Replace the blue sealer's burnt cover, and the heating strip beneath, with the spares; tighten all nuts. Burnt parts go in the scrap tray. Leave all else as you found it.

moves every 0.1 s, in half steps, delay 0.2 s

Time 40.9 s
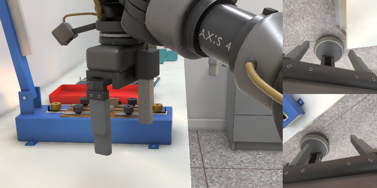C516 R551548474500600500546500589110e605458490 L495548367500600500546500589110e540519309

hold
R500494500 L500494500
R500480500e500480500 L500480500e500482500
R500464500e500464500 L500464500e500464500
R500456500e500456500 L500456500e500456500
R501462498e500462500 L501462498e501460498
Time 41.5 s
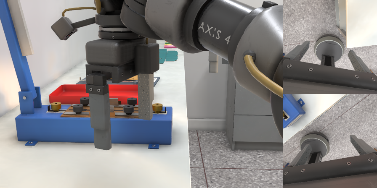C516 R551544474500600500546500589110e605454491 L495544367500600500546500589110e540515309

R501474498e498472499 L501474498e501470498
L500492500
hold
R499500502
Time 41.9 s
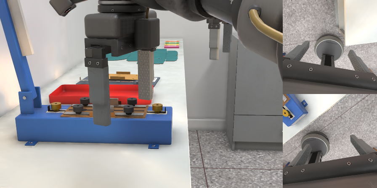C516 R552539474500600500546500589110e605448490 L496539367500600500546500589110e540509308

hold
hold
R500500497
R487502490499498504500
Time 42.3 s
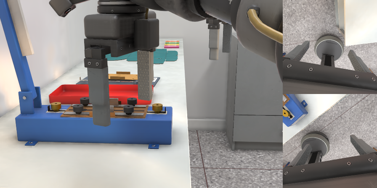C516 R552539474500600500546500589110e605448490 L495539367500600500546500589110e540509309

R467506477500496510500
R442510461501494518500e487530487
R418512440499494527500e481546478
R398510422496496535500e483558472
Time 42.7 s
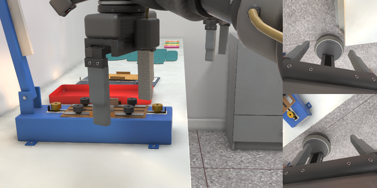C516 R545540469493600500543503590110e603451489 L496539367500600500546500589110e540509309

R384504409496500542500e482568464
R378494399495504546500e484580452
R377480394494512548500e488588443
R385468400491524548500e497596432
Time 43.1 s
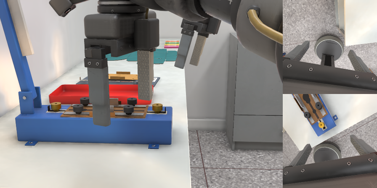C516 R521541451465594497540518590110e599466482 L495539367500600500546500589110e540509309

R400460416486536545500e508602420
R424456442484548538500e519602409
R452462471483560529500e529600399
R485474503481570518500e539596389
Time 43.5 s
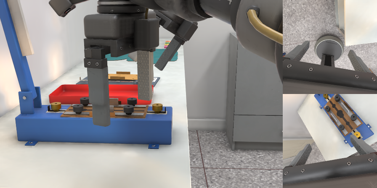C516 R500533433438579502552539576110e599486465 L495539367500600500546500589110e540509309

R518488536478580506500e543588382
R551506559476586492500e539572379
R583526563473584479500e533556387
R610544551469580469500e528540398
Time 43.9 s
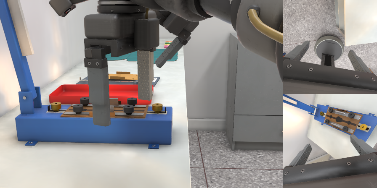C516 R502531439442578524581550531110e607505440 L495539367500600500546500589110e540509309

R627554531465572463500e525528411
R632558505461560462500e526520419
R626554483461550465500e525514428
R611544469463542469500
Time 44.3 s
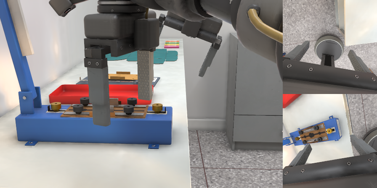C516 R527542446477595522592528474110e612512418 L495539367500600500546500589110e540509309

R593534468469532474500
R563522473478522483500
R536512482486514489500
R516504492
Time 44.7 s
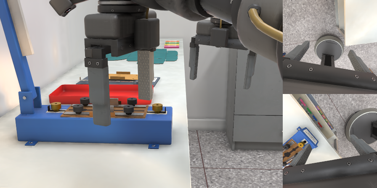C516 R547549439497600503586504449110e616514405 L495539367500600500546500589110e540509309

hold
hold
hold
R500500500 B500500498
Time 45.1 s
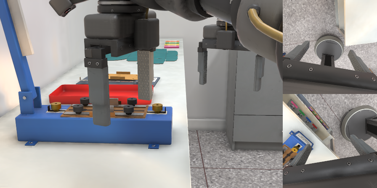C516 R549550438500600500584500446110e616514404 L495539367500600500546500589110e540509309

B500500493
B500500485
B500500475
B500500466
R502500501 B500500459
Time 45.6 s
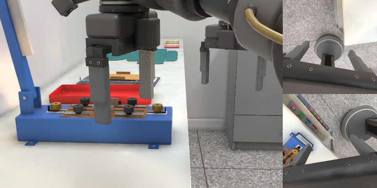C516 R552550440500600500583500444110e619514404 L496539370500600500549500587110e539509311

R502500501 L502500501 B500500452
L502500501 B500500446
B500500440
B500500434
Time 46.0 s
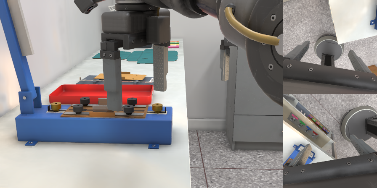C516 R566550446500600500574500433110e629514401 L502539385500600500560500580110e536509321

R503500500 B500500429
L502500501 B500500426
B500500422
B500500419
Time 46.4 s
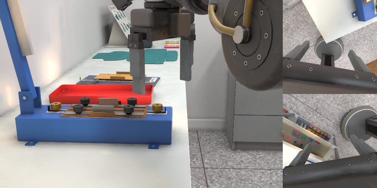C516 R590550452500600500559500419110e643514395 L514539405500600500575500566110e535509336

B500500420
B500500418
B500500420
B500500422
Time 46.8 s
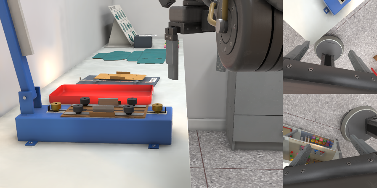C516 R619550452500600500538500407110e656514383 L534539425500600500589500545110e537509354

B500500424
B500500428
B500500432
B500500437
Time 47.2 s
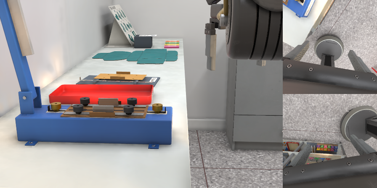C516 R647550445500600500515500401110e666514370 L558539439500600500597500523110e543509369

B500500443
B500500450
R499500502 B500500458
B500500465
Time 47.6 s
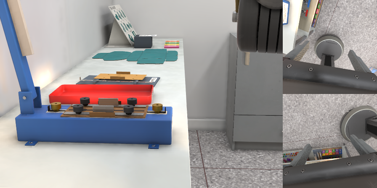C516 R666550436500600500496500400110e671514359 L578539446500600500600500504110e550509380

L497500500 B500500473
B500500481
R497498500 B500500490
L498498499 B502500497
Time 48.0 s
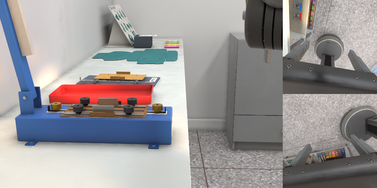C516 R676550429500600500486500401110e673514353 L589539449500600500600500494110e554509384

B507500500
B516500501
L499502504 B525500501
B534500500
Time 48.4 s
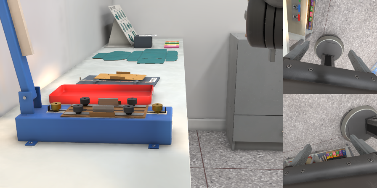C516 R677549430500600500485500401110e673514356 L590538450500600500600500493110e555509388

B542500500
B549500500
B555500501
B559500501
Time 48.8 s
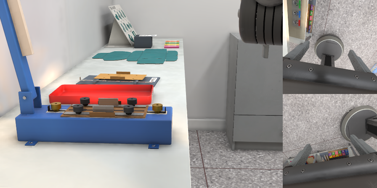C516 R678550447500600500485500401110e674514374 L591538467500600500600500493110e556509406

B563500500
B567500500
B569500500
B568500501
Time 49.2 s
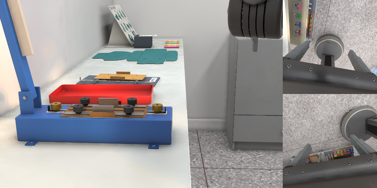C516 R679550473500600500485500401110e676514402 L593538493500600500600500493110e558509433

B568500501
B566500500
B562500500
B558500500
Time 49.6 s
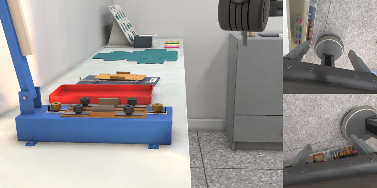C516 R681550504500600500485500401110e678514432 L595539524500600500600500493110e559509463

B552500500
B546500500
B538500501
B530500501
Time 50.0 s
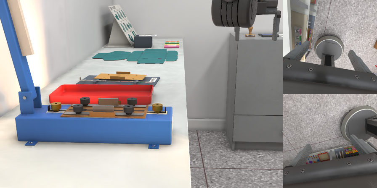C516 R683550529500600500485500401110e679514455 L596539549500600500600500493110e561509487

B523500500
B514500500
hold
B500500503
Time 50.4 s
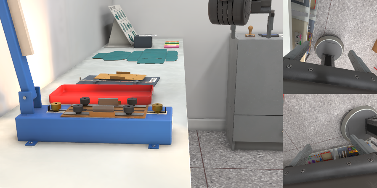C516 R684550541500600500485500401110e680514466 L597539561500600500600500494110e561509497

L499498494 B499500507
B500500513
B500500519
R499502504 B500500524
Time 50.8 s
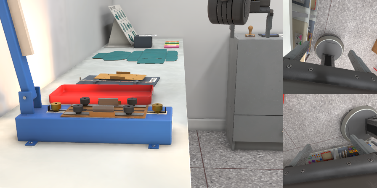C516 R682550542500600500486500401110e680514467 L595538561500600500600500495110e560509496

B500500529
B500500533
R498498499 B500500539
L498500499 B500500543
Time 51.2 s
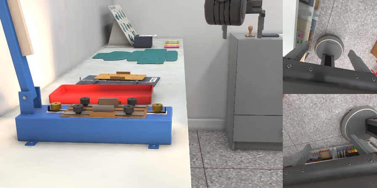C516 R675550548500600500494500400110e678514473 L586539560500600500600500503110e556509491

B500500548
B500500551
B500500555
B500500560
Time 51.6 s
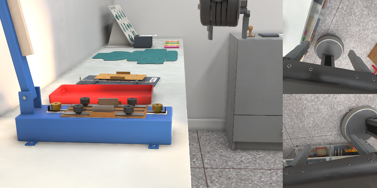C516 R660550555500600500508500400110e673514482 L571539555500600500599500517110e551509483

R498500499 L498498499 B500500563
B500500567
B500500570
B500500572
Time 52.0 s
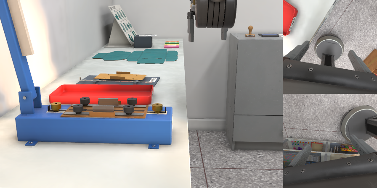C516 R639550562500600500526500404110e666514493 L552539545500600500594500535110e545509470

B500500575
B500500578
B500500580
B500500581
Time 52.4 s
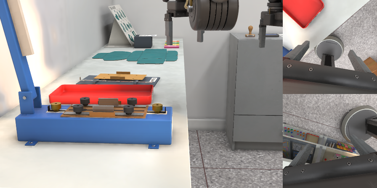C516 R613550565500600500547500412110e654514505 L532539529500600500584500555110e542509454

B500500582
B500500583
L501500498 B500500585
B500500585
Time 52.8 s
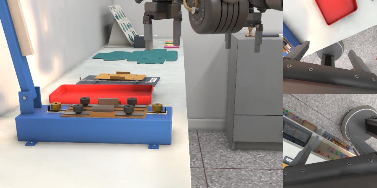C516 R583550562500600500568500427110e638514513 L514539506500600500567500574110e543509436

R500500500500498500500 B500500586
B500500585
R500498500500500500500 B500500585
B500500584
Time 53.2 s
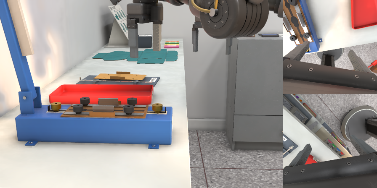C516 R555550550500600500585500447110e621514518 L502539479500600500546500589110e549509418

B500500583
R501500498 B500500581
B500500580
B500500578
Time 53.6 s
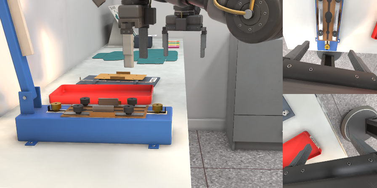C516 R531550532500600500596500471110e603514517 L498539450500600500522500598110e558509403

R500500500 B500500575
B500500571
B500500570
B500500565
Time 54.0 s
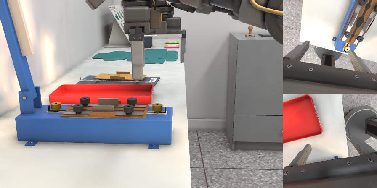C516 R513550511500600500600500494110e587514513 L501539423500600500498500600110e570509392

B500500562
B500500559
B500500555
B500500552
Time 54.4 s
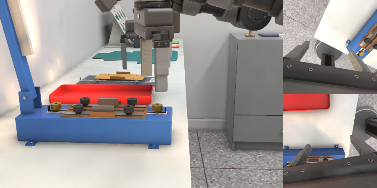C516 R503550490500600500599500514110e575514507 L508539401500600500478500598110e582509385

R502500501 L499500502 B500500547
B500500541
B500500537
R499500502 B500500533
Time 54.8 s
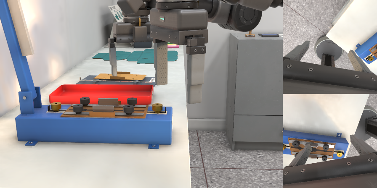C516 R498550472500600500596500529110e567514501 L517539386500600500463500593110e591509381

B500500528
B500500523
B500500517
R500500503 L499500502 B500500512
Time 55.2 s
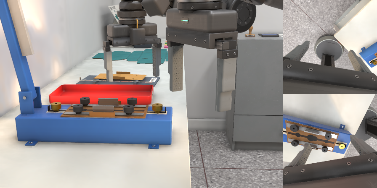C516 R496550462500600500593500538110e562514497 L523539377500600500455500589110e597509379

B500500507
hold
hold
R499504502500500500460
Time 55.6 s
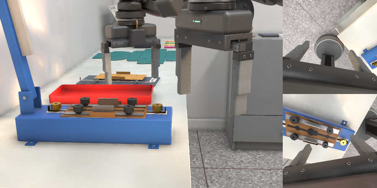C516 R496550458500600500591500541110e561514496 L525539374500600500452500588110e599509379

R500508503500502500460
R500512507500504500460
R500518510500506500460
R499522512500506500460
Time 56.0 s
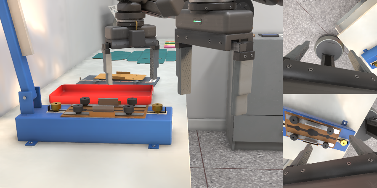C516 R496551458500600500592500540090e562514496 L525539374500600500452500588110e599509379

R497524510500508500465
R498524509500510500500
R498524509500514500500
R500520507500532500500
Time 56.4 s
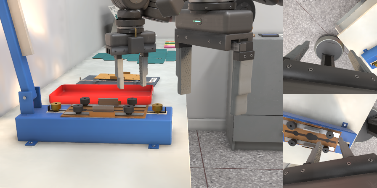C516 R495556461500600500594500535034e563514497 L525539374500600500452500588110e599509379

R501520506500556500500
R500518503502580501500
R500516500502600501500
R500514500500610500500
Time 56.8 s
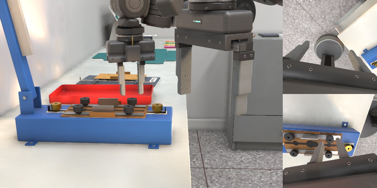C516 R495560462500600500600500505034e562514499 L525539374500600500452500588110e599509379

R500514500499610502500
R500514500500606500500
R500512500500598500500
R500510500500574500500
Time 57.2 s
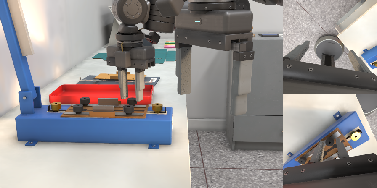C516 R495564462500600500574500432034e560513502 L525539374500600500452500588110e599509379

R500506500500548500479
R498502499500524500500
hold
R500500500
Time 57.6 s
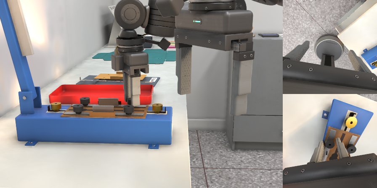C516 R495566462500600500533500406032e558513502 L525539374500600500452500588110e599509379

hold
hold
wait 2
R500500500500452500500
R500500500500406500500
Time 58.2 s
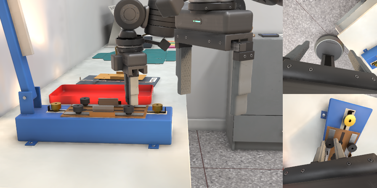C516 R495566462500600500532500405022e558513502 L525539374500600500452500588110e599509379

R500500500500386500500
R500500500500386500500
R502500501500386500500
R500500503500386500500
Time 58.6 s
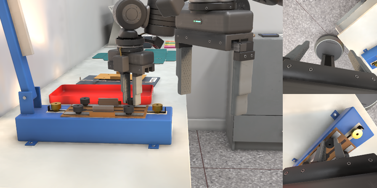C516 R495566462500600500588500453022e561514500 L525539374500600500452500588110e599509379

R499500502500386500500
R499500502500388500500
R499500502500388500500
R499500502500386500500
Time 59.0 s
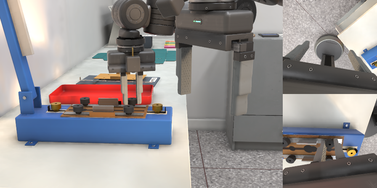C516 R495566462500600500594500535022e564514498 L525539374500600500452500588110e599509379

R499500502500386500500
R499500502500386500500
R499500502500386500500
R497500500501386498500
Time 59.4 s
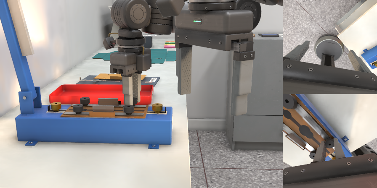C516 R495566462500600500537500593022e566514494 L525539374500600500452500588110e599509379

R497500500501386498500
R497500500500388500500
R498500499500386500500
R498500499500386500500
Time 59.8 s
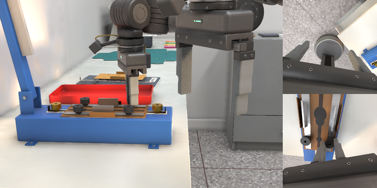C516 R495566462500600500455500589022e566513490 L525539374500600500452500588110e599509379

R498500499500386500500e490496470
R498500499500384500500
R498500499500384500500 L501500498
R500500497500386500500
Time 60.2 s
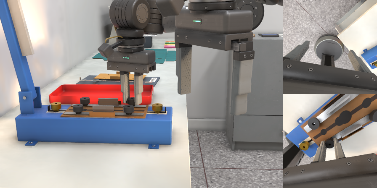C516 R495566463500600500403500526022e564513484 L525539374500600500452500588110e599509379

R500500497500386500500
R500500497500386500500
R500500497500386500500e493498487
R500500497500388500500e498500496
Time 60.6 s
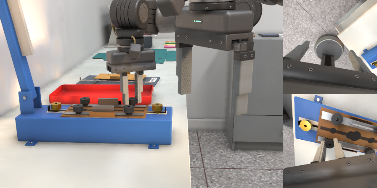C516 R495565463500600500417500445022e562512479 L525539374500600500452500588110e599509379

R501500498500386500500e498500499
R501500498500386500500e500500500
R501500498501386498500e502500501
R501500498500386500500e502502501
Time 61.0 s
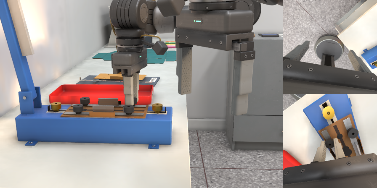C516 R495565462500600500486500401022e562512478 L525539374500600500452500588110e599509379

R500500500500386500500e500500500
R500500500500394500500
R502500501500434500500e498500499 L499500502
R502500501500476500500
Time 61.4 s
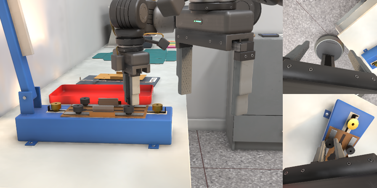C516 R495565462500600500562500422022e561512478 L526539374500600500452500588110e599509379

hold
hold
R502500501500504500511
R502500501500516500500
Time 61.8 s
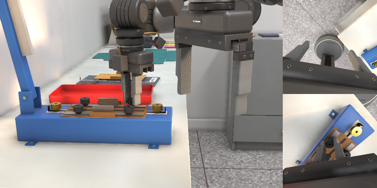C516 R495565462500600500571500429022e561512478 L525539374500600500452500588110e599509379

R500500500500556500500
R499500502500596500500
R500500500500616500500
R500500500500620500500
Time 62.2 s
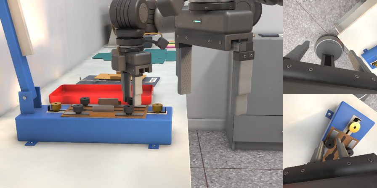C516 R495565462500600500539500408033e563512480 L525539374500600500452500588110e599509379

R500498497502620501500 L501500498
R498498499502618501500
R500500500500620500500
R500500500500620500500
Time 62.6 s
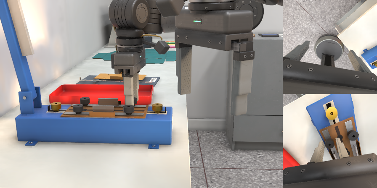C516 R495565462500600501453500412033e565513486 L525539374500600500452500588110e599509379

R500500500500622500500
R500500500499620502500
R500500500500620500500
R502500501500620500500
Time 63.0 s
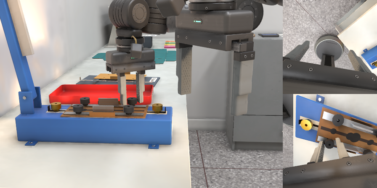C516 R495565462500600500402500481033e566514491 L525539374500600500452500588110e599509379

R502500501500620500500
R500500500500620500500
R500500497500620500500
R500500500500620500500
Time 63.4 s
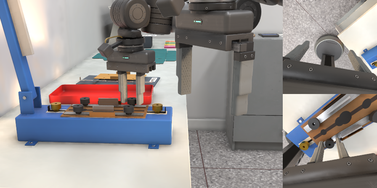C516 R495565462500600500423500564033e565514496 L525539374500600500452500588110e599509379

R502500501500620500500 L499500502
R500500503500622500500
R500500500500620500500
R500500500500620500500
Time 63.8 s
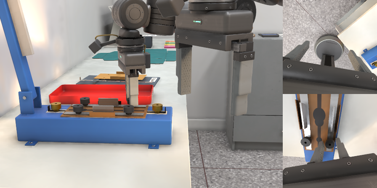C516 R495565462500600500501500600033e563514499 L525539374500600500452500588110e599509379

R500500500500620500500
R500500500500618500500
R500500500500618500500
R500498500500618500500
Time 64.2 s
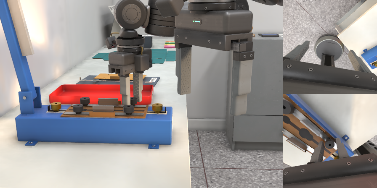C516 R495566463500600500579500562033e559513502 L525539374500600500452500588110e599509379

R498498499500618500500 L501500498
R500500497500620500500
R500500500500620500500
R500500500500614500484
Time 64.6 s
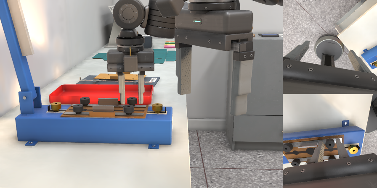C516 R495565462500600500598500479033e553513504 L525539374500600500452500588110e599509379

R500500500500576500500
R500500500500524500500
R502500501500460500500
R501500498500406500500
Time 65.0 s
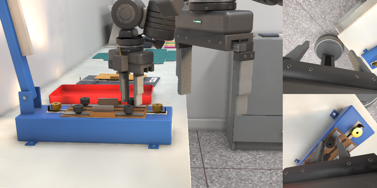C516 R495565462500600500573500431032e549512504 L525539374500600500452500588110e599509379

R500498500500382500500
R499498502500376500500
R500500500500378500493
R500500500500378500504
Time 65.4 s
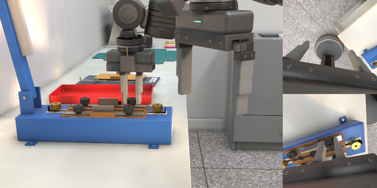C516 R495565462500600500600500501023e555513503 L525539374500600500452500588110e599509379

R499498502500378500500
R500498500500378500500
R500500500500380500500
R499500502500378500500
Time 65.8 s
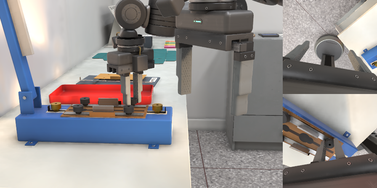C516 R495565462500600500561500579022e560513501 L525539374500600500452500588110e599509379

R498500499500378500500
R498498499500380500500
R498500499500378500500
R498500499500378500500
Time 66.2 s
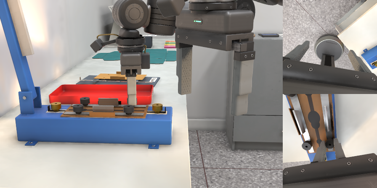C516 R495565462500600500477500597022e564514498 L525539374500600500452500588110e599509379

R498500499500380500500
R498498499500378500500
R498498499500378500500
R498498499500378500500
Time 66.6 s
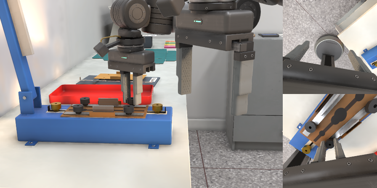C516 R495565462500600500409500542022e566514494 L525539374500600500452500588110e599509379

R498498499500378500500
R498498499500378500500
R498498499500378500500
R498498499500380500500
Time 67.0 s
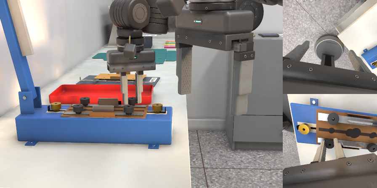C516 R495565462500600500411500455022e566513489 L525539374500600500452500588110e599509379

R498498499500378500500
R500496500500378500500
R500496500500380500500
R500496500500378500500
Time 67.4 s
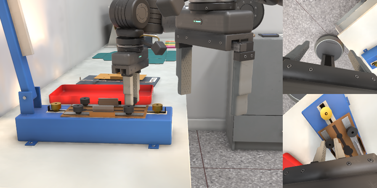C516 R495565462500600500479500402022e565513484 L525539374500600500452500588110e599509379

R500494500500378500500
R500494500500386500500e493496482
R500494500500428500500
hold
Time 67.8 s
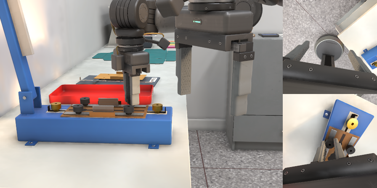C516 R495565462500600500562500421022e562512479 L525539374500600500452500588110e599509379

R500494500500496500500
hold
hold
R500496500500504500510
R500496500500516500500
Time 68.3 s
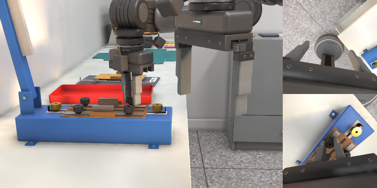C516 R495565462500600500571500429022e562512479 L525539374500600500452500588110e599509379

R500498500500556500500
R503502500500596500500
R502504501500616500500
R500502500500620500500
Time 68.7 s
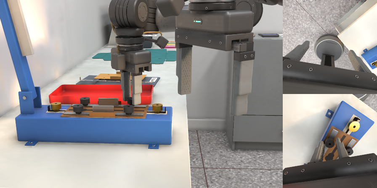C516 R495565462500600500539500408032e563512481 L525539374500600500452500588110e599509379

R500500500500620500500
R500500500502620501500
R501500498500620500500
R500500500500620500500
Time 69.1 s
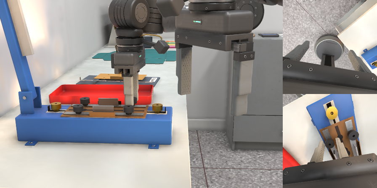C516 R495565462500600500453500412032e565513487 L525539374500600500452500588110e599509379

R500500500500622500500
R500500500500620500500
R502500501500620500500
R502500501500620500500
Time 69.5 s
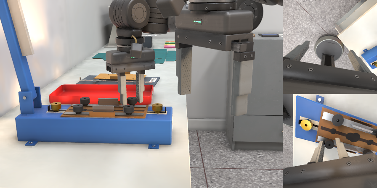C516 R495565462500600500402500481032e566513492 L525539374500600500452500588110e599509379

R500500500500620500500
R500500500500620500500
R500500500500620500500
R500500500500620500500
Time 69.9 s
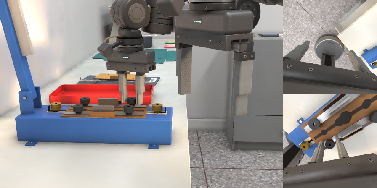C516 R495565462500600500423500564032e565514496 L525539374500600500452500588110e599509379

R500498500500620500500
R500498500500620500500
R500500500500620500500
R500500500500620500500
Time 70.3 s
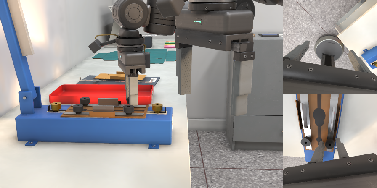C516 R495565462500600500501500600032e562513500 L525539374500600500452500588110e599509379

R500500500500622500500
R500500500500620500500
R500500500500620500500
R500500500500618500500
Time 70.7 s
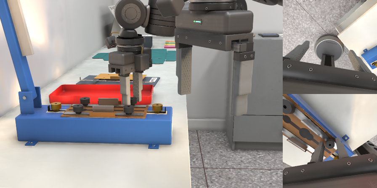C516 R495565462500600500579500562032e558513503 L525539374500600500452500588110e599509379

R500500500500618500500
R500498500500620500500
R500498500500622500500
R500500500500612500484
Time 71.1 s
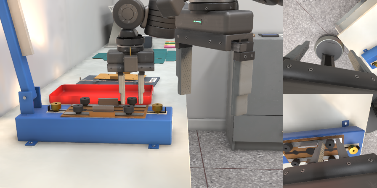C516 R495565462500600500598500478032e552512504 L525539374500600500452500588110e599509379

R500500500500574500500
R501500498500524500500
R500500500500458500500
R500500500500408500500
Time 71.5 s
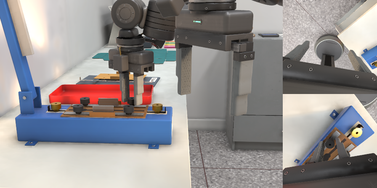C516 R495565462500600500573500431032e548512505 L525539374500600500452500588110e599509379

R500500500500384500500
R500498500500378500500
R500498500500378500500
R500498500500378500491
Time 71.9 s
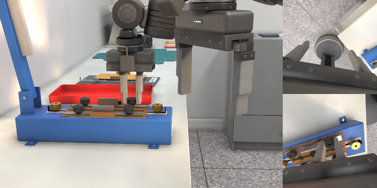C516 R495565462500600500600500501024e554513504 L525539374500600500452500588110e599509379

R499498502500378500500
R499498502500380500500
R500498500500378500500
R499498502500378500500 L499500502
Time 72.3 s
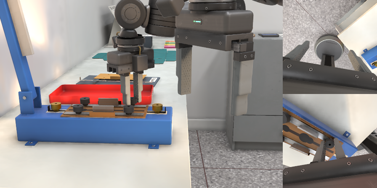C516 R495565462500600500562500579024e559513502 L525539374500600500452500588110e599509379

R499498502500378500500
R499498502500378500500
R497498500500378500500
R498498499500378500500
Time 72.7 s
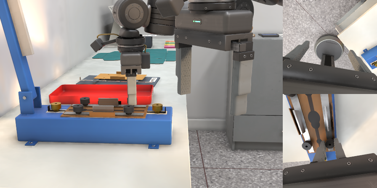C516 R495565462500600500477500597024e563514499 L525539374500600500452500588110e599509379

R498498499500378500500
R498498499500378500500
R498498499500378500500 L501500498
R498498499500378500500
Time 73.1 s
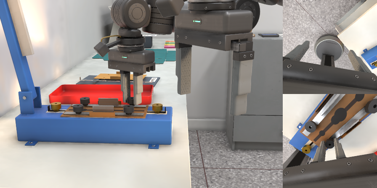C516 R495565462500600500409500542024e566514495 L525539374500600500452500588110e599509379

R498498499500378500500
R498498499500378500500
R498498499500378500500
R498498499500378500500
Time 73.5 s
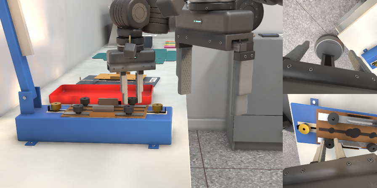C516 R495565462500600500410500456024e566513490 L525539374500600500452500588110e599509379

R500496500500380500500
R500496500500378500500
R500496500500378500500
R500494500500378500500
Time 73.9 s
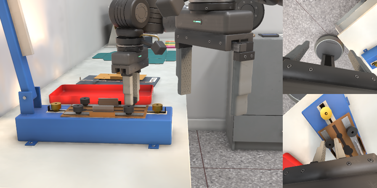C516 R495565462500600500479500402024e565513485 L525539374500600500452500588110e599509379

R500494500500378500500
R500494500500386500500e494498478
R500494500500428500500
hold
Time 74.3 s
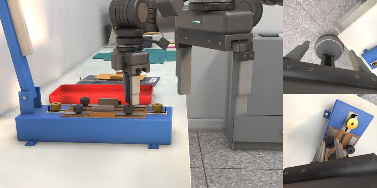C516 R495565462500600500562500421024e563512479 L525539374500600500452500588110e599509379

hold
hold
R500496500500504500510
R500496500500516500509
R500498500500556500500
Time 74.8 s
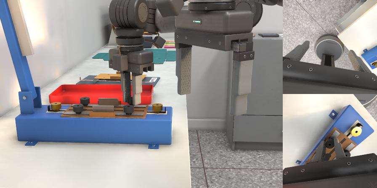C516 R495565462500600500571500429024e563512479 L525539374500600500452500588110e599509379

R500498500500596500500
R502502501500616500500
R500502500500620500500
R501502498500622500500
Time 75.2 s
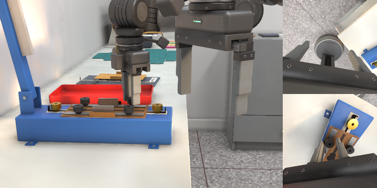C516 R495565462500600500529500404033e564513483 L525539374500600500452500588110e599509379

R502500501502620501500
R500500500502620501500
R500500500500620500500
R500500500500620500500
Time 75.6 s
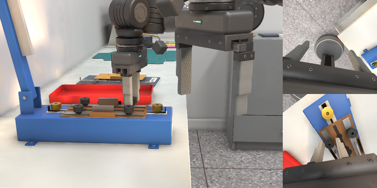C516 R495565462500600500444500417033e566514489 L525539374500600500452500588110e599509379

R500500500500620500500
R500500500500618500500
R502500501500620500500
R502500501500620500500
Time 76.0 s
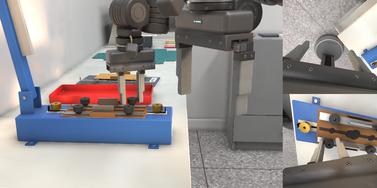C516 R495565462500600500400500492033e565514493 L525539374500600500452500588110e599509379

R501500498500620500500
R500498500500620500500
R500498500500622500500
R499500502500620500500
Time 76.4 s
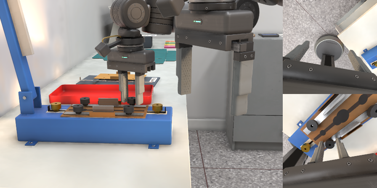C516 R495565462500600500431500572033e564514497 L525539374500600500452500588110e599509379

R500500500500618500500
R500500500500620500500
R500500500500622500500
R500500500500618500500
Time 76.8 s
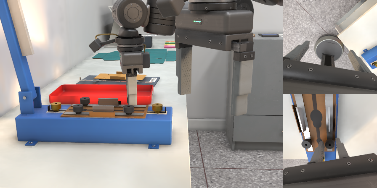C516 R495565462500600500512500599033e561514501 L525539374500600500452500588110e599509379

R500500500500620500500
R500500500500620500500
R500498500500620500500
R501498498500618500500
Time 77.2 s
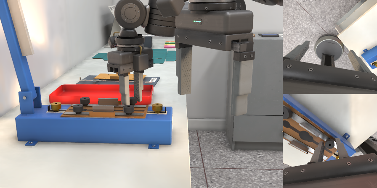C516 R495565462500600500585500553033e556513503 L525539374500600500452500588110e599509379

R500500500500620500500
R500500500500620500500
R500500500501612498484
R500500500500574500500
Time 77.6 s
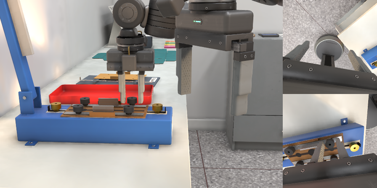C516 R495565462500600500595500468033e550512505 L525539374500600500452500588110e599509379

R500500500500526500500
R500500500500460500500
R500500500500406500500
R500500500500382500492
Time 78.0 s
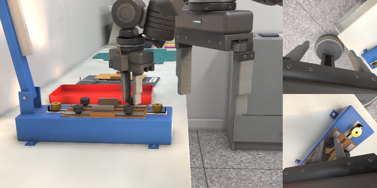C516 R495565462500600500575500433024e549512505 L525539374500600500452500588110e599509379

R500500500500376500500
R500500500500378500500
R500500500500380500500
R500500500500378500500
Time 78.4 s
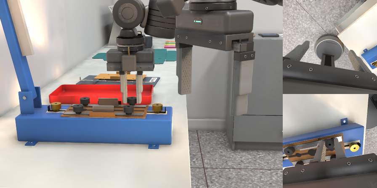C516 R495565462500600500599500513024e555513504 L525539374500600500452500588110e599509379

R500500500500378500500
R500500500500378500500
R498500499500380500500
R498500499500378500500
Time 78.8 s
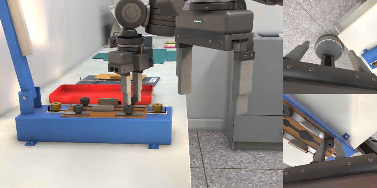C516 R495565462500600500552500586024e560514501 L525539374500600500452500588110e599509379

R498500499500378500500
R498500499500380500500
R498500499500380500500
R498500499500378500500
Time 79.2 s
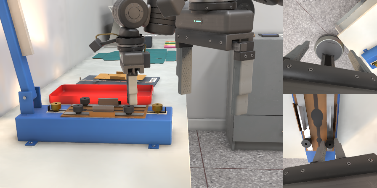C516 R495565462500600500465500594024e564514498 L525539374500600500452500588110e599509379

R498500499500378500500
R498500499500378500500
R498500499500378500500
R498500499500380500500
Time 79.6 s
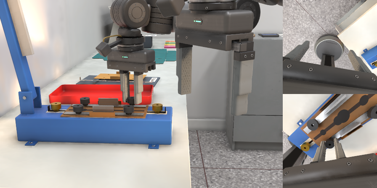C516 R495565462500600500405500532024e566514494 L525539374500600500452500588110e599509379

R498500499500378500500
R498498499500378500500
R498498499500378500500
R498498499499378502500
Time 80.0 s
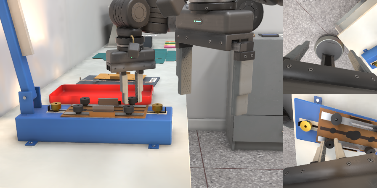C516 R495565462500600500416500446024e566514489 L525539374500600500452500588110e599509379

R500496500500378500500
R500496500500378500500
R500496500498378499500
R500494500500380500500
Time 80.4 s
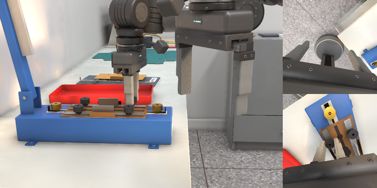C516 R495565462500600500490500400024e565513483 L525539374500600500452500588110e599509379

R500494500500388500500e493494477
R500494500500428500500
R500494500500472500500
L502500501
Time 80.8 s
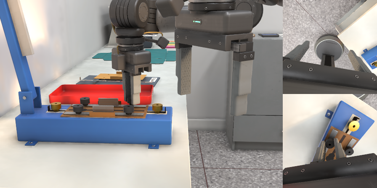C516 R495565462500600500567500425024e563512479 L525539374500600500452500588110e599509379

hold
R500498500500502500510
R500502500500506500509
R500504500500516500500
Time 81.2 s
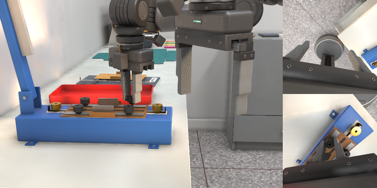C516 R495564462500600500571500429024e563512478 L525539374500600500452500588110e599509379

R500504500500552500500
R500502500500590500500
R502502501500610500500
R503500500500614500500
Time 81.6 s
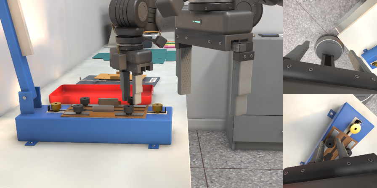C516 R495565462500600500550500413033e563512481 L525539374500600500452500588110e599509379

R501500498500614500500
R500500500500614500500
R500500500502614501500
R500500500502606501484
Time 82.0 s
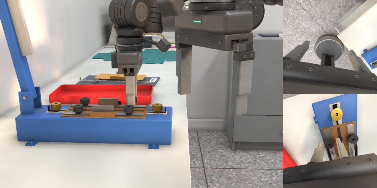C516 R495565462500600500469500405033e565513486 L525539374500600500452500588110e599509379

R500500500500570500500
R500500500499522502500
R500498500499460502500
R500498500500410500500
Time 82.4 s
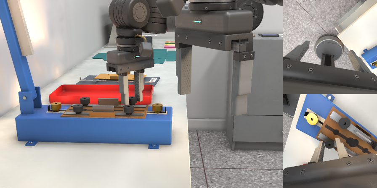C516 R495565462500600500419500441024e566513490 L525539374500600500452500588110e599509379

R500498500500386500500
R500498500500380500492
R500498500500382500500
R500498500500382500500
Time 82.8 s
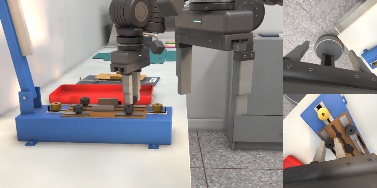C516 R495565462500600500471500404024e565513485 L525539374500600500452500588110e599509379

R500498500500382500500
R500498500501390498500
R500498500501430498500
R500500500500474500500
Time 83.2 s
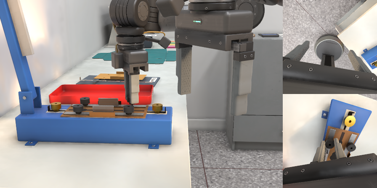C516 R495564462500600500555500416024e563512479 L525539374500600500452500588110e599509379

hold
hold
R501498498500518500500
R501494498500538500500e510502510
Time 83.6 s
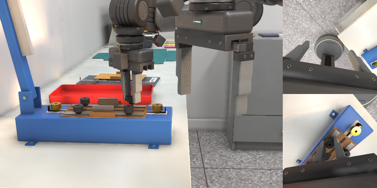C516 R495564462500600500571500430024e563512478 L525539374500600500452500588110e599509379

R500490500500564500500
R502488501500586500500e515504519
R502484507500602500500e517504521
R503482515500610500500
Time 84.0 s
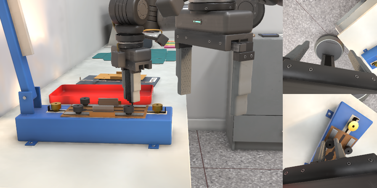C516 R495563462500600500542500409024e565512481 L525539374500600500452500588110e599509379

R506486535500610500500
R510490553502612501500
R514494571502612501500
R515498579500610500500
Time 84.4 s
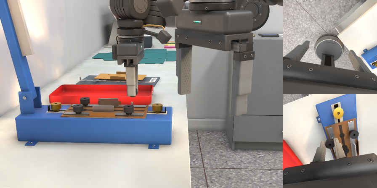C516 R496560467500600500464500407024e570513485 L525539374500600500452500588110e599509379

R515502582500610500500
R517508581501610498500
R514522571500612500500
R510540556500610500500
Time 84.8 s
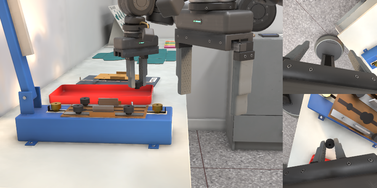C516 R499559484500600500407500463024e576513490 L525539374500600500452500588110e599509379

R506554538503610500500
R504562521501610498500
R503566510500612500500
R500562503500612500500
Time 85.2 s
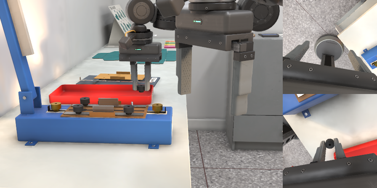C516 R501569495500600500410500543024e579513496 L525539374500600500452500588110e599509379

R500548500502608501500
R501534498502598501500
R500522500500574500500
R501512498500548500510
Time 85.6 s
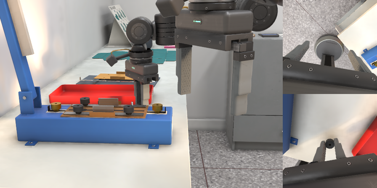C516 R501581495500600500468500595024e578513496 L525539374500600500452500588110e599509379

R500504500500524500500
hold
R498500499
hold
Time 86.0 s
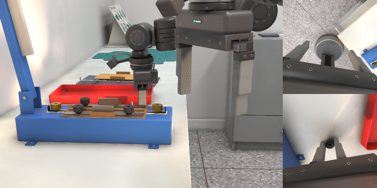C516 R501583495500600500499500600034e577513494 L525539374500600500452500588110e599509379

hold
hold
R500494500
R500488500
R500478500
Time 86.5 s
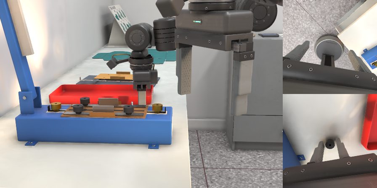C516 R501583495500600500499500600034e577513494 L525539374500600500452500588110e599509379

R500464500502500501500
R498446499500508503500
R497434498499524502500
R486426489499550502500
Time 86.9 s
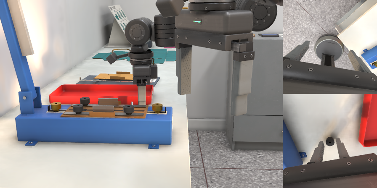C516 R501577495499600501499499600034e578513499 L525539374500600500452500588110e599509379

R471430478500572500500
R454448462500588500500
R436468446498598499500
R425484437498604499500
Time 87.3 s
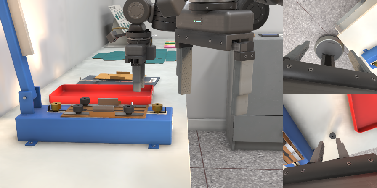C516 R497562492498600501539500592034e569513510 L525539374500600500452500588110e599509379

R421494435498604499500
R420498434498602499500
R421500435497602500500
R431502442497602500500
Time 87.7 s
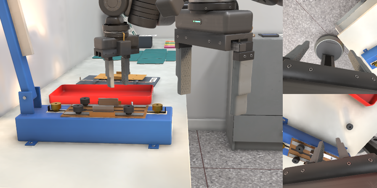C516 R481559479500600501591500540034e547511505 L525539374500600500452500588110e599509379

R442506451499604502500
R460512467500602500500
R476518479500602500500
R490522490502596501500
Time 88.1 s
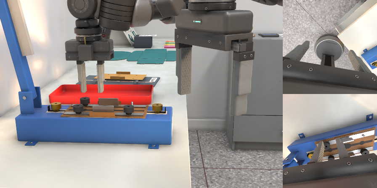C516 R467560467500600500594500466034e532507492 L525539374500600500452500588110e599509379

R498520496502588501500
R500516500500568500500e503498477
R502510501500544500479e507500485
R502506501502522501500e503500492
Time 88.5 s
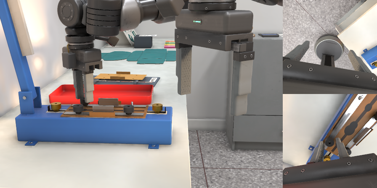C516 R465565465500600500552500415034e530506484 L525539374500600500452500588110e599509379

hold
hold
hold
hold
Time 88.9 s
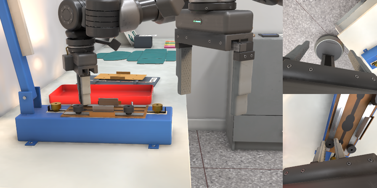C516 R465566466500600501539500408023e530506483 L525539374500600500452500588110e599509379

R500500500500450500500
R500500500498402499500
R500500500498382499500
R500500500500382500500
R500500500500380500500
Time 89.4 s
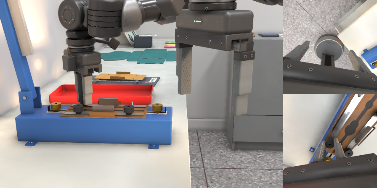C516 R465566466500600500575500433023e533507485 L526539374500600500452500588110e599509379

R500500500500380500500
R500500500500380500500
R500500500500382500500
R500500500500384500500
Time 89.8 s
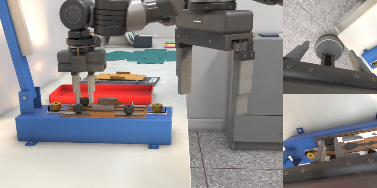C516 R465565466500600500599500515023e537509488 L525539374500600500452500588110e599509379

R500500500500382500500
R500500500500382500500
R498500499500384500500
R498500499500382500500
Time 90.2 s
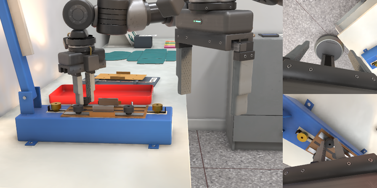C516 R465565466500600500552500585023e539510489 L525539374500600500452500588110e599509379

R498500499500382500500
R498500499500384500500
R498500499500382500500
R498500499500382500500
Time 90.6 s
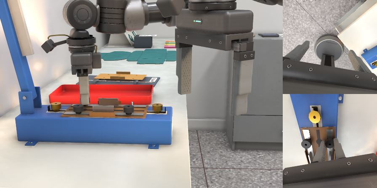C516 R465565466500600500469500595023e539510488 L525539374500600500452500588110e599509379

R498500499500382500500
R498500499500382500500
R500500497500382500500
R500500497500382500500
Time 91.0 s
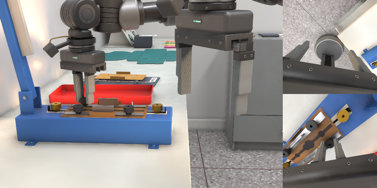C516 R465565466500600500407500538023e537509488 L525539374500600500452500588110e599509379

R500500497500382500500
R498500499500382500500
R500500500500384500500
R500500500500384500500
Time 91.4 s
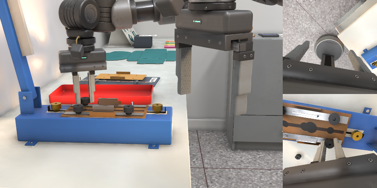C516 R465565466500600500411500453022e533507487 L525539374500600500452500588110e599509379

R500500500500382500500e485494503
R500500500500384500500e499500502
R500500500500384500500e502502501
R500500500500382500500e500500500
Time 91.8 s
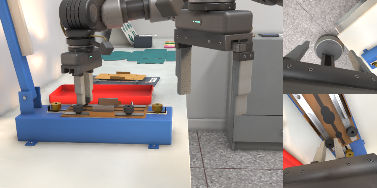C516 R465565466500600500478500402022e529506488 L525539374500600500452500588110e599509379

R500500500500390500500e500500500
R500500500500430500500
hold
hold
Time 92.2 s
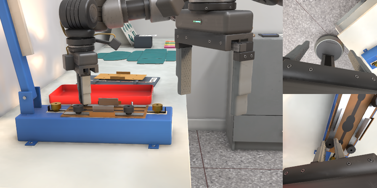C516 R465565466500600500555500417022e529506488 L525539374500600500452500588110e599509379

hold
R500500500500504500511
R500500500500514500500
R500502500500554500500
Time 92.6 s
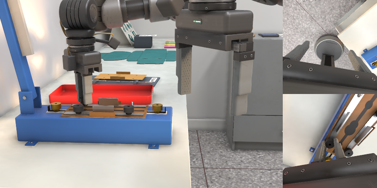C516 R465565466500600500558500419022e529506488 L525539374500600500452500588110e599509379

R500502500500594500500
R502500501500614500500
R501498498500618500500
R501498498502616501500
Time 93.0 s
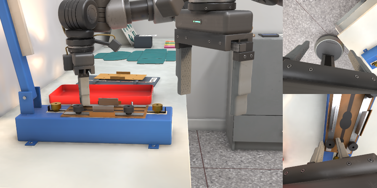C516 R465566466500600500503500400033e533507487 L525539374500600500452500588110e599509379

R498500499502616501500
R500500500500616500500
R500500500500616500500
R501500498502618501500
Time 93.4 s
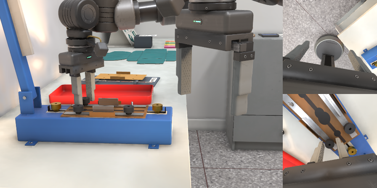C516 R465565466500600500427500432033e537509487 L525539374500600500452500588110e599509379

R500500500502616501500
R500500500500616500500
R500500500500616500500
R500500500500616500500
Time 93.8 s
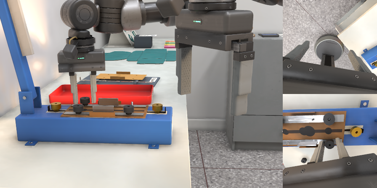C516 R465565466500600500401500512033e539509488 L525539374500600500452500588110e599509379

R500500500502616501500
R500498500502616501500
R500500500500618500500
R500500500500616500500
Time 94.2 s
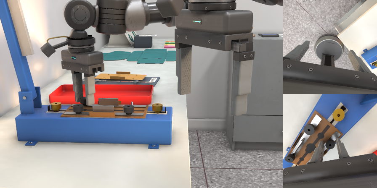C516 R465565465500600500445500583033e539510489 L525539374500600500452500588110e599509379

R500500500500618500500
R500500500500616500500
R500500500500616500500
R500500500500616500500
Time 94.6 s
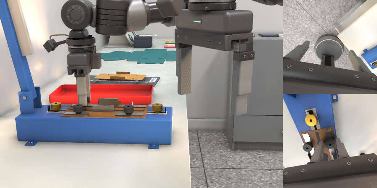C516 R465566466500600500527500596033e537509488 L525539374500600500452500588110e599509379

R500498500500610500484
R500498500500572500500e480492490
R502500501501524498500
R500500500500460500500
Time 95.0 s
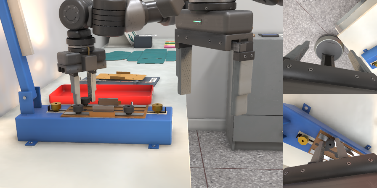C516 R465565466500600500585500553023e534508486 L525539374500600500452500588110e599509379

R500500500500408500500
R500500500500384500493
R500500500500378500504
R500500500500378500500
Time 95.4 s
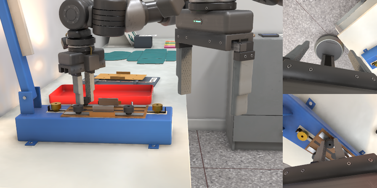C516 R465565466500600500548500588022e536508487 L525539374500600500452500588110e599509379

R500500500500380500500
R500500500500380500500
R500500500500382500500
R498500499500382500500
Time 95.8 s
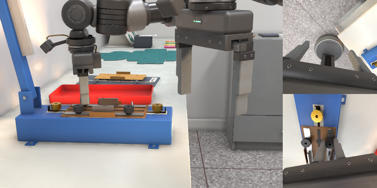C516 R465565466500600500461500592022e539509489 L525539374500600500452500588110e599509379

R498500499500380500500
R498500499500380500500
R500500500500382500500
R500500500500384500500
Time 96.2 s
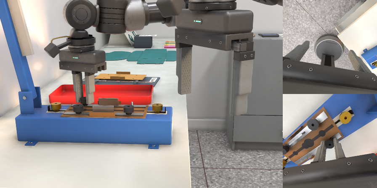C516 R465565466500600500404500529022e539510489 L525539374500600500452500588110e599509379

R500500500500382500500
R498500499500382500500
R500500500500382500500
R500500500500382500500
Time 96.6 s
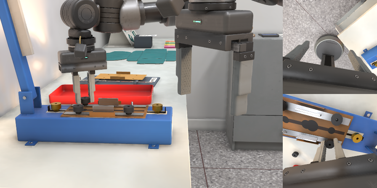C516 R465565466500600500416500446022e538509488 L525539374500600500452500588110e599509379

R500500500500382500500
R500500500500380500500
R500500500500382500500
R500500500500382500500
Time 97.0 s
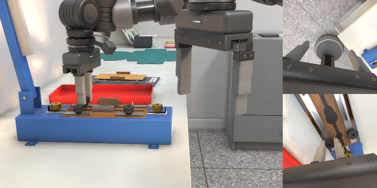C516 R465565466500600500488500401022e534508487 L525539374500600500452500588110e599509379

R500500500500390500500e475490503
R500500500500430500500
hold
hold
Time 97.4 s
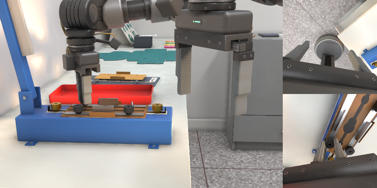C516 R465565466500600500558500418022e529506488 L525539374500600500452500588110e599509379

hold
R500500500500504500511
R500500500500516500500
R500500500500554500500
R500500500500594500500
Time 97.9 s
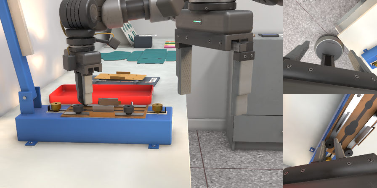C516 R465565466500600500557500418031e529506488 L525539374500600500452500588110e599509379

R500500500500612500500
R500500500500616500500
R502500501500616500500
R500500500502616501500
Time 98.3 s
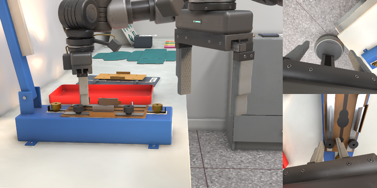C516 R465565466500600500493500400033e534508487 L525539374500600500452500588110e599509379

R501500498502616501500
R500500500500616500500
R500500500500616500500
R500500500500616500500
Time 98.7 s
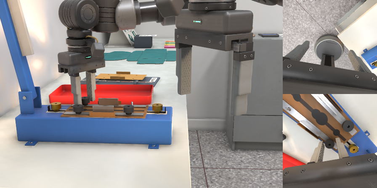C516 R465565466500600500420500440033e538509488 L525539374500600500452500588110e599509379

R501500498502616501500
R501500498502616501500
R500498500500618500500
R499498502500616500500
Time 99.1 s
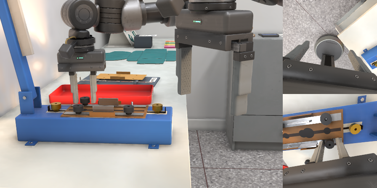C516 R465565465500600500403500522033e540510489 L525539374500600500452500588110e599509379

R500500500500616500500
R500500500500618500500
R500500500500616500500
R500500500500616500500
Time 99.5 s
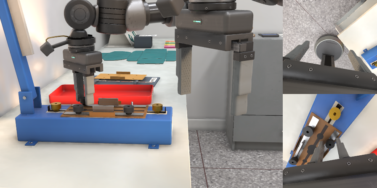C516 R465565466500600500453500589033e539510489 L525539374500600500452500588110e599509379

R500500500500618500500
R500500500501618498500
R500500500501616498500e476490489
R500500500500610500484
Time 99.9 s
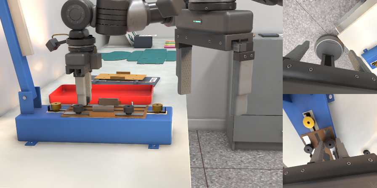C516 R465565466500600500537500593033e536509488 L525539374500600500452500588110e599509379

R500498500502572501500
R500498500500522500500
R500500500500460500500
R499500502500410500500
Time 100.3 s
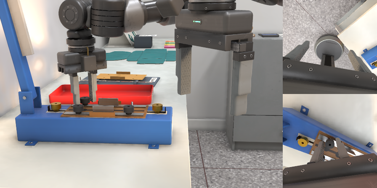C516 R465565465500600500585500552025e533507486 L525539374500600500452500588110e599509379

R499500502500384500500
R497500500500380500493
R498500499500380500504
R498500499500378500500
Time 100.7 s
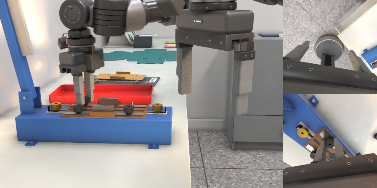C516 R465565466500600500538500593022e537509488 L525539374500600500452500588110e599509379

R498500499500378500500
R498500499500380500500
R498500499500380500500
R498500499500380500500
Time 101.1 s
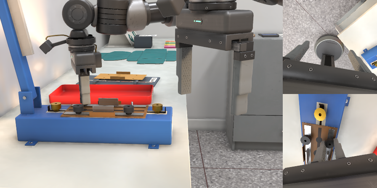C516 R465565466500600500453500588022e539510489 L525539374500600500452500588110e599509379

R500500497500380500500
R500500497500380500500
R500500497498380499500
R500500497498380499500
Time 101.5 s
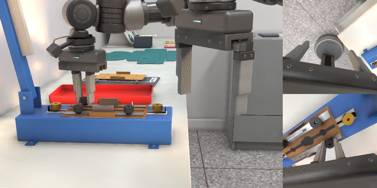C516 R465565466500600501402500519022e539510488 L525539374500600500452500588110e599509379

R500500497498382499500
R500500497498382499500
R500500497498382499500
R501500498498382499500
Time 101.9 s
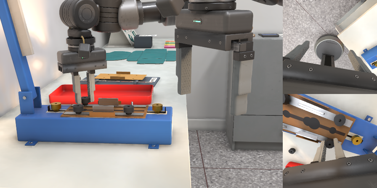C516 R465565466500600500422500437022e537509488 L525539374500600500452500588110e599509379

R501500498500380500500e484494498
R501500498500380500500
R501500498500384500500
R502500501500390500500
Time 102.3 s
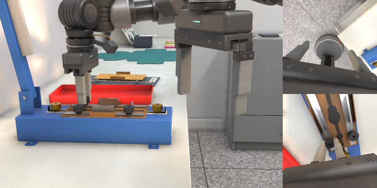C516 R465565466500600500499500400022e533507487 L525539374500600500452500588110e599509379

R502500501500430500500
hold
hold
hold
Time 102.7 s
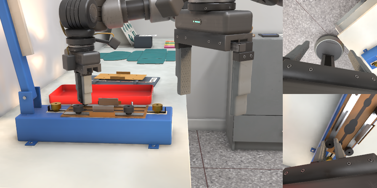C516 R465565466500600500559500419022e529506488 L525539374500600500452500588110e599509379

R502500501500504500511
R502500501500516500500
R502500501500554500500
R500500500500594500500
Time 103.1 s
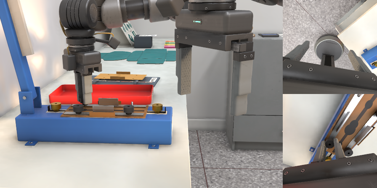C516 R465565466500600500557500418024e529506488 L525539374500600500452500588110e599509379

R501500498500614500500
R500500500500616500500
R500500500500616500500
R498498499502618501500
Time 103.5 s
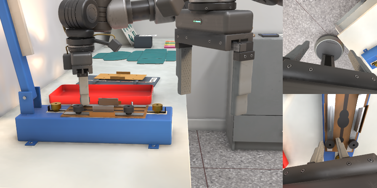C516 R465565466500600500493500400033e534508487 L525539374500600500452500588110e599509379

R500498497502618501500
R501500498500616500500
R500500500500616500500
R500500500502616501500
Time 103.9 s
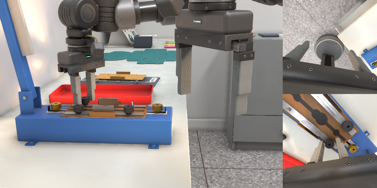C516 R465565466500600500420500440033e538509487 L525539374500600500452500588110e599509379

R500500500502616501500
R502500501500618500500
R500500500500618500500
R500500500500618500500
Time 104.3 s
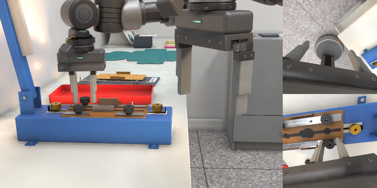C516 R465565465500600500402500522033e539510488 L525539374500600500452500588110e599509379

R500500500502616501500
R499500502502616501500
R499500502500614500500
R500498500500616500500
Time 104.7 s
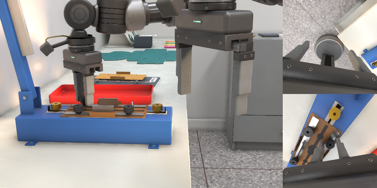C516 R465565465500600500454500589033e539510489 L525539374500600500452500588110e599509379

R502500501500618500500
R502500501500618500500
R500500500500616500500e476490489
R498498499500610500484
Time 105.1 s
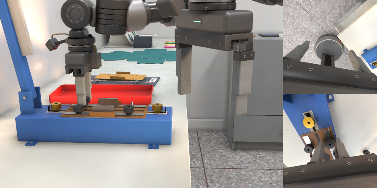C516 R465565466500600500537500593033e537509488 L525539374500600500452500588110e599509379

R500500497500572500500
R500500500501524498500
R502500501500460500500
R500500500500408500500
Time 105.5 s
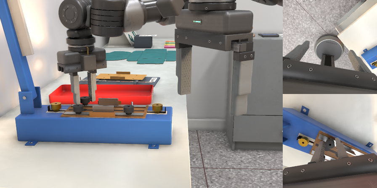C516 R465565466500600500586500552023e533507486 L525539374500600500452500588110e599509379

R498498499500384500500
R498500499500378500493
R498498499500380500504
R498498499500380500500
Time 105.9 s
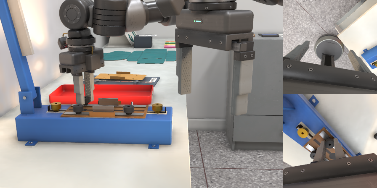C516 R465565466500600500537500593022e537509488 L525539374500600500452500588110e599509379

R498498499500382500500
R498500499500382500500
R498498499500382500500
R498498499500380500500
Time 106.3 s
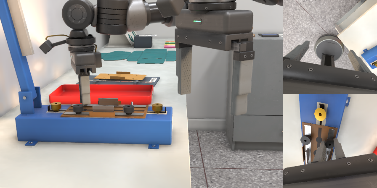C516 R465565466500600500452500588022e539510489 L525539374500600500452500588110e599509379

R500500497500382500500
R500500497500382500500
R500500497500382500500
R500498497498382499500
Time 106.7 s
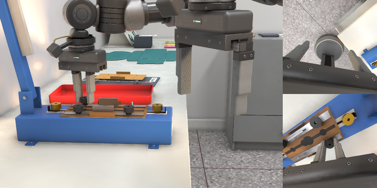C516 R465565466500600501402500519022e539510489 L525539374500600500452500588110e599509379

R500500497498382499500
R500500497500382500500
R500500497500382500500
R501500498498380499500
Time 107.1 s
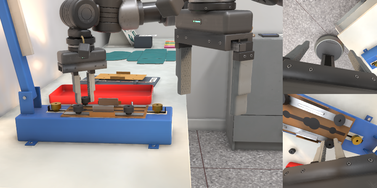C516 R465565466500600500422500437022e537509488 L525539374500600500452500588110e599509379

R501498498500382500500
R501498498500382500500
R500500500500382500500e477490500
R500500500500390500500
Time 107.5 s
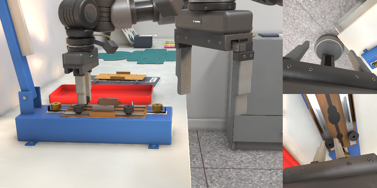C516 R465565466500600500499500400022e532507487 L525539374500600500452500588110e599509379

R502500501500430500500
R502500501500474500500
hold
hold
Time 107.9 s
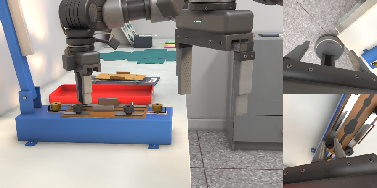C516 R465565466500600500558500419022e529506487 L525539374500600500452500588110e599509379

R502500501500504500511
R502498501500516500500
R502498501500556500500
R502498501500594500500
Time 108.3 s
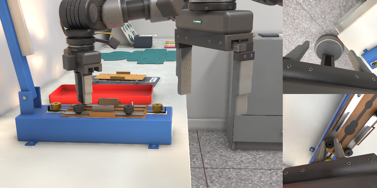C516 R465565466500600500557500418022e529506487 L525539374500600500452500588110e599509379

R501500498500614500500
R498500499500616500500
R500500500500616500500
R500500500502616501500
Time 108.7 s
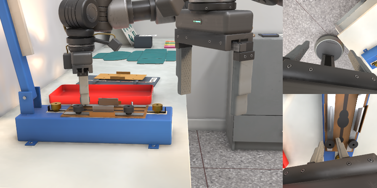C516 R465565466500600500493500400033e534508487 L525539374500600500452500588110e599509379

R501500498502616501500
R501500498500616500500
R500498500500616500500
R500500500500616500500
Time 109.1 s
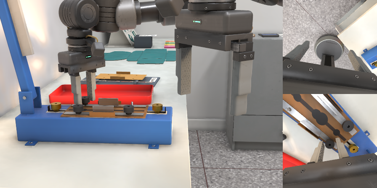C516 R465565466500600500419500441033e538509487 L525539374500600500452500588110e599509379

R500500500500616500500
R500500500500616500500
R500500500502616501500
R500500500502616501500
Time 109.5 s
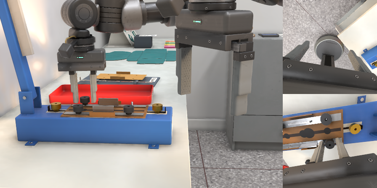C516 R465565465500600500403500523033e540510488 L525539374500600500452500588110e599509379

R500500500500616500500
R499500502500616500500
R499498502500616500500
R499498502500618500500
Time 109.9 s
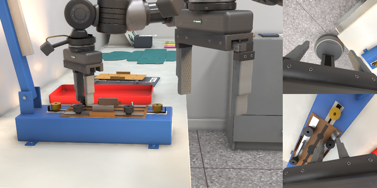C516 R465565465500600500454500589033e539510489 L525539374500600500452500588110e599509379

R500500500500616500500
R501500498500616500500
R501500498500616500500e477490490
R500500500500610500484
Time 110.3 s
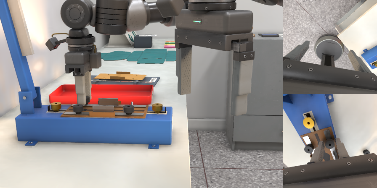C516 R465565466500600500537500593033e537509488 L525539374500600500452500588110e599509379

R500500500501572498500
R502500501501524498500
R500498500500460500500
R500498500500408500500
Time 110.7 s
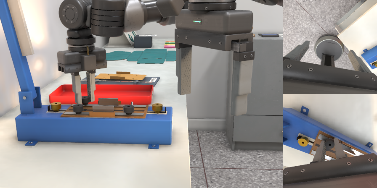C516 R465565466500600500586500551023e533507486 L525539374500600500452500588110e599509379

R500498500500384500493
R500498500500378500504
R500498500500380500500
R498498499500380500500
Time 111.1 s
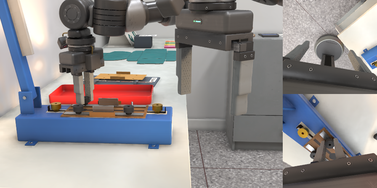C516 R465565466500600500537500593022e537509488 L525539374500600500452500588110e599509379

R498498499500382500500
R498498499500382500500
R498498499500382500500
R498498499500380500500
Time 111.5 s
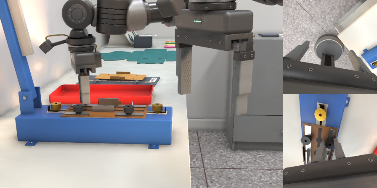C516 R465565466500600500452500588022e539510489 L525539374500600500452500588110e599509379

R498498499500382500500
R498498499500382500500
R500498497500380500500
R500498497500382500500
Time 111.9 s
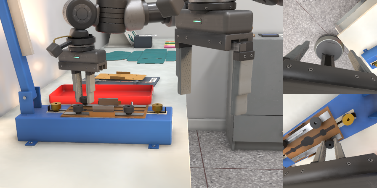C516 R465565466500600500402500519022e539510488 L525539374500600500452500588110e599509379

R500498497500380500500
R501498498500382500500
R501496498500382500500
R501496498500380500500
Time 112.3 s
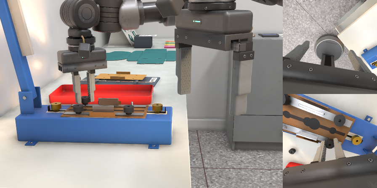C516 R465565466500600500422500437022e537509487 L525539374500600500452500588110e599509379

R501496498500382500500
R500494500500382500500
R500494500500382500500
R500494500500390500500e478490496
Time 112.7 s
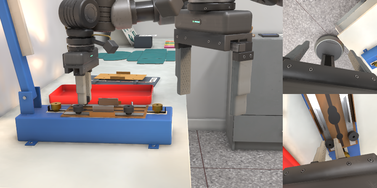C516 R465565466500600500499500400022e533507487 L525539374500600500452500588110e599509379

R500494500500430500500
hold
hold
hold
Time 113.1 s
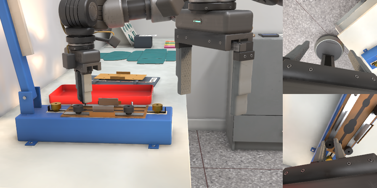C516 R465564465500600500559500419022e530506486 L525539374500600500452500588110e599509379

R500496500500516500500
R502490501500534500500
R506484505500558500500
R510480510500582500500
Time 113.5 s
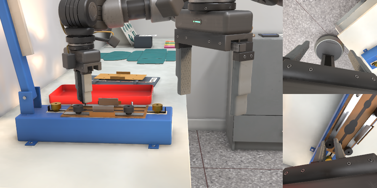C516 R465564466500600500553500415022e531506485 L525539374500600500452500588110e599509379

R522482524503598500500
R532484540503604500500
R543490553500606500500
R550494560500608500500
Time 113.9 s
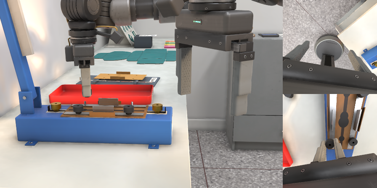C516 R468560469500600500493500400022e540509481 L525539374500600500452500588110e599509379

R554500561500608500500
R551502562503606500500
R550506560503606500500
R546514558500606500500
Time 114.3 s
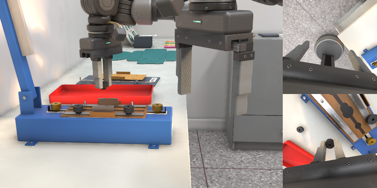C516 R479559482500600499424499435022e554512483 L525539374500600500452500588110e599509379

R541530549500608500500
R529544535500608500500
R517556521501608498500
R509562512500608500500
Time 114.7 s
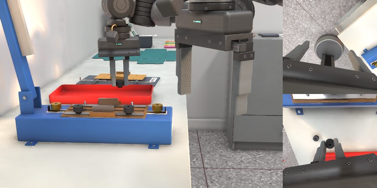C516 R488563493500600500400500509022e565514490 L525539374500600500452500588110e599509379

R504562505500608500500
R502556501500606500500
R500544500502604501500
R500532500502592501500
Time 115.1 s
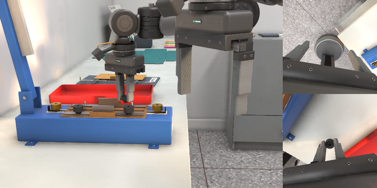C516 R490576495501600500437501578022e566514496 L525539374500600500452500588110e599509379

R500518500500570500500
R501508498500546500512
R500502500500522500500
R500502500500506500500
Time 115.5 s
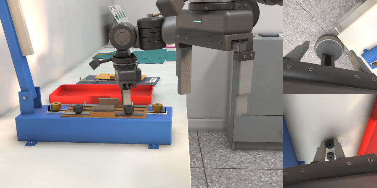C516 R490583496500600500493500600022e566514495 L525539374500600500452500588110e599509379

R498500499
hold
hold
hold
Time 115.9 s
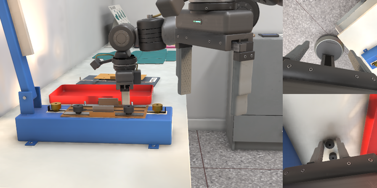C516 R490583495500600500499500600034e566514495 L525539374500600500452500588110e599509379

R500496500
R500490500
R502480501
R500468500
R501452498500508500500
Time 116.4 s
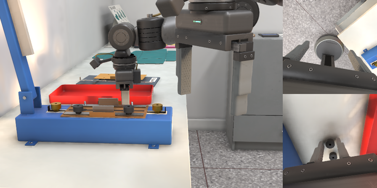C516 R490581495500600500498500600034e566514496 L525539374500600500452500588110e599509379

R498438496500520500500
R494428488500542500500
R487430477500564500500
R474444458500584500500
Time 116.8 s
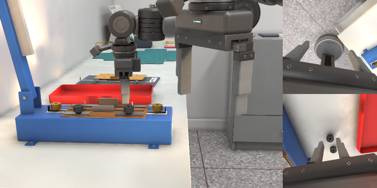C516 R489570495500600500509500600034e566514499 L525539374500600500452500588110e599509379

R463460436500596500500
R455480423500602500500
R452494418498602499500
R450498414498604499500
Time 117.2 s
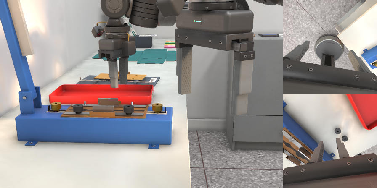C516 R483559484500600500566500575034e555513504 L525539374500600500452500588110e599509379

R451498412500602500500
R452500415500600500500
R452500418500602500500
R459504428499602502500
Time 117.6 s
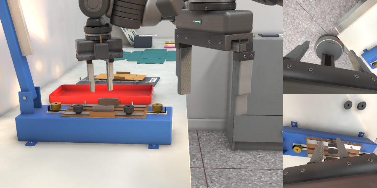C516 R473559466500600501600500509034e538510494 L525539374500600500452500588110e599509379

R466508442499602502500
R479514461500602500500
R487518477502600501500
R494520491502596501500
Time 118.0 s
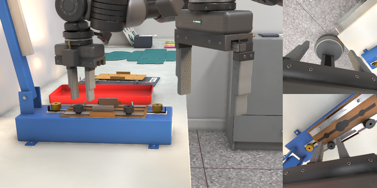C516 R464561452500600500579500438034e528504479 L525539374500600500452500588110e599509379

R500518497500586500500e500488457
R501514498500566500500e503492472
R502510501502542501479
R500504500502520501500
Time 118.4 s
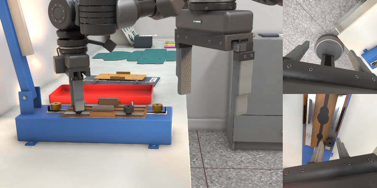C516 R463565450501600500523500403034e527501470 L525539374500600500452500588110e599509379

R500502500500506500500
hold
hold
hold
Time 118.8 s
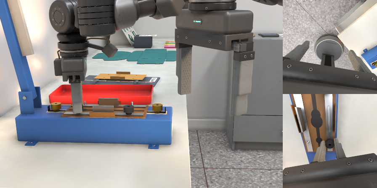C516 R463566450500600500509500400023e527501469 L525539374500600500452500588110e599509379

R500500500500452500500
R500500500500404500500
R500500500500382500500
R500500500500380500500
R500500500500380500500
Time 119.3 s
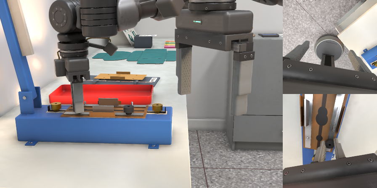C516 R463566450500600500551500414022e529503474 L525539374500600500452500588110e599509379

R500500500500382500500
R500500500500380500500
R500500500498382499500
R500500500498382499500
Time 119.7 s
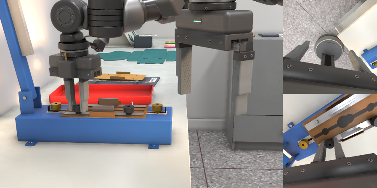C516 R463566450500600500599500484022e533506479 L525539374500600500452500588110e599509379

R500500500500382500500
R500500500501382498500
R500500500501382498500
R500500500501382498500
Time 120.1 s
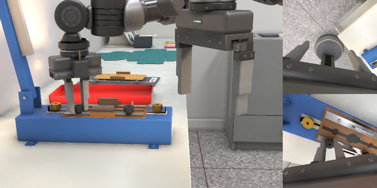C516 R463566450500600500576500565022e534507482 L525539374500600500452500588110e599509379

R500500500501384498500
R500500500501382498500
R500500500501382498500
R500500500500382500500
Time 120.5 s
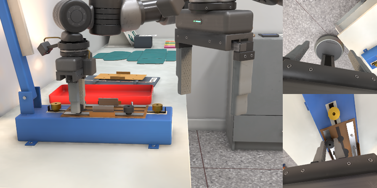C516 R463566450500600500500500600022e534507483 L525539374500600500452500588110e599509379

R500500500500384500500
R500500500500384500500
R500500500500382500500e470490503
R500500500500382500500
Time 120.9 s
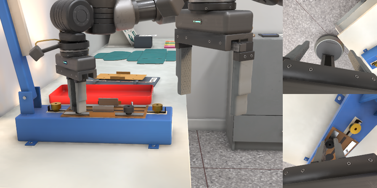C516 R463566450500600500423500564022e531506483 L525539374500600500452500588110e599509379

R500500500500382500500
R500500500500384500500
R500500500500382500500
R500500500500382500500e466484512
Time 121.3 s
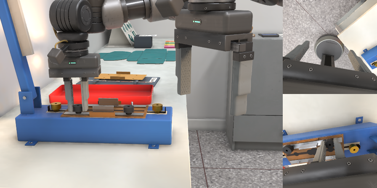C516 R463566450500600500401500483022e524503484 L525539374500600500452500588110e599509379

R500500500500382500500e482492507
R500500500500382500500e495496504
R500500500500384500500e500500500
R500500500500382500500e500500500
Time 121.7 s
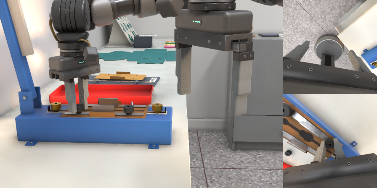C516 R463565450500600500449500414022e520501486 L525539374500600500452500588110e599509379

R500500500500382500500e503502500
R500500500500382500500e502500501
R500500500500392500500e496498502
R500500500500430500500
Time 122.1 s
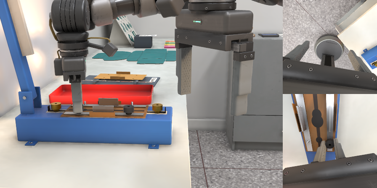C516 R463565450500600500533500406022e520501486 L525539374500600500452500588110e599509379

hold
hold
hold
R500500500500504500511
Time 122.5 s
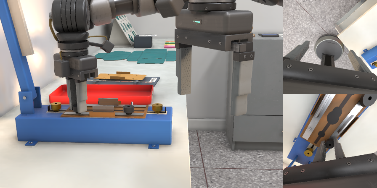C516 R463565450500600500569500427022e519501486 L525539374500600500452500588110e599509379

R500500500500516500500
R500500500500554500500
R500500500500596500500
R501500498500618500500
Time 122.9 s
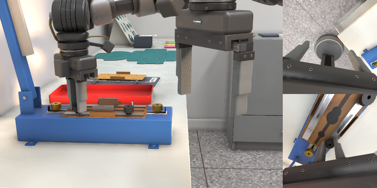C516 R463565450500600500562500421030e521502485 L525539374500600500452500588110e599509379

R501500498502620501500
R500500500502620501500
R500500500500620500500
R500500500500618500500
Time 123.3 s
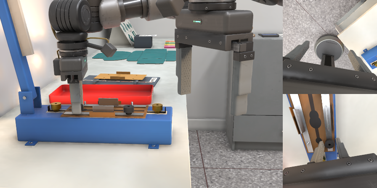C516 R463566450500600500481500402033e528505483 L525539374500600500452500588110e599509379

R502500501502620501500
R500498500502620501500
R500500500502620501500
R500500500502620501500
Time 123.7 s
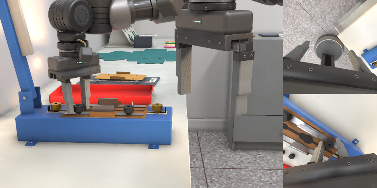C516 R463565450500600500412500452033e532507483 L525539374500600500452500588110e599509379

R500500500502618501500
R500500500500618500500
R500500500500622500500
R500500500500622500500
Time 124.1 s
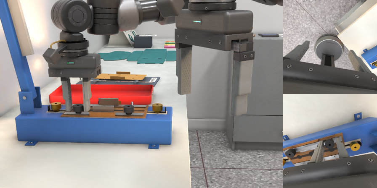C516 R463565450500600500407500537033e534507482 L525539374500600500452500588110e599509379

R500500500502618501500
R500500500502618501500
R500498500500620500500
R500498500500620500500e486490479
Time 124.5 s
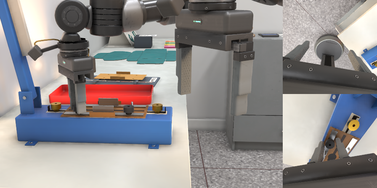C516 R464566450500600500470500596033e534507481 L525539374500600500452500588110e599509379

R500500500500620500500
R500500500500620500500
R500500500500620500500
R500500500503618500500
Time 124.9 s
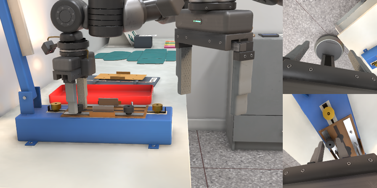C516 R463565450500600499556500583033e531505476 L525539374500600500452500588110e599509379

R500500500503620500500
R500500500500620500500e488488476
R503500500500620500500e496496492
R502498501500620500500e499500502
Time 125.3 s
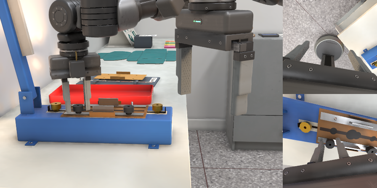C516 R463566450500600500600500509033e528501469 L525539374500600500452500588110e599509379

R499498502500612500484e498498499
R499500502500574500500e498498499
R498500499500526500500
R500500500500460500500
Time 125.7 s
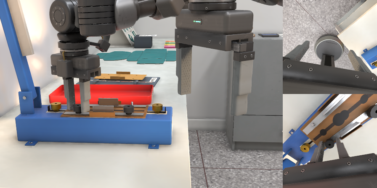C516 R463565450500600500574500433025e527501469 L525539374500600500452500588110e599509379

R500500500500406500500
R500500500500380500493
R500500500500376500504
R500500500500376500500
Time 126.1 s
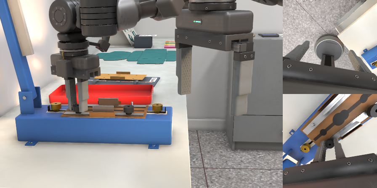C516 R463565450500600500594500465023e529504474 L525539374500600500452500588110e599509379

R500500500500376500500
R500500500500376500500
R500500500500376500500
R500500500499376502500
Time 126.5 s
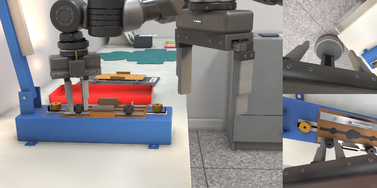C516 R464565450501600500586499551022e532506479 L525539374500600500452500588110e599509379

R500500500499378502500
R498500499500380500500
R498500499500380500500
R498500499500378500500
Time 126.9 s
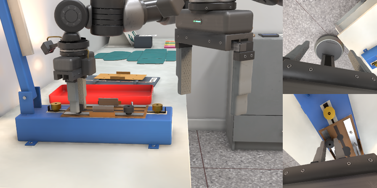C516 R464565450500600500512500599022e534507482 L525539374500600500452500588110e599509379

R498500499500378500500
R498500499500380500500
R498500499500380500500
R498500499498380499500
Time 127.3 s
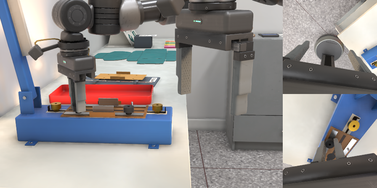C516 R464565450500600500430500571022e534507483 L525539374500600500452500588110e599509379

R500500497498380499500
R500500497500378500500
R500500500500378500500
R500500500500378500500e462484506
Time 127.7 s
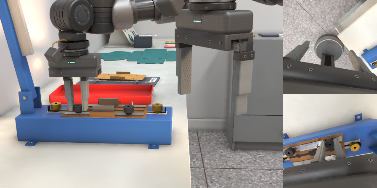C516 R463565450500600500400500490022e530506483 L525539374500600500452500588110e599509379

R500500497500378500500
R500500500500380500500
R500500500500380500500e466484512
R500500500500378500500e484492508
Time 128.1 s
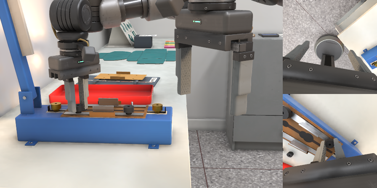C516 R463565450500600500446500416022e522502485 L525539374500600500452500588110e599509379

R500500500500378500500e498500503
R500500500500378500500e499500502
R500500500500388500500e499500502
R502500501500430500500
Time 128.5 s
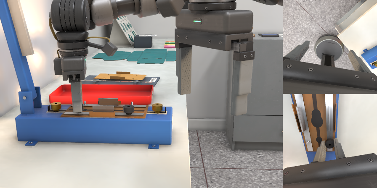C516 R463565450500600500532500405022e520501485 L525539374500600500452500588110e599509379

R502500501500472500500
hold
hold
R500500500500506500510
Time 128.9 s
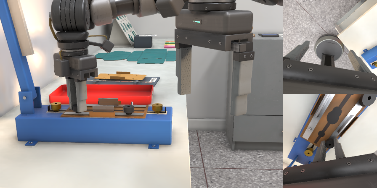C516 R463565450500600500569500428022e520501486 L525539374500600500452500588110e599509379

R500500500500516500500
R500500500500556500500e526514492
R500500500500596500500
R502500501502616501500
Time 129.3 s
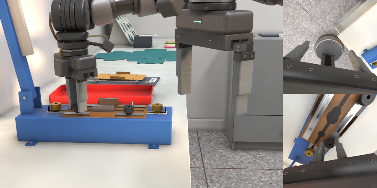C516 R463565450500600500562500421032e522502485 L525539374500600500452500588110e599509379

R501500498502620501500
R501500498500620500500
R500500500500618500500
R500500500502620501500
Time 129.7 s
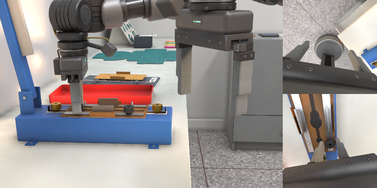C516 R464565450501600500482500402032e529505483 L525539374500600500452500588110e599509379

R500500500502620501500
R500500500502620501500
R500500500500618500500
R500498500500618500500
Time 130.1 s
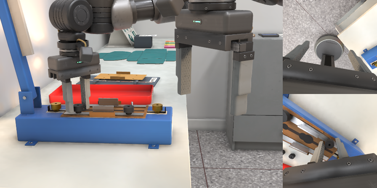C516 R463565450500600500412500453032e533507483 L525539374500600500452500588110e599509379

R500500500502620501500
R500500500502622501500
R500500500500620500500
R500500500500618500500
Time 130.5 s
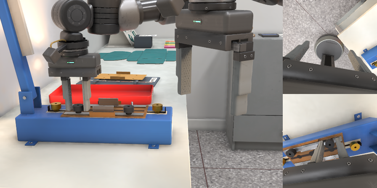C516 R463565450500600500407500538032e534507482 L525539374500600500452500588110e599509379

R502500501500620500500
R500500503500622500500
R500498500500620500500
R498498499503618500500
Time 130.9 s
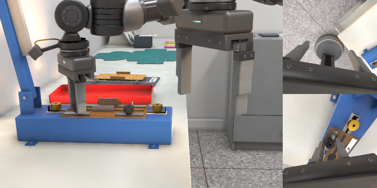C516 R464565450500600500471500596032e534507481 L525539374500600500452500588110e599509379

R500500500501618498500
R500500500500622500500e482488471
R500500500500620500500
R501500498502620501500
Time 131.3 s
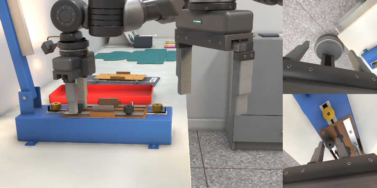C516 R463565450500600500556500583032e531505476 L525539374500600500452500588110e599509379

R500500500503618500500
R500500500501618498500e490490480
R500500500500618500500e498498496
R500500503502620501500e500502503
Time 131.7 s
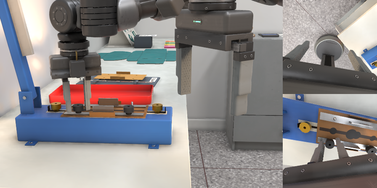C516 R463565450500600500600500509032e527501470 L525539374500600500452500588110e599509379

R500498500500614500485e500500503
R500500500500576500500
R500500500500524500500
R500500500500458500500
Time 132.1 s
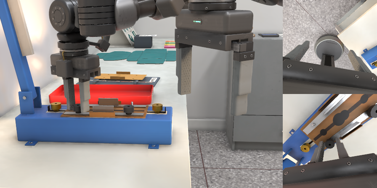C516 R463565450500600500574500433029e527501470 L525539374500600500452500588110e599509379

R500500500500406500500
R500500500500382500493
R500500500500378500504
R500500500500376500500
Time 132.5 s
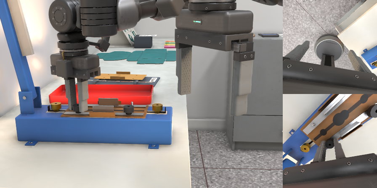C516 R463565450500600500594500465023e529504474 L525539374500600500452500588110e599509379

R500500500500376500500
R500500500500376500500
R500500500500376500500
R500500500500378500500
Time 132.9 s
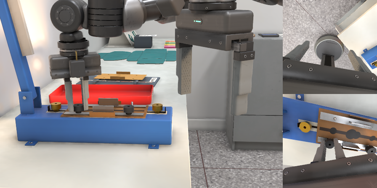C516 R464565450500600500586500552022e532506480 L525539374500600500452500588110e599509379

R500500500500380500500
R498500499500378500500
R498500499498378499500
R498500499498378499500
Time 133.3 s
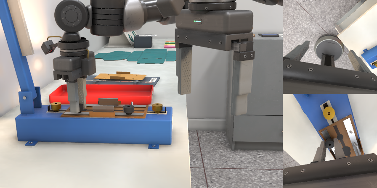C516 R464565450500600501513499599022e534507482 L525539374500600500452500588110e599509379

R498500499500380500500
R498500499500378500500
R498500499500378500500
R498500499500378500500
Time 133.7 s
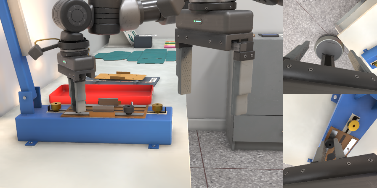C516 R464565450500600500430500572022e534507483 L525539374500600500452500588110e599509379

R498500499500378500500
R500500497500378500500
R500500500500378500500
R500500500500380500500
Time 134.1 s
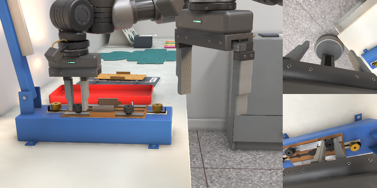C516 R463565450500600500401500490022e530506483 L525539374500600500452500588110e599509379

R500500500500378500500
R500500500500378500500
R500500500500380500500
R500500500500378500500e474488508
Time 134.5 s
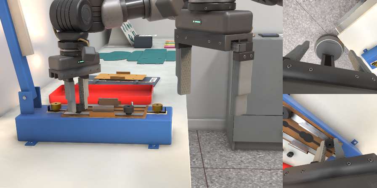C516 R463565450500600500446500416022e524503484 L525539374500600500452500588110e599509379

R500500500500378500500e493496502
R500500500500380500500e499500502
R500500500500386500500e498500499
R502500501500426500500
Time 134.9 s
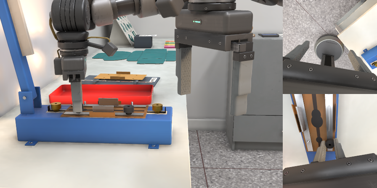C516 R463565450500600500531500405022e520501486 L525539374500600500452500588110e599509379

hold
hold
hold
R500500500500504500510
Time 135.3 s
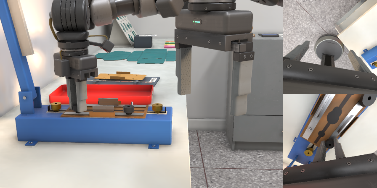C516 R463565450500600500569500427022e520501485 L525539374500600500452500588110e599509379

R500500500500516500500
R500500500500556500500
R500500500500596500500
R502500501500616500500
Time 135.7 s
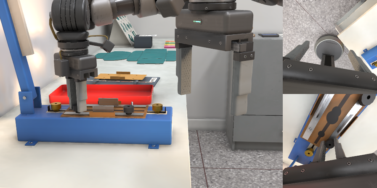C516 R463565450500600500562500421032e521502485 L525539374500600500452500588110e599509379

R501498498502620501500
R501500498502620501500
R500500497500620500500
R500500500500620500500
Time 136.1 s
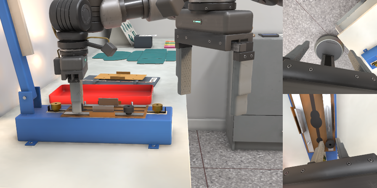C516 R463565450500600500482500402032e528505483 L525539374500600500452500588110e599509379

R500498500502620501500
R500500500502618501500
R502500501500620500500
R500500500500618500500
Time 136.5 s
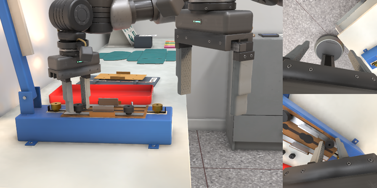C516 R463565450500600500412500452032e533507483 L525539374500600500452500588110e599509379

R500500500502620501500
R500500500502620501500
R500500500500620500500
R500500500500618500500
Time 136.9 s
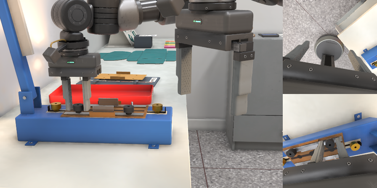C516 R463565450500600500408500538032e534507482 L525539374500600500452500588110e599509379

R499500502500618500500
R499500502500620500500e490492487
R500500500500620500500
R500498500502622501500
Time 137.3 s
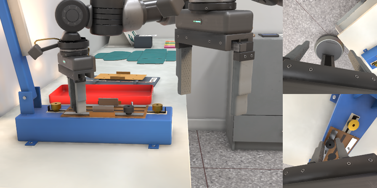C516 R463565450500600500471500596032e533507481 L525539374500600500452500588110e599509379

R502500501503620500500
R500500500500618500500
R500500500500620500500
R500500500500620500500
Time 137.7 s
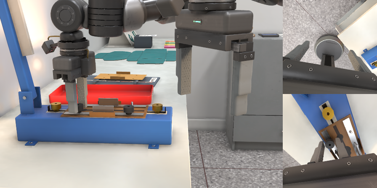C516 R463565450500600500556500583032e531505476 L525539374500600500452500588110e599509379

R500498497500620500500
R501500498501618498500e490490480
R501500498501620498500e495496494
R500500503502620501500e499500502
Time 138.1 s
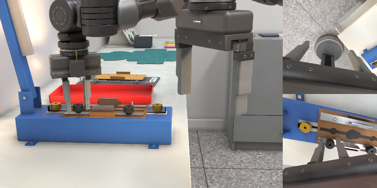C516 R463565450500600499600500509032e528502470 L525539374500600500452500588110e599509379

R500498500500612500485e500500503
R499500502500576500500
R500500500500526500500
R500500500500458500500
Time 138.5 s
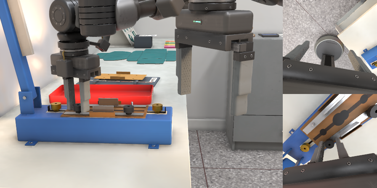C516 R463565450500600500574500433027e527501470 L525539374500600500452500588110e599509379

R500500500500406500500
R500500500500382500493
R500500500500376500500
R500500500500376500500
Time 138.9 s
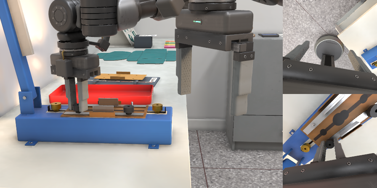C516 R463565450500600500594500465023e529504475 L525539374500600500452500588110e599509379

R500500500500378500500
R500500500500376500500
R500500500500378500500
R500500500500378500500
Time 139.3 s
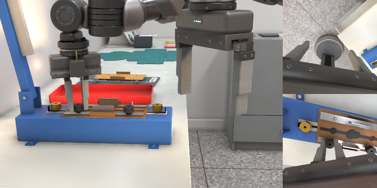C516 R464565450500600500585500552022e533506480 L525539374500600500452500588110e599509379

R500500500500378500500
R500500500500378500500
R498500499498378499500
R498500499500380500500
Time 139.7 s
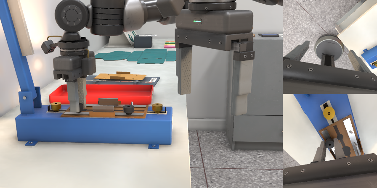C516 R464565450500600500512500599022e534507482 L525539374500600500452500588110e599509379

R498500499500380500500
R498500499500378500500
R498500499500380500500
R498500499500380500500
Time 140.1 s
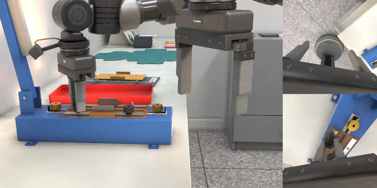C516 R464565450500600500430500571022e534507483 L525539374500600500452500588110e599509379

R498500499500378500500
R500500497500378500500
R500500497500378500500
R501498498500378500500
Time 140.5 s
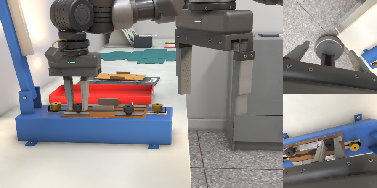C516 R463565450500600500400500490022e530506483 L525539374500600500452500588110e599509379

R501498498500378500500
R501498498500378500500
R501496498500378500500e464484508
R501496498500380500500e480490503
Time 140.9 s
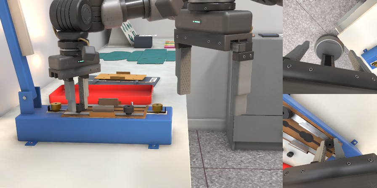C516 R463565450500600500446500416022e524503484 L525539374500600500452500588110e599509379

R500496500500380500500e493496500
R500494500500380500500e501500498
R500494500500386500500e501500496
R502496501500428500500
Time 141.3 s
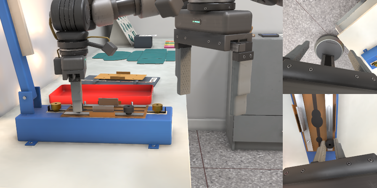C516 R463565450500600500532500405022e521502485 L525539374500600500452500588110e599509379

hold
R500500500500496500500
hold
R500500500
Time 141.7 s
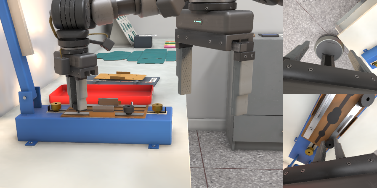C516 R463564450500600500569500427022e521502484 L525539374500600500452500588110e599509379

hold
R500498500500508500500
R500494500500522500500
R502488501500546500500
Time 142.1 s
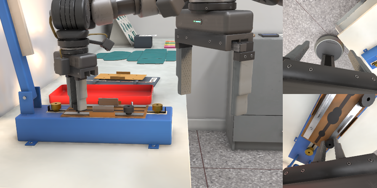C516 R463564450500600500568500427022e521502484 L525539374500600500452500588110e599509379

R507482508500572500500
R514480521500592500500
R521482539502602501500
R530488556502608501500
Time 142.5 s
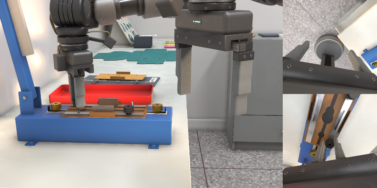C516 R464561452500600500534499406022e528504480 L525539374500600500452500588110e599509379

R536494568500608500500
R540498573500606500500
R540498573503606500500
R540502573503608500500
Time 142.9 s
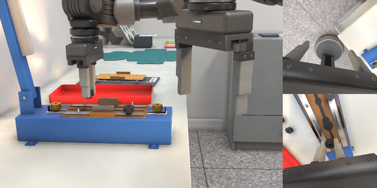C516 R471559464500600499457499410022e543509480 L525539374500600500452500588110e599509379

R539508570500606500500
R535520562500606500500
R527534551501606498500
R518550536501608498500
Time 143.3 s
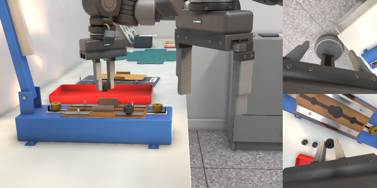C516 R479560479500600500405500468022e555512486 L525539374500600500452500588110e599509379

R510560520500606500500
R506564509502608501500
R502562504502608501500
R502554501500606500500
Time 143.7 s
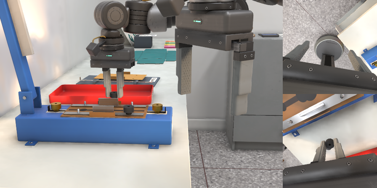C516 R483571486501600500411501545022e559513495 L525539374500600500452500588110e599509379

R500540500499602502500
R500524500500584503500
R500514500502558501500
R501506498500532500511
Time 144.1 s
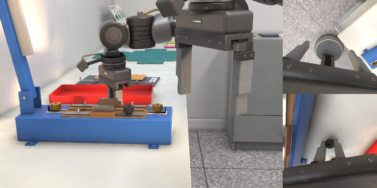C516 R483582486500600500467500594022e559513495 L525539374500600500452500588110e599509379

R501502498500512500500
R500500500
hold
hold
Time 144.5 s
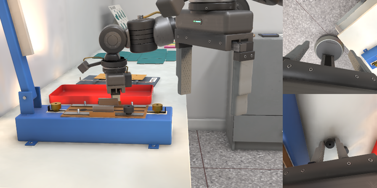C516 R483583486500600500488500599033e559513495 L525539374500600500452500588110e599509379

hold
R500496500
R500490500
R500476500
R501464498500502500500
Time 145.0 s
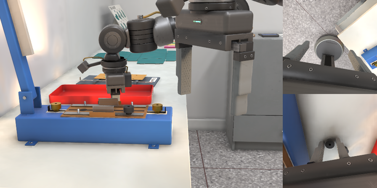C516 R483582486500600500487500599033e559513495 L525539374500600500452500588110e599509379

R501448498500512500500
R501434496500526500500
R504426485500554500500
R507430470498580499500
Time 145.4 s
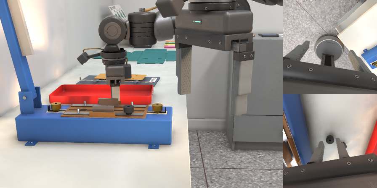C516 R483573486500600500493500600033e560514497 L525539374500600500452500588110e599509379

R514448448498598499500
R519468429500606500500
R523484414501610498500
R524494410498612499500
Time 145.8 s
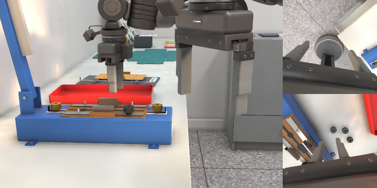C516 R485560477500600500551500586033e557513503 L525539374500600500452500588110e599509379

R524500410500612500500
R524502413500612500500
R520504425500612500500
R517508438497612500500
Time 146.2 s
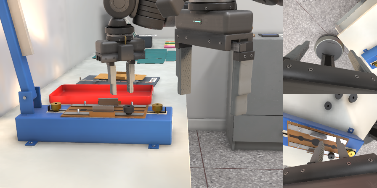C516 R490559459500600501598500522033e549512502 L525539374500600500452500588110e599509379

R512514461497612500500
R506520479500610500500
R502520491500606500500
R500518497500596500500
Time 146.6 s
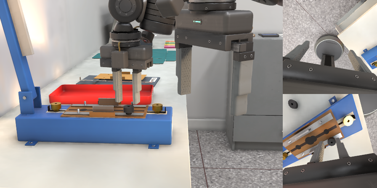C516 R493562448500600500582500443033e544511496 L525539374500600500452500588110e599509379

R500514500500574500500
R500510500500548500479
R500506500500524500500
hold
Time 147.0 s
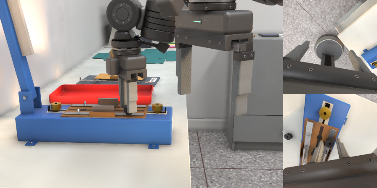C516 R493565447500600500533500405033e543511493 L525539374500600500452500588110e599509379

R501500498
hold
hold
R501500498500450500500
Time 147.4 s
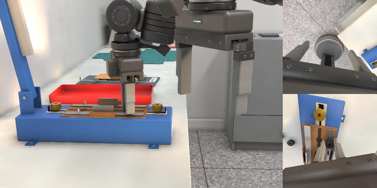C516 R493566447500600500526500403022e543511493 L525539374500600500452500588110e599509379

R501500498500402500500
R501500498500382500500
R500500500500380500500
R500500500500382500500
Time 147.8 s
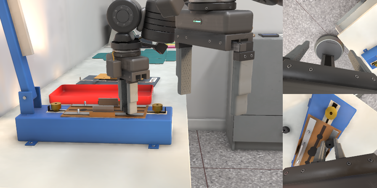C516 R493566447500600500573500432022e546512493 L525539374500600500452500588110e599509379

R500500500500382500500
R500500500500382500500
R500500500500382500500
R500500500500382500500
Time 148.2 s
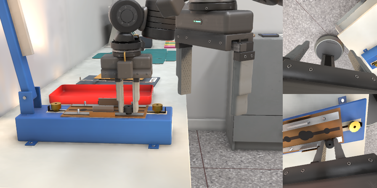C516 R493566447500600500599500512022e551513494 L525539374500600500452500588110e599509379

R500500500500382500500
R500500500498384499500
R500500500498382499500
R498500499498382499500
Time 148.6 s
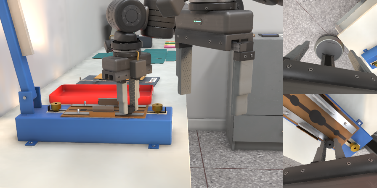C516 R493566447500600500554500584022e555513493 L525539374500600500452500588110e599509379

R498500499500382500500
R498500499500382500500
R498500499500382500500
R498500499500382500500
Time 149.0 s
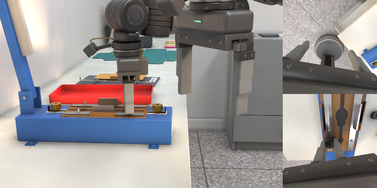C516 R493566447500600500471500596022e558513491 L525539374500600500452500588110e599509379

R498500499500382500500
R498500499500382500500
R500500497501382498500
R500500497501382498500
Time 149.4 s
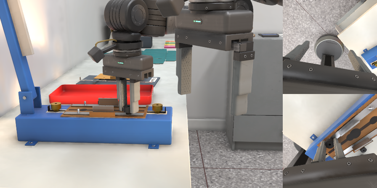C516 R493566447500600500408500540022e558513488 L525539374500600500452500588110e599509379

R500500497500382500500
R500500497500382500500
R500500497500384500500
R500500497500384500500
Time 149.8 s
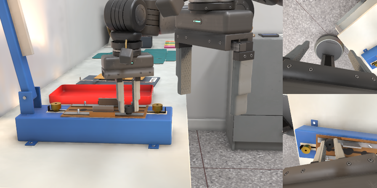C516 R493566447500600500410500456022e558512484 L525539374500600500452500588110e599509379

R500500497500382500500
R501500498500382500500
R501500498500382500500
R501500498500384500500e493498487
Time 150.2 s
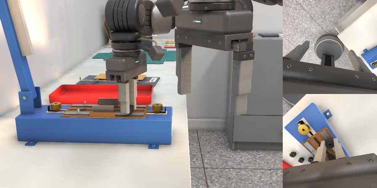C516 R493566447500600500476500403022e555511479 L525539374500600500452500588110e599509379

R500500500500384500500e500500497
R500500500500382500500e500500500
R500500500500390500500e498500499
R500500500500430500500
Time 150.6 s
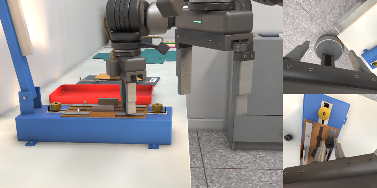C516 R493566447500600500558500419022e554511477 L525539374500600500452500588110e599509379

R500500500500472500500
hold
hold
R500500500500506500511
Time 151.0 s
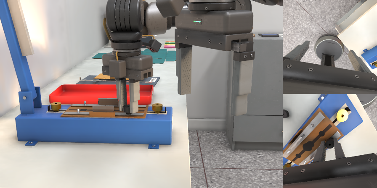C516 R493566447500600500581500441022e554511476 L525539374500600500452500588110e599509379

R500500500500516500500
R500500500500556500500
R500500500500596500500
R502498501500616500500
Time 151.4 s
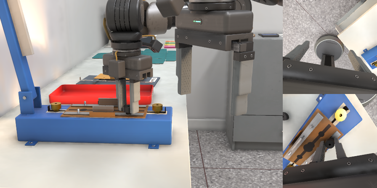C516 R493566447500600500568500427033e555511477 L525539374500600500452500588110e599509379

R502498501500620500500
R501500498500620500500
R498500499500620500500
R500500500500620500500
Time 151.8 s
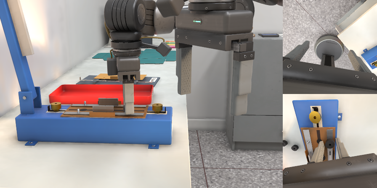C516 R493565447500600500488500401033e557512482 L525539374500600500452500588110e599509379

R500500500500620500500
R500500500502618501500
R500500500502620501500
R500500500500620500500
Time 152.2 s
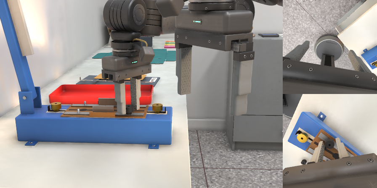C516 R493565447500600500416500446033e558513487 L525539374500600500452500588110e599509379

R500500500500620500500
R500500500500620500500
R500500500500620500500
R500500500500620500500
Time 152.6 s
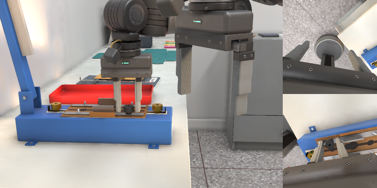C516 R493565447500600500405500531033e558513490 L525539374500600500452500588110e599509379

R500500500500620500500
R500500500500620500500
R500500503500620500500
R502500501500620500500
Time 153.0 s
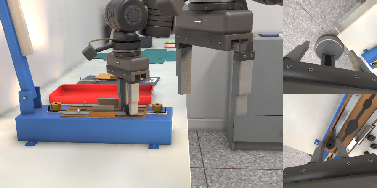C516 R493566447500600500465500594033e555513492 L525539374500600500452500588110e599509379

R500500500500620500500
R498498499500620500500
R498498499500620500500
R500500500500620500500
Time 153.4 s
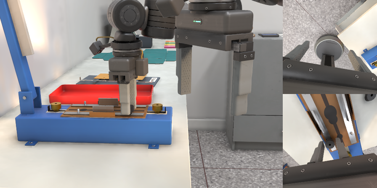C516 R493565447500600500551500586033e552513494 L525539374500600500452500588110e599509379

R502500501500620500500
R500500500500620500500
R500500500501618498500
R500500500501618498500
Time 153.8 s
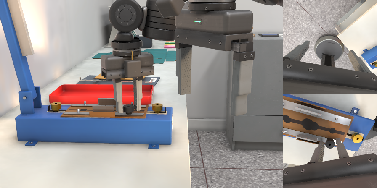C516 R493565447500600500599500515033e547512494 L525539374500600500452500588110e599509379

R500500500500614500484e481496498
R500500500500576500500
R500498500500524500500
R500498500500460500500
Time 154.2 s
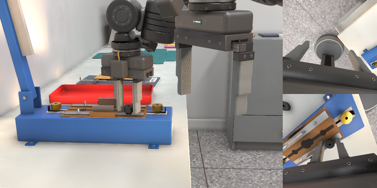C516 R493566447500600500583500444025e543511493 L525539374500600500452500588110e599509379

R500498500500408500500
R500498500500382500500
R500498500500378500493
R500498500500378500504
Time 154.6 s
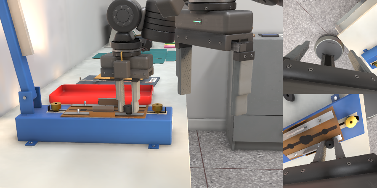C516 R493566447500600500600500493023e546512493 L525539374500600500452500588110e599509379

R500498500500378500500
R500498500500378500500
R498498499500378500500
R498498499500378500500
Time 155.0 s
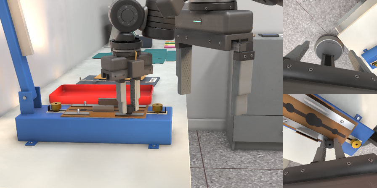C516 R493565447500600500567500574022e552513494 L525539374500600500452500588110e599509379

R498498499500378500500
R498498499500380500500
R498498499500378500500
R498498499500378500500
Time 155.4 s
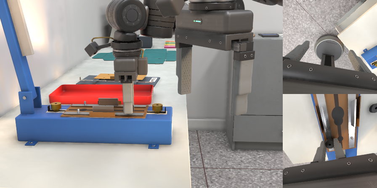C516 R493565447500600500484500599022e555513493 L525539374500600500452500588110e599509379

R498498499500378500500
R498498499498380499500
R500498497498380499500
R500498497500378500500
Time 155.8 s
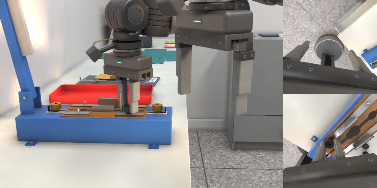C516 R493565447500600500413500549023e558513490 L525539374500600500452500588110e599509379

R500498497500378500500
R500498497500378500500
R500498497500378500500
R500498497500380500500
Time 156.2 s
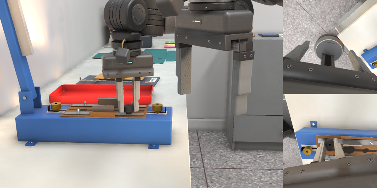C516 R493565447500600500408500462022e558513487 L525539374500600500452500588110e599509379

R500498497500378500500
R501498498501378498500
R501498498501380498500
R501498498500378500500
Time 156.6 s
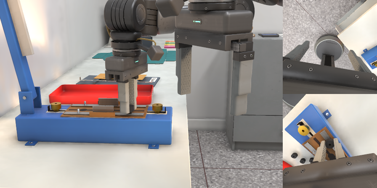C516 R493565447500600500472500404022e557512482 L525539374500600500452500588110e599509379

R500498500500378500500
R500498500500378500500
R500498500500386500500e491496488
R500498500500428500500
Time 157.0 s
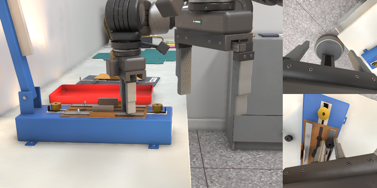C516 R493565447500600500557500418022e555511476 L525539374500600500452500588110e599509379

R500500500500474500500
hold
hold
R500500500500504500510
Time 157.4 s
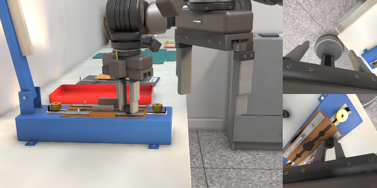C516 R493565447500600500580500441022e554511476 L525539374500600500452500588110e599509379

R500500500500516500500
R500500500500556500500
R500500500500596500500
R502498501500616500500
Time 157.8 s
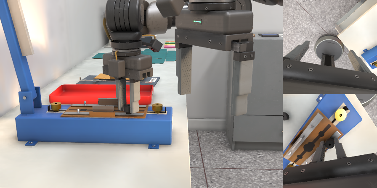C516 R493565447500600500568500427032e555511477 L525539374500600500452500588110e599509379

R500498500500620500500
R501500498500620500500
R500500500502620501500
R500500500502620501500
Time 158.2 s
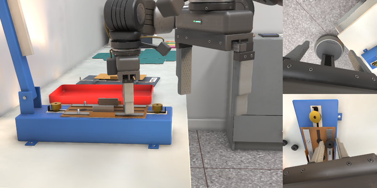C516 R493565447500600500488500401032e557512482 L525539374500600500452500588110e599509379

R500500500500620500500
R500500500500622500500
R500500500500618500500
R500500500500620500500
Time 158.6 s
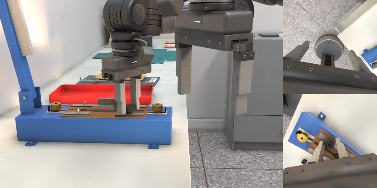C516 R493565447500600500415500447032e558513486 L525539374500600500452500588110e599509379

R500500500500620500500
R500500500502620501500
R500500500502620501500
R500500500500620500500
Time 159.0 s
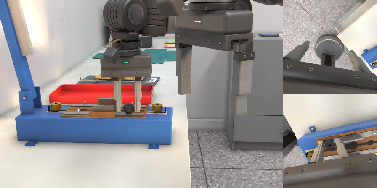C516 R493565447500600500405500532032e558513490 L525539374500600500452500588110e599509379

R500500500500620500500
R500500500500620500500
R500500500500620500500
R500498500500620500500
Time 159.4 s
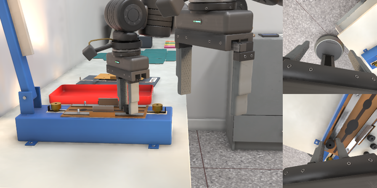C516 R493565447500600500464500593032e555513492 L525539374500600500452500588110e599509379

R500498500500622500500
R500500500500620500500
R500500500500620500500
R502500501500618500500
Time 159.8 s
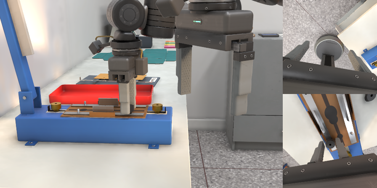C516 R493565447500600500551500586032e552513493 L525539374500600500452500588110e599509379

R500500500502620501500
R500500500500620500500
R500500500500620500500e465494496
R500500500500618500500
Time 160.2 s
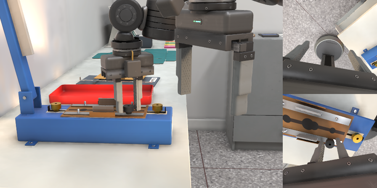C516 R493565447500600500599500515032e547512494 L525539374500600500452500588110e599509379

R500500500501612498485e486496499
R500500500501576498500
R502498501500526500500
R500498500500460500500
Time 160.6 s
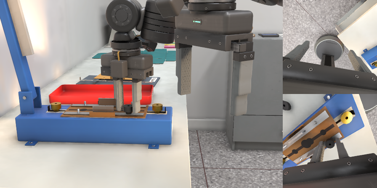C516 R493565447500600500583500444032e543511493 L525539374500600500452500588110e599509379

R500500500500406500500
R500500500500382500500
R500500500500378500493
R500500500500378500504
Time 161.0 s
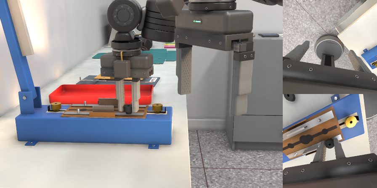C516 R493565447500600500600500493023e547512494 L525539374500600500452500588110e599509379

R500500500498378499500
R500500500498376499500
R498500499500378500500
R498500499500378500500
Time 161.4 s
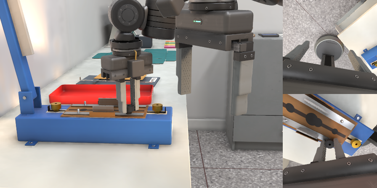C516 R493565447500600500567500574023e552513494 L525539374500600500452500588110e599509379

R498500499500380500500
R498500499500378500500
R498500499500380500500
R498500499498378499500
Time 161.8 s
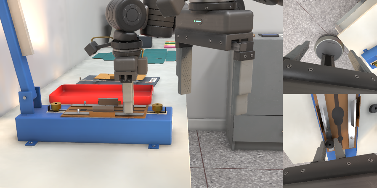C516 R493565447500600501484499599023e555513493 L525539374500600500452500588110e599509379

R498500499498378499500
R498500499498378499500
R500500497500380500500
R500500497500380500500
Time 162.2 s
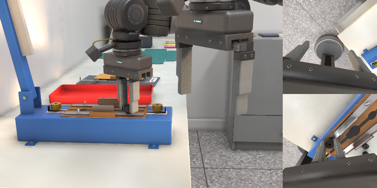C516 R493565447500600500413500549023e558513490 L525539374500600500452500588110e599509379

R500500497498378499500
R500500497498378499500
R500500497500378500500
R500500497500376500500
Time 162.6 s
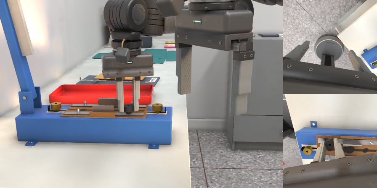C516 R493565447500600500407500463022e558513486 L525539374500600500452500588110e599509379

R500500497500378500500
R500500497500378500500
R501500498500378500500
R501500498500378500500
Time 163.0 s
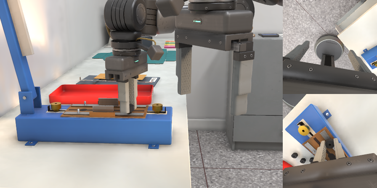C516 R493565447500600500472500404022e557512481 L525539374500600500452500588110e599509379

R501500498500380500500
R501500498500378500500e490494480
R500500500500386500500e494498491
R500500500500428500500
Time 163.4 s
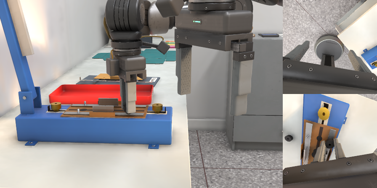C516 R493565447500600500557500418022e555511476 L525539374500600500452500588110e599509379

hold
R500500500500496500500
hold
hold
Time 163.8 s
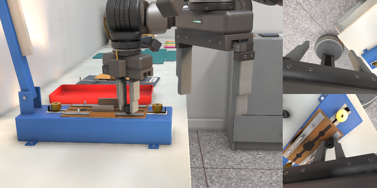C516 R493565447500600500580500441022e554511476 L525539374500600500452500588110e599509379

R500500500500504500510
R500500500500516500500
R500498500500556500500
R500498500500596500500
R500500500500616500500
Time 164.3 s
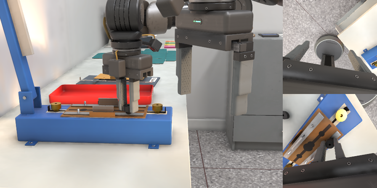C516 R493565447500600500574500433032e555511477 L525539374500600500452500588110e599509379

R500500500500618500500
R500500500500620500500
R502500501500620500500
R500500500502622501500
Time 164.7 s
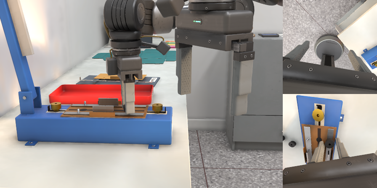C516 R493565447500600500500500400032e557512481 L525539374500600500452500588110e599509379

R500500500502622501500
R501500498500620500500
R500500500500620500500
R500500500500620500500
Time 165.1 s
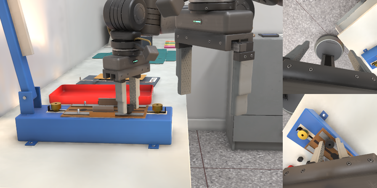C516 R493565447500600500422500438032e558513486 L525539374500600500452500588110e599509379

R500500500500618500500
R500500500500620500500
R500500500500620500500
R500500500500620500500
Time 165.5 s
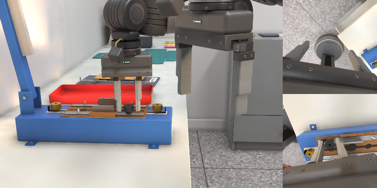C516 R493565447500600500402500521032e558513490 L525539374500600500452500588110e599509379

R500500500500620500500
R500500500500620500500
R500500500500620500500
R500500500501618498500
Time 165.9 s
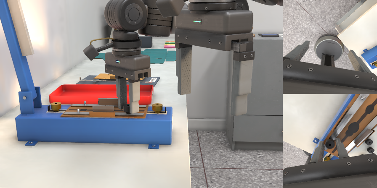C516 R493565447500600500455500589032e556513492 L525539374500600500452500588110e599509379

R500500500501618498500
R500498500500622500500
R500498500502622501500
R500500500500620500500
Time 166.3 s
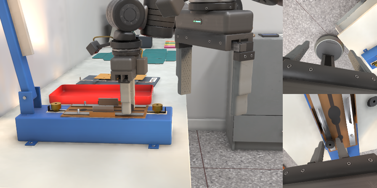C516 R493565447500600500540500592032e552513494 L525539374500600500452500588110e599509379

R500500500500618500500e470494500
R501500498500620500500
R500500500500620500500
R499500502500620500500
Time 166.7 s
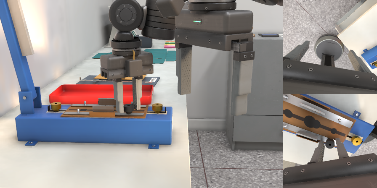C516 R493565447500600500596500527032e546512494 L525539374500600500452500588110e599509379

R500500500500614500485e487496500
R500500500501574498500
R503500500501526498500
R500500500500460500500
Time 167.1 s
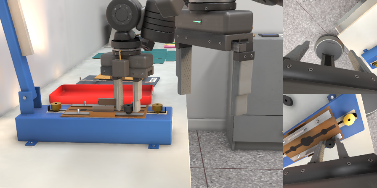C516 R493565447500600500585500447025e543511493 L525539374500600500452500588110e599509379

R502498501500406500500
R502498501500382500492
R500498500500378500500
R499498502500376500500
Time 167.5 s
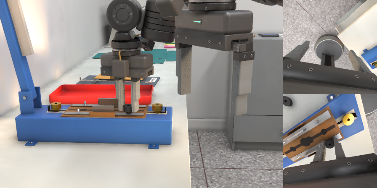C516 R493565447500600500598500482023e546512494 L525539374500600500452500588110e599509379

R499498502500376500500
R499498502500380500500
R499498502500378500500
R499498502500378500500
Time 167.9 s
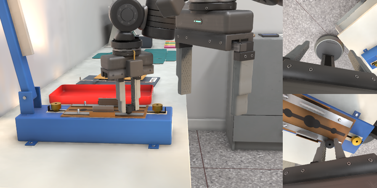C516 R493565447500600500575500566023e551513494 L525539374500600500452500588110e599509379

R497498500500378500500
R497498500500378500500
R498498499498380499500
R498498499498378499500
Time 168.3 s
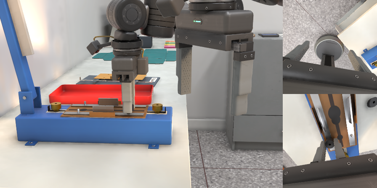C516 R493565447500600500495500600023e555513493 L525539374500600500452500588110e599509379

R498498499500378500500
R498498499500378500500
R500500497500378500500
R500498497500380500500
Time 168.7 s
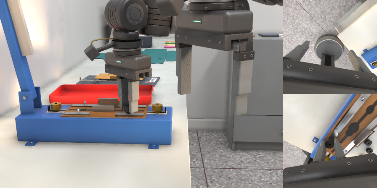C516 R493565447500600500419500558023e558513490 L525539374500600500452500588110e599509379

R500498497498378499500
R500498497498378499500
R500498497500378500500
R500498497500378500500
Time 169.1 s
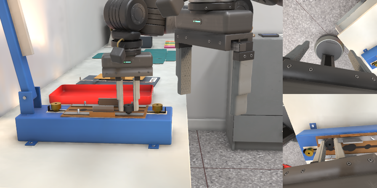C516 R493565447500600500404500473023e559513486 L525539374500600500452500588110e599509379

R500498497500376500500
R501498498500378500500
R501496498500378500500
R501496498500378500500
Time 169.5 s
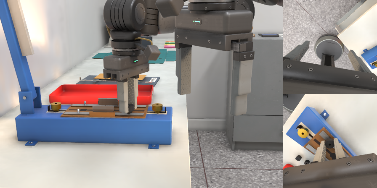C516 R493565447500600500461500408023e557512482 L525539374500600500452500588110e599509379

R501496498500380500500
R500494500500378500500
R500494500500386500500e495494481
R503498500501430498500
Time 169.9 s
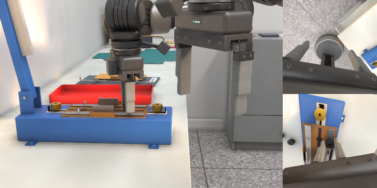C516 R493565447500600500548500412023e555511476 L525539374500600500452500588110e599509379

R502500501501474498500
hold
hold
R500498500500516500500
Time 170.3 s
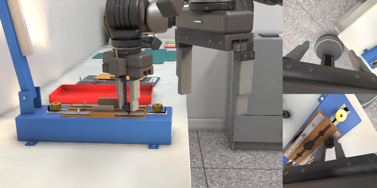C516 R493564447500600500580500440023e555510474 L525539374500600500452500588110e599509379

R500494500500536500500
R500490500500564500500
R502488501502588501500
R501486508502602501500
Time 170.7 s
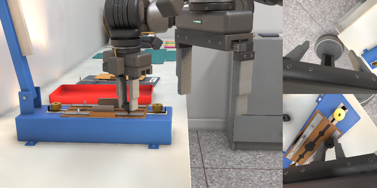C516 R493563447501600500568500427023e556511475 L525539374500600500452500588110e599509379

R499484517499608502500
R501486536499610502500
R503488555500610500500
R503492575501610498500
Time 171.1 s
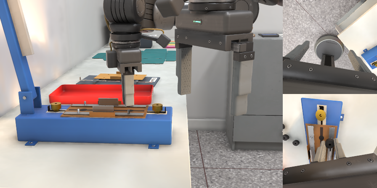C516 R493560449500600500499500400023e561512478 L525539374500600500452500588110e599509379

R502496587500612500500
R502502592502612501500
R502506590503610500500
R503516582501610498500
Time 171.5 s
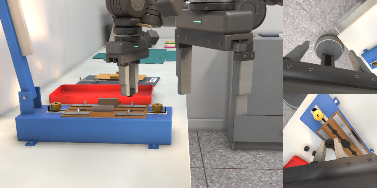C516 R494559466500600499426499433023e567513484 L525539374500600500452500588110e599509379

R502532570500610500500
R501550548502610501500
R501564528502612501500
R502568514500612500500
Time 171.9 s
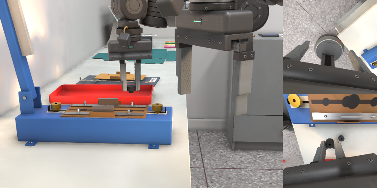C516 R494564482500600500400500508023e570514492 L525539374500600500452500588110e599509379

R501566506500610500500
R502556501500608500500
R500540500502598501500
R500522497500574500500
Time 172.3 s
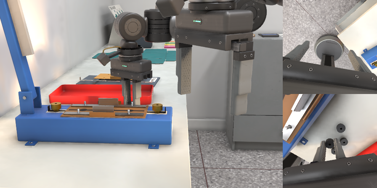C516 R494578485500600500438500579023e570514497 L525539374500600500452500588110e599509379

R500510500500548500511
R500504500500524500500
hold
hold
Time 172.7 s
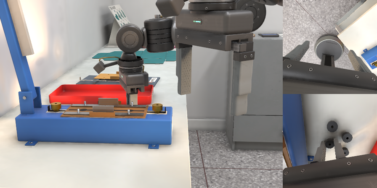C516 R494583485500600500483500598023e570514496 L525539374500600500452500588110e599509379

hold
hold
R501494498500502500500
R501488498500504500500
R500478500500506503500
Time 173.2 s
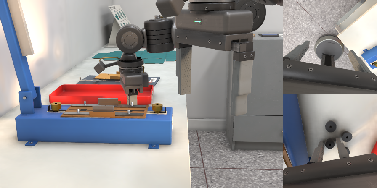C516 R494583485500600500484500599034e570514496 L525539374500600500452500588110e599509379

R500466500499508504500
R500446500499510504500
R499432494499510504482
R491426483501510506500
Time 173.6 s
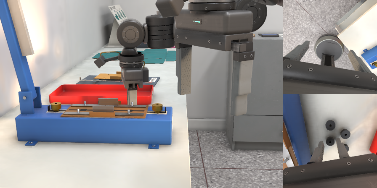C516 R494577485498600500489500599034e572514498 L525539374500600500452500588110e599509379

R485430466499510504500
R475448443500510503500
R467468425500510500500
R460484411500510500500
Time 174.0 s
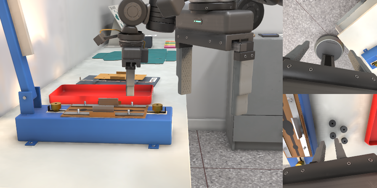C516 R492562480494600500496500600016e567513504 L525539374500600500452500588110e599509379

R458496407498512499500
R462502411498510496500
R466504419498510493500
R473508437499510492500
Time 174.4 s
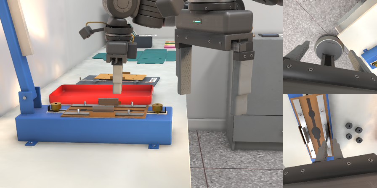C516 R484559461495600501505499600016e552513497 L525539374500600500452500588110e599509379

R482514458499508494500
R491518478500504497500
R497520490498502499500
R500516497
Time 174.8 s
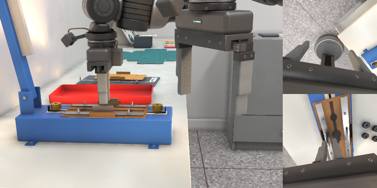C516 R478562449500600501511499599016e545511488 L525539374500600500452500588110e599509379

R500510500
hold
R500502500
R500500500500500500484
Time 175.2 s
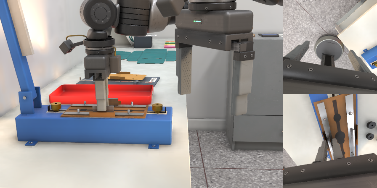C516 R478565448500600500511500599016e545511487 L525539374500600500452500588110e599509379

hold
hold
hold
hold
R502500501
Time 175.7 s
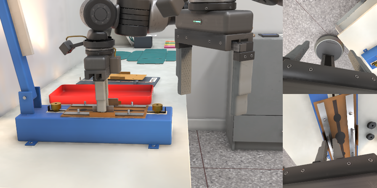C516 R478565448500600500511500599011e545511487 L525539374500600500452500588110e599509379

hold
hold
hold
R500496500
R500492500
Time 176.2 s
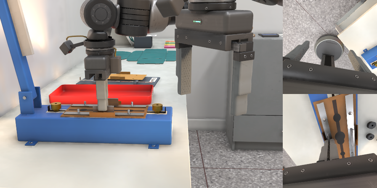C516 R478565449500600500511500599003e545511487 L525539374500600500452500588110e599509379

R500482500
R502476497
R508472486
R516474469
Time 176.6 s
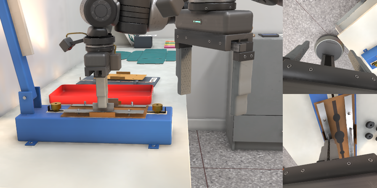C516 R478562448500600500511500599003e545511488 L525539374500600500452500588110e599509379

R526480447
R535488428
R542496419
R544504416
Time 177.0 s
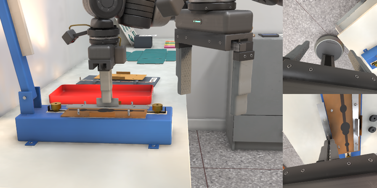C516 R483557438500600500511500599004e544510485 L525539374500600500452500588110e599509379

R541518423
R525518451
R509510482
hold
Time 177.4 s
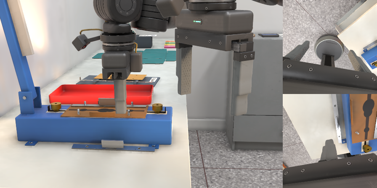C516 R491560423500600500511500599000e544509478 L525539374500600500452500588110e599509379

hold
R497506508500500500516
R492516514
R483532525500502500500
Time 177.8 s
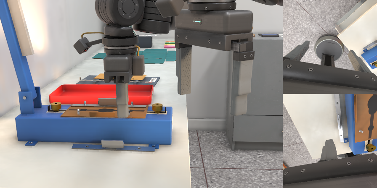C516 R491561423500600500511500599000e544509478 L525539374500600500452500588110e599509379

R478544536
R476548542499502502500
R477546540
R483536529500502500500
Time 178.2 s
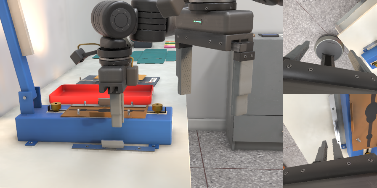C516 R487569430500600500513500599016e546510479 L525539374500600500452500588110e599509379

R488526519
R494516508
R498510503
hold
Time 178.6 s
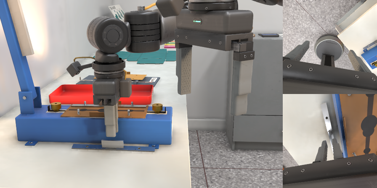C516 R484575435500600500513500599016e546510479 L525539374500600500452500588110e599509379

hold
hold
R500504500
R502510501502502501500
R500516500
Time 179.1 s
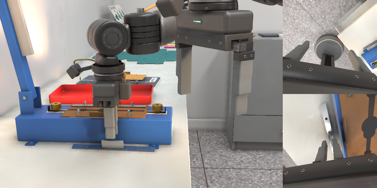C516 R484576435500600500513500599016e546510479 L525539374500600500452500588110e599509379

R500520500
R501518498
R501512498
R500506500
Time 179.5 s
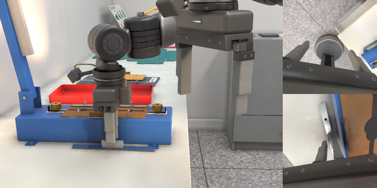C516 R484580435500600501514499599016e546510478 L525539374500600500452500588110e599509379

hold
hold
R500500500500500500484
hold
hold
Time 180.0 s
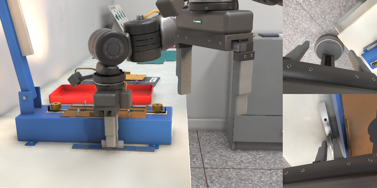C516 R484581435500600500514500599016e546510478 L525539374500600500452500588110e599509379

hold
hold
hold
R501494498
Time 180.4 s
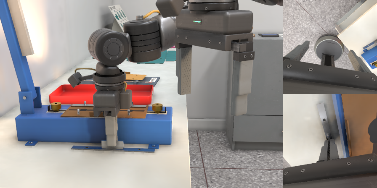C516 R484581435500600501514500599003e546510478 L525539374500600500452500588110e599509379

R504490495
R509484484498498499500
R516482472
R527484455500498500500
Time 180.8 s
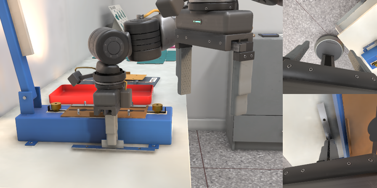C516 R484580434500600500514500599003e546510477 L525539374500600500452500588110e599509379

R534490443
R534500443500498500500
R528508453500498500500
R520514467
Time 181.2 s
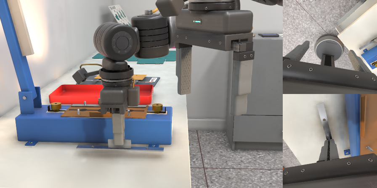C516 R490577424500600500513500599003e547509473 L525539374500600500452500588110e599509379

R511516483500498500500
R505514494
R501508498497500500513
R500504500
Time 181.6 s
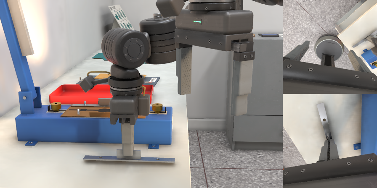C516 R494580418500600501511499599003e548508470 L525539374500600500452500588110e599509379

R502500501500500500500
hold
hold
hold
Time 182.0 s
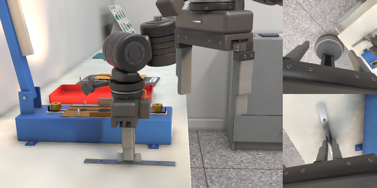C516 R494581418500600500512500599016e548508470 L525539374500600500452500588110e599509379

R500496500
R500488500
R500468500
R499448502
R497432510
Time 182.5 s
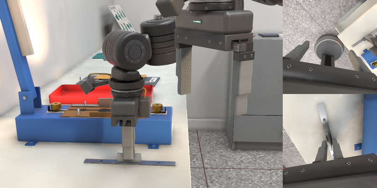C516 R494579418500600500512500599016e548508471 L525539374500600500452500588110e599509379

R494424521
R488432542
R480450565
R473472585
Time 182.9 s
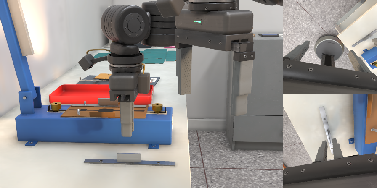C516 R493564421500600499511501599016e546510478 L525539374500600500452500588110e599509379

R469488597
R468498604
R471500601
R472502597
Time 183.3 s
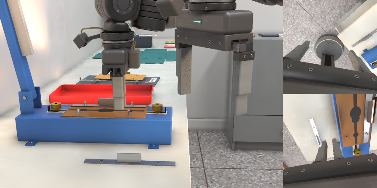C516 R487559440500600499512501599016e547512489 L525539374500600500452500588110e599509379

R473504588
R481510568
R485516546
R492520524
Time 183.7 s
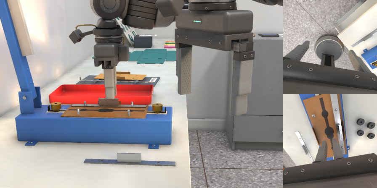C516 R482560459500600499512501599016e550512494 L525539374500600500452500588110e599509379

R498522509
R500516503
R499510502
R500504500
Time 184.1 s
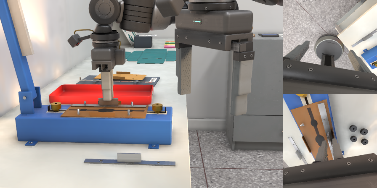C516 R480564464500600500512500599016e551513494 L525539374500600500452500588110e599509379

hold
R500500500500500500484
hold
hold
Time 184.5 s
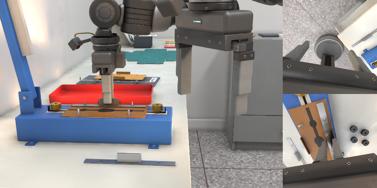C516 R480565464500600500512500599016e551513494 L525539374500600500452500588110e599509379

hold
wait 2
R500496500
R500490500
R501480498
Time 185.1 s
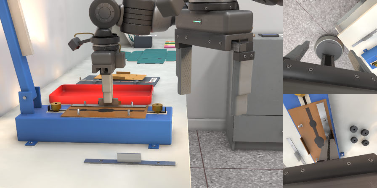C516 R480565464500600500512500599003e551513494 L525539374500600500452500588110e599509379

R502474494
R506472482
R509474464500500500500
R515482441
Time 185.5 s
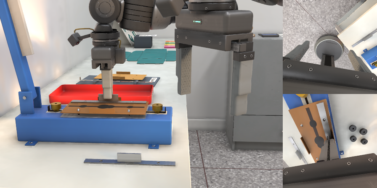C516 R480561463500600500511500599003e550512495 L525539374500600500452500588110e599509379

R519488419
R523496407
R526502407
R525514411
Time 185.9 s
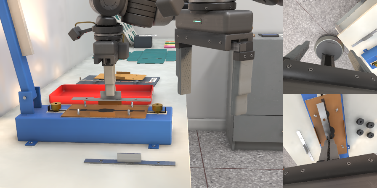C516 R484557450500600500511500599003e546512491 L525539374500600500452500588110e599509379

R521530423
R515550444
R509564464
R505570484
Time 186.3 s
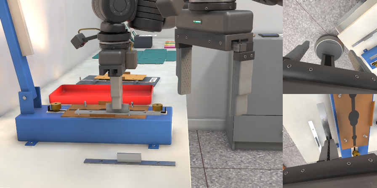C516 R488562432500600500511500599003e546510482 L525539374500600500452500588110e599509379

R501568496
R502556501
R502538501
R499522502
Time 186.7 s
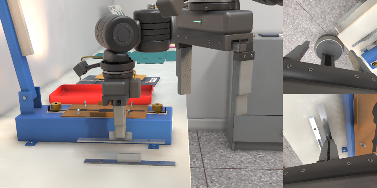C516 R489577429500600500511500599003e548510476 L525539374500600500452500588110e599509379

R499512502500500500513
hold
hold
hold
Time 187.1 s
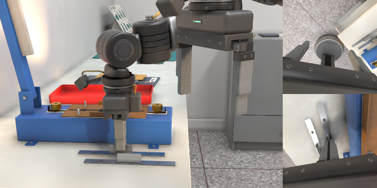C516 R489581429500600500511500599014e548510475 L525539374500600500452500588110e599509379

hold
R500500500
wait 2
R500496500
R500488500
R500476500
R500462500
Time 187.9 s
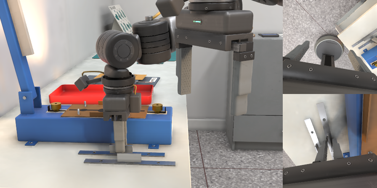C516 R489581429500600500511500599016e548510476 L525539374500600500452500588110e599509379

R500450503
R500444503500500500540
R497442508500500500540
R492442517500500500540
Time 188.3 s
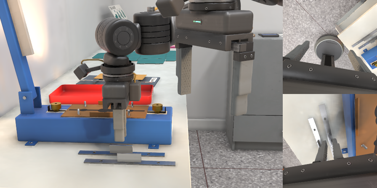C516 R489572429500600500511500599016e547510479 L525539374500600500452500588110e599509379

R490452530500498500540
R486466542501500498540
R481480551501500498540
R478490559500500500540
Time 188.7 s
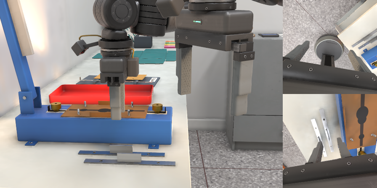C516 R488561434500600500511500599054e545511485 L525539374500600500452500588110e599509379

R478498559500500500528
R479502557
R480504555
R484506548
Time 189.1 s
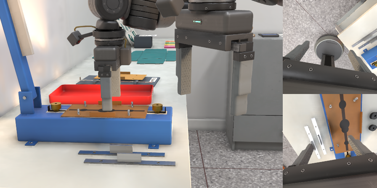C516 R483559446500600500511500599104e546511490 L525539374500600500452500588110e599509379

R486512537
R491518526
R495522514
R498522506
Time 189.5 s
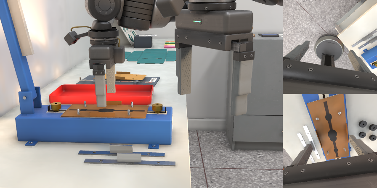C516 R480561455500600500511500599104e547512491 L525539374500600500452500588110e599509379

R499522502
R500522500
R500516500
R500510500
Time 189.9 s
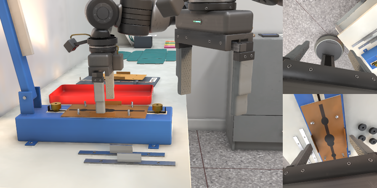C516 R479566456500600500511500599104e548512490 L525539374500600500452500588110e599509379

hold
hold
hold
R501500498500500500484
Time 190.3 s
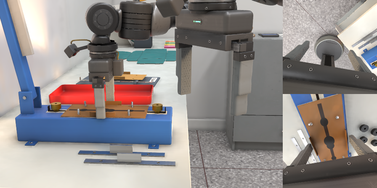C516 R479568456500600500511500599104e548512490 L525539374500600500452500588110e599509379

hold
hold
hold
hold
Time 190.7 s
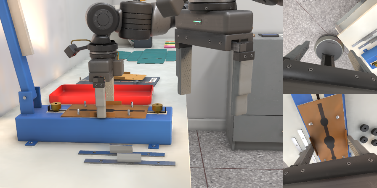C516 R479568456500600500511500599091e548512490 L525539374500600500452500588110e599509379

R500498500500500500496
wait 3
R500496500
R500492500
R500484500
R500478503499500502500
R501474508500500503500
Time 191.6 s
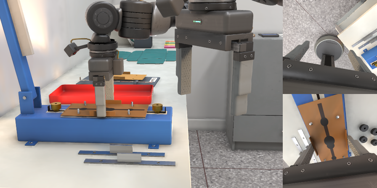C516 R479566456500600500511500599091e548512490 L525539374500600500452500588110e599509379

R499472517501500506500
R498474542501500508500
R497480566501500508500
R494488586501498506500
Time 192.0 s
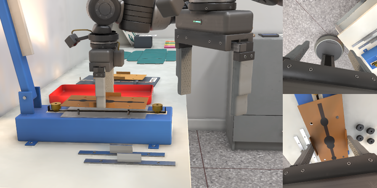C516 R479561459497600500511500599091e549512496 L525539374500600500452500588110e599509379

R494496596
R496500605
R494500606502500501500
R494500606
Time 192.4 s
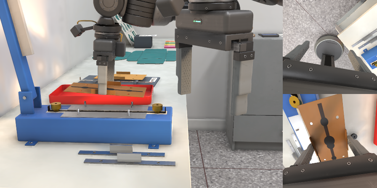C516 R478559478493600500510501599091e555513501 L525539374500600500452500588110e599509379

R493500605
R494500604
R494500606
R494500604
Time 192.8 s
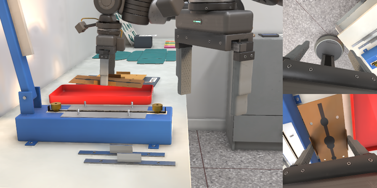C516 R477559500493600500510500599091e557513501 L525539374500600500452500588110e599509379

R493502605
R494508601501498498500
R496520595
R494540574501500496500
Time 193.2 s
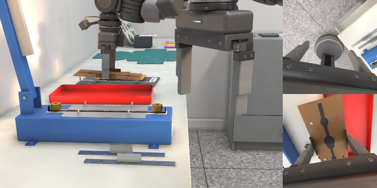C516 R476559523493600500510500600091e553513502 L525539374500600500452500588110e599509379

R497556550500500493500
R497552528500500490500
R500538510500500493500
R499518502
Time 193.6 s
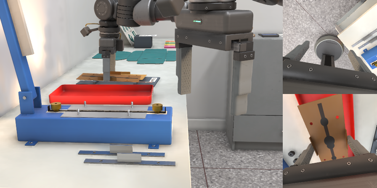C516 R475568537497600500509500600091e546511505 L525539374500600500452500588110e599509379

hold
hold
hold
R502506501
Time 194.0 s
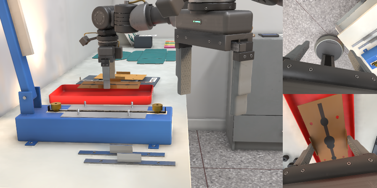C516 R475572538500600500509500600091e545511505 L525539374500600500452500588110e599509379

R502514501
R500524500
R500530500
R500534500
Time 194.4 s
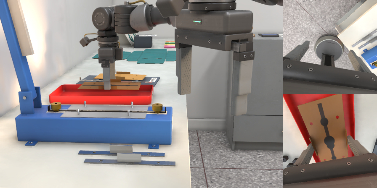C516 R475574538500600500509500600091e545511505 L525539374500600500452500588110e599509379

R500532500
R500526500
R500516500500500500510
R501508498500500500507
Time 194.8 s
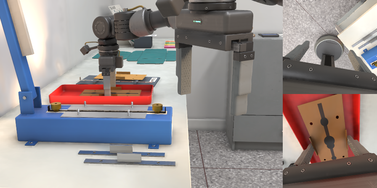C516 R475581538500600500509500600091e543511504 L525539374500600500452500588110e599509379

hold
hold
hold
hold
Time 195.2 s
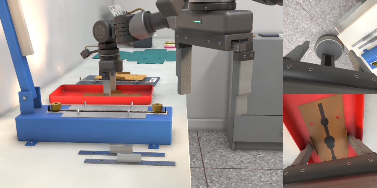C516 R475583538500600500509500600098e543511504 L525539374500600500452500588110e599509379

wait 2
R500494500
R500490500
R500482500
R500474500500502500500
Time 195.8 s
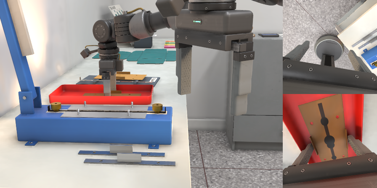C516 R475582538500600500509500600098e543511504 L525539374500600500452500588110e599509379

R500466500500504500500
R500460500499508502500
R500450497500518503500
R498440493502528504460
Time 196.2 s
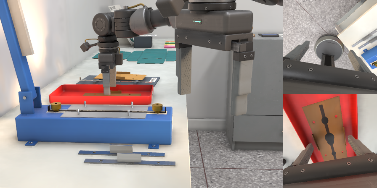C516 R475575538499600500512500599098e545511504 L525539374500600500452500588110e599509379

R493436480501534506460
R486442462501536506460
R479460439502536507460
R472476418504536505460
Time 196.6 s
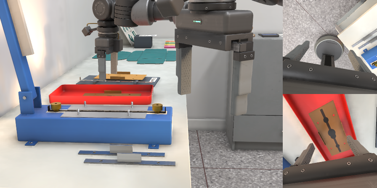C516 R474562533495600502535500594077e548512506 L525539374500600500452500588110e599509379

R468490407502538504471
R467496405504538505500
R467500405504536505500
R467500402502536507500
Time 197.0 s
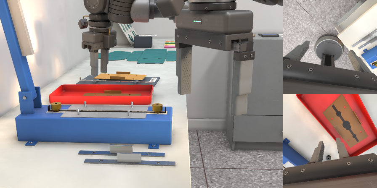C516 R467559514493600506559499580033e546511508 L525539374500600500452500588110e599509379

R467500402504538505500
R467500402504538505500
R470498401505538504500
R475498401505538504500
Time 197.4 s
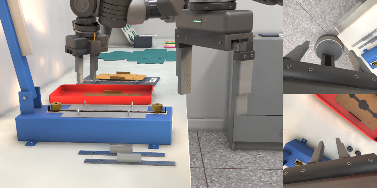C516 R460559494491599512579500561033e536509506 L525539374500600500452500588110e599509379

R480498401505538504500
R483500404505536504500
R484502409505536504500
R482504421506536502500
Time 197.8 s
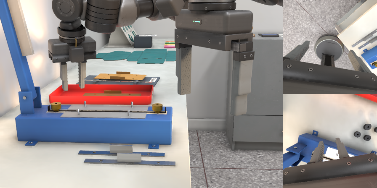C516 R455559473493598519593500537033e524504496 L525539374500600500452500588110e599509379

R472510444504532501500
R463516466503524502500
R474520485502514501500
R492520494500506500500
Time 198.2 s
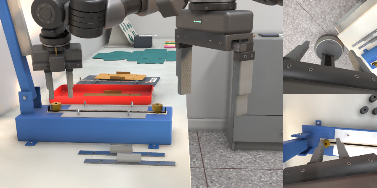C516 R449561460497597524599500514033e515497479 L525539374500600500452500588110e599509379

R500516500
R502510501
hold
hold
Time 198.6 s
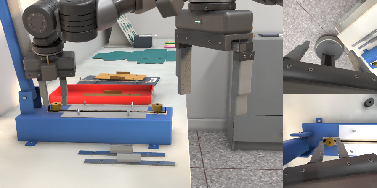C516 R448565460497597524599500512033e515496475 L525539374500600500452500588110e599509379

R500500500500500500479
hold
hold
hold
R500500500
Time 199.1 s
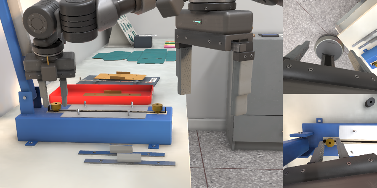C516 R448565460498597524599500512024e515496475 L525539374500600500452500588110e599509379

hold
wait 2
R500500500500450500500
R500500500500400500500
R499500502499380502500
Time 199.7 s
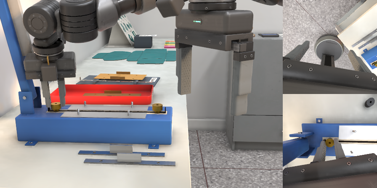C516 R448565460495597523597499525023e517498477 L525539374500600500452500588110e599509379

R499500502500378500500
R499500502502378501500
R499500502502378501500
R497500500502378501500
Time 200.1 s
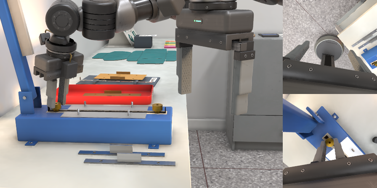C516 R448565460479597509542500591022e529506488 L525539374500600500452500588110e599509379

R497500500502378501500
R497500500500378503500
R497500500500378503500
R498500499500376503500
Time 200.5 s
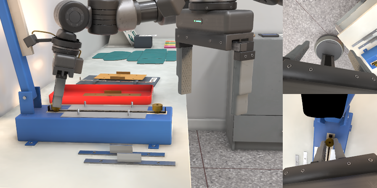C516 R448565460479597489456501590022e534508488 L525539374500600500452500588110e599509379

R498500499502384501500
R498500499502426501500
hold
hold
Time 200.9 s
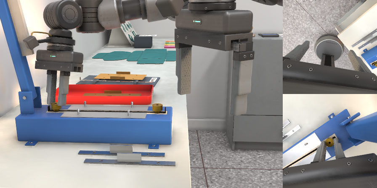C516 R448565460492597477406501535022e525504486 L525539374500600500452500588110e599509379

hold
R500500497499504502511
R500500497499514502500
R500500497500554500500
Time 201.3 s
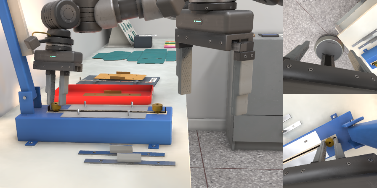C516 R448565460492597477406500534022e525504486 L525539374500600500452500588110e599509379

R500502500500594500500
R501500498500614500500
R500498500502618501500
R500498500502620501500
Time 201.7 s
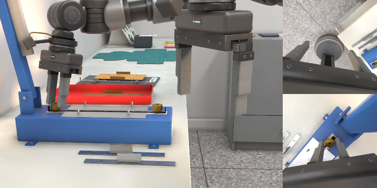C516 R448565460481597485440501580033e533507487 L525539374500600500452500588110e599509379

R500502500500618500500
R499502502500618500500
R499500502502620501500
R499498502502620501500
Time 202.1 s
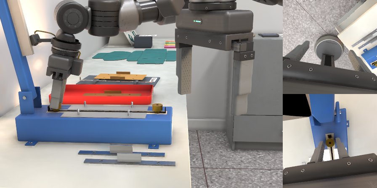C516 R448565460477597505523500597033e531507489 L525539374500600500452500588110e599509379

R500498500500618500500
R500498500500620500500
R500498500500610500484
R501498498500572500500
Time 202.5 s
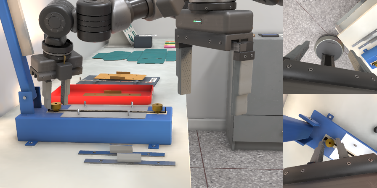C516 R448565460489597521590500544033e519500480 L525539374500600500452500588110e599509379

R503500500500524500500
R500500503502460501500
R500500503502408501500
R499500502500382500500
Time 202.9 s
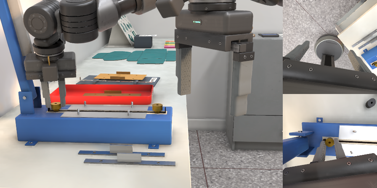C516 R448565459494597523597500525024e517497476 L525539374500600500452500588110e599509379

R499500502500376500492
R499500502500374500500
R499500502502374501500
R497500500502376501504
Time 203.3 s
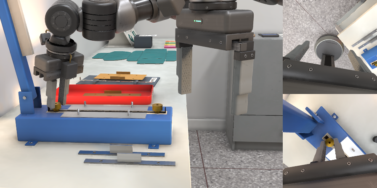C516 R448565460478597510543501590023e529506488 L526539374500600500452500588110e599509379

R497500500502376501500
R497500500502376501500
R497500500500374503500
R498500499500376503500
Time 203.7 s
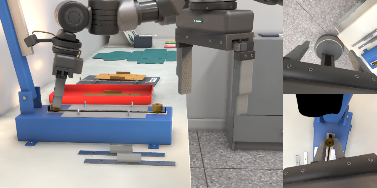C516 R448565460479597489456501590022e534508487 L525539374500600500452500588110e599509379

R498500499500386503500
R498500499500426503500
R498500499500470503511
R498500499500496503500
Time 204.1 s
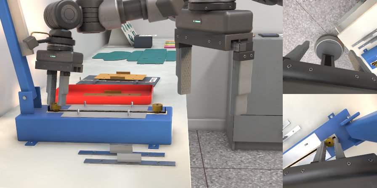C516 R448565460492597477407501536022e526504485 L525539374500600500452500588110e599509379

R502500501502512501500
R502500501500554500500
R500500500500594500500
R500498500502614501500
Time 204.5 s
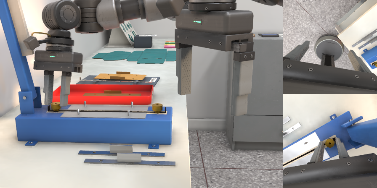C516 R448565460488597479413500550033e528505485 L525539374500600500452500588110e599509379

R501498498502618501500
R500500500500618500500
R499500502499618502500
R499500502500618500500
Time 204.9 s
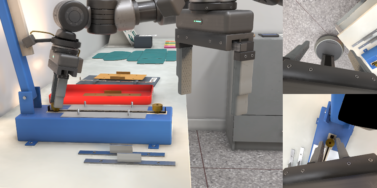C516 R448565459477597495480500598033e534508488 L525539374500600500452500588110e599509379

R502500501500618500500
R500500500500620500500
R499500502502618501500
R500498500500620500500
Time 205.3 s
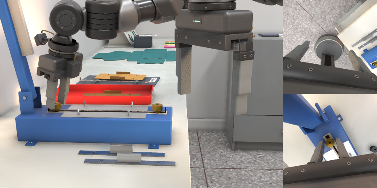C516 R448565460481597514562500579033e526504486 L525539374500600500452500588110e599509379

R500498500500610500484e446456442
R501498498501574498500
R502498501501524498500
R502500501500460500500
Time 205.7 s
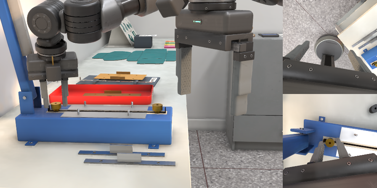C516 R448565460496597524599500516033e515496474 L525539374500600500452500588110e599509379

R499500502499406502500
R499500502500382500500
R499500502500376500492
R499500502500376500500
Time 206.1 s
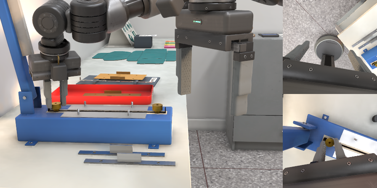C516 R448565460485597519578500563024e522502483 L525539374500600500452500588110e599509379

R499500502500376500504
R497500500502376501500
R497500500500376503500
R497500500500376503500
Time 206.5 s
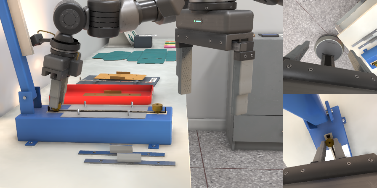C516 R448565460477597500499500600022e533507489 L525539374500600500452500588110e599509379

R497500500500374503500
R498500499502376501500
R498500499500384503500
R498500499500424503500
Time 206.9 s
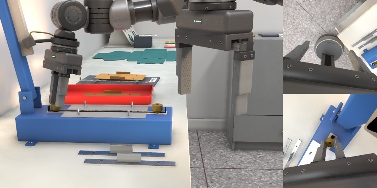C516 R448565460486597481422501563022e530506485 L525539374500600500452500588110e599509379

R498500499500470503500
hold
hold
R500500500499502502510
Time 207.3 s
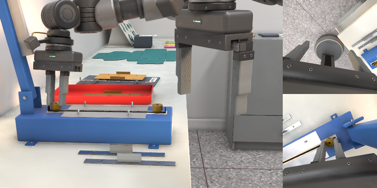C516 R448565460492597477406501534022e525504485 L525539374500600500452500588110e599509379

R500500497499514502500
R498500499502552501500
R500500500502594501500
R502500501502614501500
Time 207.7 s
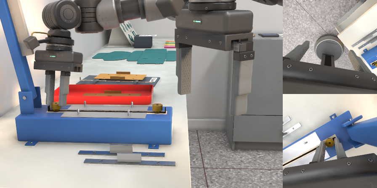C516 R448565460489597479413500549032e528505485 L525539374500600500452500588110e599509379

R503498500499618502500
R500498500499618502500
R499500502500618500500
R499502502500618500500
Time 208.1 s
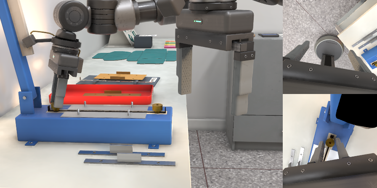C516 R448565460477597495480500598032e534508488 L526539374500600500452500588110e599509379

R499500502502618501500
R500500500502618501500
R500498500500620500500
R500498500500620500500
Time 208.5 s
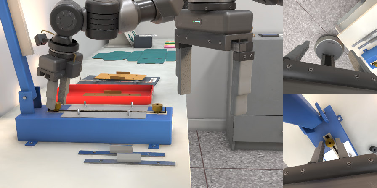C516 R448565460481597515562500579032e525504486 L525539374500600500452500588110e599509379

R500498500500610500485e446456442
R501498498500572500500
R502500501500524500500
R500500503500460500500
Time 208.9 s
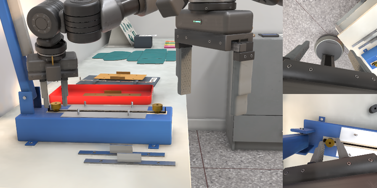C516 R448565460496597524599500516027e515496475 L525539374500600500452500588110e599509379

R499500502500406500500
R499500502500382500500
R499500502500376500492
R499500502500376500500
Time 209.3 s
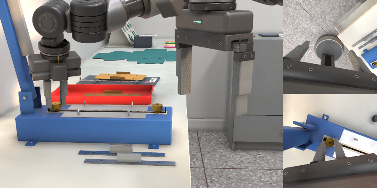C516 R448565460485597518578500563023e522502483 L525539374500600500452500588110e599509379

R499500502502376501504
R497500500502376501500
R497500500502376501500
R497500500500376503500
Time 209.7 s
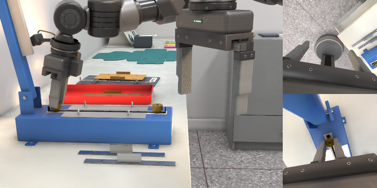C516 R448565460477597499500501600022e533507489 L525539374500600500452500588110e599509379

R497500500500374503500
R498500499500376503500
R498500499500386503500
R498500499500424503500
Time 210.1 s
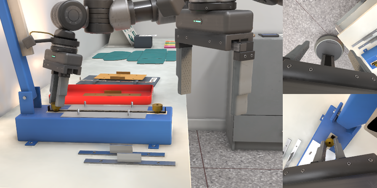C516 R448565460486597481422501562022e530506485 L525539374500600500452500588110e599509379

R498500499502470501510
R498500499502498501500
R500500497500514503500
R500500500500552503500
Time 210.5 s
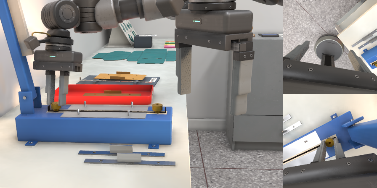C516 R448565460492597477406501535028e525504485 L525539374500600500452500588110e599509379

R502500501500594500500
R502500501500614500500
R500500500502618501500
R500500500502618501500
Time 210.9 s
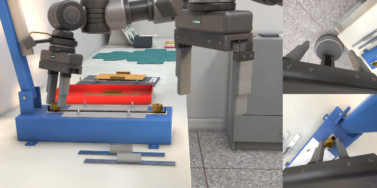C516 R448565460481597485440501580032e533507486 L525539374500600500452500588110e599509379

R500500500500618500500
R499500502500618500500
R499500502500618500500
R499500502502618501500
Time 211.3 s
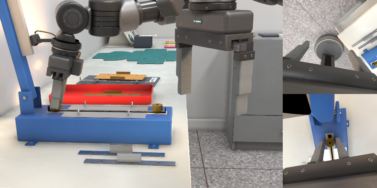C516 R448565460477597505523500597032e531507489 L525539374500600500452500588110e599509379

R500498500502620501500
R500498500500620500500
R500498500500610500485
R501498498500572500500
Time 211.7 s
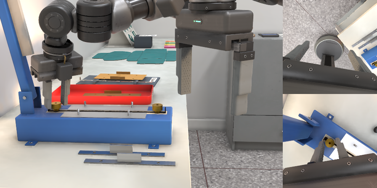C516 R448565460489597521590500544032e519500479 L525539374500600500452500588110e599509379

R500498500500524500500
R502500501500460500500e519522532
R499500502500408500500
R499500502500382500500
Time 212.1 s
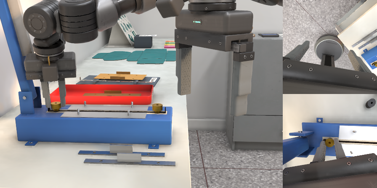C516 R448565460494597523597500525024e517497476 L525539374500600500452500588110e599509379

R499500502500376500492
R499500502502374501500
R499500502502376501504
R497500500502374501500
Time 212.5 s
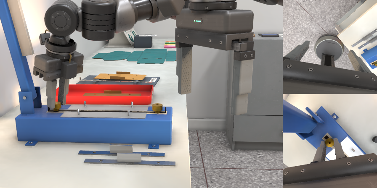C516 R448565460479597510543500590022e528506488 L525539374500600500452500588110e599509379

R497500500502376501500
R497500500500376503500
R497500500499376502500
R498500499500376503500
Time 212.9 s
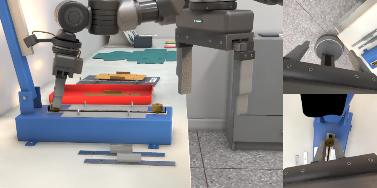C516 R448565460479597489457501590022e534508487 L525539374500600500452500588110e599509379

R498500499500384503500
R498500499500424503500
hold
hold
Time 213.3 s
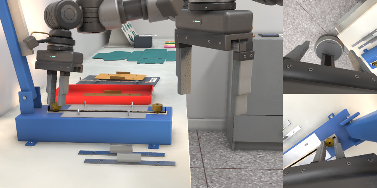C516 R448565460492597477407501536022e526504485 L525539374500600500452500588110e599509379

hold
R500500497502500501510
R500500497502512501500
R500500500500552503500
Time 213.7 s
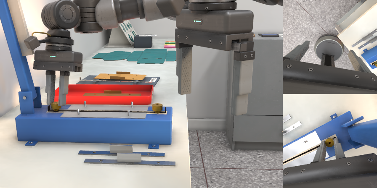C516 R448565460492597477406501535028e525504485 L525539374500600500452500588110e599509379

R502500501499594502500
R502498501500614500500
R502498501500616500500
R500500500502618501500
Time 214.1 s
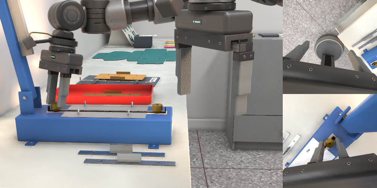C516 R448565460481597486441500581032e533507486 L525539374500600500452500588110e599509379

R497502500502618501500
R499502502500618500500
R500500500500618500500
R500498500502618501500
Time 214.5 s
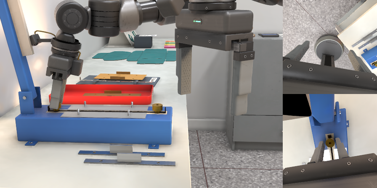C516 R448565460477597505523500597032e531507489 L525539374500600500452500588110e599509379

R499498502502620501500
R499498502500618500500
R500498500500612500485
R503498500500572500500
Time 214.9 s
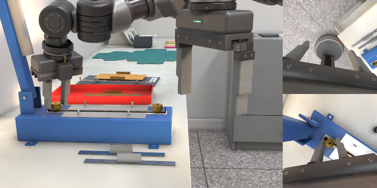C516 R448565460489597522590500544032e519500479 L525539374500600500452500588110e599509379

R503498500500524500500
R499500502500460500500
R499500502500406500500
R499500502500380500492
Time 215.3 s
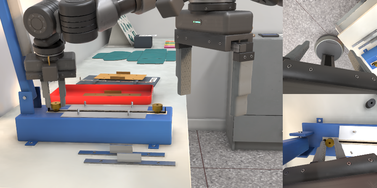C516 R448565460494597523597500525024e516497475 L525539374500600500452500588110e599509379

R499500502500376500500
R500500500500376500504
R500500500502376501500
R500500500500376503500
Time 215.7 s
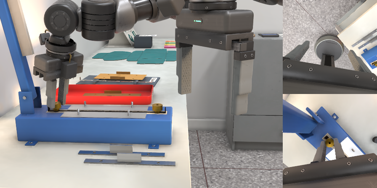C516 R448565460479597510543500590022e528505487 L525539374500600500452500588110e599509379

R500500500502378501500
R498500499502376501500
R500500500502376501500
R500500500502376501500
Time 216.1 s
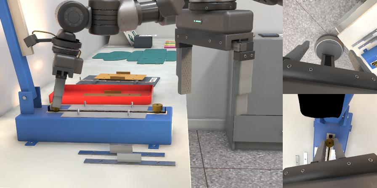C516 R448565460479597489456501590022e534508486 L525539374500600500452500588110e599509379

R500500500502384501500e443476499
R500500500500426503500
R500500500500470503510
R500500500500496503500
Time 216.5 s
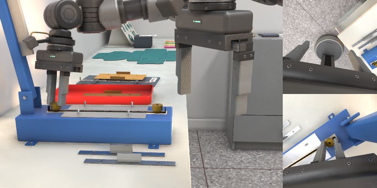C516 R448565460492597477407501536022e526504485 L525539374500600500452500588110e599509379

R500500500502512501500
R500500500500554500500
R500500500500594500500
R500500500502614501500
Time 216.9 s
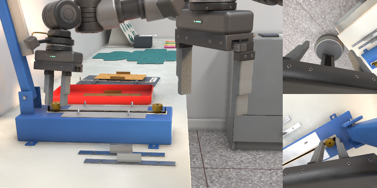C516 R448565460489597479413500550032e528505485 L525539374500600500452500588110e599509379

R500498500502618501500
R500500500499618502500
R500500500499618502500
R500502500500620500500
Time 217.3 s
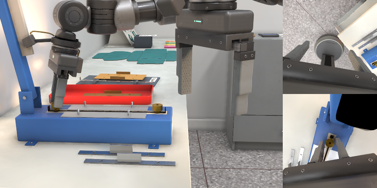C516 R448565460477597495480500598032e534508488 L526539374500600500452500588110e599509379

R499500502500618500500
R499498502500618500500
R500498503501618498500
R500498500501618498500
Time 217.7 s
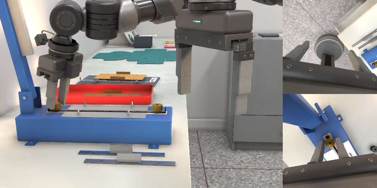C516 R448565460481597514562501578032e526504486 L525539374500600500452500588110e599509379

R500498500502610501485
R501498498502574501500
R501500498500524500500
R502500501500458500500
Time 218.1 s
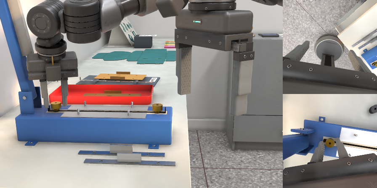C516 R448565460496597524599500515032e515496474 L525539374500600500452500588110e599509379

R499500502500406500500
R499500502500382500500
R499500502500378500492
R499500502500374500500
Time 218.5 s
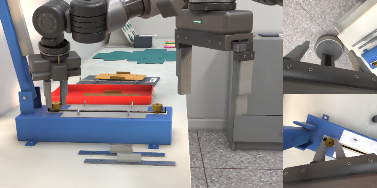C516 R448565460485597519578500562024e522502482 L525539374500600500452500588110e599509379

R499500502502376501500
R498500499502376501500
R498500499502376501500
R498500499502376501500
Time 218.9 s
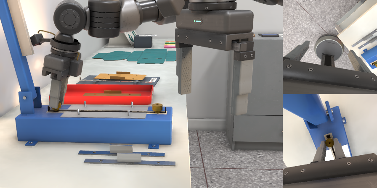C516 R448565460476597499499501600022e533508488 L525539374500600500452500588110e599509379

R497500500502376501500
R498500499502378501500
R500500500500386503500
R500500500499426502500
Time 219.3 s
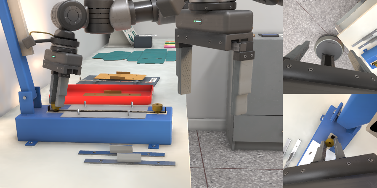C516 R448565460486597481422501562022e531506485 L525539374500600500452500588110e599509379

R500500500502472501500
R500500500502494501500
hold
R500500500500500500511
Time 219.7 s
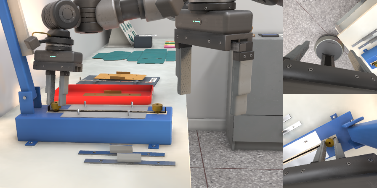C516 R448565460492597477406500533022e526504485 L525539374500600500452500588110e599509379

R501500498500504500500
R500500497500514500500
R500500500500552500500
R499500502500594500500
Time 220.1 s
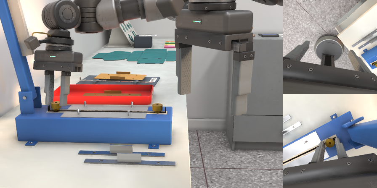C516 R448565460491597478407500538033e526504484 L525539374500600500452500588110e599509379

R502500501500616500500
R501498498502618501500
R500500500502618501500
R499500502500618503500
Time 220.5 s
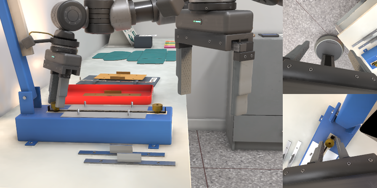C516 R448565460479597490459500591033e534508487 L525539374500600500452500588110e599509379

R500500500500620500500
R500500500500620500500
R500500500500618500500
R499500502500618500500
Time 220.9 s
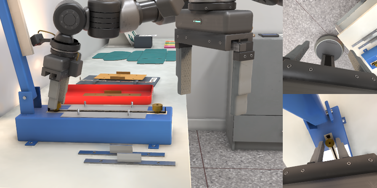C516 R448565460478597510544500590033e528506487 L525539374500600500452500588110e599509379

R499498502500618500500
R500498500500612500484
R501498498501574498500
R501498498503524500500
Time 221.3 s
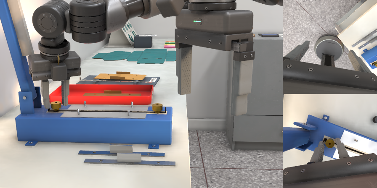C516 R448565460494597523597500526028e517497475 L525539374500600500452500588110e599509379

R500498500500458500500e520522533
R500498500499406502500
R499498502499380502493
R499498502500374500504
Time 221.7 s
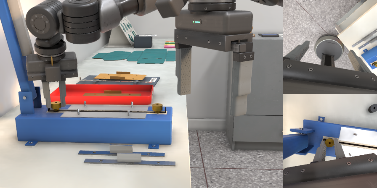C516 R448565460490597522590500543023e519500479 L525539374500600500452500588110e599509379

R499498502502376501500
R499498502502376501500
R497498500502376501500
R497498500500374503500
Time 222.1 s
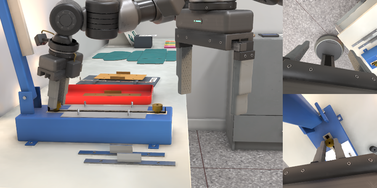C516 R448565460477597505522501597022e531507488 L525539374500600500452500588110e599509379

R497498500500374503500
R497498500500376503500
R498498499500376503500
R498498499502384504500
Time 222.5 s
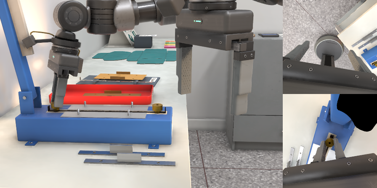C516 R448565460483597484438502578022e533507485 L525539374500600500452500588110e599509379

R498498499500424503500
R498498499500468503510
R498498499499496504500
R498498499500512503500
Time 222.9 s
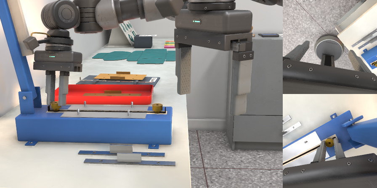C516 R448565460493597477406501534023e525504484 L525539374500600500452500588110e599509379

R502502501502554501500
R500502503502594501500
R502500501499614502500
R501498498499618502500
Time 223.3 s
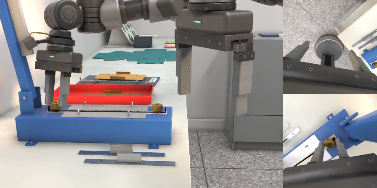C516 R448565460485597482425500566032e531506485 L525539374500600500452500588110e599509379

R501498498500618500500
R499500502500618500500
R499502502500620500500
R499500502502618501500
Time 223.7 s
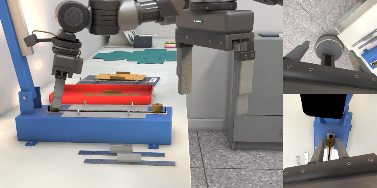C516 R448565459476597500501500600032e533508488 L525539374500600500452500588110e599509379

R500498500502618501500
R500498503500620500500
R500498500500620500500
R500498500500612500485
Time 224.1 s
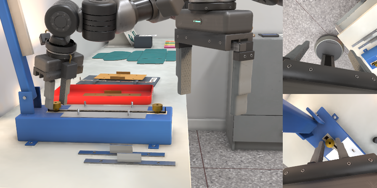C516 R448565460484597518577500563032e523502482 L525539374500600500452500588110e599509379

R501498498500574500500
R502500501501524498500
R500500500500458500500
R500500500500406500500
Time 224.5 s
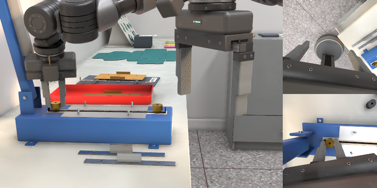C516 R448565460497597524599500514024e515495473 L525539374500600500452500588110e599509379

R500500500500380500492
R499500502500376500504
R499500502500378500500
R499500502502378501500
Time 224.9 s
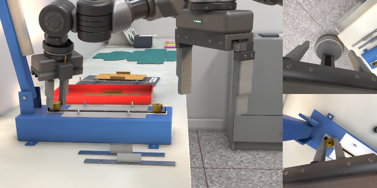C516 R448565460481597514561501579022e526504485 L525539374500600500452500588110e599509379

R497500500502376501500
R497500500502376501500
R497500500502376501500
R497500500502376501500
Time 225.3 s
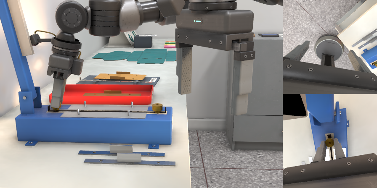C516 R448565460477597494477501597022e535508487 L526539374500600500452500588110e599509379

R498500499500376503500
R498500499500384503500
R498500499500428503500
R498500499500472503500
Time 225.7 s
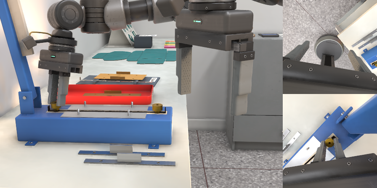C516 R448565460490597478411501545022e528505484 L525539374500600500452500588110e599509379

hold
R498500499500498503500
R498500499500498503510
R498500499500502503500
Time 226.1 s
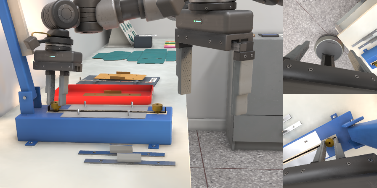C516 R448565460493597477406501534022e526504484 L525539374500600500452500588110e599509379

R500500497499514502500
R500500500499554502500
R502500501502594501500
R502500501502614501500
R500498500500616503500
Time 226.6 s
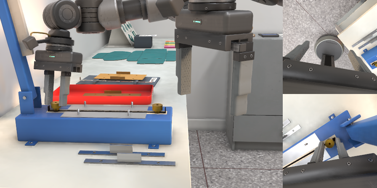C516 R448565460487597480419501558032e532507484 L525539374500600500452500588110e599509379

R500500500500616500500
R500500500500618500500
R500502500500618500500
R499500502500618500500
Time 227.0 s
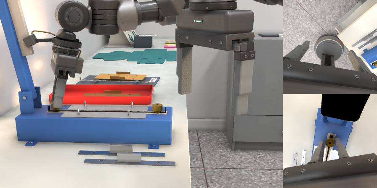C516 R448565460476597498491500600032e533508488 L525539374500600500452500588110e599509379

R499498502500618500500
R499498502502620501500
R500500500502620501500e442458444
R500498500500612500485
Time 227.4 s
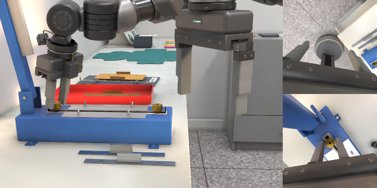C516 R448565460483597516570500571032e522502482 L525539374500600500452500588110e599509379

R501498498500574500500
R503498500501524498500
R502500501500458500500
R499500502500406500500
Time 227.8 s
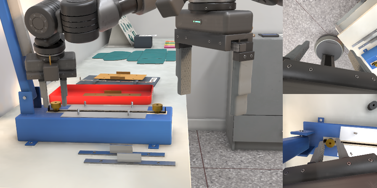C516 R448565460496597524599500514026e515495473 L525539374500600500452500588110e599509379

R499500502500380500500
R499500502500376500491
R499498502500376500500
R499498502502376501500
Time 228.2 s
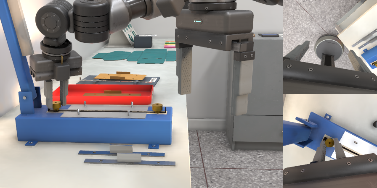C516 R448565460483597517570500571024e526504485 L525539374500600500452500588110e599509379

R497498500502376501500
R497496500502376501500
R498496499502376501504
R500496500500376503500
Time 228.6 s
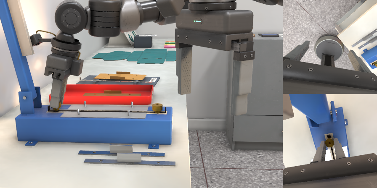C516 R448565460477597497488501599023e534508487 L525539374500600500452500588110e599509379

R500496500500376503500
R500494500500384503500
R500494500500426503500
R500494500500472503500
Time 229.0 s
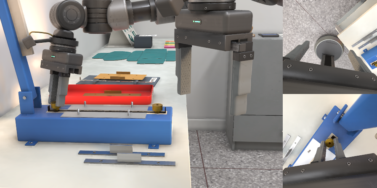C516 R448565460488597479415501553022e528505484 L525539374500600500452500588110e599509379

hold
R500494500500498503500
R500494500500500503510
R500496500500502503500
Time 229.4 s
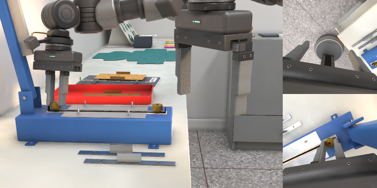C516 R448565460493597477406501534022e526504484 L525539374500600500452500588110e599509379

R503500500500514500500
R502504501500552500500
R500504500500590500500
R500502500500610500500
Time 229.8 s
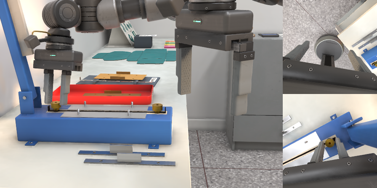C516 R448565460490597478409500542032e529505484 L525539374500600500452500588110e599509379

R501500498500614500500
R500500500500612500500
R500500500500614500500
R499500502502614501500
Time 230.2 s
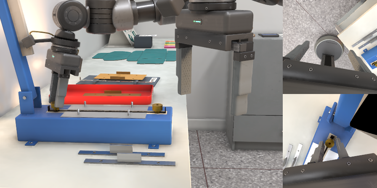C516 R448565460478597492466500594032e535508487 L525539374500600500452500588110e599509379

R499500502502606501485
R502500501500570500500
R500498500500524500500
R500498500500462500500
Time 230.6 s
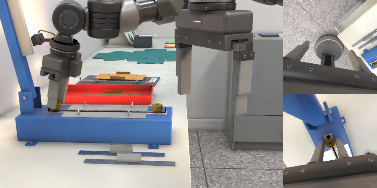C516 R448565460478597510542500591024e528505487 L525539374500600500452500588110e599509379

R500498500500410500500
R500496500500384500493
R500496500500378500504
R500496500500378500500
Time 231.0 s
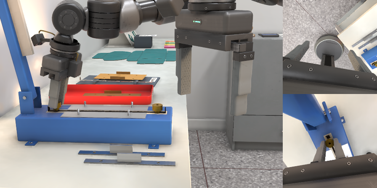C516 R448565460476597502508500600022e534508488 L525539374500600500452500588110e599509379

R500496500502380501500
R500494500502380501500
R500494500500388503500
R500494500500428503500
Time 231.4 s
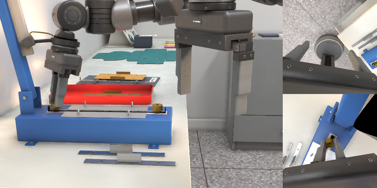C516 R448565460484597482428501570022e531506484 L525539374500600500452500588110e599509379

R500494500500472503500
hold
hold
R500496503
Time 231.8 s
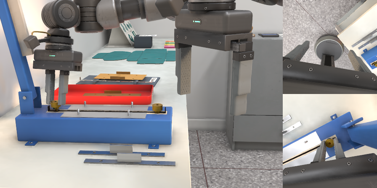C516 R448564460492597477406500533022e526504484 L525539374500600500452500588110e599509379

R500492503500502500500
R505482506500508500500
R515474514500516500500
R530476530500530500500
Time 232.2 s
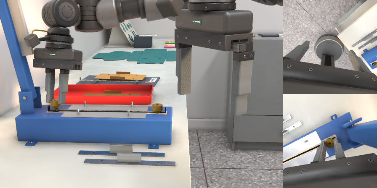C516 R448563460491597477406500534022e527504483 L525539374500600500452500588110e599509379

R544480551500544500500
R557490566500552500500
R563498576501556498500
R563508576501556498500
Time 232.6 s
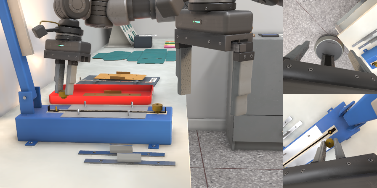C516 R455558468486597480418500557022e540509480 L525539374500600500452500588110e599509379

R559520570500556500500
R544540554500556500500
R531558536500556500500
R517572521500554500500
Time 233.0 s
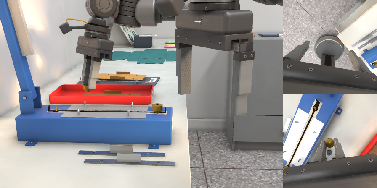C516 R468561483479597487448500585022e557513486 L525539374500600500452500588110e599509379

R508576509500554500500
R502564504500552500500
R502550501500550500500
R500528500502538501500
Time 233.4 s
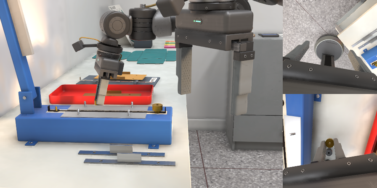C516 R471576487476597497486500599022e561513499 L525539374500600500452500588110e599509379

R501514498502524501511
R502504501500510500500
hold
R500500500500500500500
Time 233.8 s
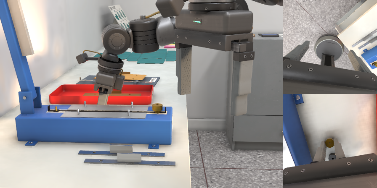C516 R472582487476597503511500599032e560513501 L525539374500600500452500588110e599509379

hold
hold
R500494497
R500488497
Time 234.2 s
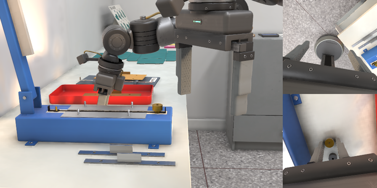C516 R472582488476597503511500599033e560513501 L525539374500600500452500588110e599509379

R500474500498500499500
R500456500500504497500
R502438497499518494500
R508426493499536492500
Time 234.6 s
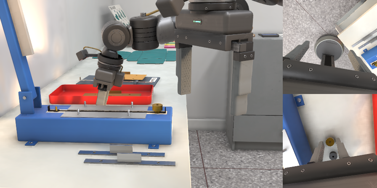C516 R472576487477597503512500599033e560513501 L525539374500600500452500588110e599509379

R522428481497558490500
R535438467496578492500
R555460451494590491500
R569480439493596492500e473492529
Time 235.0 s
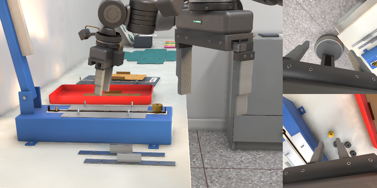C516 R476562483485598508549500587033e555512509 L525539374500600500452500588110e599509379

R577494433492596494500
R581498431492598494500
R581500431491598496500
R578502431490596497500
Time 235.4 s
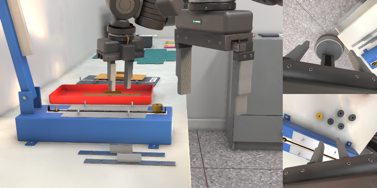C516 R491559470496599510594501534033e550511513 L525539374500600500452500588110e599509379

R571504436490596500500
R562506445489596502500
R545512461492596501500
R531518473493596502500
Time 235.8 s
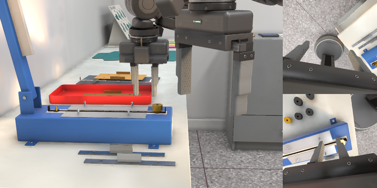C516 R506560456500600503594501465033e551511512 L525539374500600500452500588110e599509379

R515520487498592503500
R505520496500584500500
R500516500500564500500
R500512500500542500479
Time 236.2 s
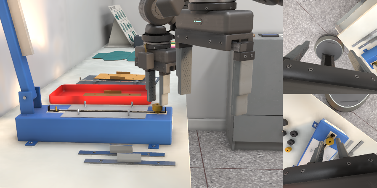C516 R510564453500600500551500414033e552512510 L525539374500600500452500588110e599509379

R500504500500520500500
hold
R500500500
hold
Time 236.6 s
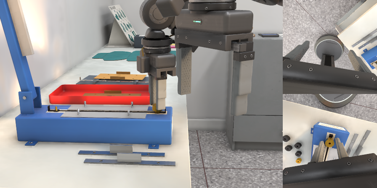C516 R510565453500600500533500405023e552512508 L525539374500600500452500588110e599509379

hold
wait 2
R500500500500450500500
R500500500500402500500
R500500500500384500500
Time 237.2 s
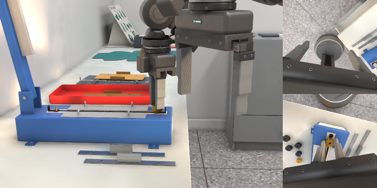C516 R510565453500600500545500411022e553512508 L525539374500600500452500588110e599509379

R500500500500382500500
R500500500500382500500
R500500500498382499500
R500500500498382499500
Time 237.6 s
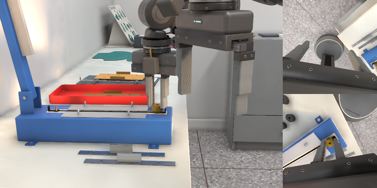C516 R510565453500600501597500476022e559513508 L525539374500600500452500588110e599509379

R500500500500382500500
R500500500500382500500
R500500500500382500500
R500500500500382500500
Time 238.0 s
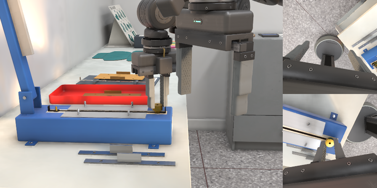C516 R510565453500600500581500559022e564513506 L525539374500600500452500588110e599509379

R500500500500384500500
R500500500498382499500
R500500500500382500500
R500500500500382500500
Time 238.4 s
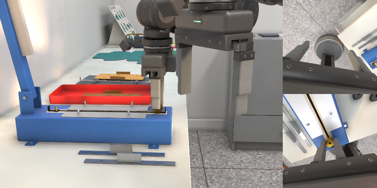C516 R510565453500600500507500600022e569513503 L525539374500600500452500588110e599509379

R500500500500384500500
R500500500500384500500
R500500500500382500500
R500500500500382500500
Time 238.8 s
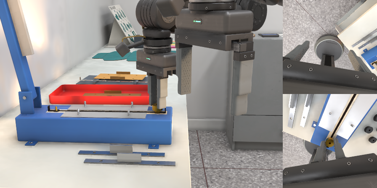C516 R510565453500600500429500570022e573513500 L525539374500600500452500588110e599509379

R500500500500382500500
R500500500500382500500
R500500500500384500500
R500500500500382500500
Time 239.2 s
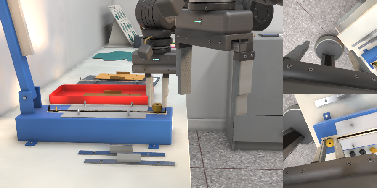C516 R510565453500600500400500491022e575513495 L525539374500600500452500588110e599509379

R500500500500382500500
R500500500500382500500
R500500500500382500500
R500500500500382500500
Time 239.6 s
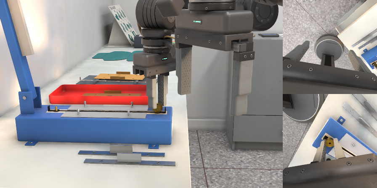C516 R510565453500600500442500418022e575513489 L525539374500600500452500588110e599509379

R500500500500382500500e497498480
R500500500500384500500e498500493
R500500500500382500500e498500499
R500500500500382500500e498500499
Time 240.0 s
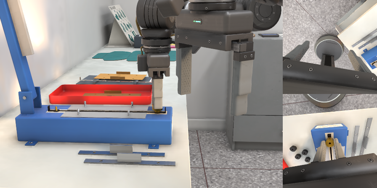C516 R510565453500600500525500403022e575512485 L525539374500600500452500588110e599509379

R500500500500390500500e500500500
R500500500500430500500
R500500500500474500500
R500500500500496500500
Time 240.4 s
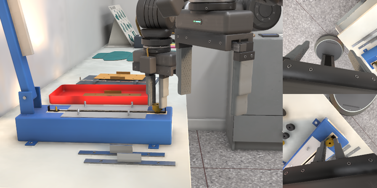C516 R510565453500600500583500444022e575512484 L525539374500600500452500588110e599509379

hold
R500500500500500500511
R500502500500504500500
R500502500500516500500
R500502500500554500500
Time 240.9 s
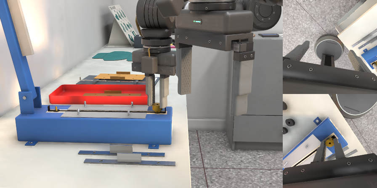C516 R510565453500600500584500446025e575512484 L525539374500600500452500588110e599509379

R500500500500596500500
R500500500500616500500
R502500501500620500500
R502500501500620500500
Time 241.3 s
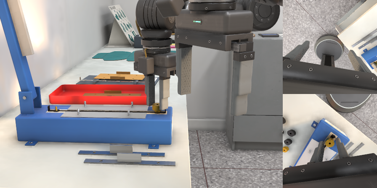C516 R510565453500600500548500412033e575513489 L525539374500600500452500588110e599509379

R500500500500622500500
R500500500500620500500
R500500500500620500500
R500500500500622500500
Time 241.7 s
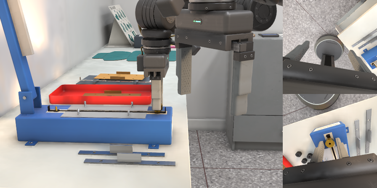C516 R510565453500600500463500407033e574513494 L525539374500600500452500588110e599509379

R500500500500620500500
R500500500500618500500
R500500500500620500500
R500500500500620500500
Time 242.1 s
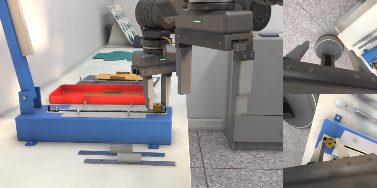C516 R510565453500600500404500470033e573513499 L525539374500600500452500588110e599509379

R500500500500620500500
R500500500500620500500
R500500500500620500500
R500500500500620500500
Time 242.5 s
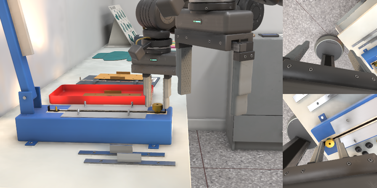C516 R510565453500600500417500555033e569513504 L525539374500600500452500588110e599509379

R500498500500620500500e472500514
R500498500498620499500
R500500500498620499500
R501500498500620500500
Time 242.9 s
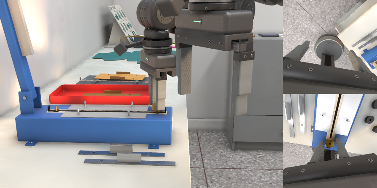C516 R510565453500600500490500600033e564513506 L525539374500600500452500588110e599509379

R500500500500620500500
R500500500500620500500
R500500500500620500500
R500500500500620500500
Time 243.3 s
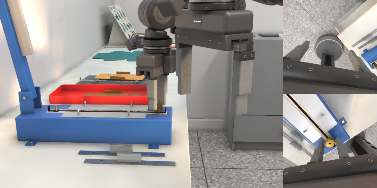C516 R510565453500600500571500570033e559513508 L525539374500600500452500588110e599509379

R500500500500620500500
R500500500500620500500
R500500500500612500484
R500500500500576500500
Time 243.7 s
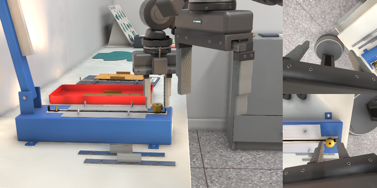C516 R510565453500600500599500489033e552512509 L525539374500600500452500588110e599509379

R500500500501524498500
R501498498500458500500
R500498500500406500500
R500498500500384500500
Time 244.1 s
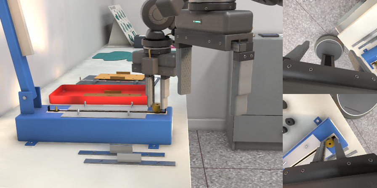C516 R510565453500600500588500452023e551512509 L525539374500600500452500588110e599509379

R500498500500378500493
R500498500500376500504
R500498500500378500500
R500498500500378500500
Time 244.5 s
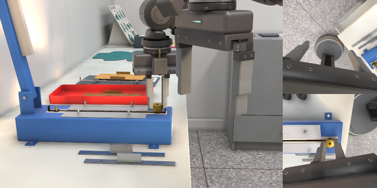C516 R510565453500600500594500533022e557513508 L525539374500600500452500588110e599509379

R500498500500378500500
R500498500500378500500
R500498500500378500500
R500498500501378498500
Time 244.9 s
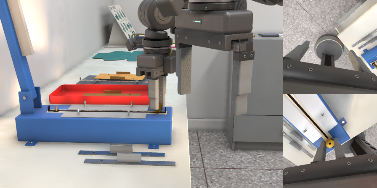C516 R510565453499600500533500595022e564513507 L525539374500600500452500588110e599509379

R500498500501378498500
R500498500500378500500
R500498500500378500500
R500498500500378500500
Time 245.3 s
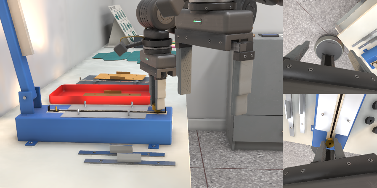C516 R510565453500600500447500585022e569513504 L525539374500600500452500588110e599509379

R500498500500380500500
R500498500500378500500
R500498500500378500500
R500498500500378500500
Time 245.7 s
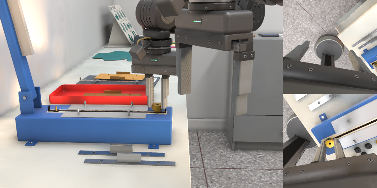C516 R510565453500600500401500511022e572513500 L525539374500600500452500588110e599509379

R500498500500378500500
R500498500500380500500
R500498500500378500500
R500498500500378500500
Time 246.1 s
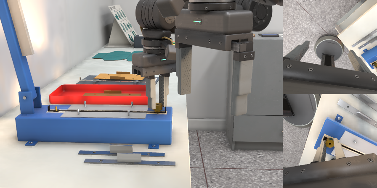C516 R510565453500600500430500429022e574513495 L525539374500600500452500588110e599509379

R500498500500378500500
R500498500500378500500
R500498500500380500500
R500498500500380500500
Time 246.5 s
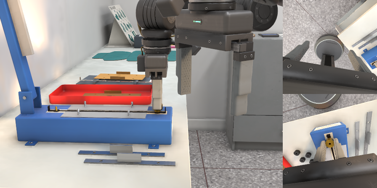C516 R510565453500600500512500401022e575513489 L525539374500600500452500588110e599509379

R500498500500386500500e498498483
R500498500500426500500
hold
hold
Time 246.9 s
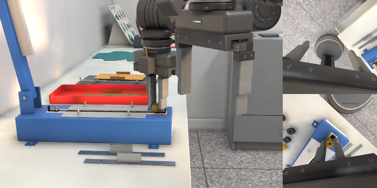C516 R510565453500600500582500442022e575512485 L525539374500600500452500588110e599509379

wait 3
R500496500
hold
hold
R500496500500504500511
R500498500500514500500
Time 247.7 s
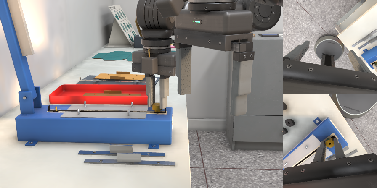C516 R510565453500600500584500446022e575512485 L525539374500600500452500588110e599509379

R500498500500554500500
R500498500500596500500
R500500500500616500500
R502502501500620500500
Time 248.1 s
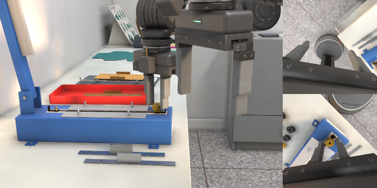C516 R510565453500600500558500418033e575513487 L525539374500600500452500588110e599509379

R502500501500620500500
R501500498500620500500
R500500500500622500500
R500500500500620500500
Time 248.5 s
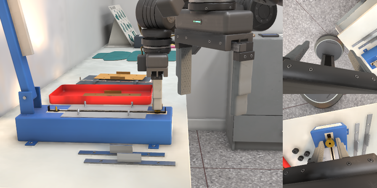C516 R510565453500600500473500404033e575513493 L525539374500600500452500588110e599509379

R500500500500618500500
R500500500500620500500
R502500501500620500500
R502500501500620500500
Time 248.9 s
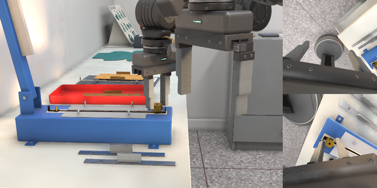C516 R510565453500600500408500460033e573513498 L525539374500600500452500588110e599509379

R501500498500620500500
R498500499500620500500
R500500500500620500500
R500500500500620500500
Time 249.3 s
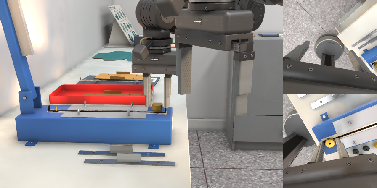C516 R510565453500600500411500546033e570513503 L525539374500600500452500588110e599509379

R500498500500620500500
R500498500500620500500e473500515
R500500500500620500500
R500500500500618500500
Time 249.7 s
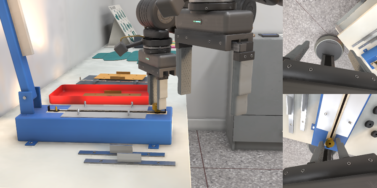C516 R510565453500600500480500598033e565513506 L525539374500600500452500588110e599509379

R500500500499620502500
R500500500499622502500
R500500500500620500500
R500500500500618500500
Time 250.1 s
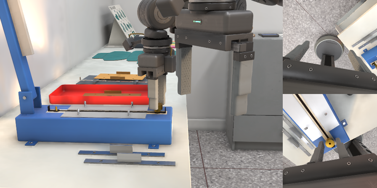C516 R510565453500600500563500577033e560513508 L525539374500600500452500588110e599509379

R500500500500620500500
R500500500500620500500
R500498500500622500500
R501500498500612500484
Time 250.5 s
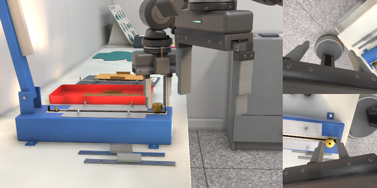C516 R510565453500600500600500500033e554512509 L525539374500600500452500588110e599509379

R500500500500574500500
R500500500500526500500
R500498500500460500500
R500498500500406500500
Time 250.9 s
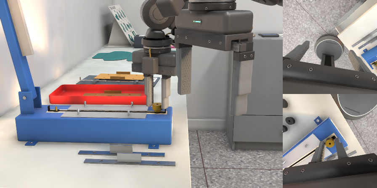C516 R510565453500600500586500448023e550512509 L525539374500600500452500588110e599509379

R500498500500382500500
R500498500500378500493
R500498500500378500504
R500498500500378500500
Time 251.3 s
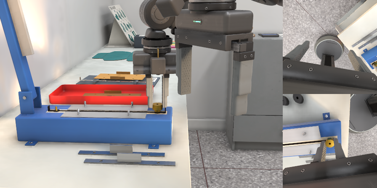C516 R510565453500600500597500522022e556513509 L525539374500600500452500588110e599509379

R500498500500378500500
R500498500500378500500
R500498500500380500500
R500498500501378498500
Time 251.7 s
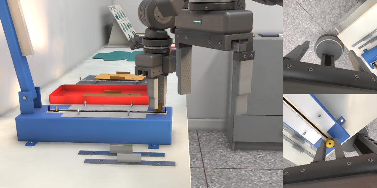C516 R510565453499600500543500590022e562513507 L525539374500600500452500588110e599509379

R500498500501378498500
R500498500500378500500
R500498500500378500500
R500498500500380500500
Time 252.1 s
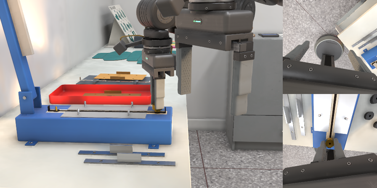C516 R510565453500600500456500590022e567513505 L525539374500600500452500588110e599509379

R500498500500378500500
R500498500500378500500
R500498500500378500500
R500498500500378500500
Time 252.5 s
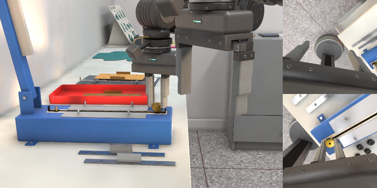C516 R510565453500600500402500522022e571514501 L525539374500600500452500588110e599509379

R500498500500378500500
R500498500500378500500
R500498500500378500500
R500498500500378500500
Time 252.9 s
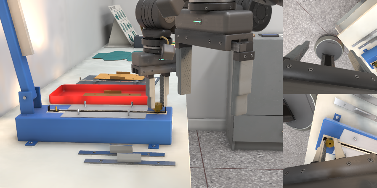C516 R510565453500600500422500437022e574513496 L525539374500600500452500588110e599509379

R500498500500380500500
R500498500500380500500e501498478
R500498500500378500500
R500498500500378500500
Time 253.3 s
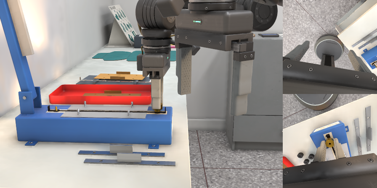C516 R510565453500600500500500400022e575513491 L525539374500600500452500588110e599509379

R500498500500378500500
R500498500500388500500
R500498500500428500500e498500489
hold
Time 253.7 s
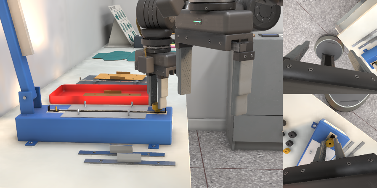C516 R510565453500600500577500437022e575512485 L525539374500600500452500588110e599509379

hold
R500498500500500500500
hold
R500498500500500500511
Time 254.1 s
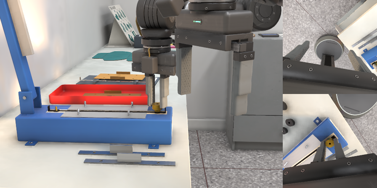C516 R510565453500600500584500446022e575513485 L525539374500600500452500588110e599509379

R500500500500504500500
R500500500500516500500
R500500500500556500500
R500500500500596500500
R500502500500616500500
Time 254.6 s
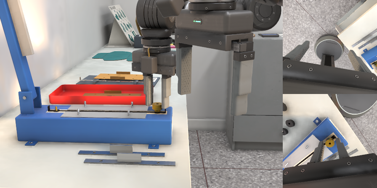C516 R510565453500600500579500438033e575513486 L525539374500600500452500588110e599509379

R502502501500620500500
R502500501500620500500
R501498498500620500500
R500500497500620500500
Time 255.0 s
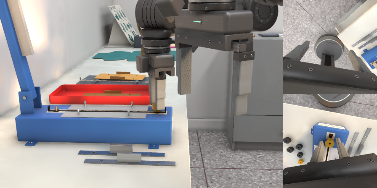C516 R510565453500600500506500400033e575513492 L525539374500600500452500588110e599509379

R500500500500618500500
R502500501500618500500
R500500500500620500500
R500500500500620500500
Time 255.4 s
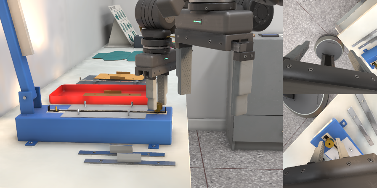C516 R510565453500600500427500432033e574513497 L525539374500600500452500588110e599509379

R500500500500618500500
R500500500500620500500
R500500500500622500500
R500500500500622500500
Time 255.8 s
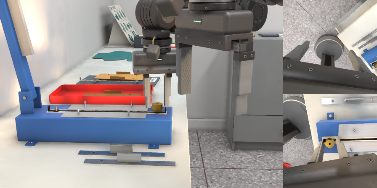C516 R510565453500600500401500514033e571514502 L525539374500600500452500588110e599509379

R500500500500620500500
R500500500500620500500
R500498500500620500500
R500498500500620500500
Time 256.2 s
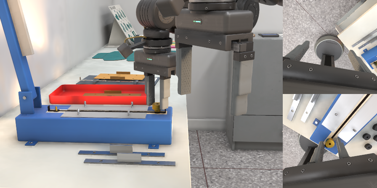C516 R510565453500600500449500586033e567513505 L525539374500600500452500588110e599509379

R500500500500620500500
R500500500498618499500
R500500500500620500500e470498507
R501500498500620500500
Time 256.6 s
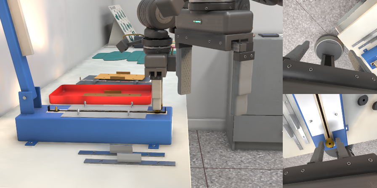C516 R510565453500600500534500594033e562513507 L525539374500600500452500588110e599509379

R500500500500620500500
R500500500500620500500
R500500500500620500500
R500498500500620500500
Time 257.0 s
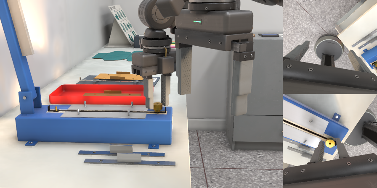C516 R510565453500600500594500533033e555513508 L525539374500600500452500588110e599509379

R500498500500614500484
R500500500500574500500
R500500500500524500500
R501500498500460500500
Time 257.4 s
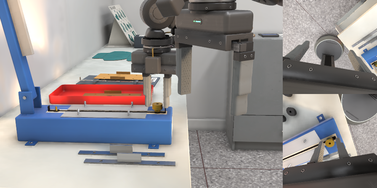C516 R510565453500600500588500453032e550512509 L525539374500600500452500588110e599509379

R500500500500408500500
R500500500500382500500
R500500500500378500493
R500500500500378500504
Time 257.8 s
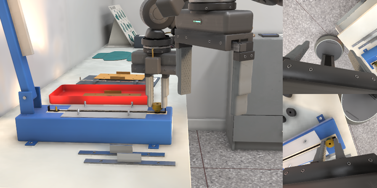C516 R510565453500600500599500489023e554512508 L525539374500600500452500588110e599509379

R500500500500378500500
R500500500500378500500
R500500500500378500500
R500500500500378500500
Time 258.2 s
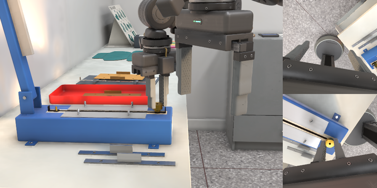C516 R510565453500600500570500571022e561513508 L525539374500600500452500588110e599509379

R500500500500378500500
R500500500500378500500
R500500500500378500500
R500500500500378500500
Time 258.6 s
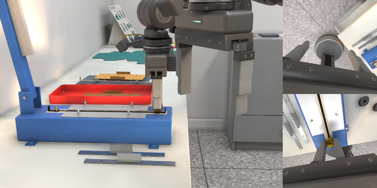C516 R510565453500600500488500599022e566513505 L525539374500600500452500588110e599509379

R500500500500378500500
R500500500500378500500
R500500500500380500500
R500500500500380500500
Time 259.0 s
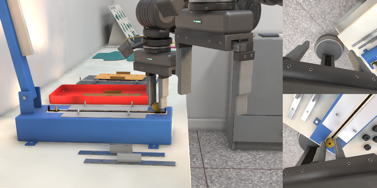C516 R510565453500600500415500552022e571514502 L525539374500600500452500588110e599509379

R500500500500378500500
R500500500500378500500
R500500500500378500500
R500498500500378500500
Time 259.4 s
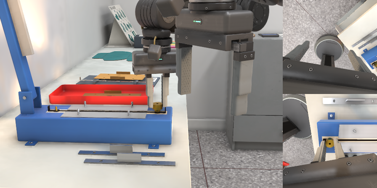C516 R510565453500600500406500466022e573513497 L525539374500600500452500588110e599509379

R500498500500378500500
R500498500500380500500e504498478
R500496500500378500500
R500496500500378500500
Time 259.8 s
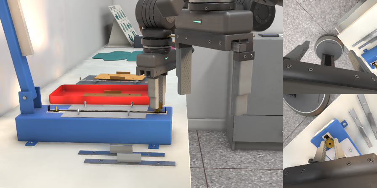C516 R510565453500600500467500405022e575513492 L525539374500600500452500588110e599509379

R500496500500380500500
R500494500500378500500
R500496500500390500500e500498477
R501500498500432500500
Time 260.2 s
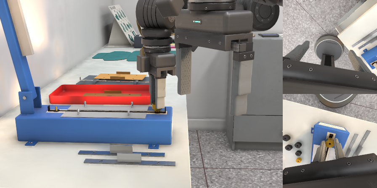C516 R510564453500600500554500416022e575513486 L525539374500600500452500588110e599509379

R500500500500476500500
R500500500500496500500
hold
R500498500500502500500
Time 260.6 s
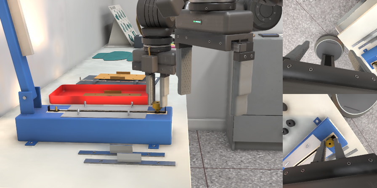C516 R510564453500600500583500445022e575512484 L525539374500600500452500588110e599509379

R500496500500516500500
R500494500500534500500
R500490500500564500500
R499484502500588500500
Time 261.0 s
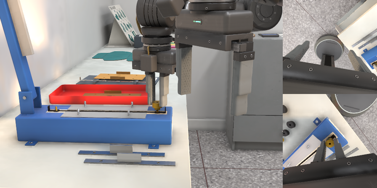C516 R510564453500600500576500435022e576512485 L525539374500600500452500588110e599509379

R500480507500604500500
R499480517500610500500
R497482533500612500500
R494486551500612500500
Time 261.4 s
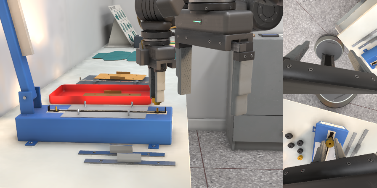C516 R510560454500600500514500401022e577513487 L525539374500600500452500588110e599509379

R492494570500612500500
R489498580502612501500
R490502583502612501500
R491510578500612500500
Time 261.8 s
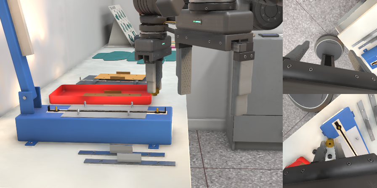C516 R508558468500600500436500423022e581512491 L525539374500600500452500588110e599509379

R492524567500612500500
R494540551501610498500
R495552534501610498500
R498562519500612500500
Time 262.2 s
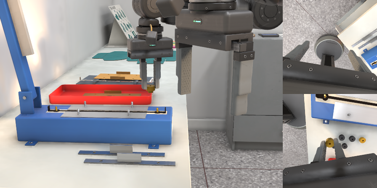C516 R507563482500600500400500495022e583512497 L525539374500600500452500588110e599509379

R500562507502612501500
R502560501502612501500
R500548500500608500500
R501534498499600502500
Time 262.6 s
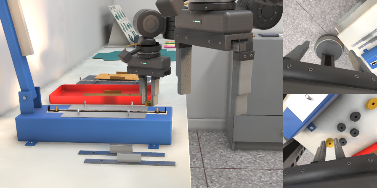C516 R506576485500600500429500570022e582512501 L525539374500600500452500588110e599509379

R501520498500576500500
R500510500500550500511
R500502500500524500500
hold
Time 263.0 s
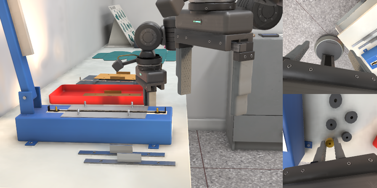C516 R506582485500600500479500598023e581513497 L525539374500600500452500588110e599509379

R500500500
hold
hold
R498496499
R497488500
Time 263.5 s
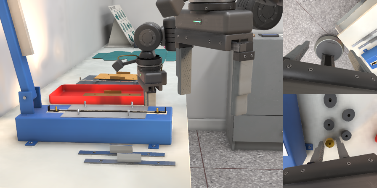C516 R506582485500600500482500598033e581513498 L525539374500600500452500588110e599509379

R499474502499502502500
R500458500499504504500
R501440496501508506500
R504428491499512504488
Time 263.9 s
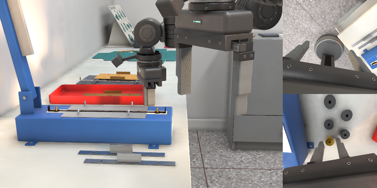C516 R506576485498600500483500599033e582512500 L525539374500600500452500588110e599509379

R507428475498512503500e477496566
R511440453499514502500e460496565
R518460431500514500500
R523478414501514498500
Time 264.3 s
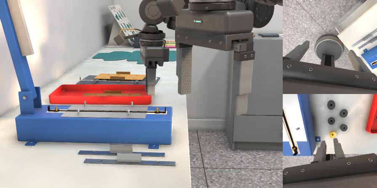C516 R507562479495600500492500600021e577511514 L525539374500600500452500588110e599509379

R525492408501514496500
R524502410499514494500
R520514425498514493500
R515520441498514493500
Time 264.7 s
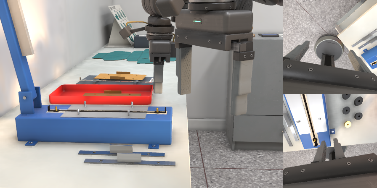C516 R512559461497600501503499600021e566512516 L525539374500600500452500588110e599509379

R511524463498512496500
R505526481498508499500
R500526493499504502500
R501522498
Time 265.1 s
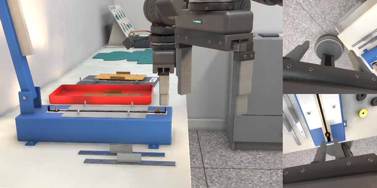C516 R515564452500600500511500599021e565513509 L525539374500600500452500588110e599509379

R500516500500502500500
R500510500
R500504500
hold
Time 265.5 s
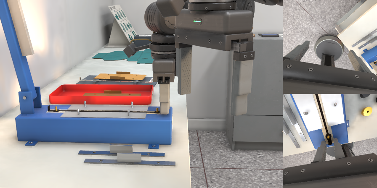C516 R515568452500600500513500599021e567513507 L525539374500600500452500588110e599509379

hold
R500500500500500500478
hold
hold
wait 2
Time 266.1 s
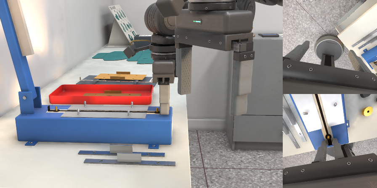C516 R515568452500600500513500599010e567513507 L525539374500600500452500588110e599509379

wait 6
R500502500
hold
hold
R500498500
R500492500
R500484500
R502478501
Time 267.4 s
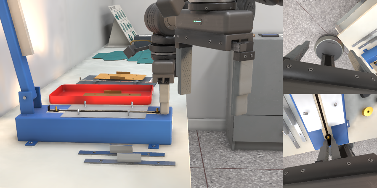C516 R515568452500600500513500599009e567513507 L525539374500600500452500588110e599509379

R498472509
R497470520
R494474544500498503500
R493480568501498506500
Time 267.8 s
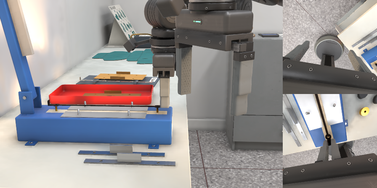C516 R514563453500600500513500599009e565513511 L525539374500600500452500588110e599509379

R490488588501500506500
R489496600501500506500
R488500604501500506500
R488500604502500504500
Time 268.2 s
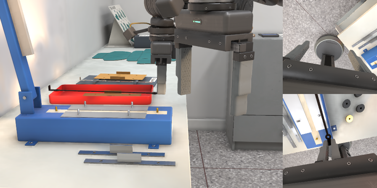C516 R513559469497600500512501599009e573511519 L525539374500600500452500588110e599509379

R488500604
R487500603502500504500
R487502606
R486502607502500504500
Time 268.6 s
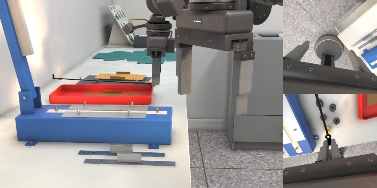C516 R510559491494600500512501599009e585510516 L525539374500600500452500588110e599509379

R486502607503500502500
R487502606
R487510603
R489522597
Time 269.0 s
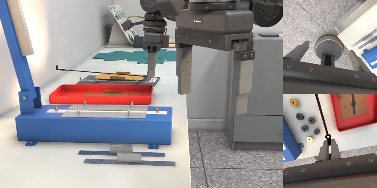C516 R508559514492600500512501599009e585511505 L525539374500600500452500588110e599509379

R492540577501498496500
R494554554502498491500
R497552528500500490500
R499540512500500490500
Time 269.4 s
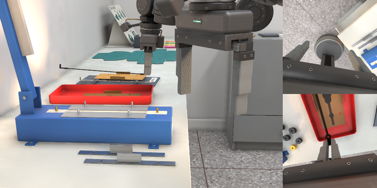C516 R506565532494600500511500599009e574513498 L525539374500600500452500588110e599509379

R499520502
R500506500500500497500
hold
hold
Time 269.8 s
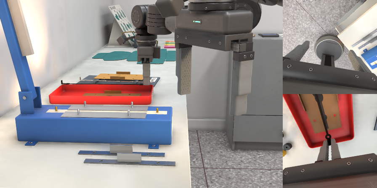C516 R505572535500600501511500599009e571514499 L525539374500600500452500588110e599509379

hold
hold
R497508500
R496514499500498500500
R496524499
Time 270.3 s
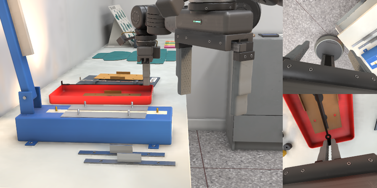C516 R505572535500600500511500599009e570514499 L525539374500600500452500588110e599509379

R500530500
R500534500
R500532500
R500526500
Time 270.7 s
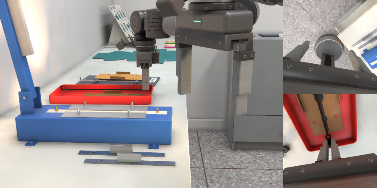C516 R505578535500600500510500599009e567514494 L525539374500600500452500588110e599509379

R500518500500500500511
hold
hold
hold
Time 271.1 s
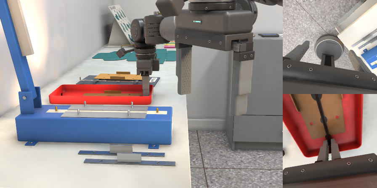C516 R505583535500600500510500599009e564514491 L525539374500600500452500588110e599509379

hold
hold
R500496500
R499490502
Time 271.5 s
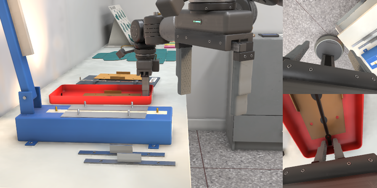C516 R505583535500600500510500599020e564514491 L525539374500600500452500588110e599509379

R499482502
R500476500
R502470501
R500466507
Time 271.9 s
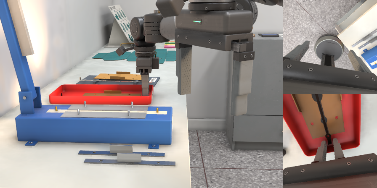C516 R504579535500600500510500599020e566514494 L525539374500600500452500588110e599509379

R496466522500502500500
R490468540500504500500
R485478562500506500500
R480486583500506500500
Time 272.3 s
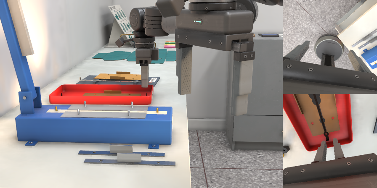C516 R504572539500600500512500599020e567514500 L525539374500600500452500588110e599509379

R478494591500506500500
R477498596500508500500
R477500596500508500500
R477500596500506500500
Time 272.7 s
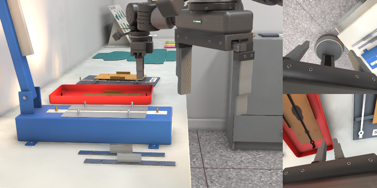C516 R499571558500600500516500599020e555513508 L525539374500600500452500588110e599509379

R479504590500504500500
R481510581502506501500e438474548
R486512557
R492510534
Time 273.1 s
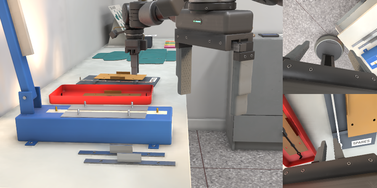C516 R495572577500600499521501598020e541508519 L525539374500600500452500588110e599509379

R497506513501502498500
R499502504
hold
hold
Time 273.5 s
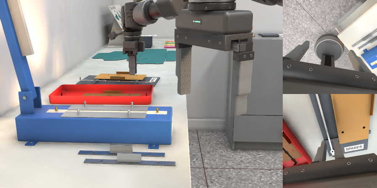C516 R494573582500600500522500598020e537506522 L525539374500600500452500588110e599509379

R496504499
R493508500
R487512500
R484518501
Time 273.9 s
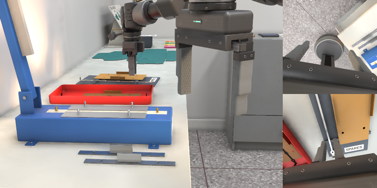C516 R493574582500600500522500598020e536506522 L525539374500600500452500588110e599509379

R487524500
R493524500
R497520500
R500514500
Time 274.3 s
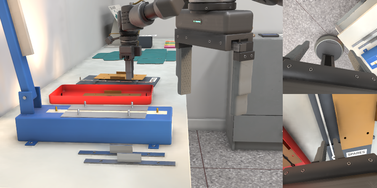C516 R490579582500600500522500598020e533504523 L525539374500600500452500588110e599509379

hold
R501502498
R501500498500498500480
hold
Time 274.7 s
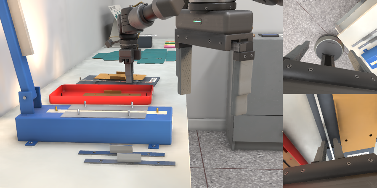C516 R490581582500600500522500598020e532504523 L525539374500600500452500588110e599509379

hold
hold
hold
hold
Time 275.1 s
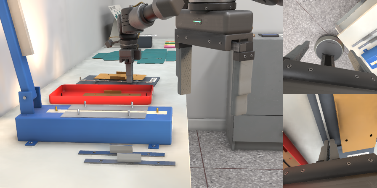C516 R490581582500600500521500598004e532504523 L525539374500600500452500588110e599509379

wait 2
R500494500
R500488500
R500474500
R500458500
R501438496
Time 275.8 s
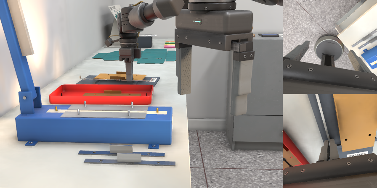C516 R490578582500600500521500598004e533504522 L525539374500600500452500588110e599509379

R501428488500498500500
R500430467
R501442443499498502500
R503464417500498503500
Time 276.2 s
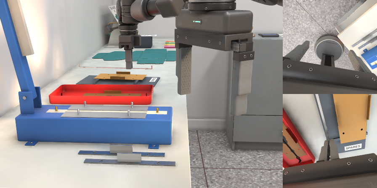C516 R490564579500600501520500598004e540507523 L525539374500600500452500588110e599509379

R505484401499498504500
R504496392500498507500
R504500390500498507500
R503500391501498508500e554512458
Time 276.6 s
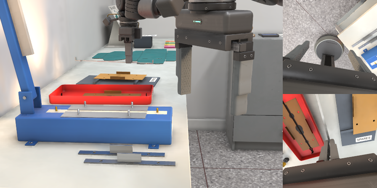C516 R491559559496600501519500598004e552511515 L525539374500600500452500588110e599509379

R503500394502498511500e554510463
R504502392e549506472
R503502391499498502500
R504500390
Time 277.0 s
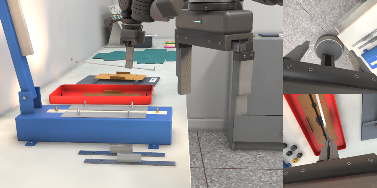C516 R491559536490599502518499598004e564513508 L525539374500600500452500588110e599509379

R504500392499498502500
R503500394499496502500
R501500393
R501500393498498499500
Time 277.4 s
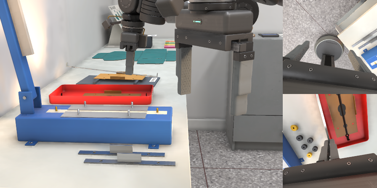C516 R492559513490599502516500599004e571513510 L525539374500600500452500588110e599509379

R501498393498498499500
R501498393
R500500392500498500500
R501500393498496499500
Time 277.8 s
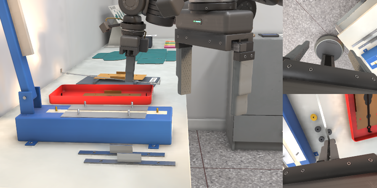C516 R493559490490599502515500599004e566512515 L525539374500600500452500588110e599509379

R500500394
R500500397
R500504407500498497500
R500508427499498494500
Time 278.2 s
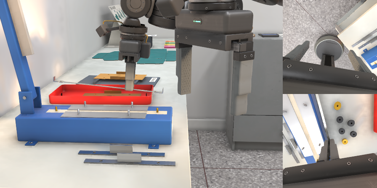C516 R493560467491600501513500599004e556512512 L525539374500600500452500588110e599509379

R498514446497498490500
R499520472497498490500
R500522487499498492500
R500516497501500496500
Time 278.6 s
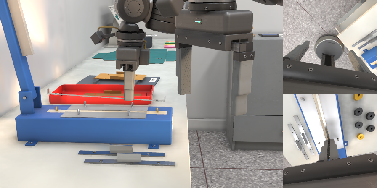C516 R493563455497600500512501599004e553513501 L525539374500600500452500588110e599509379

R500510500501500496500
hold
R499502502
hold
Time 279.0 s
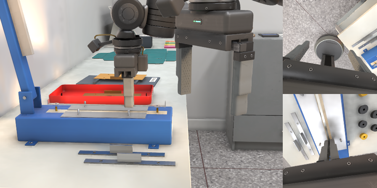C516 R493565455500600500511500599004e553513498 L525539374500600500452500588110e599509379

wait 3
R501500498
hold
R502504501
R502508501
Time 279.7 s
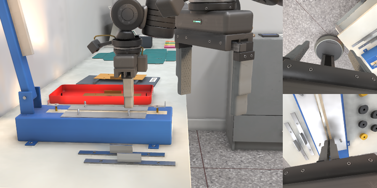C516 R493565455500600500511500599004e554513498 L525539374500600500452500588110e599509379

R500510500
R500510500
R500510500
R500508500
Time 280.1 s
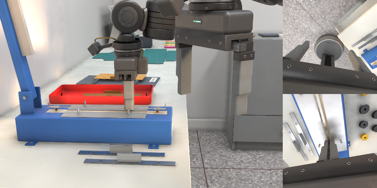C516 R493567455500600500511500599004e555513497 L525539374500600500452500588110e599509379

R500506500
hold
R500500500
hold
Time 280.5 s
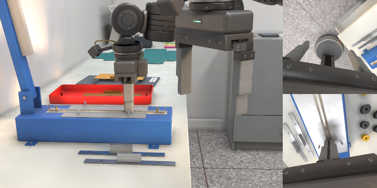C516 R493568455500600500511500599004e555513496 L525539374500600500452500588110e599509379

R500500500
hold
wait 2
R500500500500500500510
hold
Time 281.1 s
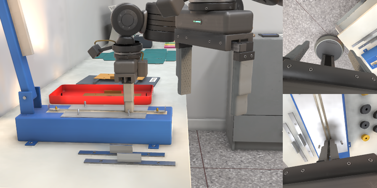C516 R493568455500600500511500599004e555513496 L525539374500600500452500588110e599509379

hold
hold
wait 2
R503496500500500503500
R503490500499500504500
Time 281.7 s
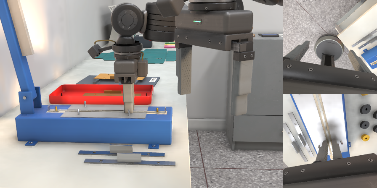C516 R493568455500600500511500599014e555513496 L525539374500600500452500588110e599509379

R502480501501500506500
R500474503501500506500
R503470510500492510500
R508470519500484510500
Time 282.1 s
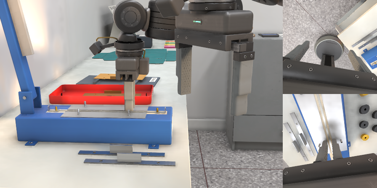C516 R494565455497600501511500599014e554513501 L525539374500600500452500588110e599509379

R519476545501472506500
R528484569500460503523
R536494585500454500500
R539504590500452500500
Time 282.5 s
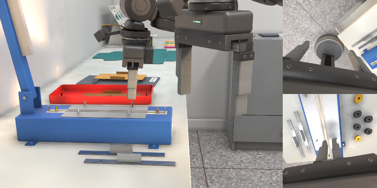C516 R496560462491600500496500600014e560512511 L525539374500600500452500588110e599509379

R534526584501450498500
R528548572502450497500
R519566547505454494500
R509576524506456492500
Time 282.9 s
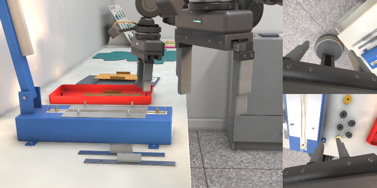C516 R504563480492600496460500592037e580512507 L525539374500600500452500588110e599509379

R503564510506466492500
R502540501506478495500
R500518500505490496500
R500506500
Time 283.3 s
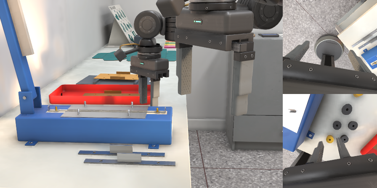C516 R506576485499600498436501577037e581512499 L525539374500600500452500588110e599509379

R500500500500500500500
hold
hold
R501508498
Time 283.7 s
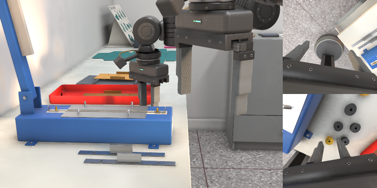C516 R506578485500600500434500575037e580513500 L525539374500600500452500588110e599509379

R503516500
R503518500
R501516498
R501510498
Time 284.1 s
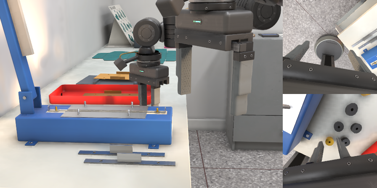C516 R506580485500600500434500575037e581513498 L525539374500600500452500588110e599509379

hold
hold
R500500500500500500480
hold
R500500500
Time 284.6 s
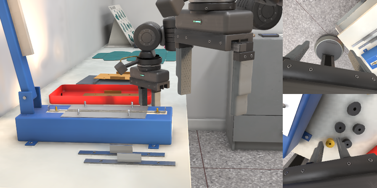C516 R506581485500600500434500575037e581513497 L525539374500600500452500588110e599509379

hold
hold
R500500500500500500492
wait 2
R500496500
R500490500
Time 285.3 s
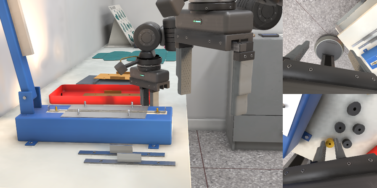C516 R506582485500600500434500575024e580513497 L525539374500600500452500588110e599509379

R502478501
R502468501500498500500
R500454500500492500500
R500444497500480500500
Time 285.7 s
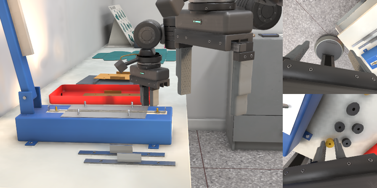C516 R506578485500600500434500575024e581512501 L525539374500600500452500588110e599509379

R501440496500454500500
R500440490500428500500
R504446475500406500500e493500510
R506456462500394500500e490502500
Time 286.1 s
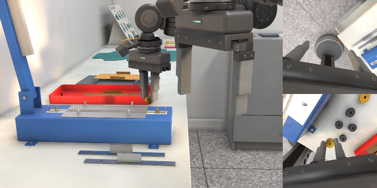C516 R506567484499600500418499557024e580512507 L525539374500600500452500588110e599509379

R507472448500388500500e488502489
R507484438500388500500
R508494430501388498500
R509498432501388498500
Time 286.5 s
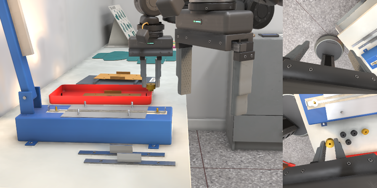C516 R508558475499600500402499482024e578512506 L525539374500600500452500588110e599509379

R508500433498388499500
R509504439498388499500
R507508448498388499500
R505512461500388500500
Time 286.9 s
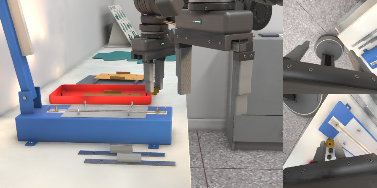C516 R509558461500600500447500415024e575513500 L525539374500600500452500588110e599509379

R504514475499394502500
R503514487499402502500
R501512496498426499500
R500506497500452500500
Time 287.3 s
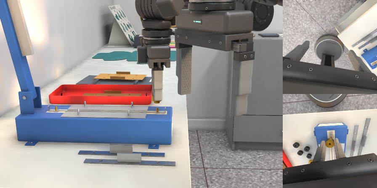C516 R510561453499600500525500403024e575513495 L525539374500600500452500588110e599509379

R500504500500476500500
hold
hold
hold
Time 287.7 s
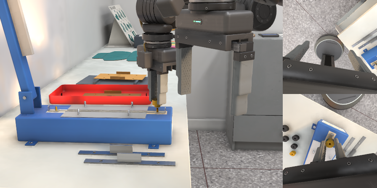C516 R510562453500600500553500415024e575513493 L525539374500600500452500588110e599509379

R500500500
R500504500
R500508500
R502512501
R502510501
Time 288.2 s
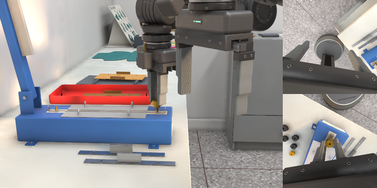C516 R510563453500600500553500415024e575513494 L525539374500600500452500588110e599509379

R500508500500508500500
R500504500500548500500
R500502500500592500500
R500502500500612500500
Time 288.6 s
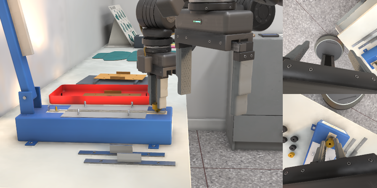C516 R510565453500600500548500412024e575513495 L525539374500600500452500588110e599509379

R500502500500618500500
R500502500500620500500e484500528
R500502500500620500500
R499502502500620500500
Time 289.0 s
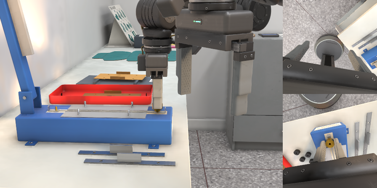C516 R510565453500600500470500405024e572513500 L525539374500600500452500588110e599509379

R499502502500620500500
R500502503500618500500
R500502503500618500500
R502502501500620500500
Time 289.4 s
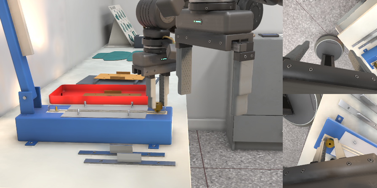C516 R510565453500600500408500462024e569513504 L525539374500600500452500588110e599509379

R502502501500618500500
R502502501500620500500e469500514
R502502501500620500500
R502502501500618500500
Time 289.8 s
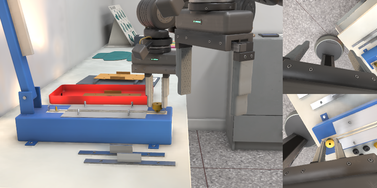C516 R510565453500600500411500546024e564513507 L525539374500600500452500588110e599509379

R502502501500618500500
R502502501500618500500
R502500501498618499500
R502500501498618499500
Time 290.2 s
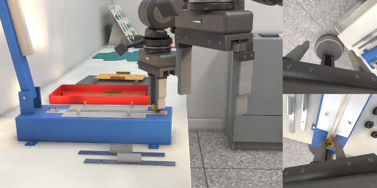C516 R510565453499600500478500598024e558513508 L525539374500600500452500588110e599509379

R503500500498620499500
R501500498500620500500
R501500498500618500500
R501500498500618500500e487498497
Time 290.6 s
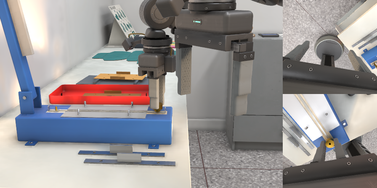C516 R510565453500600500561500579024e552512509 L525539374500600500452500588110e599509379

R501500498500616500500
R501500498500618500500e500500497
R501500498498618499500e505502496
R501500498499616502500e507502498
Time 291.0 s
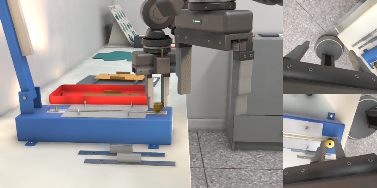C516 R510565453500600500600500505024e549511509 L525539374500600500452500588110e599509379

R498500499499618502500e500500500
R498500499500618500500e497500498
R498500499500610500500
R498500499500570500500
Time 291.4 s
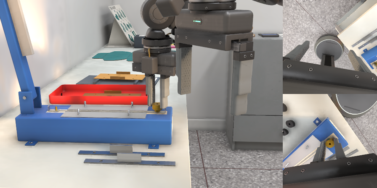C516 R510565453500600500568500427024e549511509 L525539374500600500452500588110e599509379

hold
R498500499499504502500
hold
hold
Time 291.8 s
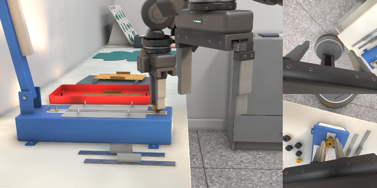C516 R510565453500600500533500405024e548511509 L525539374500600500452500588110e599509379

R498500499500496500510
R498500499500484500500
R498500499500444500500
R500500500500404500500
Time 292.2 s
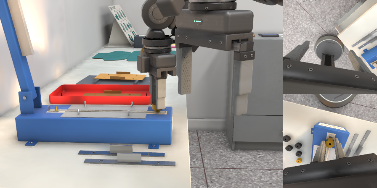C516 R510565453500600500534500406026e548511509 L525539374500600500452500588110e599509379

R503500500500382500500
R502498501500380500500
R502500501500380500500
R500500500500380500500
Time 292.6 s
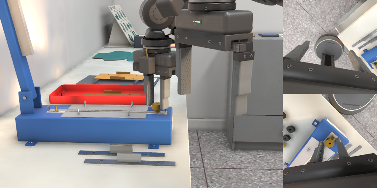C516 R510565453500600500587500451034e554512509 L525539374500600500452500588110e599509379

R500500500500380500500
R500500500500380500500
R501500498500380500500
R500500500500380500500
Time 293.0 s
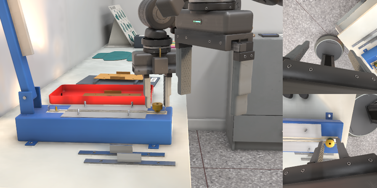C516 R510565453500600500593500536034e560513508 L525539374500600500452500588110e599509379

R500500500500380500500
R500500500500380500500
R500500500500380500500
R500500500500380500500
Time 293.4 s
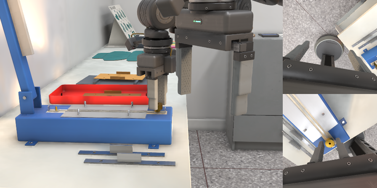C516 R510565453499600500531500595034e566513506 L525539374500600500452500588110e599509379

R500500500500380500500
R500500500500380500500
R500500500500380500500
R500500500500380500500
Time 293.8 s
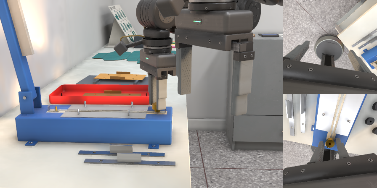C516 R510565453500600500446500584034e571513502 L525539374500600500452500588110e599509379

R500500500502380501500
R500500500502380501500
R500500500500380500500
R500500500500382500500
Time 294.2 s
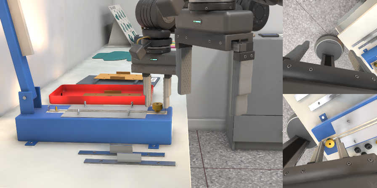C516 R510565453499600500401499510034e573513498 L525539374500600500452500588110e599509379

R500500500500380500500
R500498500502378501500
R500498500502380501500
R500500500500382500500
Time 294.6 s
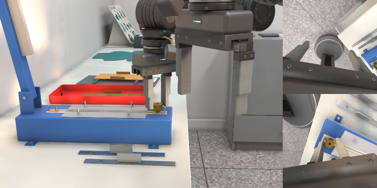C516 R510565453500600500429500429034e575513492 L525539374500600500452500588110e599509379

R500500500500380500500
R500500500500388500483
R500500500501426498500
R500500500501474498500
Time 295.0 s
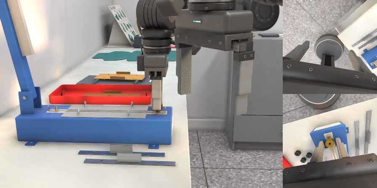C516 R510565453499600500509500400034e575513486 L525539374500600500452500588110e599509379

R500500500500540500500
R500500500499594502500
R500500500500618500500
R500500500500622500492
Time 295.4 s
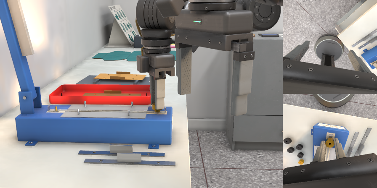C516 R510565453500600500509500400024e575513488 L525539374500600500452500588110e599509379

R500500500500624500500
R500500500500622500500
R500500500500620500500
R500500500500622500500
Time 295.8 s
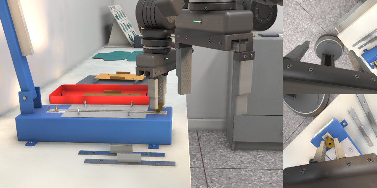C516 R510565453500600500428500430024e575513493 L525539374500600500452500588110e599509379

R500500500500622500500
R500500500500622500500
R500500500500620500500
R500500500500622500500
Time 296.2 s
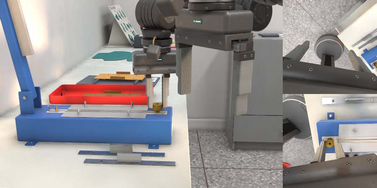C516 R510565453500600500401500513024e573513499 L525539374500600500452500588110e599509379

R500500500500622500500
R500500500500622500500
R500500500500622500500
R500500500500622500500
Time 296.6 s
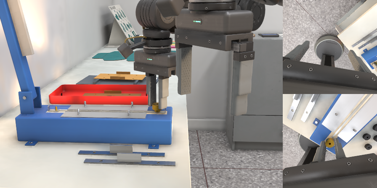C516 R510565453500600500448500585024e570513503 L525539374500600500452500588110e599509379

R500500500500622500500
R500500500500622500500
R500500500500622500500
R500500500500622500500
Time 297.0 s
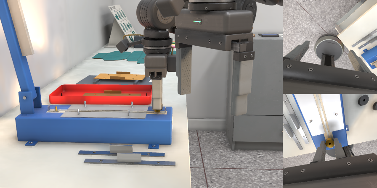C516 R510565453500600500534500594024e565513506 L525539374500600500452500588110e599509379

R500500500500622500500
R500500500500622500500
R500500500500622500500
R500500500500620500500
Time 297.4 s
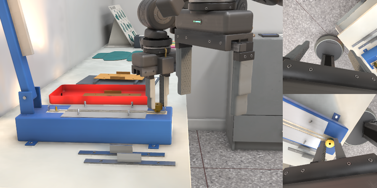C516 R510565453500600500595500531024e559513508 L525539374500600500452500588110e599509379

R500500500500620500500
R500500500500622500500
R500500500500622500500
R500500500500612500500
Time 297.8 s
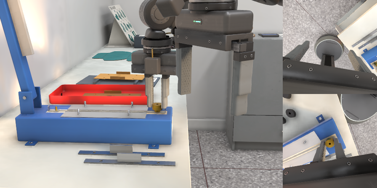C516 R510565453500600500584500445024e553512508 L525539374500600500452500588110e599509379

R500500500500570500500
R500500500500528500500
hold
hold
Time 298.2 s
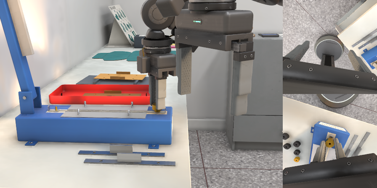C516 R510565453500600500533500406024e549511509 L525539374500600500452500588110e599509379

R500500500500496500510
R500498500500484500509
R500498500500444500500
R500498500500404500500
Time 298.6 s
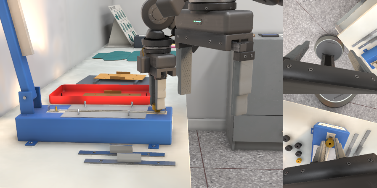C516 R510565453500600500535500406033e549511509 L525539374500600500452500588110e599509379

R501500498500384500500
R500500500500378500500
R500500500500378500500
R500500500500380500500
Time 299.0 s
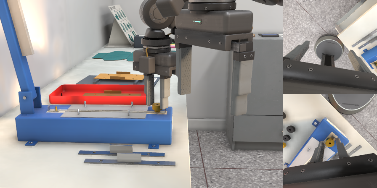C516 R510565453500600500587500450033e555512508 L525539374500600500452500588110e599509379

R500500500500382500500
R502500501500382500500
R500500500500380500500
R500500500500380500500
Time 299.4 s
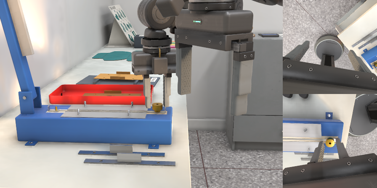C516 R510565453500600500593500536033e561513507 L525539374500600500452500588110e599509379

R500500500500380500500
R500500500500380500500
R501500498500380500500
R500500500500380500500
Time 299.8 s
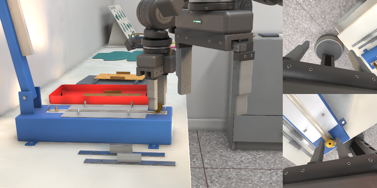C516 R510565453500600500531500595033e566513505 L525539374500600500452500588110e599509379

R500498500500380500500
R500498500500380500500
R500500500500380500500
R500502500500380500500
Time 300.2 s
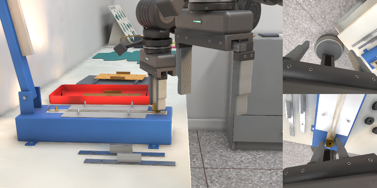C516 R510565453500600500446500584033e571513502 L525539374500600500452500588110e599509379

R500500500500380500500
R500500500500380500500
R500500500500378500500
R500500500500378500500
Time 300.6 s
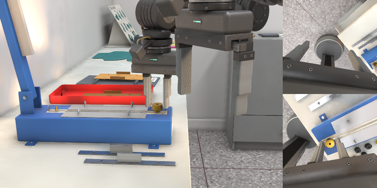C516 R510565453500600500401500512033e574513497 L525539374500600500452500588110e599509379

R500500500502382501500
R500500500502382501500
R499498502500380500500
R500498500500378500500
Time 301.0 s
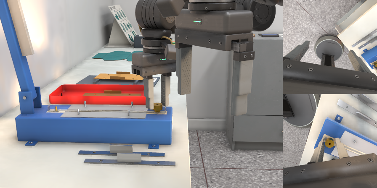C516 R510565453500600500428500430033e575513492 L525539374500600500452500588110e599509379

R501500498500380500500
R500500500500388500484
R500500500500426500500
R500500500500476500500
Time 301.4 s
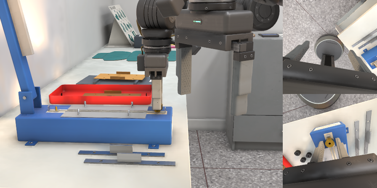C516 R510565453500600500509500400033e575513486 L525539374500600500452500588110e599509379

R500500500500540500500
R500500500500594500500
R500500500500618500500
R500500500500622500492
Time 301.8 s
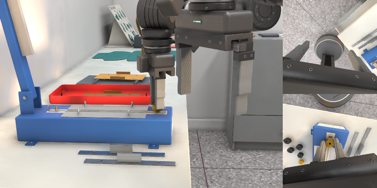C516 R510565453500600500510500400024e575513487 L525539374500600500452500588110e599509379

R500500500500622500500
R500500500500622500500
R500500500500624500500
R500500500500622500500
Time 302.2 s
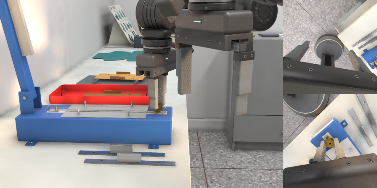C516 R510565453500600500429500430024e575513493 L525539374500600500452500588110e599509379

R500500500500622500500
R500500500500620500500
R500500500500620500500
R500500500500622500500
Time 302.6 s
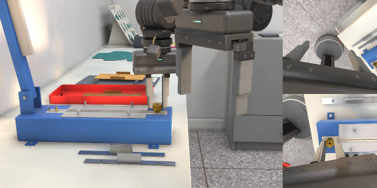C516 R510565453500600500401500513024e573513499 L525539374500600500452500588110e599509379

R500500500500622500500
R500500500500622500500
R500500500500620500500
R500500500500622500500
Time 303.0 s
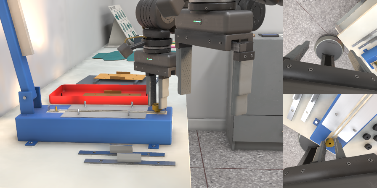C516 R510565453500600500448500586024e570513503 L525539374500600500452500588110e599509379

R500500500500622500500
R500500500500620500500
R500500500500620500500
R500500500500622500500
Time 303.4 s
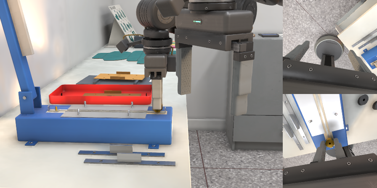C516 R510565453500600500535500594024e565513506 L525539374500600500452500588110e599509379

R500500500500622500500
R500500500500622500500
R500500500500622500500
R500500500500622500500
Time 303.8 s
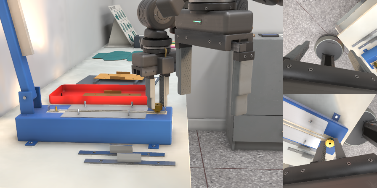C516 R510565453500600500595500532024e560513507 L525539374500600500452500588110e599509379

R500500500500622500500
R500500500500622500500
R500500500500622500500
R500500500500614500500
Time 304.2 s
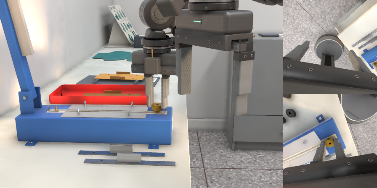C516 R510565453500600500584500445024e554512508 L525539374500600500452500588110e599509379

R500500500500572500500
R500500500501528498500
hold
hold
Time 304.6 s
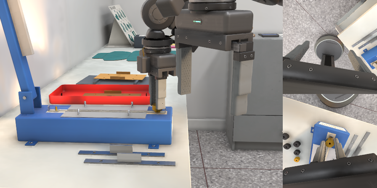C516 R510565453500600500533500406024e549511508 L525539374500600500452500588110e599509379

R500500500500496500510
R500498500500484500509
R500498500500446500500
R500498500500406500500
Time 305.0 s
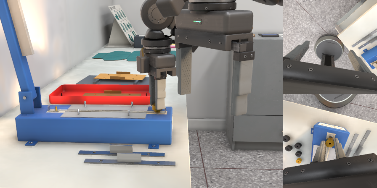C516 R510565453500600500535500406024e550512508 L525539374500600500452500588110e599509379

R500500500500388500500
R502500501500384500500
R501500498499384502500
R500500500499384502500
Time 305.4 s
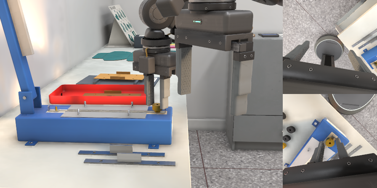C516 R510565453500600500586500449033e555512508 L525539374500600500452500588110e599509379

R500500500500384500500
R500500500500384500500
R500500500500384500500
R500500500500384500500
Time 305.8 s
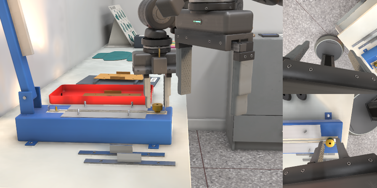C516 R510565453500600500595500532033e561513507 L525539374500600500452500588110e599509379

R500500500500384500500
R500500500500384500500
R500500500500384500500
R500500500500384500500
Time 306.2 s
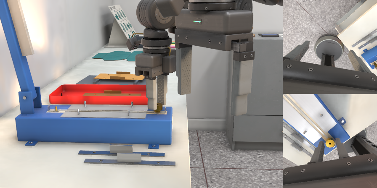C516 R510565453500600500538500592033e566513505 L525539374500600500452500588110e599509379

R501498498500384500500
R500498500500386500500
R500500500500384500500
R502502501500384500500
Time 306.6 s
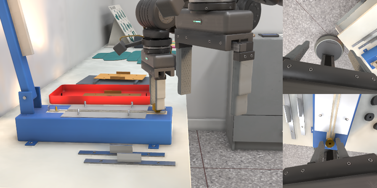C516 R510565453500600500455500589033e570513502 L525539374500600500452500588110e599509379

R502500501500384500500
R500500500500382500500
R500500500500384500500
R500500500500384500500
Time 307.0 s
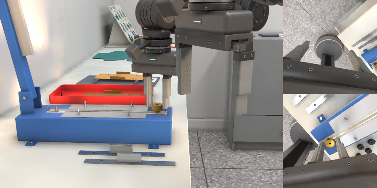C516 R510565453500600500403500524033e574513497 L525539374500600500452500588110e599509379

R500500500500384500500
R500500500502384501500
R500498500502386501500
R498498499500384500500
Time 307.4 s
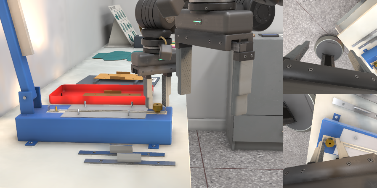C516 R510565453500600500419500442033e575513493 L525539374500600500452500588110e599509379

R498500499498384499500
R500500500500384500500
R502500501500384500500
R500500500500382500500e498498486
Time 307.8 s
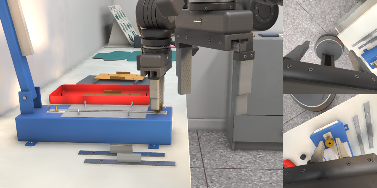C516 R510565453500600500490500400033e575513487 L525539374500600500452500588110e599509379

R500500500500384500500e498500496
R500500500500390500480e498500499
R500500500500428500500
R500498500500468500500
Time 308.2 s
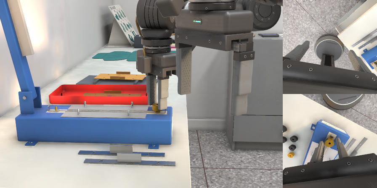C516 R510565453500600500569500427033e575512484 L525539374500600500452500588110e599509379

R500498500500492500500
hold
hold
hold
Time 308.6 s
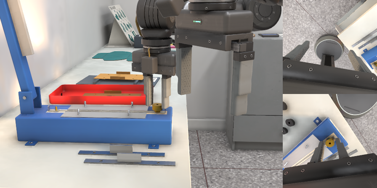C516 R510565453500600500584500446029e575512484 L525539374500600500452500588110e599509379

hold
hold
R500500500500546500500
R500502500500592500500
R500502500500612500500
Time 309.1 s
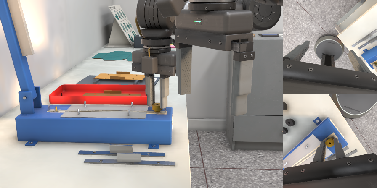C516 R510565453500600500582500443024e575512485 L525539374500600500452500588110e599509379

R500502500500614500500
R500502500500614500500
R500502500500614500500
R500502500500614500500
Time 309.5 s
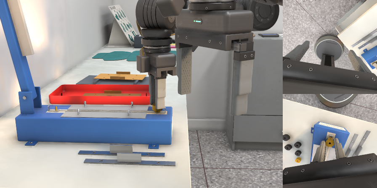C516 R510565453500600500515500401024e575513490 L525539374500600500452500588110e599509379

R500502500500614500500e493502535
R501502498500612500500
R501502498500612500500
R501502498500614500500
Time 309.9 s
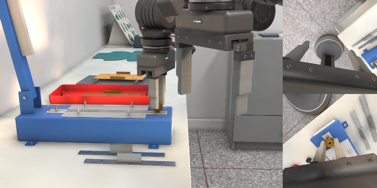C516 R510565453500600500436500423024e574513497 L525539374500600500452500588110e599509379

R501502498500614500500
R501502498500616500500
R501502498500614500500
R500502500500612500500
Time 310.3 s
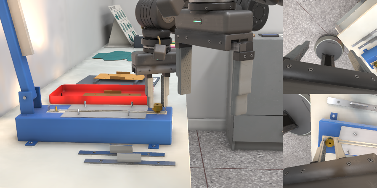C516 R510565453500600500400500496024e571513501 L525539374500600500452500588110e599509379

R498502499500612500500
R498502499500612500500
R498502499500614500500
R498502499500614500500
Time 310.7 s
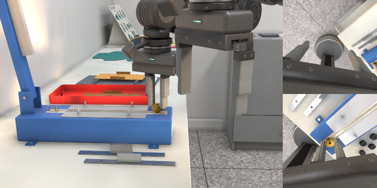C516 R510565453500600500430500571024e568513504 L525539374500600500452500588110e599509379

R498502499500614500500
R498502499500614500500
R498502499500614500500
R500502500500614500500
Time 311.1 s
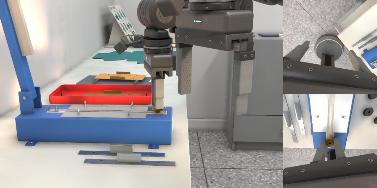C516 R510565453500600500506500600024e563513507 L525539374500600500452500588110e599509379

R500502500500610500500
R500502500500596500500
R500502500500584500500
R500502500500578500500
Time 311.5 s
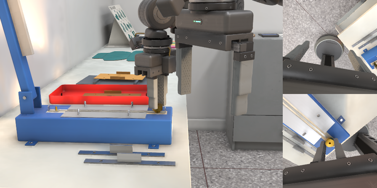C516 R510565453500600500577500564024e558513508 L525539374500600500452500588110e599509379

R500502500500576500500
R500502500500574500500
R500502500500574500500
R500502500500576500500
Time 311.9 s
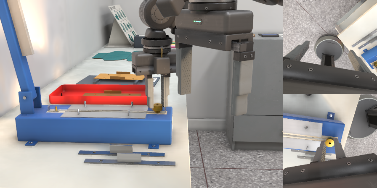C516 R510565453500600500599500511024e554512508 L525539374500600500452500588110e599509379

R500502500500576500500
R500500500500576500500
R500500500500576500500e490498500
R500500500500578500500e500500500
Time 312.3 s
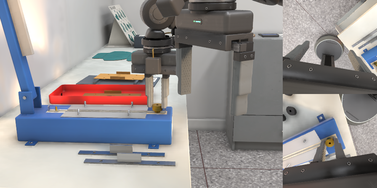C516 R510565453500600500590500457023e550512508 L525539374500600500452500588110e599509379

R500500500500574500500
R500500500500488500500e500500500
hold
hold
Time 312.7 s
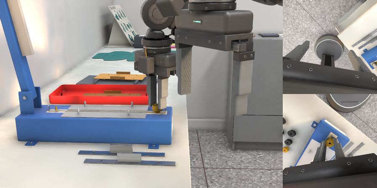C516 R510565453500600500561500421022e550512508 L525539374500600500452500588110e599509379

hold
hold
R500500500500510500500
R500500500500522500500
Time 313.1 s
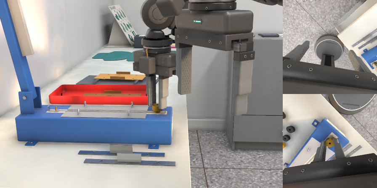C516 R510565453500600500574500432022e550512508 L525539374500600500452500588110e599509379

R500500500500530500500e503500500
R500500500500532500500
R500500500500534500500
R500500500500532500500
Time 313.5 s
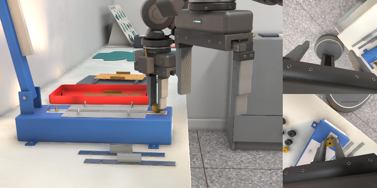C516 R510565453500600500561500421022e550512508 L525539374500600500452500588110e599509379

R500500500500522500500
R500500500500510500511
hold
hold
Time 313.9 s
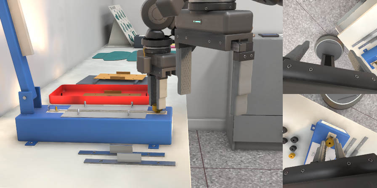C516 R510565453500600500550500413023e549511508 L525539374500600500452500588110e599509379

hold
hold
hold
R500494500501488498500
R500488500501474498500
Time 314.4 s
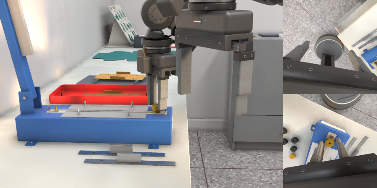C516 R510565453500600500549500413034e549511508 L525539374500600500452500588110e599509379

R496482505501450498500
R489476512501430498500
R472476527504416498500
R454482540506410495503
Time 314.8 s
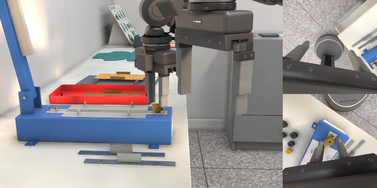C516 R510562453501600501570500429034e547511511 L525539374500600500452500588110e599509379

R436490557508408496500
R426496564510408497500
R422500569510410500500
R421500571510408503500
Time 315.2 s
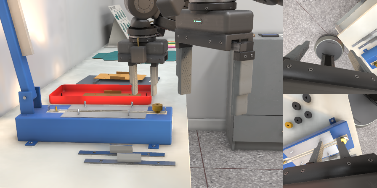C516 R499559463501600506599500487037e545510514 L525539374500600500452500588110e599509379

R424502570510408503500
R423508567509408504500
R432526559508408509500
R445548549507408510500
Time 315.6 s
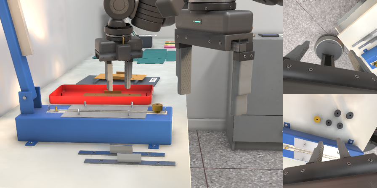C516 R482559478494599512586499551037e547510513 L525539374500600500452500588110e599509379

R467566530506412509500
R482572514506418509500
R495558504503438510500
R500540500501460506500
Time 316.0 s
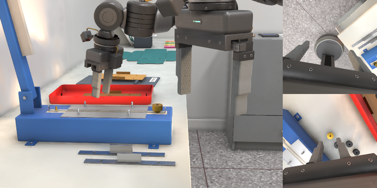C516 R472570487481598507536500593037e557513501 L525539374500600500452500588110e599509379

R501520498500480503500
hold
hold
R500500500
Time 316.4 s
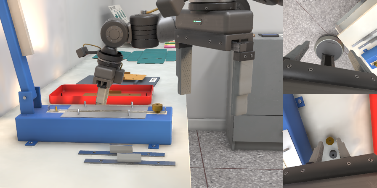C516 R472577487477597503511500599037e560513498 L525539374500600500452500588110e599509379

hold
R500508500
R497516500499500502500
R497518500
R500516500
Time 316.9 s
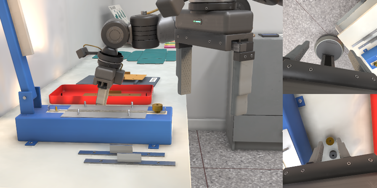C516 R472579487476597503511500599037e560513498 L525539374500600500452500588110e599509379

hold
R502504501
hold
R500500500500500500480
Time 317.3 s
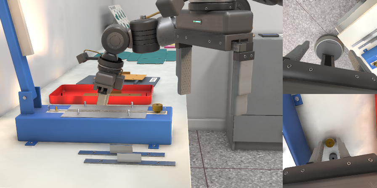C516 R471581487476597502511500599037e560513497 L525539374500600500452500588110e599509379

hold
hold
hold
hold
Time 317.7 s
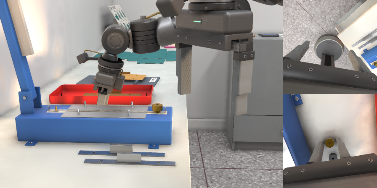C516 R471582487476597502511500599026e560513497 L525539374500600500452500588110e599509379

hold
R500500500500500500493
R500500500500500500504
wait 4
R500496500
R500490500
R500480500500498500500
R501468498500492500500
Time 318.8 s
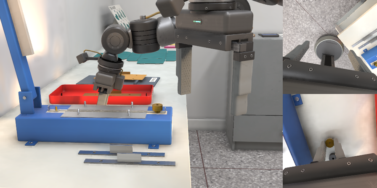C516 R471581487476597502511500599022e560513497 L525539374500600500452500588110e599509379

R501452498500480500500
R498440499500466500500
R490430490500450500500
R481428478500440500500
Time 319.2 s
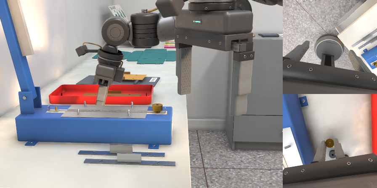C516 R471573487476597500501500600022e562513497 L525539374500600500452500588110e599509379

R466442459501436498500
R450462440501436498500
R437480427500434500500
R436494426500436500500
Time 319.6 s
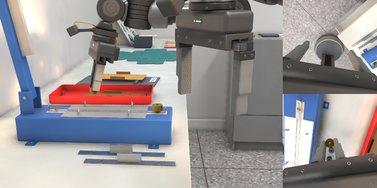C516 R466560481478597490458500591022e553512486 L525539374500600500452500588110e599509379

R439502428500436500500
R447506434500438500500
R461512452499444502500
R476516469499452502500
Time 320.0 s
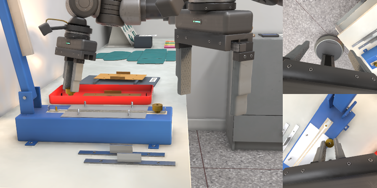C516 R453559465486597481421500561022e535507481 L525539374500600500452500588110e599509379

R490516487498468499500
R497510498498484499500
R500504500
hold
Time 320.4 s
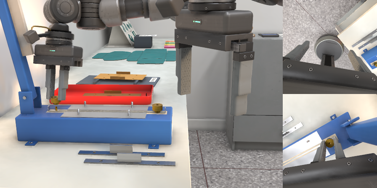C516 R448562460492597477406501534022e527504481 L525539374500600500452500588110e599509379

hold
R501502498
R501506498502500501500
R502510501
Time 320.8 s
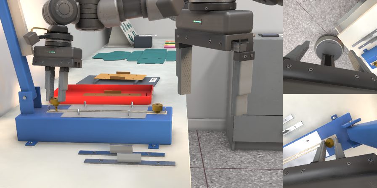C516 R448563460492597477406500533022e527504481 L525539374500600500452500588110e599509379

R502512501
R500510500
R500506500498508499500
R501504498500550500500
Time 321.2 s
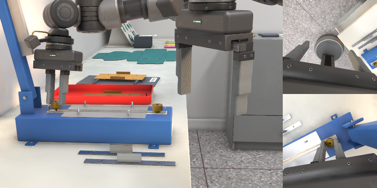C516 R448565460492597477406500533023e527504482 L525539374500600500452500588110e599509379

R500504500500594500500
R500504500500618500500
R501502498498622499500
R501502498497622500500
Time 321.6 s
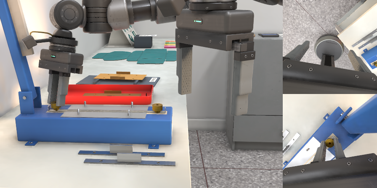C516 R448565460481597486439499579022e534507484 L526539374500600500452500588110e599509379

R501502498497624500500
R501502498497622500500
R501502498497624500500
R501502498497622500500
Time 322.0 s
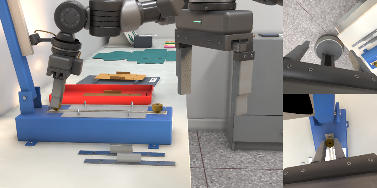C516 R448565460476597507523499597022e531506486 L525539374500600500452500588110e599509379

R501502498497624500500
R501502498497624500500
R501502498499616502500
R501500498499574502500
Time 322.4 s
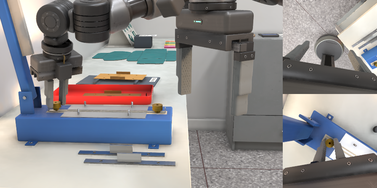C516 R448565460490597523590499543022e518498474 L525539374500600500452500588110e599509379

hold
hold
hold
R501500498499498502510
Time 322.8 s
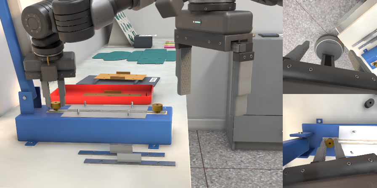C516 R448565460497597524599500512022e513493468 L525539374500600500452500588110e599509379

R501500498500486500500
R500500500500446500500
R499500502500406500500
R502502501500384500500
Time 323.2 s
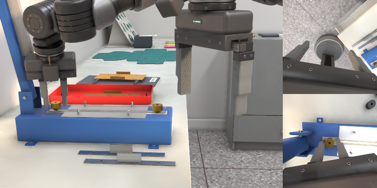C516 R448565460493597524596500529032e516495471 L525539374500600500452500588110e599509379

R502500501497382500500
R500500500497382500500
R500500500500382500500
R498500499500382500500
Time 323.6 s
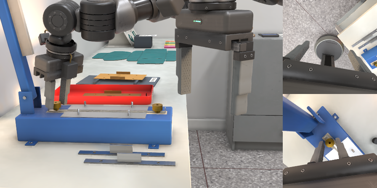C516 R448565460478597510541500591032e529505484 L525539374500600500452500588110e599509379

R500500500500382500500
R501500498499382502500
R501500498499380502500
R500500497498382499500
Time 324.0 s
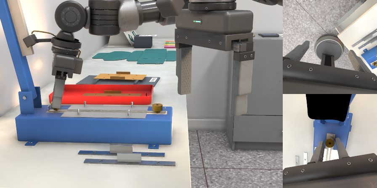C516 R448565460478597490456499590032e535508485 L525539374500600500452500588110e599509379

R500500500500390500485
R500500497500426500500
R500500500500474500500
R500500500500540500500
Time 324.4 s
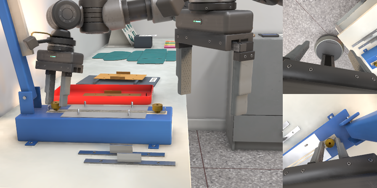C516 R448565460491597478407500537024e528505482 L525539374500600500452500588110e599509379

R500500500500594500500
R500500500500618500492
R500500497500622500500
R500500497498624499500
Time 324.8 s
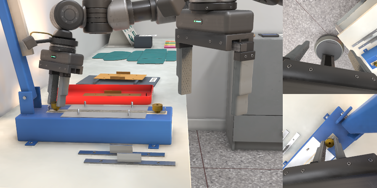C516 R448565460481597486438499578023e534507484 L526539374500600500452500588110e599509379

R501500498497624500504
R501500498497622500500
R501500498497622500500
R500500497499624502500
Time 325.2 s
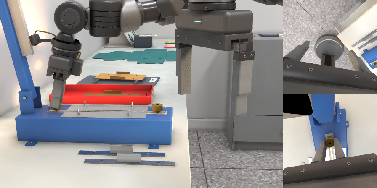C516 R448565460477597506522499597022e531506486 L525539374500600500452500588110e599509379

R498500499499624502500
R498500499499624502500
R500500500499616502500
R501500498499574502500
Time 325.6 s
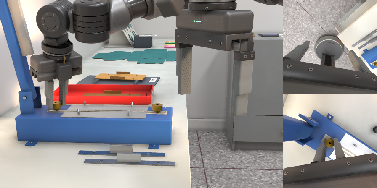C516 R448565460490597523590499543022e518497474 L525539374500600500452500588110e599509379

R501500498499528502510
R501498498499502502500
R500498500499486502500
R499500502499446502500
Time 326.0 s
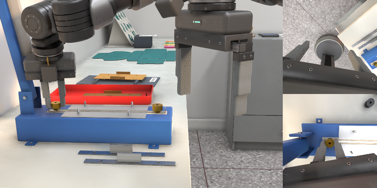C516 R448565460498597524599499513032e513492468 L525539374500600500452500588110e599509379

R500500500500406500500
R502500501500386500500
R502500501500382500500
R502500501500382500500
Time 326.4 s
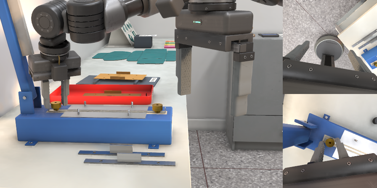C516 R448565459485597519576499565032e522501478 L525539374500600500452500588110e599509379

R500500500498384499500
R498500499497384500500
R500500500499382502500
R500500500500382500500
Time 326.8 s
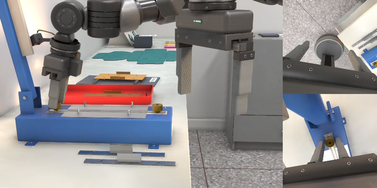C516 R448565460476597500499500600032e533507486 L525539374500600500452500588110e599509379

R500500500500382500500
R500502497498382499500
R501502498498386499485
R500498497500426500500
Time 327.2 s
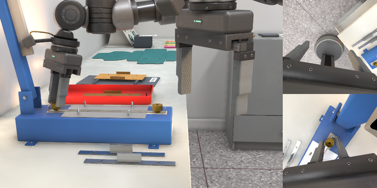C516 R448565460485597482423500564032e532506483 L525539374500600500452500588110e599509379

R501498498500476500500
R500498500500540500500
R500498500500592500500
R500498500500618500500
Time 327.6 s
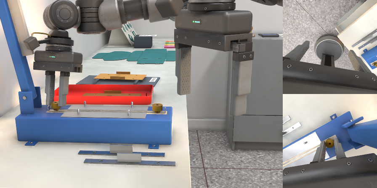C516 R448565460489597479411500546024e530505482 L525539374500600500452500588110e599509379

R500498500500624500491
R501498498499624502500
R501498498499624502500
R501498498497622500500
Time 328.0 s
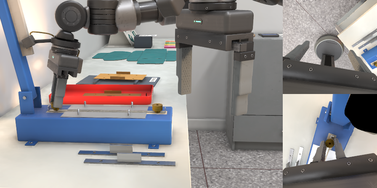C516 R448565460477597496479499598024e535508486 L525539374500600500452500588110e599509379

R501500498497622500500
R501500498499622502500
R501500498499624502500
R501500498499624502500
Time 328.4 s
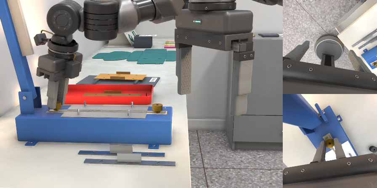C516 R448565460481597516563499578024e525503482 L525539374500600500452500588110e599509379

R501500498499614502500
R501498498499572502500
R501498498499528502500
hold
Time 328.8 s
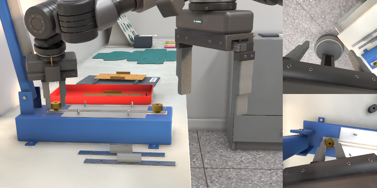C516 R448565460497597525599499514024e514493468 L525539374500600500452500588110e599509379

R501498498
hold
hold
R501498498500496500510
R501498498500486500500
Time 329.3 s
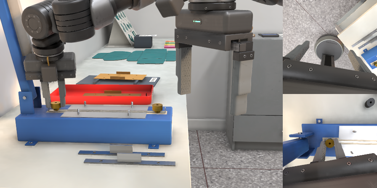C516 R448565460497597524599500512024e513492468 L525539374500600500452500588110e599509379

R501498498499446502500
R501498498499406502500
R502500501500386500500
R500500503500380500500
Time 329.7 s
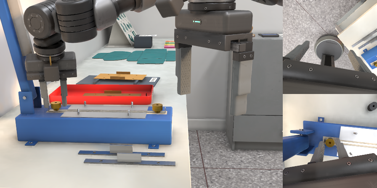C516 R448565459491597523593500538034e519498474 L525539374500600500452500588110e599509379

R499502502500382500500
R500502500500382500500
R500500500500382500500
R500500500500382500500
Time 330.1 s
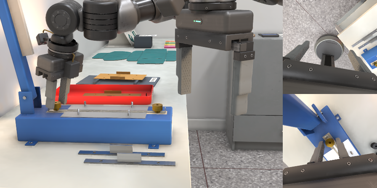C516 R448565460477597508531500595034e531506485 L525539374500600500452500588110e599509379

R500500500498380499500
R500500500498380499500
R500500497500382500500
R501500498500390500483
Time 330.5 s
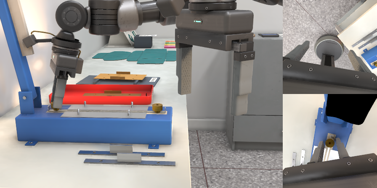C516 R448565460480597487447500585034e534507483 L525539374500600500452500588110e599509379

R501498498500424500500
R500498500500474500500
R500500500500540500500
R500500500500594500500
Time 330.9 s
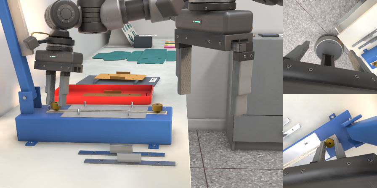C516 R448565460491597478406500535024e528505482 L525539374500600500452500588110e599509379

R500500500500618500491
R500500500499622502500
R501500498499624502500
R501500498499624502500
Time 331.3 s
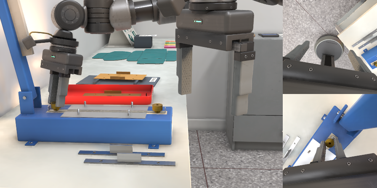C516 R448565460480597488447499585024e535508485 L526539374500600500452500588110e599509379

R501500498497622500500
R501500498497624500500
R501500498497624500500
R501500498497624500500
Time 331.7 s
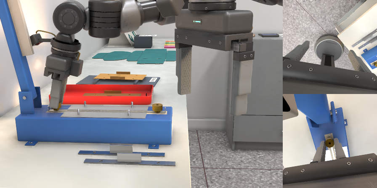C516 R448565460477597509533499594024e528505484 L525539374500600500452500588110e599509379

R501500498499624502500
R501500498499616502500
R501500498499572502500
R501500498500528500510
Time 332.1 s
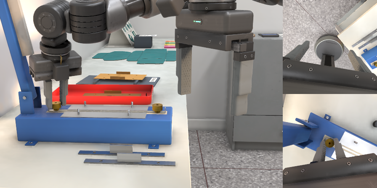C516 R448565460492597523594500533024e515495470 L525539374500600500452500588110e599509379

R501500498500502500509
R501500498499486502500
R500500500500448500500
R499498502500406500500
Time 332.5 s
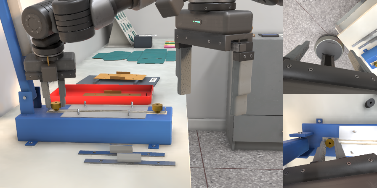C516 R448565460497597524599500514033e514493468 L525539374500600500452500588110e599509379

R500500503500386500500
R502500501498382499500
R502500501498380499500
R500500500500380500500
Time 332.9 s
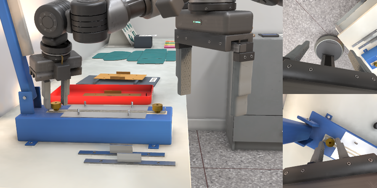C516 R448565460483597517569500573033e525503481 L525539374500600500452500588110e599509379

R498500499499382502500
R498500499499382502500
R500500500500382500500
R500500500500382500500
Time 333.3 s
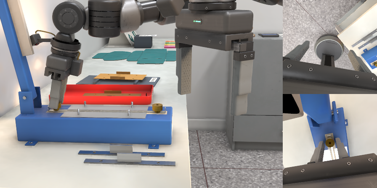C516 R448565460476597497488500599033e535508485 L525539374500600500452500588110e599509379

R501500498498380499500
R501500498498390499484
R500500497500426500500
R501500498500474500500
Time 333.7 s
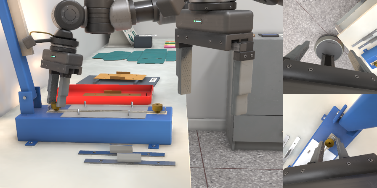C516 R448565460487597480417500555033e530505482 L525539374500600500452500588110e599509379

R503500500500540500500
R500498500500594500500
R500498500500618500500
R500498500500624500493
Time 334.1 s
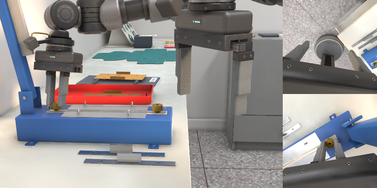C516 R448565460487597480416500554023e532506483 L525539374500600500452500588110e599509379

R501498498500624500504
R501498498499622502500
R501498498499624502500
R501498498499624502500
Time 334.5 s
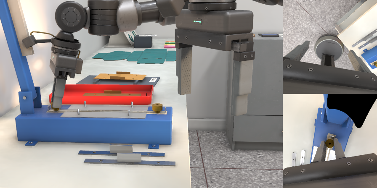C516 R448565460477597498489499599022e533507486 L525539374500600500452500588110e599509379

R501498498499624502500
R501498498499624502500
R501498498499622502500
R501498498499616502500
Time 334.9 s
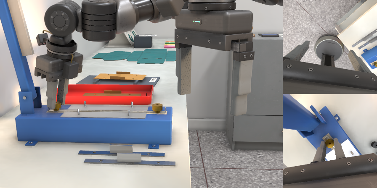C516 R448565460483597518571499570022e521501478 L525539374500600500452500588110e599509379

R502498497499574502500
hold
hold
hold
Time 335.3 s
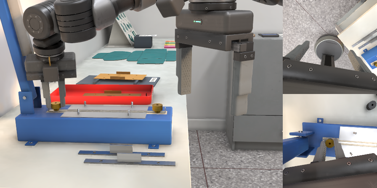C516 R448565460497597525599500513022e514493468 L525539374500600500452500588110e599509379

R501498498500498500511
R501498498500486500500
R500498500499448502500
R499500502499408502500
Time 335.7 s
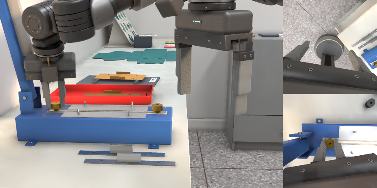C516 R448565460497597524599499514032e514493468 L525539374500600500452500588110e599509379

R502500501500386500500
R502500501500382500500
R502500501500380500500
R500500500500382500500
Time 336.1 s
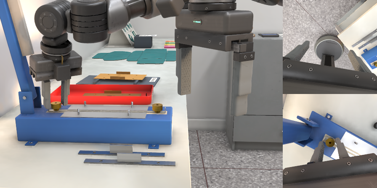C516 R448565460482597517568500573033e525503481 L525539374500600500452500588110e599509379

R498500499500382500500
R500500500498382499500
R500500500498384499500
R500500500499382502500
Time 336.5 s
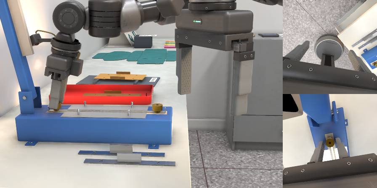C516 R448565460476597498487499599033e535508485 L525539374500600500452500588110e599509379

R500500497499380502500
R501500498500388500484
R500500497500426500500
R501500498500476500500
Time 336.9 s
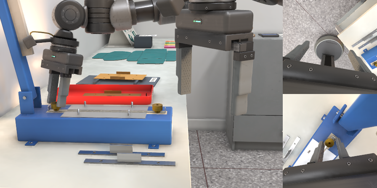C516 R448565460486597480416500555033e530505482 L525539374500600500452500588110e599509379

R500500500500540500500
R500498500500592500500
R500498500500618500500
R500498500500624500491
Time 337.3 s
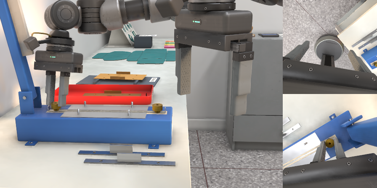C516 R448565460487597480416500554024e532506483 L525539374500600500452500588110e599509379

R501498498497624500500
R501498498499624502500
R501498498499624502500
R501498498499624502500
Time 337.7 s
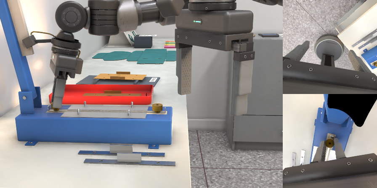C516 R448565460476597498489499599024e533507486 L525539374500600500452500588110e599509379

R501498498497622500500
R501498498497622500500
R501498498499624502500
R501498498499616502500
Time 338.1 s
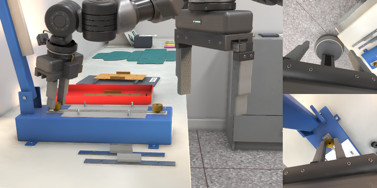C516 R448565460483597518571499571024e522501478 L525539374500600500452500588110e599509379

R501498498499574502500
R501498498500528500510
R501498498500502500500
R501498498499486502500
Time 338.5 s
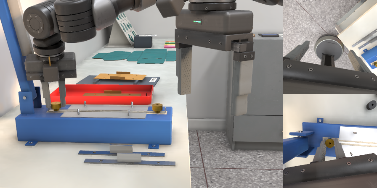C516 R448565460497597524599500513024e514492468 L525539374500600500452500588110e599509379

R500498500500446500500
R499500502500406500500
R500502503500386500500
R502500501500382500500
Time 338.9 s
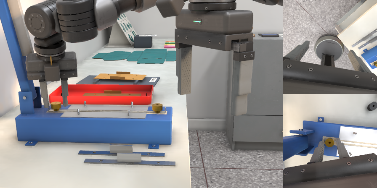C516 R448565459491597523593500538034e519498474 L525539374500600500452500588110e599509379

R500498500500380500500
R500500500498382499500
R500500500498382499500
R500500500499382502500
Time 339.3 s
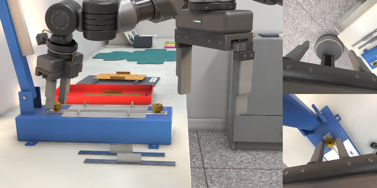C516 R448565460477597508530499595034e531506485 L525539374500600500452500588110e599509379

R500500500499382502500
R500500500500382500500
R500500497500380500500
R500502497498388499483
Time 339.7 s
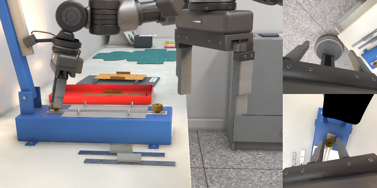C516 R448565460479597488447500585034e535507483 L525539374500600500452500588110e599509379

R501500498498426499500
R501498498500476500500
R500498500500540500500
R500498500500592500500
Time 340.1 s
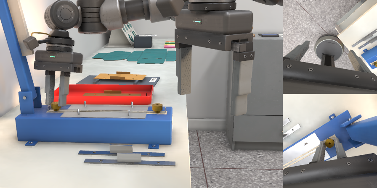C516 R448565460492597477407500536024e528505482 L525539374500600500452500588110e599509379

R500498500500618500492
R500498500500622500500
R501498498500624500500
R501498498500622500500
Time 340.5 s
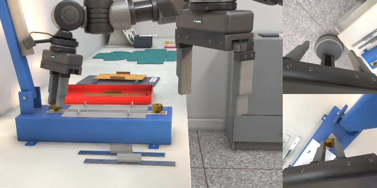C516 R448565460480597488447500585024e535508485 L525539374500600500452500588110e599509379

R501500498499622502500
R501500498499624502500
R501500498499624502500
R501500498499624502500
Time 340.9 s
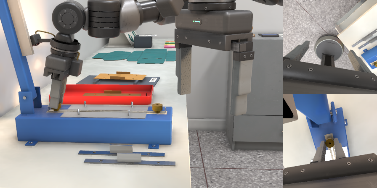C516 R448565460477597509533499594024e528505484 L525539374500600500452500588110e599509379

R501500498499624502500
R501500498497616500500
R502498497499574502500
R502498497500528500500
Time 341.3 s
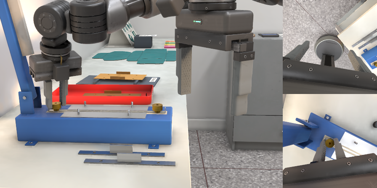C516 R448565460492597524594500533024e515494470 L525539374500600500452500588110e599509379

hold
R501498498
R501498498500500500510
R501498498500498500500
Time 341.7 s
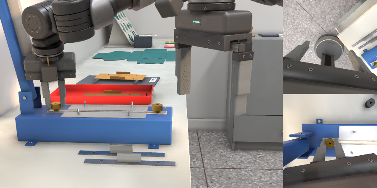C516 R448565460497597524599500512024e513492468 L525539374500600500452500588110e599509379

R501498498500486500500
R499500502500446500500
R499500502499406502500
R503500502500386500500
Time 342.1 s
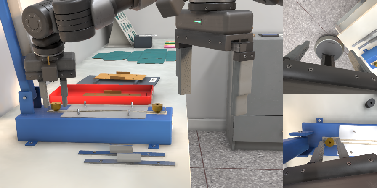C516 R448565459495597524598500521034e516495470 L525539374500600500452500588110e599509379

R502500501500382500500
R500500500500382500500
R500500500498384499500
R500500500498382499500
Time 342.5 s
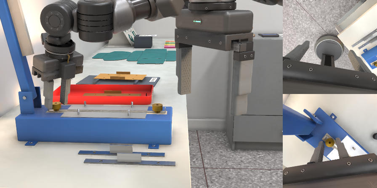C516 R448565460479597513550499586034e528505484 L525539374500600500452500588110e599509379

R500500500499380502500
R500500500499380502500
R500500500500382500500
R500500497500382500500
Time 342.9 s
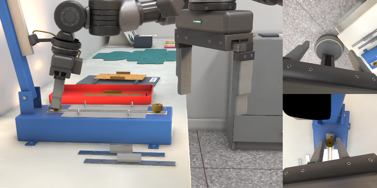C516 R448565460477597492466500594034e536508484 L525539374500600500452500588110e599509379

R500502497498388499483
R500500497498426499500
R501498498500476500500
R503498500500540500500
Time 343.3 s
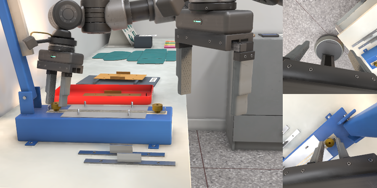C516 R448565460490597478408500540032e528505482 L525539374500600500452500588110e599509379

R500498500500592500500
R500498500500618500500
R500498500500622500493
R501498498500624500504
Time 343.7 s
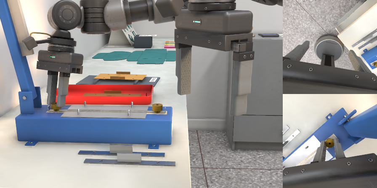C516 R448565460483597483429500571022e534507483 L525539374500600500452500588110e599509379

R501498498499624502500
R501498498499624502500
R501498498499624502500
R501498498500622500500
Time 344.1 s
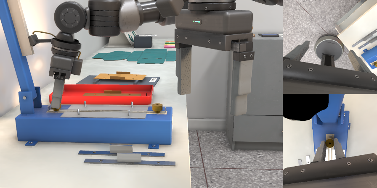C516 R448565460476597503512500599022e531506486 L525539374500600500452500588110e599509379

R501498498500624500500
R501498498499624502500
R501498498499616502500
R501498498499574502500
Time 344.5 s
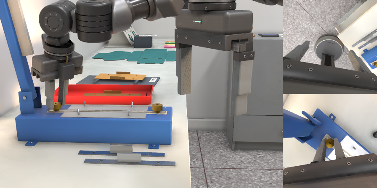C516 R448565460488597521585499553022e518498474 L525539374500600500452500588110e599509379

R501498498499528502510
R501498498499502502500
R501498498500486500500
R500498500500446500500
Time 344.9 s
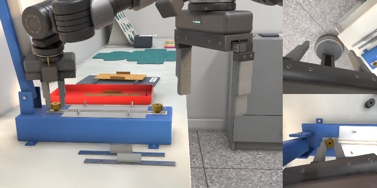C516 R448565460497597524599500512024e514493468 L525539374500600500452500588110e599509379

R500500500500406500500
R502502501500386500500
R502500501499384502500
R502500501499382502500
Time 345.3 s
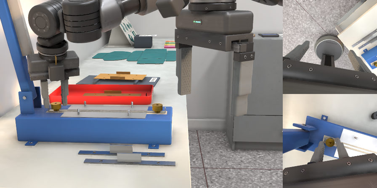C516 R448565459487597520582499557032e522501478 L525539374500600500452500588110e599509379

R500500500500382500500
R498500499500382500500
R498500499498382499500
R500500500498382499500
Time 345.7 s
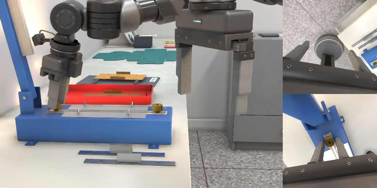C516 R448565460476597503510499600032e533507486 L525539374500600500452500588110e599509379

R500500500500382500500
R501500498499380502500
R501500498498388499485
R500500497498426499500
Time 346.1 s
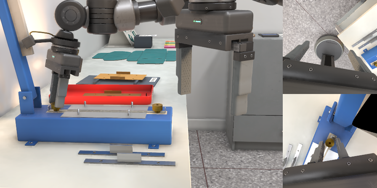C516 R448565460483597484430499571032e533507483 L525539374500600500452500588110e599509379

R500498500500474500500
R500500500500540500500
R500500500500594500500
R500500500502618501492
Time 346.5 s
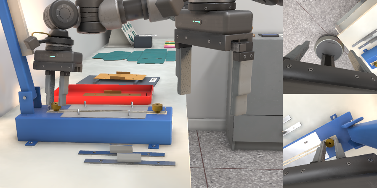C516 R448565460491597478408500539024e530505482 L525539374500600500452500588110e599509379

R500500500500622500500
R501500498497622500500
R501500498497624500500
R501500498500622500500
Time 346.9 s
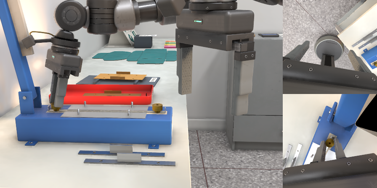C516 R448565460477597493468499595024e535508486 L525539374500600500452500588110e599509379

R501500498500622500500
R501500498499624502500
R498500499497624500504
R500500500499624502500
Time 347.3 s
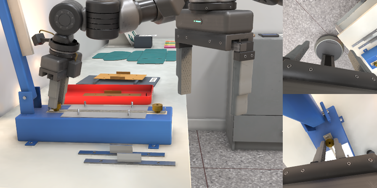C516 R448565460480597514553499585023e525503482 L525539374500600500452500588110e599509379

R500500500499614502500
R501500498499572502500
R501500498499530502500
hold
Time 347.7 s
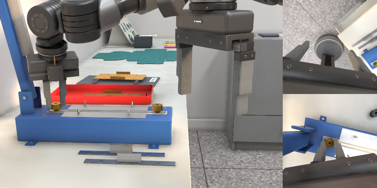C516 R448565460496597524598499518022e514493468 L525539374500600500452500588110e599509379

hold
hold
hold
R500500500502496501510
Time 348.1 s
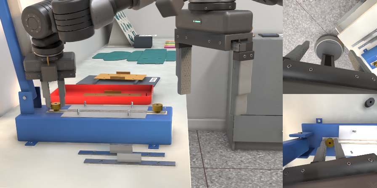C516 R448565460498597524599500512022e513492468 L525539374500600500452500588110e599509379

R500500500500484500500
R500500500500446500500
R500500500500406500500
R502500501500386500500
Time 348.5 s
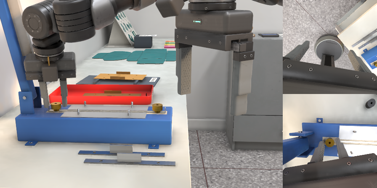C516 R448565460495597524598499521032e516495470 L525539374500600500452500588110e599509379

R502500501499382502500
R500500500497384500500
R499500502500384500500
R500500500500382500500
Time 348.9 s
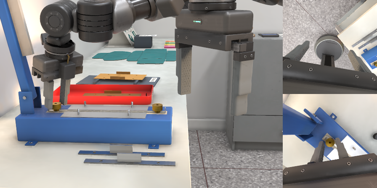C516 R448565460479597512550500586032e529505483 L525539374500600500452500588110e599509379

R500500500500382500500
R500500500497382500500
R500500500498380499500
R500500497500382500500
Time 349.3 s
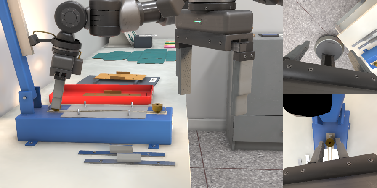C516 R448565460477597493467499594032e535508484 L525539374500600500452500588110e599509379

R500500497500390500480
R501500498500426500500
R500498500500466500500
hold
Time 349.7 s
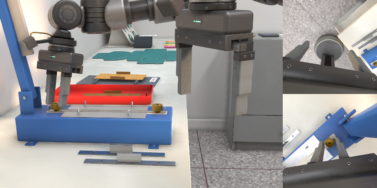C516 R448565460490597478409500541032e528505482 L525539374500600500452500588110e599509379

hold
R500498500500500500500
hold
hold
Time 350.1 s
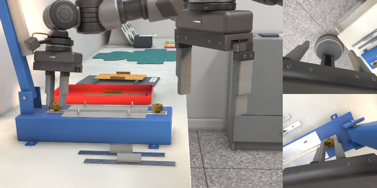C516 R448565460492597478406500533024e527504482 L525539374500600500452500588110e599509379

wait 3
R500496500
hold
hold
R500496500500530500500
R500496500500562500500
R500496500499576502500
R500496500499576502500
R500496500499574502500
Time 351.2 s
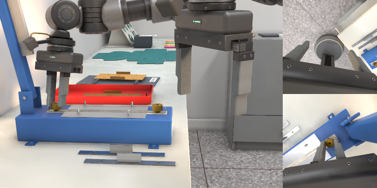C516 R448565460486597481419500559024e532506483 L525539374500600500452500588110e599509379

R500496500499576502500
R501496498499576502500
R501496498500576500500
R501496498500576500500
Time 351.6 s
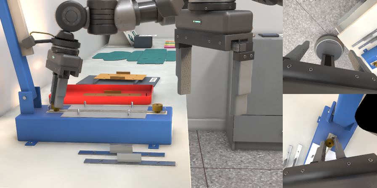C516 R448565460478597491462500593024e535508485 L525539374500600500452500588110e599509379

R501496498499574502500
R501496498499574502500
R501496498500574500500
R501496498498574499500
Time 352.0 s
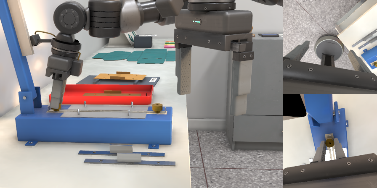C516 R448565460476597505518499598024e531506486 L525539374500600500452500588110e599509379

R501496498497576500500
R501496498499576502500
R501496498500576500500
R501496498500574500500
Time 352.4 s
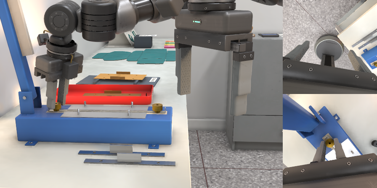C516 R448565460482597517567500574024e523502480 L525539374500600500452500588110e599509379

R501498498500572500500
R501498498500564500500
R501498498499552502500
R501498498499532502500
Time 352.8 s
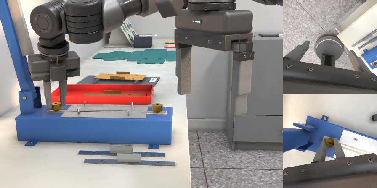C516 R448565460493597524595500530022e515495470 L525539374500600500452500588110e599509379

R500500500500488500500
hold
hold
hold
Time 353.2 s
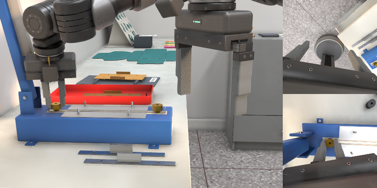C516 R448565460495597524598500520022e515494469 L525539374500600500452500588110e599509379

hold
R500500500498492499511
R501500498498482499500
R500500500498448499500
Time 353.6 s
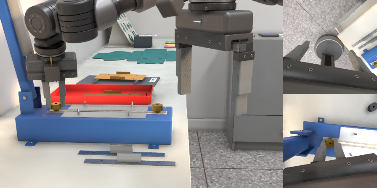C516 R448565460495597524598500521022e515494470 L525539374500600500452500588110e599509379

R500500500500412500500
R502500501500394500500
R502500501500396500480
R500500500500432500500
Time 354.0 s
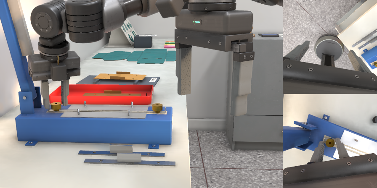C516 R448565460485597519578500562033e523502479 L525539374500600500452500588110e599509379

R500500500500470500500
R500500500500506500500
R499500502500528500500
R499500502500538500500
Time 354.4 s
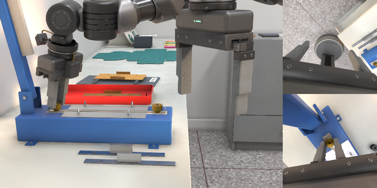C516 R448565460479597512547500588022e527504483 L525539374500600500452500588110e599509379

R502500501500540500500
R502500501500542500500
R500500500500542500500
R500500500500542500500
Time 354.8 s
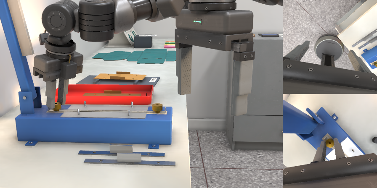C516 R448565460483597517567499574023e523502480 L525539374500600500452500588110e599509379

R500500500499540502500
R500500500499540502500
R501500498500538500500
R501500498500524500500
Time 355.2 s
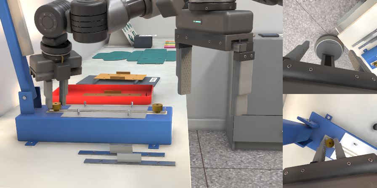C516 R448565460488597521586500552024e519498474 L525539374500600500452500588110e599509379

R500500500500508500510
hold
hold
hold
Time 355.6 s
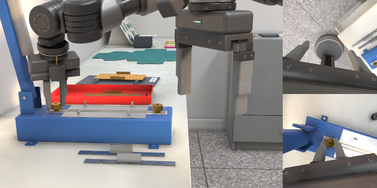C516 R448565460491597523592500539024e518497472 L525539374500600500452500588110e599509379

hold
hold
R501494498500502500500
R502488501499504502500
R505480506497502500500
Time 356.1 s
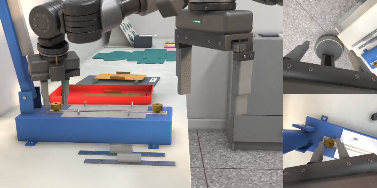C516 R448565460491597523592499539034e517497472 L525539374500600500452500588110e599509379

R512476517498496499500
R518478539498490499500
R523484563497486498540
R521490584495482496540
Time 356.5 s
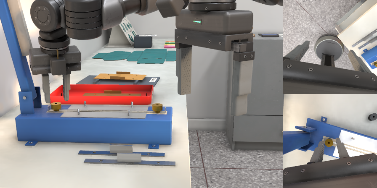C516 R450561462491597521592500540034e518499480 L525539374500600500452500588110e599509379

R519496597495482496540
R517500606497482498540
R516500608497480498540
R517500606497480498527
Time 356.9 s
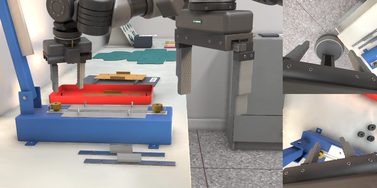C516 R454559481490598517586500551070e525504498 L525539374500600500452500588110e599509379

R517500603497480498500
R518502605497482498500
R522502603497482498500
R524500604498480496500
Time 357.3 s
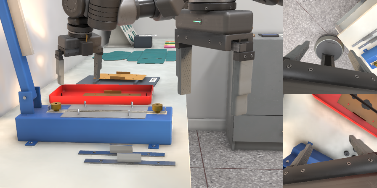C516 R458559503489599512577500564104e535508507 L525539374500600500452500588110e599509379

R522500603498480496500
R523500605498482496500
R522500603498482496500
R522500603498480496500
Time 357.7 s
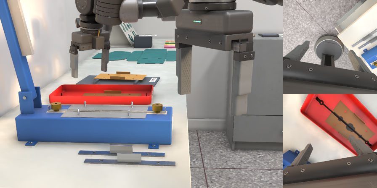C516 R463559526490599508567500574104e540509509 L525539374500600500452500588110e599509379

R522500603498480496500
R523500605498482496500
R523500605498482496500
R523500605498480496500
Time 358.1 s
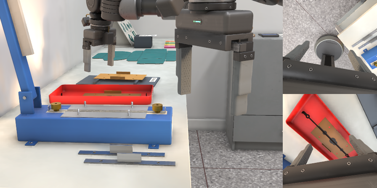C516 R468559548492600505555500583104e538508513 L525539374500600500452500588110e599509379

R524500604498480496500
R524498604498482496500
R522498603499482494500
R521500604501482496500
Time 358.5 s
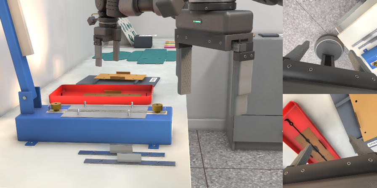C516 R473559570495600501543501590104e533504521 L525539374500600500452500588110e599509379

R522500603501482496500
R522506597501482496500
R522512587498482496500
R515516562500486497500
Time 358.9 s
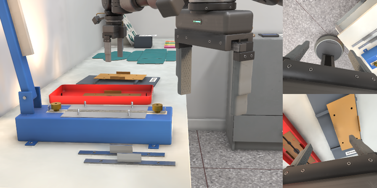C516 R477560592498600500530500595104e527496535 L525539374500600500452500588110e599509379

R508514539501492498500
R503510515501496498500
hold
hold
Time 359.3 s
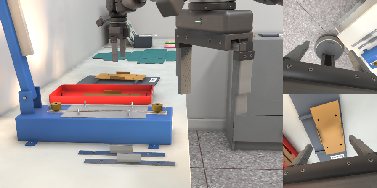C516 R480563604500600499521501598104e525490544 L525539374500600500452500588110e599509379

hold
hold
hold
hold
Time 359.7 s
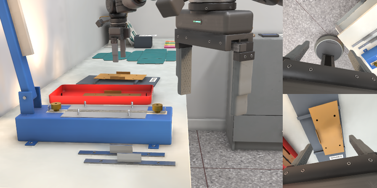C516 R480563604500600500521500598104e525490544 L525539374500600500452500588110e599509379

R502500501
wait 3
R500506500 L500504500
R500518500e498518499 L500518500e500518500
R501534498e500538497 L500534500e500536500
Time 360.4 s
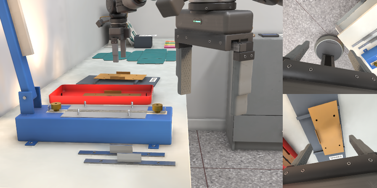C516 R480563604500600500521500598104e525490544 L525539374500600500452500588110e599509379

R500544497e501548498 L500544500e500546500
R498542499e500544500 L500542500e500544500
R500532500e500536500 L500534500e500536500
R502514501e500520500 L501516498e500520500
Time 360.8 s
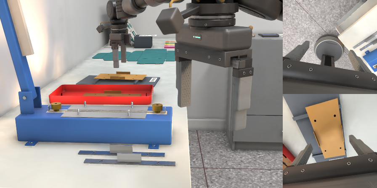C516 R480571604500600500521500598104e525498544 L525546374500600500452500588110e599517379

R502502501
hold
hold
hold
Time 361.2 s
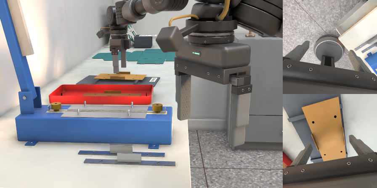C516 R480574604500600500521500598104e525501544 L525549374500600500452500588110e599520379

R498506499
R500510497
R501520496
R502526497
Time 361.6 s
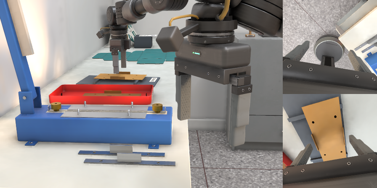C516 R480575604500600500521500598104e524501544 L525549374500600500452500588110e599520379

R501524498
R500518500
hold
hold
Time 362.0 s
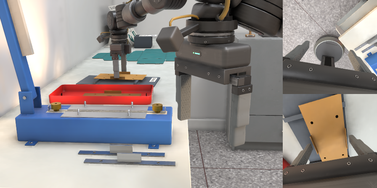C516 R480580604500600500521500598104e523499545 L525550374500600500452500588110e599520379

hold
R501500498502500501484
R500500500
hold
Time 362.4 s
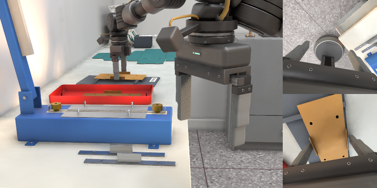C516 R480580604500600500521500598104e523500544 L525550374500600500452500588110e599520379

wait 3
R501500498500500500496
hold
hold
R500500500
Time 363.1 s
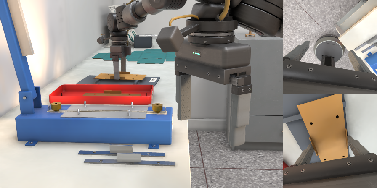C516 R480580604500600500521500598091e524500544 L525550374500600500452500588110e599520379

hold
R500494500 L500496500
R500482500e500480503 L500482500e500482500
R500466500e499460504 L500464500e500464500
R500456500e498452503 L500456500e500454500
R501458498e499456502 L503460500e502458501
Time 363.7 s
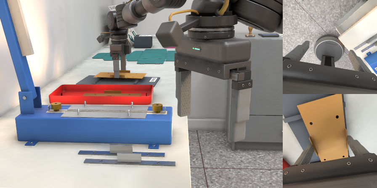C516 R480576604500600500521500598091e524496544 L525545374500600500452500588110e599516379

R501466498e499464502 L500470500e503466500
L500486500
hold
hold
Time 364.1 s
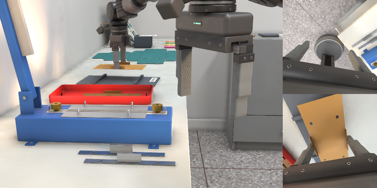C516 R480570603500600500521500598091e524489544 L525539374500600500452500588110e599509379

hold
hold
R501484496
R500468490
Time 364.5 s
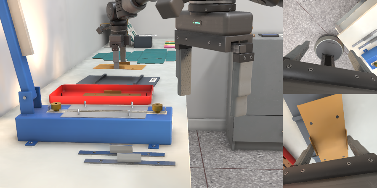C516 R480570603500600500521500598091e524489544 L525539374500600500452500588110e599509379

R501456473498498499500
R500450450
R501462423500498500500
R502478406500498500500
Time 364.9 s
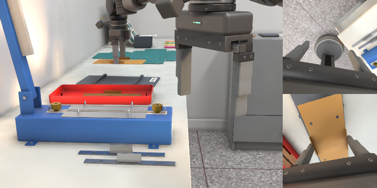C516 R480562598500600500520500598091e528495538 L525539374500600500452500588110e599509379

R500492397
R499498396499498502500
R498502393
R499502396500498503500
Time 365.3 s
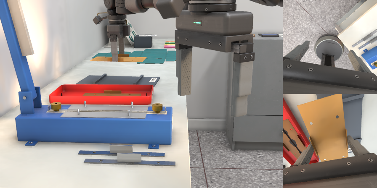C516 R480559577500600501519499598091e536505524 L525539374500600500452500588110e599509379

R502500396499498504500
R500500394500498507500
R500500394501498506500
R500500397500498503500
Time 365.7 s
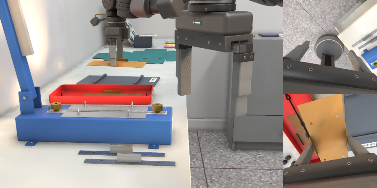C516 R480559555496600501518500598091e546510512 L525539374500600500452500588110e599509379

R500500397499498502500
R500502397498498503500
R499500396
R500500394499498502500
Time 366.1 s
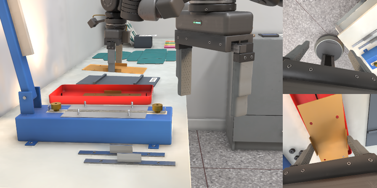C516 R480559533494600501517500599091e554513506 L525539374500600500452500588110e599509379

R500500397500496500500
R499500399
R498500398499498502500
R498500398
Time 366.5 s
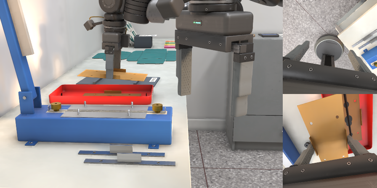C516 R480559511494600501515500599091e559513505 L525539374500600500452500588110e599509379

R499500399500498500500
R498498398
R499498396
R499498396497498500500
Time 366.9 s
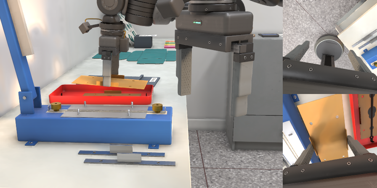C516 R480559488493600502514499599091e557513505 L525539374500600500452500588110e599509379

R499500399498496499500
R497502405
R497504418500498497500
R499508432498498493500
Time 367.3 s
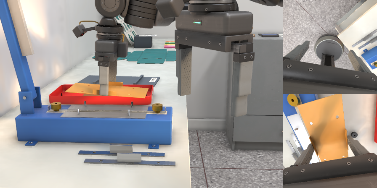C516 R479559467494600501512499599091e551513500 L525539374500600500452500588110e599509379

R500512457498498493500
R500516477499500494500
R500514493499500494500
R500510497
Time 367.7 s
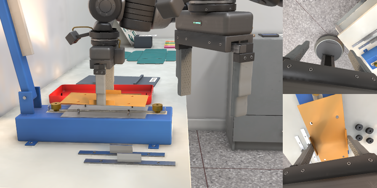C516 R479562456498600500511500599091e547512493 L525539374500600500452500588110e599509379

R500504500
hold
hold
hold
hold
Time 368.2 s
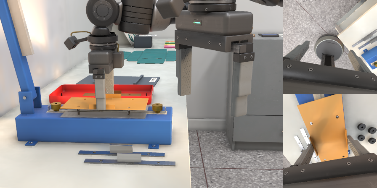C516 R479563456500600500511500599091e547512492 L525539374500600500452500588110e599509379

R499500502
R499502502
R500504500
R500506500
R500510500
R500510500
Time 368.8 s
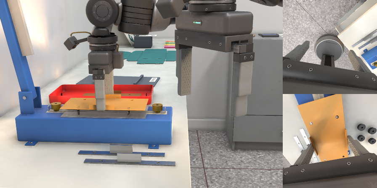C516 R479564456499600500511500599091e547512492 L525539374500600500452500588110e599509379

R500510500
R500510500
R500512500
R502510501
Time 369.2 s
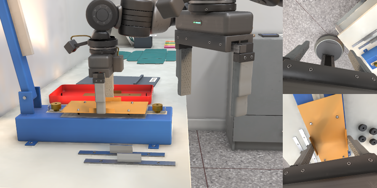C516 R479566456500600500511500599091e548512491 L525539374500600500452500588110e599509379

R500506500
R500504500
hold
hold
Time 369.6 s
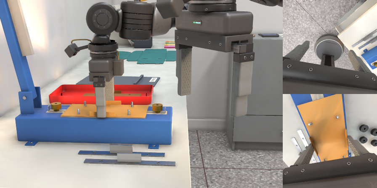C516 R479568456500600500511500599091e548512490 L525539374500600500452500588110e599509379

R500502500500500500510
hold
hold
hold
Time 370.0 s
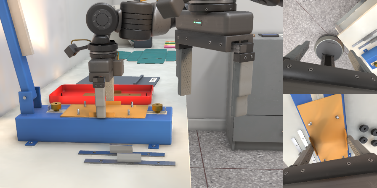C516 R479568457500600500511500599101e548512490 L525539374500600500452500588110e599509379

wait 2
R501494498
R501490498
R500482500
R500476500
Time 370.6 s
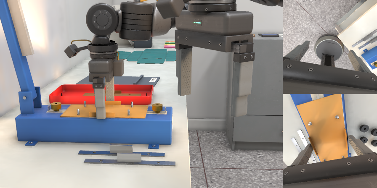C516 R479567456500600500511500599101e548512490 L525539374500600500452500588110e599509379

R502472494
R505470486
R514474465
R521482443498500499460
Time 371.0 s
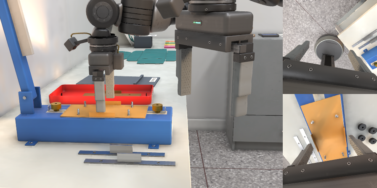C516 R480562455500600500511500599101e546512492 L525539374500600500452500588110e599509379

R528492423498500499460
R532504411501500498460
R531522416500500500460
R525542431500500500461
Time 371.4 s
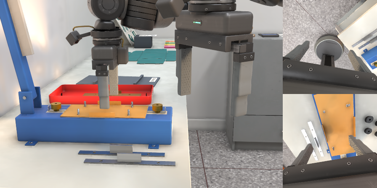C516 R484559442500600500511500599090e544511487 L525539374500600500452500588110e599509379

R518558453
R509566474
R506556489
R502536497
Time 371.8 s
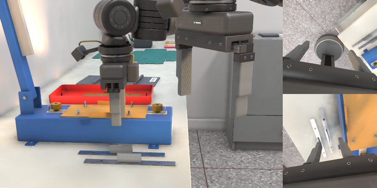C516 R489569429500600501511499599044e547510478 L525539374500600500452500588110e599509379

R500516500
hold
hold
hold
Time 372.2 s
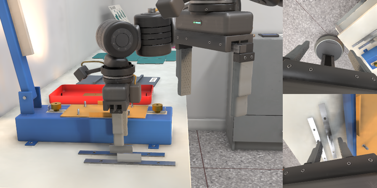C516 R489576429500600500511500599044e548510476 L525539374500600500452500588110e599509379

hold
R500506500500500500476
R499512502
R499518502
R500522500
R501518498
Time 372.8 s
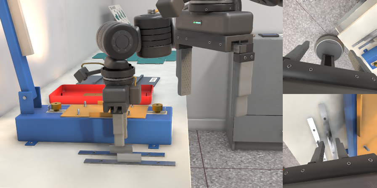C516 R489578429500600500511500599020e548510475 L525539374500600500452500588110e599509379

R500512500
R500506500
hold
hold
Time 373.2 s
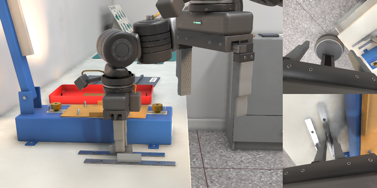C516 R489581429500600500511500599020e548509474 L525539374500600500452500588110e599509379

R500498500500500500480
hold
R500500500
hold
hold
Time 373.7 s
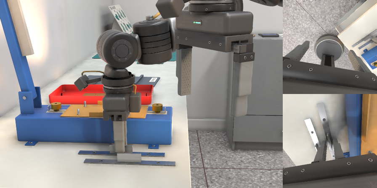C516 R489581429500600500511500599007e548509474 L525539374500600500452500588110e599509379

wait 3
R500496500
R500490500
R500478500
R500464500
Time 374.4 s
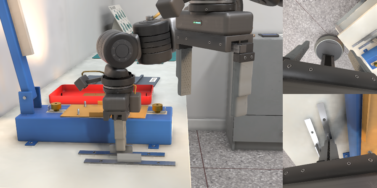C516 R489581429500600500511500599003e548509475 L525539374500600500452500588110e599509379

R499446502
R498434506
R497428518500500500500
R492430534
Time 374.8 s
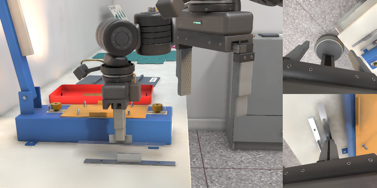C516 R489571429500600500511500599003e547510479 L525539374500600500452500588110e599509379

R485446559500500500500
R478466581500500503500
R476484595501500506500
R476496600501500506500e511506558
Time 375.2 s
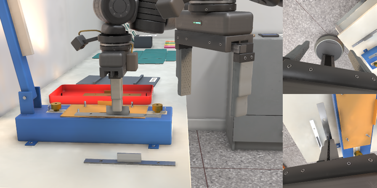C516 R487558438499600500511500599003e545511489 L525539374500600500452500588110e599509379

R477502593502500504500e512504547
R479504577
R486510552
R493512530
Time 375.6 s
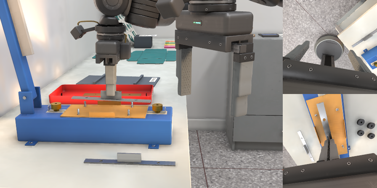C516 R482558458496600500511500599003e548512499 L525539374500600500452500588110e599509379

R497512513501498496500
R499510504499500492500
hold
hold
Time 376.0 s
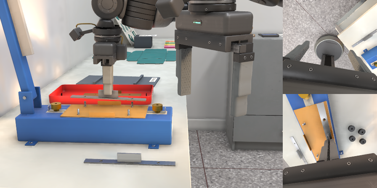C516 R480560464498600500510500599003e549512497 L525539374500600500452500588110e599509379

hold
hold
hold
hold
hold
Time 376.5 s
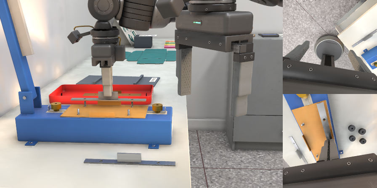C516 R480561464500600500511500599003e548512497 L525539374500600500452500588110e599509379

R501502498
R501506498
R500510500
R500510500
R500510500
R500510500
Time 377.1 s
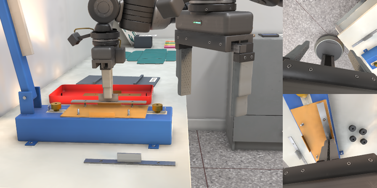C516 R480562464500600500511500599003e549512496 L525539374500600500452500588110e599509379

R500510500
R500506500
R500504500
R500504500
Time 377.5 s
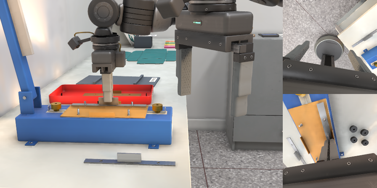C516 R480564464500600500511500599003e549512495 L525539374500600500452500588110e599509379

R500500500
R500498500
hold
hold
hold
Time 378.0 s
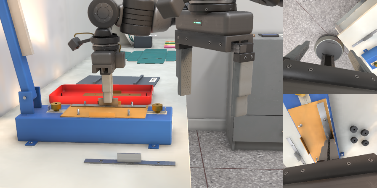C516 R480565464500600500511500599003e549513495 L525539374500600500452500588110e599509379

hold
hold
R500500500500500500513
hold
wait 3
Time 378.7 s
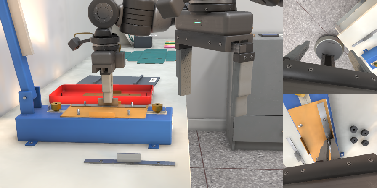C516 R480565464500600500511500599016e549512495 L525539374500600500452500588110e599509379

hold
R502496501500498503500
R501492498
R502484494500500503500
R505478486
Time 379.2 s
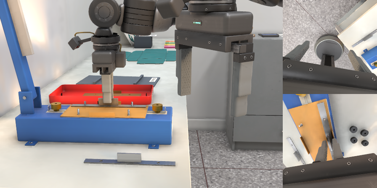C516 R480564464499600500510500599016e550513496 L525539374500600500452500588110e599509379

R510478467
R517482445500500500528
R521490426
R526496414500500497500
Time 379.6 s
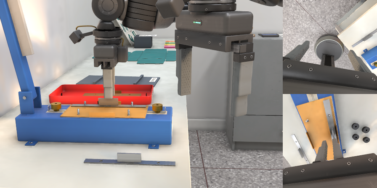C516 R482560457498600500511500599016e548512496 L525539374500600500452500588110e599509379

R529498406
R529500406500500497500
R529504406
R529508409498500499500
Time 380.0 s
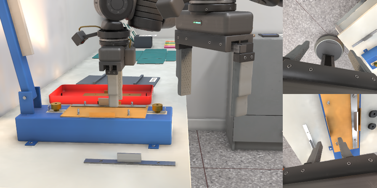C516 R488559438499600501511499599044e544511488 L525539374500600500452500588110e599509379

R524524423
R520544437
R514560458
R507564478
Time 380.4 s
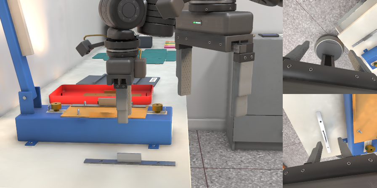C516 R493565421500600501511499599044e545509476 L525539374500600500452500588110e599509379

R502552491
R500532497
R499514502
hold
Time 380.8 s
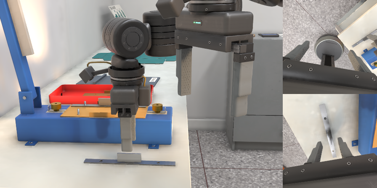C516 R494576418500600500511500599044e548508470 L525539374500600500452500588110e599509379

hold
hold
R500504500500502500476
R500510500
R501516498
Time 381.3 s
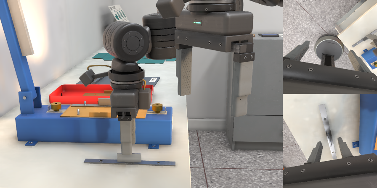C516 R494576418500600500511500599044e548508470 L525539374500600500452500588110e599509379

R501520498
R500518500
R500514500
hold
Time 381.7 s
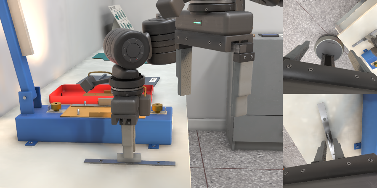C516 R494580418500600500512500599020e548508469 L525539374500600500452500588110e599509379

hold
hold
R499500502500500500480
hold
R500500500
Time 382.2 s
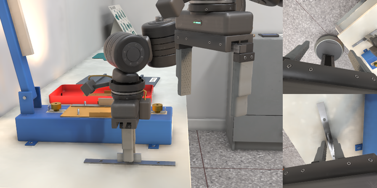C516 R494581418500600500512500599020e548508468 L525539374500600500452500588110e599509379

hold
hold
hold
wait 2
R500494500
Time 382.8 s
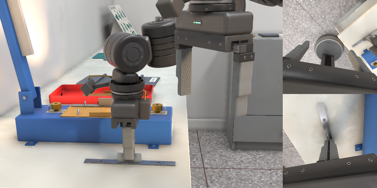C516 R494581418500600500512500599003e548508468 L525539374500600500452500588110e599509379

R500488500
R502478501
R502468501
R499452502
R498438503
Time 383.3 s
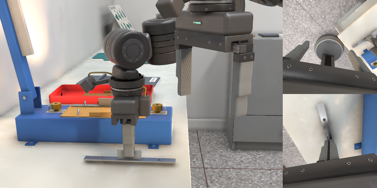C516 R494578418500600500512500599003e548508470 L525539374500600500452500588110e599509379

R492428514
R487428527
R474442551
R464462571
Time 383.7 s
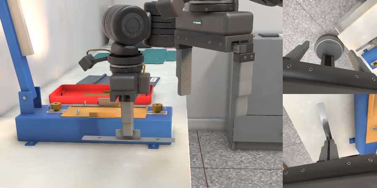C516 R493564420500600500512500599003e544509477 L525539374500600500452500588110e599509379

R459482584
R455494589
R458502581
R465506569
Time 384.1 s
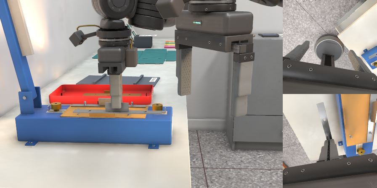C516 R485557435500600500511500599003e542510486 L525539374500600500452500588110e599509379

R478510546
R488514526
R494512511
R498508503
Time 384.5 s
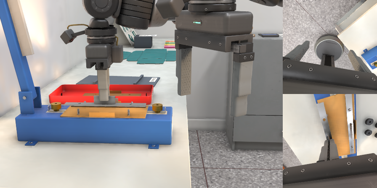C516 R479559448500600500512500599003e543511489 L525539374500600500452500588110e599509379

hold
hold
R501500498
hold
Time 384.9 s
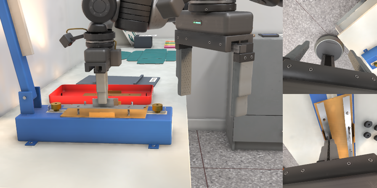C516 R478561449500600500512500599003e543511489 L525539374500600500452500588110e599509379

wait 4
R500500500
R498502499
R498504499
R500508500
R502510501
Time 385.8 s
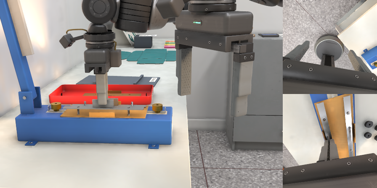C516 R478561448500600500512500599003e543511488 L525539374500600500452500588110e599509379

R500510500
R500510500
R500510500
R502508501
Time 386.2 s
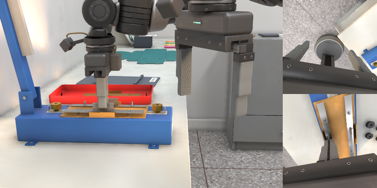C516 R478564448500600500512500599003e544511487 L525539374500600500452500588110e599509379

R500506500
hold
R500500500
hold
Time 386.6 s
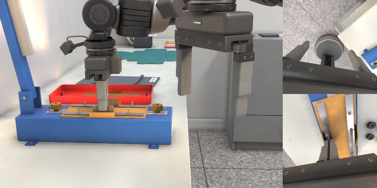C516 R478565449500600500512500599003e544511487 L525539374500600500452500588110e599509379

hold
hold
hold
hold
R501500498500500500513
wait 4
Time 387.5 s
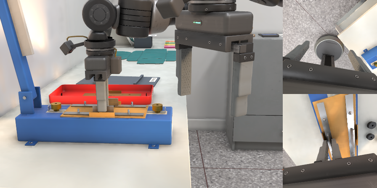C516 R478565448500600500512500599016e544511487 L525539374500600500452500588110e599509379

hold
R500496500
R502490501500498503500
R502482507501496506500
R503478515501494508500
R508478536501486508500
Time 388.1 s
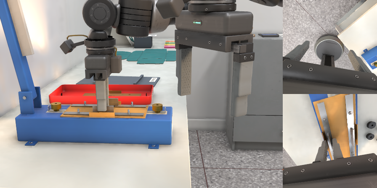C516 R479563448499600500511500599016e544511489 L525539374500600500452500588110e599509379

R514482558500480507521
R519490580499476504500
R522496593499472502500
R524498597500472500500
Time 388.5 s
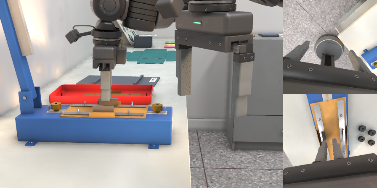C516 R481559458493600500499500600018e551513499 L525539374500600500452500588110e599509379

R524500597501472498500
R523506595503472500500
R521514594502472501500
R518530579501472498500
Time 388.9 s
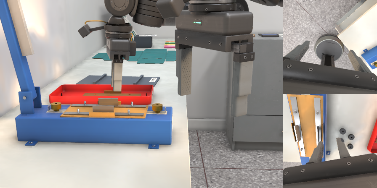C516 R486559478493600498479501598037e564514502 L525539374500600500452500588110e599509379

R514550561502474497500
R509566537504474495500
R505572519505476494500
R500556507505482494500
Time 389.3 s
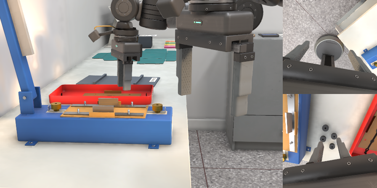C516 R489567494495600497460500592037e569514496 L525539374500600500452500588110e599509379

R499534502505488494500
R500514500
R502504501
hold
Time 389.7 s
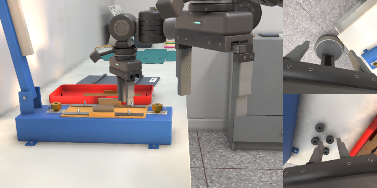C516 R490577495500600500449500586037e567514497 L525539374500600500452500588110e599509379

R501500498
hold
hold
R498500499
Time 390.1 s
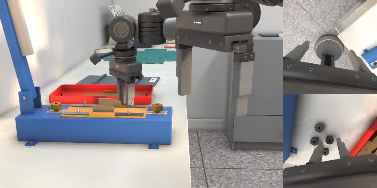C516 R490577495500600500449500586037e567514497 L525539374500600500452500588110e599509379

hold
hold
hold
R500504500
R500510500
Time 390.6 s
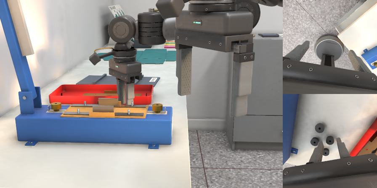C516 R490577495500600500449500586037e567514497 L525539374500600500452500588110e599509379

R500518500
R498522499
R500520500
R500512500
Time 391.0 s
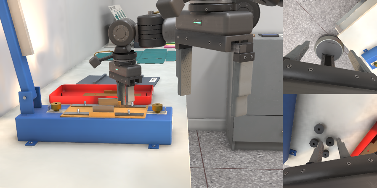C516 R490581495500600500449500586037e566514496 L525539374500600500452500588110e599509379

R500506500
hold
hold
R500500500500500500480
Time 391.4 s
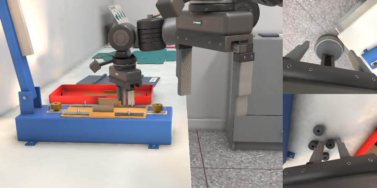C516 R489583495500600500449500586037e566514495 L525539374500600500452500588110e599509379

hold
hold
hold
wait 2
R500500500500500500492
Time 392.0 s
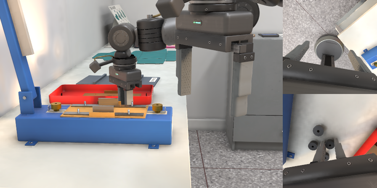C516 R489583495500600500449500586024e566514495 L525539374500600500452500588110e599509379

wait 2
R502494501
R502488501
R500480500
R500472500
R500458500500494500500
R500448500498484499500
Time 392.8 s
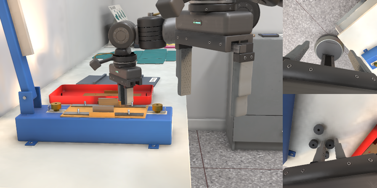C516 R490580495500600500449500586024e566514496 L525539374500600500452500588110e599509379

R497442498498460499500
R493440492500436500500
R488446483500414500500
R481454475500398500500
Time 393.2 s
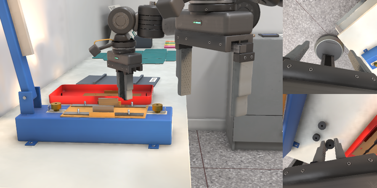C516 R489568495500600500432500573024e567514498 L525539374500600500452500588110e599509379

R471468463500392500500
R464480455500392500500
R458490450500392500500
R456496449500392500500
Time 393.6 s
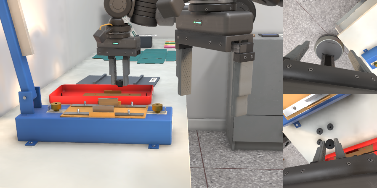C516 R484560489500600500400500508024e560514493 L525539374500600500452500588110e599509379

R457500447500392500500
R457500447500392500500
R459500448497392500500
R461500452497392500500
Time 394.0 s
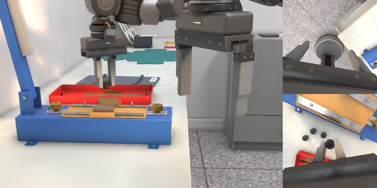C516 R475559478500600501425501434024e549512488 L525539374500600500452500588110e599509379

R469504459499392502500
R474508468500394500500
R481512478500396500500
R488512489500406500500
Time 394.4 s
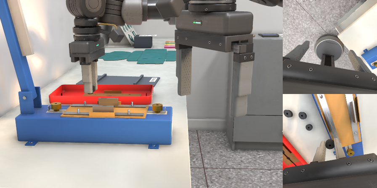C516 R467560468500600500496500400024e539509484 L525539374500600500452500588110e599509379

R496510495498428499500
R500506497498454499500
R500502500500478500500
hold
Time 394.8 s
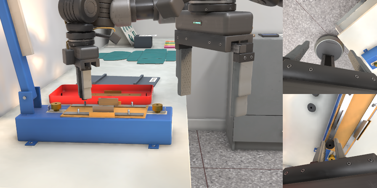C516 R465562466500600500554500416024e534508484 L525539374500600500452500588110e599509379

hold
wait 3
R502500501
hold
hold
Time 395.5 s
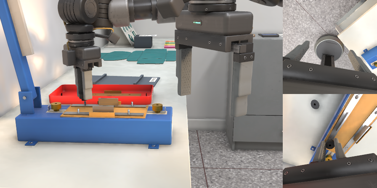C516 R465562466500600500559500419024e534508484 L525539374500600500452500588110e599509379

hold
R501502498
R501506498
R502510501
R502512501e492498511
R502510501
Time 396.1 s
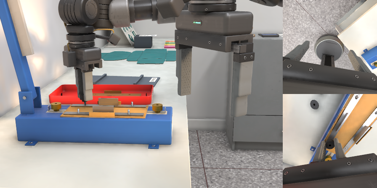C516 R465564466500600500559500419024e534508485 L525539374500600500452500588110e599509379

R500506500498506499500
R500504500500548500500
R500502500500592500500
R500502500500614500500
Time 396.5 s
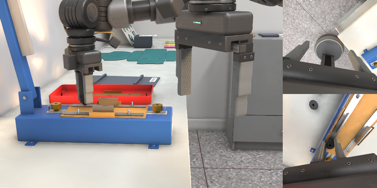C516 R466565466500600500547500412024e533508487 L525539374500600500452500588110e599509379

R500502500500618500500
R499502502500618500500
R499502502500620500500
R499502502500620500500
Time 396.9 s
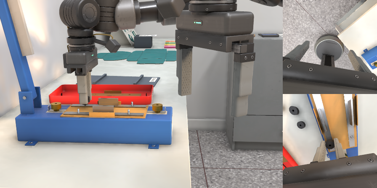C516 R466565466500600500465500406024e537509487 L525539374500600500452500588110e599509379

R500502503500618500500
R500502503500618500500
R500502503500618500500
R502502504501618498500
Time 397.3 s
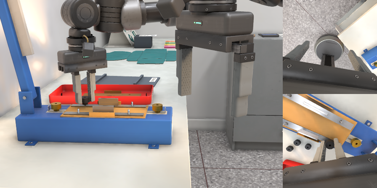C516 R465565465500600500406500466024e540510488 L525539374500600500452500588110e599509379

R502502504501618498500
R502502504501618498500
R502500504501618498500
R505500504501618498500
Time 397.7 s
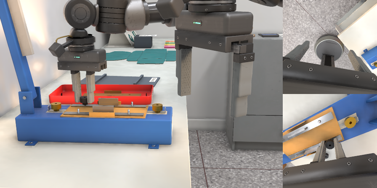C516 R465565465500600500414500550024e539510488 L525539374500600500452500588110e599509379

R505500504501618498500
R505500504501618498500
R506500502501616498500
R504500501500616497500
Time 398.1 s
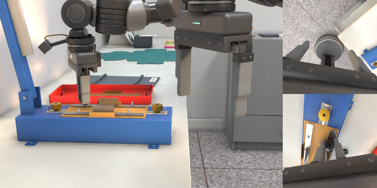C516 R465565466499600500483500599024e538509489 L525539374500600500452500588110e599509379

R504500501500616497500e476490489
R506500499501618498500
R504500498500618500500
R504500498500618500500
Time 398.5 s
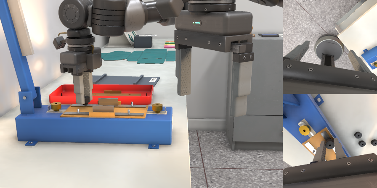C516 R465565466500600500564500577024e533508487 L525539374500600500452500588110e599509379

R504500498498618499500e485492486
R502500497498620499500e495498494
R502500497500618500500e500500497
R501500498500618500500e500498497
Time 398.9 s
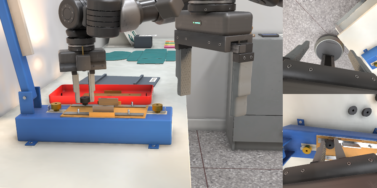C516 R465565466500600500600500501024e530506485 L525539374500600500452500588110e599509379

R500500497500618500500e500500500
R500500497500618500500e500500500
R498500499500618500500e501500498
R497500498500618500500e500498497
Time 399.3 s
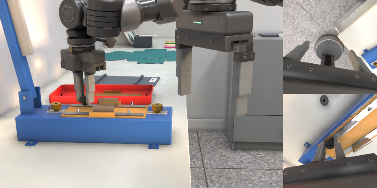C516 R466565466500600500565500424024e530506485 L525539374500600500452500588110e599509379

R497500498500612500500e497498498
R496500499500570500500
R496500499500526500500
hold
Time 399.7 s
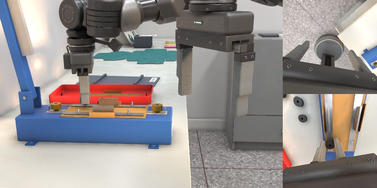C516 R466565466500600500499500400024e530506484 L526539374500600500452500588110e599509379

hold
R500500500500500500500
hold
hold
hold
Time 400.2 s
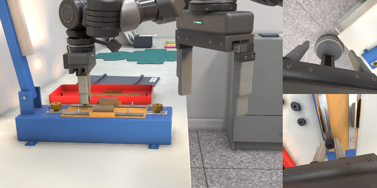C516 R466565466501600500496500400024e530506484 L525539374500600500452500588110e599509379

R497500500500494500510
R497500500500484500500
R496500499500444500500
R497500500500402500500
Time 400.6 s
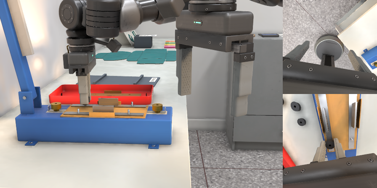C516 R466565466501600500499500400024e530506484 L525539374500600500452500588110e599509379

R500500500499382502500
R502498501499380502500
R502498501500380500500
R500498500500380500500
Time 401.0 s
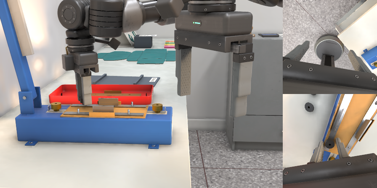C516 R465565466500600500563500422034e534508487 L525539374500600500452500588110e599509379

R500500500498380499500
R500502500498382499500
R500500500499382502500
R501500498499380502500
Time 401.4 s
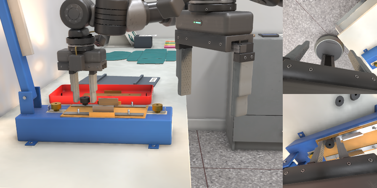C516 R465565466501600500600499500034e537509489 L525539374500600500452500588110e599509379

R501500498500380500500
R498500499500380500500
R500500500498380499500
R500500500498380499500
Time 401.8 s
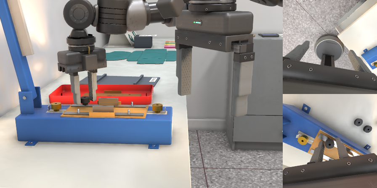C516 R465565466500600501563500578034e539510489 L525539374500600500452500588110e599509379

R500498500500380500500
R500498500500380500500
R500500500500382500500
R500500500500382500500
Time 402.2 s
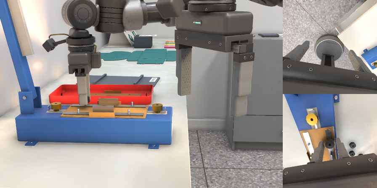C516 R465565466500600500479500598034e539510488 L525539374500600500452500588110e599509379

R500500500500380500500
R500500500498380499500
R500500500500380500500e472490494
R501500498500380500500
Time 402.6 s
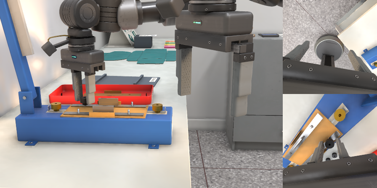C516 R465565466500600500411500546034e536509487 L525539374500600500452500588110e599509379

R500500500500380500500
R500500500501382498500
R500500500501380498500e483492502
R500500500500380500500e497496500
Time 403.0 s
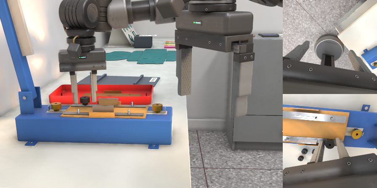C516 R465565466500600500408500460034e530506487 L525539374500600500452500588110e599509379

R503500500498380499500e503500500
R502498501500388500483e501500498
R500498500500424500500
R500500500500474500500
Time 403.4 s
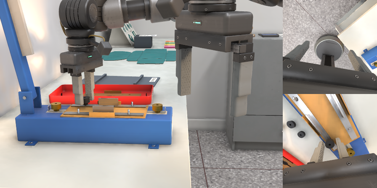C516 R465565466500600500472500404034e529506487 L525539374500600500452500588110e599509379

R500500500500542500500
R500500500500594500500
R500500500500618500491
R500500500500624500500
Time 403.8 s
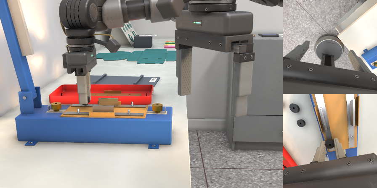C516 R465565466500600500473500404024e531507487 L525539374500600500452500588110e599509379

R500500500500626500500
R500500500500624500500
R500500500500624500500
R500500500500622500500
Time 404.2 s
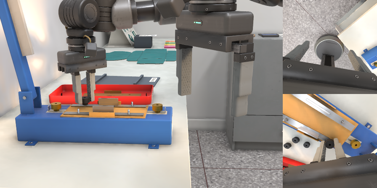C516 R465565466500600500408500460024e536509487 L525539374500600500452500588110e599509379

R500500500500622500500
R500500500500622500500
R500500500500622500500
R500500500500620500500
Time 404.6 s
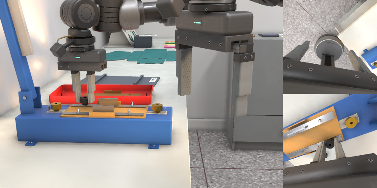C516 R465565466500600500412500548024e539510488 L525539374500600500452500588110e599509379

R500500500500622500500
R500500500500620500500
R500500500500620500500
R500500500500622500500
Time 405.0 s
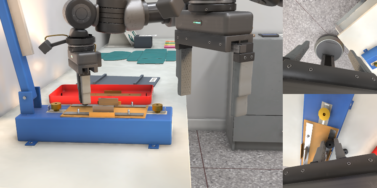C516 R465565466500600500483500598024e539510489 L525539374500600500452500588110e599509379

R500500500500622500500
R500500500500620500500
R500500500500622500500
R500500500500620500500
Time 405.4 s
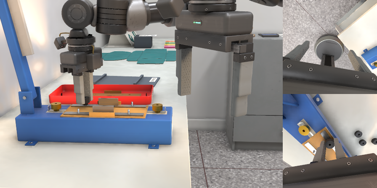C516 R465565466500600500566500575024e537509488 L525539374500600500452500588110e599509379

R500500500500622500500
R500500500500622500500
R500500500500622500500
R500500500500622500500
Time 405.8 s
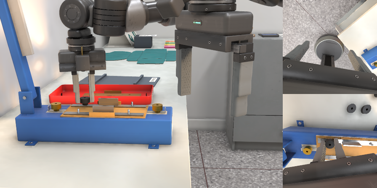C516 R465565466500600500600500495024e534508487 L525539374500600500452500588110e599509379

R500500500500622500500e484492485
R498500499500622500500e495496494
R498500499500620500500e500500497
R500500500500614500500e497498498
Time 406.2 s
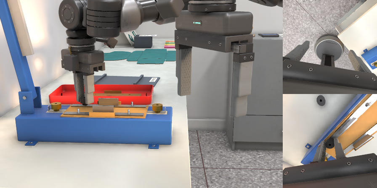C516 R465565466500600500558500419024e530506484 L525539374500600500452500588110e599509379

R500500500500572500500
R500500500500528500500
hold
hold
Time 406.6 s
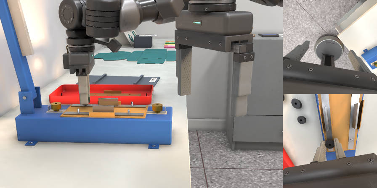C516 R465565466500600500497500400024e530506484 L525539374500600500452500588110e599509379

R500500500500494500510
R500500500500484500509
R500500500500444500500
R500500500500404500500
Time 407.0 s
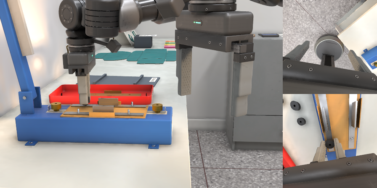C516 R465565466500600500499500400032e530506484 L525539374500600500452500588110e599509379

R500500500500384500500
R500500500500380500500
R502500501500380500500
R500500500498380499500
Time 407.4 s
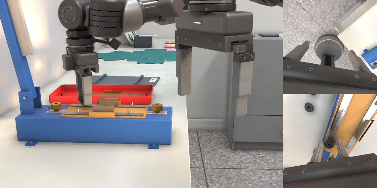C516 R465565465500600500563500423033e534508487 L525539374500600500452500588110e599509379

R500500500498380499500
R500500500497380500500
R500500500499382502500
R500500500500382500500
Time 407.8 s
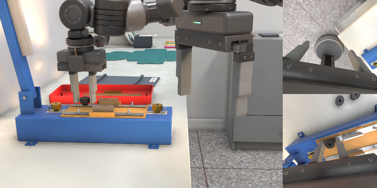C516 R465565466501600500600499501033e537509488 L525539374500600500452500588110e599509379

R500500500500380500500
R500500500498380499500
R501500498498380499500
R500498500500382500500
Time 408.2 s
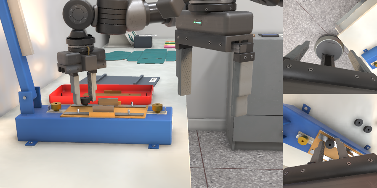C516 R465565466500600500563500578033e539510489 L525539374500600500452500588110e599509379

R500498500500380500500
R500500500500380500500
R500500500498380499500
R500500500498380499500
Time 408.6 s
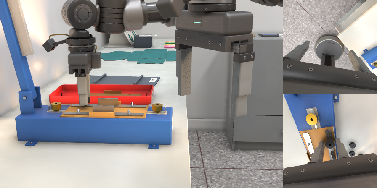C516 R465565466500600500479500598033e539510488 L525539374500600500452500588110e599509379

R500500500500380500500
R500500500500380500500e478492496
R500498500500380500500
R500500500500380500500
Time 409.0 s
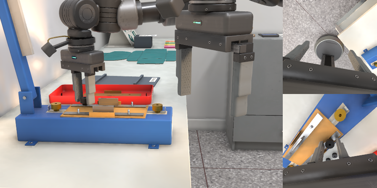C516 R465565466500600500411500546033e536509487 L525539374500600500452500588110e599509379

R500500500500380500500
R500500500498380499500
R500500500500380497500e478492499
R500500500500382500500e491496498
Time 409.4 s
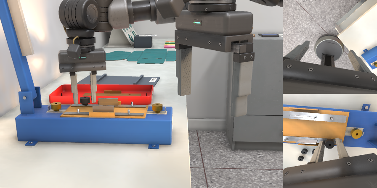C516 R465565466500600500408500460033e530507487 L525539374500600500452500588110e599509379

R501500498500380500500e498500499
R501500498500386500484e500500500
R501498498500426500500
R502500501500474500500e508502499
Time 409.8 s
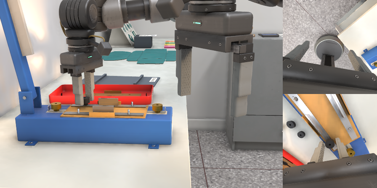C516 R465565466500600500472500404033e529506487 L525539374500600500452500588110e599509379

R500500500500540500500
R500500500500594500500
R500500500500620500500
R500500500500624500491
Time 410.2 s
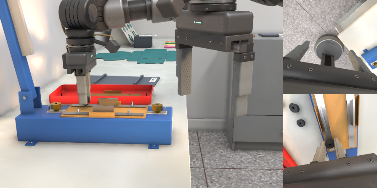C516 R465565466500600500474500403024e532507487 L525539374500600500452500588110e599509379

R500500500500624500500
R500500500500626500500
R500500500500622500500
R500500500500622500500
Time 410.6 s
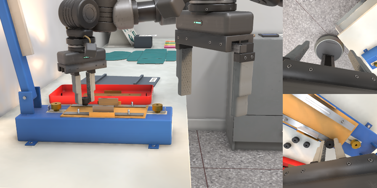C516 R465565466500600500408500461024e537509487 L525539374500600500452500588110e599509379

R500500500500620500500
R500500500500620500500
R500500500500622500500
R500500500500622500500
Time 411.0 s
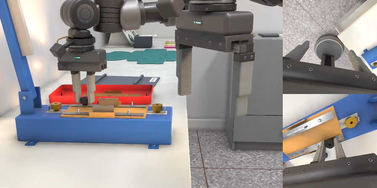C516 R465565466500600500412500547024e539510488 L525539374500600500452500588110e599509379

R500500500500620500500
R500500500500622500500
R500500500500622500500
R500500500500622500500
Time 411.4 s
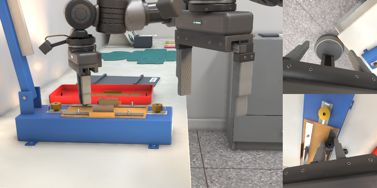C516 R465565466500600500482500598024e539510489 L525539374500600500452500588110e599509379

R500500500500620500500
R500500500501622498500
R500500500501622498500
R500500500500622500500
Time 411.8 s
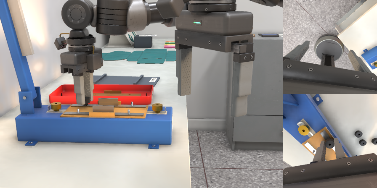C516 R465565466500600500566500575024e537509488 L525539374500600500452500588110e599509379

R500500500500620500500
R500500500500620500500
R500500500500622500500
R500500500500622500500e481490483
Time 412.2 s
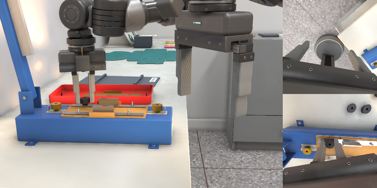C516 R465565466500600500600500495024e533507486 L525539374500600500452500588110e599509379

R500500500500622500500e488494489
R500500500500620500500e497498498
R500500500500620500500e500500500
R500500500500612500500e498500499
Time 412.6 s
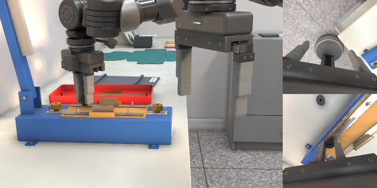C516 R465565466500600500558500419024e530506484 L525539374500600500452500588110e599509379

R500500500500572500500
hold
R500500500500504500500
hold
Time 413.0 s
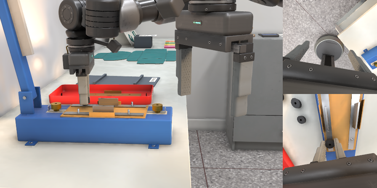C516 R465565466500600500497500400024e530506483 L525539374500600500452500588110e599509379

R500500500500500500510
R500500500500496500509
R500500500500484500500
R500500500500446500500
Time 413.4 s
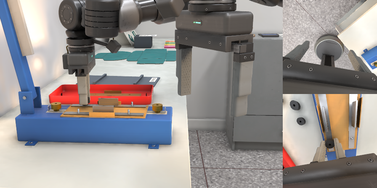C516 R465565466500600500498500400032e530506483 L525539374500600500452500588110e599509379

R500500500500408500500
R502500501500388500500
R502500501500384500500
R500500500500384500500
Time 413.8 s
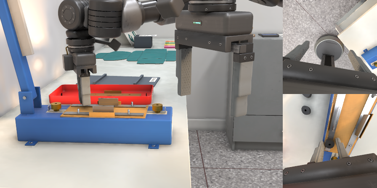C516 R465565466500600500553500415033e533507486 L525539374500600500452500588110e599509379

R500500500498384499500
R500500500498384499500
R500500500499384502500
R500500500499386502500
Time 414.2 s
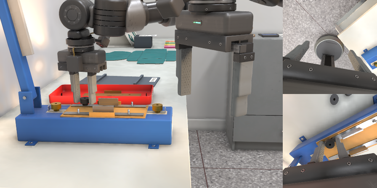C516 R465566466501600500599499485033e536509488 L525539374500600500452500588110e599509379

R500500500500384500500
R501500498500384500500
R501500498498384499500
R500498500498384499500
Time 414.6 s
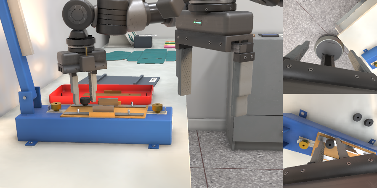C516 R465566466500600500576500565033e539510489 L525539374500600500452500588110e599509379

R499498502500384500500
R500500500500384500500
R500500500500384500500
R500500500500384500500
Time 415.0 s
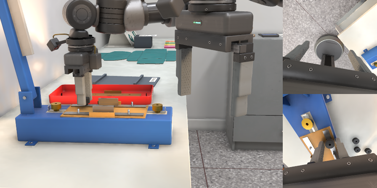C516 R465566466500600500500500600033e539510488 L525539374500600500452500588110e599509379

R500500500500384500500
R500500500498384499500
R500500500498384499500e478492493
R501500498500384500500
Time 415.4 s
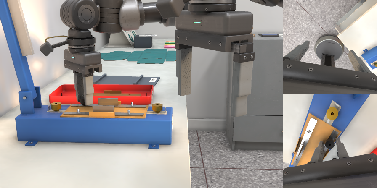C516 R465565466500600500425500566033e538509488 L525539374500600500452500588110e599509379

R500498500500384500500
R500500500500384500500
R500500500500384500500
R500500500500386500500
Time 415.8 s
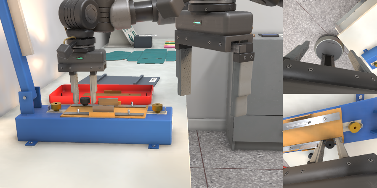C516 R465565466500600500401500485033e532507487 L525539374500600500452500588110e599509379

R500498500500386500500e484494501
R500500500501384498500e500500497
R503500500501384498500e502502497
R503500500500382500500e500500500
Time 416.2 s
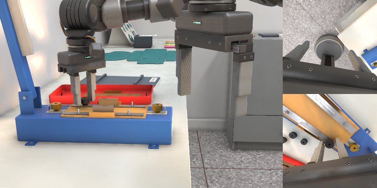C516 R465566466500600500446500416033e529506488 L525539374500600500452500588110e599509379

R500500500498382499500e500500500
R500500500500382500500e500500500
R500500500500390500480e496498502
R500500500500428500500
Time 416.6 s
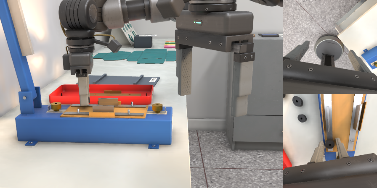C516 R465565466500600500529500404033e529506487 L525539374500600500452500588110e599509379

R500498500500468500500
R500498500500490500500
hold
hold
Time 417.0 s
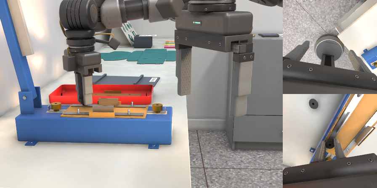C516 R465566466500600500559500419023e528506488 L525539374500600500452500588110e599509379

hold
hold
R500498500500548500500
R500498500500594500500
R500498500500614500500
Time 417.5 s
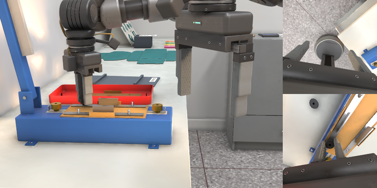C516 R465566466500600501549500413023e529506488 L525539374500600500452500588110e599509379

R500498500500614500500
R500498500500616500500
R500498500500614500500
R501498498500612500500
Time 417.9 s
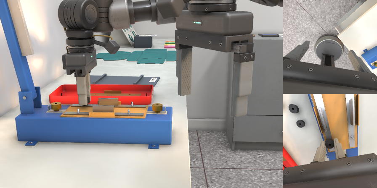C516 R465566466501600500467500405023e534508487 L525539374500600500452500588110e599509379

R501498498502612501500
R501498498502614501500
R501498498500614500500
R501498498500612500500
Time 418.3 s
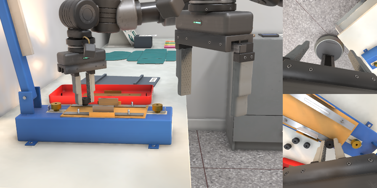C516 R465566466500600500408500461022e538509488 L525539374500600500452500588110e599509379

R500498497500612500500
R498498499500612500500
R498498499500612500500
R498498499500614500500
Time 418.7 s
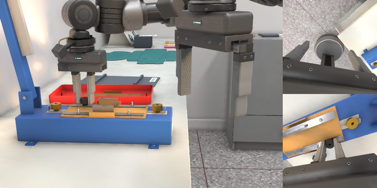C516 R465566466500600500409500542022e540510488 L525539374500600500452500588110e599509379

R498498499500614500500
R498498499500612500500
R498498499500612500500
R498498499500614500500
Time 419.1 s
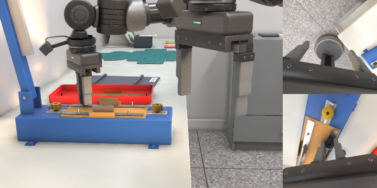C516 R465566466500600500470500595022e539510489 L525539374500600500452500588110e599509379

R498498499500612500500
R498498499500612500500e477492490
R498498499500610500500
R498498499500598500500
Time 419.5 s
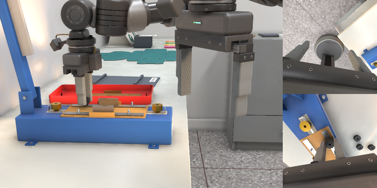C516 R465566466500600500551500586022e536509488 L525539374500600500452500588110e599509379

R497498500500584500500
R499498502500576500500
R499498502500574500500
R499498502500574500500
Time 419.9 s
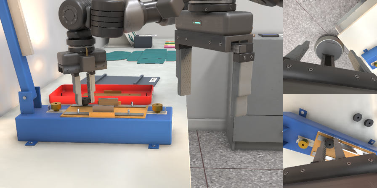C516 R465566466500600500593500536022e533507485 L525539374500600500452500588110e599509379

R500498500500576500500
R500498500500574500500e495498496
R500498500500574500500e502500501
R500498500500574500500e500500500
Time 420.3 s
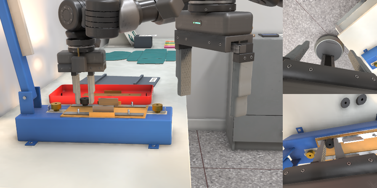C516 R465566466500600500598500481022e530506483 L525539374500600500452500588110e599509379

R500498500500576500500e499500502
R500498500500576500500e498500503
R500498500500576500500e499500502
R500498500500578500500e500500503
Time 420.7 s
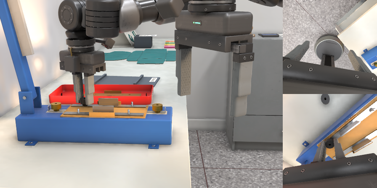C516 R465566466500600500574500433022e530506483 L525539374500600500452500588110e599509379

R502498501500574500500e500500503
R500500500500488500500e500500500
hold
hold
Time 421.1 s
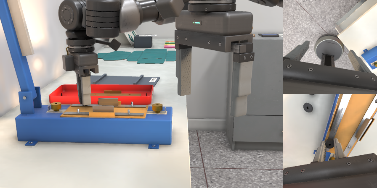C516 R465566466500600500549500413022e531506483 L525539374500600500452500588110e599509379

R500500500500496500500
hold
R500500500500500500500
R500500500500512500500
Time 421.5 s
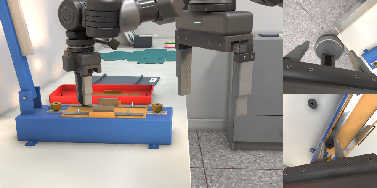C516 R465566466500600500557500418022e531506483 L525539374500600500452500588110e599509379

R500500500500526500500e499500502
R500500500500536500500
R500500500500534500500e502500501
R500500500500522500500
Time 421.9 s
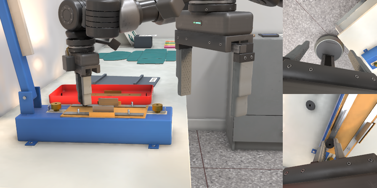C516 R465566466500600500545500411022e530506483 L525539374500600500452500588110e599509379

R500500500500510500512
hold
hold
hold
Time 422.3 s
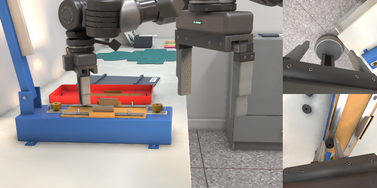C516 R465566466500600500537500407023e531506483 L525539374500600500452500588110e599509379

hold
hold
R501496498500488500500
R501492498500470500500
R502486501500442500500
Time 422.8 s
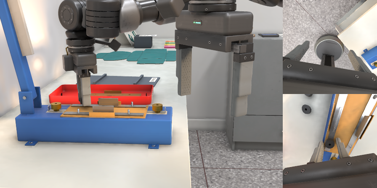C516 R465566466500600500537500407034e531506484 L525539374500600500452500588110e599509379

R500480503500414500500
R506478505500398500500
R517478511500392500500
R531482521500390500500
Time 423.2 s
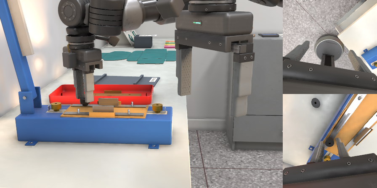C516 R465562466500600500577500436034e532508490 L525539374500600500452500588110e599509379

R545488530500390500503
R556494535498390499500
R562498540498390499500
R564500541500390500500
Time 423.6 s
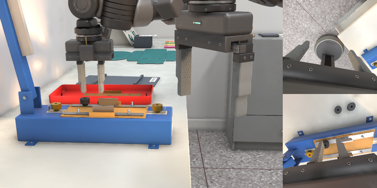C516 R473559470500600501599500512037e543511499 L525539374500600500452500588110e599509379

R562504540500390500500
R561514539500388500500
R556526535500388500500
R541542526501390498500
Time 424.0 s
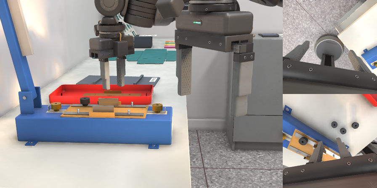C516 R486559479500600500559500581037e561514503 L525539374500600500452500588110e599509379

R527556518501388498500
R516562509500392500500
R508558503500402500500
R502542501500426500500
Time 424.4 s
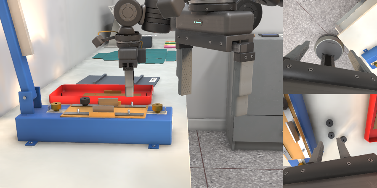C516 R494569484500600500481500598037e571514498 L525539374500600500452500588110e599509379

R500526500500452500500
R500512500500476500500
hold
hold
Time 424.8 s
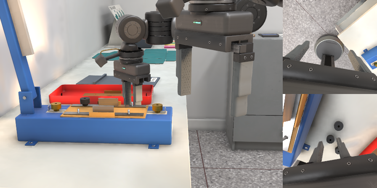C516 R495577484500600500438500578037e571514497 L525539374500600500452500588110e599509379

hold
R499504502
R498510503
R498518503
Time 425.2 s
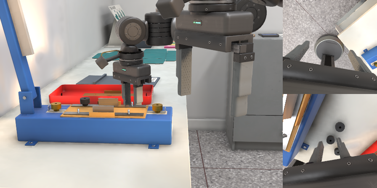C516 R495578485500600500437500578037e571514497 L525539374500600500452500588110e599509379

R499522502
R500518500
R501512498
R498506499
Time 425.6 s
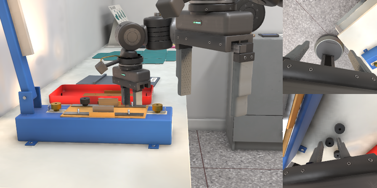C516 R494582485500600500437500578037e570514498 L525539374500600500452500588110e599509379

R500502500
hold
R500500500500498500480
R500500500
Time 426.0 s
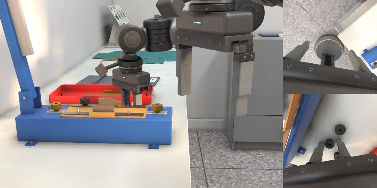C516 R494583485500600500437500578037e570514498 L525539374500600500452500588110e599509379

hold
hold
hold
hold
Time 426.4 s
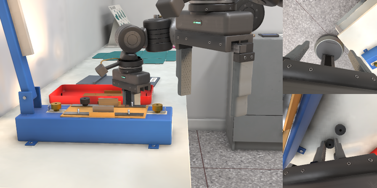C516 R494583485500600500436500577023e569514498 L525539374500600500452500588110e599509379

R501500498500502500493
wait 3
R500496500
R500490500500498500500
R500482500
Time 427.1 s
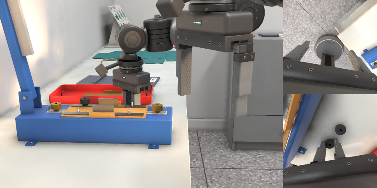C516 R494583485500600500437500578023e570514498 L525539374500600500452500588110e599509379

R500474500
R500460500500496500500
R500448500500488500500
R500440497500468500500
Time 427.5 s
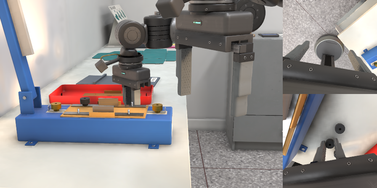C516 R494578485500600500436500577023e570514497 L525539374500600500452500588110e599509379

R500436490500444500500
R499440474500420500500
R500452460500404500500
R498468443500398500500
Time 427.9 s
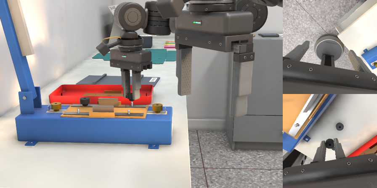C516 R494565483500600500416500554023e571514493 L525539374500600500452500588110e599509379

R498482430500396500500
R497492425500396500500
R498498423500396500500
R499502422500396500500
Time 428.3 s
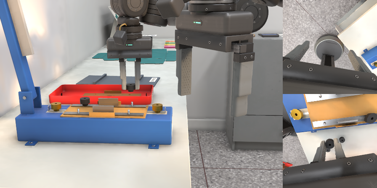C516 R494559470500600500402500481023e567514487 L525539374500600500452500588110e599509379

R500502424500394500500
R500504434500396500500
R498508446498398499500
R499512462498402499500
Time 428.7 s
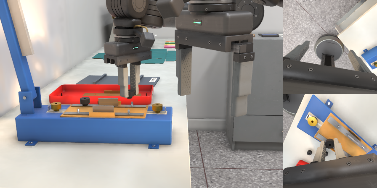C516 R494559454499600501444500417023e562513481 L525539374500600500452500588110e599509379

R500512477500410500500
R500510490500434500500
R500506497500456500500
R501504498498478499500
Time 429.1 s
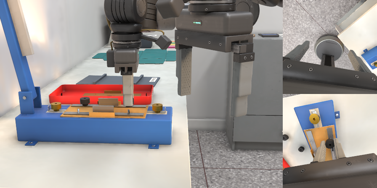C516 R493562447499600501510501400023e558512478 L525539374500600500452500588110e599509379

hold
hold
hold
R499502502
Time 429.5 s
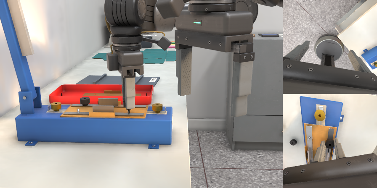C516 R493562447500600500524500403023e558512477 L525539374500600500452500588110e599509379

R499504502
R499508502
R502512501
R502512501
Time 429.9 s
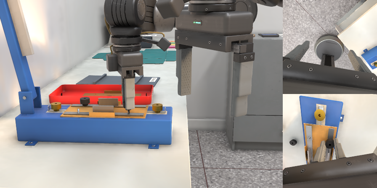C516 R493563447500600500523500403023e558512478 L525539374500600500452500588110e599509379

R500508500502508501500
R499504502500550500500
R499504502500596500500
R499504502500618500500
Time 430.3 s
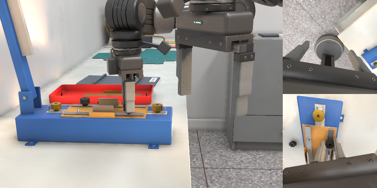C516 R493565447500600500509500400022e557512481 L526539374500600500452500588110e599509379

R499504502500622500500
R499504502500622500500
R499504502500622500500
R499504502500622500500
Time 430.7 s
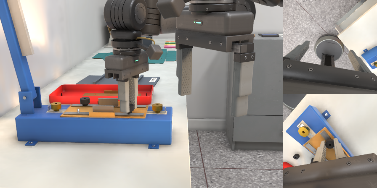C516 R493565447500600500430500429022e559513485 L526539374500600500452500588110e599509379

R499502502500622500500
R500502503500624500500
R500502503500624500500
R500502503500622500500
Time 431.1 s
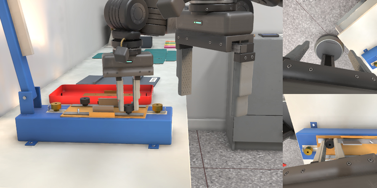C516 R493565447499600500401499510022e558514489 L525539374500600500452500588110e599509379

R502502501500622500500
R502502501500624500500
R502502501498622499500
R502502501498622499500
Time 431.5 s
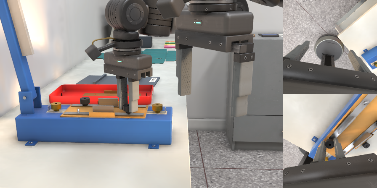C516 R493565447499600500446499584022e556514493 L525539374500600500452500588110e599509379

R502502501500622500500
R502502501500622500500
R500502500500622500500
R500502500499622502500
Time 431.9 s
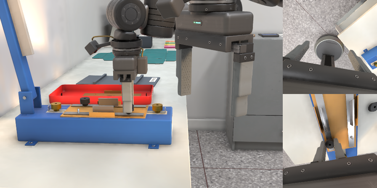C516 R493565447500600500531500595022e552513494 L525539374500600500452500588110e599509379

R500502500499622502500
R500502500500622500500
R500502500500622500500
R500502500500624500500
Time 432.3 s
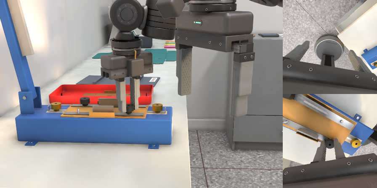C516 R493565447500600500593500536022e548512494 L525539374500600500452500588110e599509379

R500502500500622500500
R500502500500622500500e481496498
R500500500500622500500e493498500
R500500500502622501500e498498499
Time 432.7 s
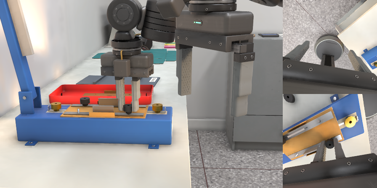C516 R493565447500600500586500449022e543511494 L525539374500600500452500588110e599509379

R498500499502612501500
R498500499500572500500e497500498
R498500499500528500500
hold
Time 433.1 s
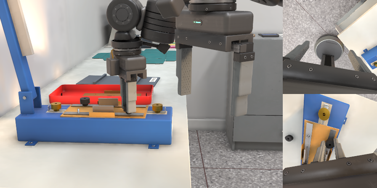C516 R493565447500600500528500404022e542511494 L525539374500600500452500588110e599509379

hold
R500500500500496500511
R500500500500484500500
R500500500502444501500
R500500500500406500500
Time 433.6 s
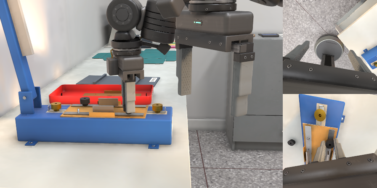C516 R493565447500600500528500404023e543511494 L525539374500600500452500588110e599509379

R500500500500386500500
R500500500500382500500
R500500500500382500500
R500500500500382500500
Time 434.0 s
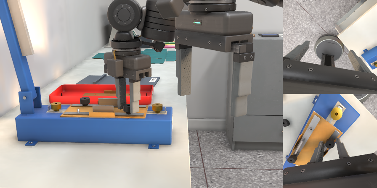C516 R493565447500600500583500444033e547512495 L525539374500600500452500588110e599509379

R500500500500384500500
R501500498500382500500
R500500500498382499500
R500500500498382499500
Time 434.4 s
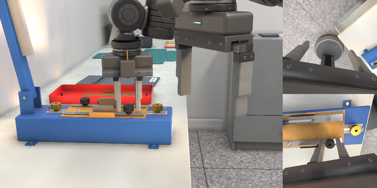C516 R493565447500600501596500527033e552513494 L525539374500600500452500588110e599509379

R500500500500384500500
R500500500500384500500
R502500501500382500500
R503500500500382500500
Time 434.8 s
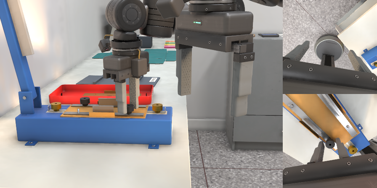C516 R493565447500600500542500591033e556513492 L525539374500600500452500588110e599509379

R500500500500382500500
R498500499500382500500
R500500500500382500500
R500500500500382500500
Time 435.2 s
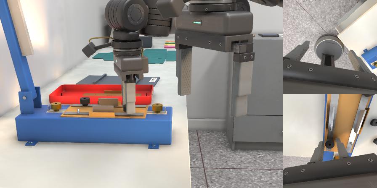C516 R493565447500600500457500590033e558514490 L525539374500600500452500588110e599509379

R500500500500384500500
R500498500502390501484
R500500500503426500500
R500500500501476498500
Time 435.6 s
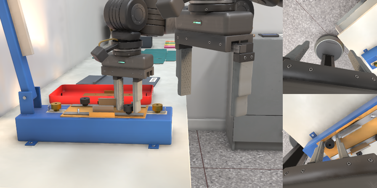C516 R493565447500600500404500527033e559513487 L525539374500600500452500588110e599509379

R500500500500540500500
R500500500499592502500
R500500500499616502500
R500500500500622500491
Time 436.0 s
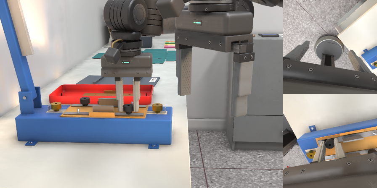C516 R493565447500600501403500525024e558513487 L525539374500600500452500588110e599509379

R500500500500620500500
R500500500499620502500
R500500500499618502500
R500500500500618500500
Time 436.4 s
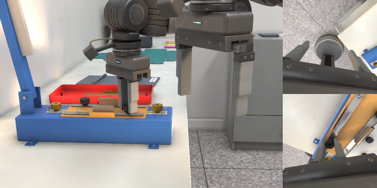C516 R493565447500600500459500591024e557514491 L525539374500600500452500588110e599509379

R500500500500620500500
R500500500500620500500
R500500500500620500500
R500500500500620500500
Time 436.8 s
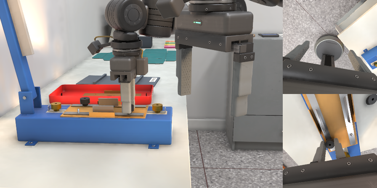C516 R493565447500600500544500590024e555513493 L525539374500600500452500588110e599509379

R500500500500620500500
R500500500500618500500
R500500500502618501500
R500500500502620501500
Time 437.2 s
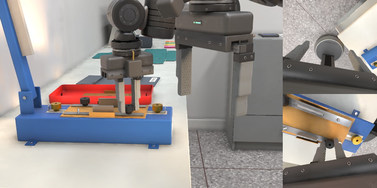C516 R493565447500600500597500523024e551513494 L525539374500600500452500588110e599509379

R500500500502620501500
R500500500500620500500
R500500500502618501500e478496499
R500500500502612501500
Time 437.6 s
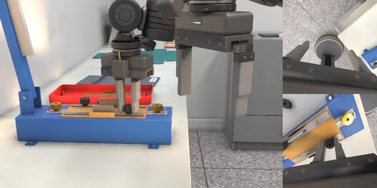C516 R493565447500600500579500439024e545512494 L525539374500600500452500588110e599509379

R500500500502572501500
hold
hold
hold
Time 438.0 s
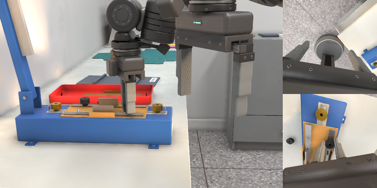C516 R493565447500600500527500404024e543511494 L525539374500600500452500588110e599509379

R500498500502496501510
R500498500502484501509
R500498500500446500500
R500500500500406500500
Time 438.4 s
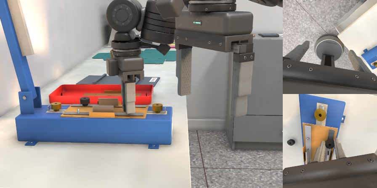C516 R493565447500600500531500405028e543511494 L525539374500600500452500588110e599509379

R500500500500386500500
R500500500500382500500
R500500500500382500500
R500500500499384502500
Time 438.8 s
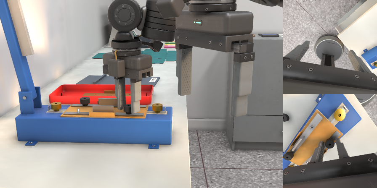C516 R493565447500600500588500453033e547512494 L525539374500600500452500588110e599509379

R500500500499384502500
R500500500500382500500
R500500500500384500500
R500500500500382500500
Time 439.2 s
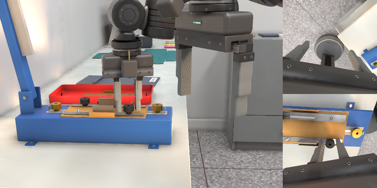C516 R493565447500600500593500537033e552513494 L525539374500600500452500588110e599509379

R500500500500382500500
R502500501500382500500
R502500501500382500500
R500500500501382498500
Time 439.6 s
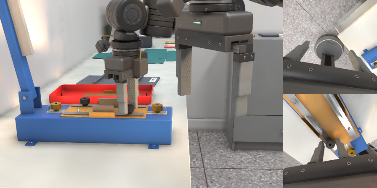C516 R493565447500600500531500595033e556513493 L525539374500600500452500588110e599509379

R500500500501384498500
R498500499500382500500
R500500500500382500500
R500498500500382500500
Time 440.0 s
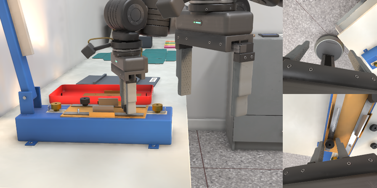C516 R493565447500600500448500585033e558514490 L525539374500600500452500588110e599509379

R501498498500384500500
R500500500500390500484
R500500500500426500500
R500500500500474500500
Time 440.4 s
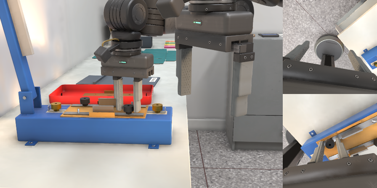C516 R493565447500600500401500517033e558513486 L525539374500600500452500588110e599509379

R500500500500540500500
R500500500500592500500
R500500500500616500493
R500500500500622500504
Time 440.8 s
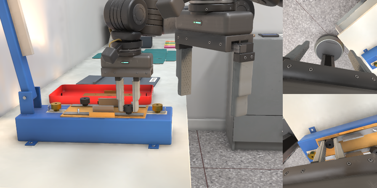C516 R493565447500600500406500535022e559513487 L525539374500600500452500588110e599509379

R500500500500620500500
R500500500500620500500
R500500500500618500500
R500500500500620500500
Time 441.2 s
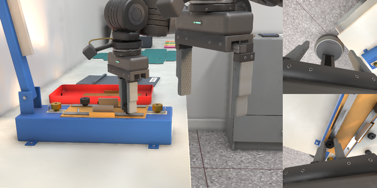C516 R493565447500600500469500595022e557514491 L525539374500600500452500588110e599509379

R500500500500620500500
R500500500500620500500
R500500500499620502500
R500500500499620502500
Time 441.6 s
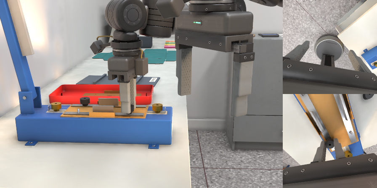C516 R493565447500600500553500585022e555513493 L525539374500600500452500588110e599509379

R500500500500620500500
R500500500500620500500
R500500500502620501500
R500500500502620501500
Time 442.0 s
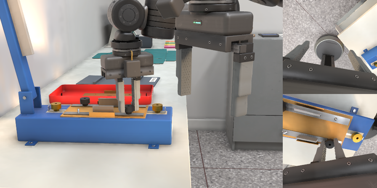C516 R493565447500600500599500512022e551513494 L525539374500600500452500588110e599509379

R500500500500620500500
R500500500500620500500
R500500500502620501500
R500500500502610501500
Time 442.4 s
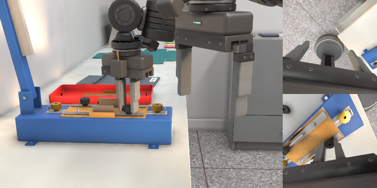C516 R493565447500600500572500431022e545512494 L525539374500600500452500588110e599509379

R500500500502570501500
hold
hold
hold
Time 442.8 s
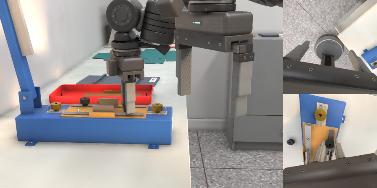C516 R493565447500600500526500404022e541511494 L525539374500600500452500588110e599509379

R500500500502496501511
R500500500500484500500
R500500500500446500500
R500500500502406501500
R500500500502386501500
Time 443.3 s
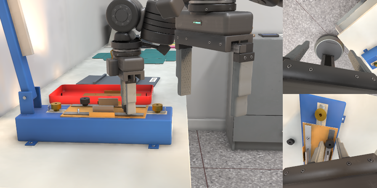C516 R493565447500600500536500407033e543511494 L525539374500600500452500588110e599509379

R500500500500382500500
R500500500498382499500
R500500500500382500500
R500500500500384500500
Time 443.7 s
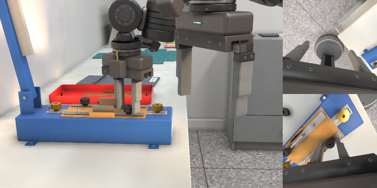C516 R493565447500600500593500463033e548512494 L525539374500600500452500588110e599509379

R500500500500382500500
R500498500500382500500
R502500501500382500500
R500500500500382500500
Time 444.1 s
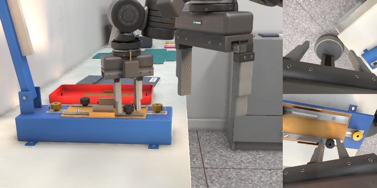C516 R493565447500600501588500547033e553513494 L525539374500600500452500588110e599509379

R500500500500382500500
R500500500501384498500
R500500500501384498500
R500500500500382500500
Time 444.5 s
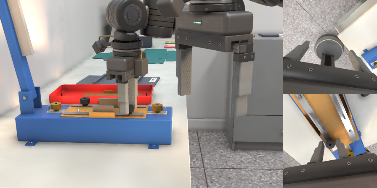C516 R493565447499600500521500598033e556513493 L525539374500600500452500588110e599509379

R502500501500382500500
R500500500500382500500
R500498500501382498500
R500500500501382498500
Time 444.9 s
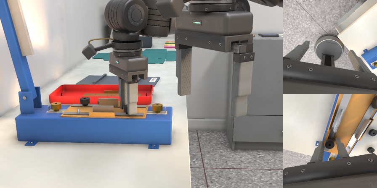C516 R493565447499600500438499579033e558514490 L525539374500600500452500588110e599509379

R500500500500390500484
R500500500500428500500
R500498500500476500500
R500500500500540500500
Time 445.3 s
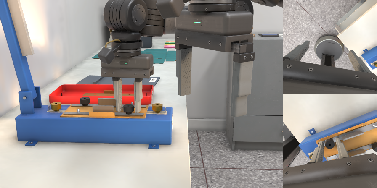C516 R493565447499600500400499510028e558513487 L525539374500600500452500588110e599509379

R500500500500592500500
R500500500500616500491
R500500500500620500500
R500500500500620500500
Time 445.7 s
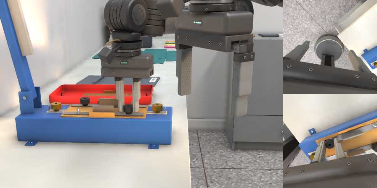C516 R493565447500600500411500546024e558513489 L525539374500600500452500588110e599509379

R500500500499622502500
R500500500499620502500
R500500500500618500500
R500500500500618500500
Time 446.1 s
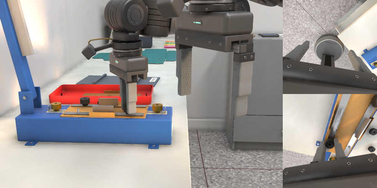C516 R493565447500600500480500598024e557514492 L525539374500600500452500588110e599509379

R500500500500620500500
R500500500499622502500
R500500500499620502500e489498504
R500500500500618500500
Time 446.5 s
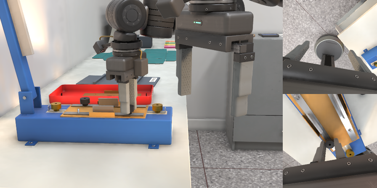C516 R493565447500600500563500578024e553513494 L525539374500600500452500588110e599509379

R500500500500618500500
R500500500500620500500
R500500500502620501500
R500500500502620501500
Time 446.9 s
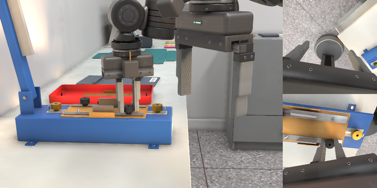C516 R493565447500600500600500501024e550513494 L525539374500600500452500588110e599509379

R500500500500620500500
R500500500500620500500
R500500500502612501500
R500500500502570501500
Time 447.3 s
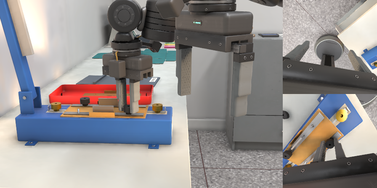C516 R493566447500600500564500423024e544511493 L525539374500600500452500588110e599509379

R500500500502526501500
hold
hold
R500500500500494500510
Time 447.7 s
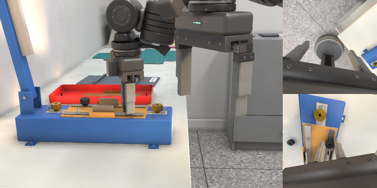C516 R493566447500600500526500404024e542511493 L525539374500600500452500588110e599509379

R500500500500484500509
R500500500502446501500
R500500500502408501500
R500500500500388500500
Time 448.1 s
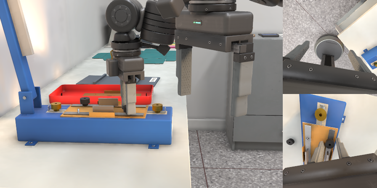C516 R493566447500600500536500407033e543511493 L525539374500600500452500588110e599509379

R500498500498384499500
R502500501500382500500
R500500500500384500500
R500500500500384500500
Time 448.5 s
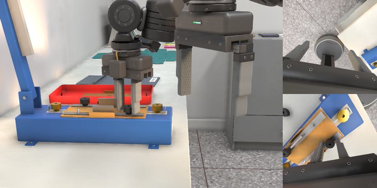C516 R493565447500600500592500462033e548512494 L525539374500600500452500588110e599509379

R500500500500384500500
R500500500500384500500
R500500500500384500500
R500500500498384499500
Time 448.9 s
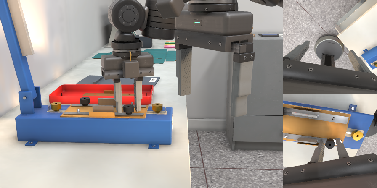C516 R493566447500600501589500545033e553513494 L525539374500600500452500588110e599509379

R500498500500384500500
R500500500500384500500
R500500500500384500500
R500500500501384498500
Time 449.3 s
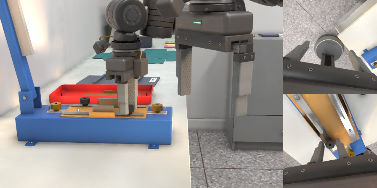C516 R493565447499600500524500597033e556513492 L525539374500600500452500588110e599509379

R500500500500384500500
R500500500500384500500
R500500500500384500500
R500498500500384500500
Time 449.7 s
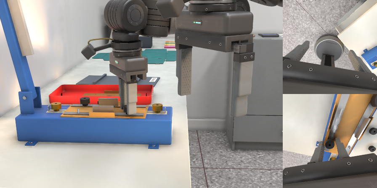C516 R493566447500600500442500582033e558513490 L525539374500600500452500588110e599509379

R501500498500384500500
R500500500500384500500
R500500500500384500500
R500500500502384501500e492496474
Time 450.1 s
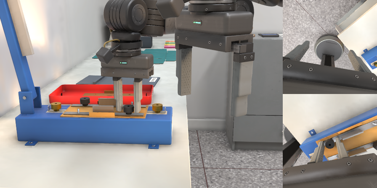C516 R493566447500600500400500509033e558513486 L525539374500600500452500588110e599509379

R500500500502384501500
R500498500501384498500
R500500500501384498500
R500500500500384500500
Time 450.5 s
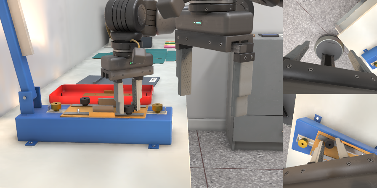C516 R493566447499600500428500431033e556512480 L525539374500600500452500588110e599509379

R502500501500384500500e494496485
R500498500500384500500e496498492
R500500500501384498500e498500499
R500500500500384500500e498500499
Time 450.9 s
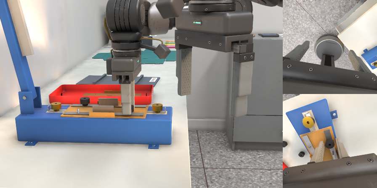C516 R493566447500600500506500400033e555511477 L525539374500600500452500588110e599509379

R500500500500392500480e498500496
R500500500500428500500
R500500500500466500500
R500500500500490500500
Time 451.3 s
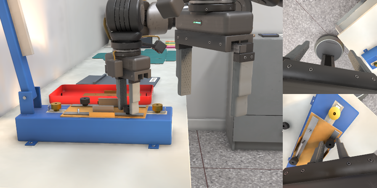C516 R493566447500600500575500434033e554511476 L525539374500600500452500588110e599509379

hold
hold
hold
hold
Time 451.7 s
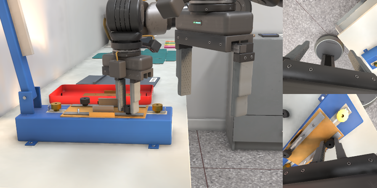C516 R493566447500600500581500441024e554511476 L525539374500600500452500588110e599509379

hold
R500498500500548500500
R500498500500594500500
R500498500500610500500
R500498500500612500500
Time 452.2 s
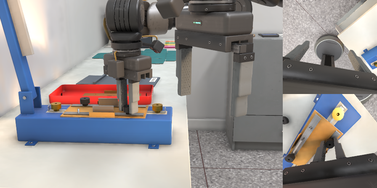C516 R493566447500600500557500418024e555512478 L525539374500600500452500588110e599509379

R500498500500614500500
R500498500500614500500
R500498500500614500500
R500498500500614500500
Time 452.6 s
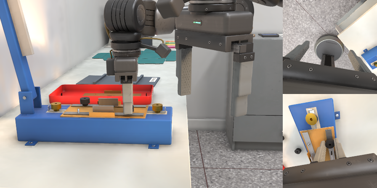C516 R493566447500600500477500403024e557513483 L525539374500600500452500588110e599509379

R501498498500612500500
R501498498499614502500
R501498498499612502500
R501498498500614500500
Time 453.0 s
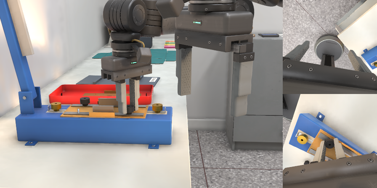C516 R493566447500600500412500452024e558513487 L525539374500600500452500588110e599509379

R501498498502614501500
R498498499502614501500
R498498499499614502500
R498498499499614502500
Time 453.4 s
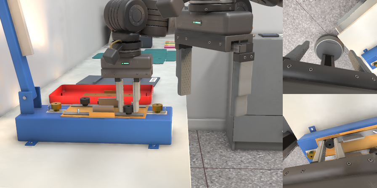C516 R493566447500600500406500533024e558514490 L525539374500600500452500588110e599509379

R498498499499614502500
R498498499500614500500
R498498499502614501500
R498498499502614501500
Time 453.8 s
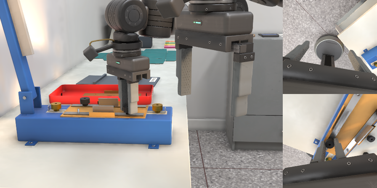C516 R493566447500600500461500592024e556514492 L525539374500600500452500588110e599509379

R498498499502612501500
R498498499502610501500
R497498500502598501500
R497498500502584501500
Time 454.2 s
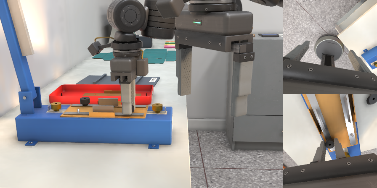C516 R493566447500600500542500591024e553513494 L525539374500600500452500588110e599509379

R499498502502576501500
R499500502500576500500
R499498502500576500500
R499498502500574500500
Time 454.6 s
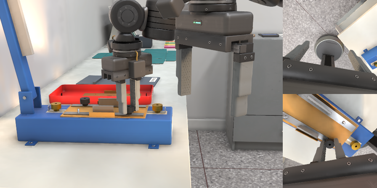C516 R493566447500600500586500551024e549513494 L525539374500600500452500588110e599509379

R499498502500574500500
R499498502502576501500
R499498502502576501500
R499498502500576500500
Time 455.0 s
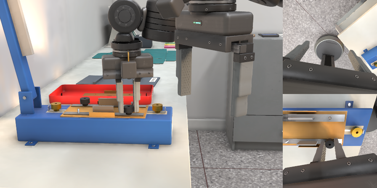C516 R493566447500600500600500498024e546512494 L525539374500600500452500588110e599509379

R500498500500576500500
R500498500500572500500e494498498
R500500500500556500500
R500500500500538500500
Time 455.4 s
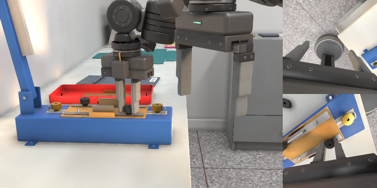C516 R493566447500600500585500447023e543511493 L525539374500600500452500588110e599509379

R500500500500528500500
R500500500500500500500
hold
hold
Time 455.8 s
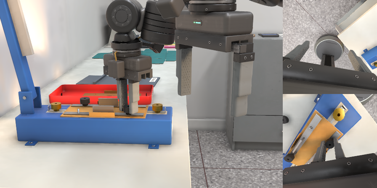C516 R493566447500600500574500433022e543511493 L525539374500600500452500588110e599509379

hold
hold
R500500500500500500500
R500500500500510500500
R500500500500522500500e504502501
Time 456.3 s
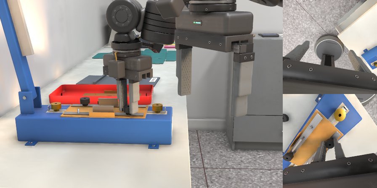C516 R493566447500600500576500435022e543511493 L525539374500600500452500588110e599509379

R500500500500532500500
R500500500500534500500
R500500500500532500500e503500500
R500500500500530500500
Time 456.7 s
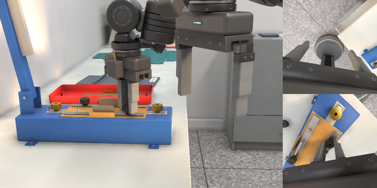C516 R493566447500600500563500422022e543511493 L525539374500600500452500588110e599509379

R500500500500522500500
R500500500500510500512
hold
hold
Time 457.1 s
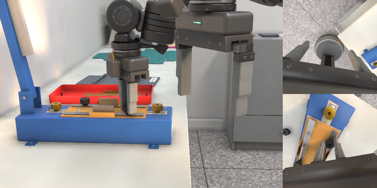C516 R493566447500600500552500415022e543511493 L525539374500600500452500588110e599509379

hold
hold
hold
R500496500500488500500
R500492500500472500500
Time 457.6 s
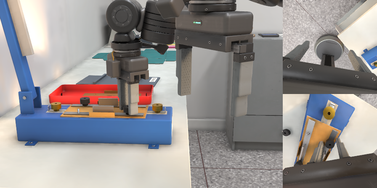C516 R493566447500600500551500414034e543511493 L525539374500600500452500588110e599509379

R502486501500444500500
R500480503500420500500
R497476513500404500500
R493478525500398500500
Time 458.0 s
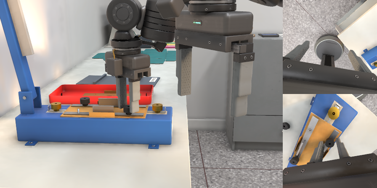C516 R493564447500600500574500433034e543511496 L525539374500600500452500588110e599509379

R490484543500396500500
R484490561500396500503
R481494574500394500500
R479498577502394501500
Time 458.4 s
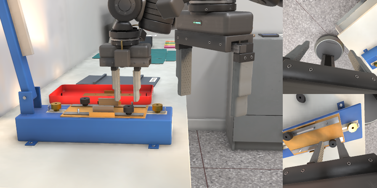C516 R492559454500600500600500502034e548512502 L525539374500600500452500588110e599509379

R478500579503394502500
R479502580505396504500
R480510575503396502500
R481522571502394501500
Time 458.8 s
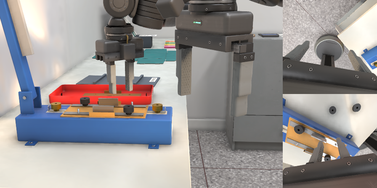C516 R487559470498600501570500571037e555513505 L525539374500600500452500588110e599509379

R486540555500394500500
R491556538500394500500
R494564521501400498500
R497560508502410497500
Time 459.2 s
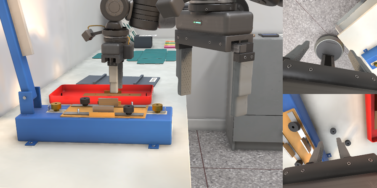C516 R484565484497600499500501600037e561514498 L525539374500600500452500588110e599509379

R499546502502432497500
R499528502501456498500
R498512499502478501500
hold
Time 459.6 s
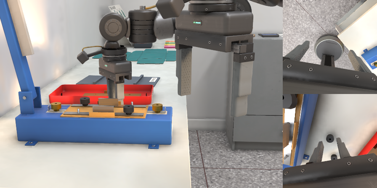C516 R483577486500600500445500583037e560514496 L525539374500600500452500588110e599509379

R501500498500500500500
R500498500
hold
R500500500
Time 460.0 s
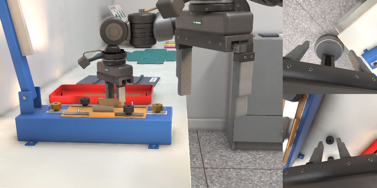C516 R483578486500600500439500580037e560514496 L525539374500600500452500588110e599509379

R500504500
R500510500
R500516500
R500522500
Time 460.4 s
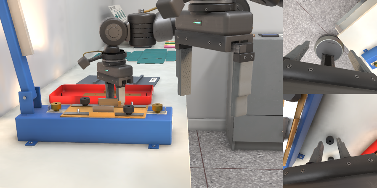C516 R483578486500600500440500580037e560514496 L525539374500600500452500588110e599509379

R500520500
R500514500
hold
hold
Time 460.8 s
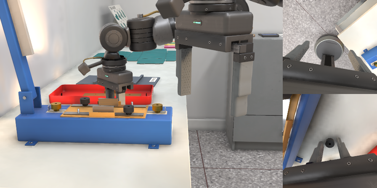C516 R483583486500600500440500580037e559514496 L525539374500600500452500588110e599509379

R500500500500500500480
hold
hold
hold
hold
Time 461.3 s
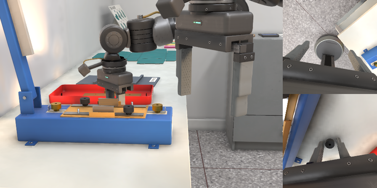C516 R483583486500600500440500580024e559514496 L525539374500600500452500588110e599509379

hold
R500500500500500500492
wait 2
R500494500
R501490498
R501480498
R500470500500498500500
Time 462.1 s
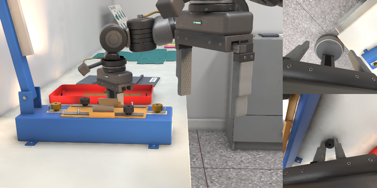C516 R483582486500600500440500580023e559514496 L525539374500600500452500588110e599509379

R500458500500494500500
R500446500500484500500
R498440496500460500500
R496438492500436500500
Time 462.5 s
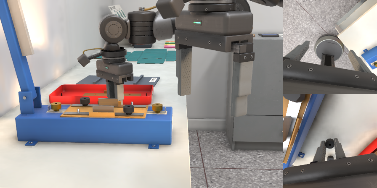C516 R483573486500600500435500576023e560514496 L525539374500600500452500588110e599509379

R490444480501412498500
R481454468501398498500
R476470456500394500500
R470482447500392500500
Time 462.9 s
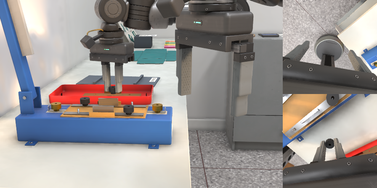C516 R481561482500600500403500526023e557513491 L525539374500600500452500588110e599509379

R468492440500392500500
R467498437500392500500
R467500437498392499500
R465500438498392499500
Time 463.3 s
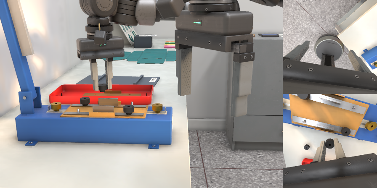C516 R474559470500600501414500448023e548512485 L525539374500600500452500588110e599509379

R466500439499392502500
R468500443499392502500
R474504452500392500500
R479506459498392499500
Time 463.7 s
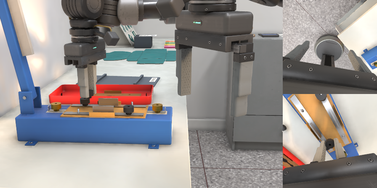C516 R467559457500600501477500403023e536508480 L525539374500600500452500588110e599509379

R486510472498398499500
R491512483498406499500
R496510495500428500500
R500506500500454500500
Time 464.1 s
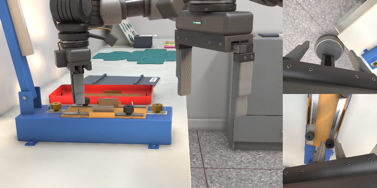C516 R463561450500600500551500414023e526503480 L525539374500600500452500588110e599509379

R500504500500478500500
R500500500
hold
hold
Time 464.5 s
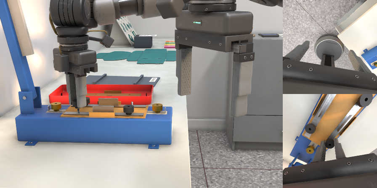C516 R463562450500600501569500427023e523502482 L525539374500600500452500588110e599509379

R500504500500500500500
R502508501
R502510501
R501512498
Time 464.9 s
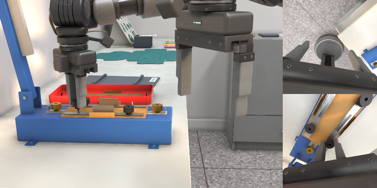C516 R463563450500600501569500427023e523503482 L525539374500600500452500588110e599509379

R500510500
R500506500500508500500
R500504500500548500500
R500504500499592502500
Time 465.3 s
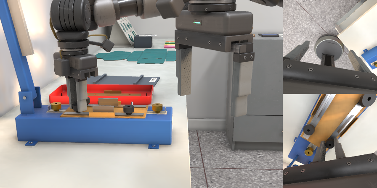C516 R463565450500600501567500426023e522502484 L525539374500600500452500588110e599509379

R500504500500614500500
R500502500498618499500
R500502500498620499500
R500502500500618500500
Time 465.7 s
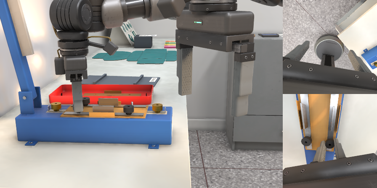C516 R463565450500600500499500400023e528505483 L526539374500600500452500588110e599509379

R500502500500618500500
R500502500500620500500
R500502500500620500500
R500502500500618500500
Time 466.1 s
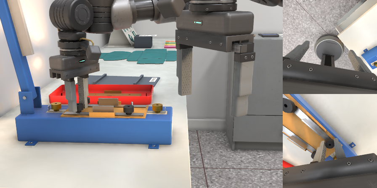C516 R463565450500600500423500437023e532507483 L526539374500600500452500588110e599509379

R500502500500616500500
R500502500500618500500
R500502500500616500500
R500502500500618500500
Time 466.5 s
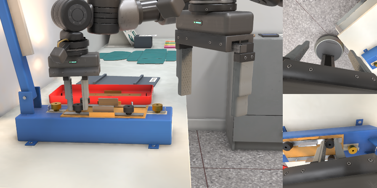C516 R463565450500600500402500518023e534507482 L525539374500600500452500588110e599509379

R500502500500618500500
R500502500500618500500
R500502500502618501500
R500502500500616500500e486492482
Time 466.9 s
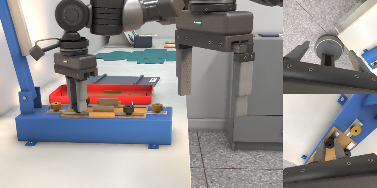C516 R463565450500600500451500587023e534507481 L525539374500600500452500588110e599509379

R500502500500618500500
R500502500500618500500
R500502500500618500500
R500502500500616500500
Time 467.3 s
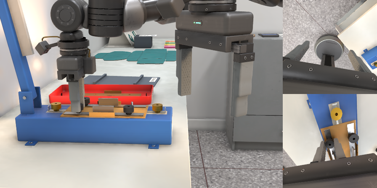C516 R463565450500600500534500594023e531505478 L525539374500600500452500588110e599509379

R500502500500616500500
R500500500500618500500e487484467
R500500500500618500500e495490481
R500500500500618500500e499496492
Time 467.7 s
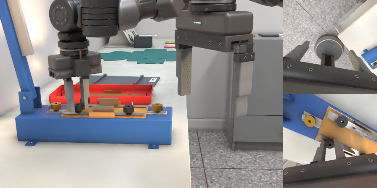C516 R463565450500600500594500535023e528502471 L525539374500600500452500588110e599509379

R500500500500616500500e500500497
R500500500500616500500e500502503
R500500500500618500500e500502503
R500500500500618500500e502500501
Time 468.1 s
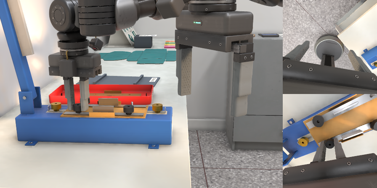C516 R463565450500600500587500451023e527502470 L525539374500600500452500588110e599509379

R500500500500618500500e500498497
R500500500500610500500e500500500
R500500500500572500500
hold
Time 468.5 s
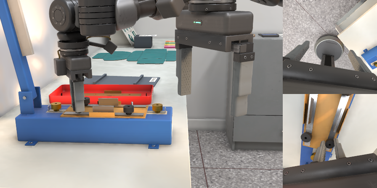C516 R463565450500600500521500402023e527502470 L525539374500600500452500588110e599509379

hold
hold
R500500500500496500510
R500500500500484500500
R500500500500444500500
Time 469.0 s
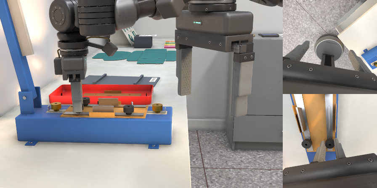C516 R463565450500600500510500400023e527502470 L525539374500600500452500588110e599509379

R500500500500404500500
R502500501500384500500
R502500501500380500500
R500500500500380500500
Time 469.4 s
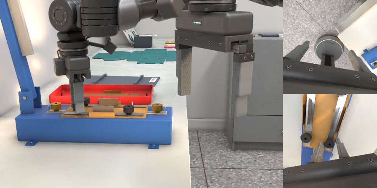C516 R463565450500600500556500417033e529504475 L525539374500600500452500588110e599509379

R500500500498380499500
R500500500498380499500
R500500500497380500500
R500500500499380502500
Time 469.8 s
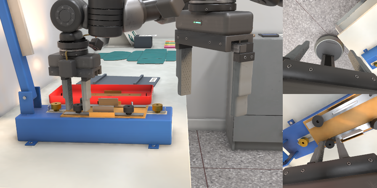C516 R464565450501600501600499491033e532506480 L525539374500600500452500588110e599509379

R500500500500380500500
R500498500500382500500
R501500498498382499500
R500502500498380499500
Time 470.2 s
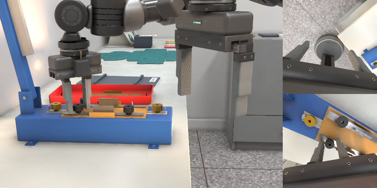C516 R463565450500600501570500572033e534507482 L525539374500600500452500588110e599509379

R500500500500380500500
R500500500500380500500
R500500500500382500500
R500500500500380500500
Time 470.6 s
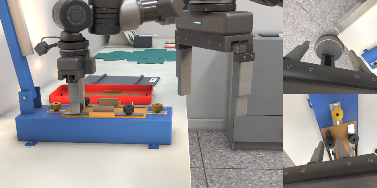C516 R463565450500600500488500599033e534507483 L525539374500600500452500588110e599509379

R500500500500380500500e477492500
R501498498500380500500
R500498500500380497500
R500500500500380497500
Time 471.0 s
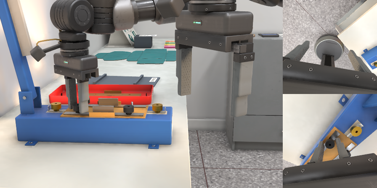C516 R463565450499600500416499554033e530506483 L525539374500600500452500588110e599509379

R500500500500382500500
R500500500500380500500
R500500500500380500500e468484509
R499500502500382500500e484490505
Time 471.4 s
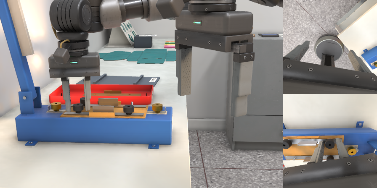C516 R464565450500600500405500469033e523503484 L525539374500600500452500588110e599509379

R501500498501382498500e494496501
R502498501501380498500e498498499
R502498501498386499484e501500498
R500500500498426499500
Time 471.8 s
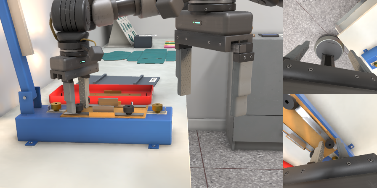C516 R463565450500600501464501407033e521502485 L525539374500600500452500588110e599509379

R500500500500476500500
R498500499502540501500
R498500499500594500500
R498500499500620500500
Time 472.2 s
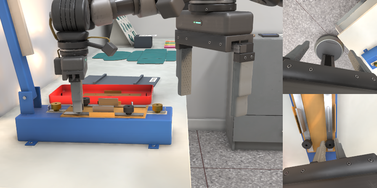C516 R464565450500600500503500400024e521502485 L525539374500600500452500588110e599509379

R500500500500624500492
R500500500500624500500
R500500500500624500500
R500500500500624500500
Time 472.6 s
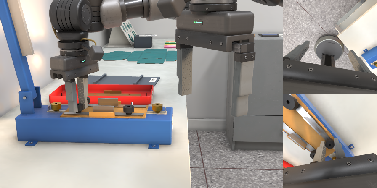C516 R464565450500600500428500431024e528505483 L525539374500600500452500588110e599509379

R500500500500624500500
R500500500500624500500
R500500500500622500500
R500500500500622500500
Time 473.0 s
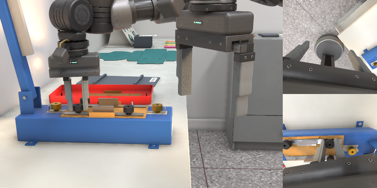C516 R463565450500600500401500514024e533507483 L525539374500600500452500588110e599509379

R500500500502620501500
R500500500502620501500
R500500500500620500500
R500500500500622500500
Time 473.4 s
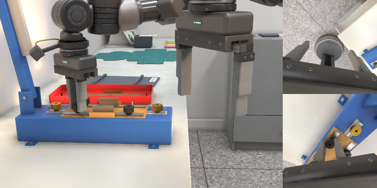C516 R463565450500600500450500586024e534507482 L525539374500600500452500588110e599509379

R500500500500622500500
R501500498500622500500
R501500498500620500500
R501500498500620500500
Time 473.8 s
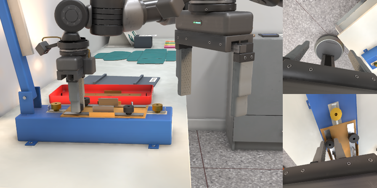C516 R463565450500600500537500593024e533507481 L525539374500600500452500588110e599509379

R501500498500620500500
R501500498500622500500
R501500498500622500500e479482464
R501500498500622500500
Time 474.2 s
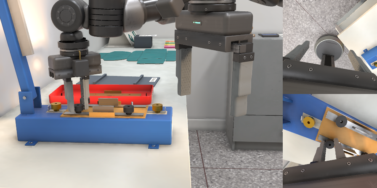C516 R463565450500600500595500530024e531505477 L525539374500600500452500588110e599509379

R501500498500622500500e484482462
R501500498500620500500e493492480
R500500497500620500500e499496492
R498500499500622500500e500498497
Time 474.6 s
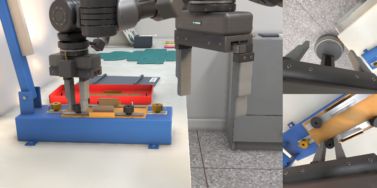C516 R464565450500600500583500444024e527502470 L525539374500600500452500588110e599509379

R500500500500614500500e500500500
R500500500500572500500
R500500500500528500500
hold
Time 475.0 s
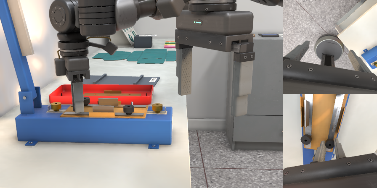C516 R464565450500600500515500401024e527502470 L525539374500600500452500588110e599509379

hold
R498500499500494500510
R498500499500484500509
R498500499500444500500e511512526
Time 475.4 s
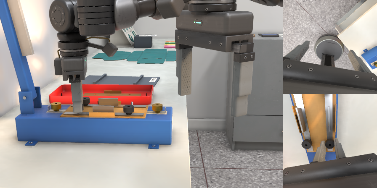C516 R464565450500600500509500400024e527501470 L525539374500600500452500588110e599509379

R500500500500404500500
R502500501500382500500
R502500501500380500500
R502500501498380499500
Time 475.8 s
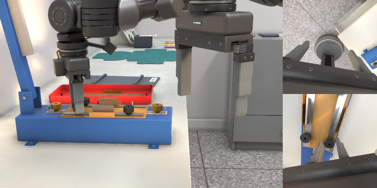C516 R463565450500600501555500417033e530504475 L525539374500600500452500588110e599509379

R500498500498380499500
R500500500497380500500
R500500500499380502500
R500500500500382500500
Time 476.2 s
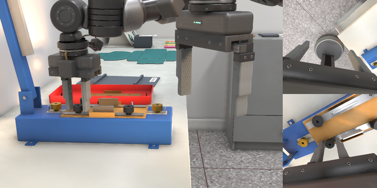C516 R463565450500600501600500491033e533506480 L525539374500600500452500588110e599509379

R500500500500380500500
R500500500498380499500
R501500498498382499500
R501500498500380500500
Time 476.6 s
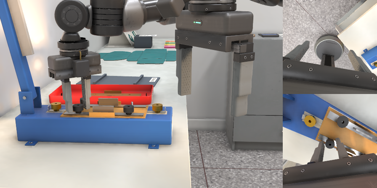C516 R463565450500600500570500571033e534507482 L525539374500600500452500588110e599509379

R500500500500378500500
R500500503500380500500
R500500500500380500500
R501500498500380500500
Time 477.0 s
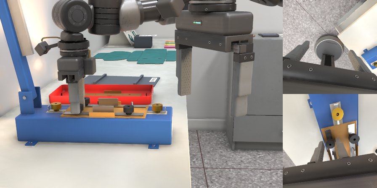C516 R463565450500600500488500599033e534507483 L525539374500600500452500588110e599509379

R500498500501380498500
R500498500501382498500
R500500500498380499500
R500500500498380499500e465486503
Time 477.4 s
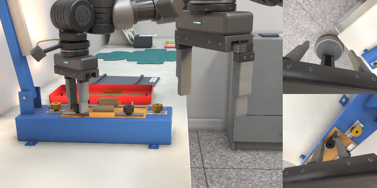C516 R463565450500600501416499554033e530506483 L525539374500600500452500588110e599509379

R500500500500380500500
R500500500500380500500
R500500500501380498500e466484509
R500500500501380498500e483492502
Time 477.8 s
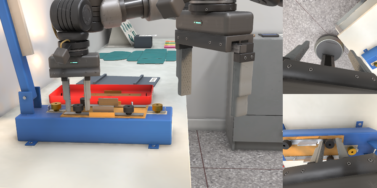C516 R464565450499600500405499469033e523503485 L525539374500600500452500588110e599509379

R500500500500380500500e494498501
R500498500498380499500e498500499
R500498500500388500484e501500498
R501500498500426500500
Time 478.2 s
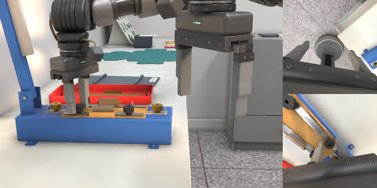C516 R463565450500600500464500407033e520502485 L525539374500600500452500588110e599509379

R502502501500474500500
R500500500500540500500
R500500500500594500500
R500498500500618500500
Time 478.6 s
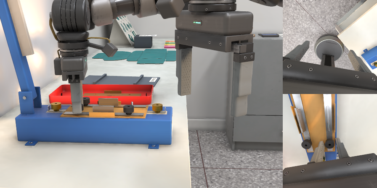C516 R463565450500600500503500400033e521502485 L525539374500600500452500588110e599509379

R501498498500622500500
R501500498502622501500
R501500498502622501500
R501500498500622500493
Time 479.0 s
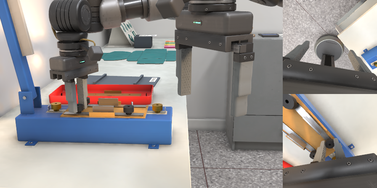C516 R463565450500600500427500432023e528505483 L525539374500600500452500588110e599509379

R501500498500622500504
R500500497500622500500
R500500497500622500500
R500500497500622500500
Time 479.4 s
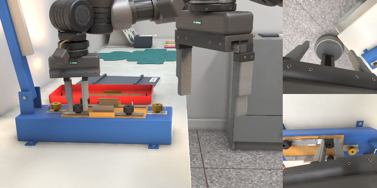C516 R463565451500600500401500514022e533507483 L525539374500600500452500588110e599509379

R500500497500624500500
R500500497500622500500
R498500499500622500500
R498500499500622500500
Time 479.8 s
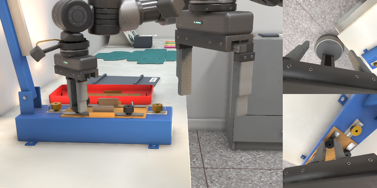C516 R464565450500600500450500586022e534508482 L525539374500600500452500588110e599509379

R498498499500622500500
R498500499500622500500
R498500499502622501500
R498500499502620501500
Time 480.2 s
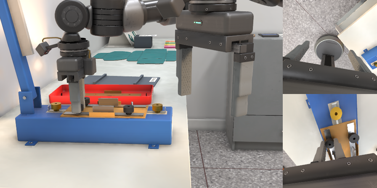C516 R464566450500600500536500593022e533507481 L525539374500600500452500588110e599509379

R498500499502620501500
R498500499500622500500e482486471
R500500500500622500500
R500500500500622500500
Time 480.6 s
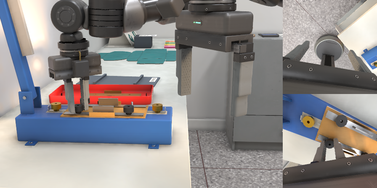C516 R464566450500600500595500530022e531505476 L525539374500600500452500588110e599509379

R500500500500622500500
R500500500500624500500e490488477
R500498500500622500500e498498496
R502498501500620500500e500500500
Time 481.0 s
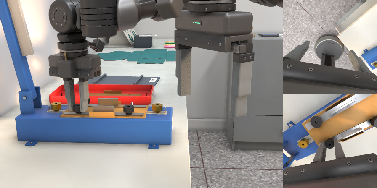C516 R463566450500600500583500444022e527502470 L525539374500600500452500588110e599509379

R502500501500614500500e500500500
R503498500500572500500
R503498500500528500500
hold
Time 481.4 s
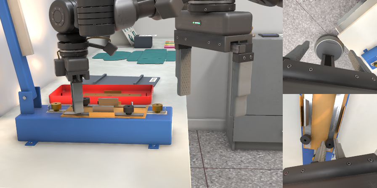C516 R463566450500600500514500401022e527502469 L525539374500600500452500588110e599509379

hold
R501498498500494500511e501502508
R501498498500482500500
R500498500502444501500
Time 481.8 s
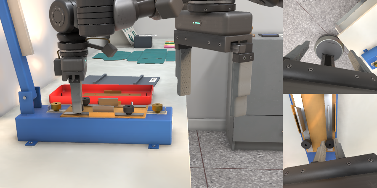C516 R463566450500600500508500400022e528502470 L525539374500600500452500588110e599509379

R499500502500406500500
R502502501501388498500
R500500500500382500500
R500500500500382500500
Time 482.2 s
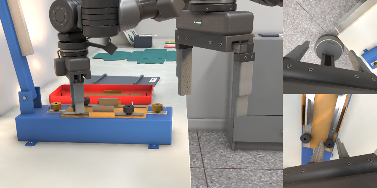C516 R463565450500600500554500416033e529504475 L525539374500600500452500588110e599509379

R500500500498384499500
R502500501498386499500
R500500500497384500500
R500500500499382502500
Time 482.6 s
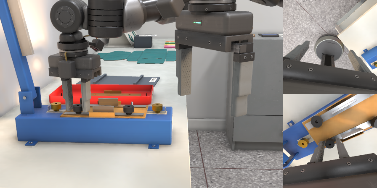C516 R463566450500600501599500486033e532506480 L525539374500600500452500588110e599509379

R500500500500384500500
R500498500500386500500
R500498500498384499500
R500500500498384499500
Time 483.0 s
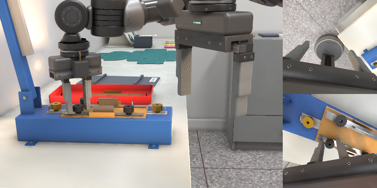C516 R463566450500600501575500566033e534507482 L525539374500600500452500588110e599509379

R500502500500384500500
R500500500500384500500
R500500500500384500500
R501500498500384500500
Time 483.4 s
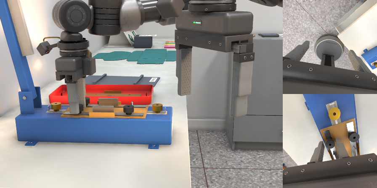C516 R463566450500600500499500600033e534507483 L525539374500600500452500588110e599509379

R500500500500384500500
R500498500500384500500e474490501
R500498500501386498500
R500500500501384498500
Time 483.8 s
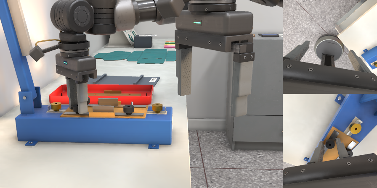C516 R463566450499600500423499564033e531506483 L525539374500600500452500588110e599509379

R500500500498384499500
R500500500498384499500
R500500500500384500500
R502500501501384498500e473486509
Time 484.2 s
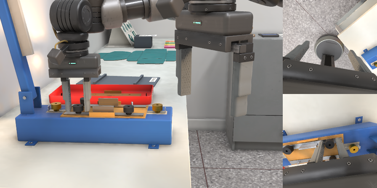C516 R463566450500600500401500484033e524503484 L525539374500600500452500588110e599509379

R500500500501384498500e489492502
R500500500498384499500e497498500
R500498500500384500500e500500500
R501498498500382500500e501500498
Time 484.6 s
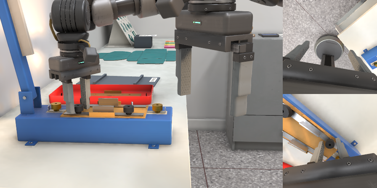C516 R463566450500600500448500415033e520502486 L525539374500600500452500588110e599509379

R501500498500384500500e501500498
R500500500500384500500e500500500
R500500500500390500480e500500500
R500500500500426500500
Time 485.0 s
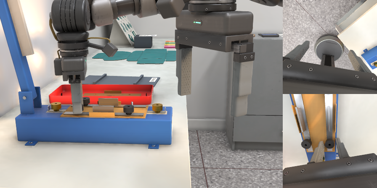C516 R463565450500600500530500405033e520502486 L525539374500600500452500588110e599509379

R500500500500468500500
R500500500500492500500
hold
hold
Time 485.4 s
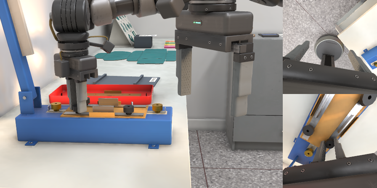C516 R463566450500600500569500427023e519501486 L525539374500600500452500588110e599509379

hold
hold
R500500500500546500500
R500500500500592500500e539518485
R500500500500612500500
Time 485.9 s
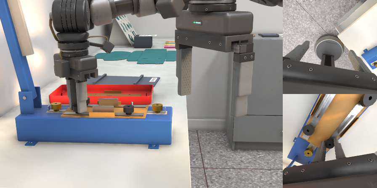C516 R463566450500600500559500420023e520502486 L525539374500600500452500588110e599509379

R501500498500614500500
R501500498500614500500
R501500498500616500500
R501500498500614500500
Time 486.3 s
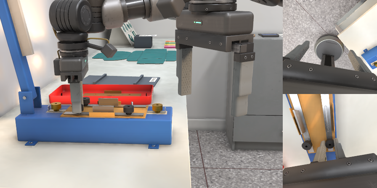C516 R463566450500600501481501402023e528505483 L525539374500600500452500588110e599509379

R501500498499614502500
R501500498499614502500
R501500498500614500500
R501500498500616500500
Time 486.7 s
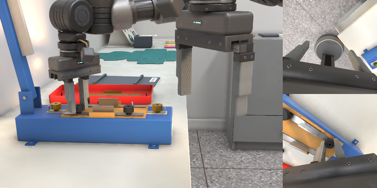C516 R463566450500600500414500448023e532507483 L525539374500600500452500588110e599509379

R500500497500614500500
R500500497500614500500
R500500497499614502500
R500500497499616502500
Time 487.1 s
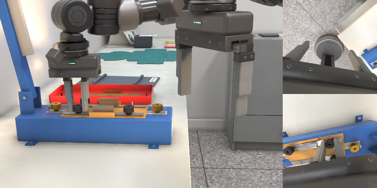C516 R464566450500600500404500529023e534507482 L525539374500600500452500588110e599509379

R500500497500616500500
R498500499500616500500
R498500499500614500500
R498500499500616500500
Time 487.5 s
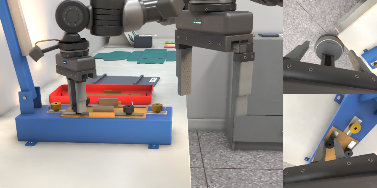C516 R464566450500600500458500591023e534507481 L525539374500600500452500588110e599509379

R498500499502616501500
R498500499502616501500
R498500499500612500500
R498500499500598500500e483488472
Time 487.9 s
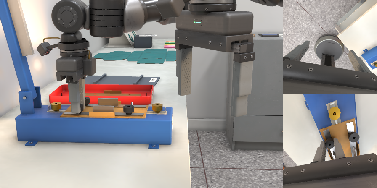C516 R464566450500600500539500592023e532506478 L525539374500600500452500588110e599509379

R498500499500584500500
R500500500500578500500
R500500500500578500500
R500500500500578500500
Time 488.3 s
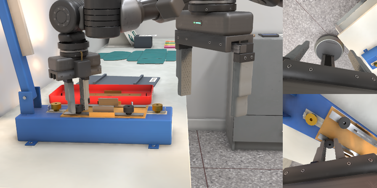C516 R464566450500600500587500549023e529503473 L525539374500600500452500588110e599509379

R500500500500576500500e495490481
R500500500500576500500e498496493
R500500500500576500500e500500500
R500500500500574500500e499502502
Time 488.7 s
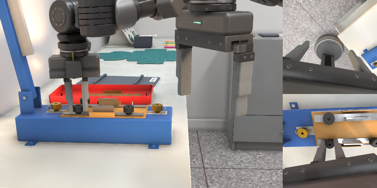C516 R463566450500600500600500494022e528502470 L525539374500600500452500588110e599509379

R500500500500574500500e499500502
R500500500500576500500e498498499
R500500500500576500500e499496494
R500500500500576500500e498498496
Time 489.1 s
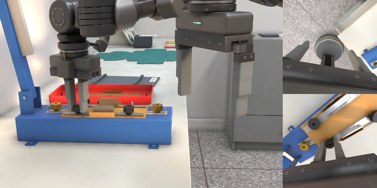C516 R463566450500600500582500443022e528502470 L525539374500600500452500588110e599509379

R500500500500572500500e498498499
R500500500500556500500e500500500
R500500500500500500500e500500500
hold
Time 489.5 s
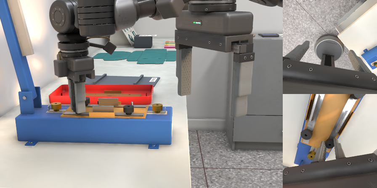C516 R463566450500600500546500411022e528502469 L525539374500600500452500588110e599509379

hold
hold
hold
R500500500500500500500
R500500500500512500500
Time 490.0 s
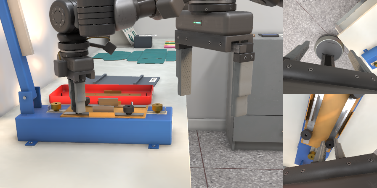C516 R463566450500600500552500415022e527502469 L525539374500600500452500588110e599509379

R500500500500526500500e500502503
R500500500500534500500
R500500500500534500500e502502504
R500500500500524500500
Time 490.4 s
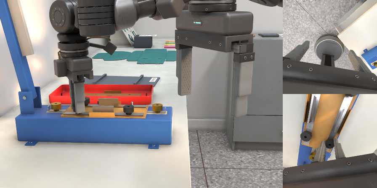C516 R463566450500600500541500409022e527502469 L525539374500600500452500588110e599509379

R500500500500510500512
hold
R500500500500504500500
hold
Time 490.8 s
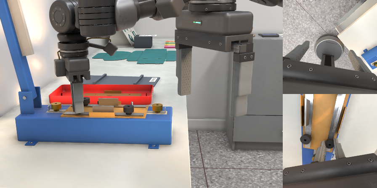C516 R463566450500600500532500405031e528502470 L525539374500600500452500588110e599509379

hold
hold
R500494500500488500500
R502490501500470500500
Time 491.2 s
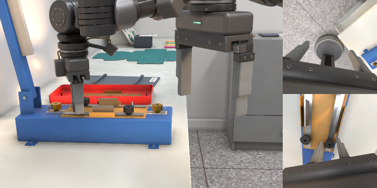C516 R463566450500600500531500405034e528502470 L525539374500600500452500588110e599509379

R502482504500442500500
R507476508500416500500
R520476523500402500500
R534480538500394500503
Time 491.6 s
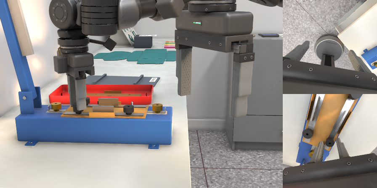C516 R464562451500600500565500424034e528504477 L525539374500600500452500588110e599509379

R549486558500392500500
R559492570498392499500
R566498578501392498500
R568500579503392500500
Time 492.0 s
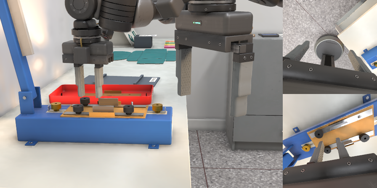C516 R473559462500600500600500493037e537510496 L525539374500600500452500588110e599509379

R568502579503392500500
R567502581502392501500
R565504580503392502500
R563510576503392502500
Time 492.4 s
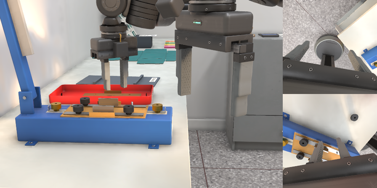C516 R488559479498600501574501567037e557513508 L525539374500600500452500588110e599509379

R554530564502392501500
R544550551502392501500
R527566531501398498500
R513574515502406494500
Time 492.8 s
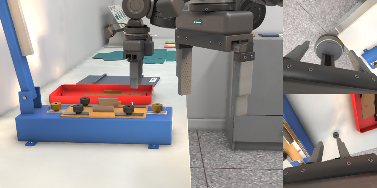C516 R499565493496600500504500600037e577513504 L525539374500600500452500588110e599509379

R504560505502428494500
R500538503502452497500
R500516500501476498500
R501504498
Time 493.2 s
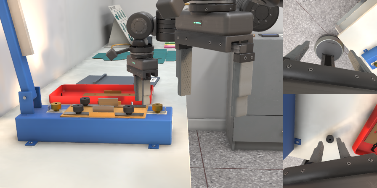C516 R501577495500600500451500587037e579513497 L525539374500600500452500588110e599509379

R500500497
hold
hold
hold
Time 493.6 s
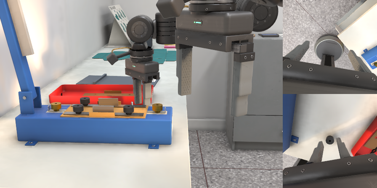C516 R501578495500600500449500586037e578513497 L525539374500600500452500588110e599509379

R500504500
R500510500
R500516500
R500522500
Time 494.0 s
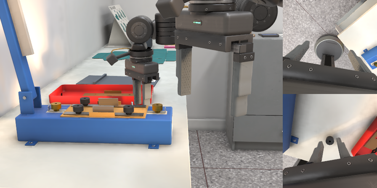C516 R501579495500600500449500586037e578513497 L525539374500600500452500588110e599509379

R500520500500498500500
R500514500
hold
hold
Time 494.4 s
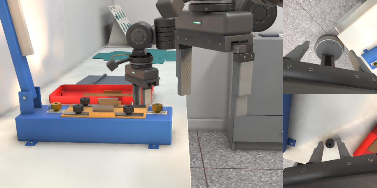C516 R501583495500600500448500585037e577513496 L525539374500600500452500588110e599509379

R500500500502500501480
hold
hold
hold
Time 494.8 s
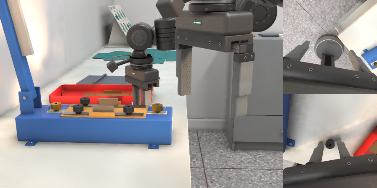C516 R501583495500600501448499585025e578513497 L525539374500600500452500588110e599509379

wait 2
R500496500498500499492
R500490500
R500480500
R502470501
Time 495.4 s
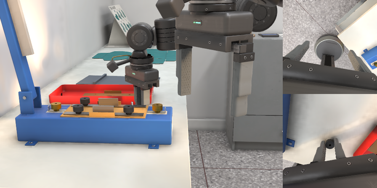C516 R501582495500600500448500585023e577513496 L525539374500600500452500588110e599509379

R502458501500496500500
R501448498500486500500
R498444496500464500500
R498442493500440500500
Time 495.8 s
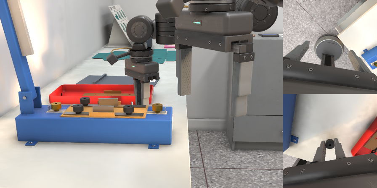C516 R501575495500600500446500584023e579513498 L525539374500600500452500588110e599509379

R497446485500416500500
R495454474500400500500
R494468462500394500500
R492478451500392500500
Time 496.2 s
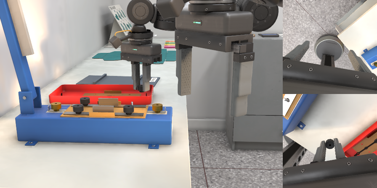C516 R501563493500600500412500548023e578513496 L525539374500600500452500588110e599509379

R489488442500392500500
R489496439500394500500
R489500439500394500500
R489500439500394500500
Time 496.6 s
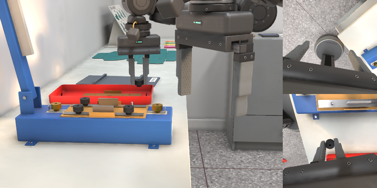C516 R499559482500600500404500471023e574514491 L525539374500600500452500588110e599509379

R489500442498394499500
R490502447498394499500
R493506457500392500500
R495508466500394500500
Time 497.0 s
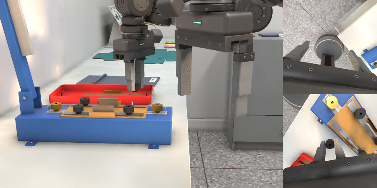C516 R496559469500600500453500412023e569513485 L525539374500600500452500588110e599509379

R495510476498398499500
R498512486498406499500
R499510494499430502500
R500506500499456502500
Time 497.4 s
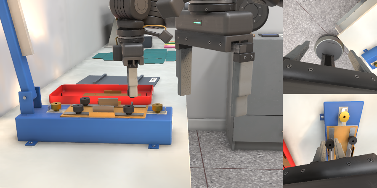C516 R495561463500600500528500404023e566513481 L525539374500600500452500588110e599509379

R500502503500478500500
R500500500
hold
hold
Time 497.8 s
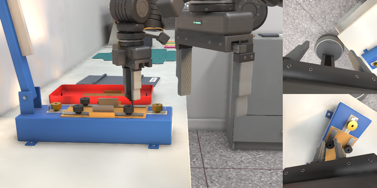C516 R495562463500600500555500416023e566513481 L525539374500600500452500588110e599509379

R500502500
R500506500
R500510500
R500512503
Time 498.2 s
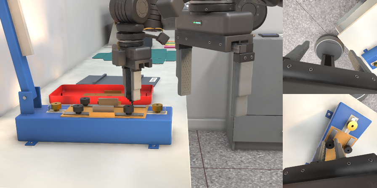C516 R495563462500600500554500416023e565513482 L525539374500600500452500588110e599509379

R502510501
R500508500500508500500
R498504499500546500504
R498502499500590500500
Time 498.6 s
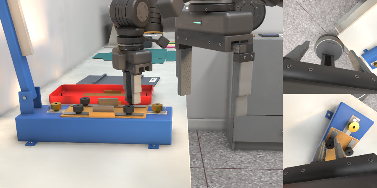C516 R495565463500600500553500415022e565513483 L525539374500600500452500588110e599509379

R497502500500610500500
R497502500500614500500
R499502502502616501500
R499502502500616500500
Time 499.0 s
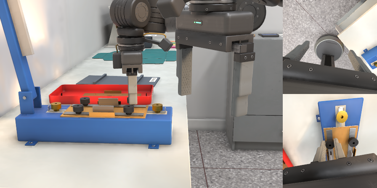C516 R495565462500600499483499401022e566514488 L526539374500600500452500588110e599509379

R498502503500618500500
R498502503501616498500
R498502503501616498500
R499502504501616498500
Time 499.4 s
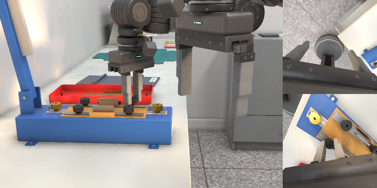C516 R495565462500600499415500447022e566514492 L526539374500600500452500588110e599509379

R499502504501616498500
R500502503501616498500
R502502504500616500500
R502502504500616500500
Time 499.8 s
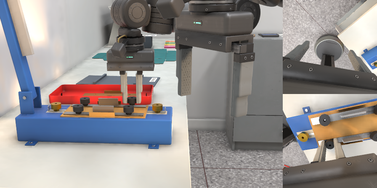C516 R495565462500600500404500528022e565514497 L525539374500600500452500588110e599509379

R502502504500616497500
R503502502500616497500
R503502502500616500500
R503502502500616500500
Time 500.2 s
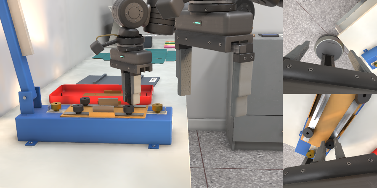C516 R495565462499600500457500590022e562514500 L525539374500600500452500588110e599509379

R504502501498616499500
R504500501498614499500
R504500501498616499500e472496511
R504500498498616499500
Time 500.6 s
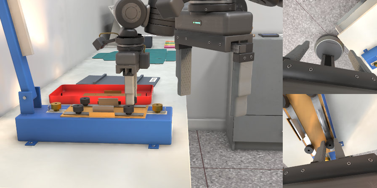C516 R495565463499600500538500592022e558514503 L525539374500600500452500588110e599509379

R504500498498616499500
R502500497500616500500
R502500497500614500500
R502500497498616499500
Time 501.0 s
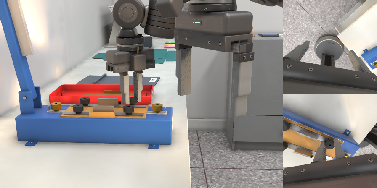C516 R495565463500600500595500532022e551512505 L525539374500600500452500588110e599509379

R501500496498614499500e484498501
R500500497500614500500e496500499
R500500497500614500500e502502497
R498500496499616502500e504500495
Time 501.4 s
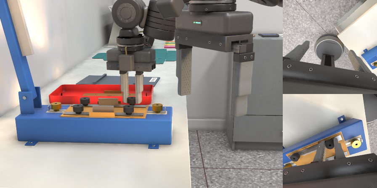C516 R495565463500600500587500451022e548512506 L525539374500600500452500588110e599509379

R497500498499616502500e497500498
R497500498500608500500e497500498
R497500498500568500500
R496500499499526502500
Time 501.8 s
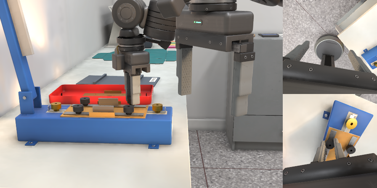C516 R495565462500600500523500403022e547512506 L526539374500600500452500588110e599509379

hold
hold
R500500500500500500500
hold
hold
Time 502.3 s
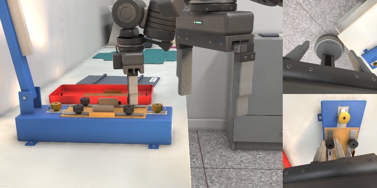C516 R495565462500600500511500401022e547512506 L526539374500600500452500588110e599509379

hold
R497500500500496500511
R496500499500484500500
R496500499499444502500
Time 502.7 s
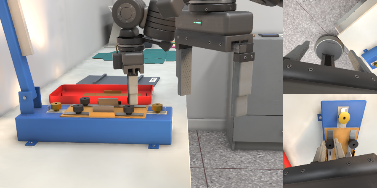C516 R495565462500600500512500401023e547512506 L525539374500600500452500588110e599509379

R500500500500402500500
R502500501500382500500
R501500498500380500500
R501500498500380500500
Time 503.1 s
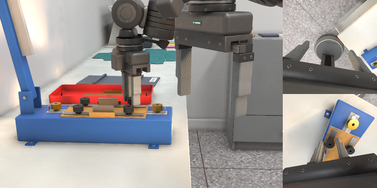C516 R495565463500600500567500425033e552513505 L525539374500600500452500588110e599509379

R500500500500380500500
R500500500500380500500
R500500500500380500500
R500500500498380499500
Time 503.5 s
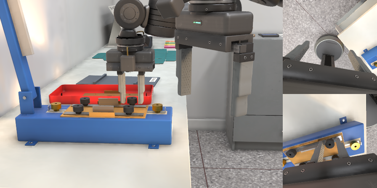C516 R495565462500600501600500505033e557513503 L525539374500600500452500588110e599509379

R500498500498382499500
R500498500500382500500
R500500500499380502500
R500502500500380500500
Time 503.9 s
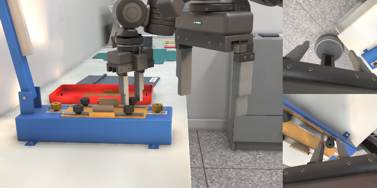C516 R495565462500600500560500580033e561514500 L525539374500600500452500588110e599509379

R502500501500380500500
R500498500500378500500
R500500500500380500500
R500500500500380500500
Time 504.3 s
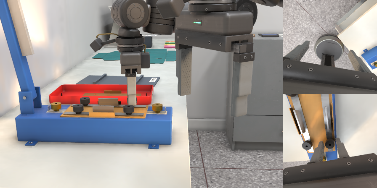C516 R495565462500600500475500597033e565514497 L525539374500600500452500588110e599509379

R500500500500380500500
R500500500500382500500
R500500500500382500500
R500500500500380500500
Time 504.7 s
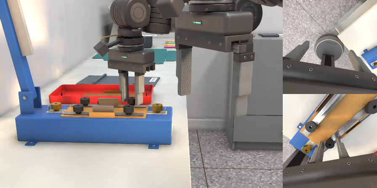C516 R495565462500600500410500543033e566514492 L525539374500600500452500588110e599509379

R500500500500380500500
R500500500500380500500
R501500498500380500500
R500500500500380500500
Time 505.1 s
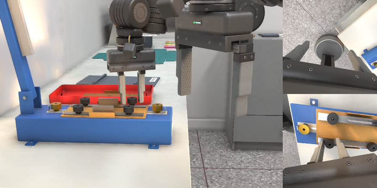C516 R495565462500600500410500457033e566514487 L525539374500600500452500588110e599509379

R500498500500380500500
R500498500500378500500
R500500500500386500484
R500500500500426500500
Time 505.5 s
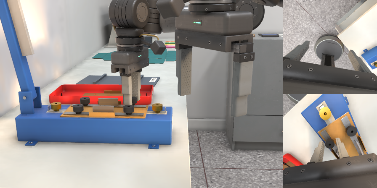C516 R495565462500600500477500403033e564513481 L525539374500600500452500588110e599509379

R500500500500476500500
R500500500500542500500
R500500500500594500500
R500500500500618500500
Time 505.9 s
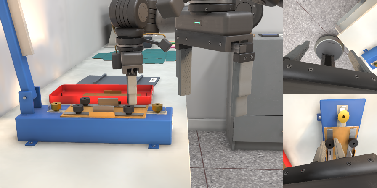C516 R495565462500600500497500400023e563513480 L525539374500600500452500588110e599509379

R500500500500622500493
R500500500500620500504
R500500500500620500500
R500500500500622500500
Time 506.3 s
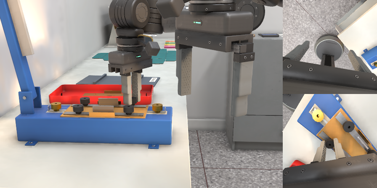C516 R495565462500600500421500438022e566513486 L525539374500600500452500588110e599509379

R500500500500622500500
R500500500500622500500
R500500500500622500500
R500500500500622500500
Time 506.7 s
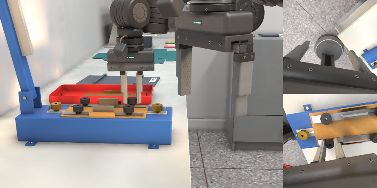C516 R495565462500600500403500523022e566514491 L525539374500600500452500588110e599509379

R500500500500622500500
R500500500500620500500
R500500500500620500500
R500500500500622500500
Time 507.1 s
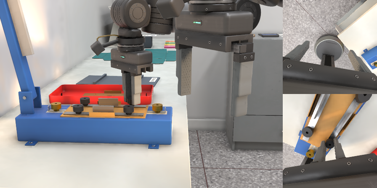C516 R495565462500600500457500590022e565514496 L525539374500600500452500588110e599509379

R500500500500624500500
R500500500500622500500
R500500500500620500500
R500500500500622500500
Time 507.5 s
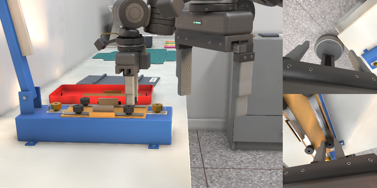C516 R495565462500600500544500590022e562514500 L525539374500600500452500588110e599509379

R500500500500622500500
R500500500500620500500
R500500500500622500500
R500500500500622500500
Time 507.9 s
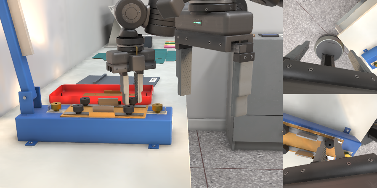C516 R495565462500600500598500522022e558514503 L525539374500600500452500588110e599509379

R500500500500622500500
R500500500500622500500
R500500500500622500500
R500500500500622500500
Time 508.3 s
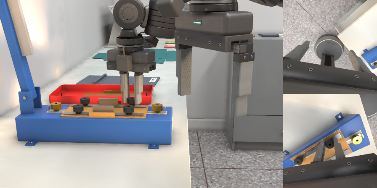C516 R495565462500600500578500437022e552513505 L525539374500600500452500588110e599509379

R500500500500612500500e478496503
R500500500500572500500
R500500500500526500500
hold
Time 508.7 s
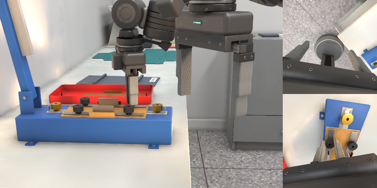C516 R495565462500600500514500401022e547512506 L525539374500600500452500588110e599509379

R500500500500500500500
R500500500500500500510
R500500500500496500500
R500500500500484500500
R500500500500446500500
R500500500500404500500
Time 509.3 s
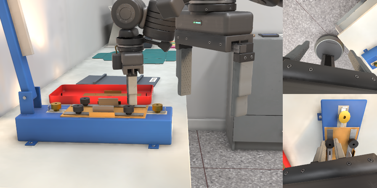C516 R495565462500600500514500401031e548512506 L525539374500600500452500588110e599509379

R500500500500384500500
R503500500500380500500
R501498498500380500500
R500500500500378500500
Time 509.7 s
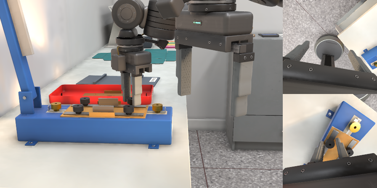C516 R495565462500600500574500433032e553513504 L525539374500600500452500588110e599509379

R500500500500380500500
R500500500500380500500
R500500500498380499500
R500500500498380499500
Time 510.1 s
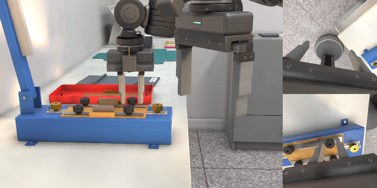C516 R495565462500600501599500515032e558514503 L525539374500600500452500588110e599509379

R500500500500380500500
R500500500499380502500
R500500500500380500500
R502500501500380500500
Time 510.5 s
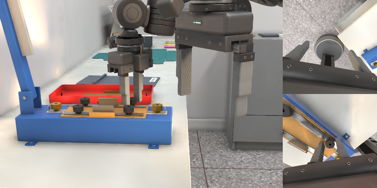C516 R495565462500600500551500586032e563514499 L525539374500600500452500588110e599509379

R500500500500378500500
R500500500500380500500
R500498500500382500500
R500500500500380500500
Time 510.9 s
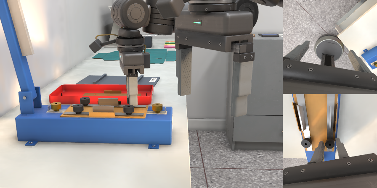C516 R495565462500600500465500594032e565514496 L525539374500600500452500588110e599509379

R500500500500380500500
R500500500500378500500
R500500500500380500500
R501500498500380500500
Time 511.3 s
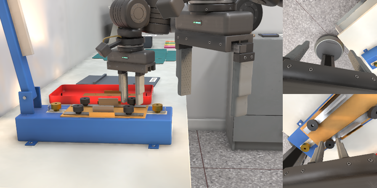C516 R495565462500600500405500532032e566514491 L525539374500600500452500588110e599509379

R500500500500380500500
R500500500500380500500
R500500500500380500500
R500498500500380500500
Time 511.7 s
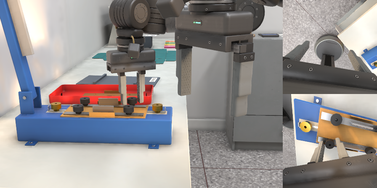C516 R495565462500600500415500447032e565513486 L525539374500600500452500588110e599509379

R500498500500380500500
R500500500500388500485
R500500500500426500500
R500500500500476500500
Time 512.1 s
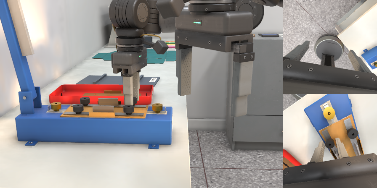C516 R495565462500600500488500401032e563513480 L525539374500600500452500588110e599509379

R500500500500540500500
R500500500500594500500
R500500500500618500492
R500500500500622500500
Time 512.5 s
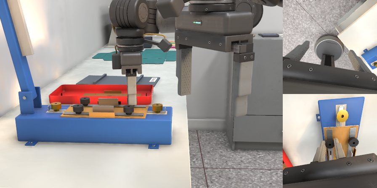C516 R495565462500600500488500401023e564513482 L525539374500600500452500588110e599509379

R500500500500622500500
R500500500500622500500
R500500500500622500500
R500500500500620500500
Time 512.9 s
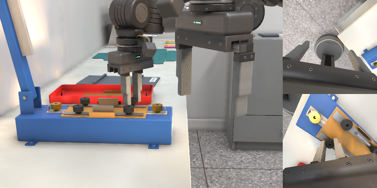C516 R495565462500600500415500448023e566514487 L525539374500600500452500588110e599509379

R500500500500620500500
R500500500500622500500
R500500500500622500500
R500500500500622500500
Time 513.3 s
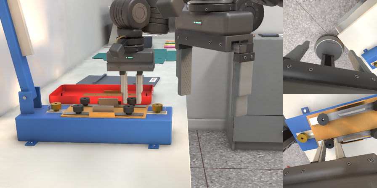C516 R495565462500600500406500534023e566514493 L525539374500600500452500588110e599509379

R500500500500622500500
R500500500500622500500
R500500500500620500500
R500500500500622500500
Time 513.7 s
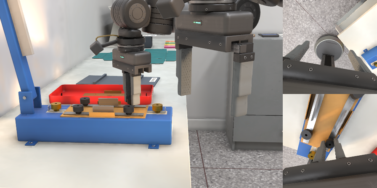C516 R495565462500600500468500595023e565514497 L525539374500600500452500588110e599509379

R500500500500622500500
R500500500500620500500
R500500500500622500500
R500500500500622500500
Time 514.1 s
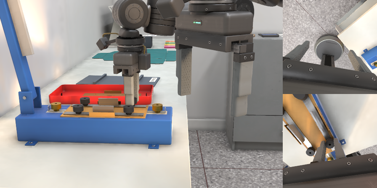C516 R495565462500600500554500584023e561514501 L525539374500600500452500588110e599509379

R500500500500622500500
R500500500500622500500
R500500500500622500500
R500500500500622500500
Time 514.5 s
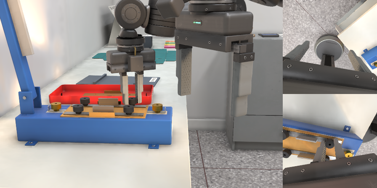C516 R495565462500600500599500510023e557513503 L525539374500600500452500588110e599509379

R500500500500620500500
R500500500500622500500
R500500500500620500500
R500500500500614500500
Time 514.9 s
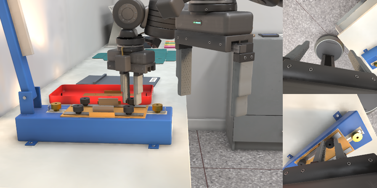C516 R495565462500600500570500429023e551513505 L525539374500600500452500588110e599509379

R500500500500572500500
R500500500500528500500
hold
hold
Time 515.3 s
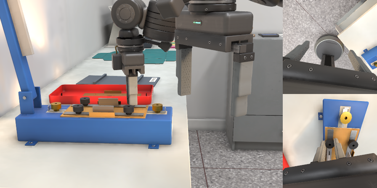C516 R495565462500600500512500401023e547512506 L525539374500600500452500588110e599509379

R500500500500496500510
R500500500500484500500
R500500500500446500500
R500500500500406500500
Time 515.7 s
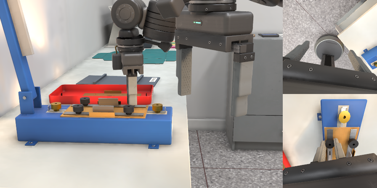C516 R495565462500600500514500401023e547512506 L525539374500600500452500588110e599509379

R500500500500386500500
R500500500500384500500
R501500498500384500500
R500500500500384500500
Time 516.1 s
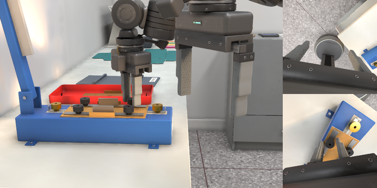C516 R495566462500600500573500432033e552513504 L525539374500600500452500588110e599509379

R500500500500384500500
R500500500500384500500
R502500501500384500500
R502500501500384500500
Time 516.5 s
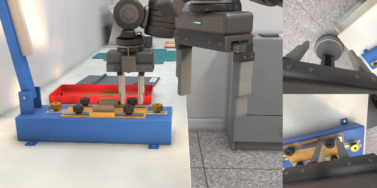C516 R495565462500600500599500510033e557514503 L525539374500600500452500588110e599509379

R500498500499384502500
R500500500498382499500
R500500500500384500500
R501500498500384500500
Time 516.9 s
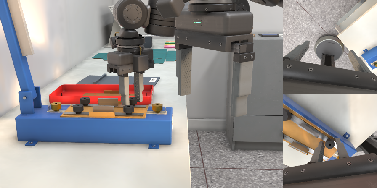C516 R495565462500600500557500582033e562514500 L525539374500600500452500588110e599509379

R500500500500382500500
R500500500500384500500
R500500500500384500500
R500500500500384500500
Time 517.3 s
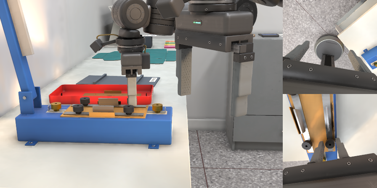C516 R495566462500600500475500597033e565514496 L525539374500600500452500588110e599509379

R500498500500384500500
R500498500500384500500
R500500500500384500500
R500502500500384500500
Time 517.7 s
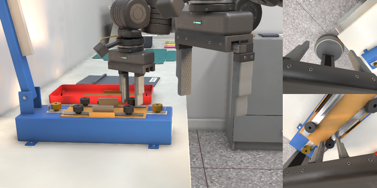C516 R495565462500600500410500544033e566514492 L525539374500600500452500588110e599509379

R500500500500384500500
R500498500500384500500
R500500500500384500500e492498471
R500500500500386500500
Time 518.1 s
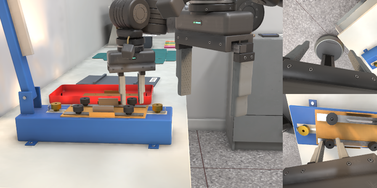C516 R495565462500600500408500460033e566514487 L525539374500600500452500588110e599509379

R500500500500384500500
R500500500500384500500
R500500500500384500500
R498498499500382500500
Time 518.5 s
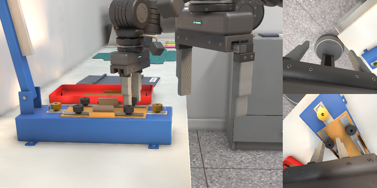C516 R495566462500600500469500405033e564513481 L525539374500600500452500588110e599509379

R500500500500384500500e494496488
R500500500500390500480e500500500
R502500501500428500500
R500500500500466500500
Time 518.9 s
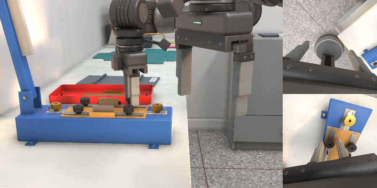C516 R495566462500600500551500414033e562512479 L525539374500600500452500588110e599509379

hold
hold
hold
hold
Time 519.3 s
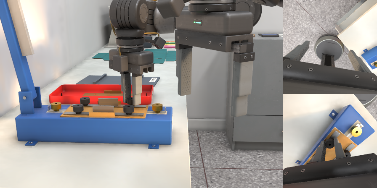C516 R495566462500600500571500429024e562512478 L525539374500600500452500588110e599509379

R500500500500546500500
R500500500500594500500
R500500500500612500500
R500500500500612500500
R500500500500614500500
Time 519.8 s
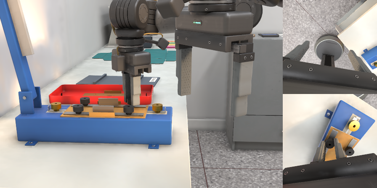C516 R495566462500600500534500406024e564513482 L525539374500600500452500588110e599509379

R500500500500614500500
R501500498500612500500
R501500498500614500500
R501500498500614500500
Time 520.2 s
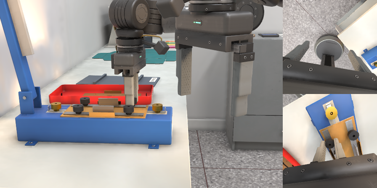C516 R495566462500600500453500412024e565514487 L525539374500600500452500588110e599509379

R501500498500614500500
R501500498500614500500
R501500498500614500500
R501500498500612500500
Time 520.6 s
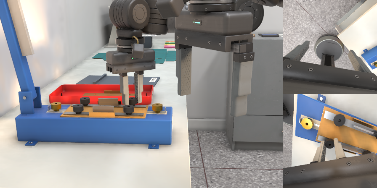C516 R495566462500600500403500476024e566514492 L525539374500600500452500588110e599509379

R500500497500614500500
R498500499500612500500
R498500499500614500500
R498500499500612500500
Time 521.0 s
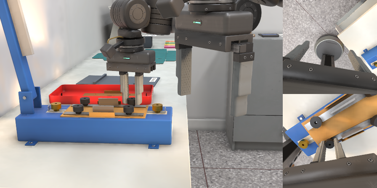C516 R495566462500600500417500556024e565514496 L525539374500600500452500588110e599509379

R498500499500612500500
R498500499500614500500
R498500499500614500500
R498500499500612500500
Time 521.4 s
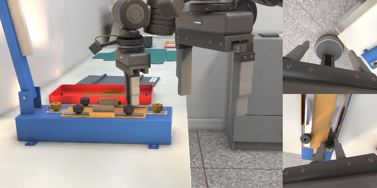C516 R495566462500600500486500599024e563514499 L525539374500600500452500588110e599509379

R498500499500612500500
R500500500500598500500
R500500500500584500500
R500500500500578500500
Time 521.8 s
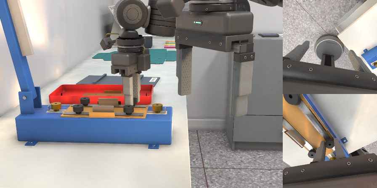C516 R495566462500600500563500578024e559514502 L525539374500600500452500588110e599509379

R500500500500574500500
R500500500500574500500
R500500500500576500500
R500500500500576500500
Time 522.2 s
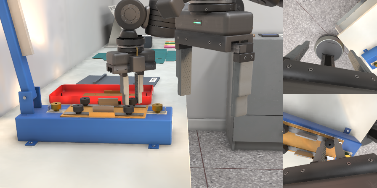C516 R495566462500600500595500531024e556513503 L525539374500600500452500588110e599509379

R500500500500574500500
R500500500500574500500
R500500500500574500500
R500500500500574500500
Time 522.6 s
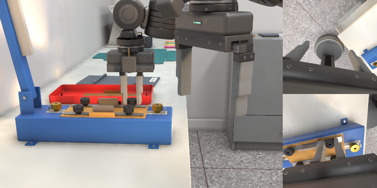C516 R495566462500600500597500476024e552513504 L525539374500600500452500588110e599509379

R500500500500576500500
R500500500500578500500
R500500500500574500500e489498502
R500500500500494500500e503500500
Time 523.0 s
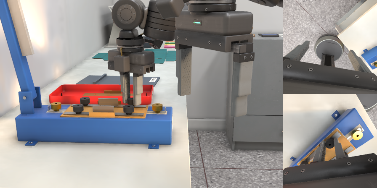C516 R495566462500600500570500429024e548512505 L525539374500600500452500588110e599509379

hold
hold
hold
hold
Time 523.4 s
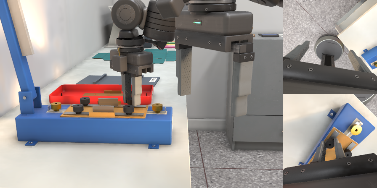C516 R495566462500600500567500425024e549512505 L525539374500600500452500588110e599509379

R500500500500510500500
R500500500500522500500
R500500500500528500500e503500500
R500500500500528500500
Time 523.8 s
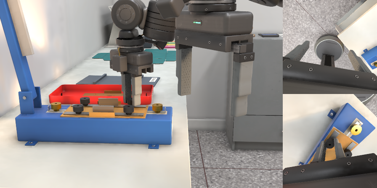C516 R495566462500600500561500421024e548512505 L525539374500600500452500588110e599509379

R500500500500528500500
R500500500500526500500
R500500500500516500500
R500500500500506500512
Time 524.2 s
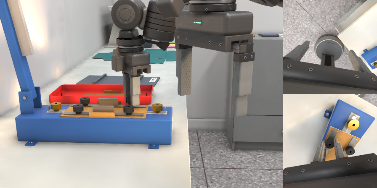C516 R495566462500600500545500411022e548512505 L525539374500600500452500588110e599509379

R500500500500502500500
hold
hold
hold
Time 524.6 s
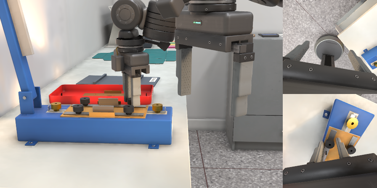C516 R495566462500600500542500409034e548512505 L525539374500600500452500588110e599509379

hold
R500494500
R500488500500502500500
R500478500
R502468501
R504456505
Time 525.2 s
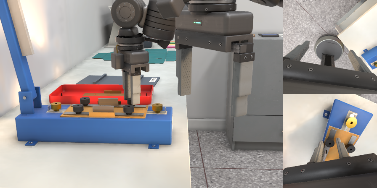C516 R495563462500600500542500409034e545511508 L525539374500600500452500588110e599509379

R507450510500500500535
R516450525
R527456541
R539470558
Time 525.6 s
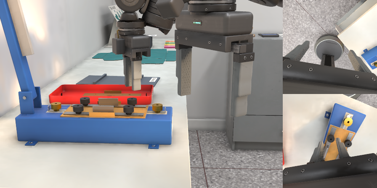C516 R497553465499600500542500409038e539507519 L525539374500600500452500588110e599509379

R547482571
R552492577
R552498577e562484567
R549502575e574486559
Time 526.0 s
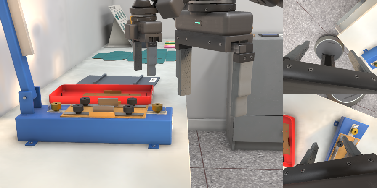C516 R506549479500600500542500409069e544503535 L525539374500600500452500588110e599509379

R545502570e568486549
R534500551e556490532
R521500531e546496512
R509500514e527500501
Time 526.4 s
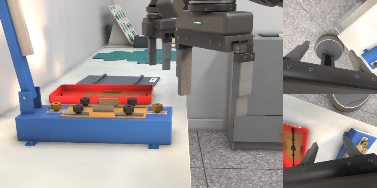C516 R515549493500600500542500409069e558501545 L525539374500600500452500588110e599509379

hold
hold
hold
hold
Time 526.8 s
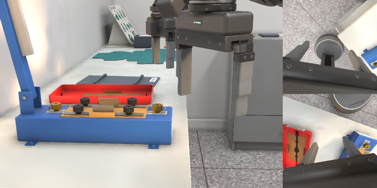C516 R516549495500600500542500409069e562500546 L525539374500600500452500588110e599509379

hold
hold
R500500500
hold
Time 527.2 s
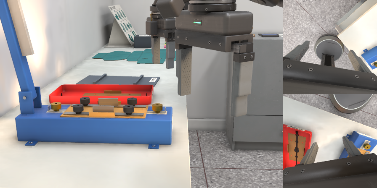C516 R516549495500600500542500409069e562500546 L525539374500600500452500588110e599509379

hold
hold
hold
hold
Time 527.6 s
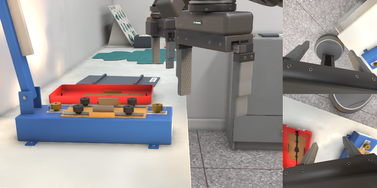C516 R516549495500600500542500409069e562500546 L525539374500600500452500588110e599509379

done
